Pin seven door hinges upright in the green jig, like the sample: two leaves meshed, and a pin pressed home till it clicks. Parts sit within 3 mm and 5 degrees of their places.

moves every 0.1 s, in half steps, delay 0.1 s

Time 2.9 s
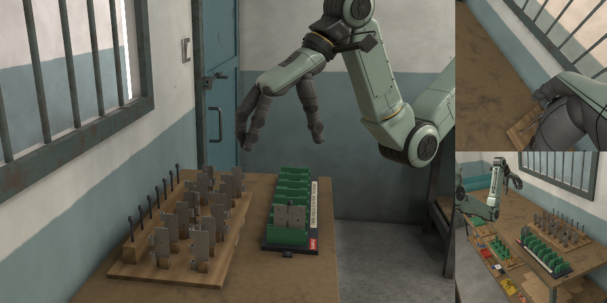C518 R522557441500600500403500477115t519487648i527625649m505626650r484626645e594570476

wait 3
Re506496504
R500502500e510492505
Re512492507
Re514492507
Re515488509
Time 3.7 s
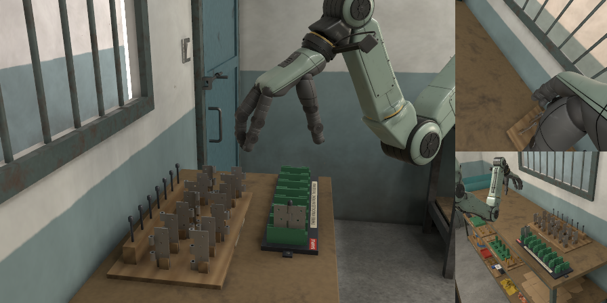C518 R522557441500600500403500477115t519487648i527625649m505626650r484626645e595569477

Re519486509
Re519484511
Re521484511
Re521482511
Re521480511
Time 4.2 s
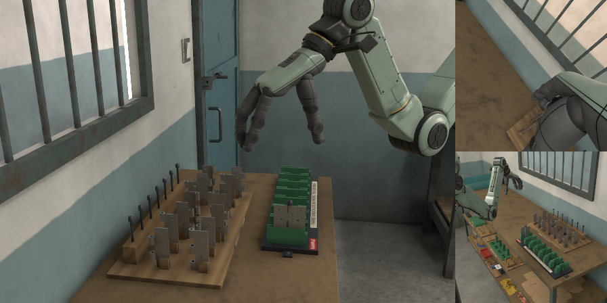C518 R521557441500600500403500477115t519487648i527625649m505626650r484626645e600564480

Re521480511
Re521480511
Re519480511
Re517480509
R500498500e515482509
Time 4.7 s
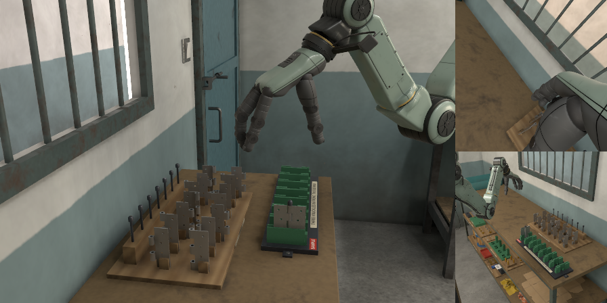C518 R522557441500600500403500477115t519487648i527625649m505626650r484626645e606558482

Re514484507
Re512486505
Re508488506
hold
R500498500e504496502
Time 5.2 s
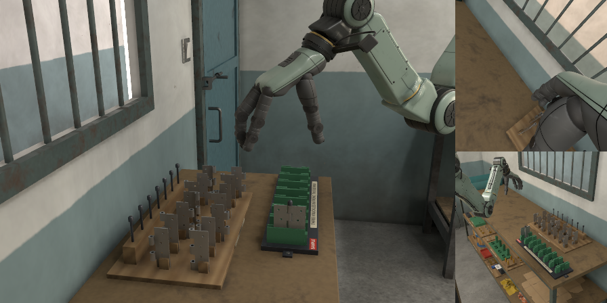C518 R522557441500600500403500477115t519487648i527625649m505626650r484626645e609554484

R500498500
hold
hold
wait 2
Ri501500500r500496501
Ri502500500m501500500r500473498
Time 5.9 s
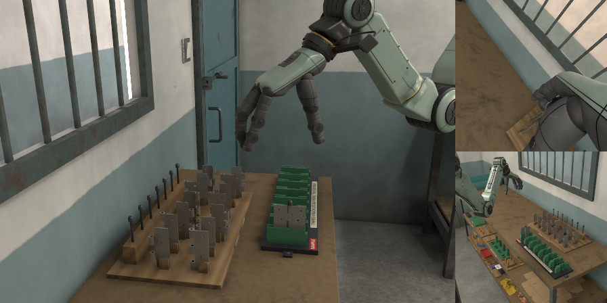C518 R522557441500600500403500477115t519487648i527625649m505626650r484626645e609553485

Ri503500500m502500500r501432476
Rm503500500r502429446
Rr503455439
Rr502487458
Rr501499484
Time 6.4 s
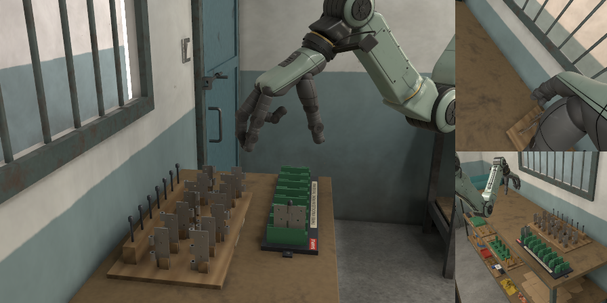C518 R522557441500600500403500477115t519487647i530625649m508626650r486548589e609553485

Rr500500495
R499502510t500502501i500495501m500498500
R498508540500502500500t500506501i500492501m500494500
R496514568500504500500t500509501i500489500m500491500
R495518588500506500500t500511501i500490500m500489500
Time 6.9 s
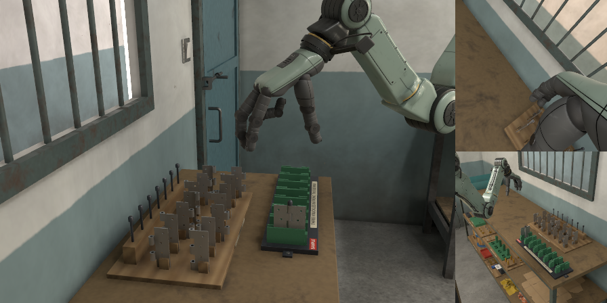C518 R521558447500600500402500478111t520490648i530618650m508622650r486548580e610554487

R496522598500508500500t500509501i500490500m500489500
R496524600500506500500t500506500i500490500m500489500
R494522597500506500500t500504499i500489500m500489500
R494522597502506498500t500502498i500489500m500489500
R496522598502506498500t500506499i500489500m500489500
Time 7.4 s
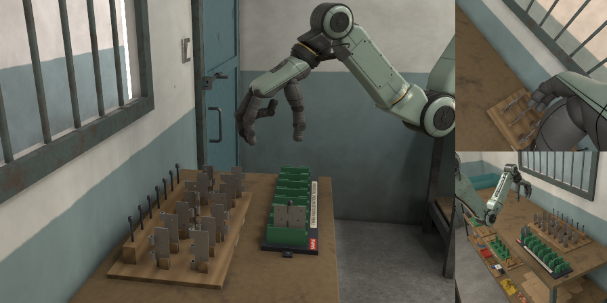C518 R520564474500600499401500484082t520502649i530601650m508605650r486548580e614560500

R494520599500508500500t500508500i500489500m500489500
R494522599500508500500t500510500i500489500m500489500
R496522598502506500500t500511500i500489500m500489500
R496522598502506500500t500511500i500495500m500489500
R496522596500508500500t500511500i500495500m500495500
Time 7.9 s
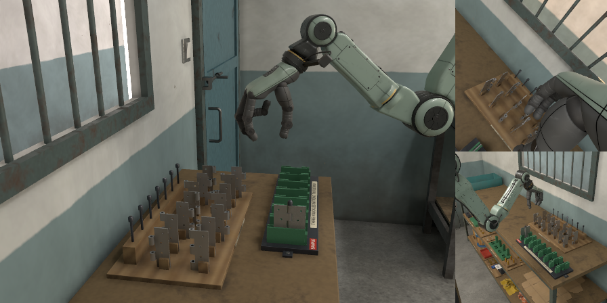C518 R518570502500600500400500490052t520515649i530584650m508587650r486548580e617563511

R494522597500508500500t500511500m500495500
R494522599502506500500t500511500
R496522598502506500500t500504499i500496499m500495499
R495520594500506502500t499500500i500499500m500499500
R495518584500506502500t500501500
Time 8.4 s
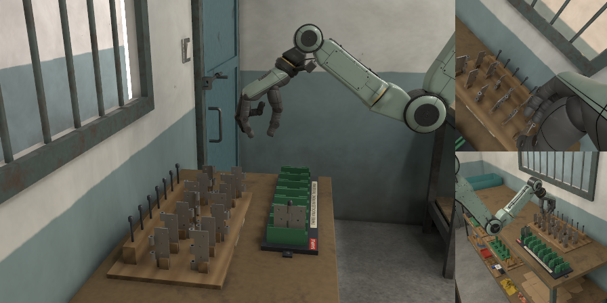C518 R517577530500600499400500496032t520529648i530580650m508580649r486548580e619563521

R496514568502506500500t500504500i500499500m500499500
R497510548t501516497i500493498m500494498r500500497
R499506524t500502500i500501500m500501500r501500500
Rr500500501
hold
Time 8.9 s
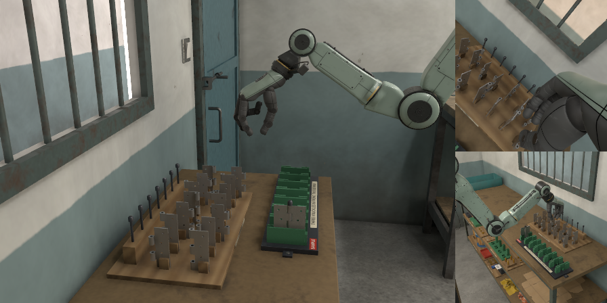C518 R516580543500600500400500499023t520536648i530577649m508578649r487548579e619562527

hold
B502500499
B510500495
B523500489
B536499483
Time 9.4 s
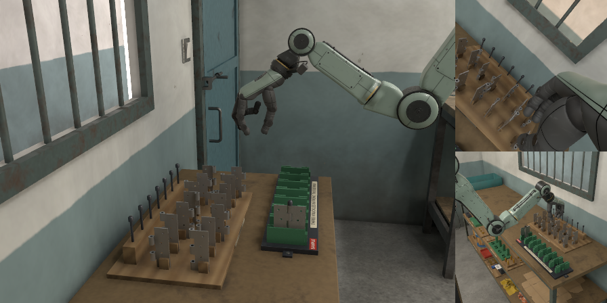C518 R514579544500600500400500501030t519531649i530581650m508581650r486548580e617563527

B545499479
B548499479
B545499480
B538499482
B527500488
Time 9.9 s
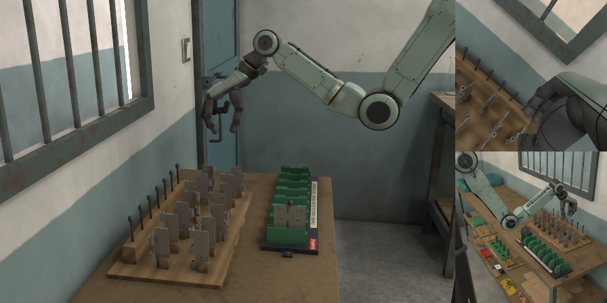C518 R491580553500600500400500508030t519531649i530581650m508581650r486548580e595563527

B513500495
hold
hold
hold
hold
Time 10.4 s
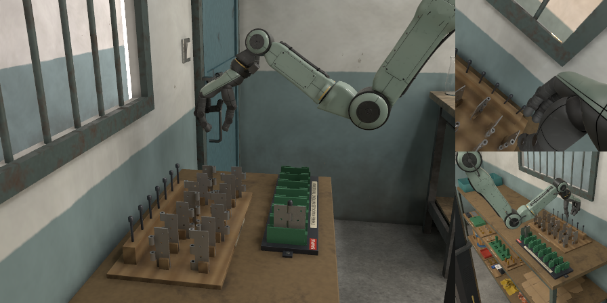C518 R488579555500600500400500510030t519531649i530581650m508581650r486548580e588562528

hold
hold
hold
hold
hold
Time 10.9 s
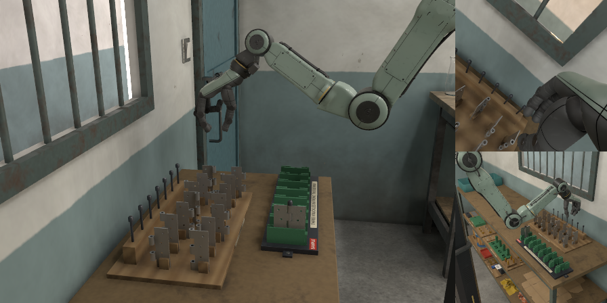C518 R488580555500600500400500510030t519531649i530581650m508581650r486548580e588563528

R496510464502484500500t500501500i500499500m500499500
R494518428504468501500t500505500i500495500m500496500
R493522408505458503500m500495500
R494524400503454504500t500501500i500499500m500499500
R495526395503454504500t501508498i500496499m500496499r500500498
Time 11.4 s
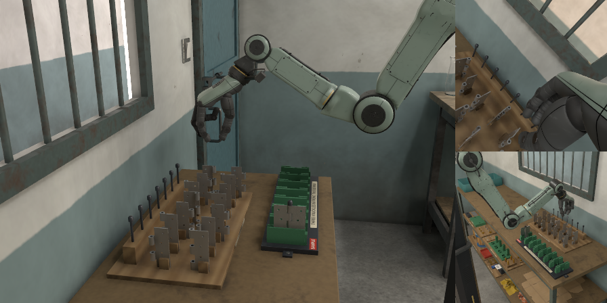C518 R486584539498600503401499484022t520536649i530576650m508577650r486548580e590564524

R493526398503452504500t499500500i500499500m500499500r501500500
R493526398503452504500t500502500i500498500m500498500
R493526396501452504500t501509498i500495499m500495499r500500498
R493526396501452504500t500499500i501500500m500500501r499500500
R493524398501452506500i500501500m500501500
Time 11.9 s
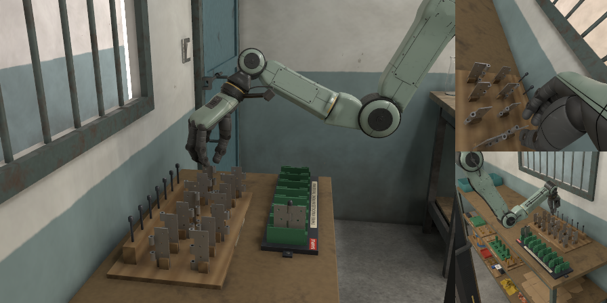C518 R484592507493600505422497438010t520543647i531572649m508573649r487548578e589564516

R493524398499452506500t499494502i500503501
R493526398499452506500m500501500r500500501
R493526398499454506500
R493524398497454505500
R494524402497454505500
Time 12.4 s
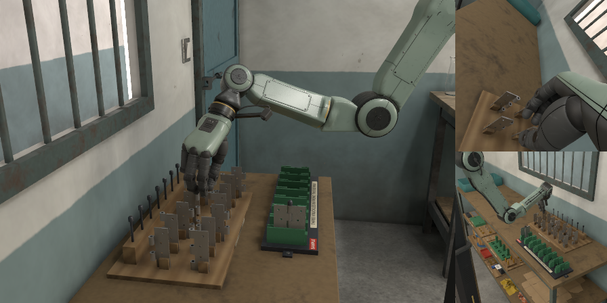C518 R482598481487599501453494412019t519537649i531575650m508575650r486548580e584562510

R493522406497456505500
R493518422499468504500
R495514444498480502500
R499508470
R499500492
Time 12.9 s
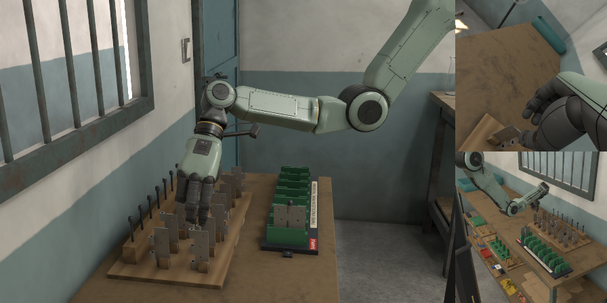C518 R481604460484599496482493402019t519537649i531575650m508575650r486548580e575557504

hold
hold
R503522504
R505544503500500502500t500503500i500498500m500498500
R502548502t500507500i500494500m500495500
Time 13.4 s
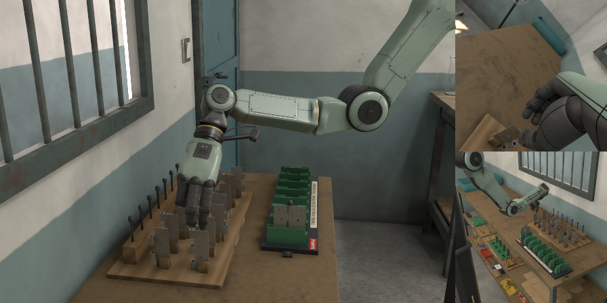C518 R481607460484599495482492402019t519537649i531575650m508575650r486548580e575557503

R500538502m500495500
R500524502t500506500i500494500m500495500
R500512500t500506500i500494500m500495500
R500506500t500505500i500494500m500495500
Rt500506500i500494500m500495500
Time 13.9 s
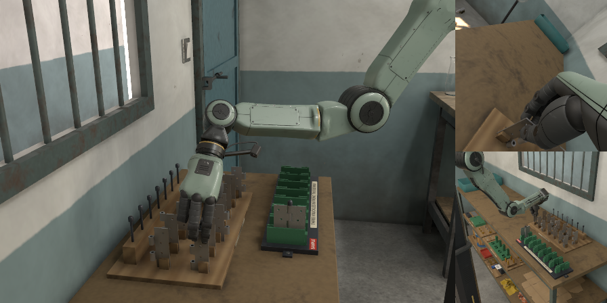C518 R481615460484599495482492402002t519546649i531567651m508568650r486548580e576557504

Rt500501500i500498500m500495500
R500500500t501508497i499495498m500497498r500500499
Rt502516493i498492496m499494496r501500496
R500500500t502523491i497489495m499492495
R500490500t502521492r500500496
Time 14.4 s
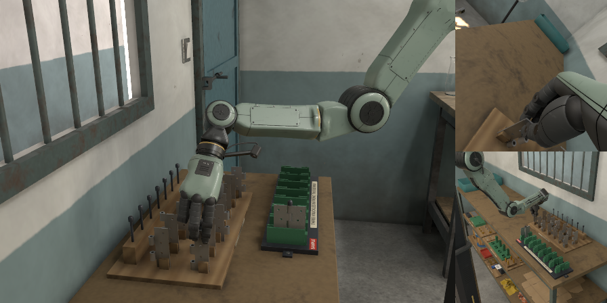C518 R481615460484599495482492402000t520548649i531564650m508565650r487548578e576557504

R500478500r500500497
R500458500r500500497
R500436500r500500497
R500420500r500501497
R500420500
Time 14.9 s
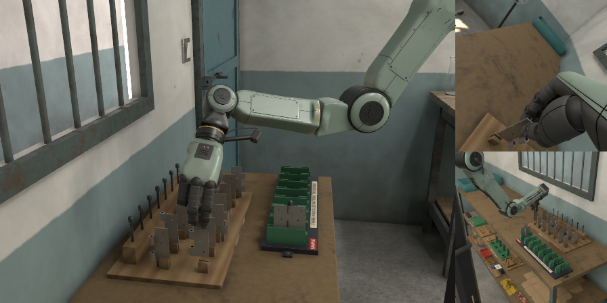C518 R481604460483598495482492402000t519549648i530564650m508565649r487548573e576557504

R500450500r500501497
R500484500
Rr500501497
hold
R502492502
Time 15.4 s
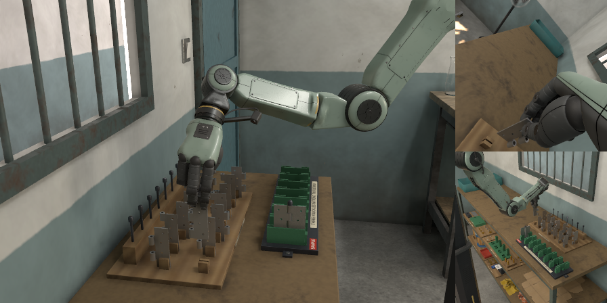C518 R481595460483598495482492402000t519549648i530564650m508565649r487550569e575556503

R511458508r500502499
R523428517
R546438533
R569466550
R580486558
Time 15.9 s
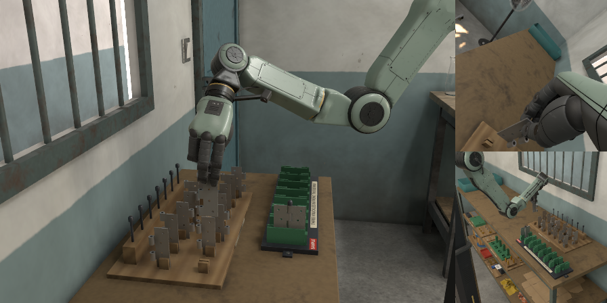C518 R489583466483598495482492402000t519549648i530564650m508565649r487552567e577558505

R583496559
R583502559500500498500
R583502559
R583502559
R584502557
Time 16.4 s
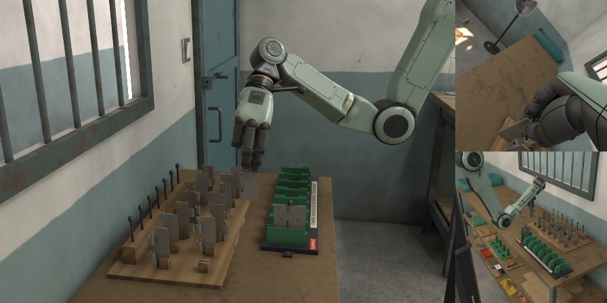C518 R512582482482598495482491402000t519549648i530564650m508565649r487552567e596567511

R582500557
R585500559502500500500
R591504558503500506500
R594508552506500511500
R569520539505500503500
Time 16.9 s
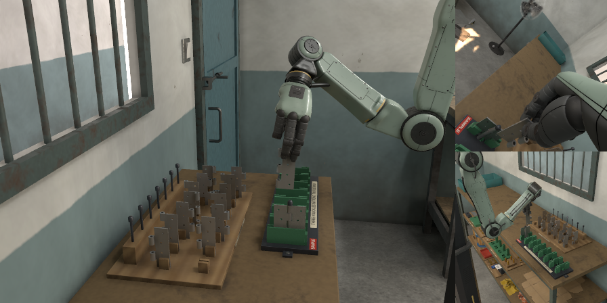C518 R535582498478597496482491402000t519549648i530564650m508565649r487552567e616573514

R537528526501500494500
R510520514
R501508506
hold
hold
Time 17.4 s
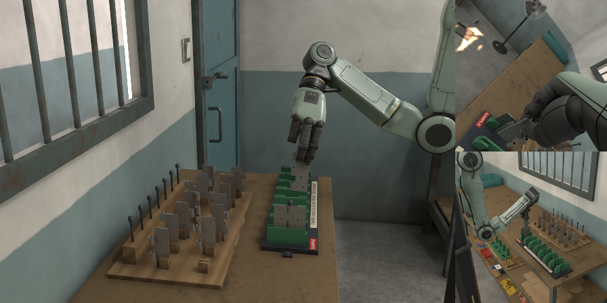C518 R542586504479598496482493402000t519549648i530564650m508565650r487552567e626574512

hold
hold
R490512500497502494500
R484528499496504490500
R488550500
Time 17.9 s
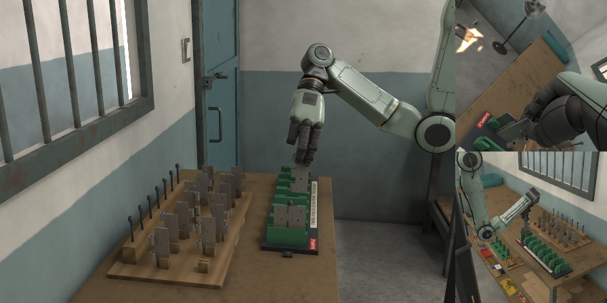C518 R542588503482598496481492402000t519549648i530564650m508565649r487552567e625574512

R496564501
R502558500
R504542499
R502522500
hold
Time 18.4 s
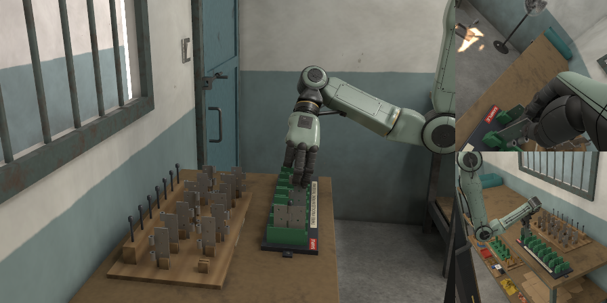C518 R541603503484599495480492402000t519549648i530564650m508565650r487552567e629574511

hold
hold
R500500500
R498500500
R496504501500500498500
R496508501
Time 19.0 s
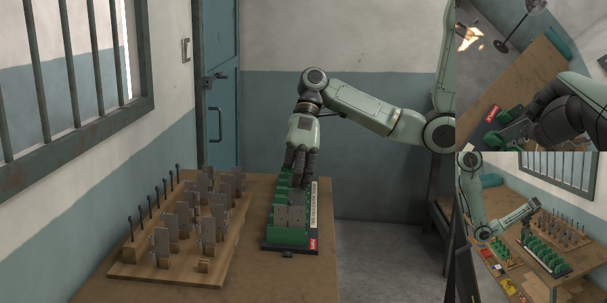C518 R541603503483599495480492402000t519549648i530564650m508565650r487552567e629574511

R498510500
R500510500500500498500
R500510500
R498510500
R498510500
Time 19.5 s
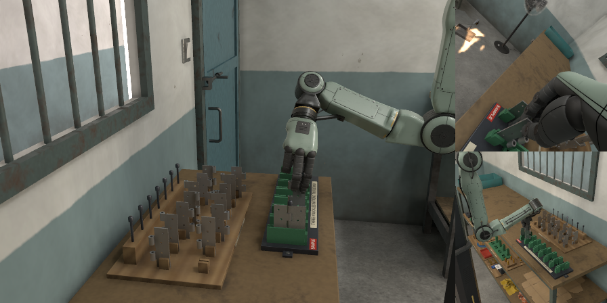C518 R540606503485599495480492402000t519549648i530564650m508565650r487552567e628574511

R500510500500500498500
R502510500
R504510499500500498500
R504508499
R504508499
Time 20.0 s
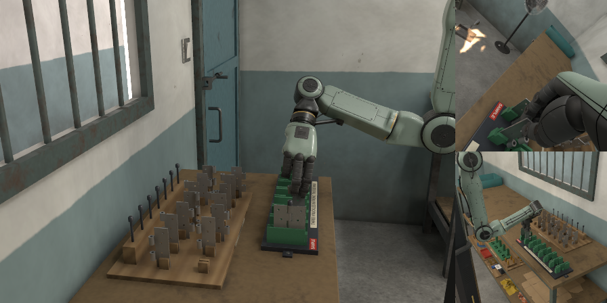C518 R540609503487599495480492402000t519549648i530564650m508565649r487552567e628574511

R502510500
R502512500
R502510500
R500510500
R500510500
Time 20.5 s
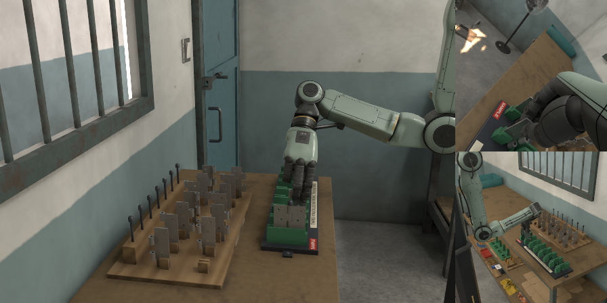C518 R541612503487599495480492402000t519549648i530564650m508565649r487552567e629574510

R502510500500500502500
R502510500501500504500
R502508500503500506500
R502504500
hold
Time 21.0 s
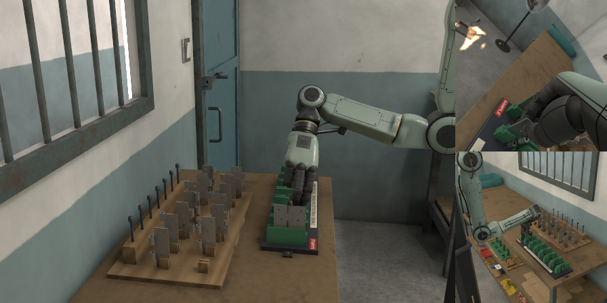C518 R541615503484599496480493402000t519549648i530564650m508565649r487552567e631574510

hold
Rt501510497i499495498m500495498
R500500500t500499500i500499500m500499500
Ri500501500m500501500
R500494500t500501500i500499500m499500500
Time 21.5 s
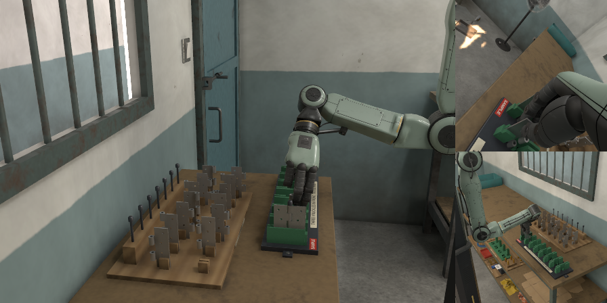C518 R541614503484599496480493402000t519547649i531565650m508565650r487552567e632574510

R498470500t500501500i500500499
R494442499i500501500m500500499
R477432496498498500500t500497499i500505499m500504499
R454438491t500492499i500508500m501508500r500498504
R429466487t500491500i500508500m500508501r500497507
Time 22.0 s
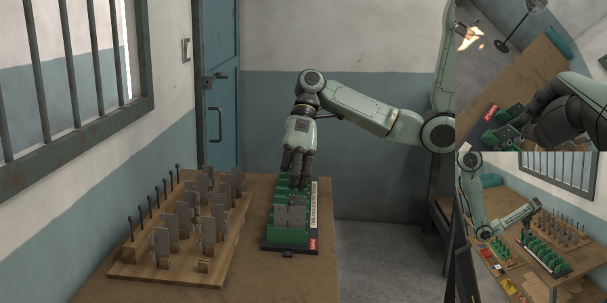C518 R538602502483598495481492402003t519546649i530568650m508568649r487552567e627574511

R412494484r500497509
R406506481i500502500r500498508
R406508481498498500500
R408508483r500500503
R408508483
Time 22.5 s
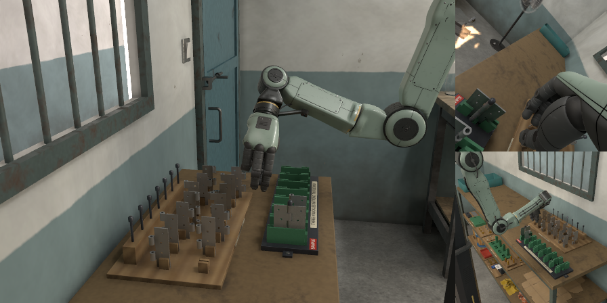C518 R511601497485599495482492402017t519538649i530574650m508574650r487548579e601569516

R410510484
R417510485499500504500
R433506487
R452502490
R475502496500500502500
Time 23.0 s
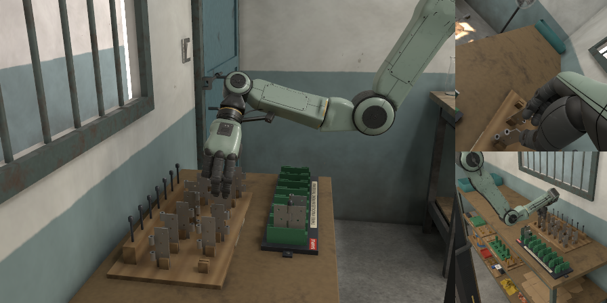C518 R491603493485599494482491402017t519538649i530574650m508574650r487549579e586563516

hold
hold
hold
R500524500
R500546500t500502500i500499500m500498500
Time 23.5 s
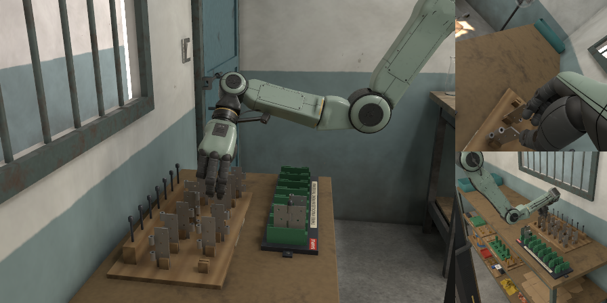C518 R489604493484598494482491402017t519538649i530574650m508574650r487549579e583561516

R500548500t500506500i500495500m500495500
R500538502
R500526502500500502500t500505500i500495500m500495500
R500514500t500505500i500495500m500495500
Rt500505500i500495500m500495500
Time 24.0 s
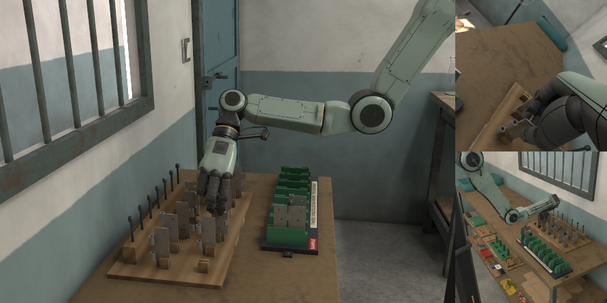C518 R489615493484598494482491402006t519544649i531569650m508569650r487549579e584562516

Rt500505500i500495500m500494500
Rt500501499i500499499m500499499
Rt501508496i499497498m500497497r500500499
Rt502516494i498494497m500494496r500500496
R500498500t502520492i498491497m499491495
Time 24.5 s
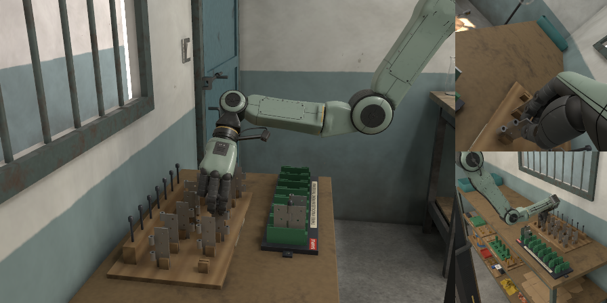C518 R489615493483598494482491402000t519548648i530565649m508565649r487549578e584562516

R500490500t502519493m499491496r500500496
R500480500r500500497
R500458500r500500497
R500436500r500501497
R500420500r500501497
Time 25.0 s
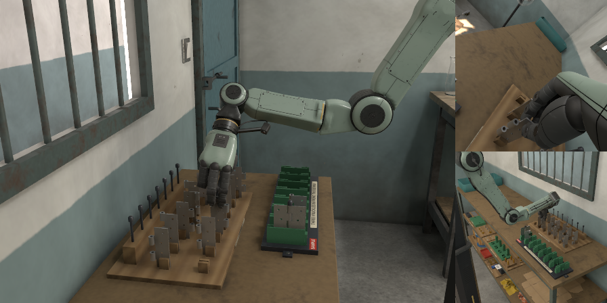C518 R489608493483598494482491402000t519548648i530565650m508565649r487549573e584562516

R500420500
R500450500r500501497
hold
hold
Rr500501498
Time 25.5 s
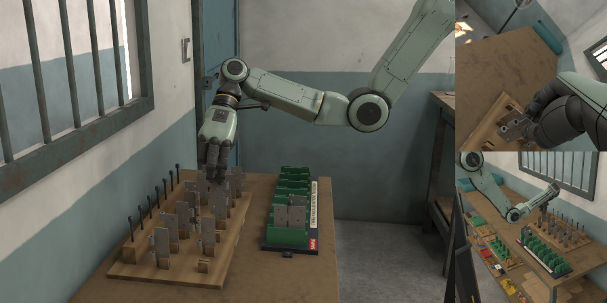C518 R489595493483598494482491402000t519548648i530565650m508565649r487550569e582561516

R502492500
R513458504
R528428510500500498500
R556440521
R582468529
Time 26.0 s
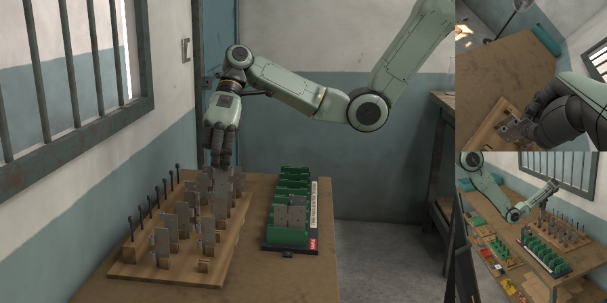C518 R494584495483598494482491402000t519548648i530565650m508565649r487551567e582561517

R595488533497498496500
R597498535
R598512531500498500500
R592530528502498502500
R560558521501500496500
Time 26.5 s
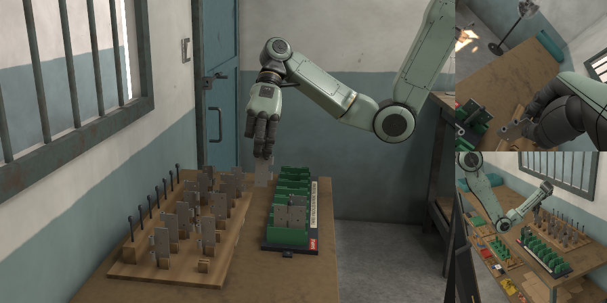C518 R520584504483598493483490402000t519548648i530565650m508565649r487551567e600569518

R526582512498500490500
R507582505
R498564502
R500534500
R504508499
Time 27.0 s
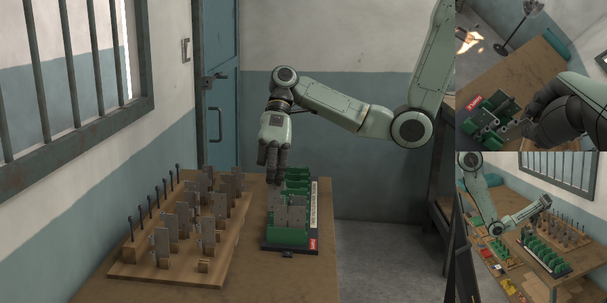C518 R525602506487599492483490402000t519548648i530565650m508565649r487551567e611572516

hold
hold
hold
R502502502
R506504501
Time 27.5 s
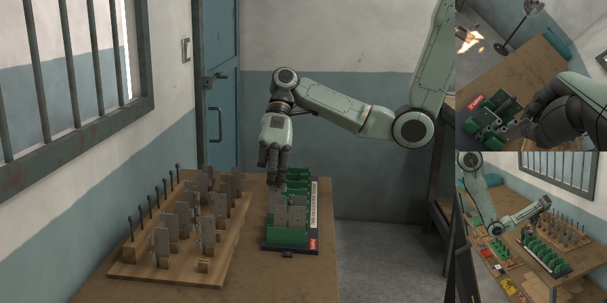C518 R525603506487599493483491402000t519548648i530565650m508565649r487551567e612572516

R504506501
R502508500
R502510500
R502512500
R504512499
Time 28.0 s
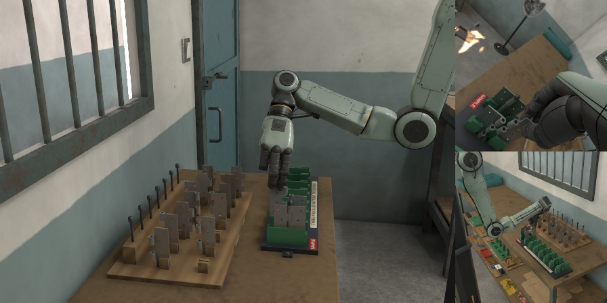C518 R526605506487599493483491402000t519548648i530565650m508565649r487551567e613572516

R504510499
R504508499
R502510500t501517493i498491496m500492496
R500510500
R500510500
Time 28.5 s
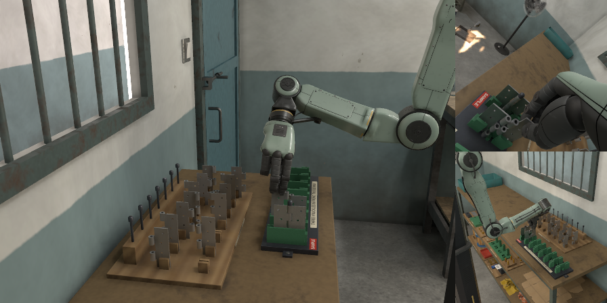C518 R527608506487599493483491402000t519548648i530564649m508565649r487551567e615572515

R500510500
R500510500
R500510500
R500510500
R500510500
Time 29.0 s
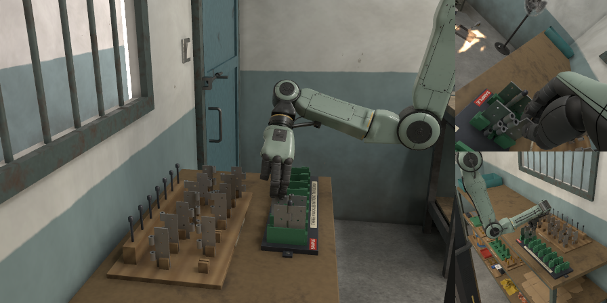C518 R527611506487599493483490402000t519548648i530564649m509565649r487551567e615572515

R500510500
R500510500
R500512500
R500512500
R500508500
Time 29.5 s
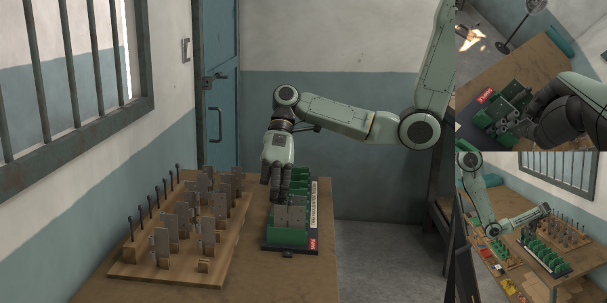C518 R527614506487599493483491402000t519548648i530565649m509565649r487551567e615572515

hold
hold
R498500500
R498498500500498498500
R502498500
R504498499
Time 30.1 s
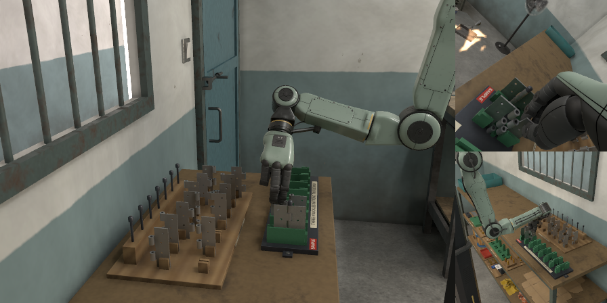C518 R527615506487599493484491402000t519548648i530565649m509565649r487551567e615572515

R508498499
R510498498
R512500498
R510500498500500498500
R508500499
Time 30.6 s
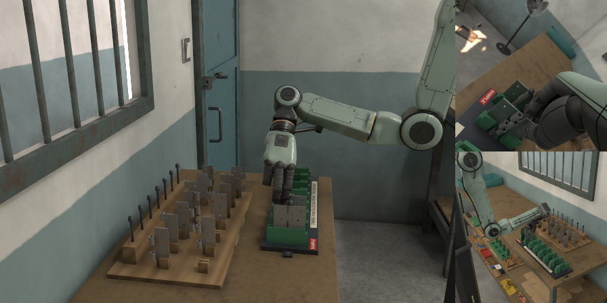C518 R529614506487599493484490402000t519548648i530565649m509565649r487551567e617573515

R506500499
hold
R502500500
hold
hold
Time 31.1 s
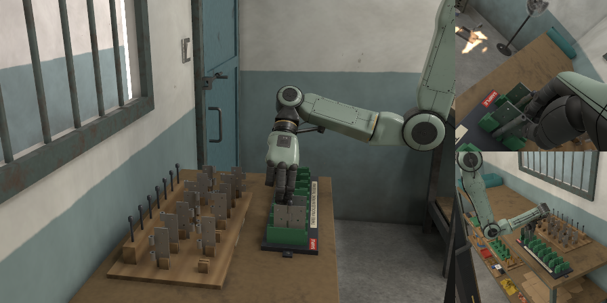C518 R530615505488599492484490402000t519548648i530565649m509565649r487551567e618573514

Rt501513496i499494498m499494498
Rt500504499i500498499m500498499
Rt500499500i500501500m500501500
hold
Rt500499500i500501500m500501500
Ri500501500m500501500
Rt500497500i500503500m500503500
Rt500493500i500506500m500507500r500499504
Rt500493500i500506500m500507500r500497507
Rr500497508
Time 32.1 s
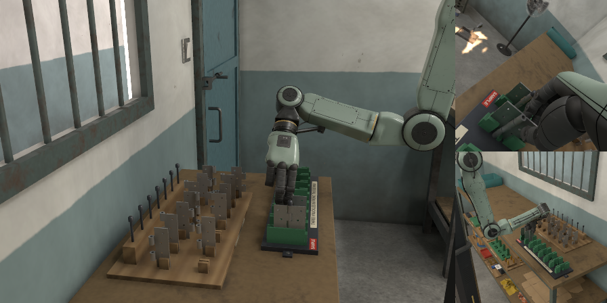C518 R530615505488599492484490402012t519541648i530572649m509572649r487550571e618573514

Rr500499507
Ri500501500r500500506
hold
hold
R500494500t500498500i500502500m500501500r500500501
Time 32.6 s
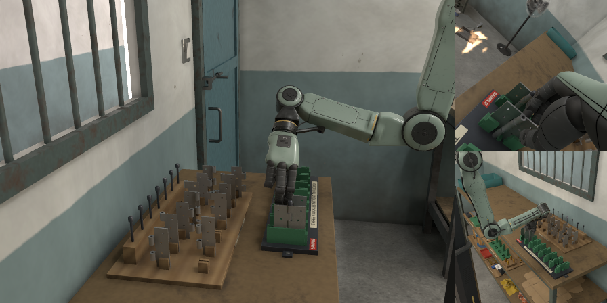C518 R530615505488599492484490402016t519539648i530574649m509574649r487548579e618573514

R500464500
R493434497500502502500
R470430489501502504500
R444444479501500506500
R420470471503500508500
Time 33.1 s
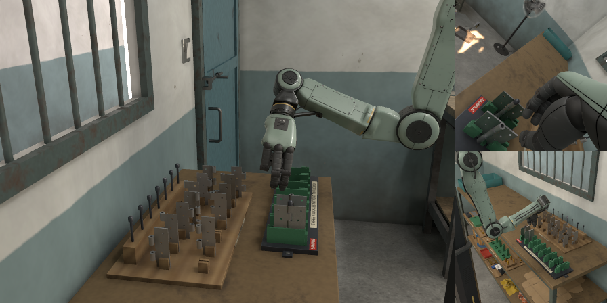C518 R524600503485599493483491402019t519537648i530575649m509575649r487548580e611572516

R407496465501500508500
R403506463501500508500
R403508465501500508500
R403506465502502510500
R403506465502502510500
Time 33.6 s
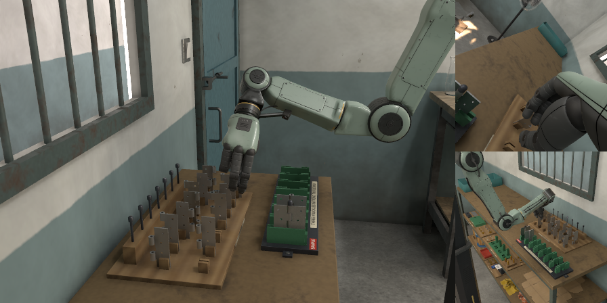C518 R499601494480598495484492402019t519537648i530575649m509575650r487548580e595567516

R403508463502500510500
R403508463502500510500
R405508465502502510500
R410506468500502510500
R427506473499500508500
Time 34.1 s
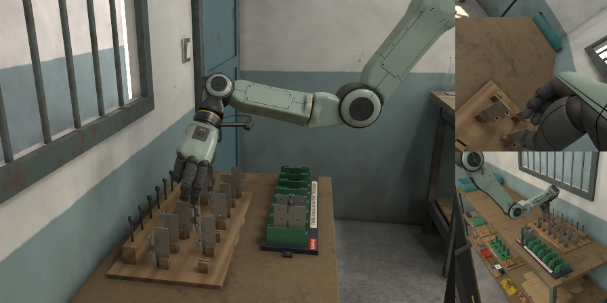C518 R470603483472596497484492402019t519537648i530575649m509575650r487548580e571554512

R446504482501502506500
R472502490
hold
hold
hold
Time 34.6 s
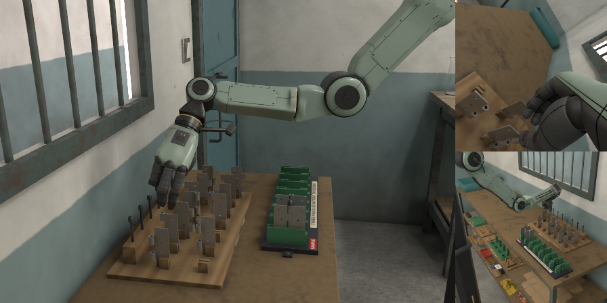C518 R462603481470595498483492402019t519537648i530575649m509575650r487548580e566550511

hold
hold
R498502500
hold
hold
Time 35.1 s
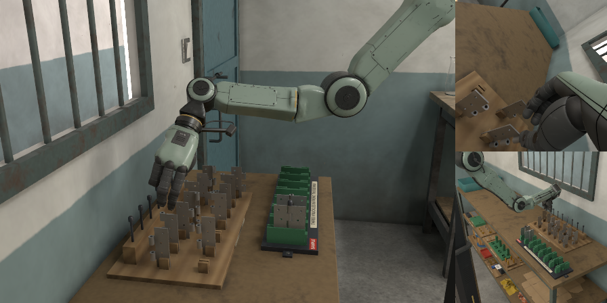C518 R462604481470595498483492402019t519537648i530575649m509575650r487548580e566550511

hold
R500522500500498502500
R502546502t500501500m499499500
R502548502t500504500i500497500m499496500
R500538500
R500526500t500504500i500497500m500496500
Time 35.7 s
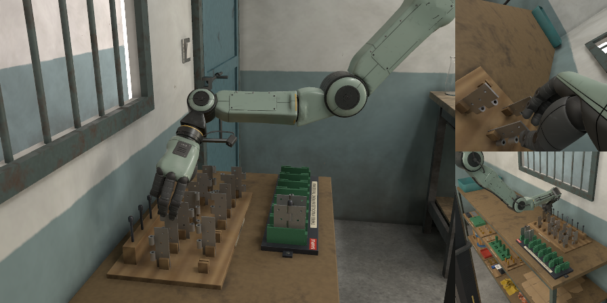C518 R462611481469595498484492402017t519538648i530575650m508574650r487548580e565550511

R502514500t500503500i500496500m500496500
Rt500503500m500496500
Rt500503500i500496500m500496500
R500500500t500503500i500496500m500496500
Rt500503500i500496500m500496500
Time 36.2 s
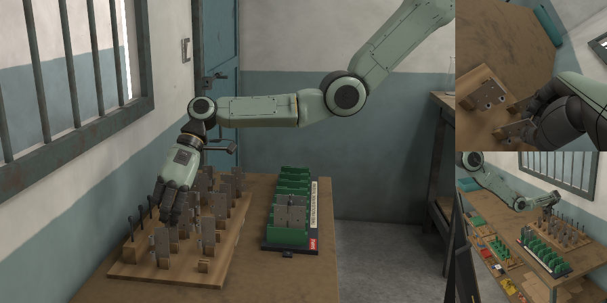C518 R462615481469595498484492402006t519543648i530569650m508567650r487548580e565549511

Rt500503500i500496500m500495500
R500498500t500503500i500496500m501500500
R500492500t500499500i500496500m500501500
R500482500t501507498i500498499m500496498r500500499
R500458500t502514495i499495497m499492496r500500496
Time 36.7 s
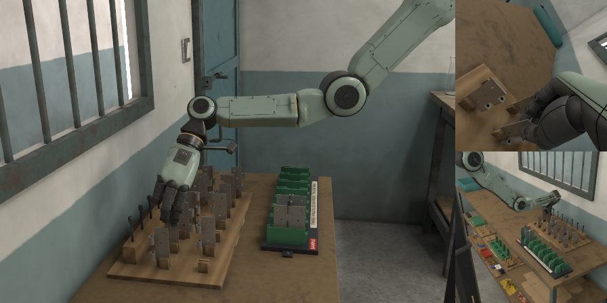C518 R462614481469595498484492402001t519545649i531565650m508565650r487548580e565549511

R500436500t502521492i498493496m499490495
R500420500t502519493r500500496
R500420500i498492497r500500497
R500450500m499491496r500500497
R500484500r500500497
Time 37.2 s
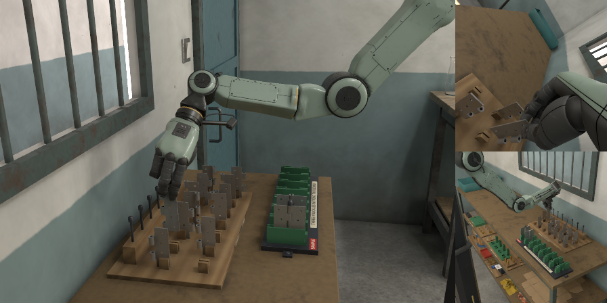C518 R462597481469595498484492402000t520548648i530564649m508564649r487548575e566550511

Ri498491497r500501497
hold
Rr500501497
hold
hold
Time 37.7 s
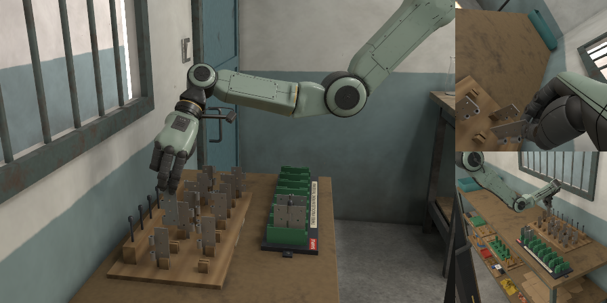C518 R462595481469595498484492402000t520548648i530564650m508563650r487550570e566550511

R502498500t501518493r500501498
hold
hold
R513456506
R529418514
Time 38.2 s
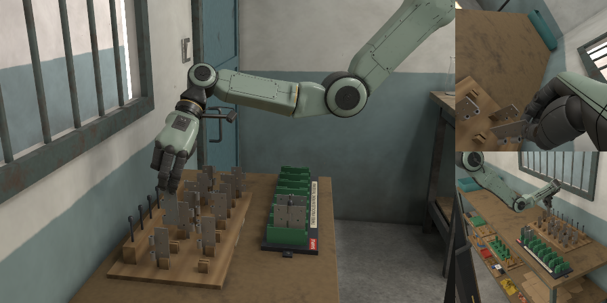C518 R463594481469595498484492402000t520548648i530564650m508563650r487551567e566550511

R555432525500500502500
R581466535498498502500
R594488541498498502500
R597498545
R599502545500500500500
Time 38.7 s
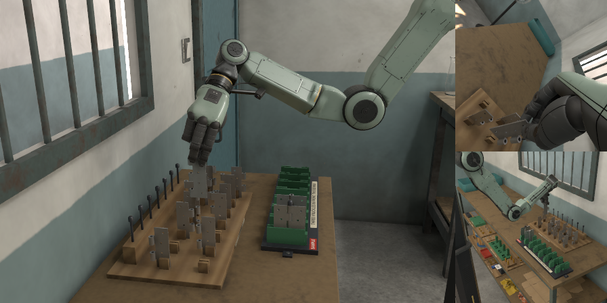C518 R482581490466594497485491402000t519548648i530564650m508563650r487551567e578559514

R599502545500498502500
R599502545500498502500
R599500545
R599500545498500500500
R599502545498498502500
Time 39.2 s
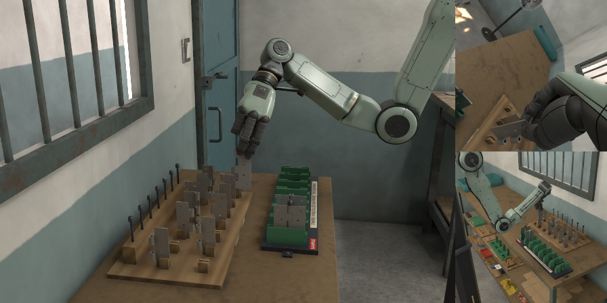C518 R509581502463593496486490402000t519548648i530564650m508563650r487551567e601569517

R599502545
R599502545500500500500
R598508543500500500500
R592520542500498500500
R566552530500498500500
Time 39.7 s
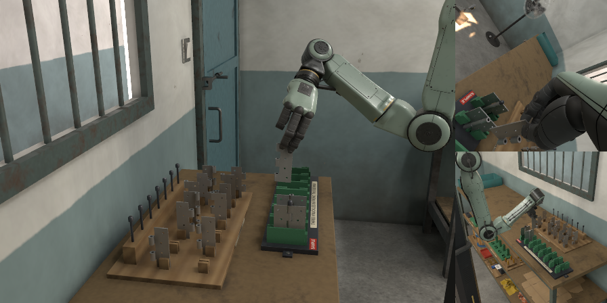C518 R536582515461592495487489402000t519548648i530564650m508563650r487551567e622573514

R537584516
R517586505502500500500
R506568501
R502538500
hold
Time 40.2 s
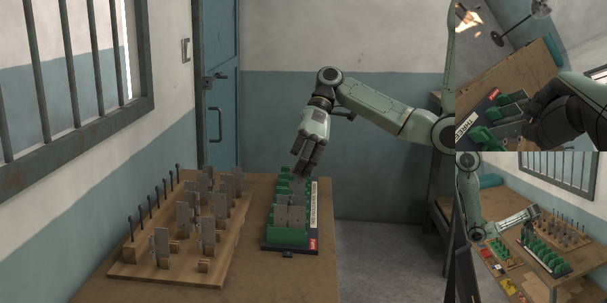C518 R544601518460592494487488401000t519548648i530564650m508563650r487551567e635574507

hold
R500500500
hold
R498500502500500498500
R498502502498500498500
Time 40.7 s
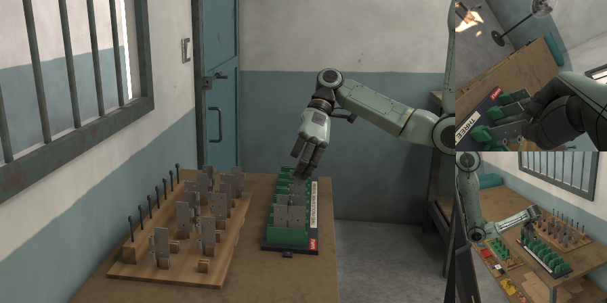C518 R544602518460592495487489401000t519548648i530564650m508563650r487551567e635574507

R498506502498502498500
R500510500
R500514500500500498500
R500518500499500496500
R500498500500500500500
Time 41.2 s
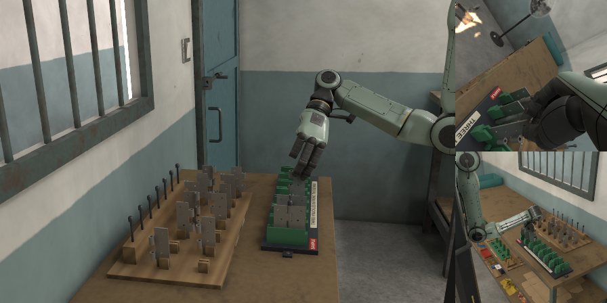C518 R543603518461592494486488402000t518548648i530564650m508564650r487551567e635574508

R500496498500500500500
hold
hold
hold
hold
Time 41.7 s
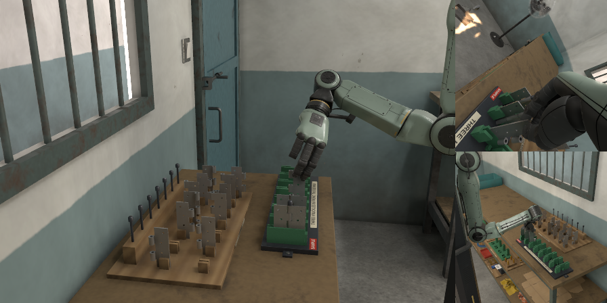C518 R543603518462592494486488402000t518548648i530564650m508564650r487551567e634574508

R502496500t503516494i498491496m500490495r500501500
R502492500
hold
hold
hold
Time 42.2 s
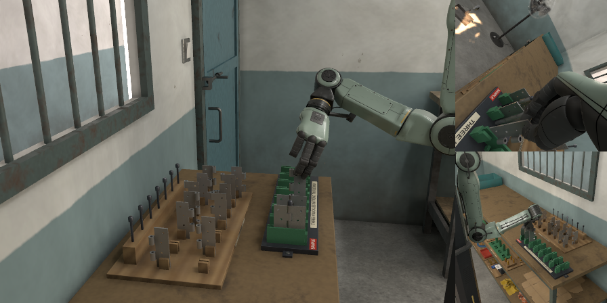C518 R544602518462592494486488402000t519548648i530564649m509564650r487552567e634574508

R500500500502500502500
R500502500504500501500
R500504498506500501500
R500506498506500501500
R500508500
R498510500500500498500
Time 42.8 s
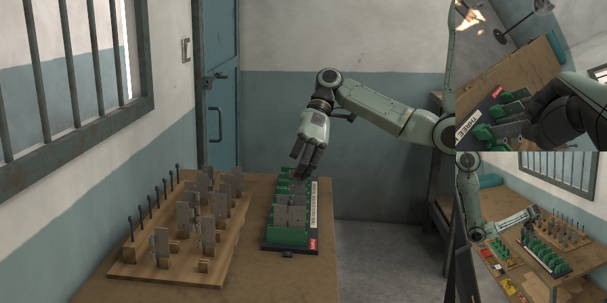C518 R544603518461592498486492401000t519548648i530564649m509564650r487552567e636574507

R498512500
R498510500
R500510500500500498500
R500510500
R500510500t503517494m498489494
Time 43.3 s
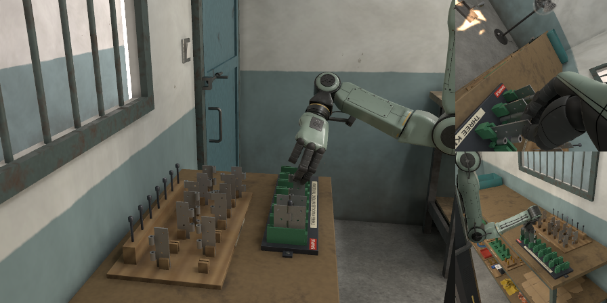C518 R543606518462593497486492401000t519548648i530564649m509564650r487552567e635574507

R502510500500500498500
R504510499
R502508500
R502510500
R502510500
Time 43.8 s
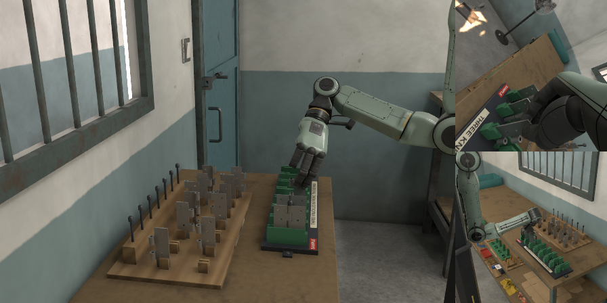C518 R544609518464593497486492401000t519548648i530564649m508563650r487552567e636574507

R502510500
R502510500
R502512500
R500516500500500502500
R496498501500500500500
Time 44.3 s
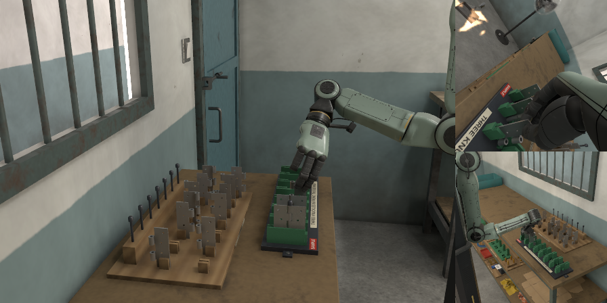C518 R544611518463593497486492401000t518548648i530564649m508563649r487552567e637574506

Rt505517494i499492497m499490495
R496500501500500498500
hold
hold
hold
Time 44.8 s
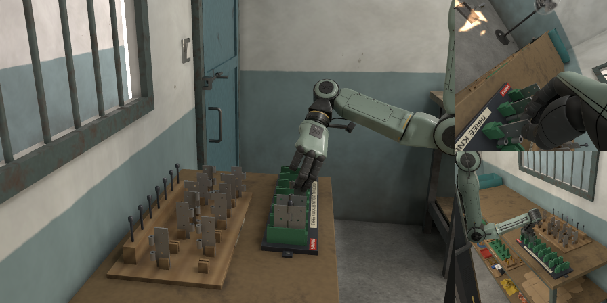C518 R544611518464593497486492401000t519547648i531564649m509563649r487552567e636574507

R502482500501500504500
R504466499501500508500
R502460500501500506500
R498464500
R496478501
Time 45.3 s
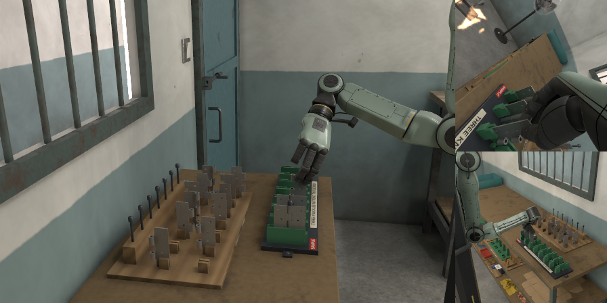C518 R544605518460592498487492401000t520547648i531564649m509563649r487552567e637574506

hold
hold
R500498500
hold
R498500500499498496500
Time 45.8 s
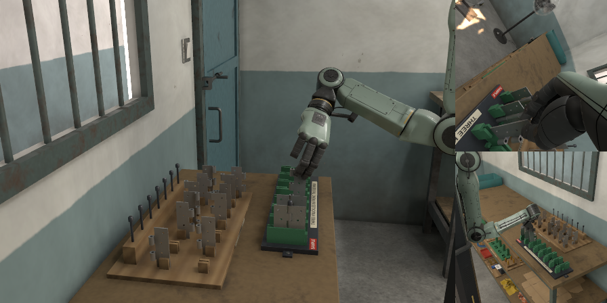C518 R544602518460592498487492401000t520547648i531564649m509563649r487552567e636574507

R496502501501498494500
R496504501501498496500
R498508500499498496500
R500510500
R500510498
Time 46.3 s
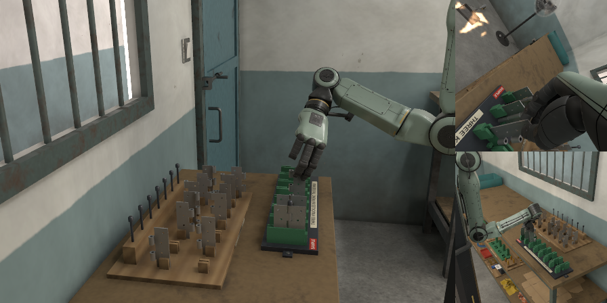C518 R543603518464593497488492401000t520547648i531564649m509563649r487552567e634574508

R500510498500500498500
R500512500
R498512502
R500510500
R502508500500502498500
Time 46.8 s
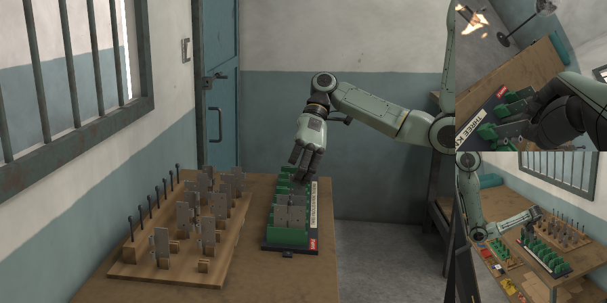C518 R543606518465594497488492401000t520547648i531564649m509563649r487552567e634574508

R504508499
R504510499500500498500
R502510500
R502510500
R502510500
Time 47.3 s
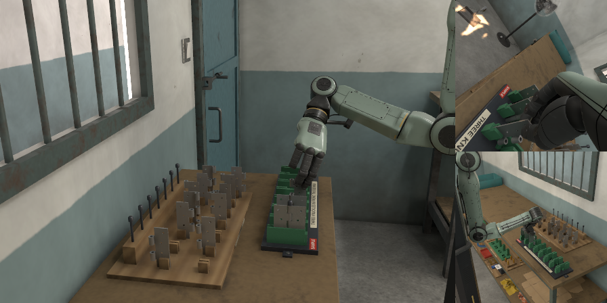C518 R544609518466594497487492401000t520547648i531564649m509563649r487552567e634574508

R502510500
R502510500500500502500
R500510500501500504500
R500510500501500504500
R502512500501500504500
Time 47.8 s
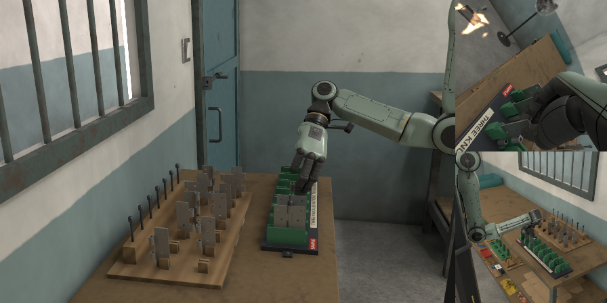C518 R544612518465594497487492401000t520547648i531564649m509563649r487552567e636574507

R502508500
hold
hold
Rt503514495i499494497m499493496
R498500500t501505499i500498500m500497499
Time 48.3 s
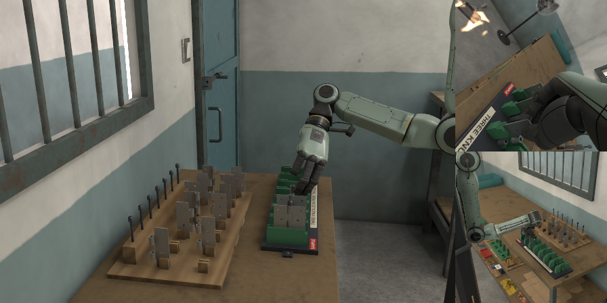C518 R544614518463593497488492401000t520547648i531564649m509563649r487552567e637574507

Rt500499500i500501500m500501500
R500494500
R500468500
R493440497t500500499i500501500m500500499
R470434491t500498500i500503500m500503500
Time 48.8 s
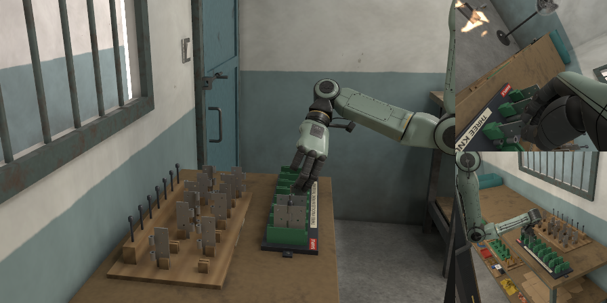C518 R544606518463593497487492401000t520546648i531565649m509564649r487552567e635574507

R443444485500500498500t500493500i500507500m500509500r500498505
R420470481t500493501i500508501m500509501r500497507
R407494477498502498500r500497508
R402504473498502498500r500499507
R404506473i500501500r500500505
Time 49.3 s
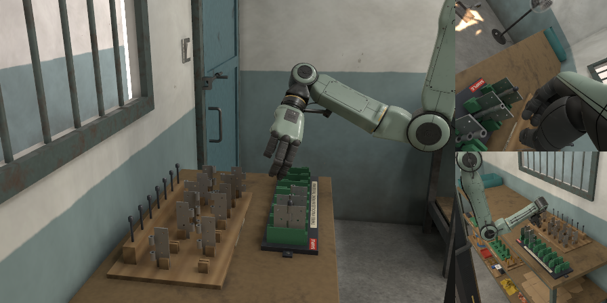C518 R524599513465594497486492401016t519539649i531574650m509573650r487548575e622573514

R405506475500502498500
R405506475r500500502
R405506475498502500500m499501500
R403506475
R405506475498500500500
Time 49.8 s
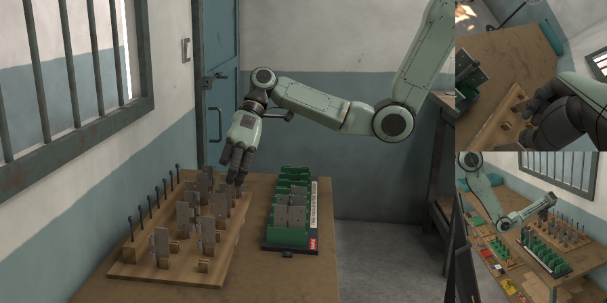C518 R498601505468595497485492401017t520538649i531574650m508574650r487548580e599568518

R405506475
R407506475500502500500
R413506478500502500500
R430504483498502500500
R449502486
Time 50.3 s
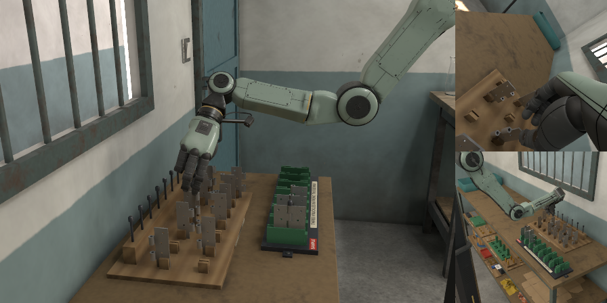C518 R472603498470595497484492402017t520538649i531574650m508574650r487548580e576557518

R475502494
hold
hold
R500500502
hold
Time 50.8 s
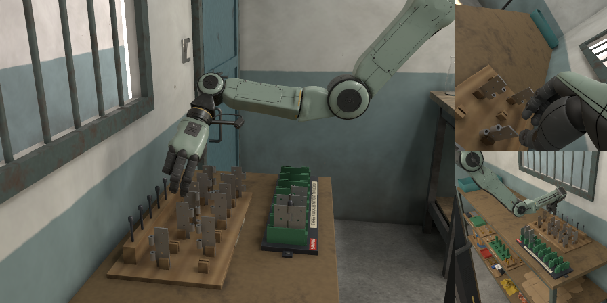C518 R467603497469595496484491402017t520538649i531574650m508574650r487548580e570553518

R498514500502500500500
R500538502
R502550502t500504500i500496500m500496500
R502546502t500506500i500494500m500495500
R500534500m500495500
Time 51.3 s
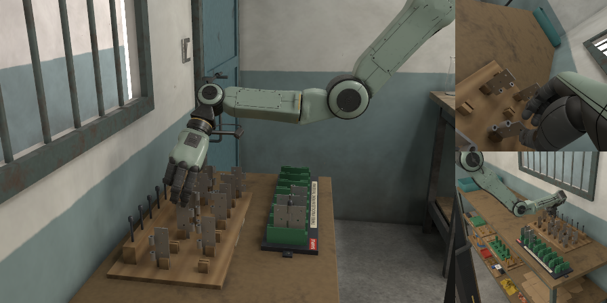C518 R467611497469595497484492402014t520540649i531572650m508573650r487548580e570553518

R500518500t500505500i500494500m500495500
R502508500t500505500i500494500m500495500
Rt500505500i500494500m500495500
R500500500t500505500m500495500
Rt500507497i499496498m500497498r500500499
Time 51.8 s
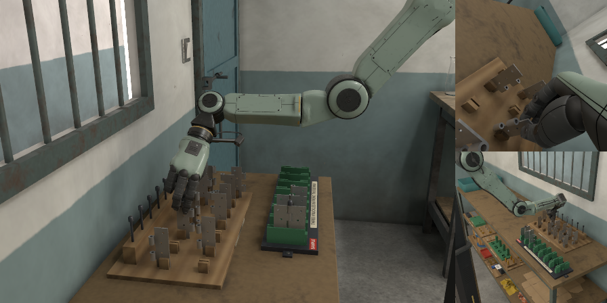C518 R467615497469595497484492402000t520546649i531565651m508566650r487548580e570553518

Rt501514494i498492496m500494496r500500496
Rt502521491i497489495m499492494
R500494500r500500496
R500486500t502519493m499492496r500500497
R500470500r500500497
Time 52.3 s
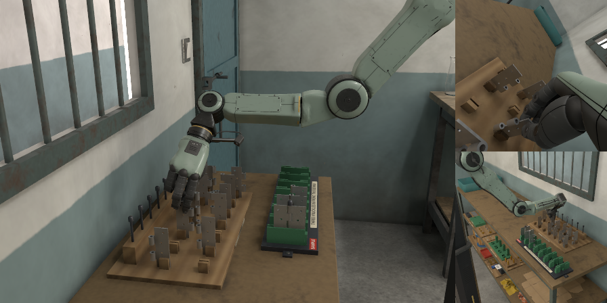C518 R467614497469595497484492402000t519548648i531564650m507564649r487548575e570553518

R500446500r500500497
R500426500r500501497
R500416500
R500434500r500501497
R500468500
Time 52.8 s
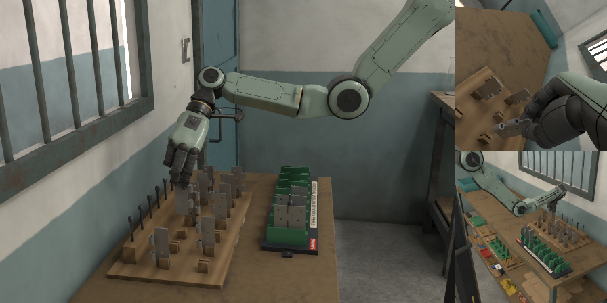C518 R467597498469595497484492402000t519548648i531564650m508565649r487549571e570553518

R500494500500500498500
Rr500501498
hold
R509476503
R521436507r499501499
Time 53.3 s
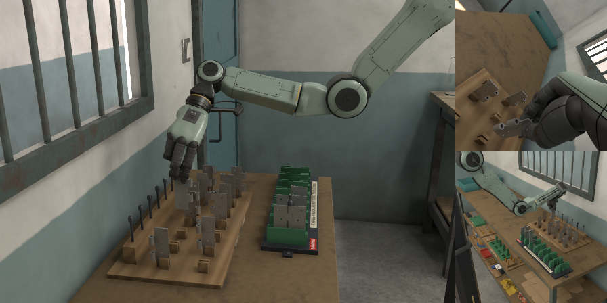C518 R467594498470595497484492402000t519548648i531564650m508565649r487551568e569552518

R545428517
R574454530
R593480535
R600494538500502498500
R600500538
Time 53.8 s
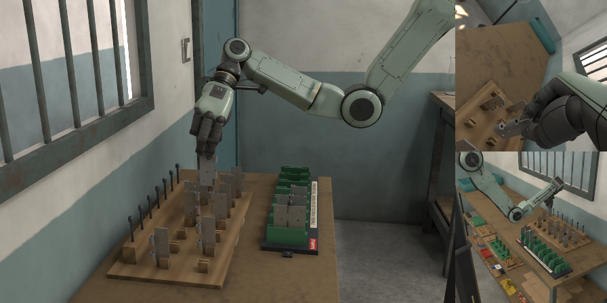C518 R485582504469595497483492402000t519548648i531564650m508565649r486551567e579559520

R600502538
R601502538499500496500
R601502538
R600506538
R597514537
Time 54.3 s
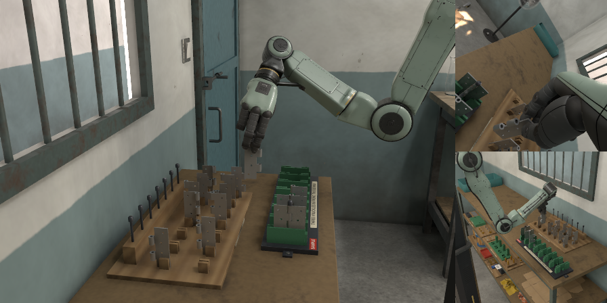C518 R513582515469595497482492402000t519548648i531564650m508565649r486551567e600568521

R580538529
R550572518500502498500
R524586508
R509578503
R502552502
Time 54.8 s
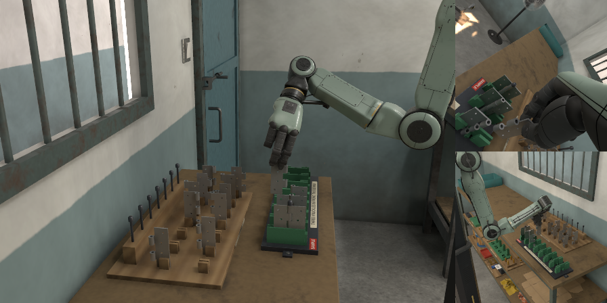C518 R529598521470595497481491402000t519548648i531564650m508565649r486551567e618573517

R500520500
hold
hold
R502500500
R504502501
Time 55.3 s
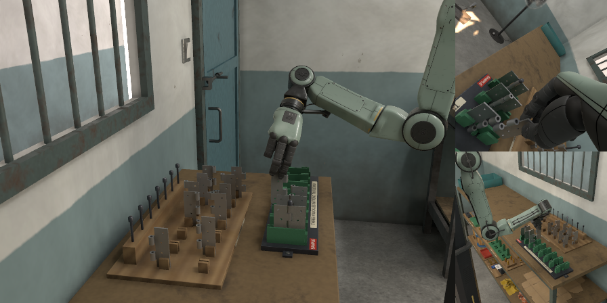C518 R529602521470595497481491402000t519548648i531564650m508565649r486551567e620573516

R504504501
R504506499
R504508499
R502510500
R502512500
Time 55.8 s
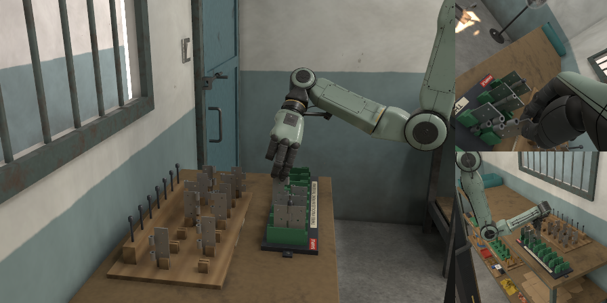C518 R530604521470595497481491402000t519548648i531564650m508565649r486551567e621573515

R502510500
R502508500
R502510500
R502510500
R502510500
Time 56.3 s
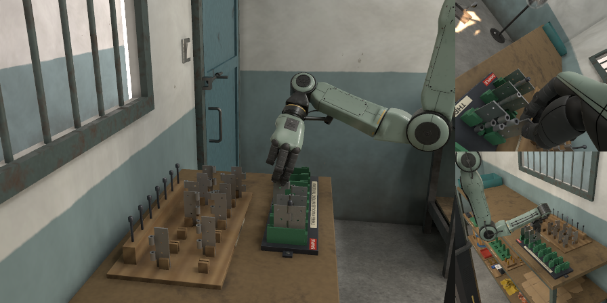C518 R530607521470595497481491402000t519548648i531564650m508565649r486551567e622573515

R500512500
R500512500
R500510500
R500510500
R500510500
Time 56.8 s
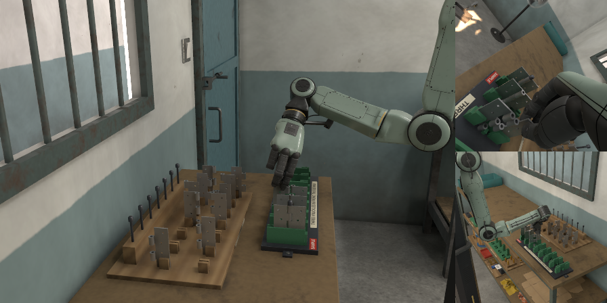C518 R530611521470595497481491402000t519548648i531564650m508565649r486551567e623573514

R500510500
R500510500
R500510500
R500510500
R500510500
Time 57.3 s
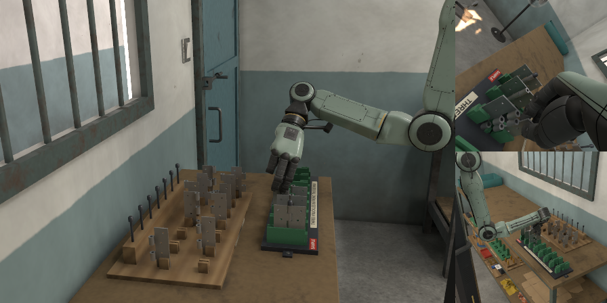C518 R530614521470595497481491402000t519548648i531564650m508565649r486551567e623573514

R502508500
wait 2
R500502500
Rt504519493i497489496m500492497
R500500500
R500498500500500498500
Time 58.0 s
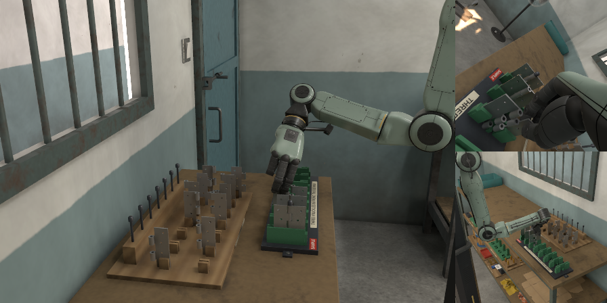C518 R530615521470595497481491402000t519548648i531564650m508565649r486551567e623573514

R500498500
R502498500
R506498499
R510498498
R510500498
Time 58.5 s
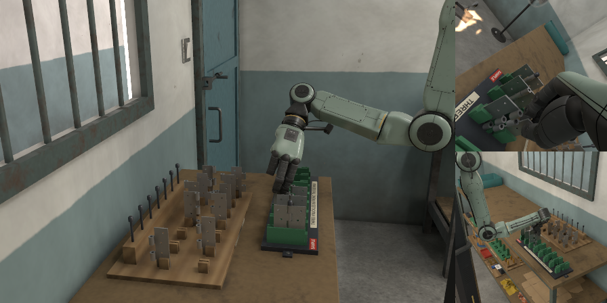C518 R531614521471596497481491402000t520548648i530564650m508564650r486551567e624573514

R510500498
R508498499500500498500
R508498499
hold
R502502500
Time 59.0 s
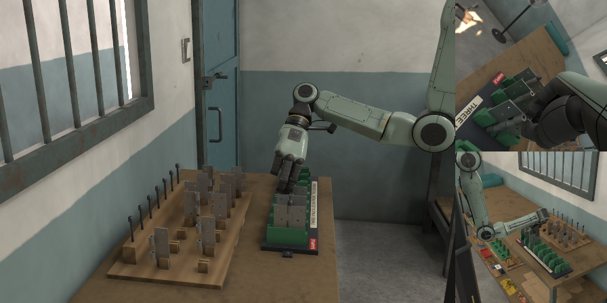C518 R533614520471596497481491402000t520548648i530564650m508564650r486551567e625574513

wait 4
Rt502515495i498492497m499494497
Rt501505499i499497499m500498499
Rt500499500i500501500m500501500
R500500500
Rt500499500i500501500m500501500
Ri500501500m500501500
Rt500497500i500503500m500503500
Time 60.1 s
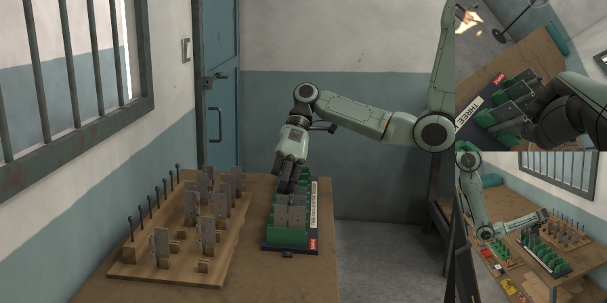C518 R533614520471596497481491402001t519546649i530565650m508566650r486551567e625574513

Rt500493500i500508500m500507500r500499504
Rt500492500i500508500m500507500r500499506
Rt500495500r501499506
Rr501499507
Rr501499506
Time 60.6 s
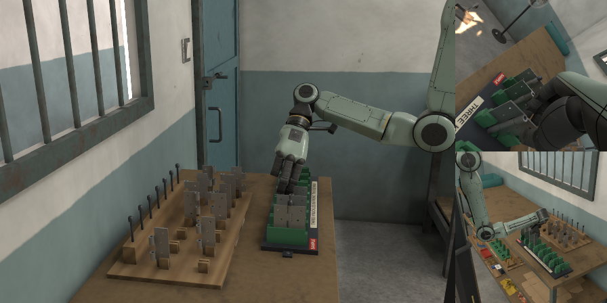C518 R533614520471596497481491402016t519538649i530574650m508573650r486550572e625574513

Rr500499505
Rr500499503
R500494500t500499500m500501500
R500468500i500501500
R496442499500500502500
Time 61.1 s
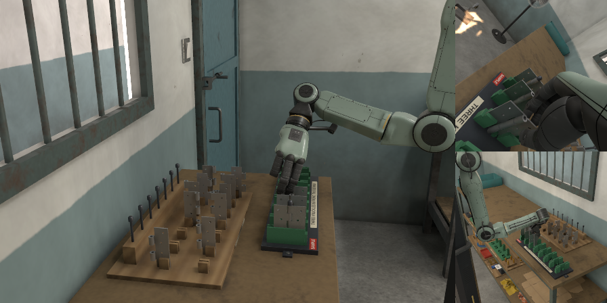C518 R534613520472596497481491402017t519538649i530574650m509574650r487548579e625574513

R477434494503500506500
R451440488503498508500
R428468481502498510500
R413498478502498510500
R407512477502498510500
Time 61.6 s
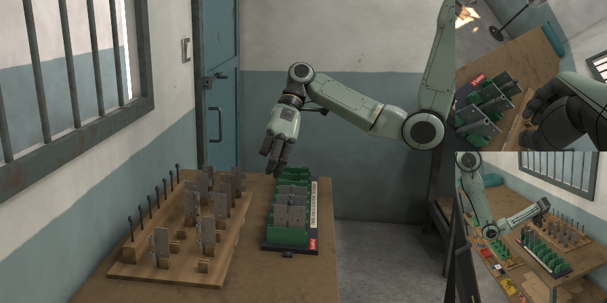C518 R523599518466594499482492402019t519537649i530575650m509575650r487548579e618573516

R409512476502498510500
R413512476502500512500
R418510479502500512500
R432508483501498508500
R449506488499500506500
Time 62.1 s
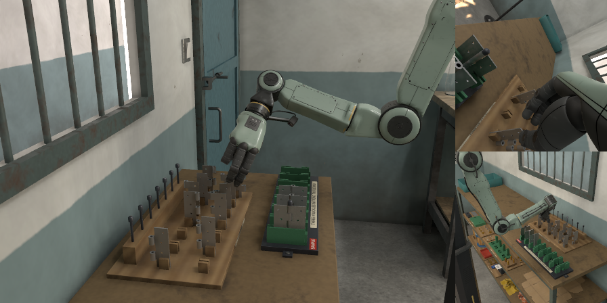C518 R498602511458591500484493402019t519537649i530575650m509575650r487548579e602569518

R473504494499500504500
hold
hold
hold
R500524500
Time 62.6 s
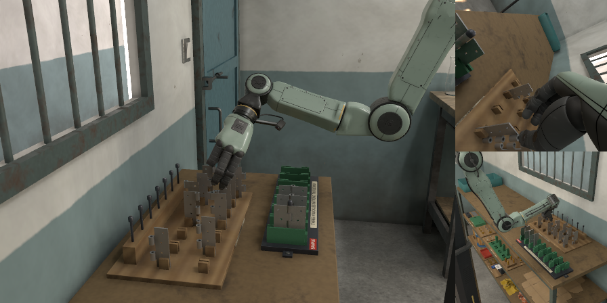C518 R491603510456590500485493401019t519537649i530575650m509575650r487548579e598568519

R502548502t500502500i500496500m500498500
R502550502t500505500i500493500m500495500
R500540500502500502500t500505500m500495500
R502526500t500505500i500493499m500494500
R502512500t500505500i500493499m500494500
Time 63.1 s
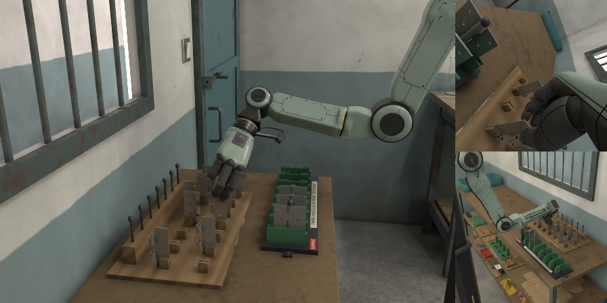C518 R491614510456590501485493401009t519542649i530569651m509570650r487548579e599568518

R500504500t500504500i500494500m500494500
Rt500505500i500497500m500494500
Rt500501500m500499500
Rt501508497i499495498m499497498r500500499
Rt502515494i498492496m499494495r500500497
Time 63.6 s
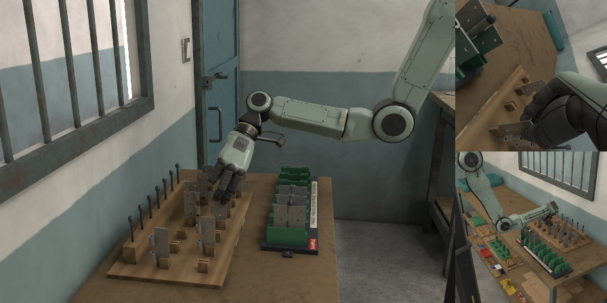C518 R491615510456590501485493401000t519546649i531564650m508564650r487548579e600568518

R500498500t502520492i497489495m499491495r500500496
R500490500
R500480500r500500497
R500458500r500500497
R500436500r500500497
R498420500r500501497
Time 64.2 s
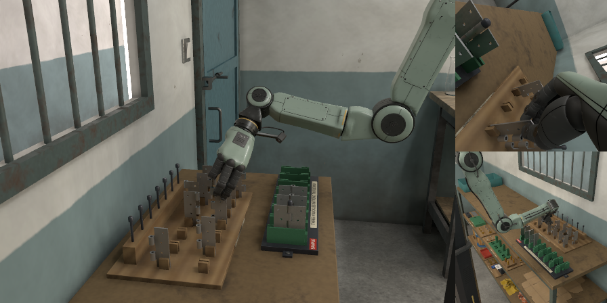C518 R492610510456590501485493401000t519547648i530564650m508564649r487548574e599568518

R500420500r500501497
R500450500
Rr500501497
hold
hold
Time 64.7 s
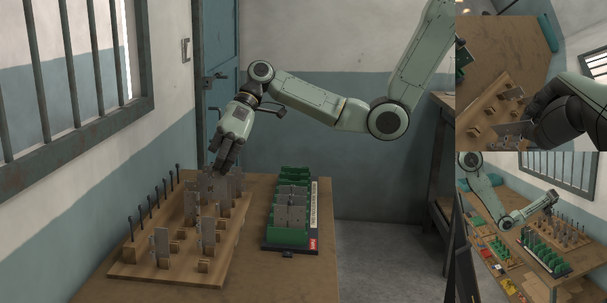C518 R491595510456590501485493401000t519547648i530563650m508564649r487550570e596567519

R511458504r499502499
R528422512
R556436523
R580466533
R591486538
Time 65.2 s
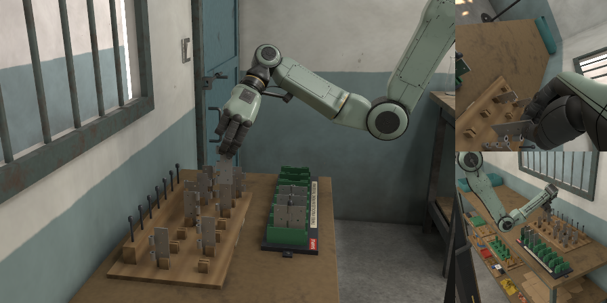C518 R498584513455589501485493401000t519547648i530563650m508564649r486552568e598568520

R593498537
R593502537
R596502539500500498500
R596502539
R595504537502500500500
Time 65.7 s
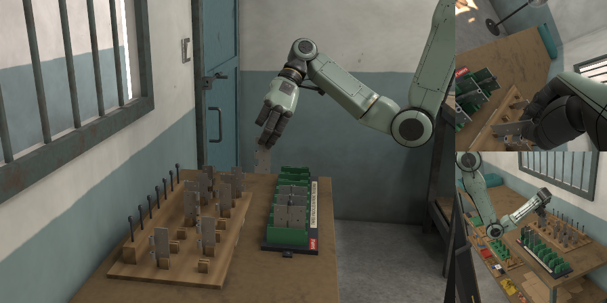C518 R524582523455589500485493401000t519547648i530563650m508564649r486552568e615572518

R598516531507500505500
R593532525510500509500
R560558521502500500500
R521582517494500489500
R502582512494500489500
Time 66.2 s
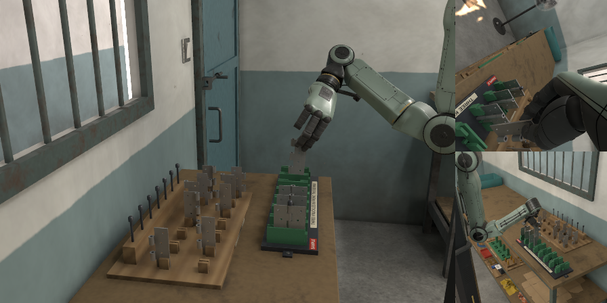C518 R547589532451587503485495401000t519547648i530563650m508564649r486552568e632574509

R499562506
R502532500
hold
hold
hold
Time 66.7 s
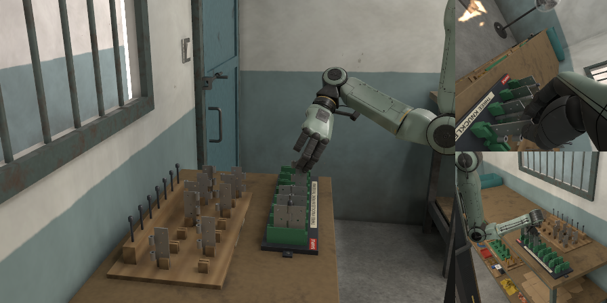C518 R547603533455589500485493401000t519547648i530563650m508564649r486552568e634574508

hold
hold
R500500500
R500502502500502498500
R498504502
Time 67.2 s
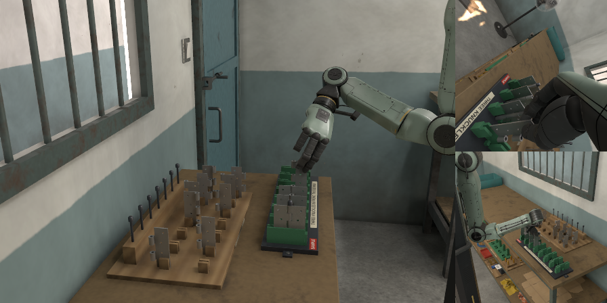C518 R547603533455589500485493401000t519547648i530563650m508564649r486552568e634574508

R496508503500502498500
R498510502
R500510500500500498500
R500510498
R500510500
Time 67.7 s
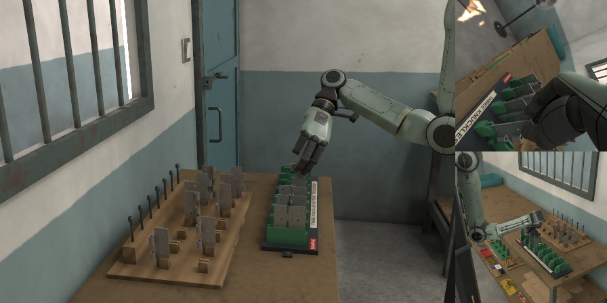C518 R547605533457590501483493402000t519547648i530563650m508564649r486552568e633574508

R500510500500500498500
R500510500
R500510500500500498500
R502510500
R504510499
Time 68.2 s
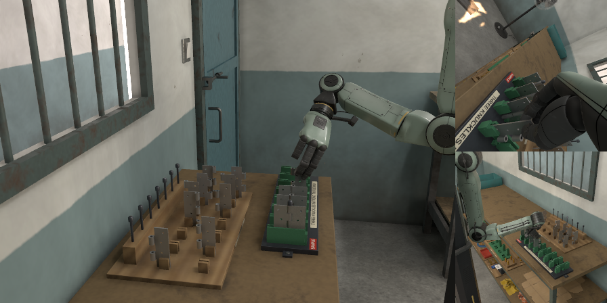C518 R547608533459591500483493402000t519547648i530563650m508564649r486552568e633574508

R504510499
R502510500
R502510500500500498500
R502510500
R502510500500500500500
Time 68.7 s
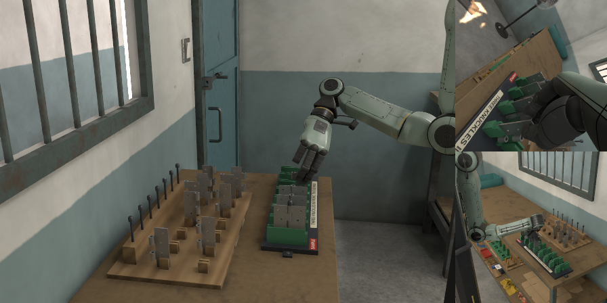C518 R547611533459591500483493402000t519547648i530564650m508564649r486552568e634574507

R502510500500500502500t501517494
R502510500501500504500
R502510500501500504500
R502510500501500504500
hold
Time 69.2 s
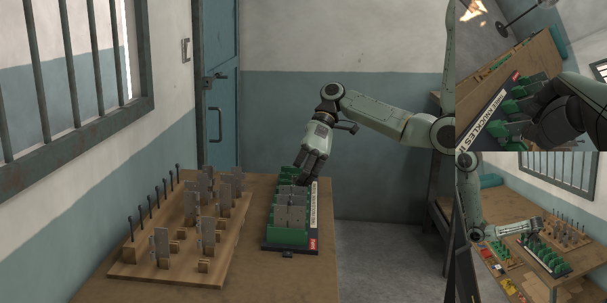C518 R548614533457590500483493402000t519547648i530563650m508564649r486552568e635574506

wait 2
Rt501509497i499495498m499496498
R498498500t500499500i500499500m500499500
Ri500501500m500501500
R500494500
R500470500
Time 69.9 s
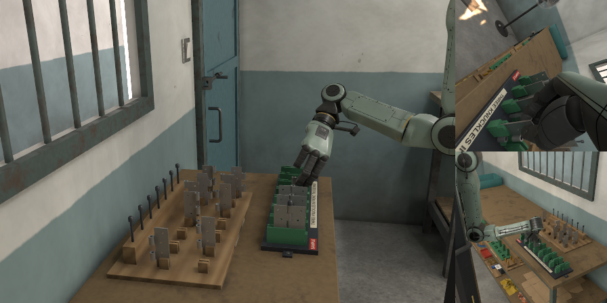C518 R548615533456590501484493402000t519545648i530564650m508564650r486552568e635574506

R496442501500500498500t500500499i500501500
R473430498498500486500t500496500i500504500m500504500
R446436495496500474500t500492500i500509500m500509500r500498505
R420464493495500470500t500493501r500499506
R403492490493500471500r500499506
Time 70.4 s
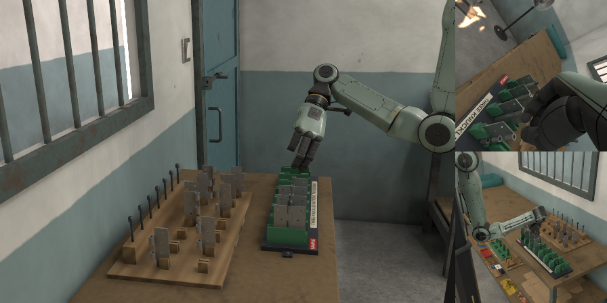C518 R540600532468595499482494402011t519541648i530571650m508571649r486551570e621573517

R399506488493500473500r501499506
R403508488493500473500r501498505
R409506489494500475500r501498505
R413506490494500479500r500499503
R422506493495500481500
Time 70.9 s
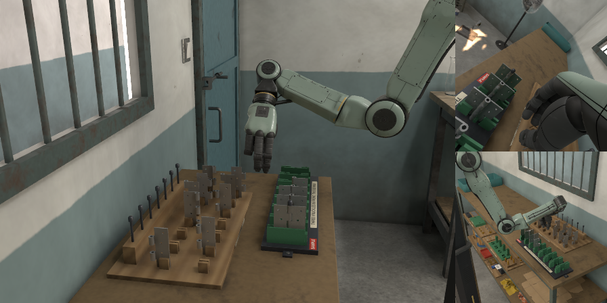C518 R517601529493600494481493402017t519538649i530574650m508574650r487549578e596566527

R430506493497500482500
R436506494497500484500
R444506493498500488500
R448506494499500492500
R467504497499500496500
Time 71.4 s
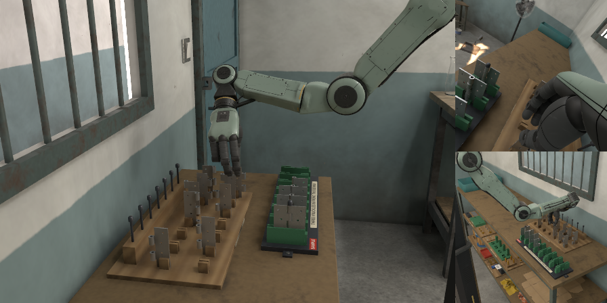C518 R497603527513599491481493402017t519538649i530574650m508574650r487548580e569549533

R488500500
hold
hold
R502524500
R500548500t500502500i500499500m500499500
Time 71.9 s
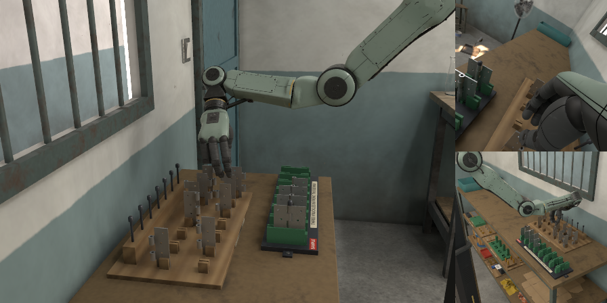C518 R494603526514599491480493402017t519538649i530574650m508574650r487548580e568548533

R500550502t500505500i500495500m500496500
R500538502498500502500t500505500
R500524500t500505500i500495500m500495500
R500512500t500505500i500495500m500495500
Rt500505500i500495500m500495500
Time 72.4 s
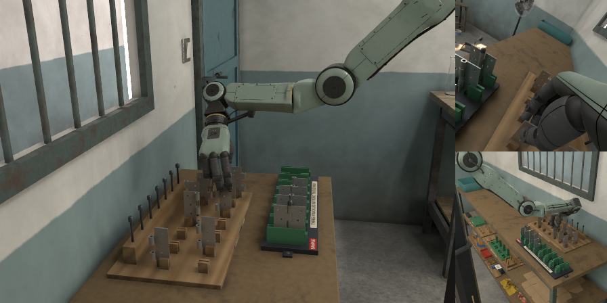C518 R494614527513599490480492402007t519543649i530569650m508570650r487548580e567547534

Rt500505500i500495500m500495500
Rt500503500i500495500m500495500
Rt501507497i500497498m499498498r500500499
Rt502515494i499494497m499495497r500500496
Rt502522491i498492495m499493495
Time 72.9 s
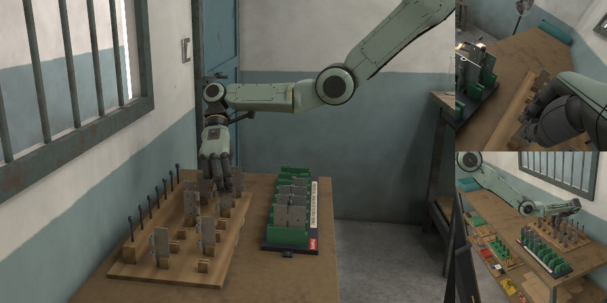C518 R494615527513599490480492402000t519547649i531564650m508565650r487548579e567547534

R500492500t502519493r500500496
R500480500i498490497m499491496r500500497
R500458500r500500497
R502436500r500500497
R500422500t502519493i497491496r500501497
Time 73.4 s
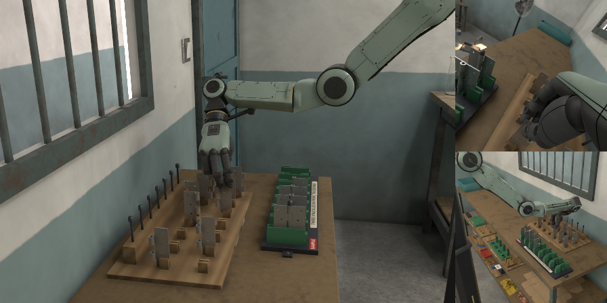C518 R494610527513599490480492402000t519548648i531564650m508565649r487548574e568548533

R500420498
R500450498r500501497
R500486500
R500500500500500498500
Rt503519493r500501498
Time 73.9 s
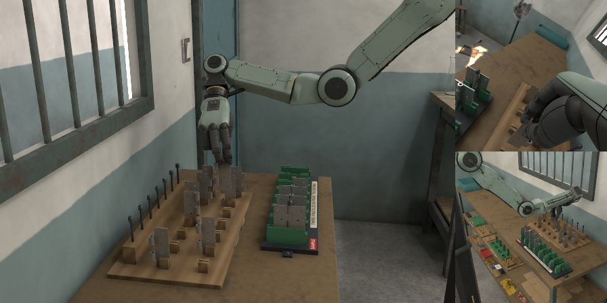C518 R494595527513599490480493402000t519548648i530564650m507565649r487550569e568548533

R502496500500504500500
R504472501500516500500
R509450503500530500500
R513452504500546500500
R519468505500556500500
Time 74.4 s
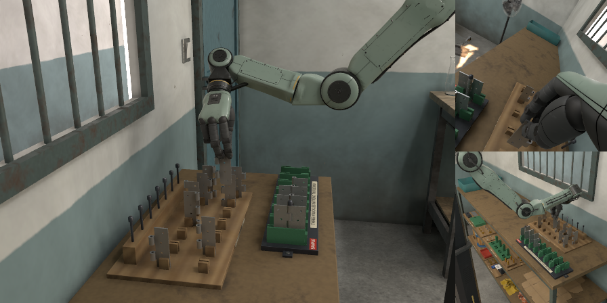C518 R495589527511599489468493405000t519548648i530564650m507565649r487551568e572551533

R523478506498560500500
R526484508498562500500
R528488508500562500500
R530492507500560500500
R532496507500560502500
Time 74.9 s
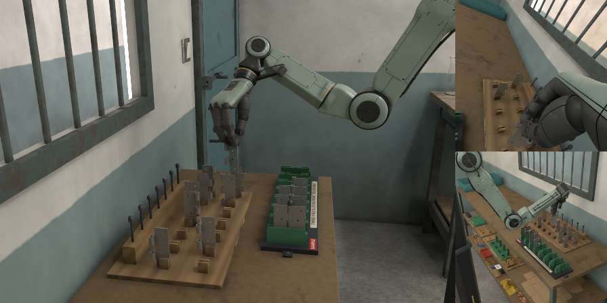C518 R501582529503599484422493438000t519548648i530564650m507565649r487551568e591564528

R534498507500562502500
R534500507500560500500
R532500507502560500500
R532500507502560500500
R532500507502560500500
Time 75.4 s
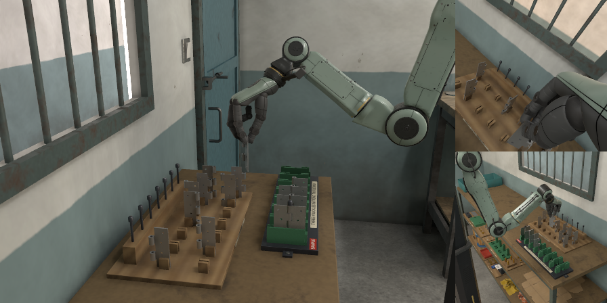C518 R509582531493599485401492493000t519548648i530564650m507565649r487551568e612572518

R531502505502560500500
R531502505502560500500
R531502505502560500500
R531502505502562500500
R529502505502562498500
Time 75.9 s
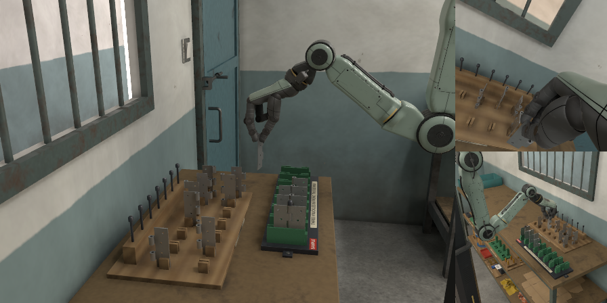C518 R519582533485599493417491555000t519548648i530564650m507565649r487551568e628574510

R527502506502560498500
R527506506502560498500
R527512504500560498500
R525518502500560498500
R521522503500562498500
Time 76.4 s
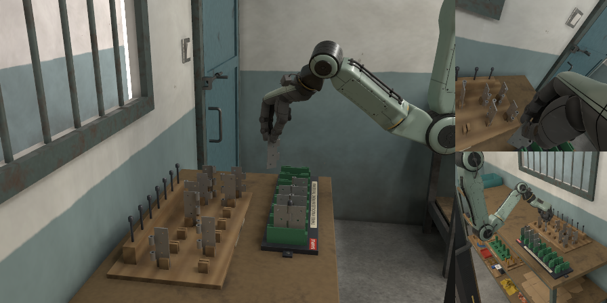C518 R526583535483599501457491590000t519548648i530564650m507565649r487551568e627574510

R521526503498562502500
R523532502497560507500
R520544501496552511500
R514556500495540509500t502518493i498490496m500491495r500501500
R498560498499522492500
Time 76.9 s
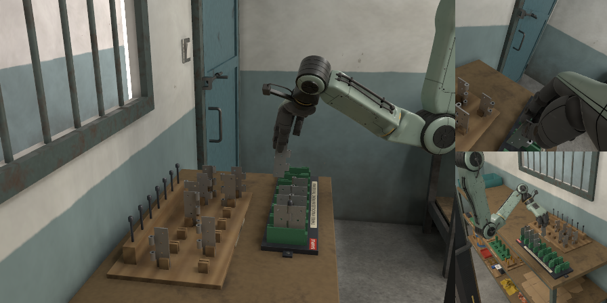C518 R533593537479597510516494598000t519548648i530564650m507565649r487551568e623574509

R481554497502506477500
R481532497501500482500
hold
hold
R504498501
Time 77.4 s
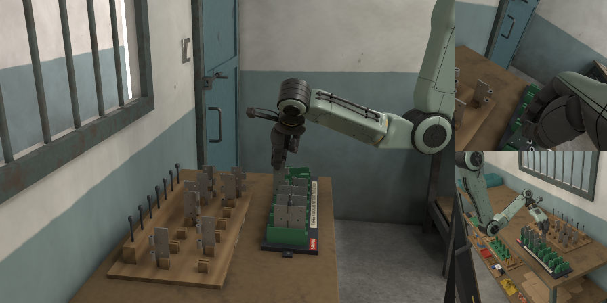C518 R530602536490599511522491597000t519548648i530564650m508564649r487552567e616573508

hold
R500502500500498500500
R502506500502496500500
R504508499
R504508499
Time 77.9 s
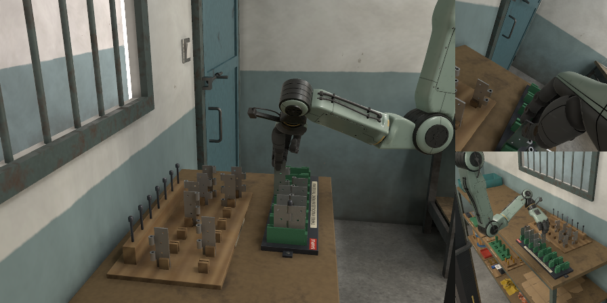C518 R531603536489599512520491598000t519548648i530564650m508564649r487552567e618573508

R504508499
R502510500
R502512498
R502512500
R504510499
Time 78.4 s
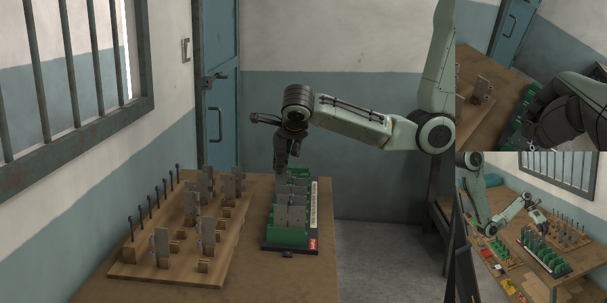C518 R532606536489599512520491598000t519548648i530564650m508564649r487552567e619573508

R504508499
R500510500
R498510500
R500510500
R502510500
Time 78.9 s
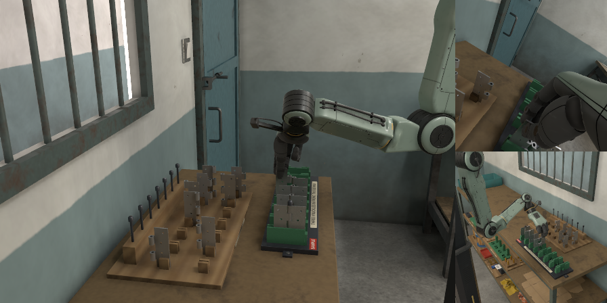C518 R532609536489599512520491598000t519548648i530564650m508564649r487552567e620573508

R500510500
R500510500
R500510500
R500510500
R498510500
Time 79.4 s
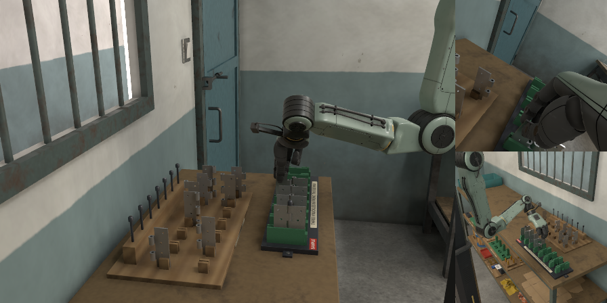C518 R532612536489599512520491598000t519548648i530564650m508564649r487552567e621573508

R500510500
R500510500
R500508500
R500504500
hold
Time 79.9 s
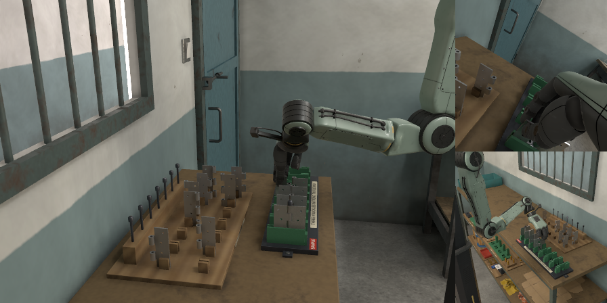C518 R532614536489599512520491598000t519548648i530564650m508564649r487552567e621573508

hold
R500500500
R500498500
R502498500500500498500
R504498499
R508498499
R510500498
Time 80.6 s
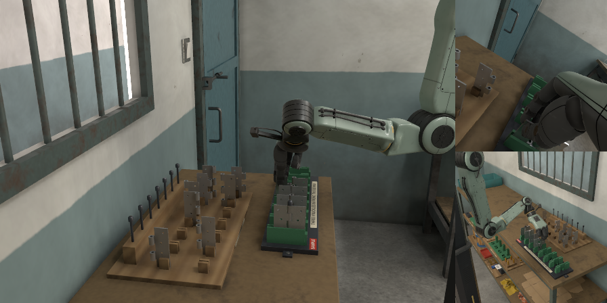C518 R532614536490599512520491598000t519548648i530564650m508564649r487552567e621573508

R510500498
R510500498
R508500499
R506498499
R504500499
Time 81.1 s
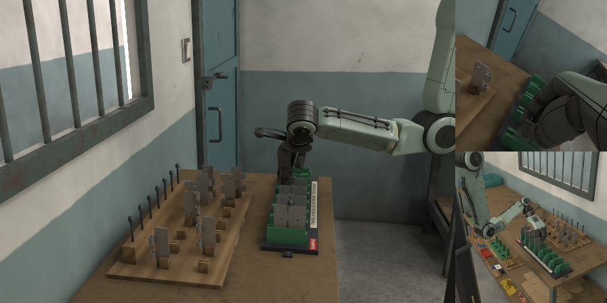C518 R535614536490599512520491598000t519548648i530564650m508564649r487552567e623574509

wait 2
Rt502514495i499493497m499494497
Rt500505499i500497499m500498499
Rt500499500i500501500m500501500
hold
Rt500499500i499501500m500501500
Ri500501500
Rt500497500i500503500m500503500
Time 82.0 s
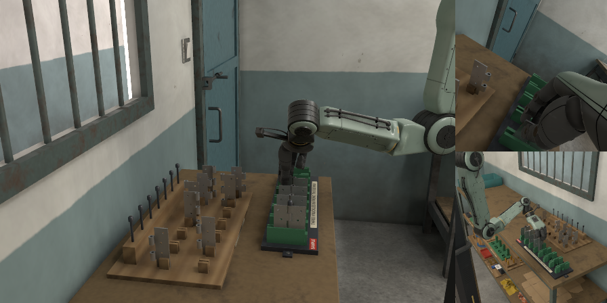C518 R535614536490599512520491598001t519546649i530566650m508566650r487552567e624574509

Rt500493500i500507500m500507500r500499503
Rt501492500i500507500m500507500r500499506
Rt501495500r500499506
Rr500499507
Rr500499506
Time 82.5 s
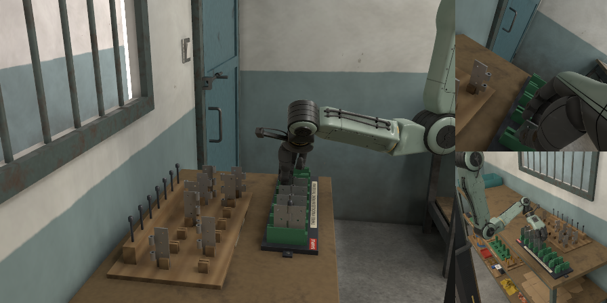C518 R535614536490599512520491598016t520539649i530574650m508574649r487550574e624574509

Rr500498505
hold
R500494500t500499500i500501500m500501500
R500464500
R494432499
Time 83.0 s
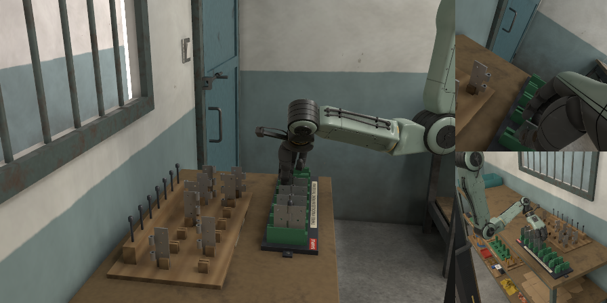C518 R536613536490599512520490598017t520538649i530574650m508574649r487548579e624574509

R467430497499500504500
R436446494499500508500
R410474493500500502500
R395498491499500496500
R391506491499500496500
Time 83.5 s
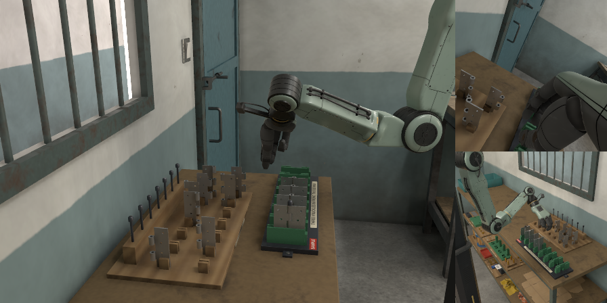C518 R516600534488599511520492598018t520538649i530575650m508575650r487548579e603570506

R393508491500500500500
R395508491
R395506493
R399506492499500504500
R406508493
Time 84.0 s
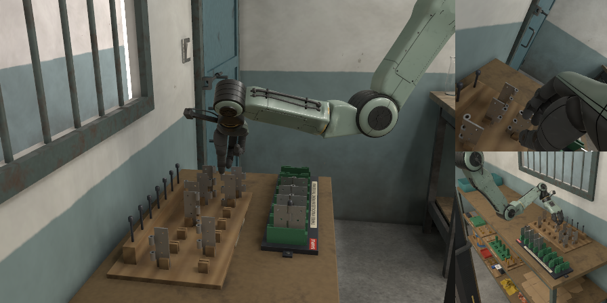C518 R487602532489599511520492598018t520537649i530575650m508575650r487548579e576558504

R420506495
R438504494
R465502496
hold
R500502500
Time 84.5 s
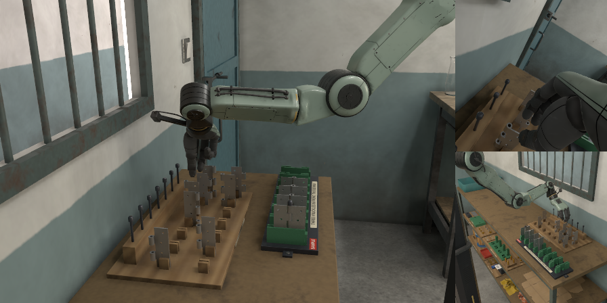C518 R473603530488599511520492598018t520537649i530575650m508575650r487548579e563547502

R500500502500498502500
hold
hold
hold
hold
R500524498
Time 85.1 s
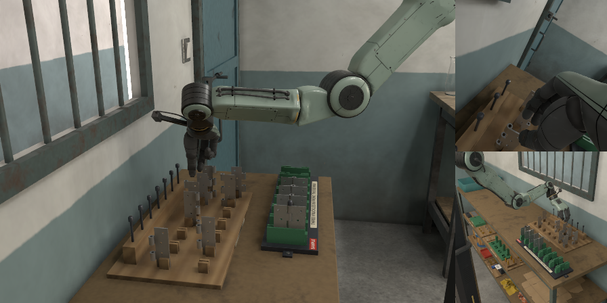C518 R473603531487599511520492598018t520537649i530575650m508575650r487548579e564548502

R500548498498500500500t500502500i500498500m500499500
R500550498t500505500i500495500m500496500
R498540500
R500526500t500505500i500495500m500495500
R500512500t500504500i500495500m500495500
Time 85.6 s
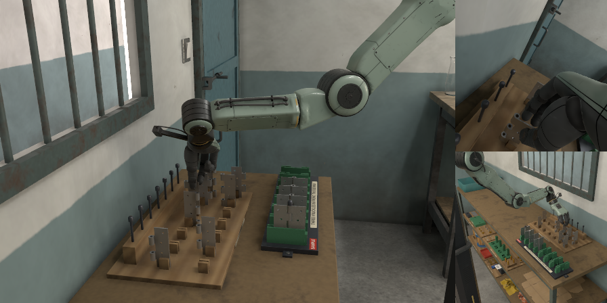C518 R472613530487599510520493598011t520541649i530571650m508572650r487548579e563547502

Rt500504500i500495500m500495500
Rt500504500i500494500m500495500
Rt500504500i500495500m500495500
Rt500501500i500498500m499500500
Rt500508497i499496498m499498498r500500499
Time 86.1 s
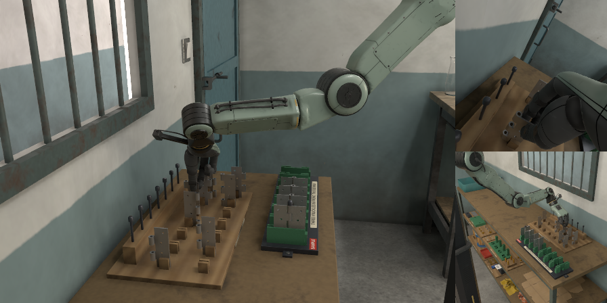C518 R472615530487599510520493598000t520546649i531565651m508565650r487548579e562547502

Rt501515494i498493496m499494496r500500497
R500494500t502520492i498490495m500491495r500500496
R500480500m500492496
R502456500r500500497
R500434500i497490496m499492496r500500497
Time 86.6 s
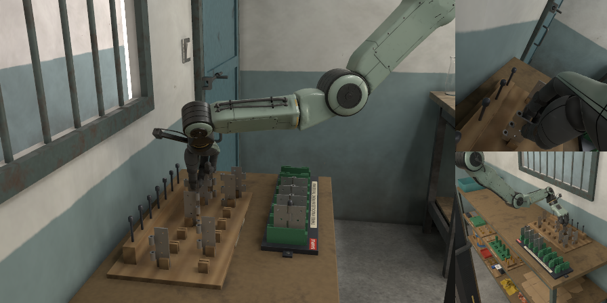C518 R473612530487599510520493598000t520548648i531564650m508565649r487548575e564548503

R500420500r500500497
R500420500r500501497
R500450500r500501497
hold
Rr500501497
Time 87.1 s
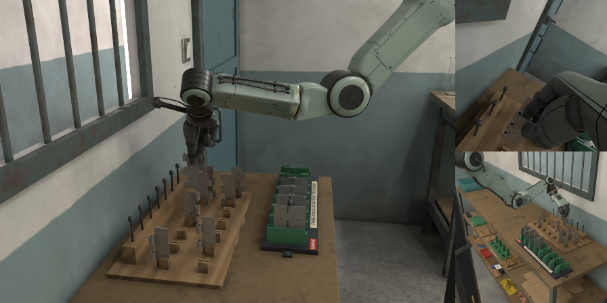C518 R473595530487599510520493598000t520548648i530564650m508565649r487549571e564548503

hold
R502492500
R511458502r500502499
R525428506
R553440514
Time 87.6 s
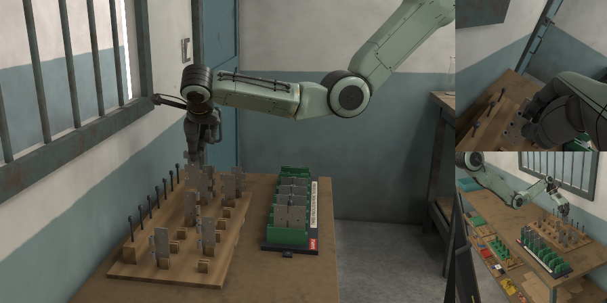C518 R473591530487599510520493598000t520548648i530564650m508565649r487550568e564548503

R578466520500502500500
R588486520501502506500
R588496518500500510500
R590502518500500512500
R596504519501502516500
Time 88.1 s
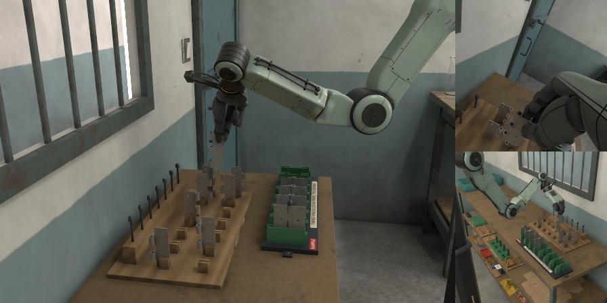C518 R493582535482598509520494598000t520548648i530564650m508565649r487552568e581560505

R603504522501502516500
R603502524
R601502522500502502500
R597502521
R595502521
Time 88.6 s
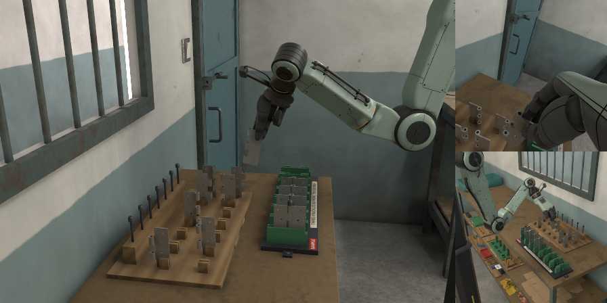C518 R520582541471595509521497598000t520548648i530564650m508565649r487552568e609571508

R597500523
R597502523502502498500
R584514521502502489500
R566530518503500481500
R532558511500500478500
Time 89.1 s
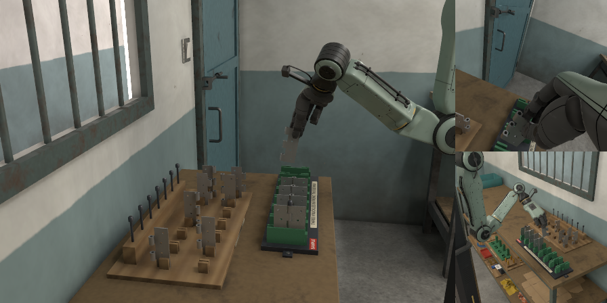C518 R548584547475596510522495598000t520548648i530564650m508565649r487552568e635574510

R505580505501502480500
R496576503502502488500
R498558500
R502530500
hold
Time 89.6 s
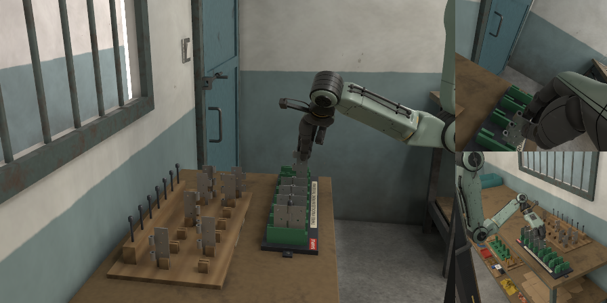C518 R550602548488599511521492597000t520548648i530564650m508565649r487552568e638574510

hold
hold
hold
hold
R500500500498498500500
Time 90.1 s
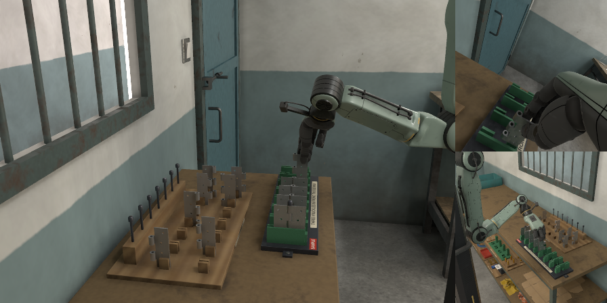C518 R550602548487599511521492597000t520548648i530564650m508565649r487552568e638574510

R498502500498498498500
R498504500
R496508501500500498500
R498510500500500498500
R500510500500500498500
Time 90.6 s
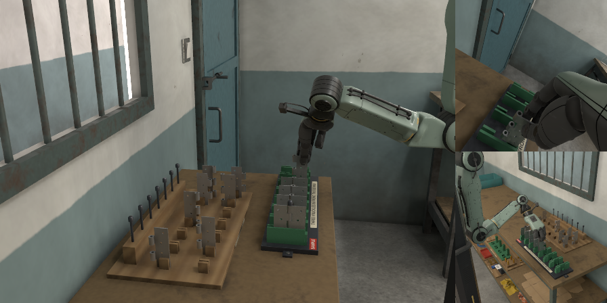C518 R550604548488599510520493598000t520548648i530564650m508565649r487552568e637574510

R500510500500500498500
R498510500500500498500
R498510500
R500510500500500498500
R502508500
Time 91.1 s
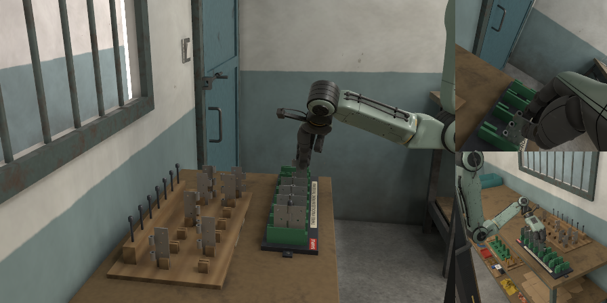C518 R550607548490599509520493598000t520548648i530564650m508565649r487552568e637574510

R502508500
R504510499500500498500
R504510499
R502510500
R502510500
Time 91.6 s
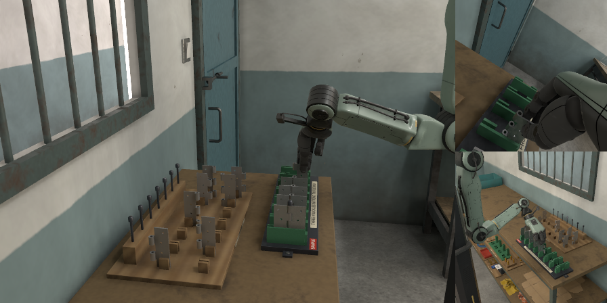C518 R550610548492599509520493598000t520548648i530564650m508565649r487552568e637574510

R502510500
R502510500
R502512500500500502500
R500512498501500504500
R502510498501498504500
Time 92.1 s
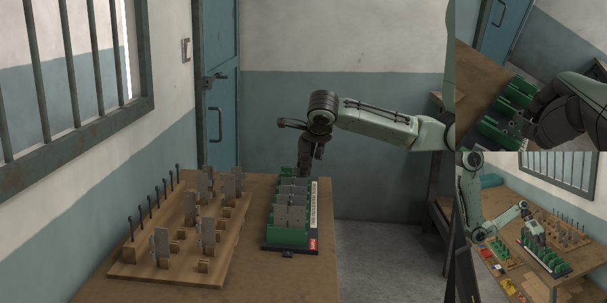C518 R551613548491599509520493598000t520548648i530564650m508565649r487552568e639574510

R502508500501498504500
hold
R500502500
R500502500
hold
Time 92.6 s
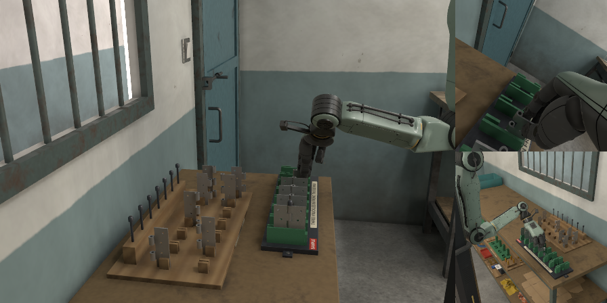C518 R551615548488599510520493598000t520548648i530564650m508565649r487552568e641573510

Rt501514495i499491497m499494498
Rt500505498i500497499m500498499
R500498500t500499500i499500500m501500500
Ri499501500m500501500
R498496500t500501500i499500500m500500499
R498466500t500501500m499500500
R496434501t500499500i500501500m500501500
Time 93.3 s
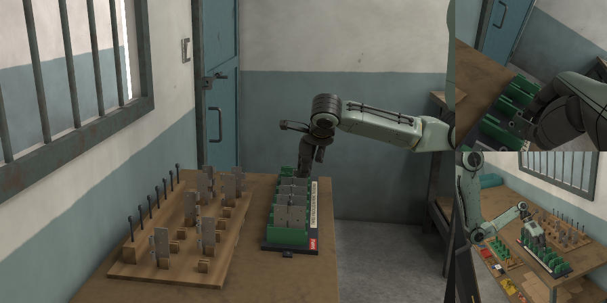C518 R551613548489599510520493598001t520546648i530566650m508566649r487552568e641573510

R469430499t500495499i500506499m500506500r500500501
R435442500t500493500i501509500m500508500r500498505
R409468499500500500500t500494500r500497508
R394496499t500496501m500503501r500497508
R392506499m500501501r500499506
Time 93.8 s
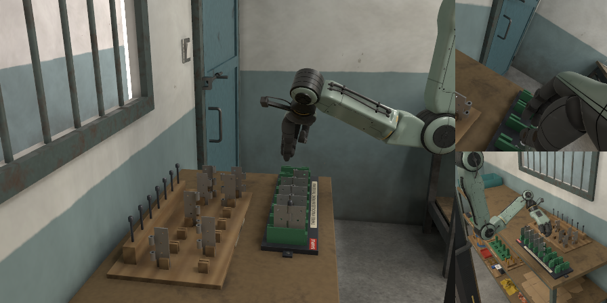C518 R535599548488599510520493598015t519540648i531574650m508573649r487549574e624574510

R394506499500500502500r500500504
R394506497r500500503
R392506497
R391506500
R391508500
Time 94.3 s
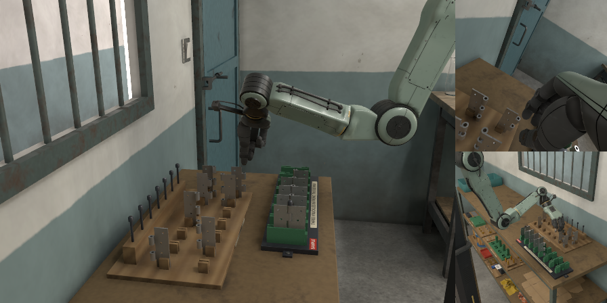C518 R505601548488599510520493598017t519538649i531574650m508574650r487548579e596568510

R396506499
R404506497499500504500
R418504497
R437504498
R463502498
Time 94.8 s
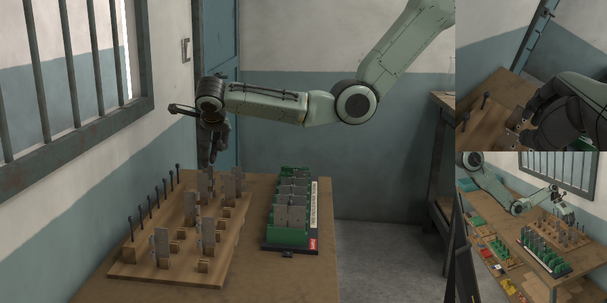C518 R479603547488599510520493598017t519538649i531574650m508574650r487548580e571554510

R488500500500498502500
R500500500
hold
hold
hold
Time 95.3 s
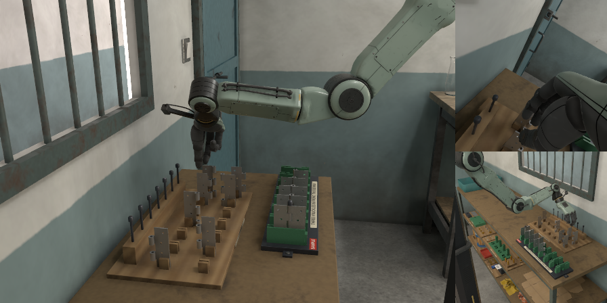C518 R476603547487599510520493598017t519538649i531574650m508574650r487548580e567551510

hold
R498502500
hold
hold
R500522498
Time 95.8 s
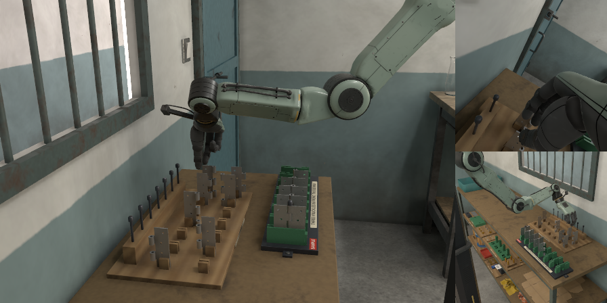C518 R475603547487599510520493598017t519538649i531574650m508574650r487548580e567551510

R500546498t500502500i500497500m500498500
R500548500t500506500i500494500m500495500
R500540500m500495500
R500526500t500505500i500494500m500494500
R502512500t500505500i500494500m500494500
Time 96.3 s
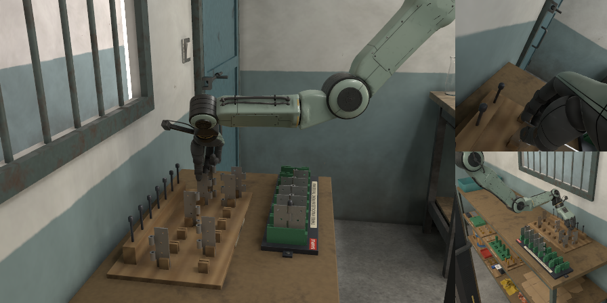C518 R475614547487599510520493598005t520544649i531568650m508569650r487548580e566550510

R500504500t500505500i500494500m500494500
Rt500505500m500495500
Rt500505498i499497498m500498498
Rt501512495i498494497m499495496r500500497
Rt502520492i498491496m499492495r500500496
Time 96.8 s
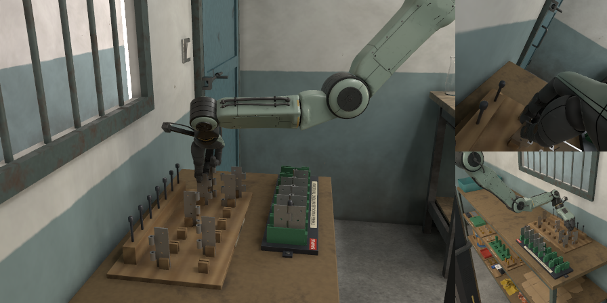C518 R475615547487599510520493598000t519546649i531564650m508565650r487548579e566550510

R500498500t503520492i498490496m499491495
R502490500r500500497
R502480500r500500497
R500458500r500500497
R500436500r500501497
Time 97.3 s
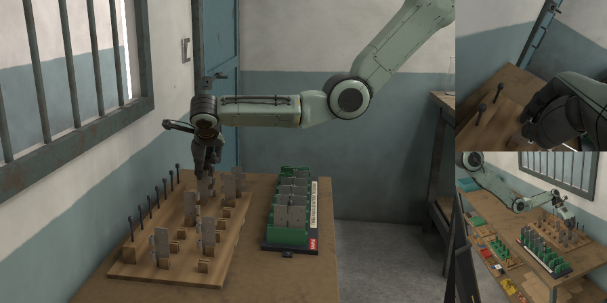C518 R476612547487599510520493598000t519548648i531564650m508564649r487549574e567551510

R500420500r500501497
R500420500
R500450500r500501497
hold
R498500500
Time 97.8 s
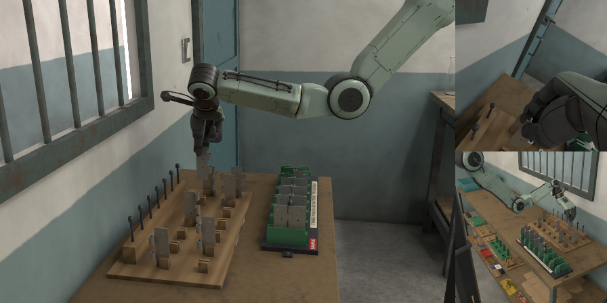C518 R476595547487599509520493598000t519548648i531564650m508564649r487550569e567551510

Ri497490496r500501498
hold
hold
R502498500
R502498500
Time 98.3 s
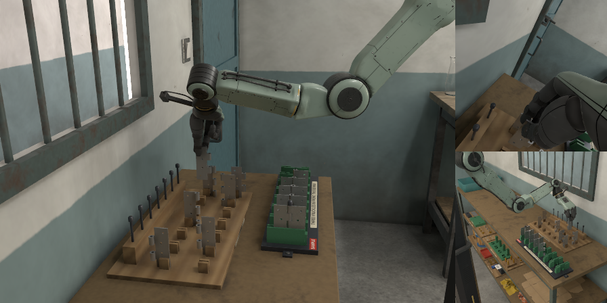C518 R475595547487599510520493598000t519548648i530564650m508564649r487551567e567551510

hold
hold
R512460500
R529424501
R558434505
R584464506
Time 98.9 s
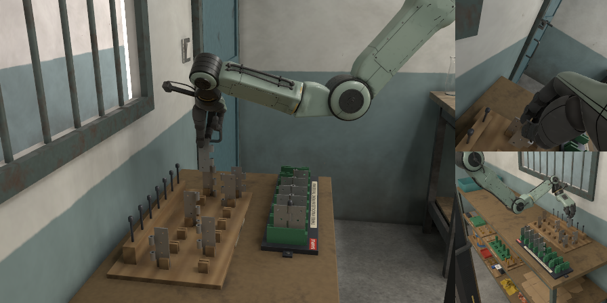C518 R478586547487599510520493598000t519548648i530564650m508564649r487551567e568552510

R597486508502500500500
R599498508
R603502508501500504500
R607502507501500506500
R611502508501502508500
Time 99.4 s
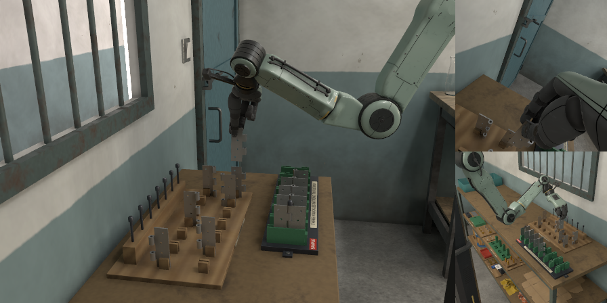C518 R504582549484598510519493598000t519548648i530564650m508564649r487551567e589565511

R609502509501502508500
R596514507500500500500
R580532507501500492500
R545560505502500488500
R517580503500500488500
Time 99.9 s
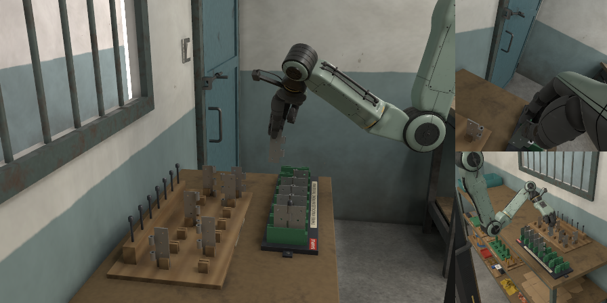C518 R531585551481598511520493598000t519548648i530564650m508564649r487551567e616573510

R502578502
R500560500
R502530498
hold
hold
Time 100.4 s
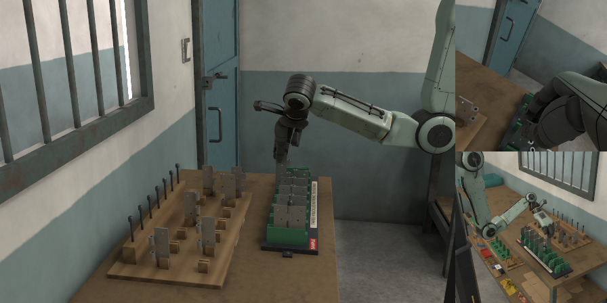C518 R534602551486598511519492598000t519548648i530564650m508564649r487551567e622573510

hold
R500500502
R502502502
R502504500
R502506500502500500500
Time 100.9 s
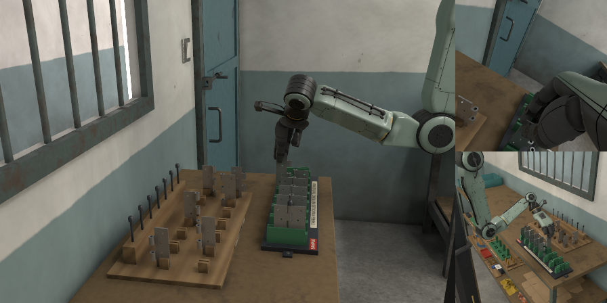C518 R534603552486598511519492598000t519548648i530564650m508564649r487551567e623573510

R502508500
R502510498
R502512498
R502510500
R502508500
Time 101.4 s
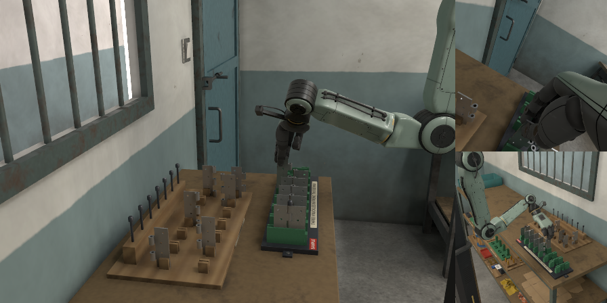C518 R534605551486598511519491598000t519548648i530564650m508564649r487551567e624574510

R502510500
R502510500
R502510500t502519493m499492497
R502510500
R500512500
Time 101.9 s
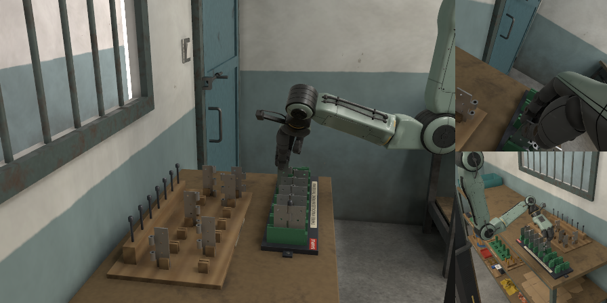C518 R535609551486598511519491598000t519548648i530564650m508564650r487551567e625574510

R500512500
R500510500
R500510500
R500510500
R500510500
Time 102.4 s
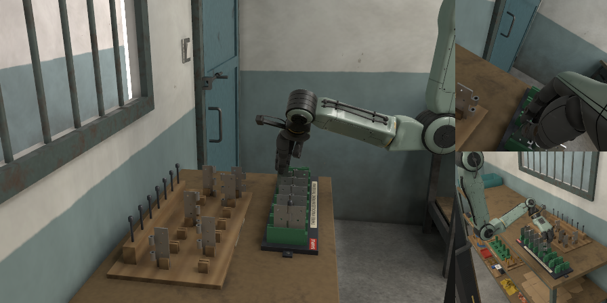C518 R535612551486598511519491598000t519548648i530564650m507564650r487551567e626574510

R500510500
R500510500
R500510500
R500508500
hold
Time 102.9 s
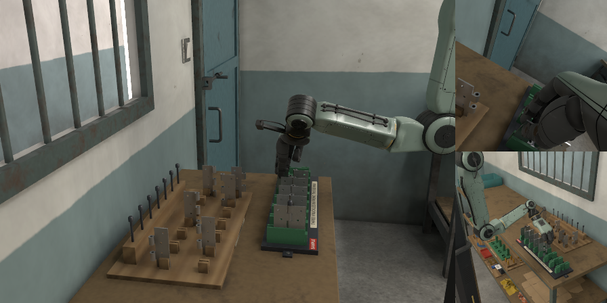C518 R535614551486598511519491598000t519548648i530564650m507564650r487551567e626574510

hold
R500500500500500498500
R500498500
R502498500
R506498499
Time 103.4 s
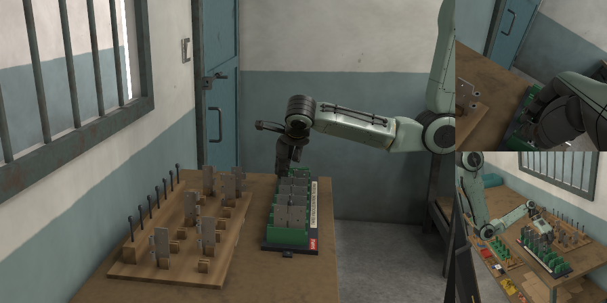C518 R535614551487599511519491598000t519548648i530564650m507564650r487551567e625574510

R508498499
R510500496
R510500496500500498500
R508498499
R508500499
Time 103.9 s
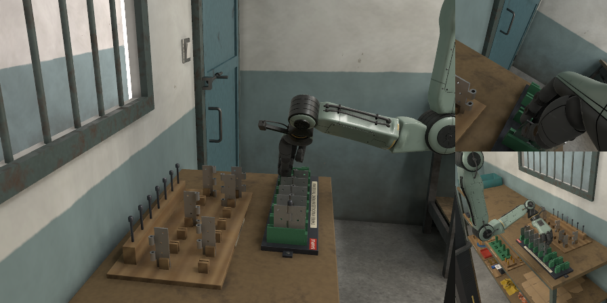C518 R537614551488599511519491598000t519548648i530564650m507564650r487551567e627574510

R508500499
hold
R502500500t502518493m500491495
hold
hold
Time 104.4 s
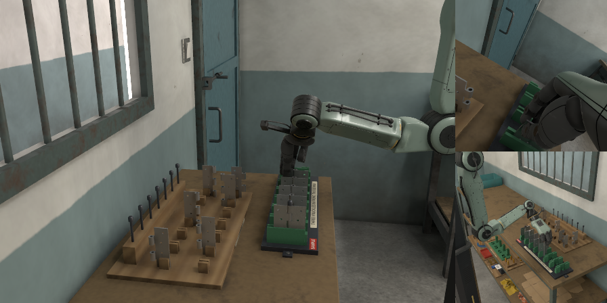C518 R538614551488599511519491598000t519548648i530564650m508564650r487551567e629574510

hold
R500500500t501510497i499495498m500496498
Rt500501500i500500501m499500500
Rt500499500i500501500m500501500
hold
R500500500t500499499i500501499m500501499
Rm500501500
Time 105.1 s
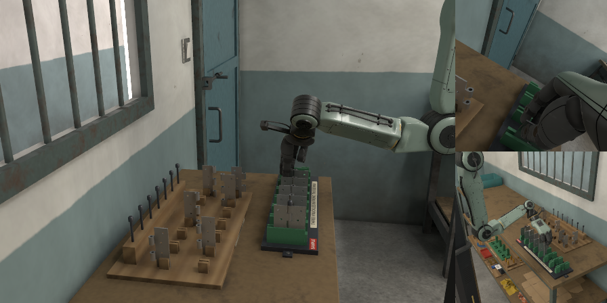C518 R538614551488599511519491598001t519546649i530565650m508566650r487551567e629574510

Rt500495500i500506500m500505500r500500501
Rt500492500i500508500m500508500r500498506
Rm500507500
Rt500496500r500499506
Rr500499507
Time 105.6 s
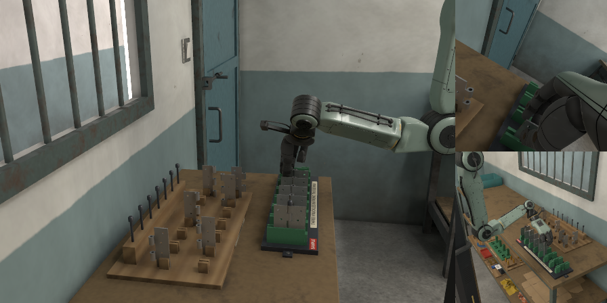C518 R538614551488599511519491598016t519538648i530573650m508574650r487549572e629574510

Rr500499506
hold
Rr500500502
R500484500i500501500m500501500
R500456500
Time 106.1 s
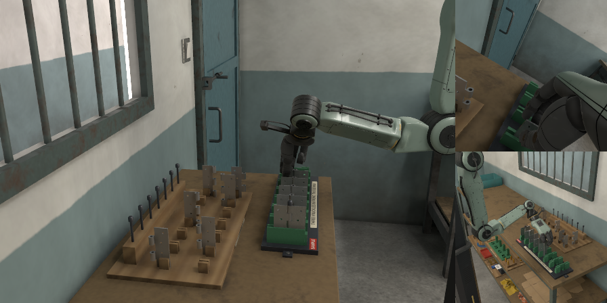C518 R538614551488599511519491598017t519538648i530574650m508574650r487548579e629574510

R488436498500500498500
R466432493497500494500
R440450490497500492500
R419482485498500490500
R408504483498500490500
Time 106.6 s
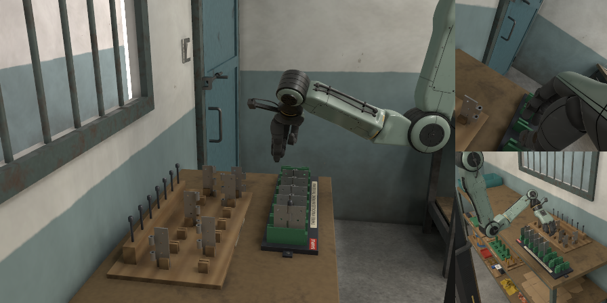C518 R529600549492599510519492598018t519538648i530575650m508575650r487548580e617573510

R406510483499500492500
R410510484499500492500
R414508484497500492500
R425508486497500496500
R442506489498500498500
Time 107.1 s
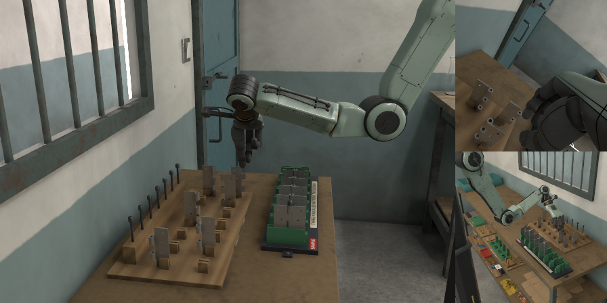C518 R504602544501600508519492598018t519538648i530575650m508575650r487548580e589565509

R465502494
R485500496
hold
hold
hold
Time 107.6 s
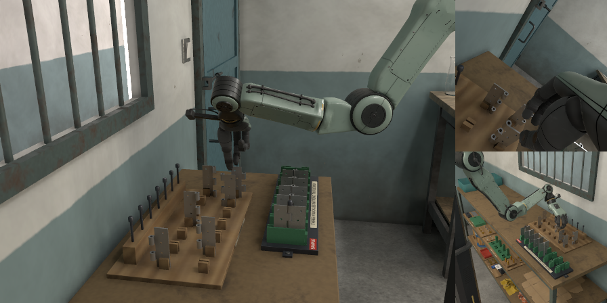C518 R498603543502600508519492598018t519538648i530575650m508575650r487548580e580560509

R500524500
R500546500t501501500i500498500m500499500
R500548500t501504500i500495500m500495500
R500540500
R500526500i500495500m500495500
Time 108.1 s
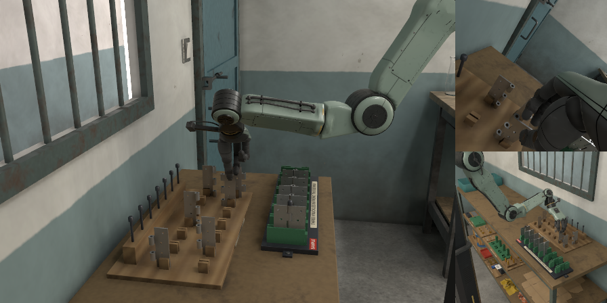C518 R498612543502600508519492598013t520540648i531572650m508572650r487548580e581561509

R500512500t500503500i500495500m500495500
R500504500t500503500i500495500m500495500
Ri500494500m500495500
Rt500503501i500495500m500495500
Rt499503501
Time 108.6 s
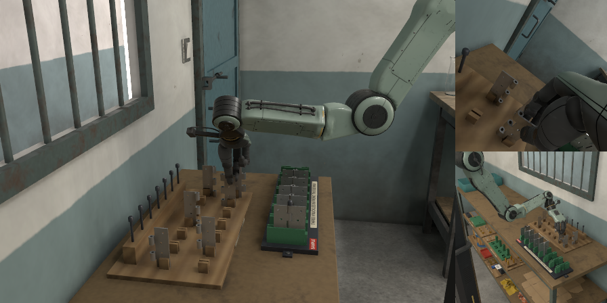C518 R498615543501600508519492598002t520544648i531565651m508565650r487548580e581561509

Rt499504500i500499499m500500499
Rt500504499i499496499m500497499
R500494498t501511496i498492497m499494497r500500498
R500480500t502518493i497488496m499490495r500500496
R500456500t502520492i497487495m499489494
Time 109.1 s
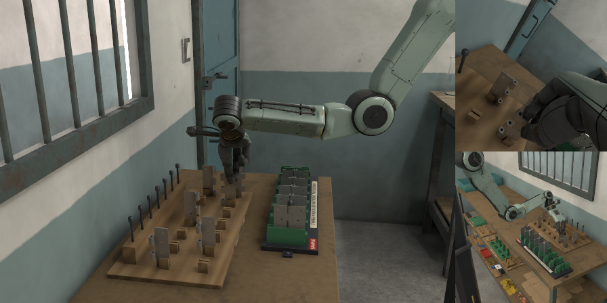C518 R498614543501600507519492598000t520546649i531563651m508564650r487548579e581561509

R500434500r500500496
R500420500r500500497
R500420500r500500497
R500450500r500501497
R500484500
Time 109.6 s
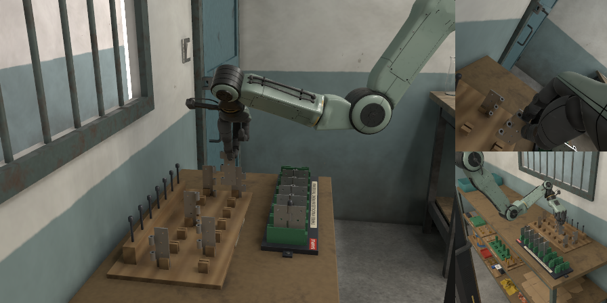C518 R497595543501600507519493598000t520547648i531562650m508563650r487549573e580560509

Rr500501497
hold
R504496501500500502500r500501497
R519478503502500512500
R535458504500500522500
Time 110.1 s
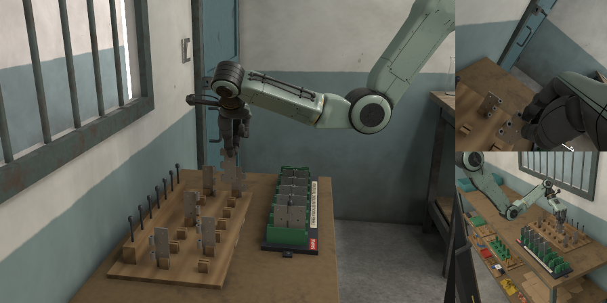C518 R498594543499600508519493598000t520547648i531562650m508563650r487550569e580560509

R543450505499500529500r500501499
R555456511500502526500
R577468522501502518500
R592482530502502510500
R595492533503504504500
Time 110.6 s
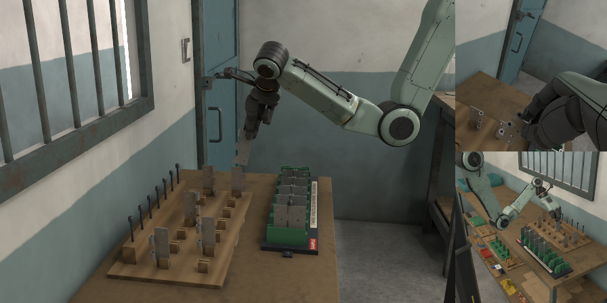C518 R514582547477597508520497598000t520547648i531562650m508563650r487551568e598568510

R595498535
R593502533503502495500
R589502534503504493500
R587500534503504493500
R582504533503502491500
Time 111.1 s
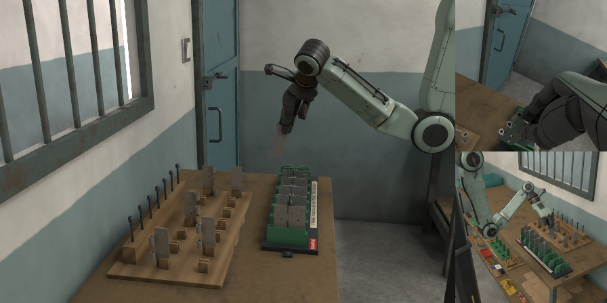C518 R540582556479597510523495597000t520547648i531562650m508563650r487551568e620573511

R576516532500502486500
R554538530498504478500
R516568522497504472500
R494582511496502476500
R490572504498500488500
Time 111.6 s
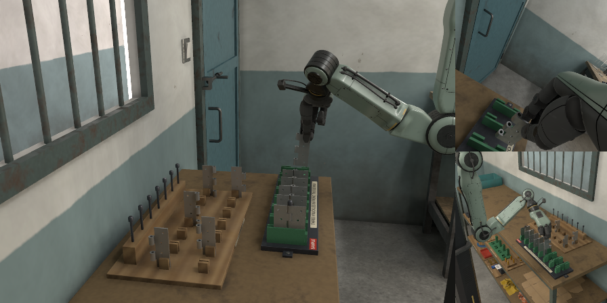C518 R554593564496600509524493597000t520547648i531562650m508563650r487551568e630574510

R498548500
R504520499
Rt503520492
hold
hold
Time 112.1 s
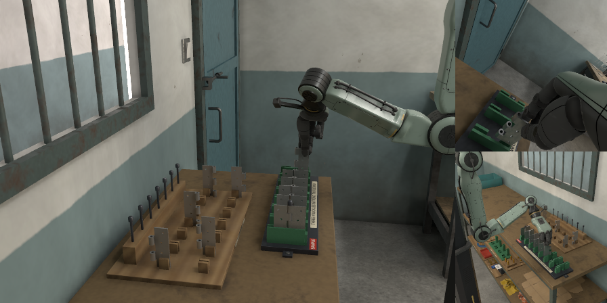C518 R554602564499600508524492597000t520547648i531562650m508563650r487551568e631574510

hold
hold
R500500500500500498500
R496504501497500496500
R496506501
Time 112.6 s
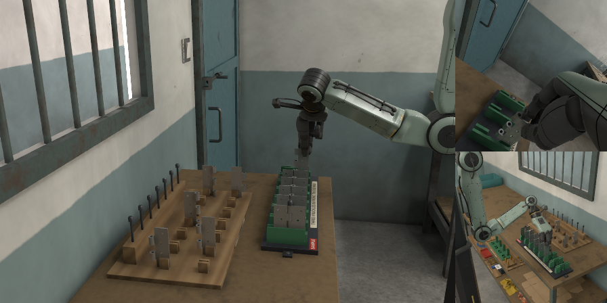C518 R554602564500600508523492597000t520547648i531562650m508563650r487551568e630574510

R496508501500498498500
R498510500
R500510500500500498500
R500510500
R498510500
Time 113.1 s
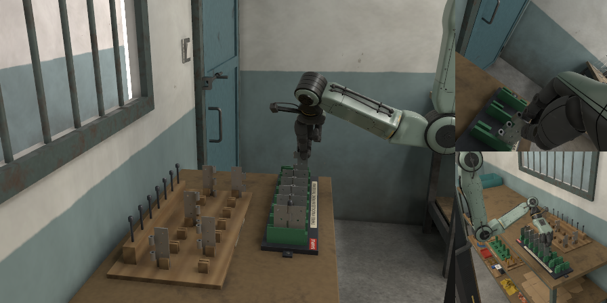C518 R553605564502600507523493597000t520547648i531562650m508563650r487551568e629574510

R500510500500500498500
R500510500
R502510498
R504510497500500498500
R504510499
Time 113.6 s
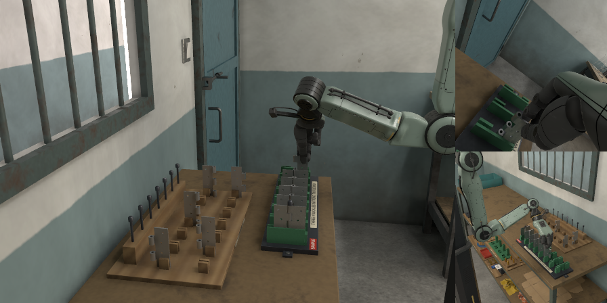C518 R553608564504600507523493597000t520547648i531562650m508563650r487551568e630574510

R502510500
R502510500
R502510500
R502510500
R500510500500500502500
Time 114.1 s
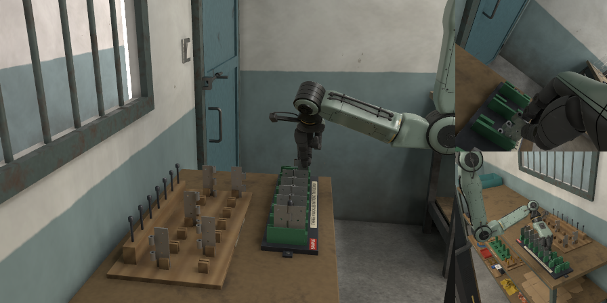C518 R554611564504600507523493597000t520547648i531562650m508563650r487551568e630574510

R500510500
R502510500501500504500
R504510499501500504500
R504508499
R500506500500500502500
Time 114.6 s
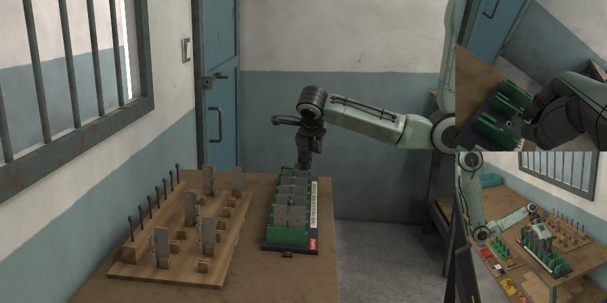C518 R554614564501600507523493597000t520547648i531562650m508563650r487551568e633574509

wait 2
R500504500t503516495i498491497m499492497
R500502500t501506498i499496499m500497499
Rt500499500i500501500m500501500
R498498500t500501500i499500500m500500499
R500472500t500501500
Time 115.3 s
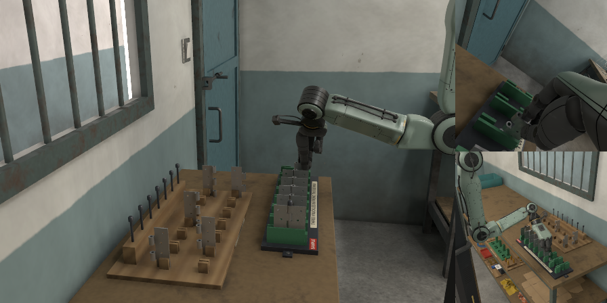C518 R554614564501600507523493597000t520545649i531562651m509563650r487551568e633574509

R496444501t500501500i500500499m500500499
R473432498500500502500t500499499i500503500m500502500
R451442496501498506500t500494500i501511501m500508501r500499504
R426468494501498506500t500491500i500513501m500510501r500499506
R412496492501498506500t500493500i500508499r500499506
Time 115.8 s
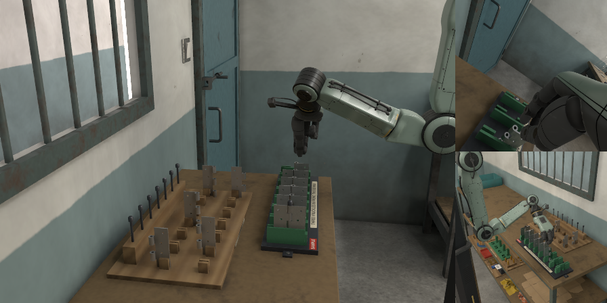C518 R548600564498600508522493597004t520543648i531566651m509566649r487551568e626574511

R408508493501498508500t500497500r500499507
R408508493501498508500t500501500r500499506
R408508493501498508500t500501500r500499505
R407508491501496508500
R412508492501496508500r500499501
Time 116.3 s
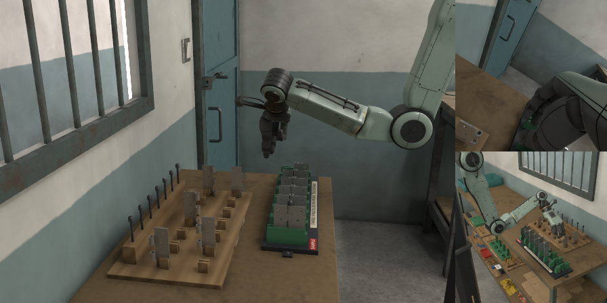C518 R523601562492599509521493597017t520538649i531574650m509574650r487549579e606571513

R418508493501498508500
R432506495
R451504496499498504500
R475502498
R496500499500500502500
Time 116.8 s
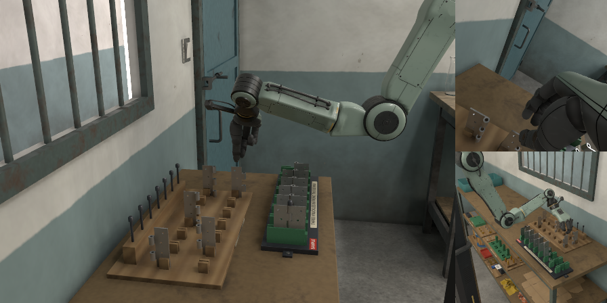C518 R502603560488599509520493598017t520538648i531574650m509574650r487548580e591565514

hold
hold
R498524500
R498548500t500501500i500499500m500498500
R500550500t500504500i500495500m500494500
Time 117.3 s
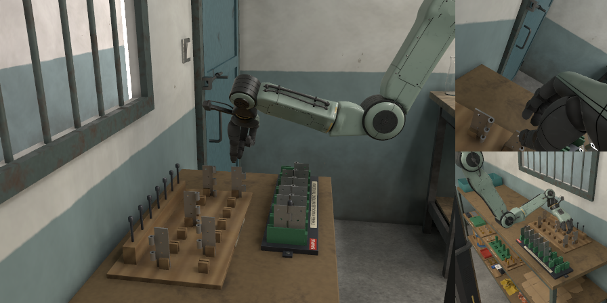C518 R501605560487599510520493598017t520538648i531574650m509574650r487548580e591565514

R500540500500498502500
R502524500t500504500i500495500m500494500
R502512500t500504500i500495500m500494500
Ri500495500m500494500
Rt500504500i500495500
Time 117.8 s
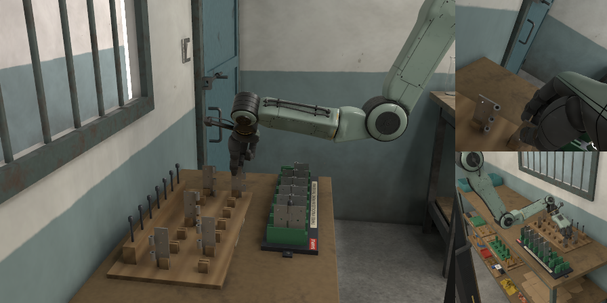C518 R501615560486599510519493598004t520544648i531567650m509565650r487548580e592566514

R500500500t500504500i500495500m500499499
Rt500506498i499498499m499496498r500500499
Rt501513495i498495497m499492496r500500497
Rt502519493i498492496m499489495r500500496
R500492500t502518493m499490495
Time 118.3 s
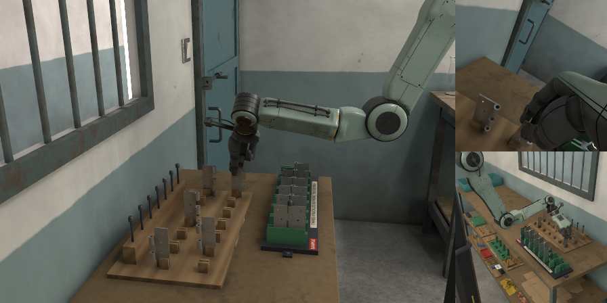C518 R501615560486599510519493598000t520546648i530564650m508563650r487548578e593566514

R500480500t502518493m498489495r500500496
R498456500i498492497
R500434500r500500497
R500420500r500501497
R500422500
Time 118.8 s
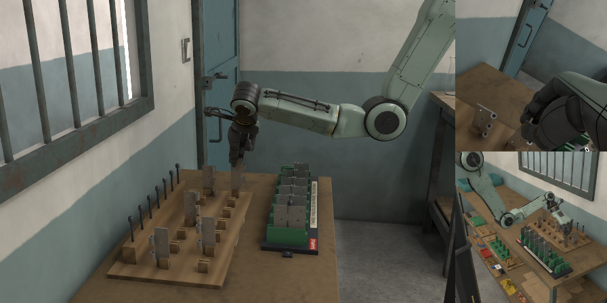C518 R501606560486599510519493598000t519547648i531564649m507562650r487548573e592566514

R500450500r500501497
hold
Rr500501498
hold
R502492500r500502499
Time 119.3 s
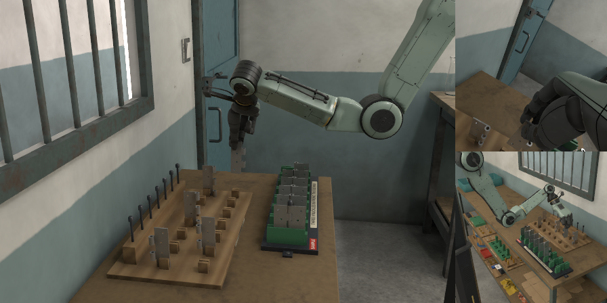C518 R501595560486599510519493598000t519547648i530564649m507562650r487550569e589565514

R512458502
R527428506
R555438511502498498500
R582466517502496498500
R594488519502496498500
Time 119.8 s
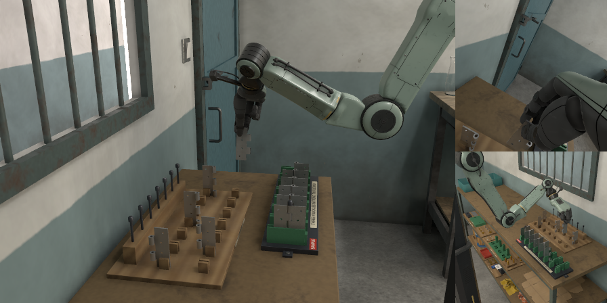C518 R507583561486599510518493598000t519547648i530564649m507562650r487552568e591566515

R598500518504496497500
R596514519504496497500
R586530516502496498500
R557558511502498498500
R527582506502498498500
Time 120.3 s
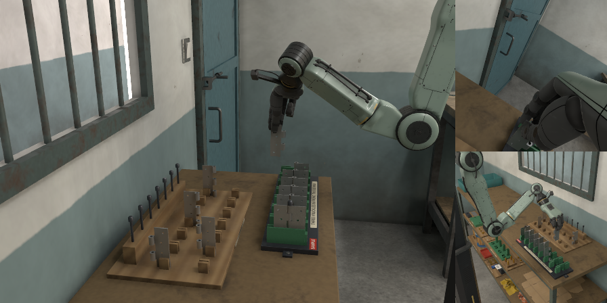C518 R533585566487598511514491599000t519547648i530564649m507562650r487552568e615572513

R508578501
R500558500
R500532500
hold
Rt501518494r499500499
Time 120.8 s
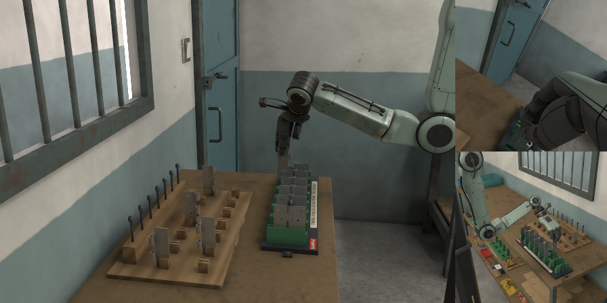C518 R537602567488599512513490599000t519547648i530564650m507562650r487552568e625574511

hold
hold
R500502500502498498500
R502506500
R504508499
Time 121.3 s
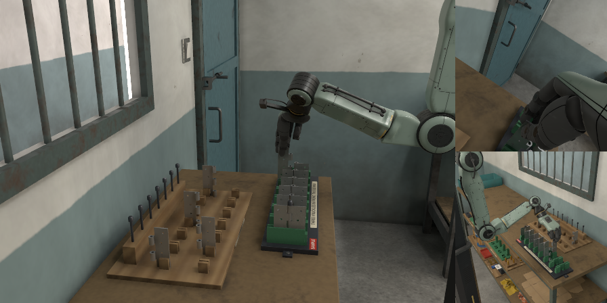C518 R537603567488599512512489599000t519547648i530564650m507562650r486552567e625574511

R504508499
R502510500
R502510500
R502510500
R502510500
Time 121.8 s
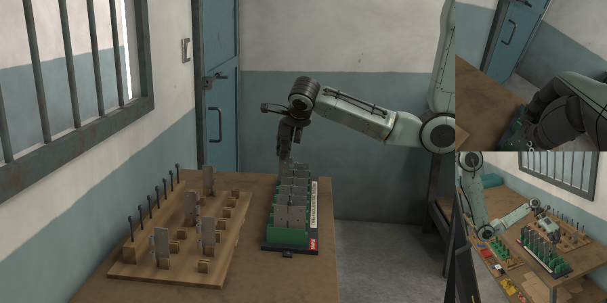C518 R538606567488599512512489599000t519547648i530564650m507562650r486552567e627574511

R502510500
R502510500
R500510500
R500510500
R500510498
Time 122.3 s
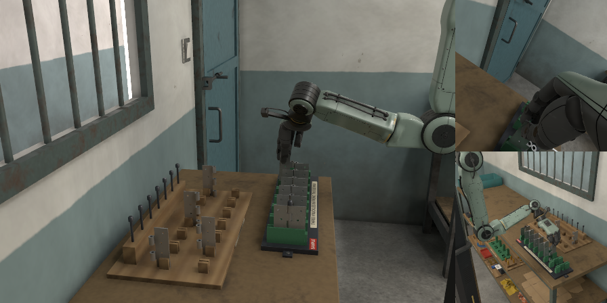C518 R538609567488599512512489599000t519547648i530564650m507562650r486552567e627574511

R500510498
R500510500
R500510500
R500510500
R500510500
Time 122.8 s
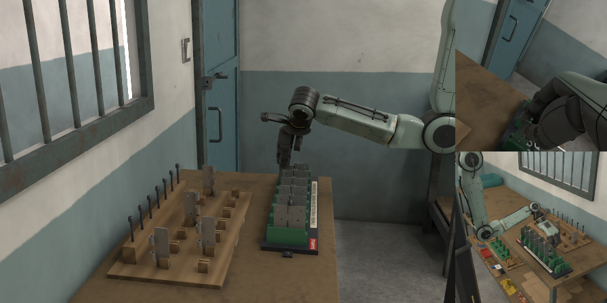C518 R538612567488599512512489599000t519547648i530564650m507562650r486552567e628574511

R500510500
R500512500
R500512500t500518493i498491496
R500508500
hold
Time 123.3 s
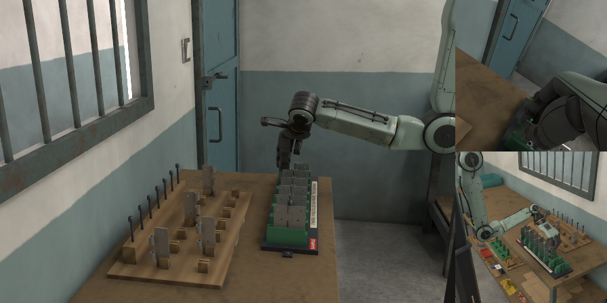C518 R538614567488599512512489599000t519547648i530564649m507562650r486552567e628574510

hold
R500500500
R500498500
R502498500
R506498499
R508498499
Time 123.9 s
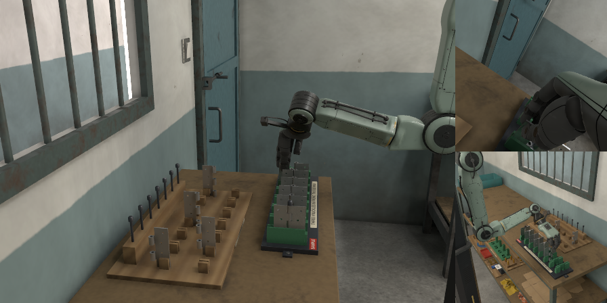C518 R538614567488599512512489599000t519547648i530564649m507562650r486552567e628574510

R510498498500500498500
R510498498
R510500498
R508500499
R506500499
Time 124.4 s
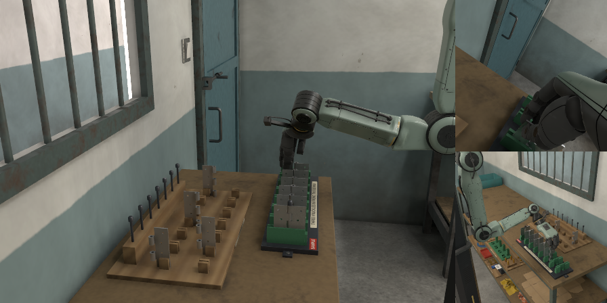C518 R540614566489599512512489599000t519547648i530564649m507562650r486552567e630574510

R504500499
hold
hold
Rt500513495i498493498m500492496
Rt500505499i499498500m500497499
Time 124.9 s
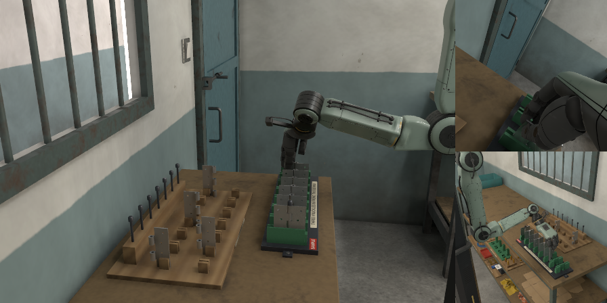C518 R541614566489599512512489599000t519547648i530564649m507562650r486552567e631574510

Rt500499500i500501500m500501500
hold
hold
Rt500500499i500501500m500501500
Rt500498500i500503500m500503500
Rt500493500i500508500m500510500r500499504
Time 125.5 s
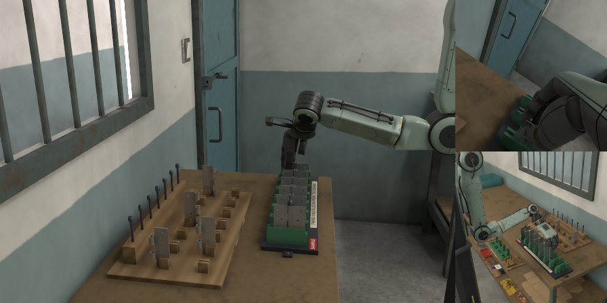C518 R541614566489599512512489599002t519544648i530566650m507565651r486552567e631574510

Rt500492500i500508500m500510499r500499506
Rt501495500m501507499r501499506
Rt501499500r501499507
Rr500499506
Rr500498505
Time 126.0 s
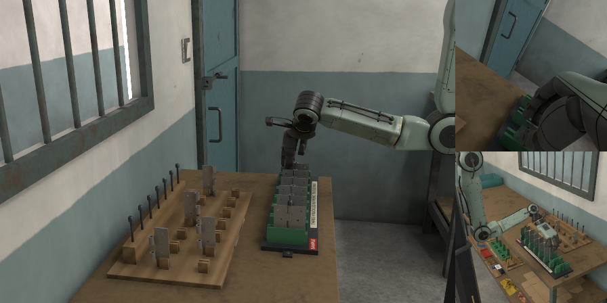C518 R541614566489599512512489599017t519538648i530574650m508574649r487550576e631574510

Rr500499503
R500494500500498500500t500499500i500501500m500501500
R500466500500496500500
R500440498500488500500
R489436492500468498500
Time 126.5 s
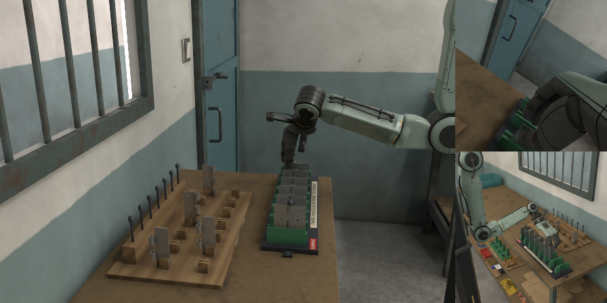C518 R541609566489599512509489599018t520537648i530575650m508575649r487548580e631574510

R477446483499448494500
R464466476501440494500
R452486469501438496500
R447498464501438496500
R447502462501438496500
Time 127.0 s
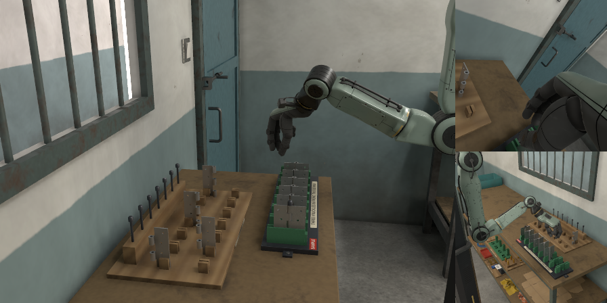C518 R532599560489599506458490590019t520537648i530575650m508575649r487548580e633574509

R447504462502438498500
R447504462502438498500
R447504462504438497500
R447504462504438497500
R447504464502438498500
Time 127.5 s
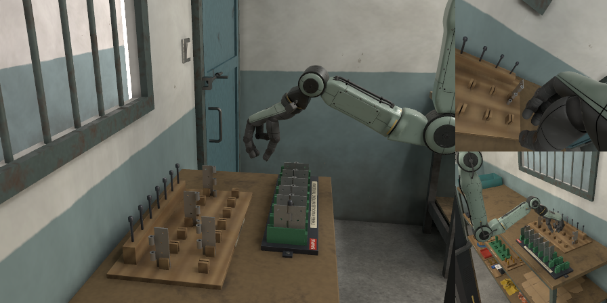C518 R518600549491600504414490550019t520537648i530575650m508575649r487548580e629574510

R447504462502438500500
R447504462504438499500
R447504462504438499500
R447504462502438502500
R447506462502438502500
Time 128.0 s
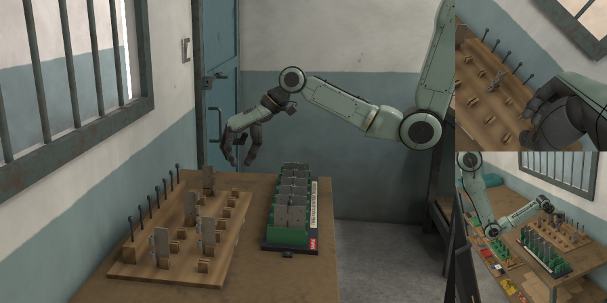C518 R503601538491600504401491492019t520537648i530575650m508575649r487548580e616573515

R447506462504438501500
R447504462504438501500
R447504462502438502500
R449504462502438502500
R449504462502438502500
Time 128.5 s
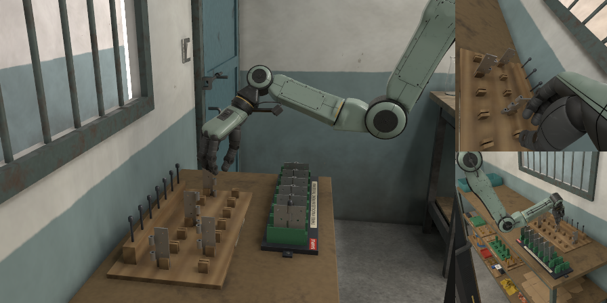C518 R488602528488599502423492436019t520537648i530575650m508575649r487548580e597567522

R449502462503438504500
R452502465501442504500
R456502467501446504500
R456502469501454504500
R457502471500464502500
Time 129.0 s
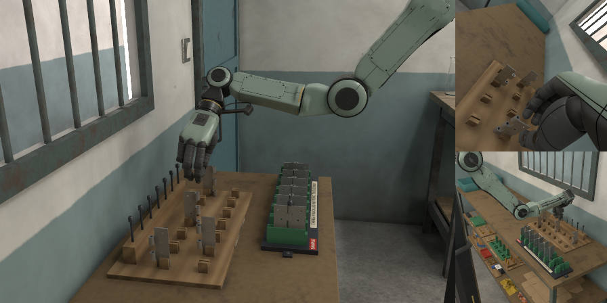C518 R474603518484599497469492405019t520537648i530575650m508575649r487548580e573554527

R470500479500478502500
R488500490
R500500498
hold
R500500500500500500500
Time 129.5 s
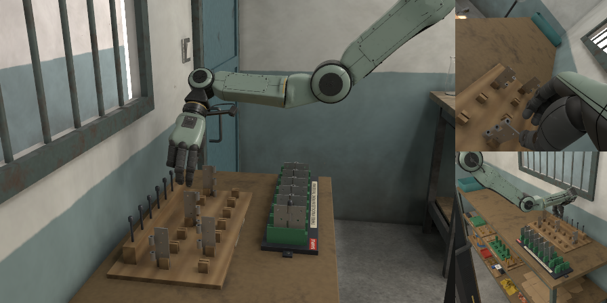C518 R469603514484599495483492402019t520537648i530575650m508575649r487548580e562545527

R500514502
R500536502t500499500
R502546502t500503500i500497500m500497500
R502542502t500504500i500496500m500496500
R500530502i500496500m500496500
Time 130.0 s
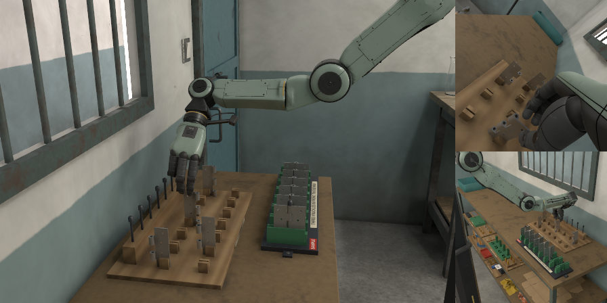C518 R469611514484599495483492402017t520538648i530574650m508574649r487548580e561544527

R500518500t500503500i500496500m500496500
R500508500t500503500i500496500m500496500
Rt500503500i500496500m500496500
Rt500503500i500495500m500496500
Rt500503500i500495500m500496500
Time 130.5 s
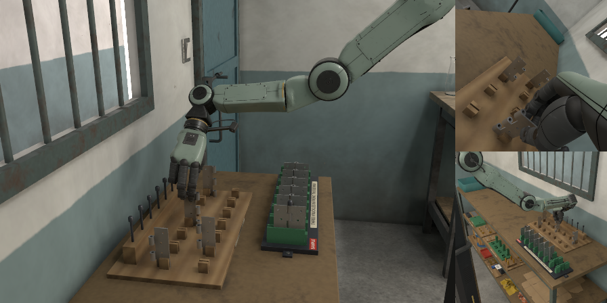C518 R469615514484599495483492402005t520543648i530568650m508567650r487548580e561543528

Rt500503500i500495500m500495500
Rt500504500i500500499m500499500
R500496500t499502501i500501500m500501500
R500488500t500506498i499495498m500496498r500500499
R500468500t501513495i498490497m499492496r500500496
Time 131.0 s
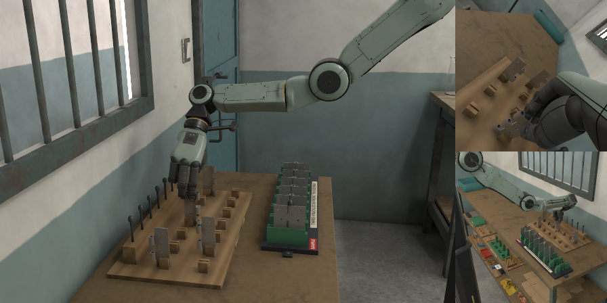C518 R469614514484599495483492402001t520546649i531566650m508566650r487548580e561543528

R500444500t502519492i498488496m499489495
R500426500r500500496
R500416500t503519493r500500497
R500436500500500498500r500500497
R500472500r500500497
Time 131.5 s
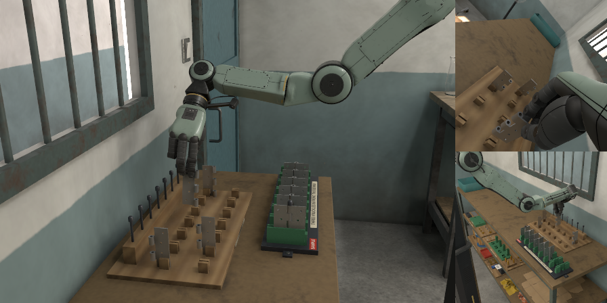C518 R469596514483598495483492402000t520547648i531562650m508563649r487549574e563545527

Rr500501497
hold
Rr500501497
R504478501500508500500
R509448505500520500500
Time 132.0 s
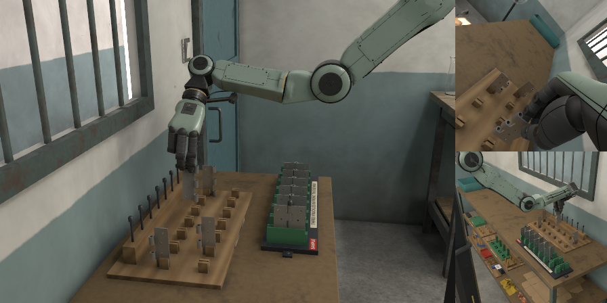C518 R469594514484599495482492402000t520547648i531562650m508563649r487550570e562544527

R516436512500530500500t503520492r500501498
R530452519500538498500
R541470526500544498500
R548484533500550500500
R555494542500556498500
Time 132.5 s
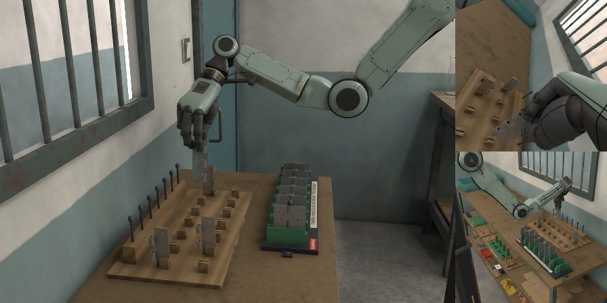C518 R477582520484599501449492414000t520547648i531563650m508563649r487551567e573554526

R562498545498560498500
R564500546500560500500
R564502546500562498500
R562502547500562498500
R560500547502562498500
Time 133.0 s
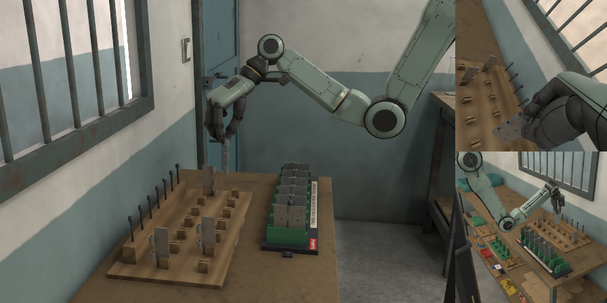C518 R496581534488599508408492463000t520547648i531563650m508563649r487551567e600568521

R562500547502562498500
R562502547500560498500
R562502547500560498500
R563500549502562498500
R561500549502562498500
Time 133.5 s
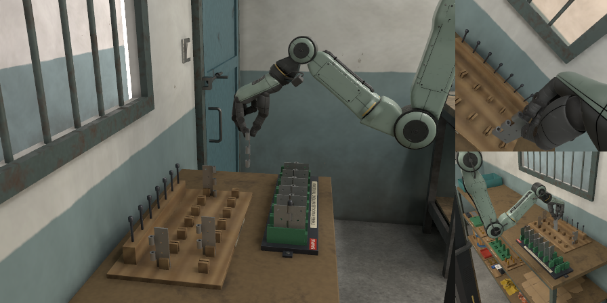C518 R512581546494599512402492516000t520547648i531563650m508563649r487551567e613572516

R560502547502562498500
R560502547502562498500
R563502549500562498500
R561502549500562498500
R561502549502562498500
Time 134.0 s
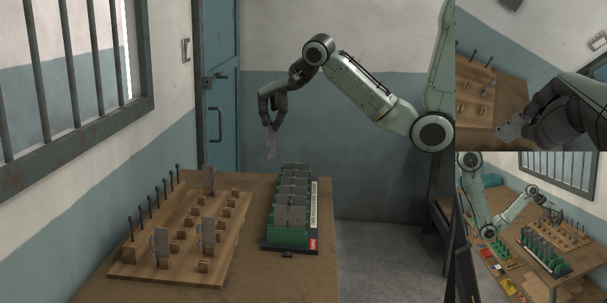C518 R530581560501599512428493569000t520547648i531563650m508563649r487551567e622573513

R561502549502562498500
R563500549500562498500
R563500549500562498500
R560510547501562496500
R556524546501562496500
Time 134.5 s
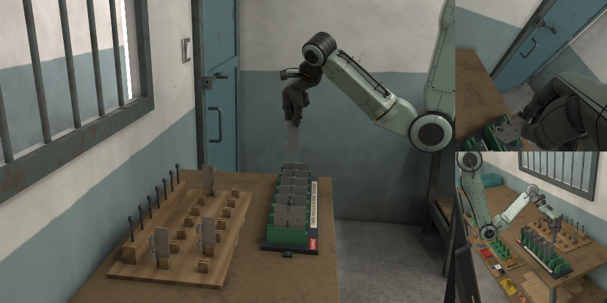C518 R550582574508599508486493599000t520547648i531563650m508563649r487551567e621573514

R542546536500556498500
R524570520500546498500
R510578509502532498500
R502570502
R500548500500502498500
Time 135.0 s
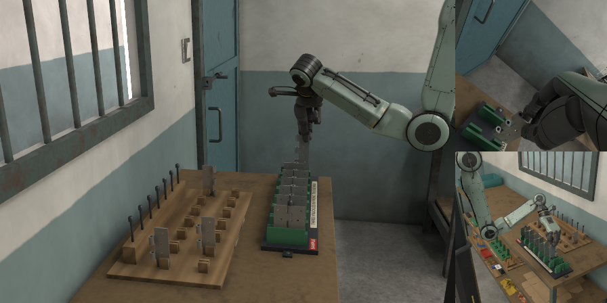C518 R557597580510599505522493597000t520547648i531563650m508563649r487551567e621573514

R500520498
hold
R500500500
hold
R500500500
R498500500502498498500
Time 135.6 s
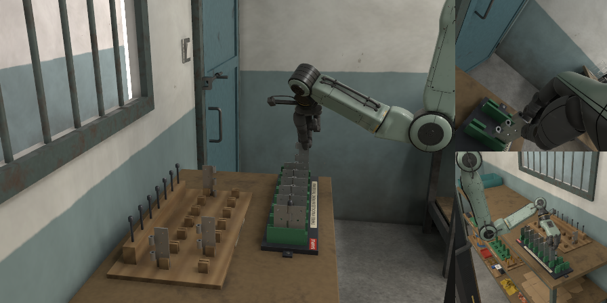C518 R556602579511599504522493597000t520547648i531563650m508563649r487551567e623573514

R496504501
R498508500500498498500
R498510500
R498510500
R500510500500500498500
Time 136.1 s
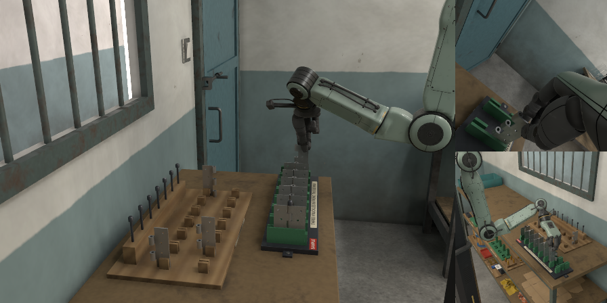C518 R556604580513599505521493598000t520547648i531563650m508563649r487551567e622573514

R500510500
R498510500
R498510500500500498500
R502510498t504520492i497490496m499492496r500501500
R504510497
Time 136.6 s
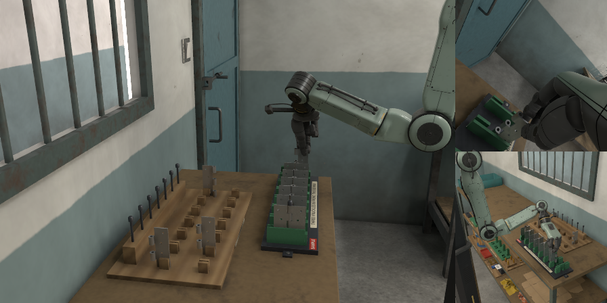C518 R556607580515599505520493598000t520547648i531563650m508563649r487551567e622573514

R504510499
R504510499500500498500
R502510500
R502510500
R502510500
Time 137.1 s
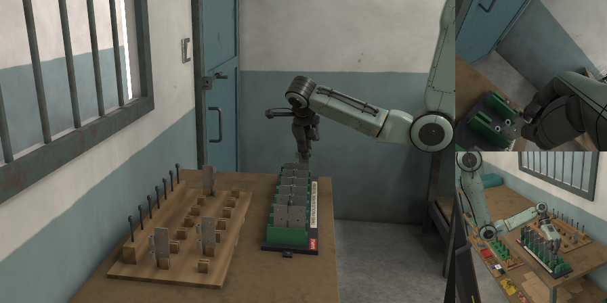C518 R557610579515599504520492598000t520547648i531563650m508563649r487552567e623573513

R500510500
R500510500500500502500
R502510500501500504500
R502510500501500504500
R502508500501500504500
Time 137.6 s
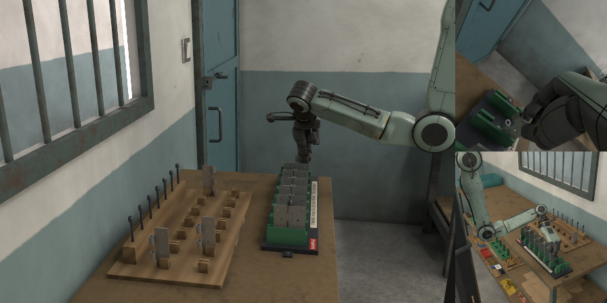C518 R557613579514599505520493598000t520547648i531563650m508563649r487552567e624574513

R502506500
R500506500
R500506500500500500500
R500506500
Rt504517494i498492497m500493497
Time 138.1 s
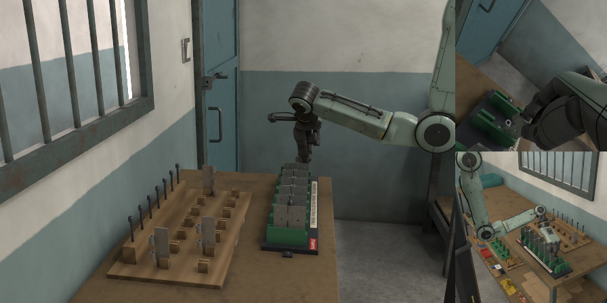C518 R557613579512599505521493598000t520547648i531562650m508563649r487552567e626574512

Rt502507498i499496499m500497499
R500504500t500499500i500501500m499500500
Rm499501500
R500500500
R500476500500498500500t500500499i500501500m500501500
R498444500500492500500t500498500i500502500m500502500
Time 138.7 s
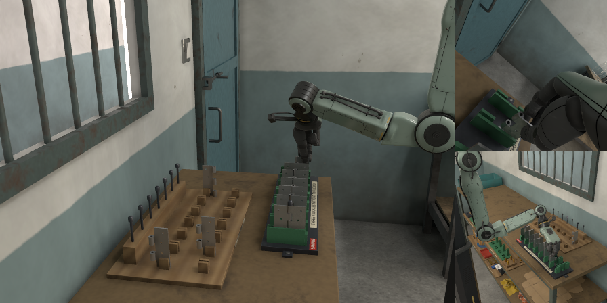C518 R557611579512599505520493598001t519544648i531564650m508565650r487552567e626574512

R491438497500474498500t500494500i500509500m500508500r500499502
R483448495499454496500t500492501i500511500m501510500r500498506
R468466493501442496500
R456480491501440496500t500498500i500504500r500499507
R451492488502440498500m500501500r500499506
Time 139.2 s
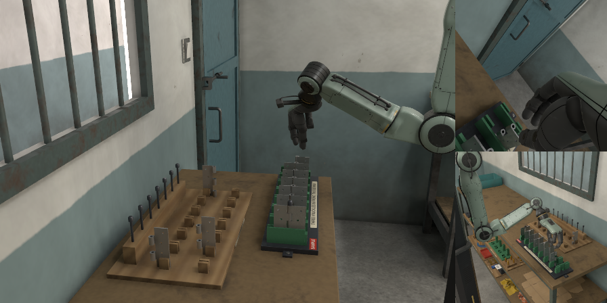C518 R551599578512599510483492598018t519537649i531575650m508575650r487550573e628574511

R449502488500440498500r500499506
R449504488500440498500
R447504488502440500500t500499500
R447504488502440500500
R449504488502440500500
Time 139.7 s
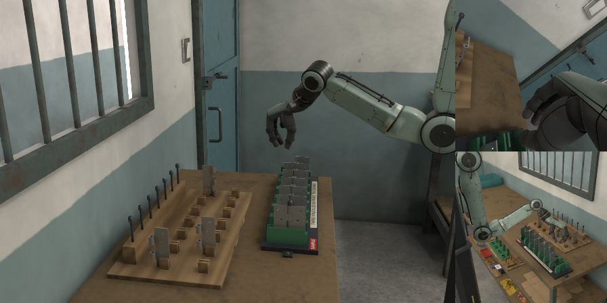C518 R537600575508598517431493572018t519537648i531575650m508575650r487549580e629574511

R449504488502440500500
R449506488502440500500
R450504490502440502500
R450504490502440502500
R450504490502440502500
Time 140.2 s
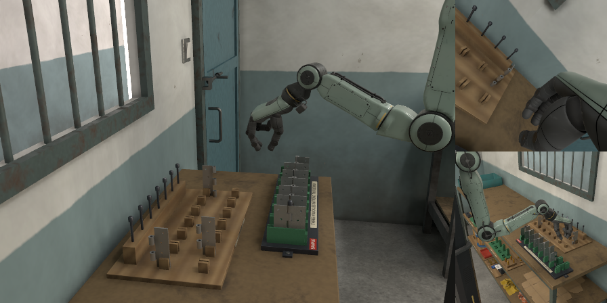C518 R521600572497597522402493516019t519537648i531575650m508575650r487549580e622573516

R450506490502440502500
R450504490502440500500
R450504490500440500500
R448504490500440502500
R448504492500440502500
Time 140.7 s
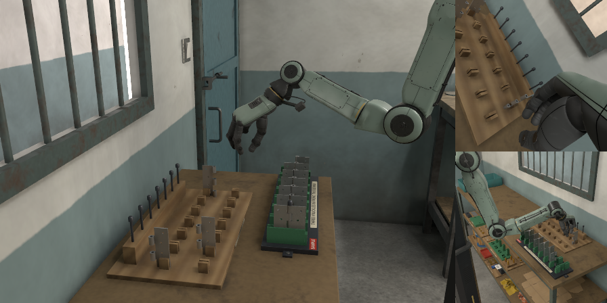C518 R508601569485597520407493465019t519537648i531575650m508575650r487549580e612571524

R450504492500440502500
R450504492500440502500
R450504492500440502500
R450502492501442504500
R454502491501446504500
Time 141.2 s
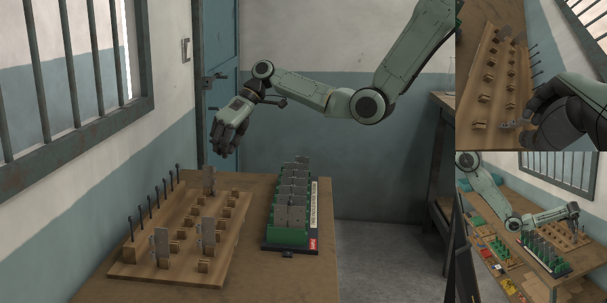C518 R492603567473596509446492416019t519537648i531575650m508575650r487549580e589559540

R458502493500452502500
R461500494500458502500
R461500494500464502500
R461502494500472502500
R475500496500486500500
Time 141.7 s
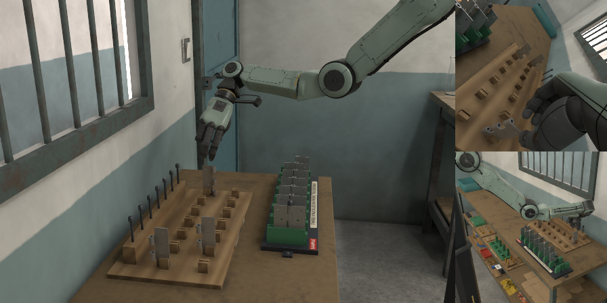C518 R481603564470595498480492402019t519537648i531575650m508575650r487549580e573546549

hold
hold
hold
R502522500502500502500
R500546502t500501500i500499500m500499500
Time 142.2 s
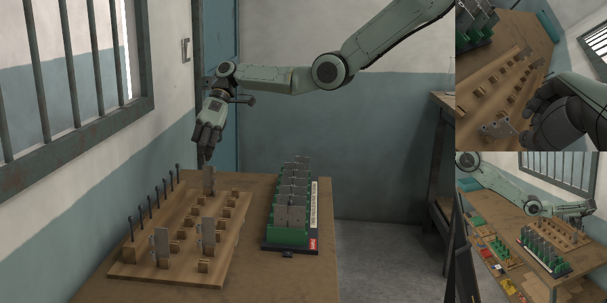C518 R479604564469595498484492402019t519537648i531575650m508575650r487549580e568541550

R500550502t500504500i500495500m500495500
R500538502
R502524500t500504500i500495500m500495500
R502512500t500504500i500495500m500495500
Rt500504500i500495500m500495500
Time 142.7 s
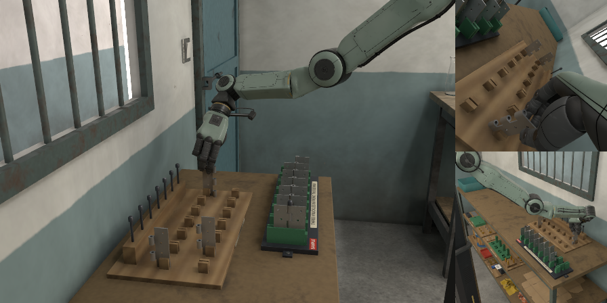C518 R479615564469595498484493402008t519542648i531569650m508569650r487549580e567539552

Rt500504500i500495500m500495500
Rt500504500i500495500m500495500
Rt500504500i500496500
R500502500t500502500i500500499m500500499
R500500500t501507498i499495498m499496498r500500499
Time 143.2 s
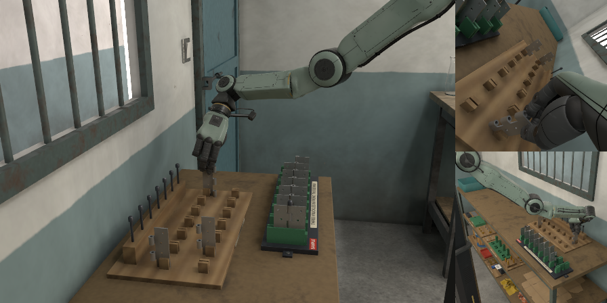C518 R479614564469595498484493402000t520545649i531565651m508564651r487549580e567539551

R500494500t501514495i498492497m499493497r500500496
R500482500t502520492i497489496m499490495
R500456500r500500496
R500434500i497489496m499490495r500500497
R500420500r500500497
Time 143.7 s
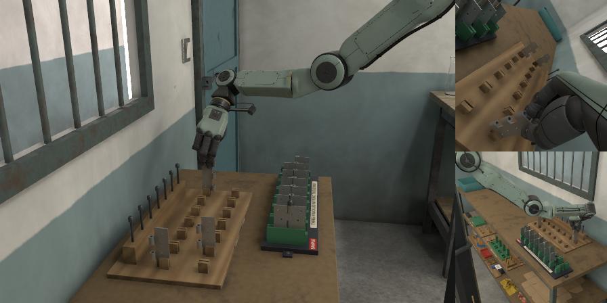C518 R479608564469595498484493402000t520547648i530563650m508563649r487549575e568541551

R500420500r500500497
R500450500t502520492i498490496r500501497
hold
Rr500501497
hold
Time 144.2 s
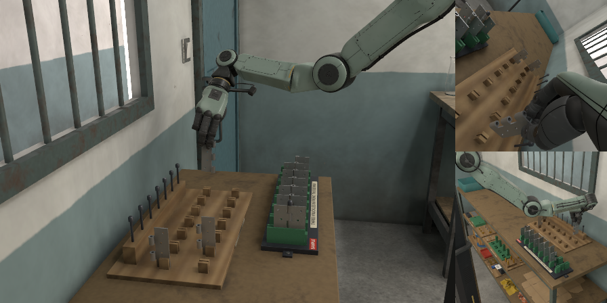C518 R479595564469595498484493402000t519547648i530563650m508563650r487550571e569542550

R502494500500502500500
R506470501500512500500r500501498
R511446502500524500500
R519444503500534500500
R530462507500542498500
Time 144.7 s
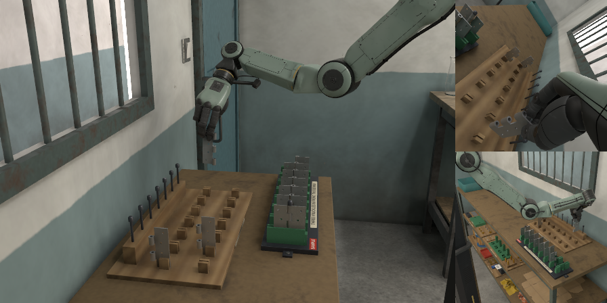C518 R481585565469595504467493406000t519547648i530562650m508563650r487551567e575548547

R536474510498546498500
R545484515498550500500
R554494518500556500500
R558498519500560500500
R558500519500562500500
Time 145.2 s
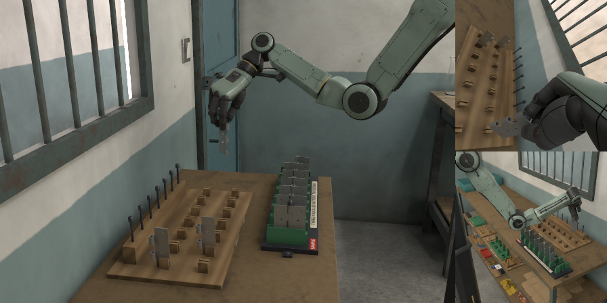C518 R495581570476595517425493434000t519547648i530562650m508563650r487551567e593562538

R558500519502562498500
R556500519502562498500
R556502519500560498500
R556502519500560498500
R556500521502562498500
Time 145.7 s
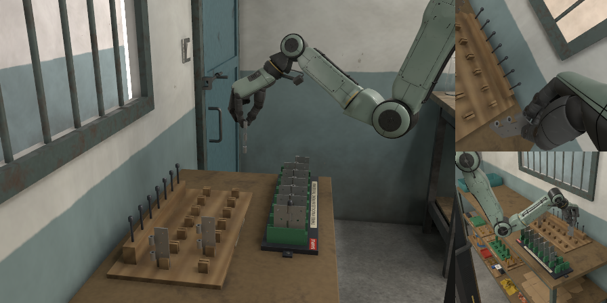C518 R510582576489596526402493483000t519547648i530562650m508563650r487551567e605569528

R556500521502562498500
R554500522502560498500
R555500524502560498500
R555502524500562498500
R555502524500562498500
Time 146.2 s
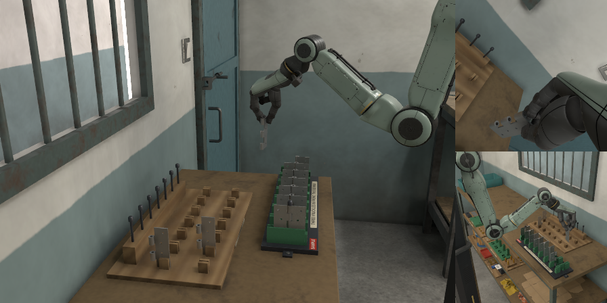C518 R527581582506596528409494541000t519547648i530562650m508563650r487551567e615572520

R557502525502562498500
R556500523502560498500
R556500523500560498500
R557500525499562496500
R555502525499562496500
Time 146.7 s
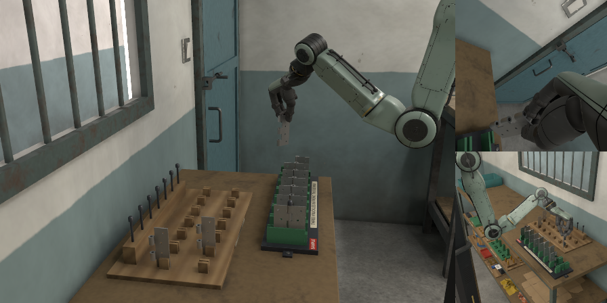C518 R544582588519596519448494585000t519547648i530562650m508563650r487551567e616572518

R555506525500562498500
R551518524499562496500
R544534521497560496500
R529554514500552498500
R513570508500542498500
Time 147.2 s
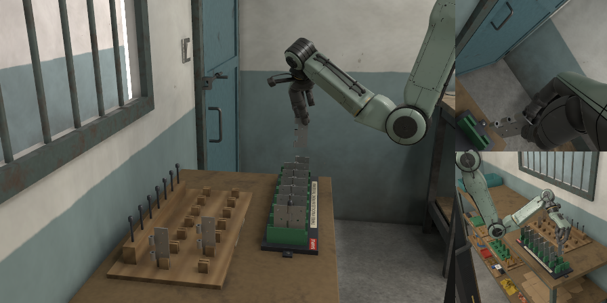C518 R558587594526596504504495600000t519547648i530562650m508563650r487551567e612571522

R505572503500524498500
R500562500
R500536498
R500510498500500500500
hold
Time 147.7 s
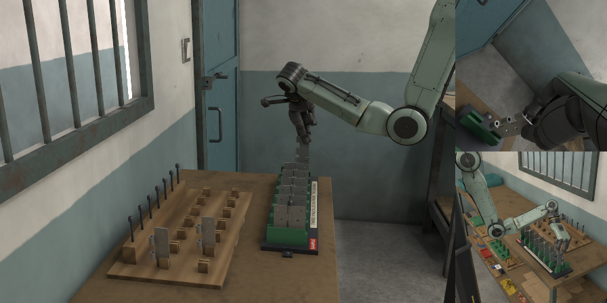C518 R559602595527596500519495598000t519547648i530562650m508563650r487551567e612571521

hold
hold
R498500500500500498500
R498502500
R498506500498500498500
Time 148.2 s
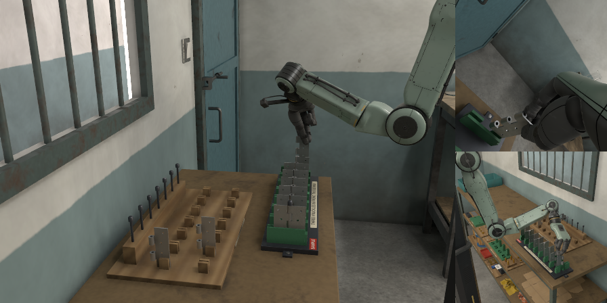C518 R559602594528596499519495598000t519547648i530562650m508563650r487551567e612571522

R498508500498500498500
R498510500500500498500t501520492i498491496m499492496r500501500
R498510500
R498510500500500498500
R498510500
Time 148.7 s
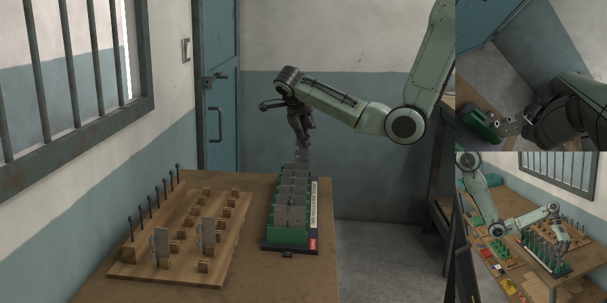C518 R558605595530595498519496598000t519547648i531562650m507563650r487552567e611571522

R498510500
R500510500500500498500
R502510500
R504510499
R504510497500500498500
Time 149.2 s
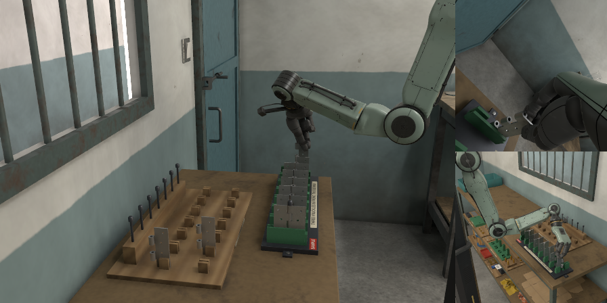C518 R558608595531595498519496598000t519547648i531562650m507563650r487552567e611571522

R502510498
R502510500
R502510500
R502510500
R502510500500500502500
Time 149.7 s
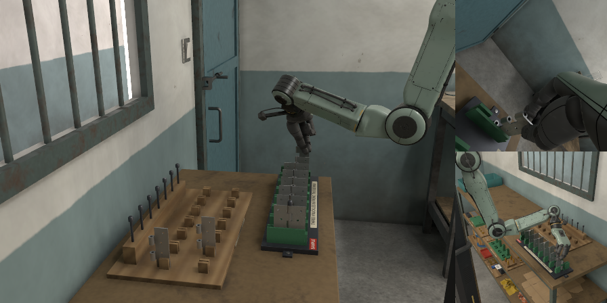C518 R559611594532595498519496598000t519547648i531562650m507563650r487552567e611571522

R502510500
R502510500501500504500
R502510498501500504500
R502508498501500504500
hold
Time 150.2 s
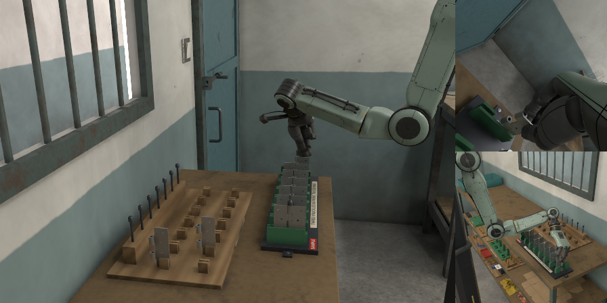C518 R559614594529596498519496598000t519547648i531563650m507563650r487552567e613572521

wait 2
R498500500t500512496i499495498m500495498
R498498500t500502500i500499500m500499500
Rt500499500i500501500m500501500
R500494500t500501500i500499500m500500499
R500466500500496500500t500501499i500500499m500500499
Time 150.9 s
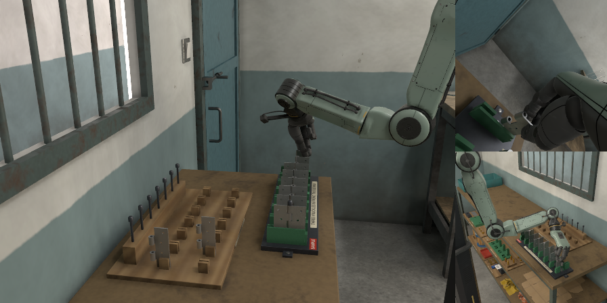C518 R559614594529596498519496598000t519545649i531564650m507564650r487552567e614572520

R497436494502490500500t500500499m500500499
R486430474500470502500t500497499i500504499m500504500
R474442452501450504500t500492500i500510500m500509500r500498504
R465468433501440506500i500510501m500509501r500497507
R456492420499438506500r500497508
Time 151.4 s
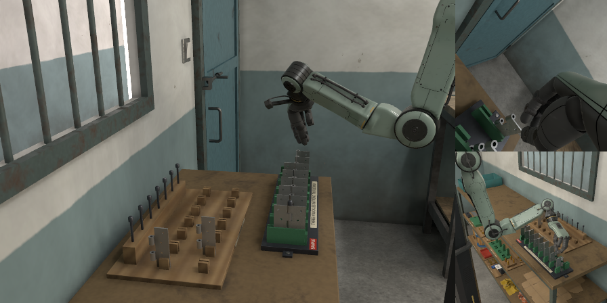C518 R555600589526596506497495600006t519542648i531567649m507568649r487551568e617573517

R452504417497440505500m501503501r500499507
R452506417497440505500t501500501m501501500r500500505
R452506419497438507500r500500504
R454504418495438507500
R454504418495440505500
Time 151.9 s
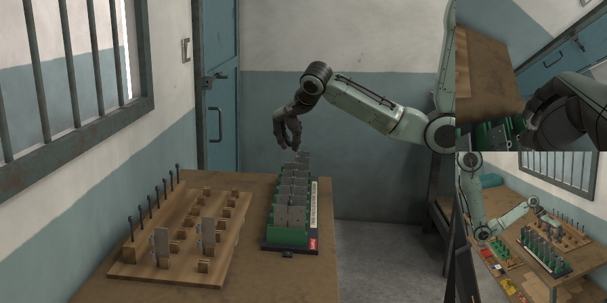C518 R541599565514597518437494577017t520538649i531574650m508574650r487548579e633574509

R452504419495440505500
R452506419493438505500
R453506421493438505500
R451504421492438503500
R451504421492438503500
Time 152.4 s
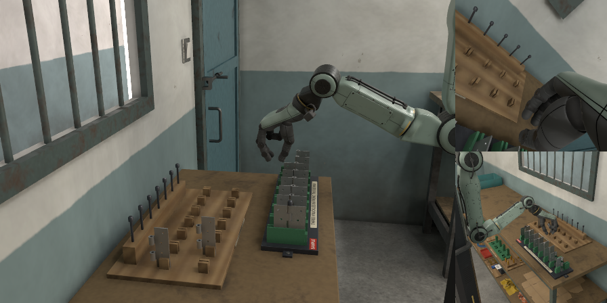C518 R528600545501598518407494535017t520538649i531574650m508574650r487548580e636574509

R451504421490438502500
R451504421490440502500
R451504421492440501500
R451504421492438499500
R449504421491438497500
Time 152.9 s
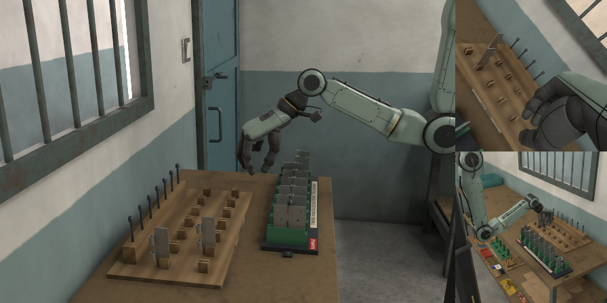C518 R514601522492599510403494478017t520538649i531574650m508574650r487548580e627574511

R449504421491438497500
R449504421491438497500
R449504421493440497500
R448502419493440497500
R449502421493440495500
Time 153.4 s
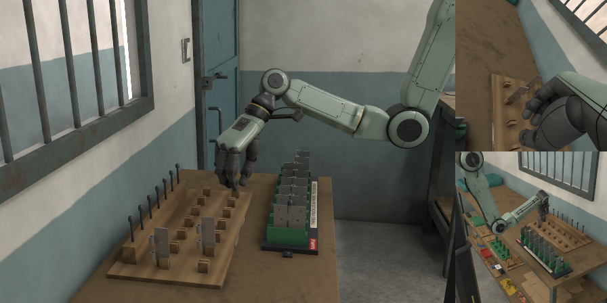C518 R500602500492600500431495428017t520538649i531574650m508574650r487548580e604570514

R452502427495444495500
R457504434495448497500
R462502441495458497500
R469500448497472496500
R480500467498486498500
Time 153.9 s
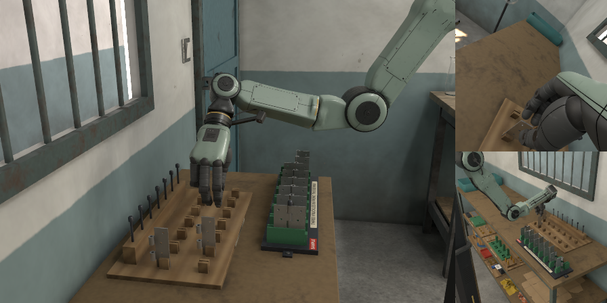C518 R488603480498600494475494403017t520538649i531574650m508574650r487548580e577558512

R494500487
R500498498
R500500502500500502500
hold
hold
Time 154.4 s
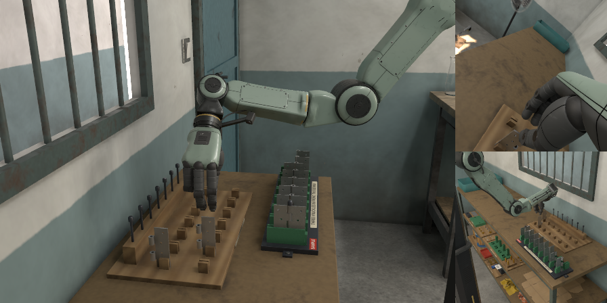C518 R485603476499600493481493402017t520538649i531574650m508574650r487548580e572555510

hold
R502522500
R502544502500500498500t500503500i500498500m500498500
R500548502t500506500i500495500m500495500
R498538500i500495500m500495500
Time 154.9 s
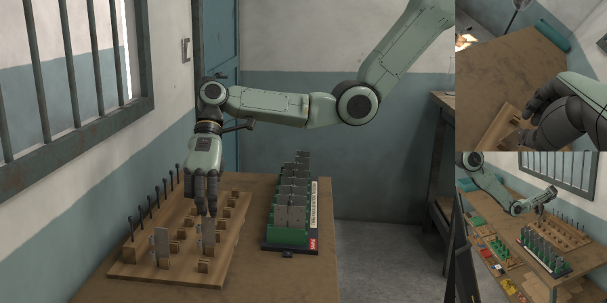C518 R485608476499600493481493402016t520539649i531574650m508574650r487548580e572555510

R500526500t500506500i500494500m500495500
R502514500t500505500i500494500m500495500
Rt500505500i500494500m500495500
Rt500505500i500495500m500495500
Rt500505498i499497499m500498499
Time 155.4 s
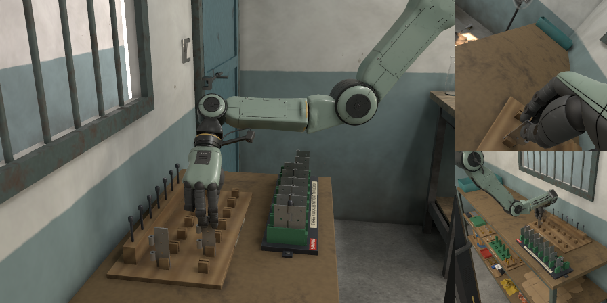C518 R485615476499600493481493402000t520546649i531565651m508566650r487548580e572555510

Rt501513495i498495497m499496497r500500497
Rt502520491i497491495m499493495r500500496
Rt502520492m499491495
R500490500i498492497m499490495r500500496
R500478500
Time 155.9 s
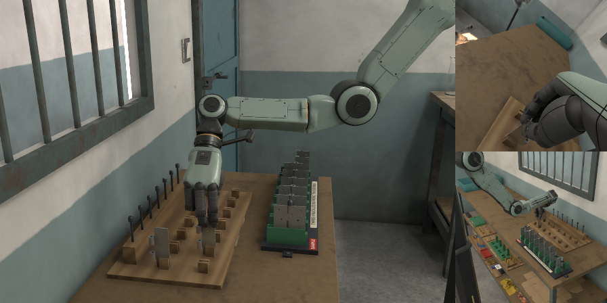C518 R485615476499600493481493402000t520549648i530563649m508565649r487548576e572555510

R500458500i498491497r500500497
R500436500r500501497
R500420500
R500420500r500501497
R500450500
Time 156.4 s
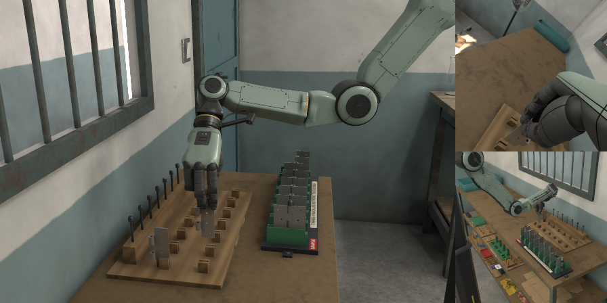C518 R485599476499600493481493402000t520549648i530563650m508565649r487549571e571554510

Rr500501497
hold
hold
Rr500501499
hold
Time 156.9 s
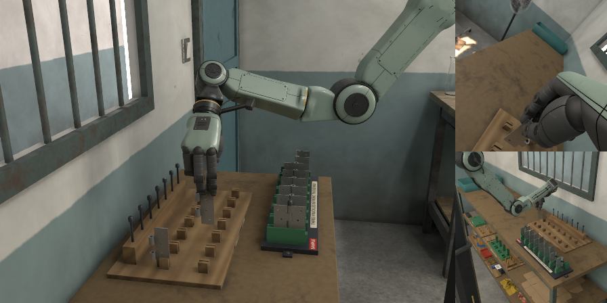C518 R485595476499600493481493402000t520549648i530564650m508565649r487550568e571554510

R503478506500508500500
R507442515500522500500
R517434532498536500500
R529454552498550500500
R537476567500556500500
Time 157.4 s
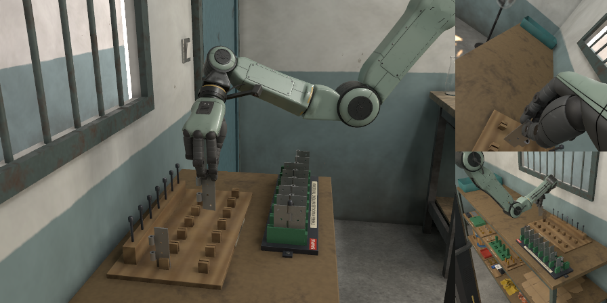C518 R487585480498600493466493406000t520549648i530564650m508565649r487551567e575557512

R541490574500560500500
R541500576500560500500
R539502575500560500500
R539502577500560500500
R541502576502560500500t502518493i498489495m500492496
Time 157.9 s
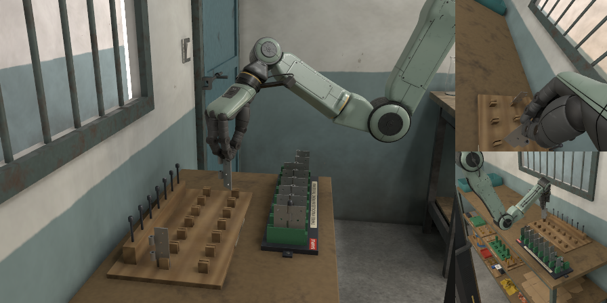C518 R497582500494600494421492440000t520549648i530564650m508565649r487551567e597568515

R541502576502562500500
R541500576502562500500
R541502576502560500500
R539502577502560500500
R539502577502560498500
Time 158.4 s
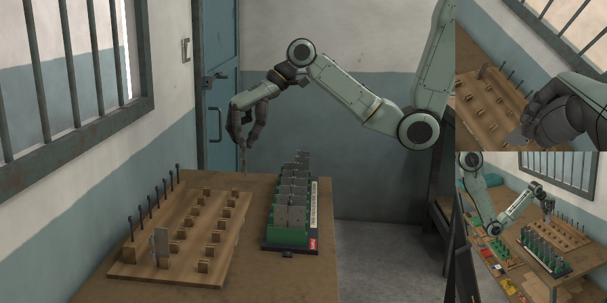C518 R509582522491600498401491494000t520549648i531565650m509565649r487551567e615572513

R539502577502562500500
R539502577502562500500
R539500577502560500500
R539500577504560497500
R539502577504562497500
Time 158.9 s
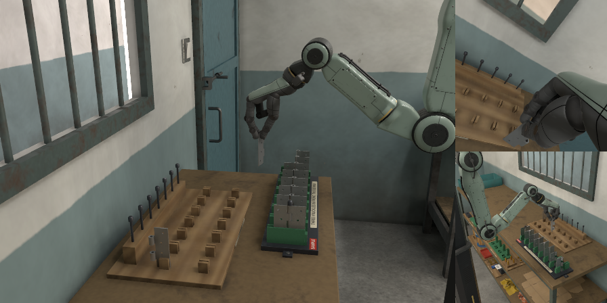C518 R519582543491600503414491550000t520549648i531565650m509565649r487551567e623573512

R537502577502562500500
R537500577502560500500
R539500579504562497500
R539502577501562496500
R537508575502562498500t503518493i497487495
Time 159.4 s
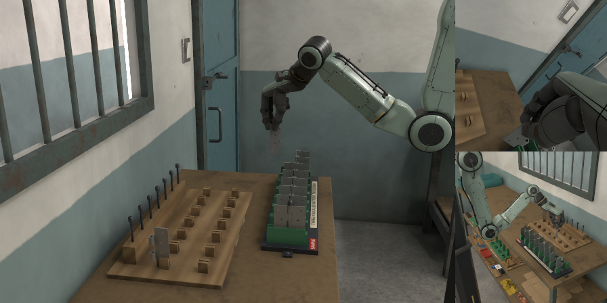C518 R531582565494600507456491590000t520549648i531565650m509565649r487551567e620573513

R534520571504560497500
R528542558502556498500
R518568534502546498500
R509580515502532498500
R503572504502514498500
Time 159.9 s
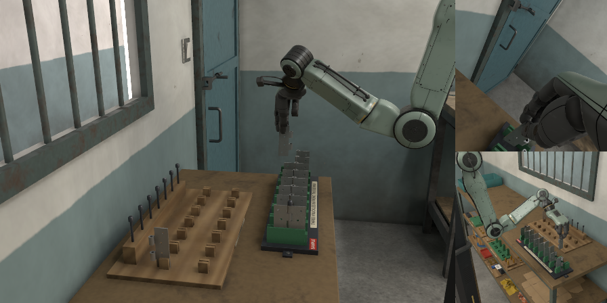C518 R539591581499600509509491599000t520549648i531564650m509565649r487551567e614572517

R500550500
R500522498
R500504500
hold
hold
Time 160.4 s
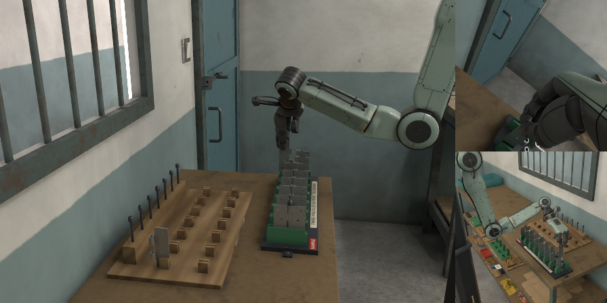C518 R539603582501600509515491598000t520549648i531564650m509565649r487551567e615572516

R502500500500502500500
R502502500500506500500
R502504500500508498500
R502508500t504518493i496487494
R502510500
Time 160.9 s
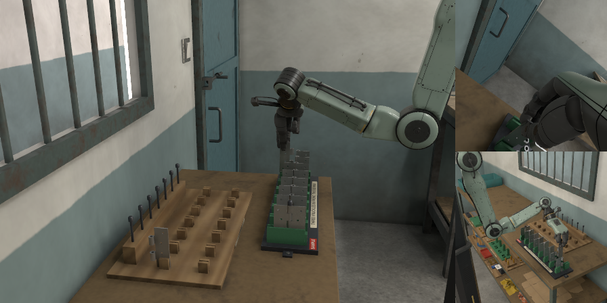C518 R540603582502600509518491598000t520549648i531564650m509565649r487551567e615572516

R502510500
R502510500
R504510499
R504510499
R502510500
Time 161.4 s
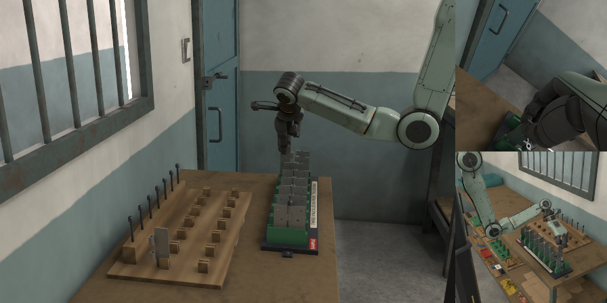C518 R540606582502600509519491598000t520549648i530564649m509565649r487551567e616572516

R502510500
R500510500
R500512500
R500512500
R500510500
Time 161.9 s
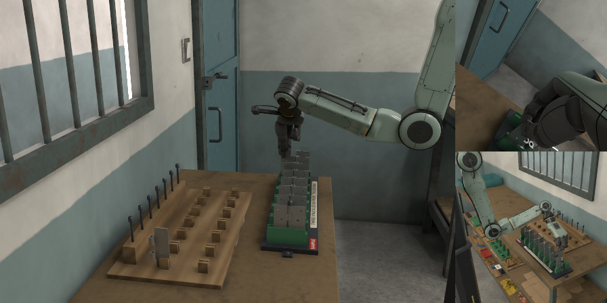C518 R540610582502600509519491598000t520548648i530564650m509565649r487551567e617573515

R500510500
R500510500
R500510500
R500510500
R500510500
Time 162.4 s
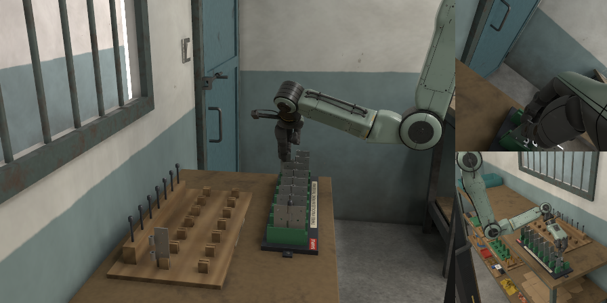C518 R540612582502600509519491598000t520548648i530564650m509565649r487551567e617573515

R500510500
R500510500
R500506500
hold
hold
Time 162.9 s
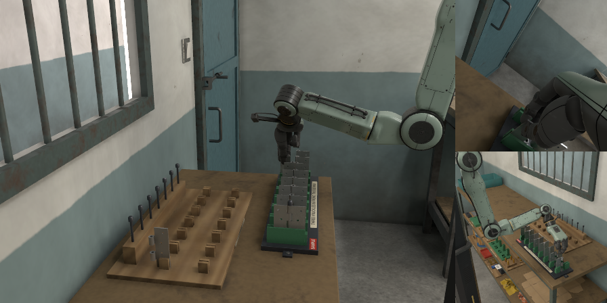C518 R540614582502600509519490598000t520548648i530564650m509565649r487551567e617573515

R500500500
R500498498
R502498500
R506498499
R508498499
R510498498500500498500
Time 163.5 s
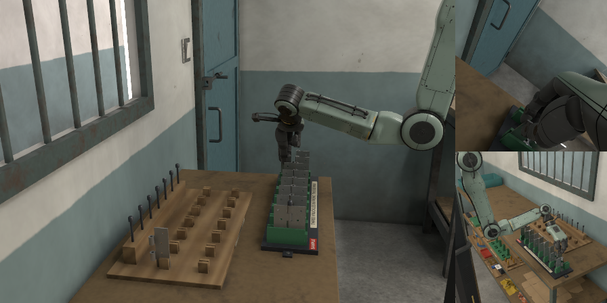C518 R541614582502600509519491598000t520548648i530564650m509565649r487551567e618573515

R510498498
R510498498
R508500499
R506500497
R504500497
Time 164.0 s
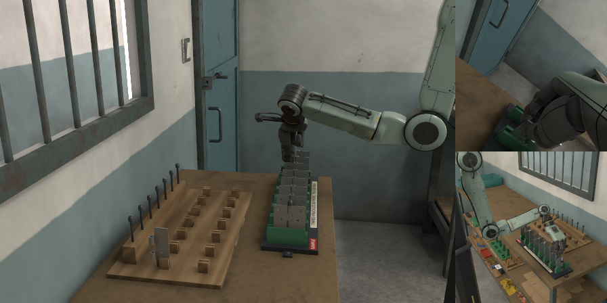C518 R543614581503600509518491598000t520548648i530564650m509565649r487551567e619573514

R502500500
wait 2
Rt503514495i498490496m499494497
Rt501505499i499497499m500498499
Rt500499500i500501500m500501500
hold
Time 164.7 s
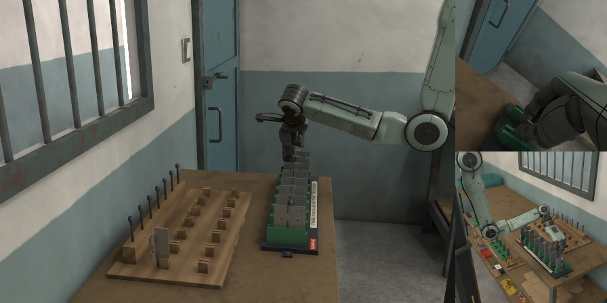C518 R544614581503600509518491598000t520547649i530565650m509565650r487551567e620573514

Rt500499500i500501500m500501500
Rm500501500
Rt500498500i500503500m500503500
Rt500493500i500507500m500506500r500499503
Rt500492500i500507500m500507500r500497507
Rt500494500r500497508
Rm499502500r500498508
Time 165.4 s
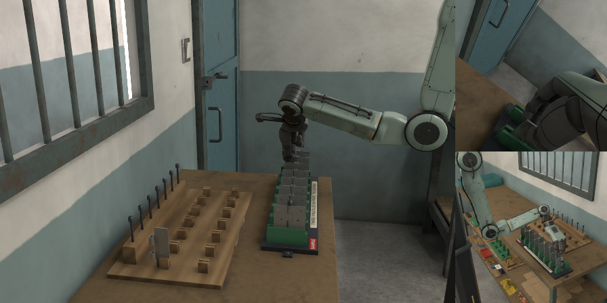C518 R544614581503600509518491598012t520541649i530572650m509572650r487550570e620573514

Rr500500506
hold
hold
R500494500
R500466500500496500500
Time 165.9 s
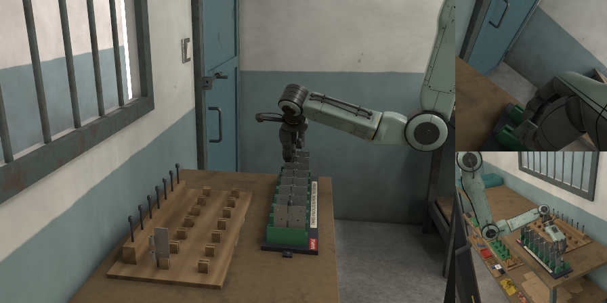C518 R544614581503600509518491598016t520538649i530574650m508574650r487548579e620573514

R497436494500490500500
R484430476500470498500
R468442455499448494500i501500500
R455468434501440494500
R445492424501440496500
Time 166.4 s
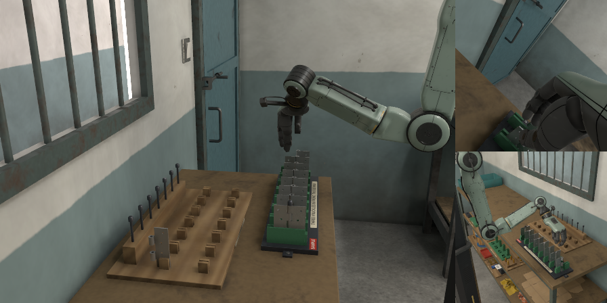C518 R540600576503600509495491599016t520538649i530574650m508574650r487548579e621573513

R442504420501440494500
R444506418499440494500
R442504418499440496500
R442504420502440498500
R444506420502438498500
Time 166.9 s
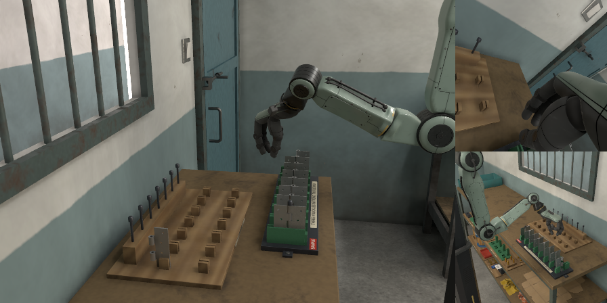C518 R525599554503599513441491580016t520538649i531574650m508574650r487548579e624574511

R444506418502438498500
R442504418502440498500
R442504418502440498500
R444504418502438500500
R444504420502440500500
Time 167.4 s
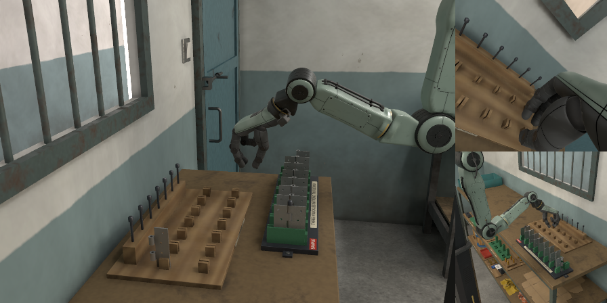C518 R509600532498599517406492534016t520538649i531574650m508574650r487548579e621573510

R444504420502440500500
R444504420504438501500
R444504420504440501500
R444504420502440502500
R444504420502440502500
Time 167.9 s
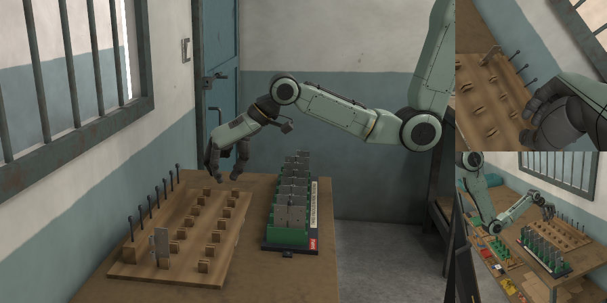C518 R493601509488598518403493476016t520538649i531574650m508574650r487548579e610572510

R444504420503438504500
R444504420501438504500
R443504422501440504500
R443504422501440504500
R445504424501440504500
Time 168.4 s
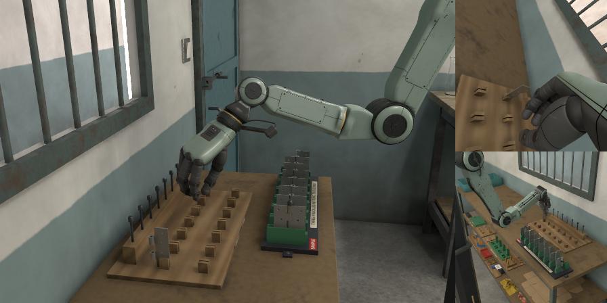C518 R477602487477597512433494426016t520538649i531574650m508574650r487548579e591565508

R450502429501444504500
R455502434501450504500
R460502444499460504500
R466500453498472502500
R477500469498486500500
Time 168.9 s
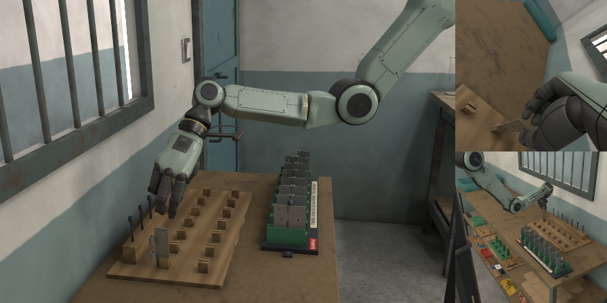C518 R463603468470595501477494403016t520538649i531574650m508574650r487548579e568552505

hold
hold
R502498502500500502500
hold
R500502498
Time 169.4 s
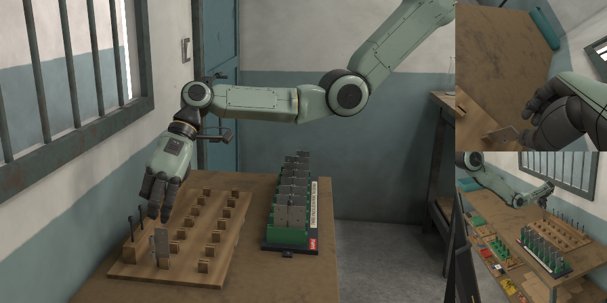C518 R460603464469595499484493402016t520538649i531574650m508574650r487548579e563548503

R498516500500500498500
R500538502i500499500
R500548502t500504500i500496500m500497500
R500544500t500505500i500495500m500495500
R500530500i500495500
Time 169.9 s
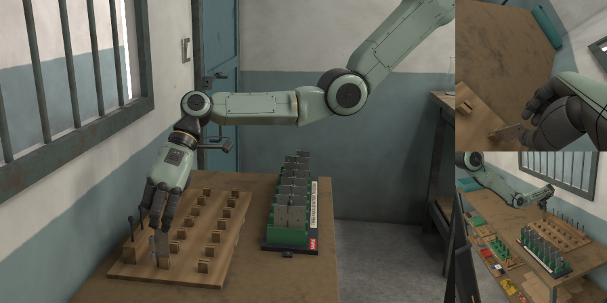C518 R460611464470595499484493402013t520540649i531572650m508573650r487548579e562546503

R500518500t500505500i500494500m500495500
R500508500t500504500i500494500m500495500
Rt499504500i499494500m500495500
Rt499505500m500495500
Rt500505498i499497498m500499499
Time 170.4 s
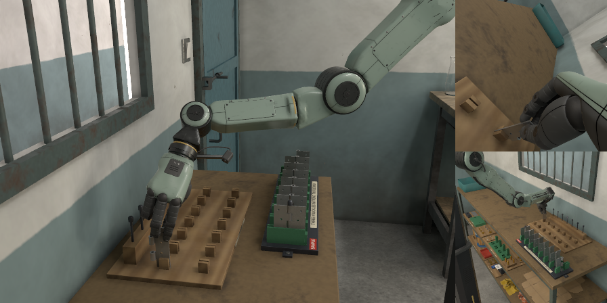C518 R460615464470595499484493402001t520545649i531565651m508566650r487548579e562546503

Rt502512495i499494497m500496497r500500497
Rt502519492i498491496m499493495r500500496
R500494500t502519493i498490496m499492496
R500486500i497490496r500500497
R500466500r500500497
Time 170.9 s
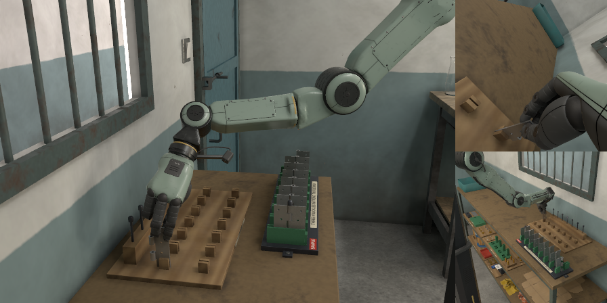C518 R460615464470595499484493402000t520548648i531564650m508564649r487549576e562546503

R500444500r500500497
R500426500r500501497
R500416500r500501497
R500434500
R500472500r500501497
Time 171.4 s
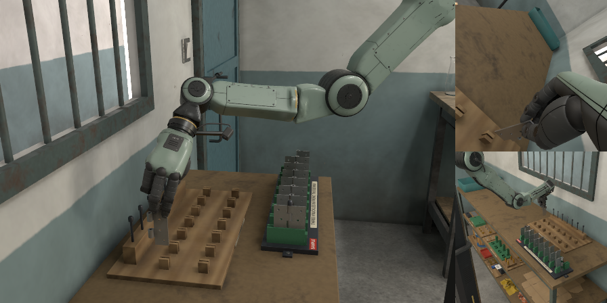C518 R460598464470595499484493402000t519548648i530564650m507565649r487549571e563547503

hold
hold
R500498500r500502499
hold
R502490502500502500500
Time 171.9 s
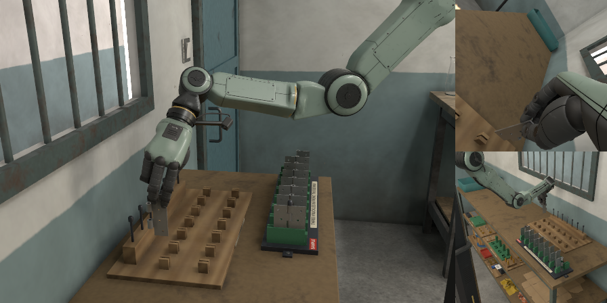C518 R460595464470595499484493402000t519548648i530564650m507565649r487551568e563547503

R508462511500512500500
R511432520500524500500
R524440537500534500500
R537466555500542500500
R544486570500548500500
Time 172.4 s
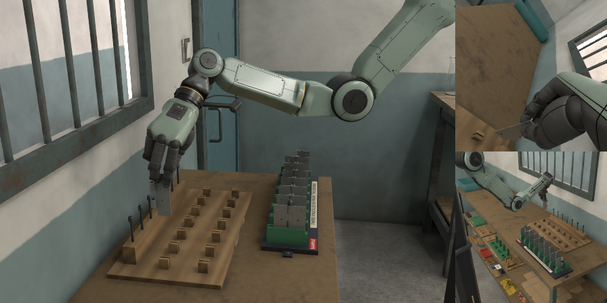C518 R463584469470595503467493406000t519548648i530564650m507565649r487552568e568552504

R550494581500554500500
R555500588502558500500
R558502594502562500500
R558502596500564500500
R556502596500564500500
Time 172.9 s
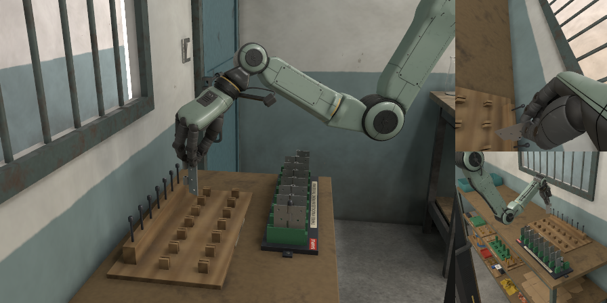C518 R479582495477595519420492440000t519548648i530564650m507565649r487552568e593567509

R556502596502564498500
R556502596504564497500
R557500598504564499500
R557500598502564500500
R559500598502562500500
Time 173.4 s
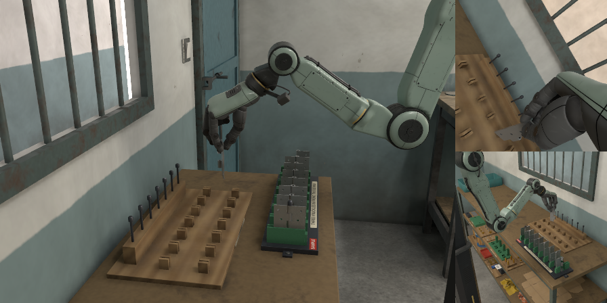C518 R494582519490596527401492490000t519548648i530564650m507565649r487552568e605570510

R557500600504564497500
R557502598504564497500
R557502598502564500500
R557502600502564500500
R557500600504564497500
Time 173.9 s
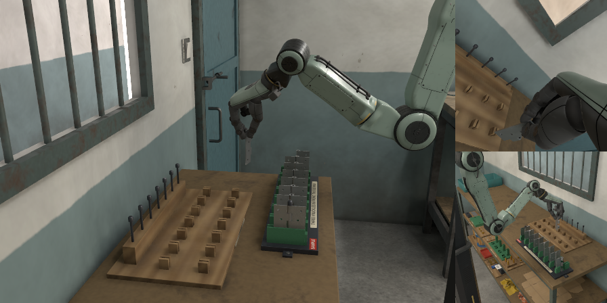C518 R511582546507596528413492549000t519548648i530564650m507565649r487552568e610571512

R557500600504564497500
R557500600502564498500
R557500602502564498500
R557500602504564497500
R557502600502562498500
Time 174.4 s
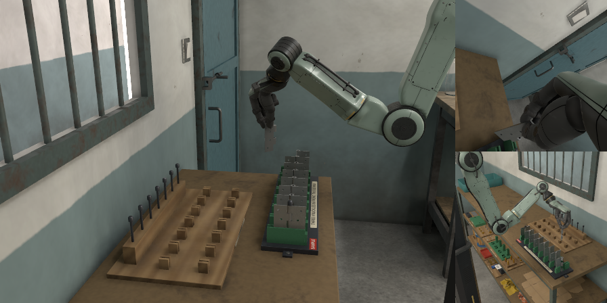C518 R528582574522596519457492590000t519548648i530564650m507565649r487552568e604570517

R556510596502560498500
R548528583502556498500
R531562556502548498500
R515586528502536498500
R506580509504518497500
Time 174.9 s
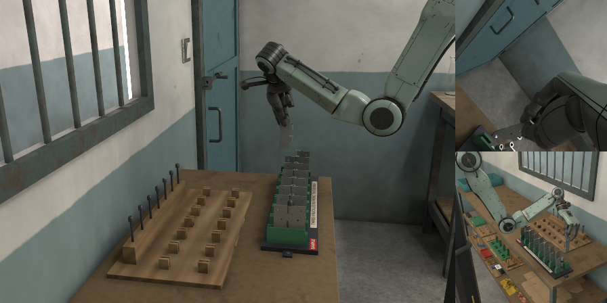C518 R541589596529596504510492599000t519548648i530564650m507565649r487552568e597566527

R502558502
R502530500
hold
hold
hold
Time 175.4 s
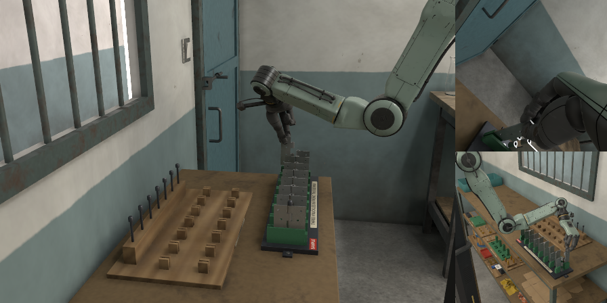C518 R542603597530595503518491598000t519548648i530564650m507565649r487552568e598567527

hold
R502500498500502500500
R504504499
R502508500
R502510500
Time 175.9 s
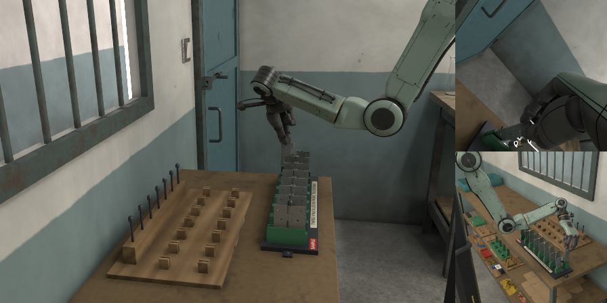C518 R542603597530595503519491598000t519548648i530564650m507565649r487552568e598567526

R502508500
R502510500
R502510500
R502510500
R502510498
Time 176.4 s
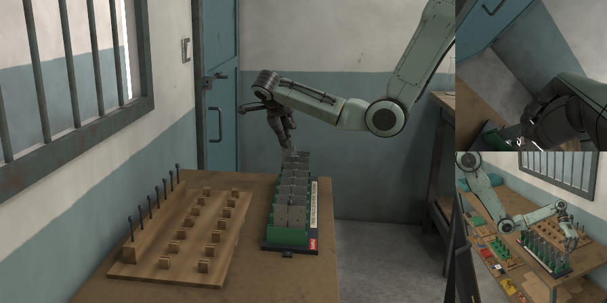C518 R543606597530595503519491598000t519548648i530564650m507565649r487552568e599567526

R502510498
R500510500
R500510500
R500510500
R500510500
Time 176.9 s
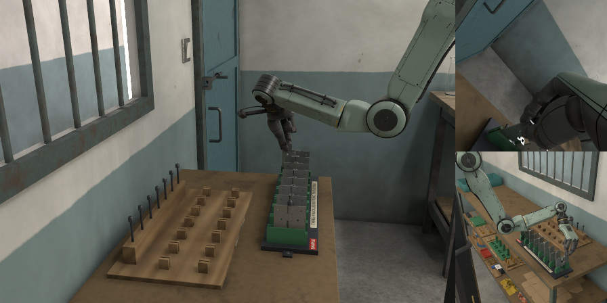C518 R543609597530595503519491598000t519548648i530564650m507565649r487552568e600568526

R500510500
R500510500
R500510500
R500510500
R500510500
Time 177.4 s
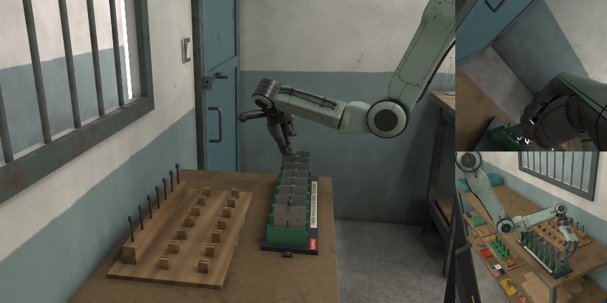C518 R543612597530595503519491598000t519548648i530564650m507565649r487552568e600568526

R500510500
R500510500
R500508500
hold
hold
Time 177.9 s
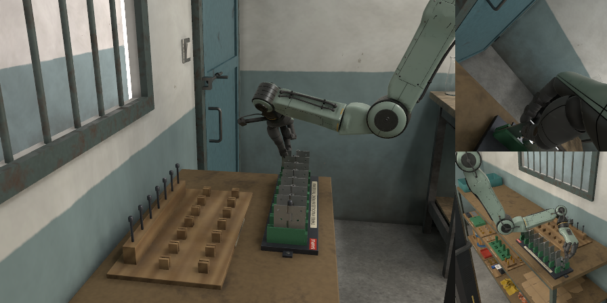C518 R543615597530595503519491598000t519548648i530564650m507565649r487552568e600568526

R500500498498500498500
R500498498
R502498500
R506498499
R508498499
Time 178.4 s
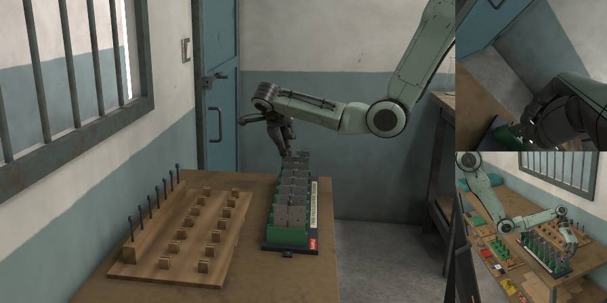C518 R543615597531595502519492598000t519548648i530564650m507565649r487552568e600568526

R510498498
R510500498500500498500
R510500496
R508500497
R506500499
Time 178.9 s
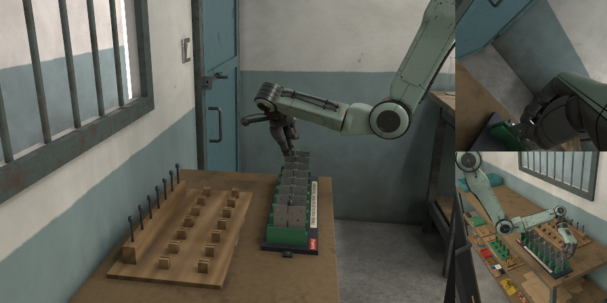C518 R546615596532595502519492598000t519548648i530564650m507565649r487552568e602568525

R504500499
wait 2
Rt502513495i499492497m500494497
Rt501504499i500497499m500498499
Rt500499500i500501500m500501500
hold
Ri499501500m500501500
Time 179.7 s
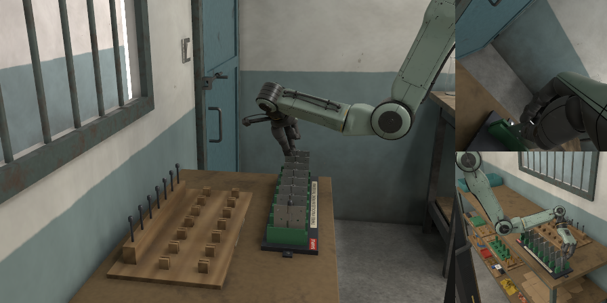C518 R546615596532595502519492598000t519546648i531565650m508566649r487552568e603569525

Rt500499500i499501500m500501500
Rt500497500i500503500m500503500
Rt500492500i500510500m500507500r500498503
Ri500508500r500497507
Rt500495500r500497508
Ri500501500r500498507
Rr500499505
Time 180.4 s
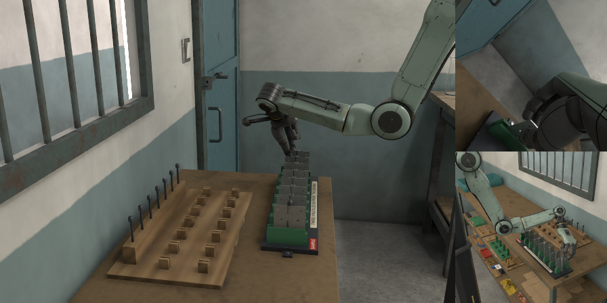C518 R546615596532595502519492598016t519538648i530574650m508573650r487549574e603569525

Ri501500500m501501500
Rr500500502
R500496500
R502478500
R504458499
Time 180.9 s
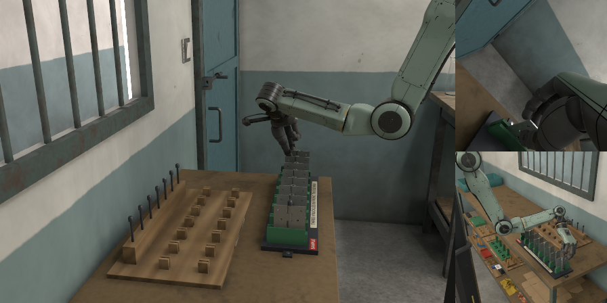C518 R546614596532595502519492598017t519538648i531574650m509574650r487548579e603569525

R518448497
R533450493
R549470490
R553492489
R534500495
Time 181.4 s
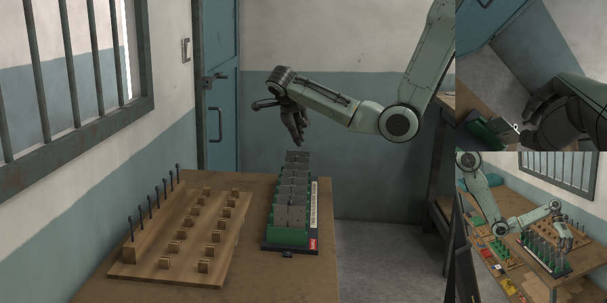C518 R555603595531595502519492598017t519538648i531574650m509574650r487548579e607570523

R510500498
hold
hold
hold
hold
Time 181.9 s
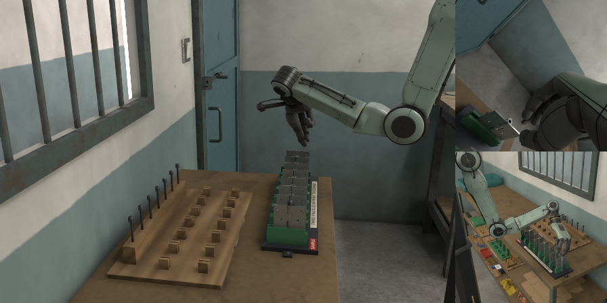C518 R557603594532595502519492598017t519538648i531574650m509574650r487548579e610571521

Rt500499501i499503501m499499500
Rt500488503i499515503m499493495
Rt500470503i496532503m498479472
Rt500457500i493541499m499477451
Rt501462497i494535496m500488452
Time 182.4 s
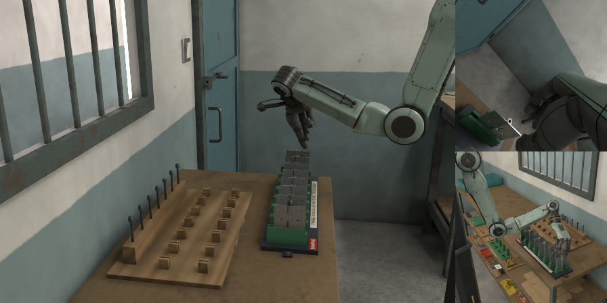C518 R557603594532595502519492598040t519519652i529597654m507558632r487548579e610571522

Rt501476496i493520495m501498473
Ri495508497m501500490
Rm501501494
hold
R488500486500496502500t499504501i499496501
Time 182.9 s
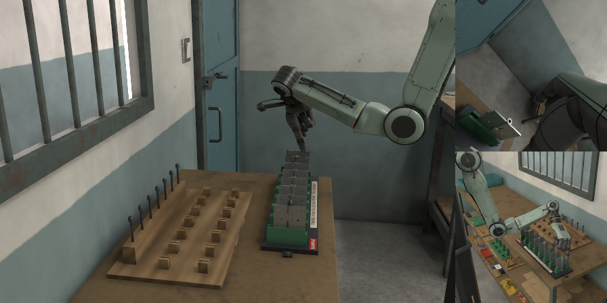C518 R557603594532595502519492598081t520488648i520623649m508552591r487548579e610571522

R464500463501486504500t500508501i500493501
R442500445501478504500t500510501i500490501
R430498432501474506500t500511500i500492499
R425498427499472506500t500510500
R425500427497472507500t500510500i500496499
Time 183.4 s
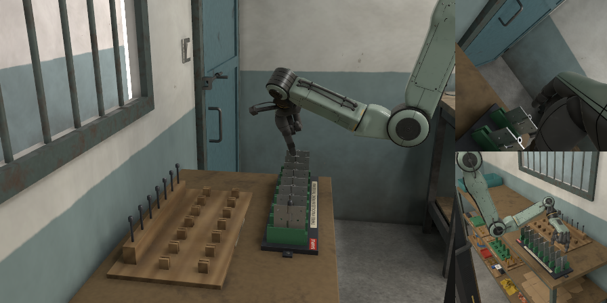C518 R544602581527596508502491600062t520500649i520610651m508553590r487548579e610571518

R423500427497472507500t500510500i500494500
R419500424497470507500t500511500i500491500
R414500421495468509500t500510500i500489500
R413498417495466509500t500509500i500489500
R411498415495466507500t500509500i500489500
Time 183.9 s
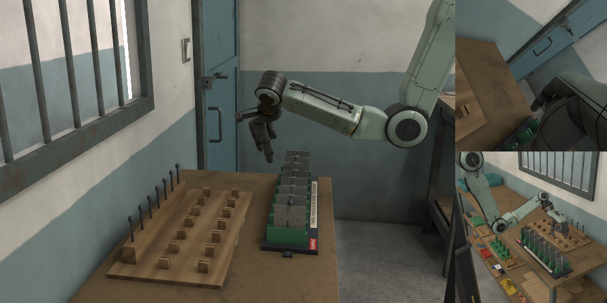C518 R520602560518597513473492596041t520515649i520598650m508553590r487548579e605570514

R409498416495466507500t500509500i500489500
R409498416495466509500t500509500i501489500
R409498416493466509500t500510500i501489500
R411498417493466507500t500510500i500495500
R411500417493466505500t500504500i500495500
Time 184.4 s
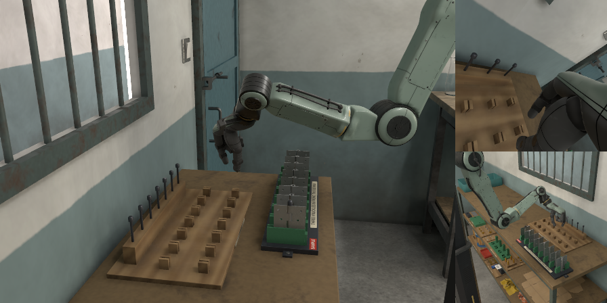C518 R495602536508599514444493583019t520529649i521582650m508553589r487548579e596567509

R409500416493466507500t500504500i500497500
R409498418493466507500t500504499i501494499
R412498421493466505500t500501500i500498500
R415496425491468506500t500501500
R419496426491470506500
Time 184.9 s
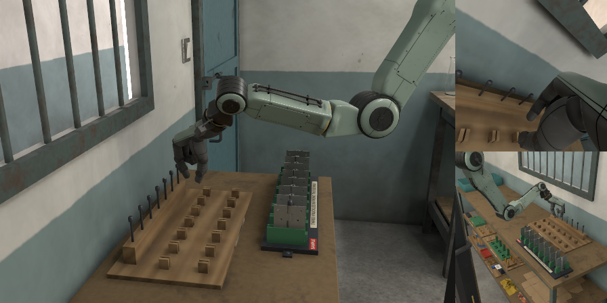C518 R470602513501599510421495561011t520535649i521577650m508553589r487548579e582561504

R422498430493470505500
R424498433493472505500
R427498435493472505500
R436498442493478505500
R450498455494486503500
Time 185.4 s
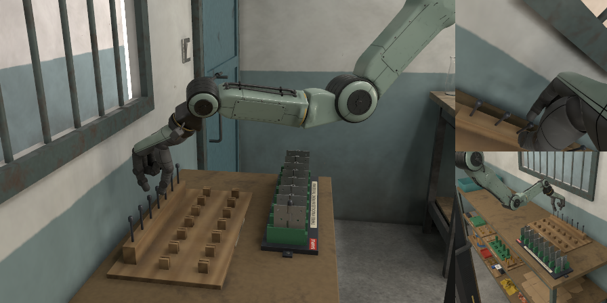C518 R449602493496600504408495538011t520535649i521577650m508553589r487548579e567550499

R468498475496492503500
R487498492
hold
hold
R500500500500500500500
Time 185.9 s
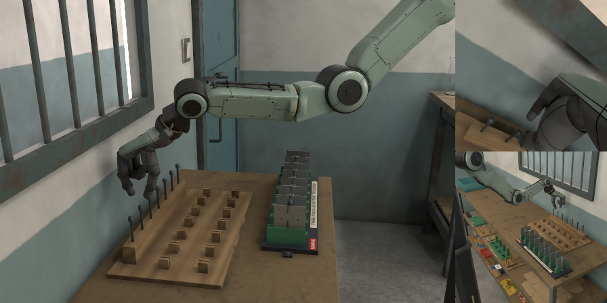C518 R443601488495600501406495533011t520535649i521577650m508553589r487548579e561544497

R500500500
R500508500
R500524502
R500536502t499504500i500496500
R500538500t500506500i501495500
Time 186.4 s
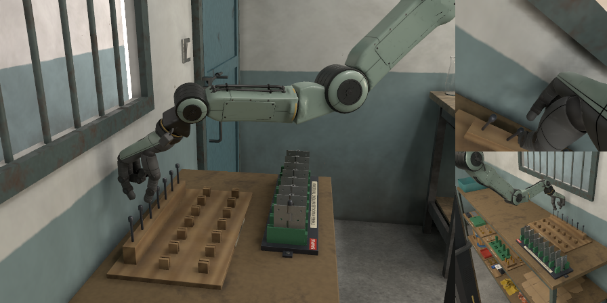C518 R443605488496600502406495533011t520535649i521577650m508553589r487548579e560544497

R500532500i501494500
R500520500t500505500i501494500
R500508500t500505500i501495500
Rt500505500i501494500
Rt500502499i500497499
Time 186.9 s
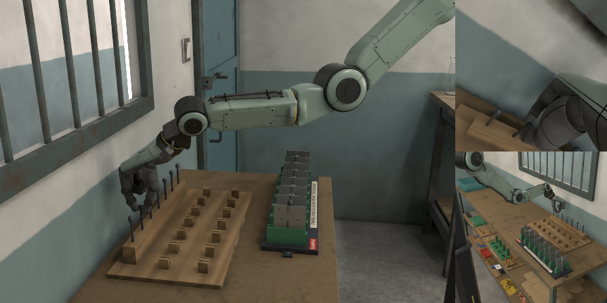C518 R443611488495600502406495533000t520542649i522570651m508553589r487548579e560543497

Rt500506497i500493497m500500498r500500498
Rt501508497i501492497m500499496r500500496
hold
Rt501508498m500500496r500500496
Rm500500496r500500497
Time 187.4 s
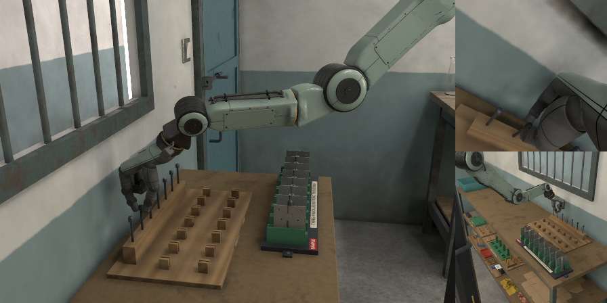C518 R443611488495600502406495533000t520543648i522569650m508552586r487548576e560543497

R500496500m500500496r500500497
R500488500m500500496r500501497
R500470500
R500446500m500500496r500501497
R502434500
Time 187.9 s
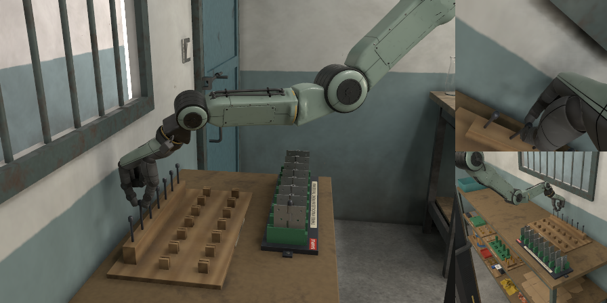C518 R443606488495600502406495533000t520543649i522569650m508552580r487549571e560544497

R502436500m500501497r500501497
R500454500
R498480500
Rm500501499r500502499
R500500500
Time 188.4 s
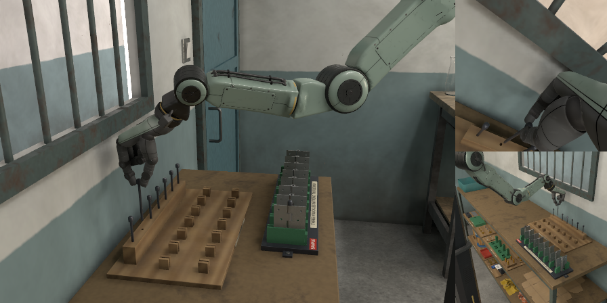C518 R443594488495600502406495533000t520543649i522569650m508553577r487550568e560544497

hold
R517490503500502500500
R542472507500506500500
R561460512500510500500
R573456514500512500500
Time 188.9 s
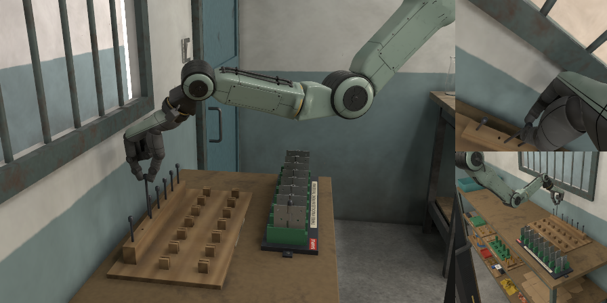C518 R451589490495600502407495537000t520543649i522569650m508554576r487552567e567550498

R582458517500514500500
R586460518502514498500
R590466520502514498500
R594472519500514498500
R599478520500514498500
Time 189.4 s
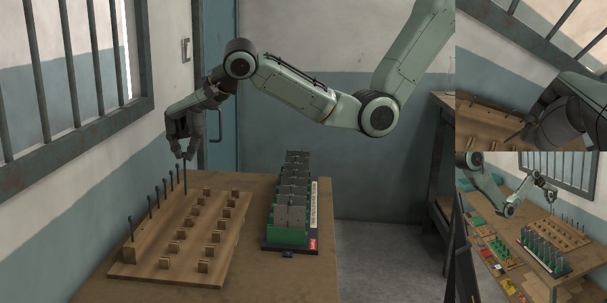C518 R473579495494600502412493548000t520543649i522569650m508554576r487552567e580559499

R599484520500514498500
R599492520501516496500
R598498518501516496500
R599502520500514498500
R599502520500514498500
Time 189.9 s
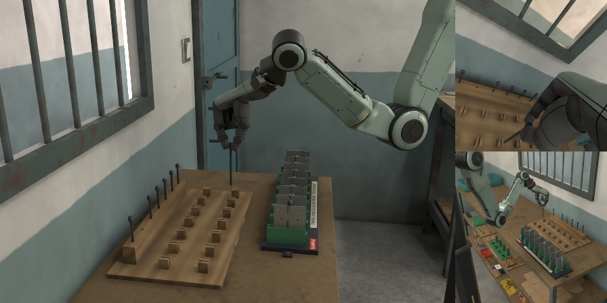C518 R500576500494600503420494560000t520543649i522569650m508554576r487552567e598568501

R599502520502516498500
R597504521502516498500
R586504518500512498500
R569504513500510498500
R546502509
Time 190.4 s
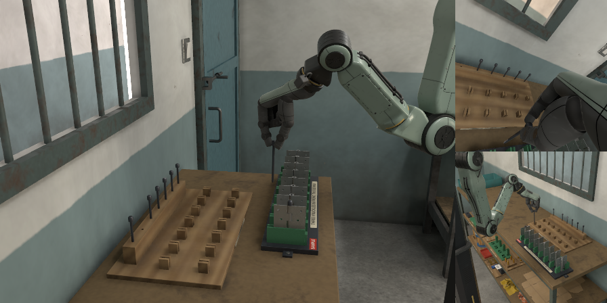C518 R526577505494600503428493569000t520543649i522569650m508554576r487552567e618573506

R521502505502504498500
hold
R498500500500500498500
hold
hold
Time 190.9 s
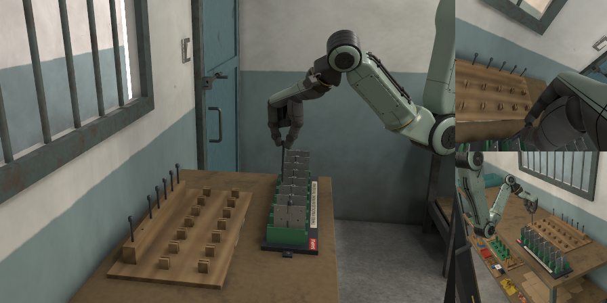C518 R530577506495600504430494571000t520543649i522569650m508554576r487552567e623573507

R517510495502500502500
R531522493503500504500
R530526495
R520524497
R508522499
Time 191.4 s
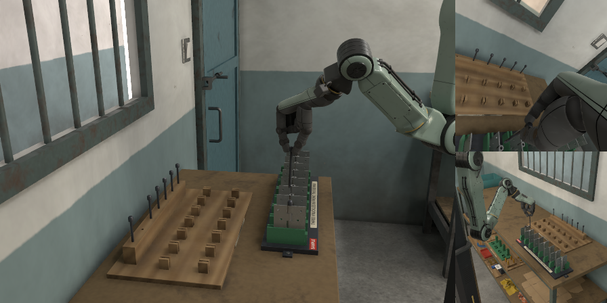C518 R535582505493600505430492571000t520543649i522569650m508554576r487552567e630574509

R502520500
R500516500
R500512500
hold
hold
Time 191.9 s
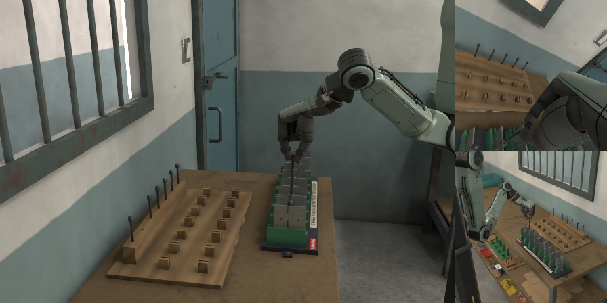C518 R536586505494600505430492571000t520543649i522569650m508554576r487552567e634574511

hold
R500512500
R500524500
R502530500
R500528500500500502500
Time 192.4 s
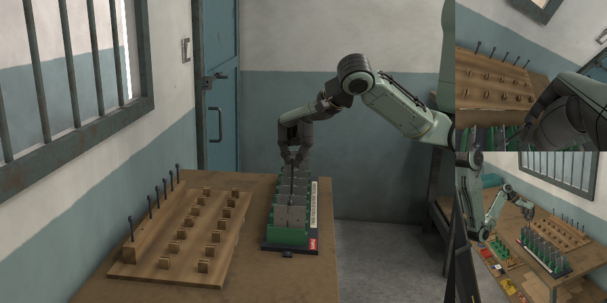C518 R536591505494600505430492571000t520543649i522569650m508554576r487552567e636574512

R500526500
R500524500
R500514500
hold
hold
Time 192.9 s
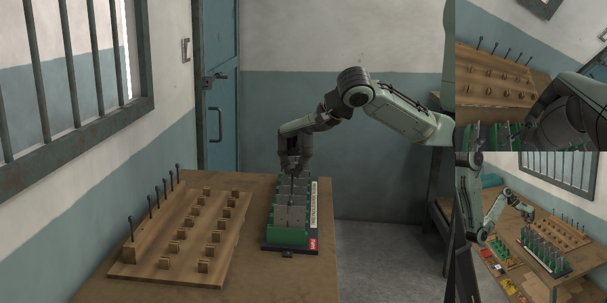C518 R536596505493600505430491571000t520543648i522569650m508554576r487552567e639574513

hold
R500498500t501504499i500495499
R500496500t500501500i500499500
Rt500499500i500501500
hold
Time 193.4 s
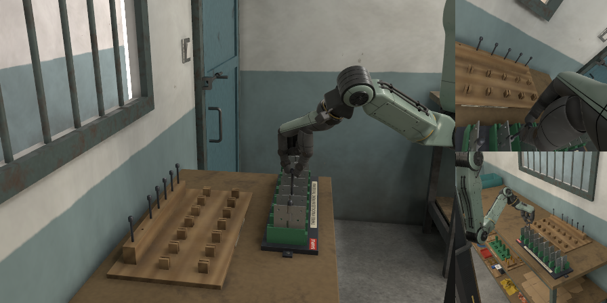C518 R536595505493600505430491571001t520542649i521570651m508554576r487552567e639574513

Rt500499500i500501500
Rt500499500i500501500
Rt500495500i499505500
R500494498t500493500i499507500m500498504r500498505
R491466495t500495500m500499504r500496508
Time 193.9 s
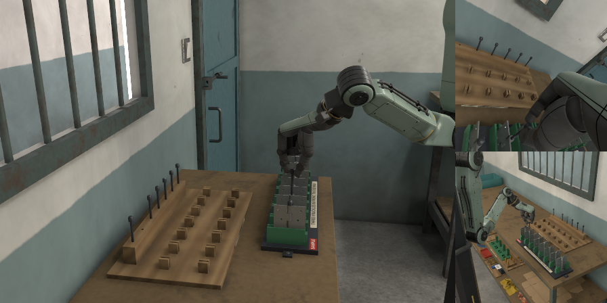C518 R536595505493600505430491571006t519539649i521573651m508554576r487552567e639574513

R477444494500496500500m500499509r500497509
R447460484498490500500m500500505r500499507
R417488473498484500500i500500499m500500503r500500505
R402506469496482501500m500500503
R399516468496482503500
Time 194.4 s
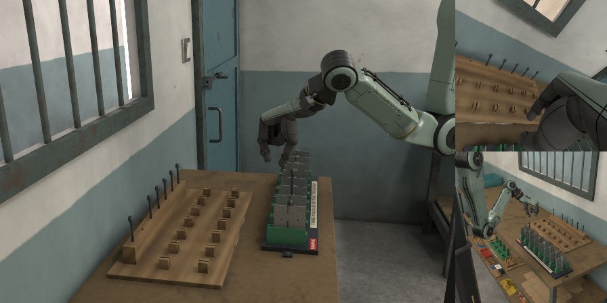C518 R522587500492600503424492564011t519535649i521577650m508553584r487548579e626574508

R402518469496482503500
R404516469494480503500m499500503
R402516469495480505500
R402518469495482505500
R401518467494482503500m500500501
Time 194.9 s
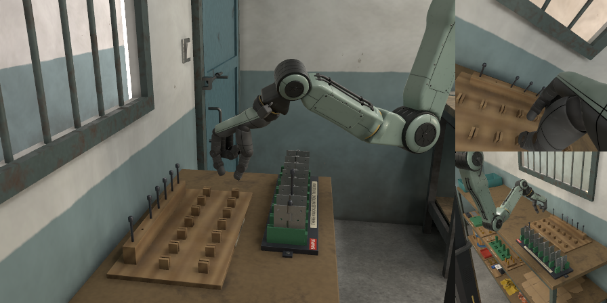C518 R494592491491600498414494550011t519535649i521578650m508552589r487548579e606570503

R402518469494482503500
R402518469495482505500
R402518469495482505500
R404518469494482503500
R406518471494482503500
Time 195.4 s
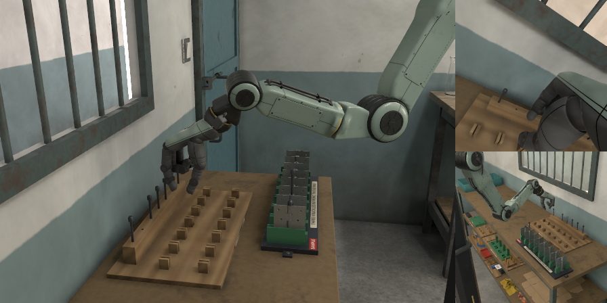C518 R464597482492599491406495533011t519535649i521578650m508552589r487548579e581560499

R412516472494484503500
R419514475494484503500
R429512477496488503500
R442510481498492502500
R461508486499494504500
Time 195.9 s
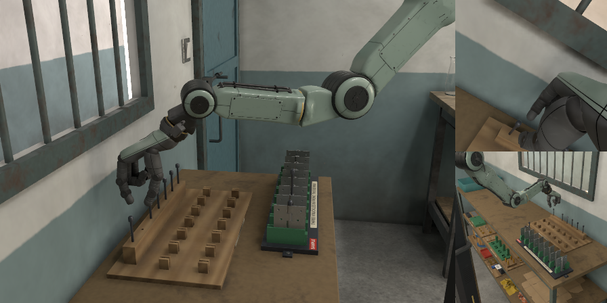C518 R444601475494599487402496521011t519535649i521578650m508552589r487548579e564548497

R483504495
hold
hold
hold
R502516500
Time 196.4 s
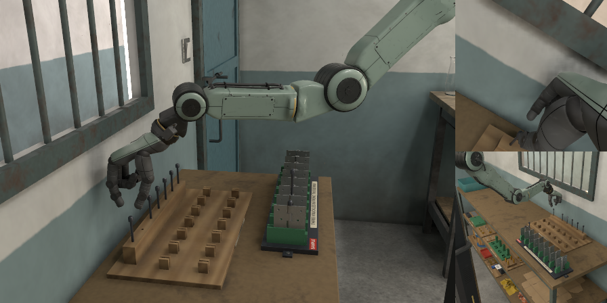C518 R440601474492599486402495519011t519535649i521578650m508552589r487548579e560543496

R502532500498502500500t500502500
R502540500t500505500i500496500
R500536500500500500500t500505500
R500524500t500505500i500496500
R500512500t500505500i500496500
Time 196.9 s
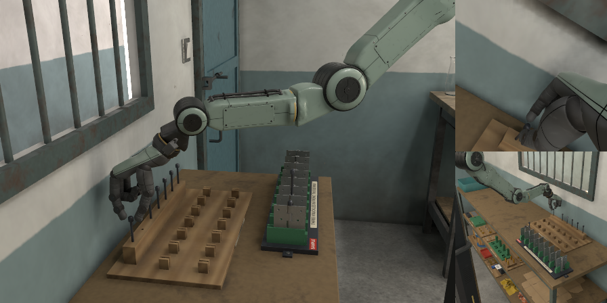C518 R440610474492599486402495520005t519539649i521575650m508552589r487548579e559543496

Rt500505500i500496500
Rt500505500i501496500
Rt500502500i500498500
Rt500503499i500497499
R500502500t501507497i501493497m500500497r500500497
Rm500500496r500500496
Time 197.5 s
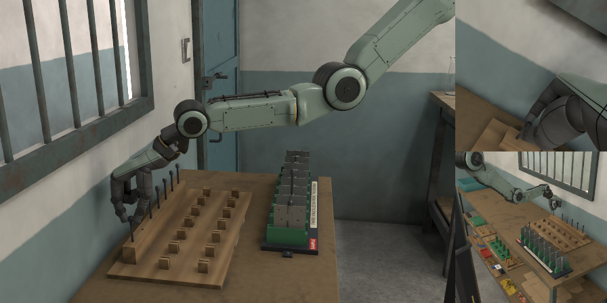C518 R440611474492599486402495520000t520544649i521572650m508552589r487548579e559542496

Rt500508498i501492498
R500498500m500500496r500500497
R500492500m500500496r500500497
R500482500t501508498i501493498m500500496r500500497
R500458500m500500496r500501497
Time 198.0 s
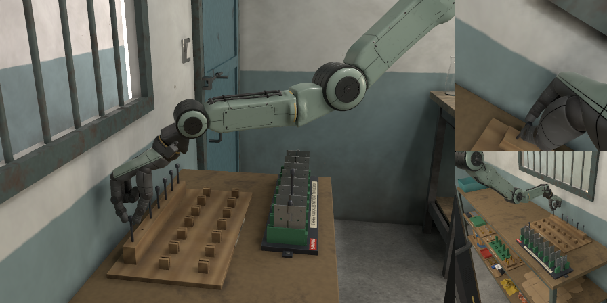C518 R440610474492599486402495520000t519544649i521570650m508553583r487549574e559542496

R500436500m500500496r500501497
R502432500
R502442500m500500497r500501497
R500466500
Rt502508498m500501498r500501498
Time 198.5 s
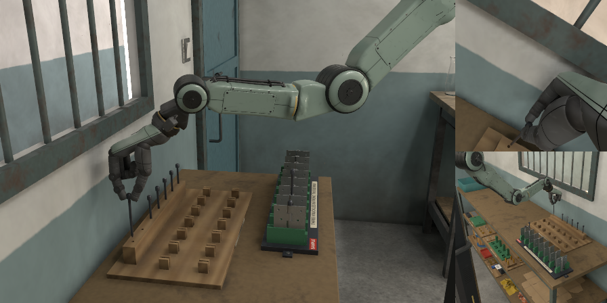C518 R441596474492599486402495520000t519544649i521570650m508553578r487550570e560544496

Rm500501498r499501498
hold
R505496503
R525482514500496500500
R549468524500490500500
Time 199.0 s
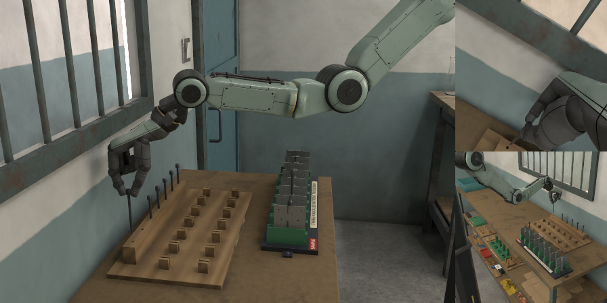C518 R441594474492599486402495520000t519544649i521571650m508554576r486551567e560544497

R564460534500486498500
R573458539500484498500
R578460542500484498500
R582464545500484498500
R587468547499482496500
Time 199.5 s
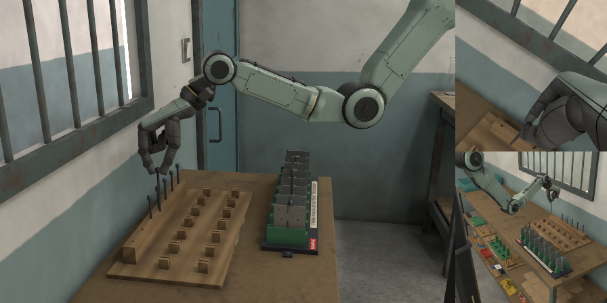C518 R459584483493599485400495508000t519544649i521571650m508554575r486551567e574556503

R589474546499482496500
R591480548497482496500
R591486548499482496500
R591492548500482498500
R593496550500482498500
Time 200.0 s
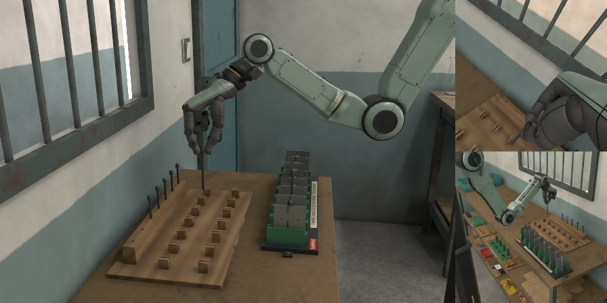C518 R484577496496599484401495491000t519544649i521571650m508554575r486551567e590565511

R593500550499484496500
R591502548499484496500
R591504548499482496500
R591504550499482496500
R591504548499482496500
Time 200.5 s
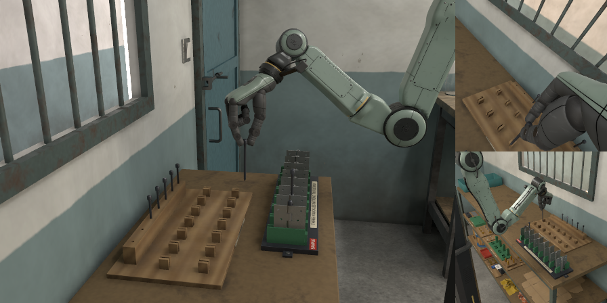C518 R509576510499599483403495475000t519544649i521571650m508554575r486551567e607571515

R589504546499484496500
R575504538500486498500
R555504529502488498500
R533502517
R511500508
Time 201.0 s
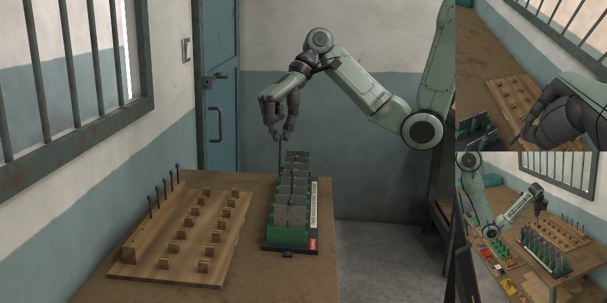C518 R531577521502599483407495462000t519544649i521571650m508554575r486551567e619573516

hold
R498500500500498498500
hold
R502500500
R512506498
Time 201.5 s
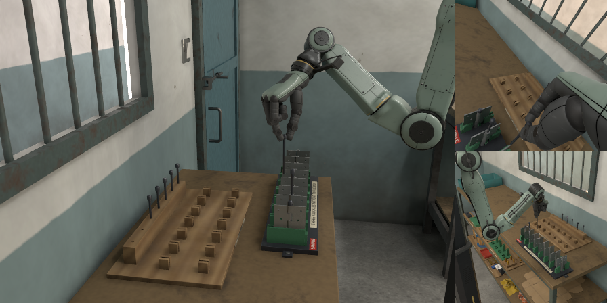C518 R533577522503599483408497461000t519544649i521571650m508554575r486551567e619573516

R528514495501500504500
R532522495
R524526496
R512524498
R504520499
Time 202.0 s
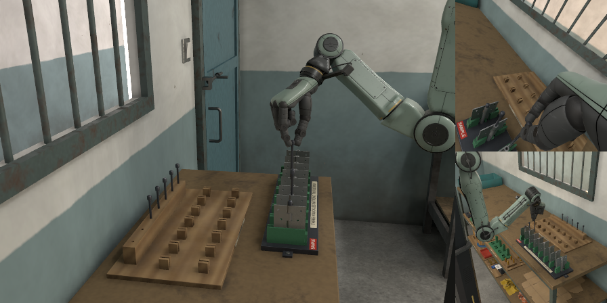C518 R538582521502599484408495461000t519544649i521571650m508554575r486551567e627574512

R500516500
R500514500
R502508500
R502504500
hold
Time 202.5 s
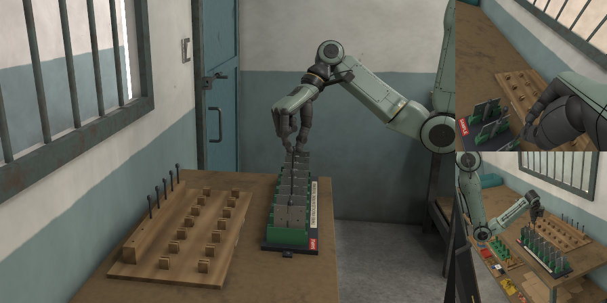C518 R539586521502599484408495461000t520544649i521570650m508554575r486551567e629574511

hold
R500494500
R500482500
R492474501
R484470503
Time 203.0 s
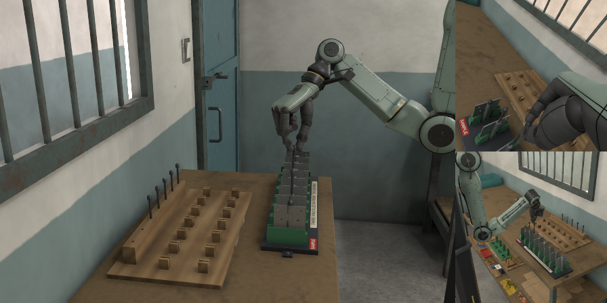C518 R539583521502599484408495461000t520544649i521570650m508554575r486551567e627574512

R474470504
R470476505
R480488503
hold
hold
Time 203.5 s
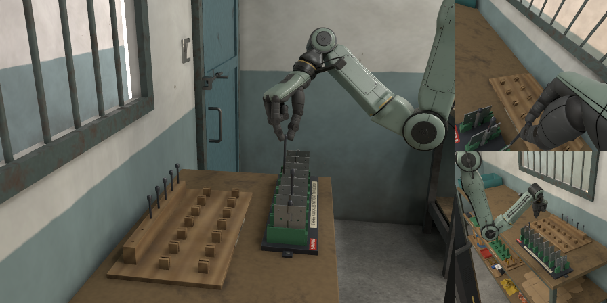C518 R533578522502599484408495461000t520544649i521570650m508554575r486551567e620573516

hold
R514508498
R526520496
R528524495500502498500
R522524496
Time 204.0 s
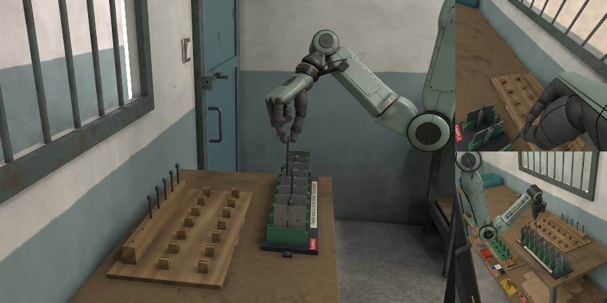C518 R536580521502599484408495461000t520544649i521570650m508554575r486551567e624573514

R510522498502500500500
R504520499
R500516500
R500512500
hold
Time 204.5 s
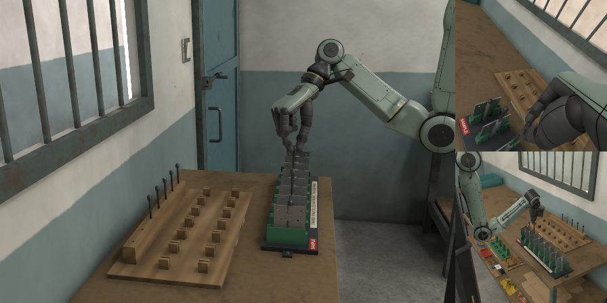C518 R539585521503599484408496461000t520544649i521570650m508554575r486551567e629574511

hold
hold
hold
R500502500
R500504500
R500504500
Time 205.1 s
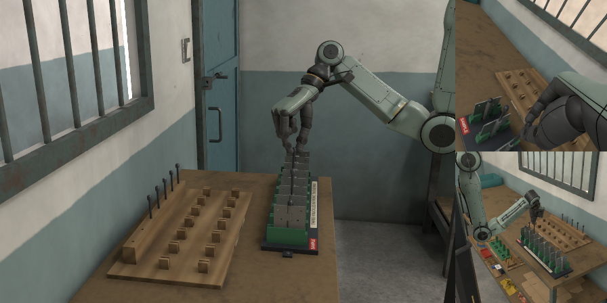C518 R539587521503599484408496461000t520544649i521570650m508554575r486551567e630574511

hold
hold
hold
R500510500
R500520500
R500524500t503508497
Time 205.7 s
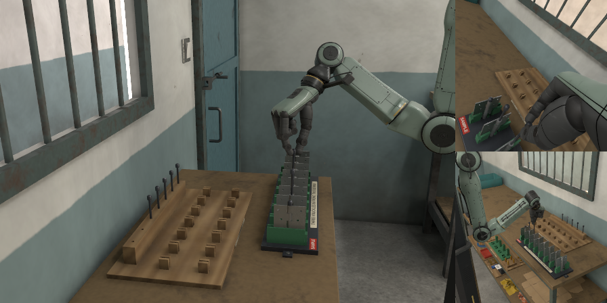C518 R539588521503599484408496461000t520544649i521570650m508554575r486551567e630574510

R500528500
R500528500
R502524500
R500512500
R500502500
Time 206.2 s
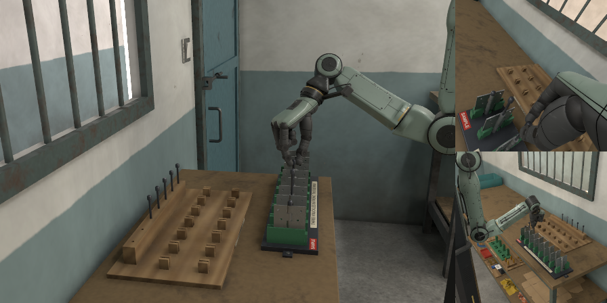C518 R539595521503599484408496461000t521544649i521570650m508554575r486551567e633574509

hold
Rt500508498
Rt500506499i501495499
R500498500t500502500i500498500
R500496500t501500500i500501500
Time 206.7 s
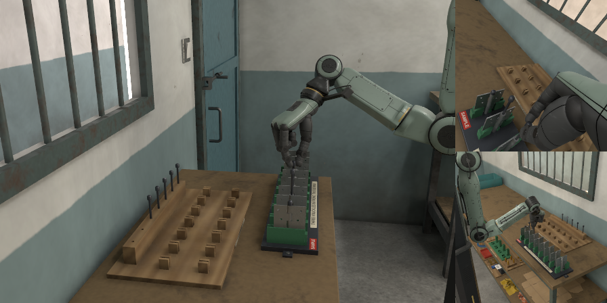C518 R539595521502599484408496461000t520544649i521571650m508554575r486551567e633574509

Rt501499500
Ri500501499
Rt500499499
Rt500497499i499503500
Rt500492499i499506500m500499503r500499504
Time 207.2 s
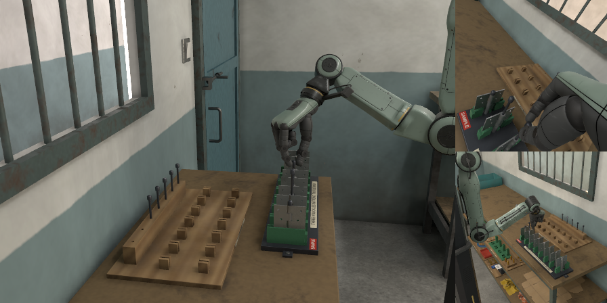C518 R539595521502599484408496461002t521542649i521572650m508554575r486551567e633574509

R498494500t499493500m500499505r501499506
R492470499i500503500m500497507r501499506
R481446495m500500508r500499507
R450460490502500500500t499499500r500499506
R419486485502498502500m500500504r500499505
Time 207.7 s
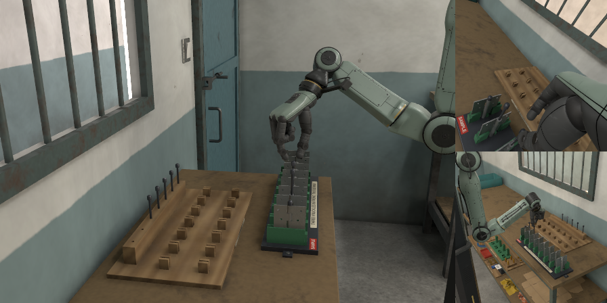C518 R537588520502599484408496462010t520535648i521578650m508551583r487550574e629574511

R404504481503498504500m500500503r500499503
R401514480505500503500m500500503
R403518479505500503500
R406518481505500505500m500501502
R404518481
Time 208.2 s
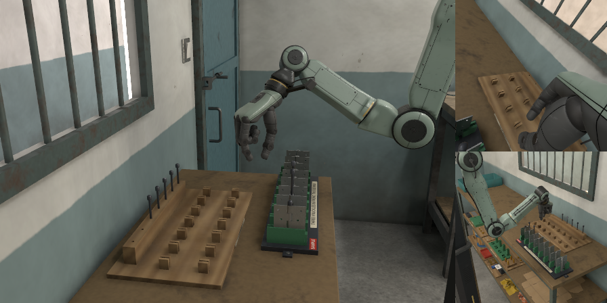C518 R512589516502599488408497460011t520535648i521578650m508552588r486548579e610571516

R404518481505502505500
R402518482
R404518481505500505500
R404518481505500505500
R404518481505500505500
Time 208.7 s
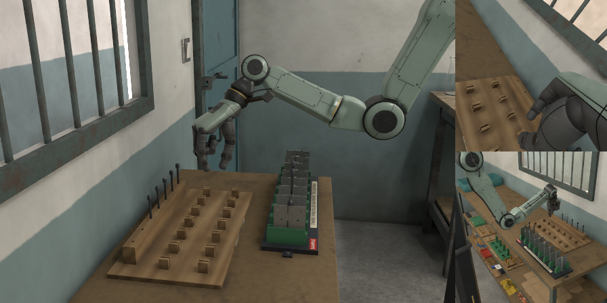C518 R484594511500600492408497460012t520534648i521578650m508553589r486548579e591565517

R404518481505500505500
R406520481505500505500
R410518482505500505500
R415516486505502505500
R429512487503502506500
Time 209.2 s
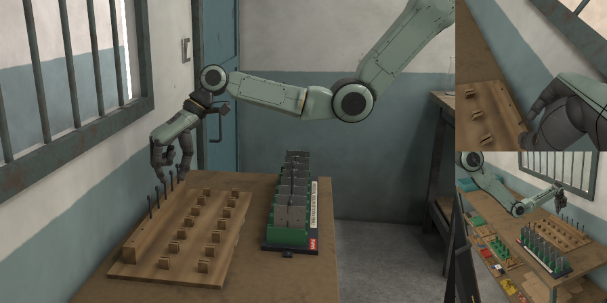C518 R455600505498600497408497460012t520534648i521578650m508553589r486548579e566550515

R448510490
R473506494501500504500
R492502499
hold
hold
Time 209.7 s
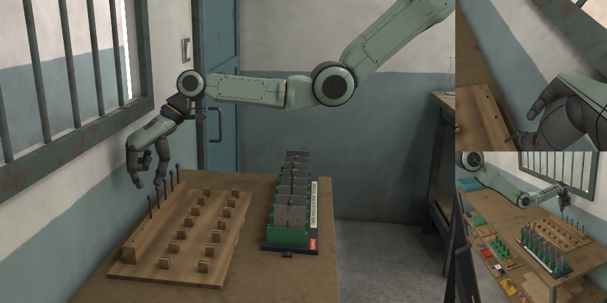C518 R446601503496600498408496460012t520534648i521578650m508553589r486548579e559544515

hold
R500502500
R500502500
R500502500
R498502500
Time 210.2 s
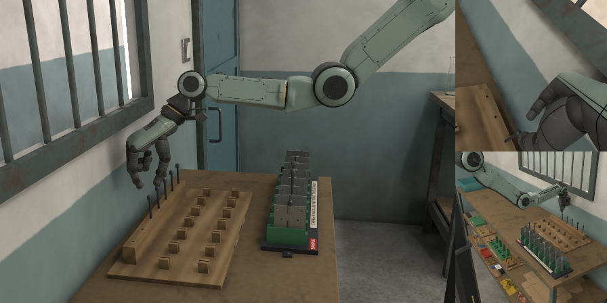C518 R446602503495600498408495460012t520534648i521578650m508553589r486548579e560544515

hold
R500500500
hold
R502506500
R502520500
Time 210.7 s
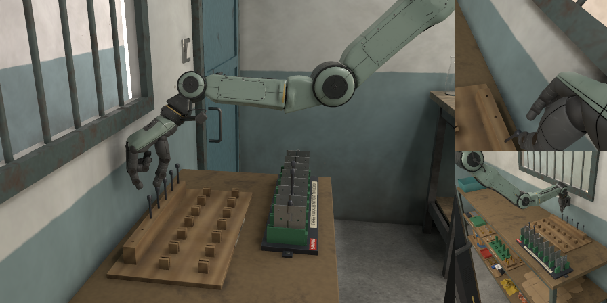C518 R445602503495600498408495460012t520534648i521578650m508553589r486548579e560544515

R502532500t500502500i500498500
R502538500t500504500i500496500
R500534500i500496500
R500520500t500504500i500496500
R500508500t500503500i501496500
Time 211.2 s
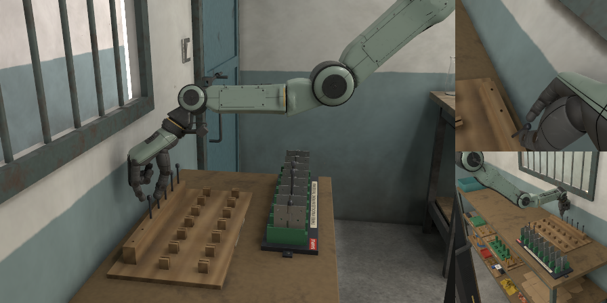C518 R446610503496600498408495460006t520538648i521574650m508553589r486548579e559544515

Rt500503500i501496500
Rt500503500i501495500
Rt499503500i500496500
Rt500501500
Rt500503499i500497499m500500499
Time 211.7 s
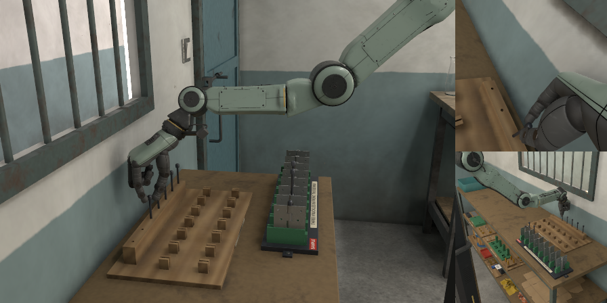C518 R446611503495600498408495460001t520541649i522569651m508553589r486548579e559544515

Rt501506498i501494498m500499496r500500497
Rr500500496
R500496500t501507498i501493498m500500496
R500488500m500500496r500500497
R500472500m500500496r500500497
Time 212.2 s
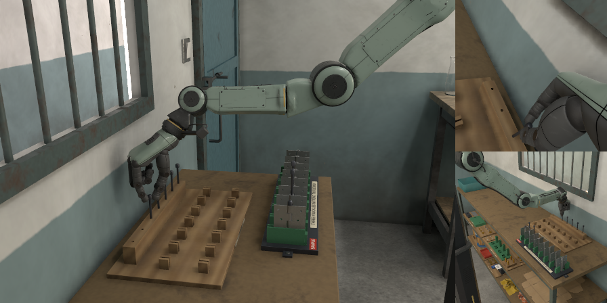C518 R446610503495600498408495460000t520542648i522568650m508552585r486548576e559544515

R500450500m500500496r500500497
R500436500t500507498m500500496r500501497
R500434500m500500496r500501497
R500450500
R500476500t501507498m500501497r500501497
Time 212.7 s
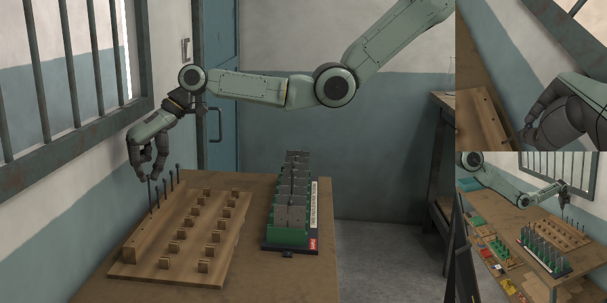C518 R446595503495600498408494460000t519542648i522568650m508552578r486549571e560545515

hold
hold
Rm500501499r500502499
hold
R500498500
hold
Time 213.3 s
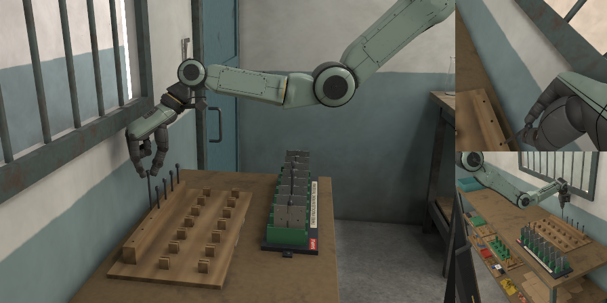C518 R446594503495600498408495460000t519542648i522568650m508554576r486552568e560544515

R502498500
hold
hold
hold
R526480510
R554462522
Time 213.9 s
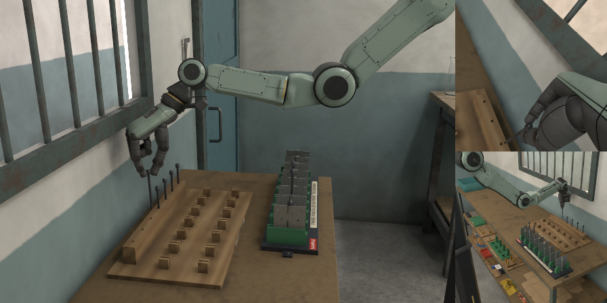C518 R446594503495600498408495460000t519542648i522568650m508554576r486552568e560545515

R574456528
R582456531
R586460532
R591464534498500498500
R597470535
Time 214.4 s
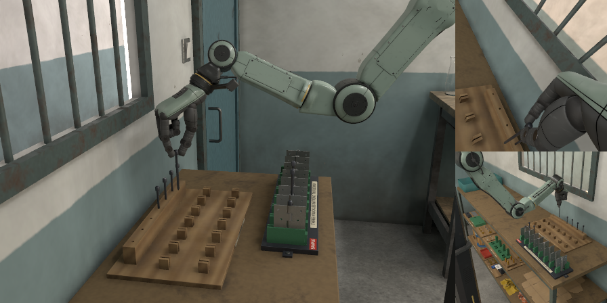C518 R466582511494600498408494460000t519542648i522568650m508554576r486552568e575556518

R599476536
R601482538
R601490538
R601496538498500498500
R601500538
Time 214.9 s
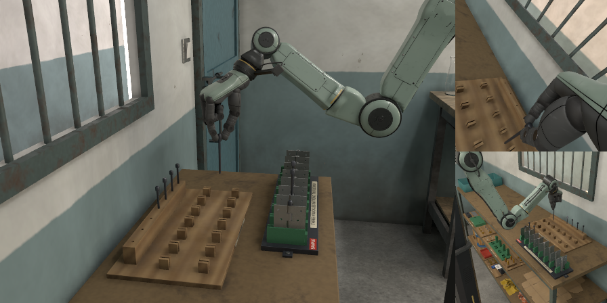C518 R493576521493600497408493461000t519542648i522568650m508554576r486552568e594566520

R601504538t502507499r500500499
R601504538
R601504536
R599506534500500498500
R584504531
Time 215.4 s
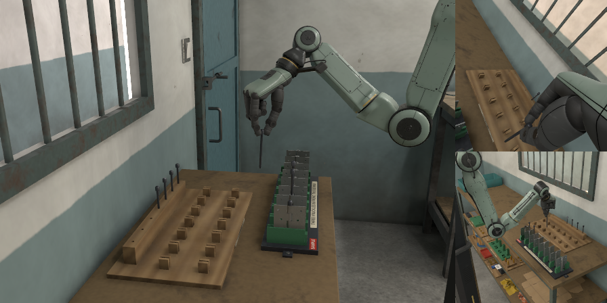C518 R521576531492600496408492461000t520542649i522568650m508554576r486552567e614572519

R563502524
R537502514
hold
R502502500
R500500500
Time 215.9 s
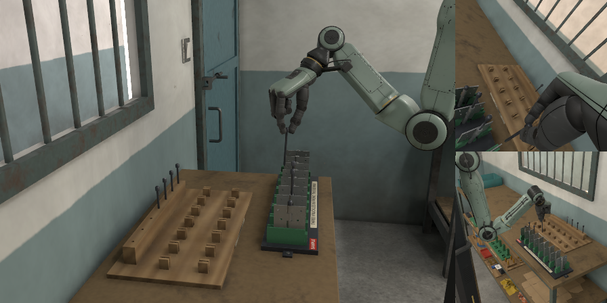C518 R536577536493600496408492461000t520542649i522568650m508554576r486552567e623573516

hold
R510506498501500496500
R521516494503500491500
R525524494503500491500
R523526494
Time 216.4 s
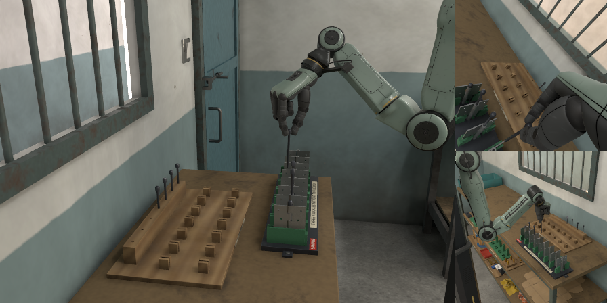C518 R538579536496600497408495461000t520542649i522568650m508554576r486552567e624573515

R516522497
R508520501
R502516502
R500512500
R500508500
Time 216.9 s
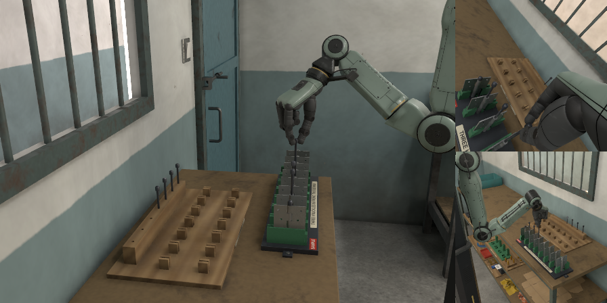C518 R542585535498600497408497461000t520542649i522568650m508554576r486552567e629574512

R500504500
hold
hold
R500492500
R498482500
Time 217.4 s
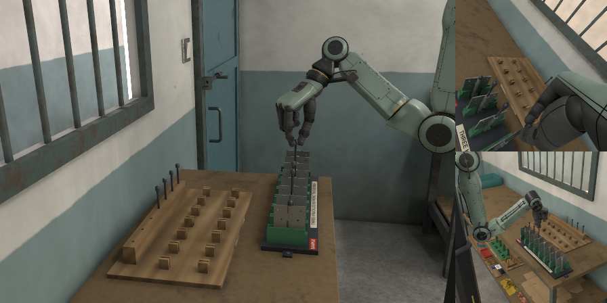C518 R542586535498600497408497461000t520542649i522568650m508554576r486552567e629574511

R490474500
R480470501
R468472501
R462478502
R474486502
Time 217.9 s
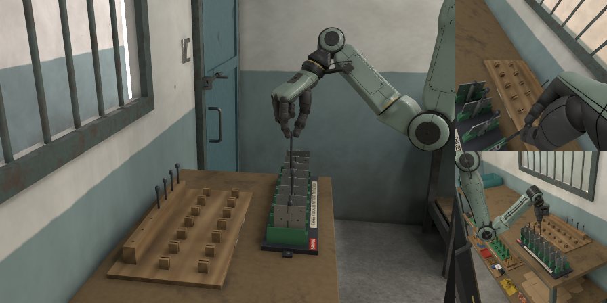C518 R538579536498600498408497461000t520542649i522568650m508554576r486552567e623573516

hold
hold
R502500500500500502500
hold
R500500500
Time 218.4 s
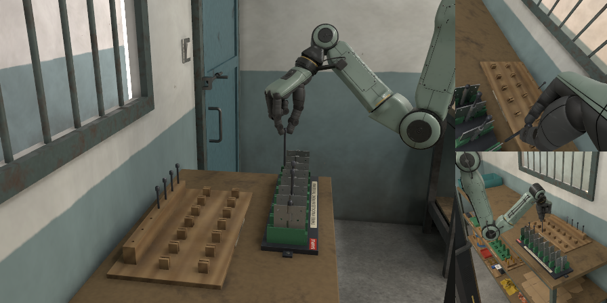C518 R535577536498600498408497461000t520542649i522568650m508554576r486552567e619573517

R502502500
R520510499
R536518496502500502500
R534522496
R524524498
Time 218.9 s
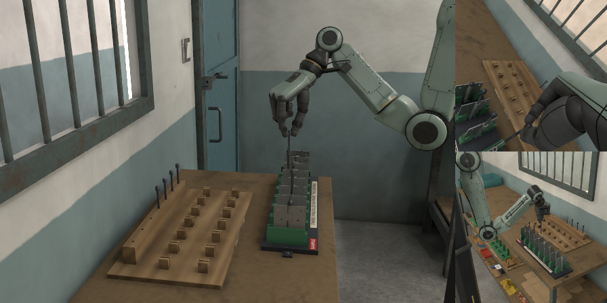C518 R538580536497600498408497461000t520542649i522568650m508554576r486552567e624573515

R512524500
R502520502
R500516500
R500512500
hold
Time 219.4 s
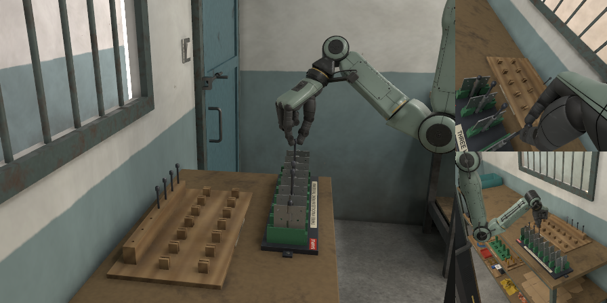C518 R542586535497600498408497461000t520542649i522568650m508554576r486552567e630574511

hold
R500500500
hold
hold
R500502500
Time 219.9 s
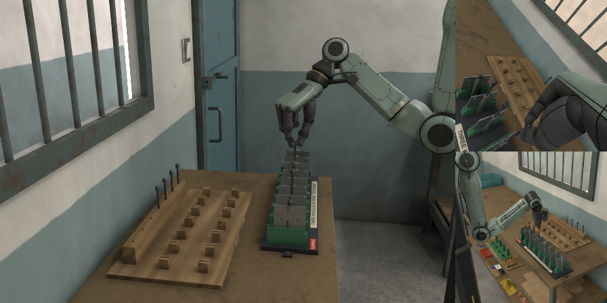C518 R542586536497600499408497461000t520542649i522568650m508554576r486552567e630574511

R500504500
hold
hold
hold
R500510500
R500520498
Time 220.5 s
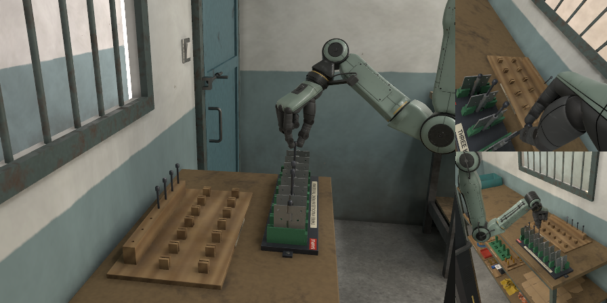C518 R542587536497600499408497461000t520542649i522568650m508554576r486552567e630574511

R500526498
R502528500
R502526500
R500526500t500508498i501493498
R498514500t499501500i500499500m500500501r500500501
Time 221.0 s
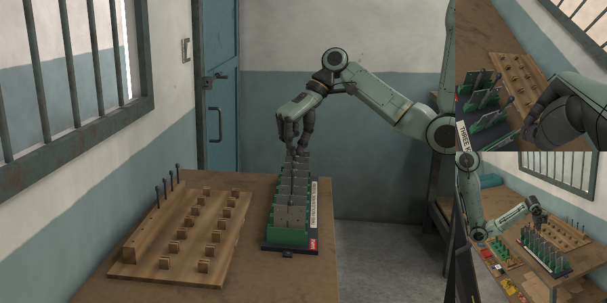C518 R542594535497600498408497461000t521547648i522564649m508554576r486552567e633574509

Rt499499500m500499502r500499502
Rt499495501i499503502m499498514r500497513
Ri500500502
Rt499496501i499506501m500500506r500499507
R500498500t500494501i499508500m500501503r500500503
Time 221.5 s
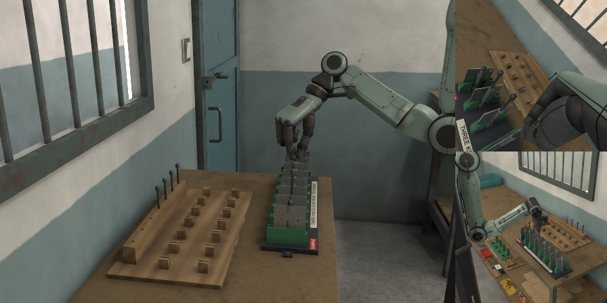C518 R542595535497600499408497461000t520545648i522565651m508552587r486549577e634574508

R500496500t500492500i499512499
Rt500492500i499510500
hold
hold
hold
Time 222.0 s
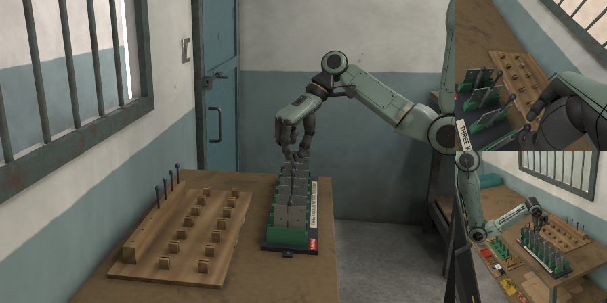C518 R542595535497600499408497461011t519535649i521577650m508553590r486549580e634574508

hold
R500496500
R500478500
R500460500
R500450500
R500448500
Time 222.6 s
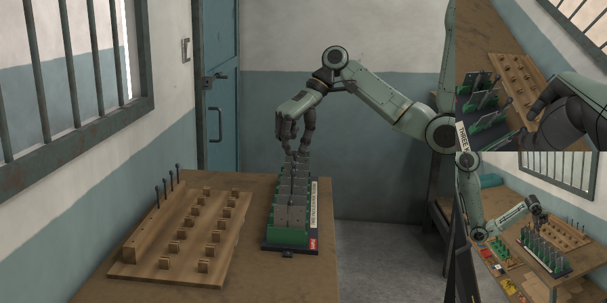C518 R542590535497600499408497461011t519535649i521577650m508553590r486549580e632574509

R500468500
hold
hold
hold
hold
R466506493
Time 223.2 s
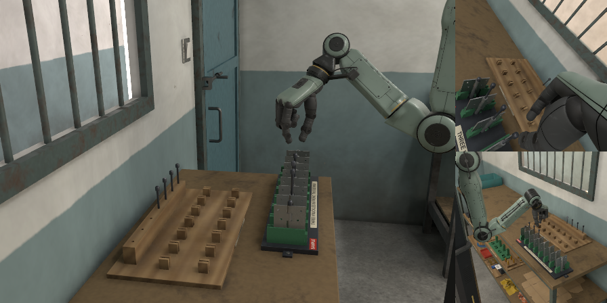C518 R542583535497600499408497461011t519535649i521577650m508553590r486549580e628574512

R431514487500502500500
R410518484500504500500
R400518482500504502500
R397518480500504502500
R400518482500506502500
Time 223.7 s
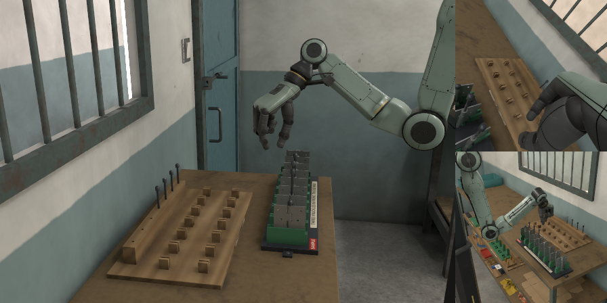C518 R523587532498600499407497463011t519535649i521577650m508553590r486549580e618573516

R400518482499506504500
R397518480499506504500
R397520480501506504500
R397520480501504504500
R399518480501504504500
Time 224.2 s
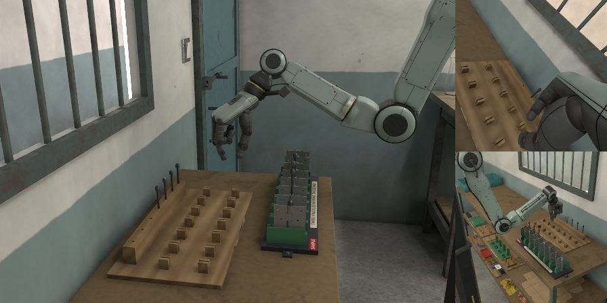C518 R492593526498600498405497468011t519535649i521577650m508553590r486549580e596567520

R399518480501506504500
R397518480501506504500
R398518482501504504500
R404518483501504504500
R410516482501506506500
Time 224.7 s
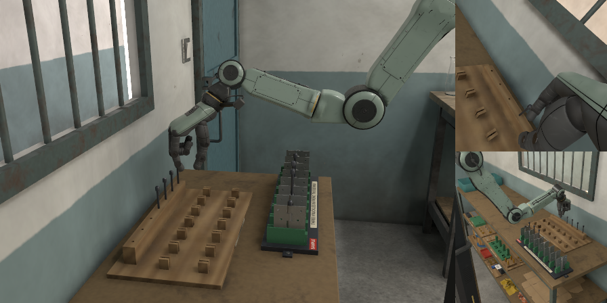C518 R464599521497600499404497472011t519535649i521577650m508553590r486549580e574556520

R425512486
R443510489
R468506493
R489500498
hold
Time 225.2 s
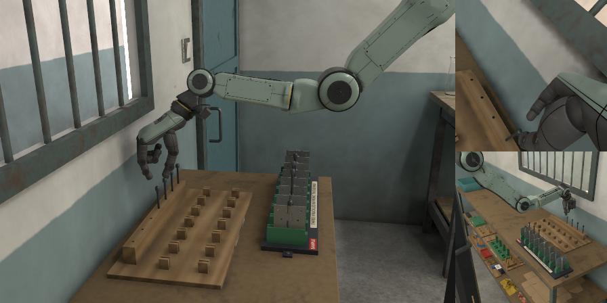C518 R449601518496600499404496474011t519535649i521577650m508553590r486549580e564548519

hold
R500516502498502500500
R500532502t500503500i500497500
R500538502t500506500i500494500
R500536502
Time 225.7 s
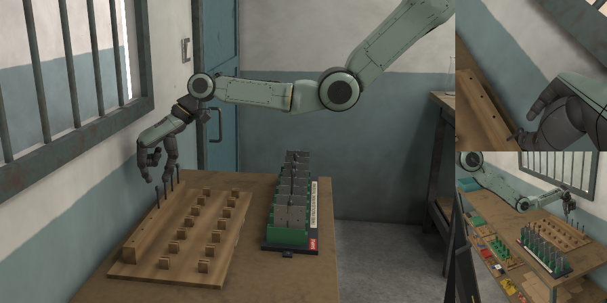C518 R449605518495600498403495475011t519535649i521577650m508553590r486549580e564548519

R502526500t500505500i501494500
R502512500t500504500i501494500
R500504500t500504500i501494500
R500502500t500501499i500498499
Rt501504499i501495498m500500499r500500498
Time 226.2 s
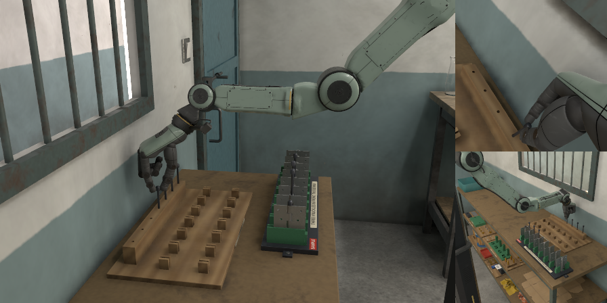C518 R449611518495600498403495475001t519541649i522569651m508553590r486549580e564548519

Rt501508497i501492497m500499496r500500496
hold
Rm500500496r500500496
Rm500500496r500500497
Rm500500496r500500497
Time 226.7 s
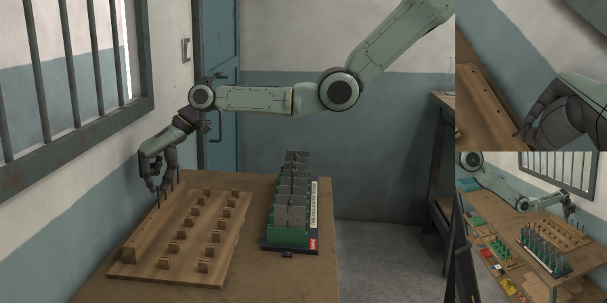C518 R449611518495600498403495475000t520542648i522568650m508552586r486549576e564548519

R500492500m500500496r500501497
R500480500
R500458500m500500496r500501497
R500438500
R500432500m500500497r500501497
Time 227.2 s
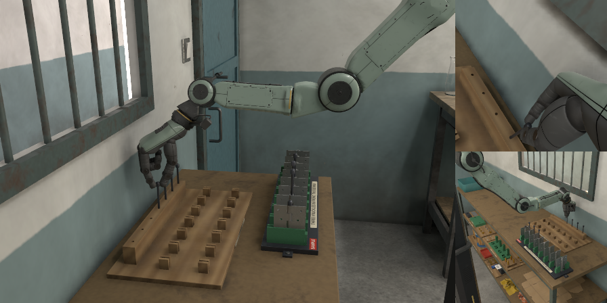C518 R449606518495600498403495475000t519542648i522568650m508553581r486550572e565549519

R500442500m500501497r500501497
R500466500
hold
hold
R528480510
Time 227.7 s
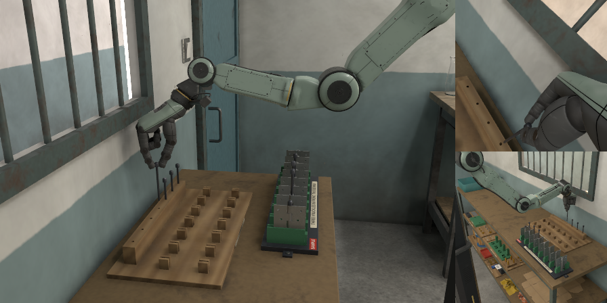C518 R449594518495600498403495475000t519542648i522568650m508554576r486551568e564548519

R558460523
R578454530
R586454530
R591460534
R593466535
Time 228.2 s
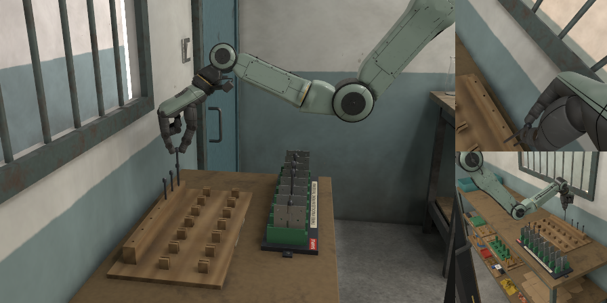C518 R465584524494600498403494475000t519542648i522568650m508554576r486551568e576557521

R595472537500500498500
R600476538
R601482538
R601490538
R601498538
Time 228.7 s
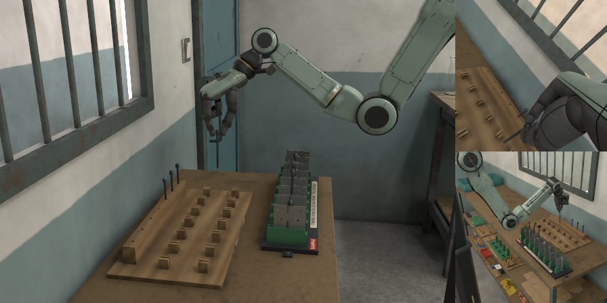C518 R491577534493600498403493475000t519542648i522568650m508554576r486551568e593565523

R601502538498500498500
R601504538
R601504538
R600504538
R595504535
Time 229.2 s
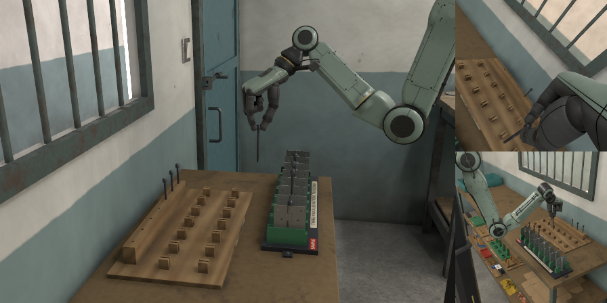C518 R523577546493600497403492475000t519542648i522568650m508554576r486551568e615572521

R580504529
R560502523
R533502513
R509502505
hold
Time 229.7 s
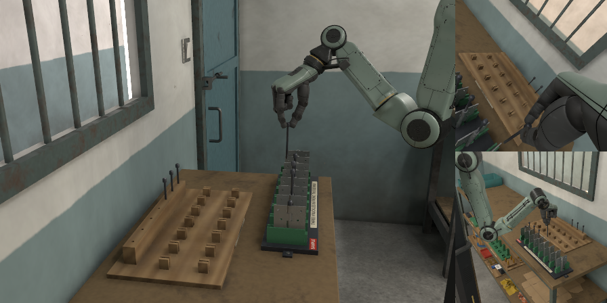C518 R539577552493600497403492475000t519542648i522568650m508554576r486551568e622573519

hold
R516508497502500500500
R531518493
R529524493
R520524497
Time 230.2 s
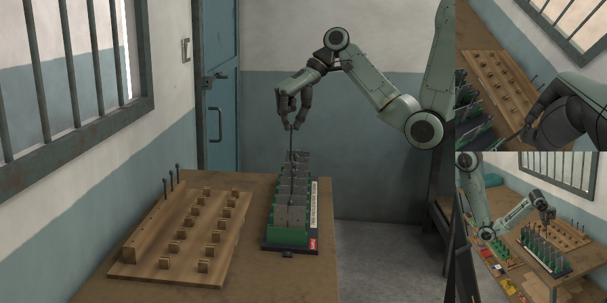C518 R542580551494600498403493475000t519542648i522568650m508554576r486551568e625573516

R510522498
R502520500
R500516500
R502512500
hold
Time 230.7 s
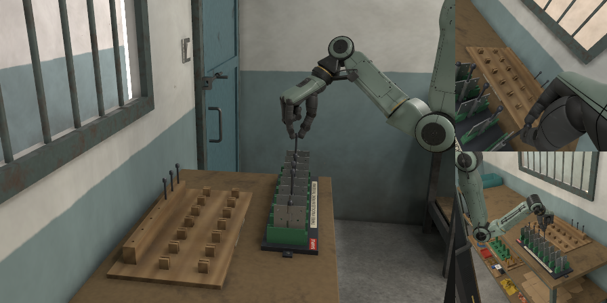C518 R545585551494600498403493475000t519542648i522568650m508554576r486551568e629574512

hold
hold
R500512500
R500524500
R500528500500500502500
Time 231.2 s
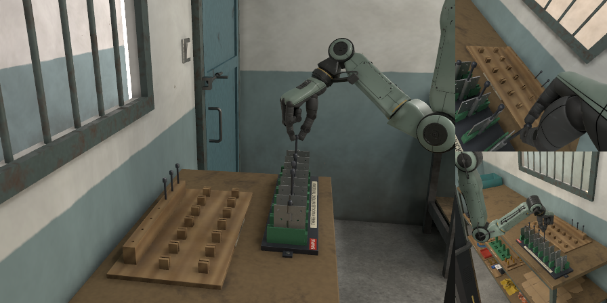C518 R545587551494600498403493475000t519542648i522568650m508554576r486551568e630574512

R500528500
R500528498
R500524500
R500512500
R500502500
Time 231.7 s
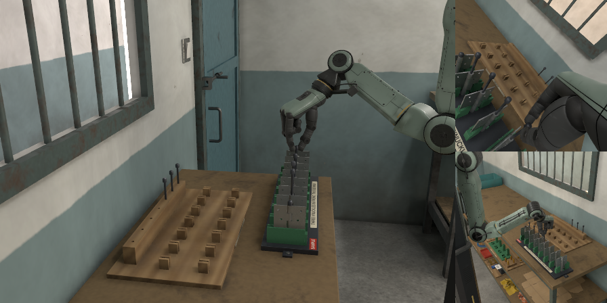C518 R545595551493600498403493475000t519542648i522568650m508554576r486551568e633574509

hold
hold
R500498500t501503499i501496499
R500496500t500501500i500499500
Rt500499500i500501500
hold
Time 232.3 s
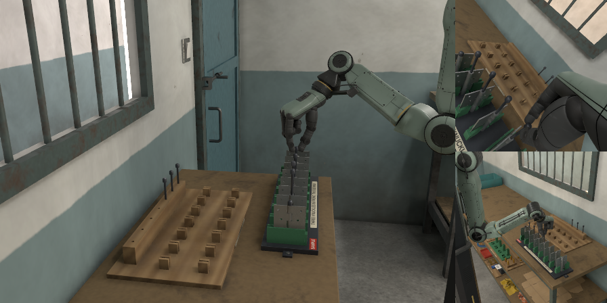C518 R545595551493600498403493475001t519541648i522569651m508554576r486551568e633574508

Rt500499500i500501500
Rt500499500i500501500
Rt500495500i499506500m500500501r500500501
R498494500t500493500i499508499m500499506r500498506
R491468497m500499505r500497508
R481446495t500498500m500499509r500498508
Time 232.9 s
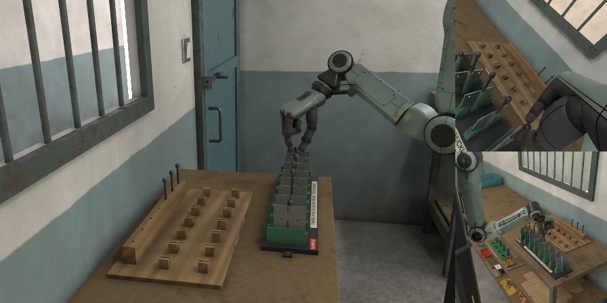C518 R545594551493600498403493475008t519536648i521574650m508553578r486550569e632574509

R450460490500502498500r500500506
R419486485m500500506r500500504
R404506481500504500500
R400516482500506500500m500500503
R402518482r500500501
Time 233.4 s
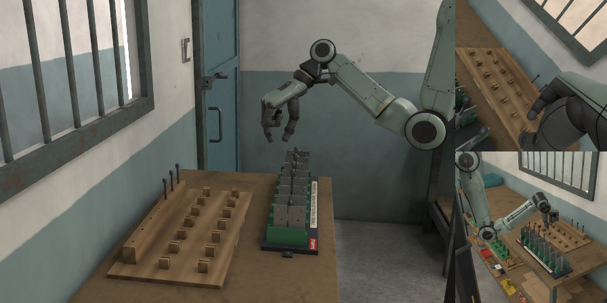C518 R528587548494600499403494477012t519534648i521578650m508552588r486548579e622573517

R404518481500504502500
R404518481500506502500
R404518481500506502500
R402518482
R402518482501504504500
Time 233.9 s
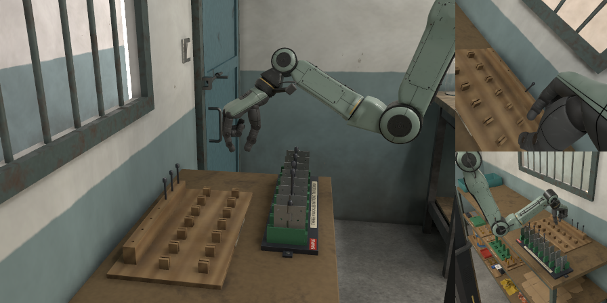C518 R501592542496600499402495481012t519534648i521578650m508552589r486548580e605570522

R404518481500506502500
R404520481500506502500
R404520481500506502500
R404518481
R406518481501504504500
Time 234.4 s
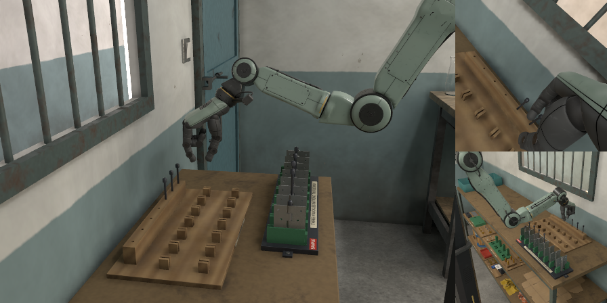C518 R474597537496600499401496486012t519534648i521578650m508552589r486548580e585562523

R412518484501506504500
R429514487
R448508490502502502500
R475506494
R494502499
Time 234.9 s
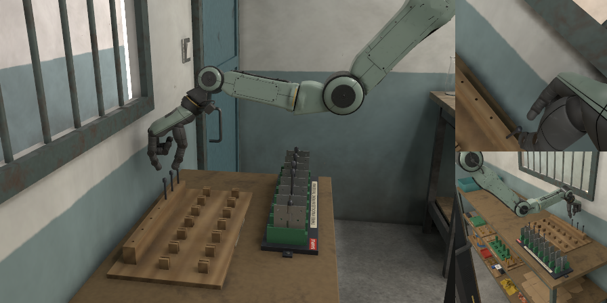C518 R452601533496600499401496489012t519534648i521578650m508552589r486548580e568550523

hold
hold
R500502502
hold
R500508500
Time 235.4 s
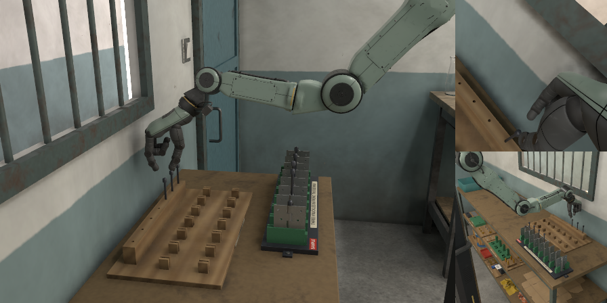C518 R451601533495600500401495489012t519534648i521578650m508552589r486548580e567550523

R502522502
R502532502498500502500t500503500i500498500
R502538500t500504500i500497500
R500532500500500500500t500504500i500497500
R500520500t500504500i500496500
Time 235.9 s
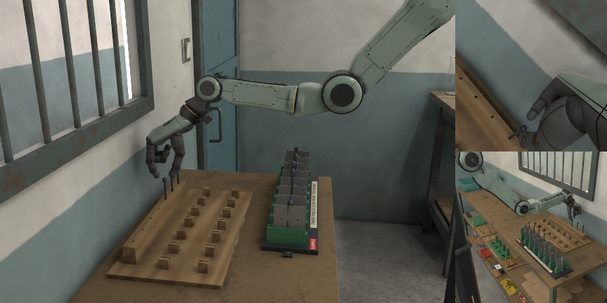C518 R452609533495600499401495489008t519537648i521577650m508552589r486548580e568551523

R500508500t500503500i500496500
Rt500503500i500496500
Rt500503500i500496500
Rt500503500i500496500
Rt500504500i501496500
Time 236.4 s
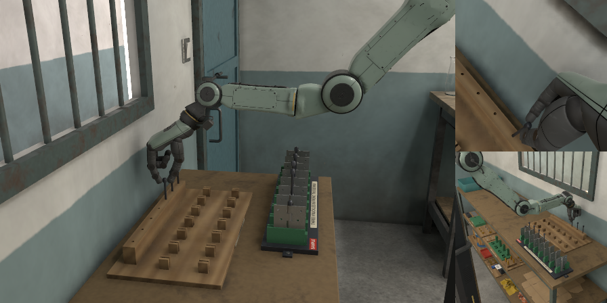C518 R452611533495600499401495489001t519542649i521571650m508552590r486548580e568551523

Rt500501500i500499500
Rt501504498i501496498m500500498r500500498
Rt501507497i501493497m500499496r500500496
R500496500
R500488500m500500496r500500496
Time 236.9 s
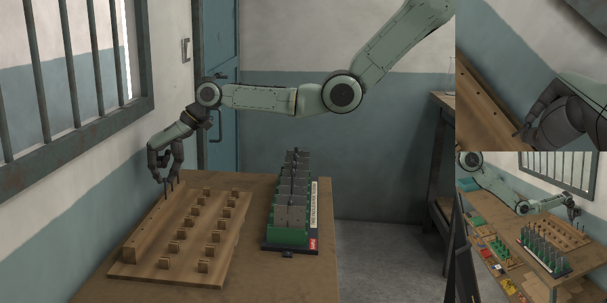C518 R452611533495600499401495489000t520543648i522570649m508552587r486548577e568551523

R500470500m500500496r500500497
R500448500t500507499m500500496r500500497
R500434500m500500496r500501497
R500434500
R500454500m500500496r500501497
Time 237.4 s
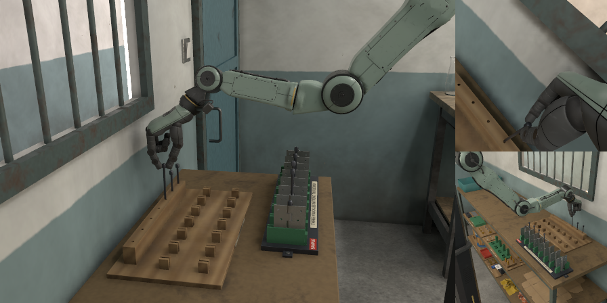C518 R452597533494600499401494489000t519543649i522570650m508552581r486549572e568550524

R500480500
Rm500501497r500501497
hold
hold
R528480510t501507498m500501498r500502499
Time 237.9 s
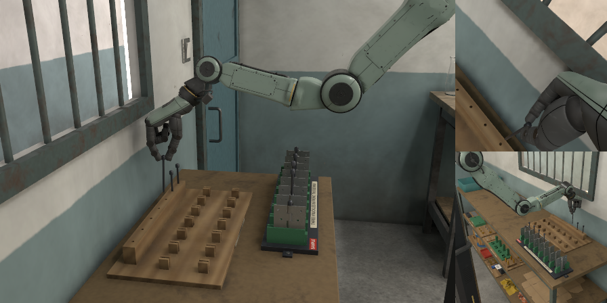C518 R452594533495600499401495489000t519543649i522570650m508553577r486550568e567550524

R558460523
R580452529500500498500
R589452534
R593458535
R595464537499500496500
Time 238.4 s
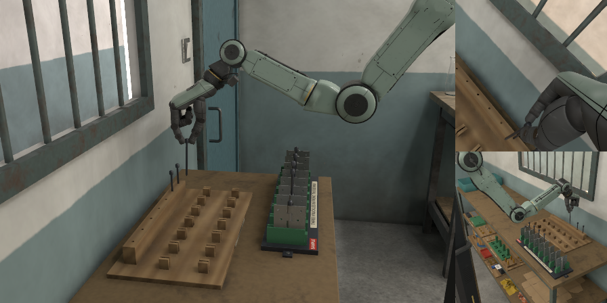C518 R470583540494600499401494489000t519543649i522570650m508554575r486552568e578557525

R597472537
R600478538499500494500
R601484538
R601490538
R602498540501500496500
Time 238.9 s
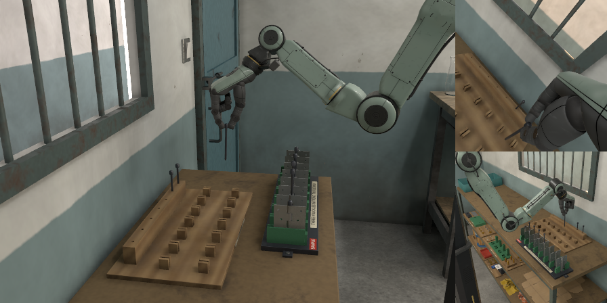C518 R498576550496600499401496489000t519543649i522570650m508554575r486552568e594565527

R600502540
R601504538499500496500
R601504538
R600504538499500494500
R595504537
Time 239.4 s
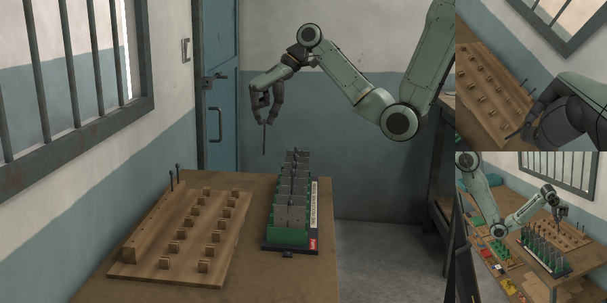C518 R526577561497600499401497490000t519543649i522570650m508554575r486552568e610570526

R578502530
R556502521
R530502511
hold
hold
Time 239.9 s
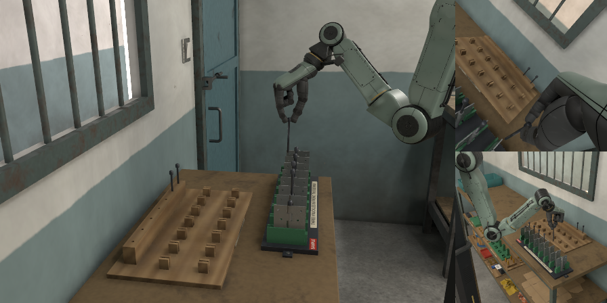C518 R542577567498600499401498489000t519543649i522570650m508554575r486552568e618572525

R500500500502500498500
hold
hold
R514508498
R528518495
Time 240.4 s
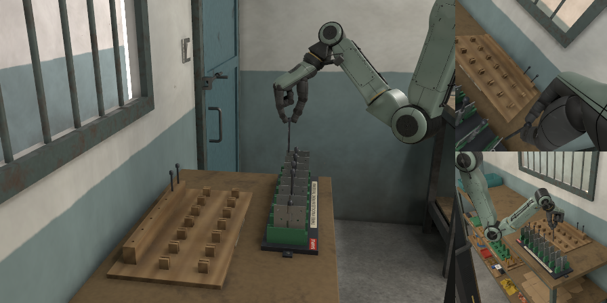C518 R543578567500600500401500489000t519543649i522570650m508554575r486552568e619572524

R530524495
R522524496
R512522498
R504520499
R500516500
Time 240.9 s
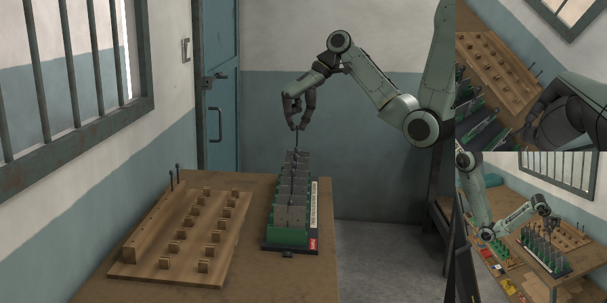C518 R548584566499600500401499489000t519543649i522570650m508554575r486552568e624573519

R500512500
hold
hold
hold
R498512500
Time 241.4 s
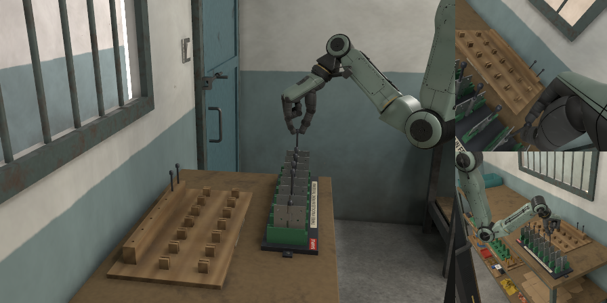C518 R548586566500600500401500489000t519543649i522570650m508554575r486552568e625573518

R500524500
R502528500
R500528500
R500528500
R500524500
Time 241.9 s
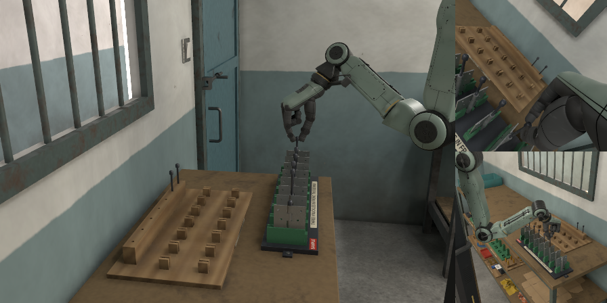C518 R548593566500600500401500489000t519543649i522570650m508554575r486552568e626574516

hold
hold
R500500498
hold
R500500500t501505498i500496499
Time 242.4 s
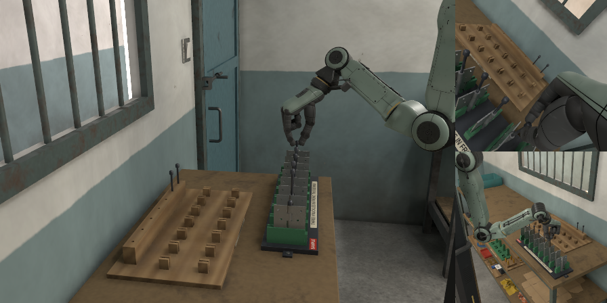C518 R548595566500600500401500489000t519543649i522570650m508554575r486552568e628574514

R500498500t500502500i500499500
R500496500t500499500i500501500
hold
Rt500499500
Rt500499500i500501500
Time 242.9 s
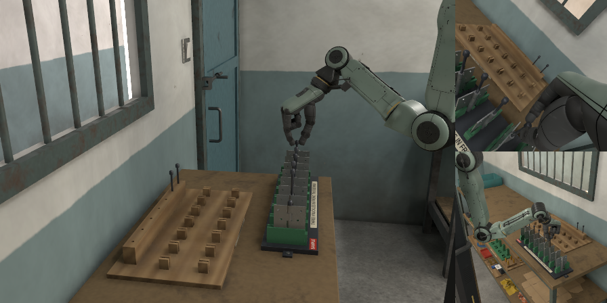C518 R548595566500600500401500489002t519542649i521571650m508554575r486552568e627574515

Rt500497500i499503500
Rt500493500i499506500m500499503r500498503
R500494500m500499505r500497507
R492468499m500499510r500497508
R479446495m500499508r500498507
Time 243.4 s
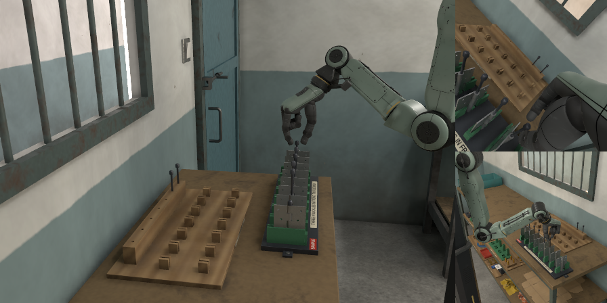C518 R548593566500600500401500490010t519535649i521577650m508553579r486549572e627574515

R448460490500504500500m500500503r500499505
R419486485500508500500m500500503
R406504481500510502500r500500502
R401514480500510502500m500499504
R403518479499508504500m499500503
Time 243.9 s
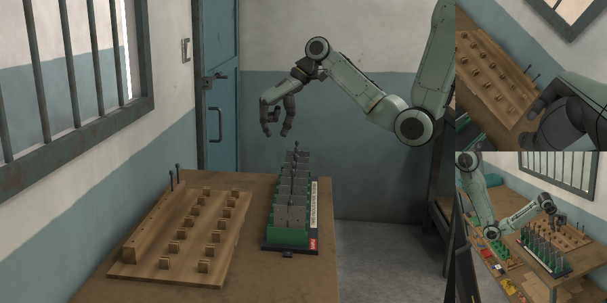C518 R529588562500600500400500496011t519535649i521578650m508552587r486548579e618572521

R403518479501508504500
R403518479501510504500m500501501
R401518480501510504500m500501501
R402520482501510504500
R404518481501510504500
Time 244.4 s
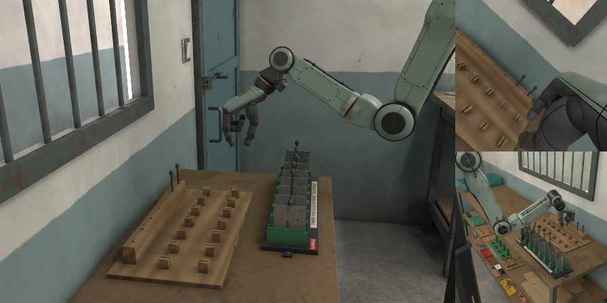C518 R501593557499600500400499504011t519534649i521578650m508552589r486548579e605569524

R403518479501508506500
R403518479501508506500
R404518481501510504500
R404518481501510504500
R406518481503510504500
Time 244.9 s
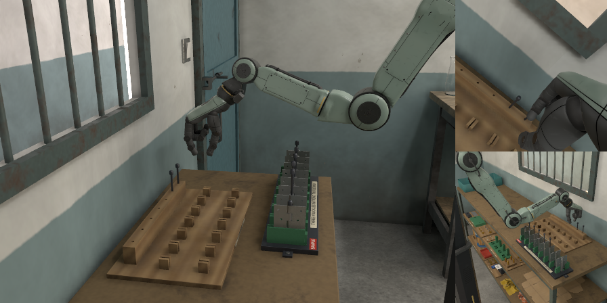C518 R474598551497600500401497513011t519534649i521578650m508552590r486548579e587562525

R412518482503508504500
R429514485501506504500
R450508490501504504500
R475504496
R494502499
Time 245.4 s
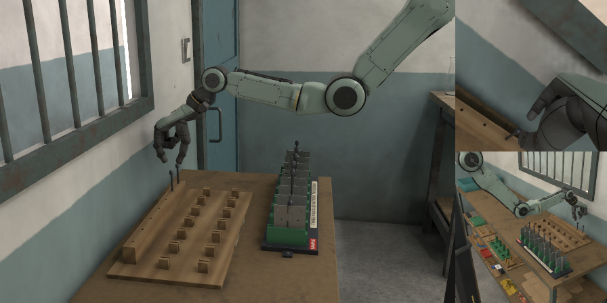C518 R454601547496600501402496519011t519534649i521578650m508552590r486548579e571553525

hold
hold
hold
hold
R498500502
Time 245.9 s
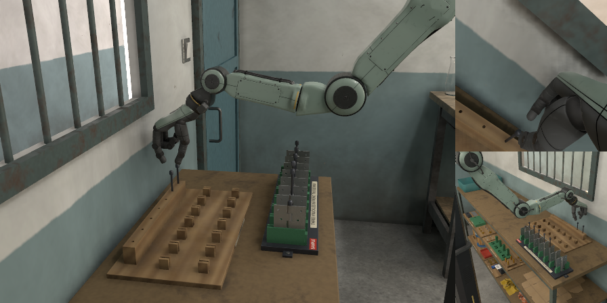C518 R454602547495600501402495519011t519534649i521578650m508552590r486548579e571552525

hold
R500500502
R500502500
hold
hold
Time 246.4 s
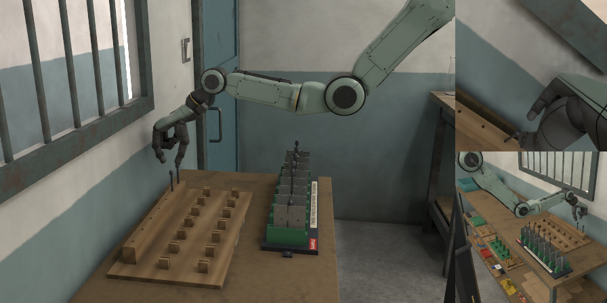C518 R454602548495600501402495519011t519534649i521578650m508552590r486548579e570552525

R502514500
R502530500t500502500
R502538498t500505500i500496500
R500536498t500505500
R500526500t500505500i500496500
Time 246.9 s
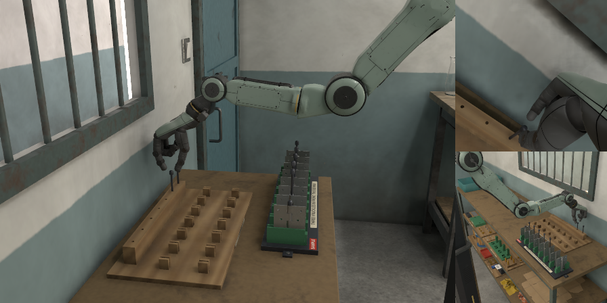C518 R454608547495600501402495519008t519537649i521576650m508552590r486548579e571552525

R500514500t500505500i500496500
Rt500505500i500496500
Rt500505500i500496500
Rt500502500i501495500
Rt500503499i500497499m500500499
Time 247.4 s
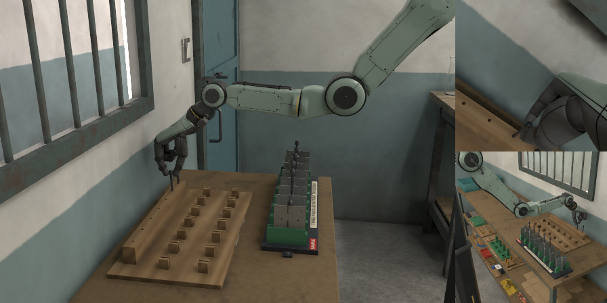C518 R454611547495600501402495519000t519543649i521571650m508552590r486548579e571552525

Rt501507498i501494498m500500497r500501497
Rt501508497i501494497m500500496r500500496
Rt501509497i501492498m500500496
Rm500500496r500500497
R500492500m500500496r500500497
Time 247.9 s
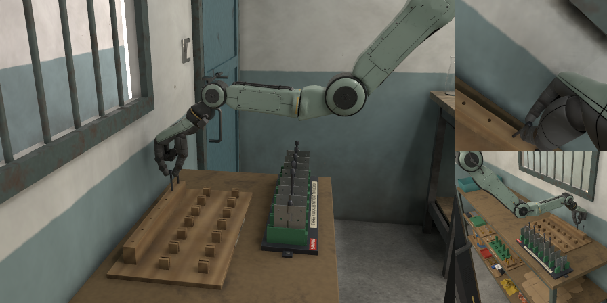C518 R454611547495600501402495519000t519544648i521570650m508553585r486548575e571553525

R500480500m500500496r500500497
R502458500m500500496r500501497
R500438500m500500496r500501497
R500434500
R500440500m500500497r500501497
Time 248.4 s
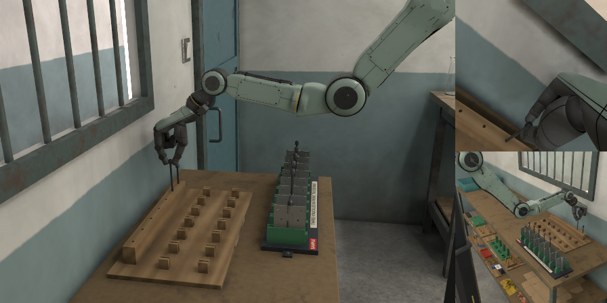C518 R454600547495600501402495519000t519544649i521570650m508553579r486549571e571553525

R500466500
Rt501508498m500501497r500501498
hold
Rr500501499
R500498500
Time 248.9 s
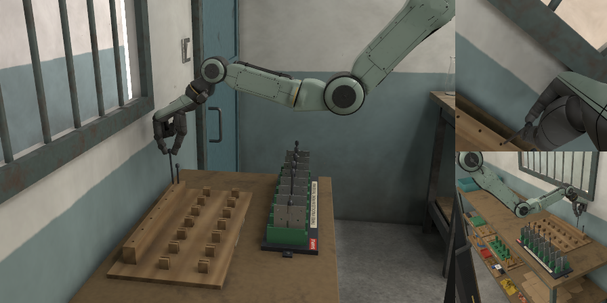C518 R454595547495600501402495519000t519544649i521570650m508554576r486551568e570552525

hold
R500498500
R500498500
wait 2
R530478509
R560458523
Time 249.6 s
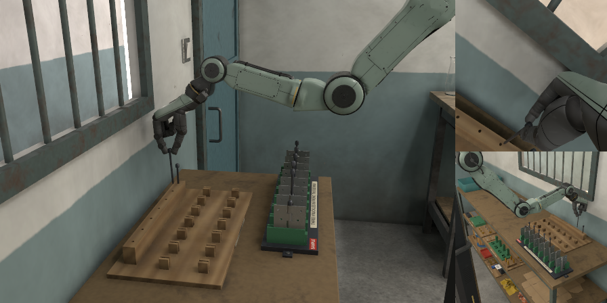C518 R455594547495600501402495519000t519544649i521570650m508554576r486551567e570552525

R582452531
R591454534500500500500
R595458535
R595464537
R598472539498500498500
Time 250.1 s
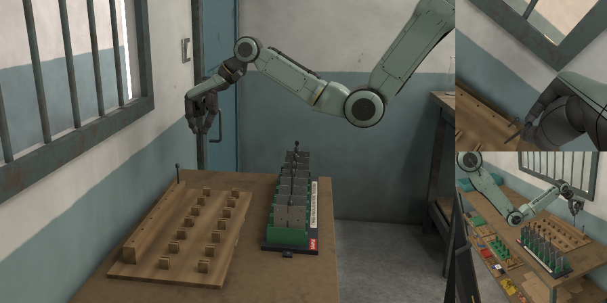C518 R481580557493600502402493519000t519544649i521570650m508554575r486551567e587562527

R600478540498500500500
R602484540
R604490540
R604498540500500498500
R604502540
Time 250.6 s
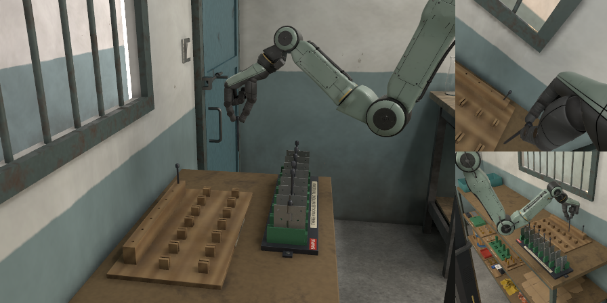C518 R506576567492600501402492519000t519544649i521570650m508554575r486551567e601567528

R604504540
R604504540500500498500
R601504538500500500500
R595504537
R578504530
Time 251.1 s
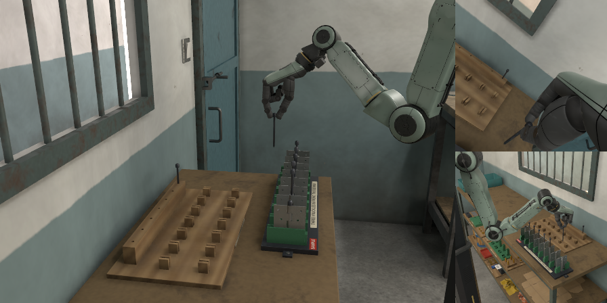C518 R535577578491600501402490519000t519544649i521570650m508554575r486551567e617572525

R558504523
R532504511
hold
R500500500
hold
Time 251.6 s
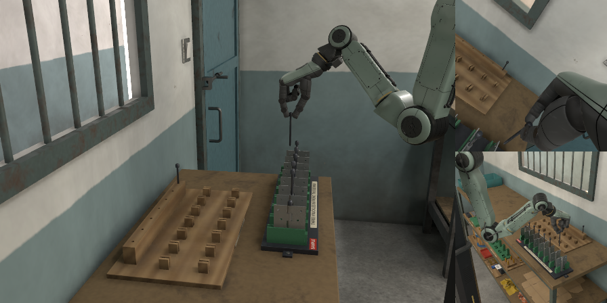C518 R545577582491600501402491519000t519544649i521570650m508554575r486551567e622572524

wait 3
R500500500
hold
hold
R516510497498500502500
R530520495
R530524495
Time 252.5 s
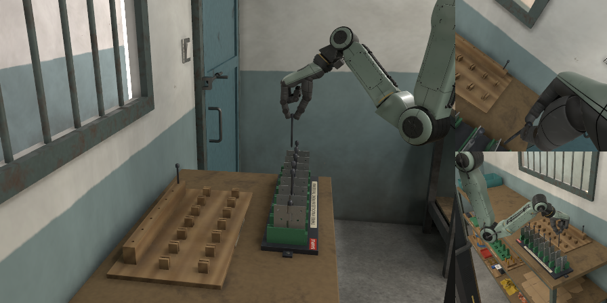C518 R547579582491600500402491519000t519544649i521570650m508554575r486551567e622573523

R519524495
R512524496
R504520499
R500516500
R500512500
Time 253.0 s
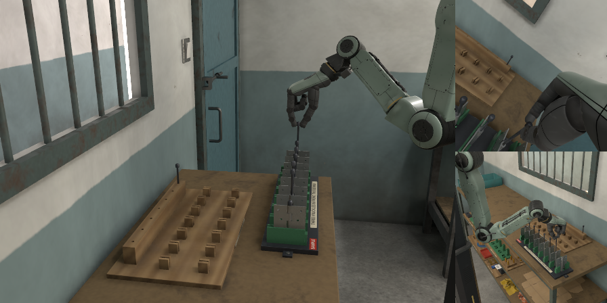C518 R551585581491600500402491519000t519544649i521570650m508554575r486551567e627573517

hold
hold
hold
R500512500
R500524500
R500530500
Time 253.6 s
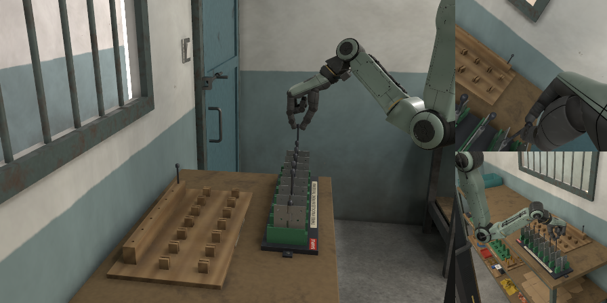C518 R551588581491600500402491519000t519544649i521570650m508554575r486551567e628574515

R500530500
R500526498
R500522500
R502514500
hold
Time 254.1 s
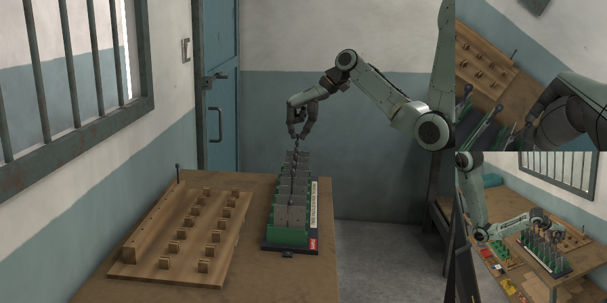C518 R551595581491600500402491519000t519544649i521570650m508554575r486551567e629574513

hold
hold
R500498500t502506499i501494498
R498496500t500502499i500498499
Rt500499500i500501500
R500498500
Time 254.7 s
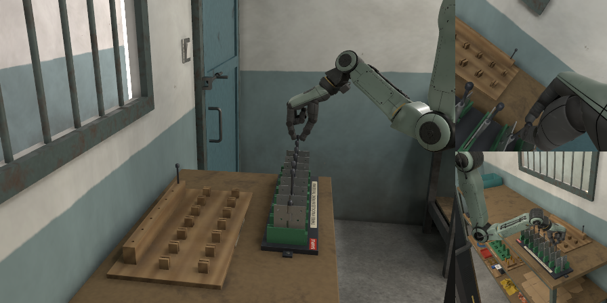C518 R551595581491600500402491519000t519543649i521571650m508554575r486551567e629574513

Rt500499500i500501500
Rt500499500i500501500
Rt500497500i499503500
R498494500t500493500i499506500m500498503r500499503
R491468497m500499505r500497507
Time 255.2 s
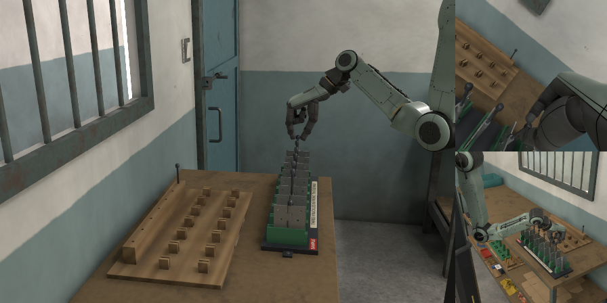C518 R551595581491600500402491519004t519540649i521573650m508554576r486551567e629574513

R479446495m500499510r500497508
R450460490r500498508
R418486483500500498500m500500504r500500505
R403506479m500500503r500500504
R401514480m500500503
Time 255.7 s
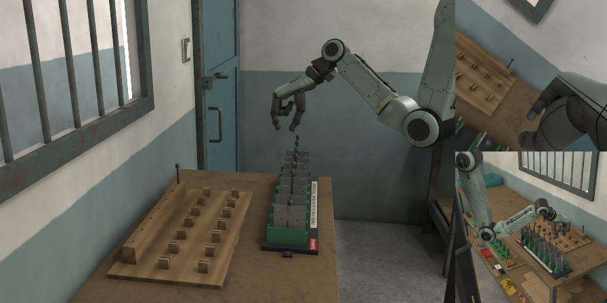C518 R537587578492600501402492519011t519535649i520578650m508552585r486548578e623573519

R401518480500500500500r500500501
R401518480m500500503
R404518481
R404518481500500500500
R401518480
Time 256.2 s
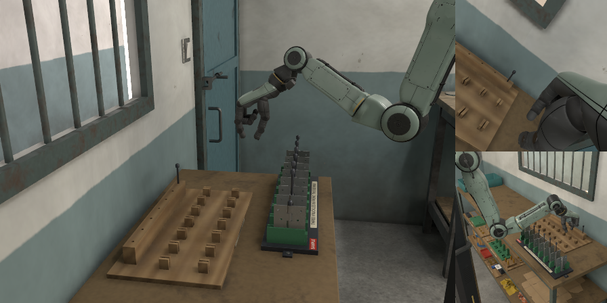C518 R510592573494600500402494519011t519535649i520578650m508552589r486548579e610570525

R401518480
R403518479
R403518479502500502500
R402518482
R402518482500500500500
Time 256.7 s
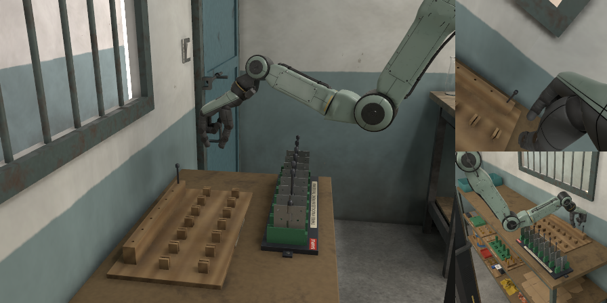C518 R482597567495600501402495519011t519535649i520578650m508552590r486548579e593564529

R406518481
R412516482
R429514485
R447510488
R473506496
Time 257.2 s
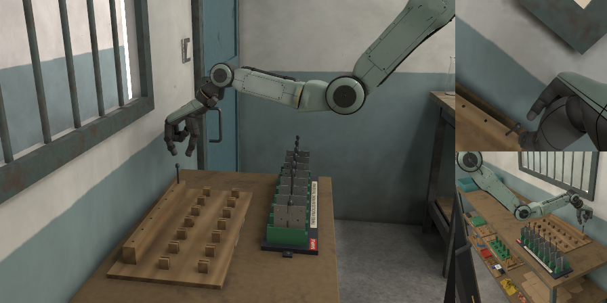C518 R459601562496600500402496519011t519535649i520578650m508552590r486548579e574553532

R494502499
hold
hold
R502516502502500500500
R500532502t500503500i500497500
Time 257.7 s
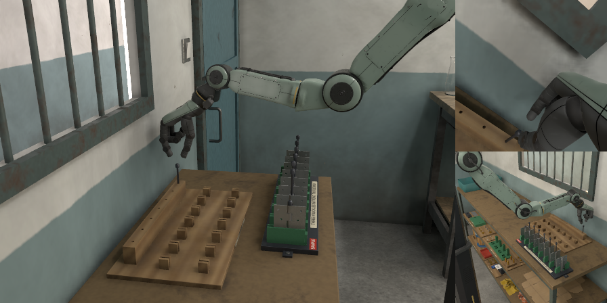C518 R457602562495600501402495519011t519535649i520578650m508552590r486548579e571551532

R500538500t501506500i501494500
R500536500t500506500i501494500
R502526500t500505500i501493500
R502512500t500505500i501494500
R500504500t500505500i501494500
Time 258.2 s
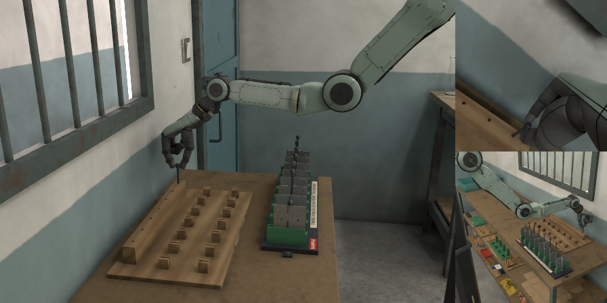C518 R457611562495600501402495519001t519541649i521571651m508552590r486548579e571551531

Rt500502499i500497499
Rt501505498i501493498m500500498r500500499
Rt501508497i501491497m500499496r500500496
hold
Rt500509497i501491497m500500496r500500496
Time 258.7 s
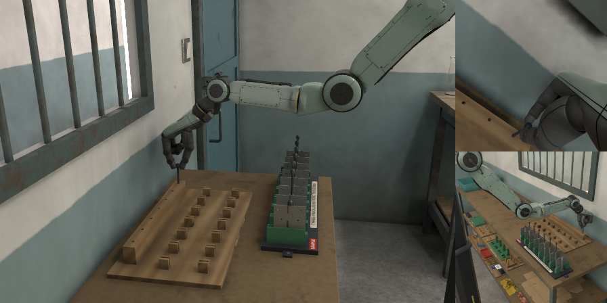C518 R457611562495600501402495519000t520542649i522569651m508552587r486548577e571551531

Rt501509498m500500496r500500497
Rt501508498m500500496r500500497
R500492500m500500496r500501497
R500482500m500500496r500501497
R500458500
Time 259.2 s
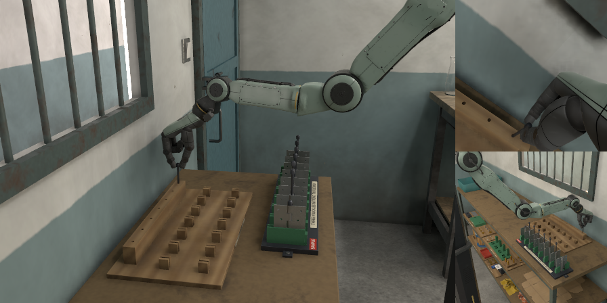C518 R457610562495600501402495519000t519542649i522568651m508552581r486549572e571552531

R500436500m500500497r500501497
R500432500
R500442500m500501498r500501498
R500466500
Rm500502498r500502499
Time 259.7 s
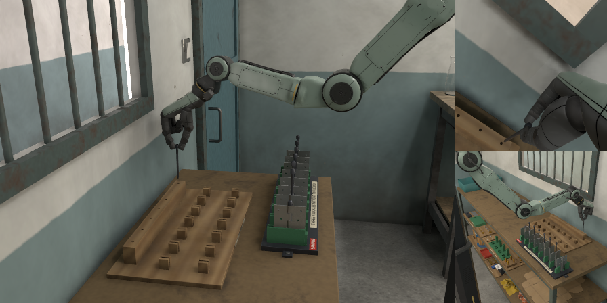C518 R457594562495600502402494519000t519542649i522568650m508552577r486550568e571551532

hold
hold
R528480512
R561460525
R580450531
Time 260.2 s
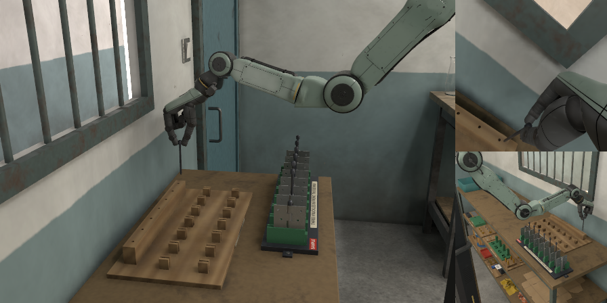C518 R463590565495600502402495519000t519542649i522568650m508554576r486552568e575554532

R591452534
R593458537
R596464539
R598470539
R600476538
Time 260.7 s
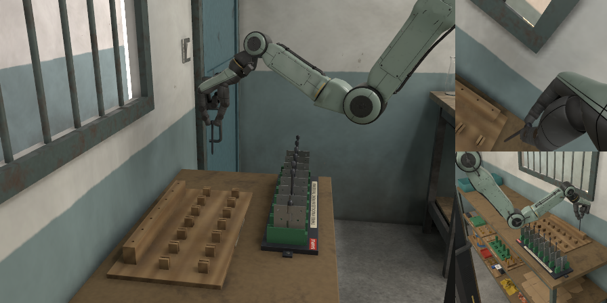C518 R487579574494600502402494519000t519542649i522568650m508554576r486552568e587560534

R602484540
R604492540
R604498540
R602502540497500496500
R602504540
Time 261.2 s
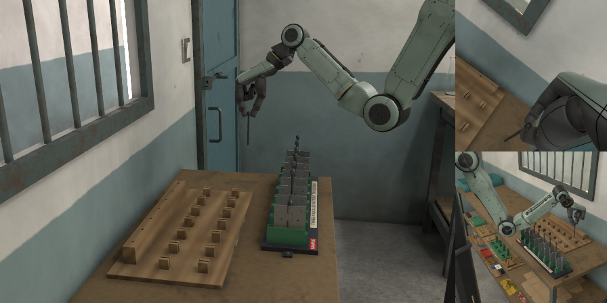C518 R518576586494600501402494519000t519542649i522568650m508554576r486552568e604567535

R604504540
R602502540
R596504539
R578504532
R558502523
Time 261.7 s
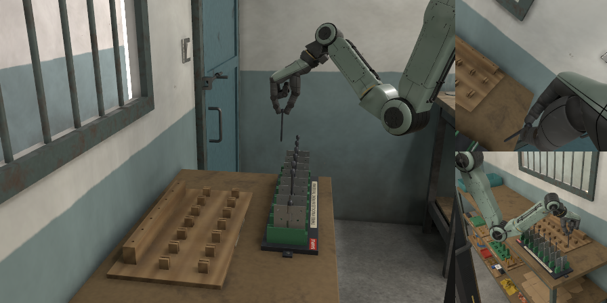C518 R544577596495600501402495519000t519542649i522568650m508554576r486552568e616569535

R532500511
hold
R500502500
hold
hold
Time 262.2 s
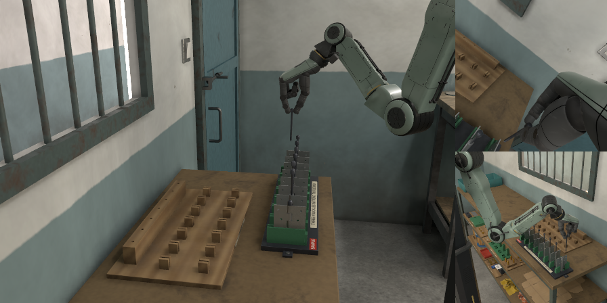C518 R548577597496600501402496519000t519542649i522568650m508554576r486552568e617570535

hold
R516508497
R527518494502502498500
R527524493
R522524496500500500500t502509498i501492498
R512522498
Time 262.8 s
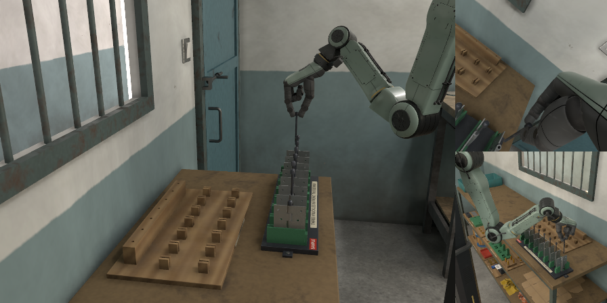C518 R552581597496600501402496520000t519542649i522568650m508554576r486552568e620571531

R504518499
R500516500
R500512500
hold
hold
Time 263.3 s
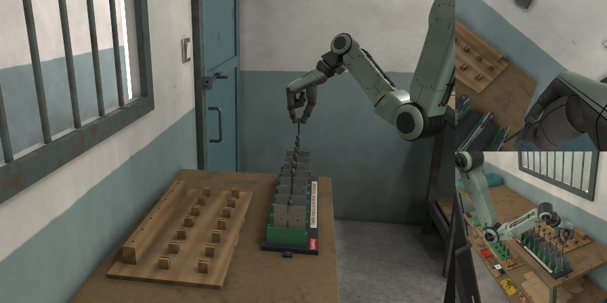C518 R554585596496600501402496519000t519543649i521569651m508554576r486552568e621572529

R500494500
R498482500
R490472502
R484470501
R474472504
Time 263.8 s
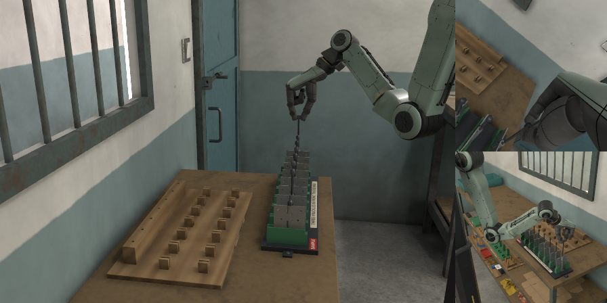C518 R553582597496600501402496519000t520543649i521569651m508554576r486552568e620571531

R468476505
R478486504
hold
hold
hold
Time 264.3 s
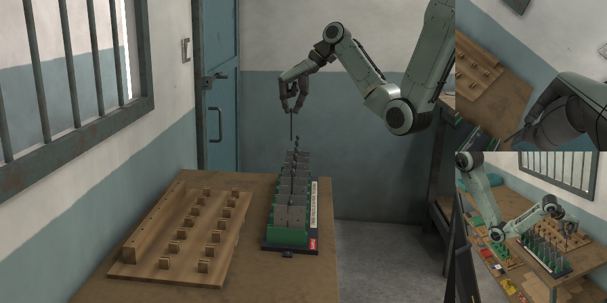C518 R547577597497600501402496519000t520543649i521569651m508554576r486552568e616570535

R518510497501500504500
R532520495501500506500
R529524493
R521524494
R512522498
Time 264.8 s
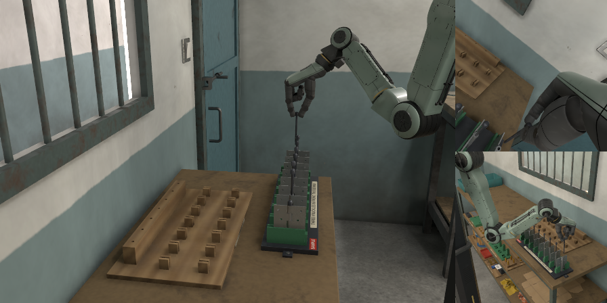C518 R552581596494600501402493519000t520543649i521569651m508554576r486552568e621571530

R504520499
R498516500
R498512500
hold
hold
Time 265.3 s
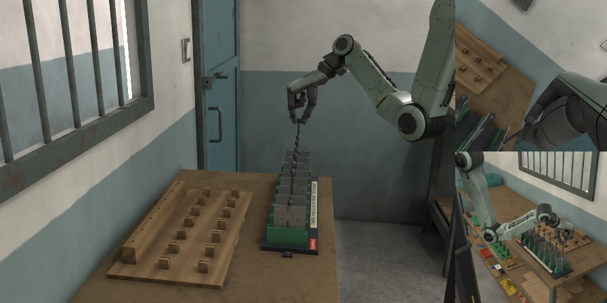C518 R554586596494600501402494519000t520543649i521569651m508554576r486552568e622572528

hold
R500502500
R500504500
R502504500
hold
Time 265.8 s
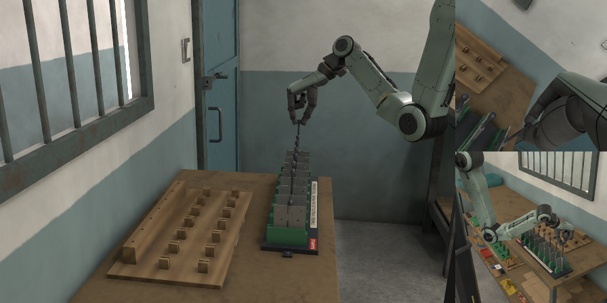C518 R554587596494600501402494519000t520543649i521569651m508554576r486552568e622572527

hold
hold
R498510500
R500520500
R500524500
R500526500
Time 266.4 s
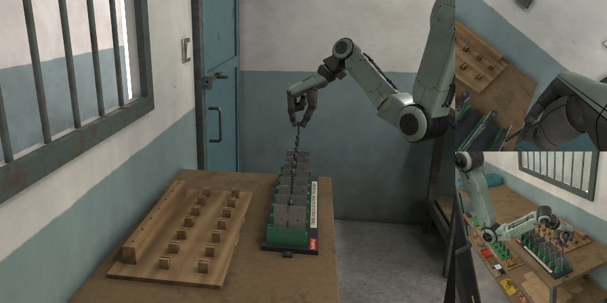C518 R554589596494600501402494519000t520543649i521569651m508554576r486552568e623572526

R500526500
R500524498
R500514498
hold
hold
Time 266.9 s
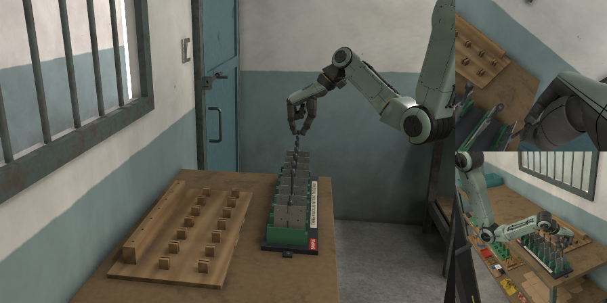C518 R554595596494600501402494519000t520543649i521569651m508554576r486552568e624573524

R500498500t501504499i501495499
R500496500t500501500i500499500
R500496500t500499500i500501500
hold
Rt500499500i500501500
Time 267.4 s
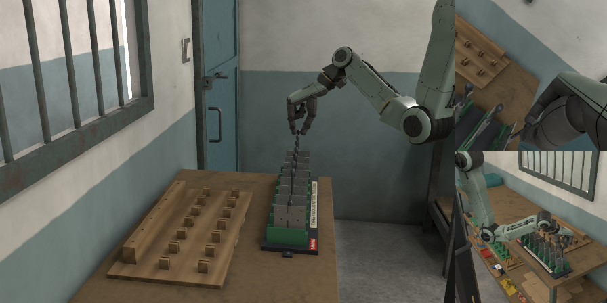C518 R554595596494600501402494519002t519541649i521570651m508554576r486552568e624573524

Rt500499500i500501500
Rt500495499i499505499m500500501r500500501
R500496500t500493500i499508499m500500502r500498505
R500478500t500494500m500499508r500497508
R500460500t500497500m500499506r500497508
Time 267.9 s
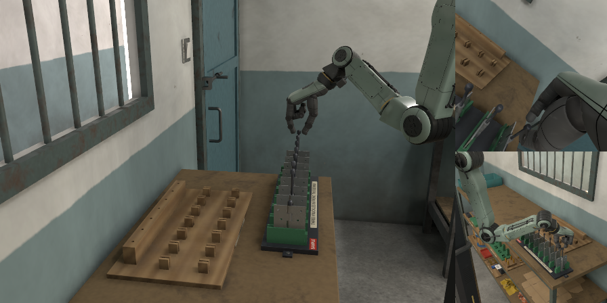C518 R554594596494600501402494519010t519536649i521576650m508554577r486551571e624573524

R500450500i500501500m499499509r500499506
R500448500m499500506r500500504
R500468500i500499500m500500506r500500503
hold
Rm500500502
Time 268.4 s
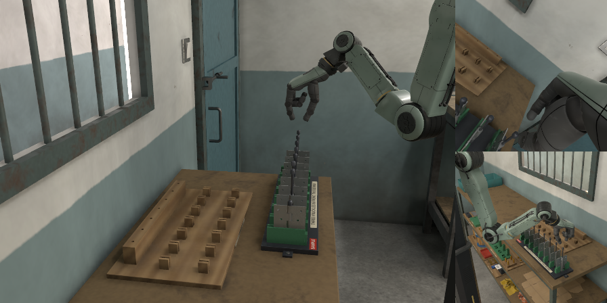C518 R554583596494600502402494519012t519534649i521579650m508552588r486549579e622572529

R500500500
hold
Rt518507500i500509501m500499505r500500502
Rt546527491i498547496m498511536r500499519
Rt559549473i508577480m496562560r496531556
Rt544565454i510574471m494615538r492592555
Rt506567447i511547471m500614500r492617521
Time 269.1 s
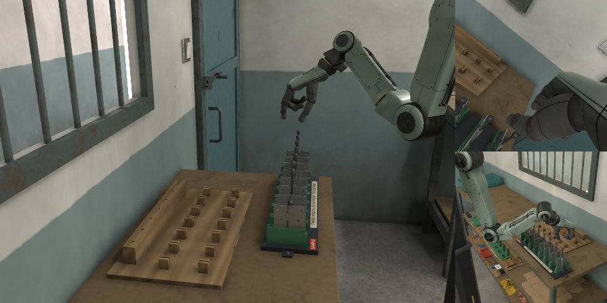C518 R554583596494600501402494519017t563557642i520622648m506564628r486549604e622572529

Rt493543464i508520483r495590486
Rt488521482i505504496m503522484r499539479
Rt494502499i499491509m501501499r500512490
Rt496486510i490454530m499456521r501477514
Rt488468516i489415531m500398507r504420518
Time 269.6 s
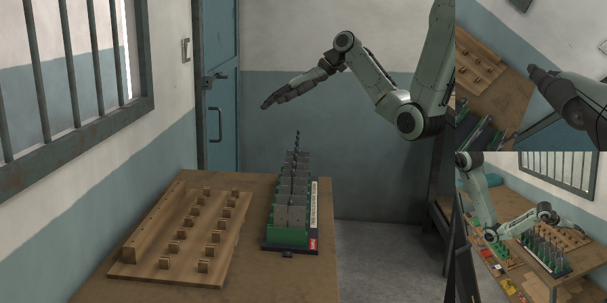C518 R554583596494600501402494519030t573622589i533666622m506677629r478668622e622572529

Rt475452512i494405518m502387465r508386480
Rt460445497i499437502m503423444r507412446
Rt469462493i500472496r505460441
Rt483481492m501495486
Rt493496495i500496499m500499493
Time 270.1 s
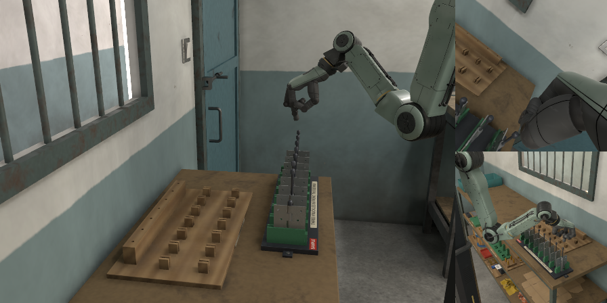C518 R554583596494600501402494519000t535560601i522565651m508553597r486550590e622572529

R500504500500500502500t497496498i501495499r500499497
R505522503496498513500t498498499i501495499
R507538507494500525500t499497500
R507528507495502519500
hold
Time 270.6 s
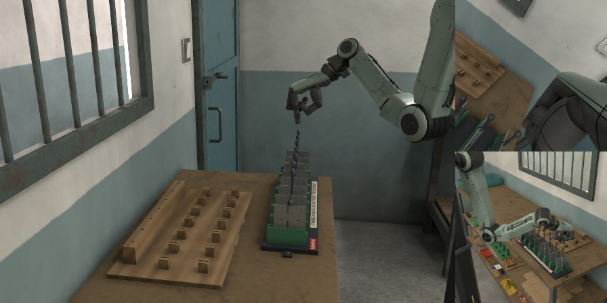C518 R554587597484599499403484519000t528554596i523558649m508552590r486548580e625572526

R500502500
R498502498500500500500
R500502500
R502514500
R502526500500498500500
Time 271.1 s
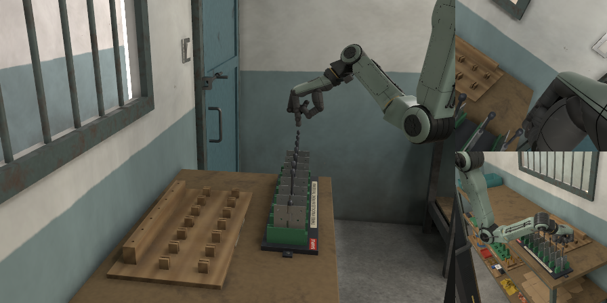C518 R554589597481598498404482520000t528553596i523557649m508552590r486548580e626573524

R500532500
R500534500
R500540498
R502544500
R500550500
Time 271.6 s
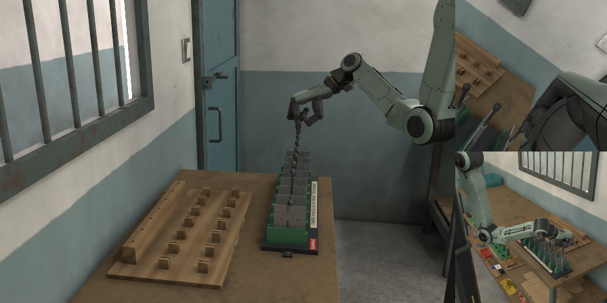C518 R554596597480598498404481519000t528552597i523557649m508552590r486548580e626573522

R500550500i499502501
R500552498
R502550498
R502540498
R500530498
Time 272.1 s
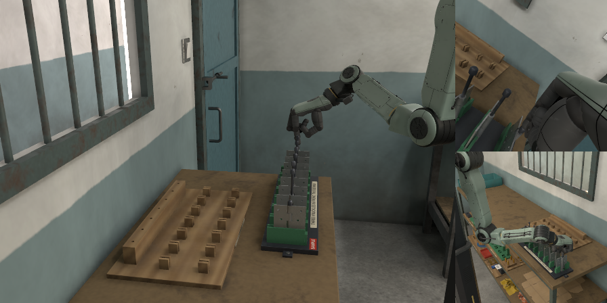C518 R554605597480598498404481519000t528553596i523557649m508552590r486548580e627573520

hold
R502516498
R500478500500498498500
R497434496500494498500
R494408479500488498500
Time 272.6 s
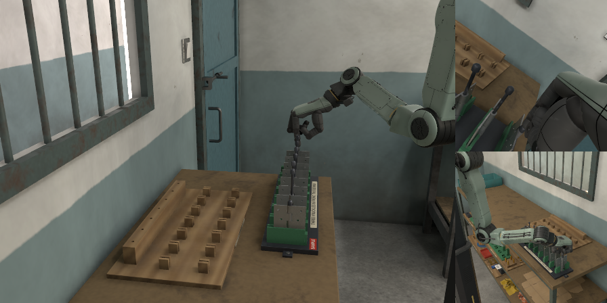C518 R554605597480598498404481518000t528553596i523558649m508552590r486548580e627573520

R493416455500484498500i500499500
R487452433500484500500
R484486428498486500500
R488500453
R495500485
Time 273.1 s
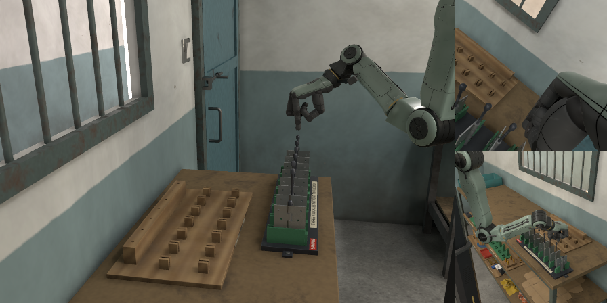C518 R552589584481598496402482506000t528553596i523557649m508552590r486548580e627573519

hold
hold
R500514500500498500500
R500530500
R500536500
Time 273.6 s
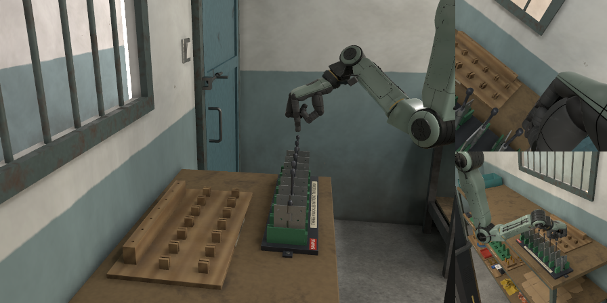C518 R551590582482598495402482505000t528553596i523557649m508552590r486548580e627573518

R502534500
R502538500
R500542500
R500550500i500502501
R500552498
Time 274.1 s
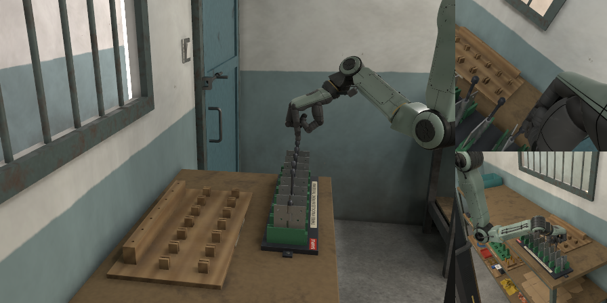C518 R551598582481598495402481504000t528552597i523556649m508552590r486548580e628574516

R500550498
R502548498
R502540500
R502528500
R502520500500500498500
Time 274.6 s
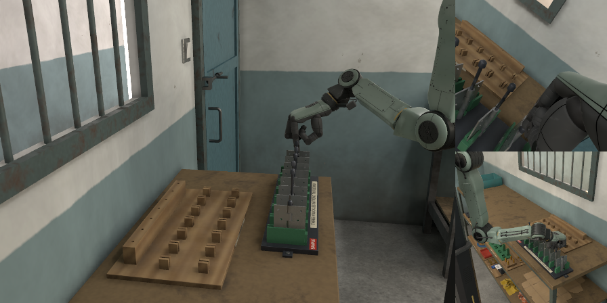C518 R551607582481598495402481504000t528553596i524557649m508552590r486548580e630574514

R502514498500498498500
R500474498500494498500i499501500
R499430496500488498500
R494406479500478498500
R491416455500470498500i500499500
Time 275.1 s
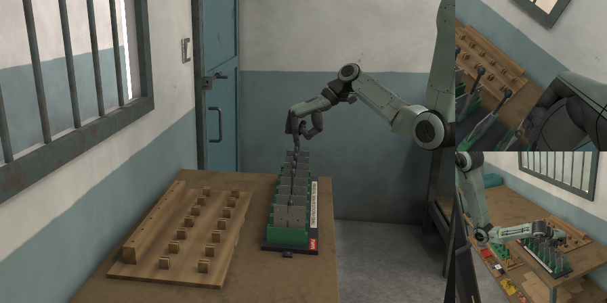C518 R551600582481598494402481500000t528553596i523558649m508552590r486548580e628574516

R485454436500468500500i500500501
R482488428498472500500
R488500453498484500500
R495500485498494500500
hold
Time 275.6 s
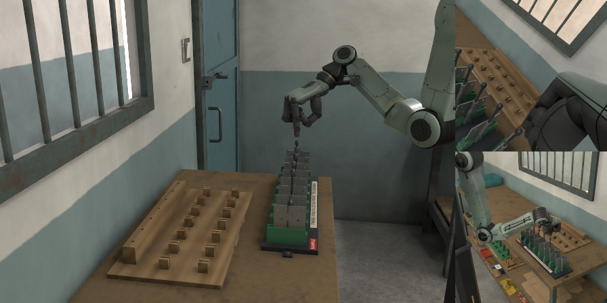C518 R548589567484598491405482476000t528553596i523558649m508552590r486548580e626573518

hold
R500514502
R502528502500498500500
R502534500
R500536500
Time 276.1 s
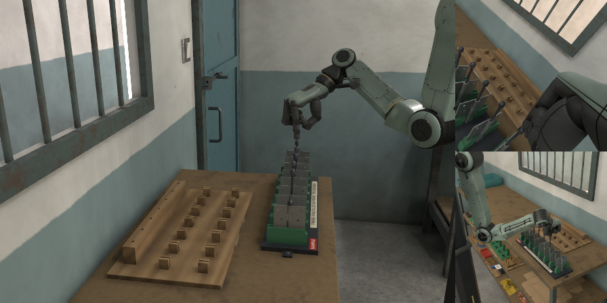C518 R548592567483598490405481475000t528553596i523557649m508552590r486548580e627573517

R500540500
R500542500
R500548498
R500548498
R500548500
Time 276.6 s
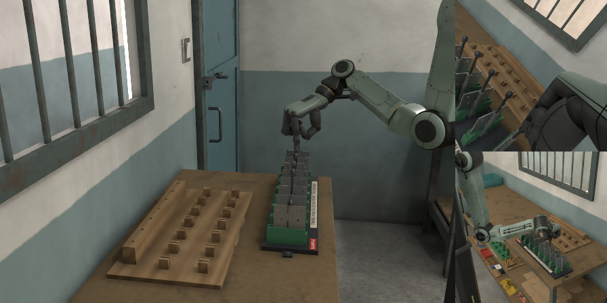C518 R548600567483598490405481475000t528553597i523557649m508552590r486548580e628574516

R502548500i499502501
R502540498
R500528500
R500520500
R502512500i499502501
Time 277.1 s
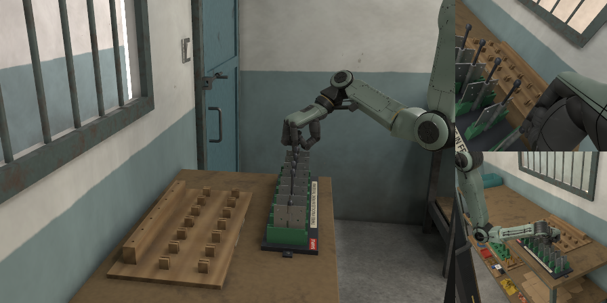C518 R548607567483598490405481475000t528553596i523557649m508552590r486548580e629574514

R502472500500498498500
R499428496500494498500i500501500
R492408477500488500500
R490418453500484500500
R485452434500484500500
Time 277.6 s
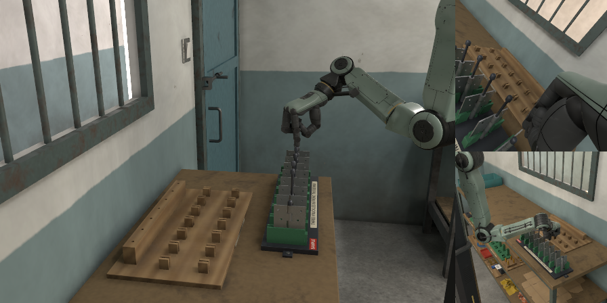C518 R547592564484598489407481469000t528552597i523557649m508552590r486548580e626574518

R484486426500486498500
R490502451
hold
R500500500
hold
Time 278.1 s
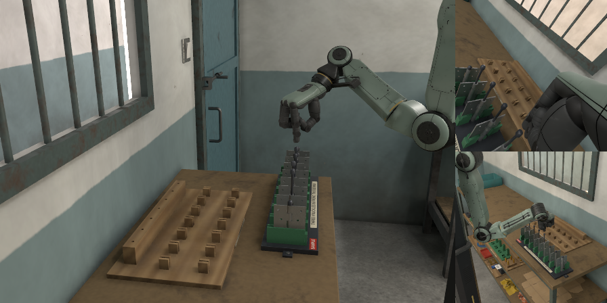C518 R545588552486598488409482462000t528552597i523556649m508552590r486548580e628574514

R500502500
R500516500
R500532502498498502500
R500536502
R500534502500500500500
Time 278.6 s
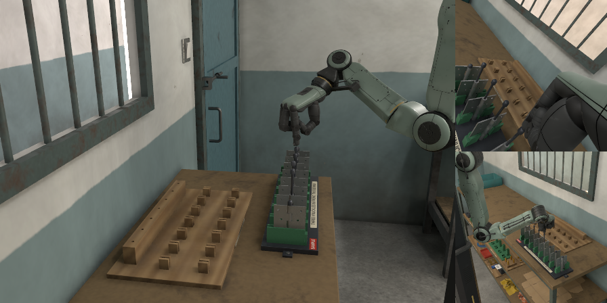C518 R545592552485598487410481461000t528552597i523556648m508552590r486548580e628574514

R502538500
R502542498
R500548498i499503501
R500548500
R500548500i499504501
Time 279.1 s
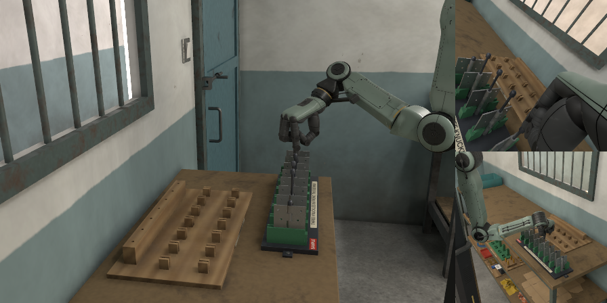C518 R545600552485598487410481461000t528552597i523556648m508552590r486548580e630574512

R502546500
R502538500
R500528500i499505501
hold
R500512500
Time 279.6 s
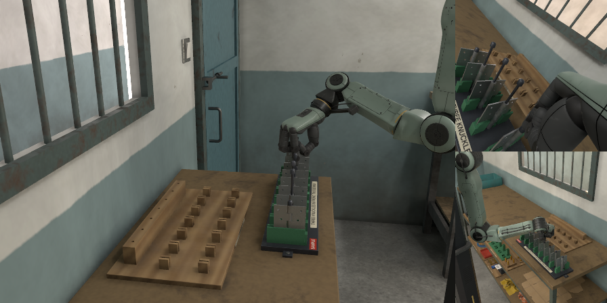C518 R545607552484598487410480461000t528552597i523556648m508552590r486548580e631574510

R500472500502498498500i499506502
R499428496502494498500i499506502
R492408475500488500500i500502501
R490418451500484500500i500498499
R487454433500484500500i501496499
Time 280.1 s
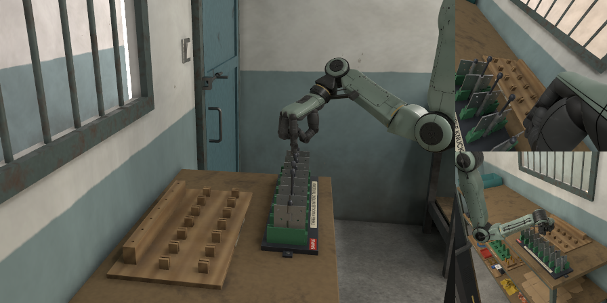C518 R544594550486598487412481457000t528553597i523562650m508552590r486548580e629574513

R484488428500486500500
R488500451i500499500
R495500485498498500500
hold
hold
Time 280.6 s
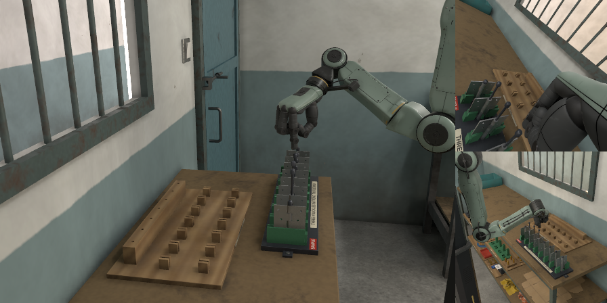C518 R541589536487598486416482449000t528553596i523558649m508552590r486548580e629574512

R500516500
R500532500500498500500
R502536500
R502534500
R500538500
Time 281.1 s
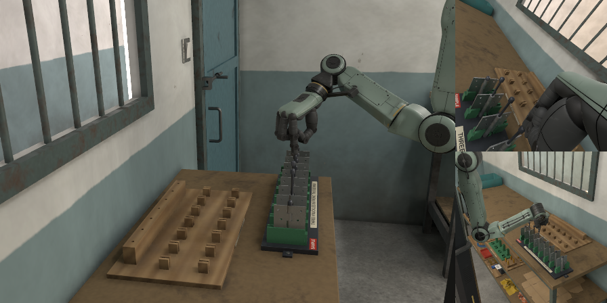C518 R542594537487598485417481448000t528553596i523558649m508552590r486548580e631574510

R500544500
R500548500
R502548498
R502548498
R502546500
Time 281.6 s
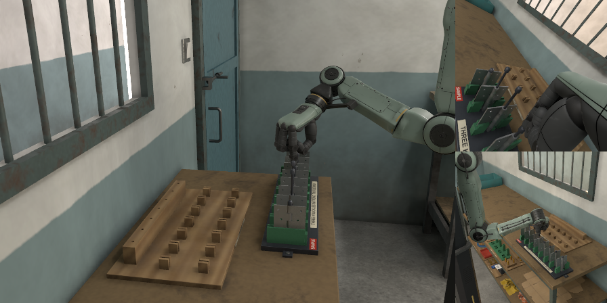C518 R541602537487598485417481448000t528553596i523557649m508552590r486548580e632574509

R502538500
R502528500
hold
R502512498
R502472498500498498500
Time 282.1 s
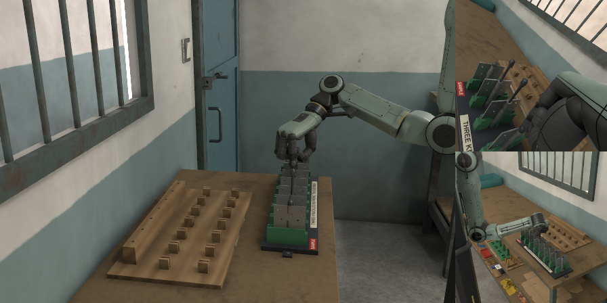C518 R541607537486598485417481448000t528553596i523558649m508552590r486548580e633574508

R499428496500494498500
R492408477500488500500
R490418453500484500500
R487452433500484500500
R484488426500486500500
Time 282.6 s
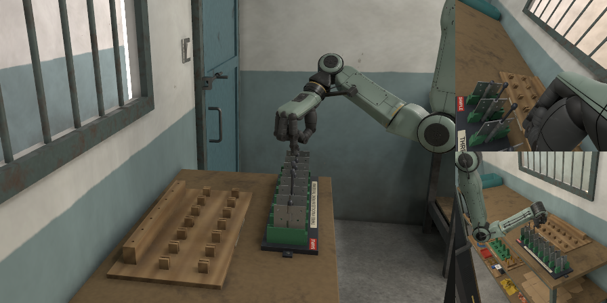C518 R540589530488598485422482440000t528553596i523558649m508552590r486548580e629574512

R488500451
hold
R500500498498498500500
hold
R500502500
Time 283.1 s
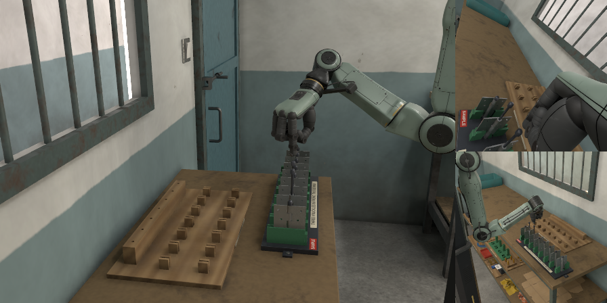C518 R538588521490598484425482437000t528553596i523558649m508552590r486548580e629574511

R502514500
R502528500498500500500
R502534502
R500534502
R500538500
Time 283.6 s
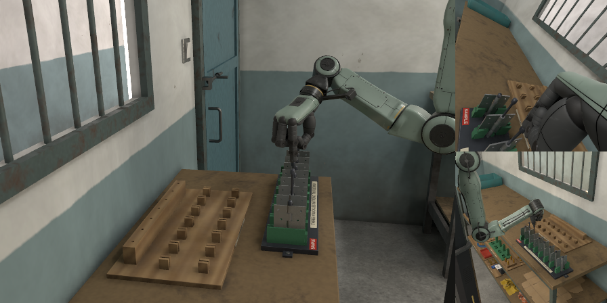C518 R539593521489598483425481436000t528553596i523558649m508552590r486548580e631574510

R500542500
R502548500
R500550500
R500550500
R500548500i500502501
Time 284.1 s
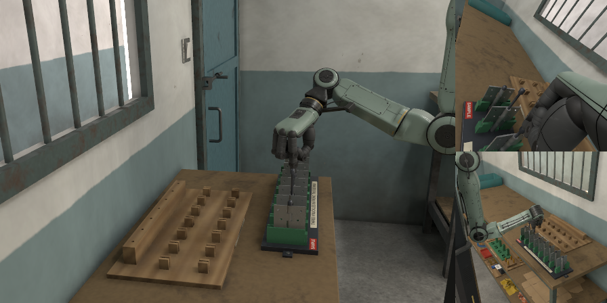C518 R538602521489598483425480436000t528553596i523557649m508552590r486548580e633574509

R502538500
R502528500
hold
R502512500
R500474500502496498500i499501500
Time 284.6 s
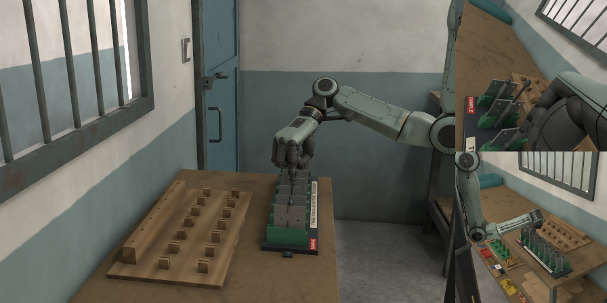C518 R538607521489598483425480437000t528553596i524557649m508552590r486548580e634574508

R499428494502492498500
R494408475500488500500
R490418453500486500500i500499500
R485452434500484500500i500498500
R484488428500486500500i500499500
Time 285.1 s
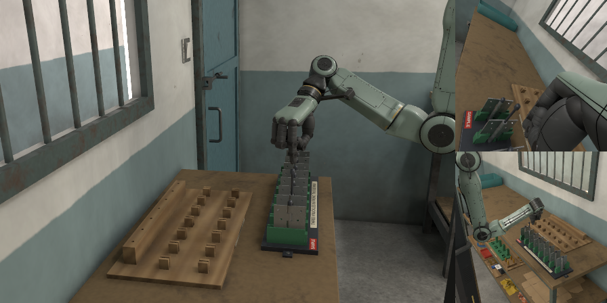C518 R538590516491598483431481430000t528553596i523558649m508552590r486548580e629574511

R488502453
R495500485498498500500i500501500
hold
hold
R500516500i500502501
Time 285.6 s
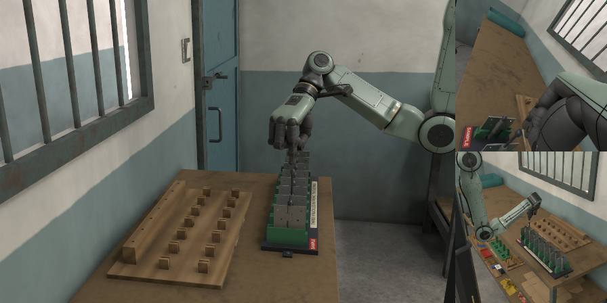C518 R535588506492598483435482426000t528552597i523557649m508552590r486548580e627574511

R500532500
R502536500500498500500
R502534500i500501500
R502538502
R500542502i499501500
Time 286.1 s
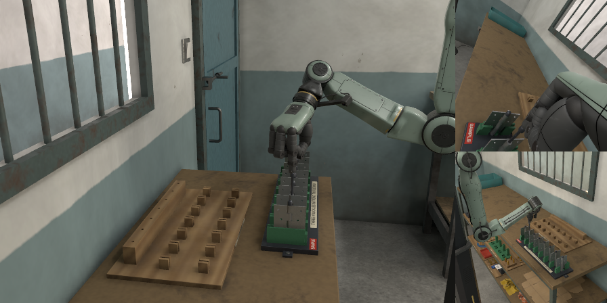C518 R535595506492598482436481426000t528552597i524557649m508552590r486548580e630574511

R500548498i499503501
R500550498i499503501
R502550500
R502546500i499503501
R502538500
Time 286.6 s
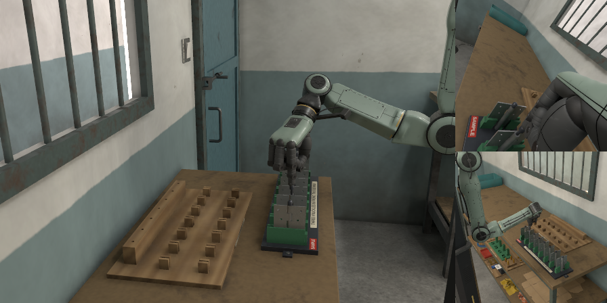C518 R535605506492598482436481426000t528552597i523557649m508552590r486548580e632574509

R502528498
R500520498
R502514500i499503501
R502480500
R504442499
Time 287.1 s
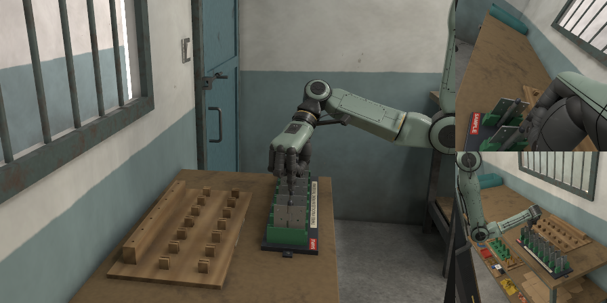C518 R535607506491598482436481426000t528553597i523558649m508552590r486548580e633574509

R510416496i500499500
R521410494
R532416495i500498499
R536428494
R531444493500500498500
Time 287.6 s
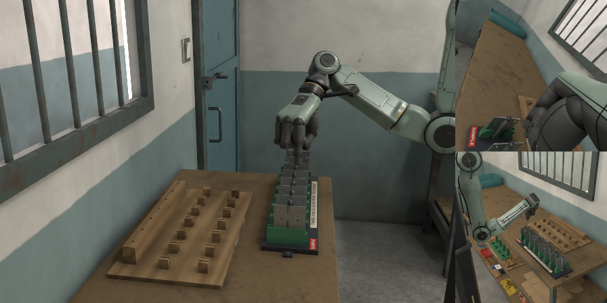C518 R540586505491598483436481426000t528553596i523558649m508552590r486548580e631574510

R523460494i500499500
R514478498i500500501
Ri500499500
Ri500499500
Ri500501500
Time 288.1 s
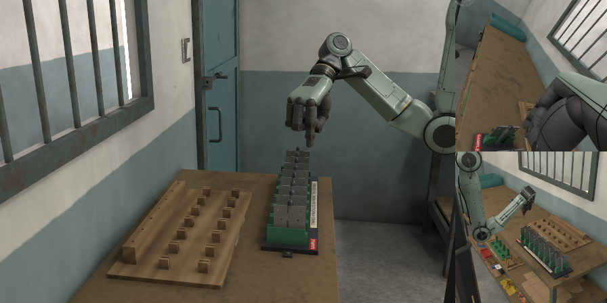C518 R545577504492598483435482426000t528553596i523558649m508552590r486548580e630574510

hold
Rt499501506i499511503m500500504r500500501
Rt497491534i498528505m499505524r500498515
Rt494463552i500553504m498531551r498512545
Rt493441543i502559498m498561553r497555563
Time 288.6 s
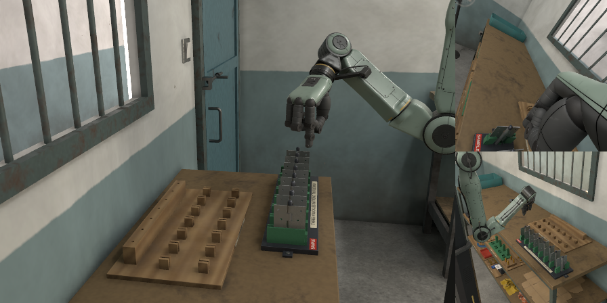C518 R545577504492598482436482426000t527553606i523565651m507552597r487547583e630574510

Rt495444519i502542496m499559534r497575549
Rt498471502i502520496m500538510r499566520
Rt500488498i503508498m500519500r501526501
Rt500494499i503504499m500512500r500511498
hold
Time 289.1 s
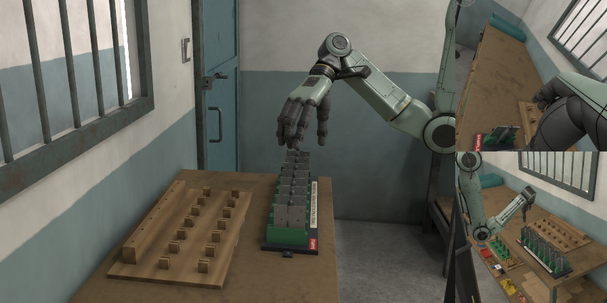C518 R545577504492598482436482426112t520491649i526623650m505620650r484621646e630574510

Rr500505499
hold
hold
hold
hold
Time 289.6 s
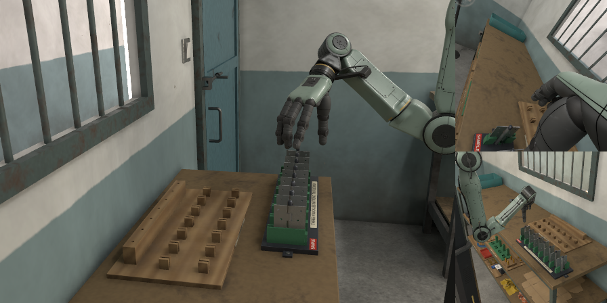C518 R545577504492598482435482426115t520487647i527625649m505626650r484626645e630574510

hold
hold
hold
hold
hold
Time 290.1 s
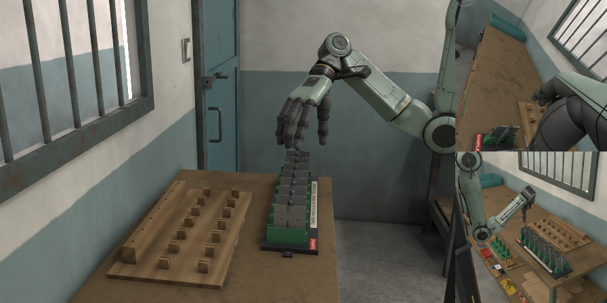C518 R545577504492598482435482426115t520487647i527625649m505626650r484626645e630574510

done
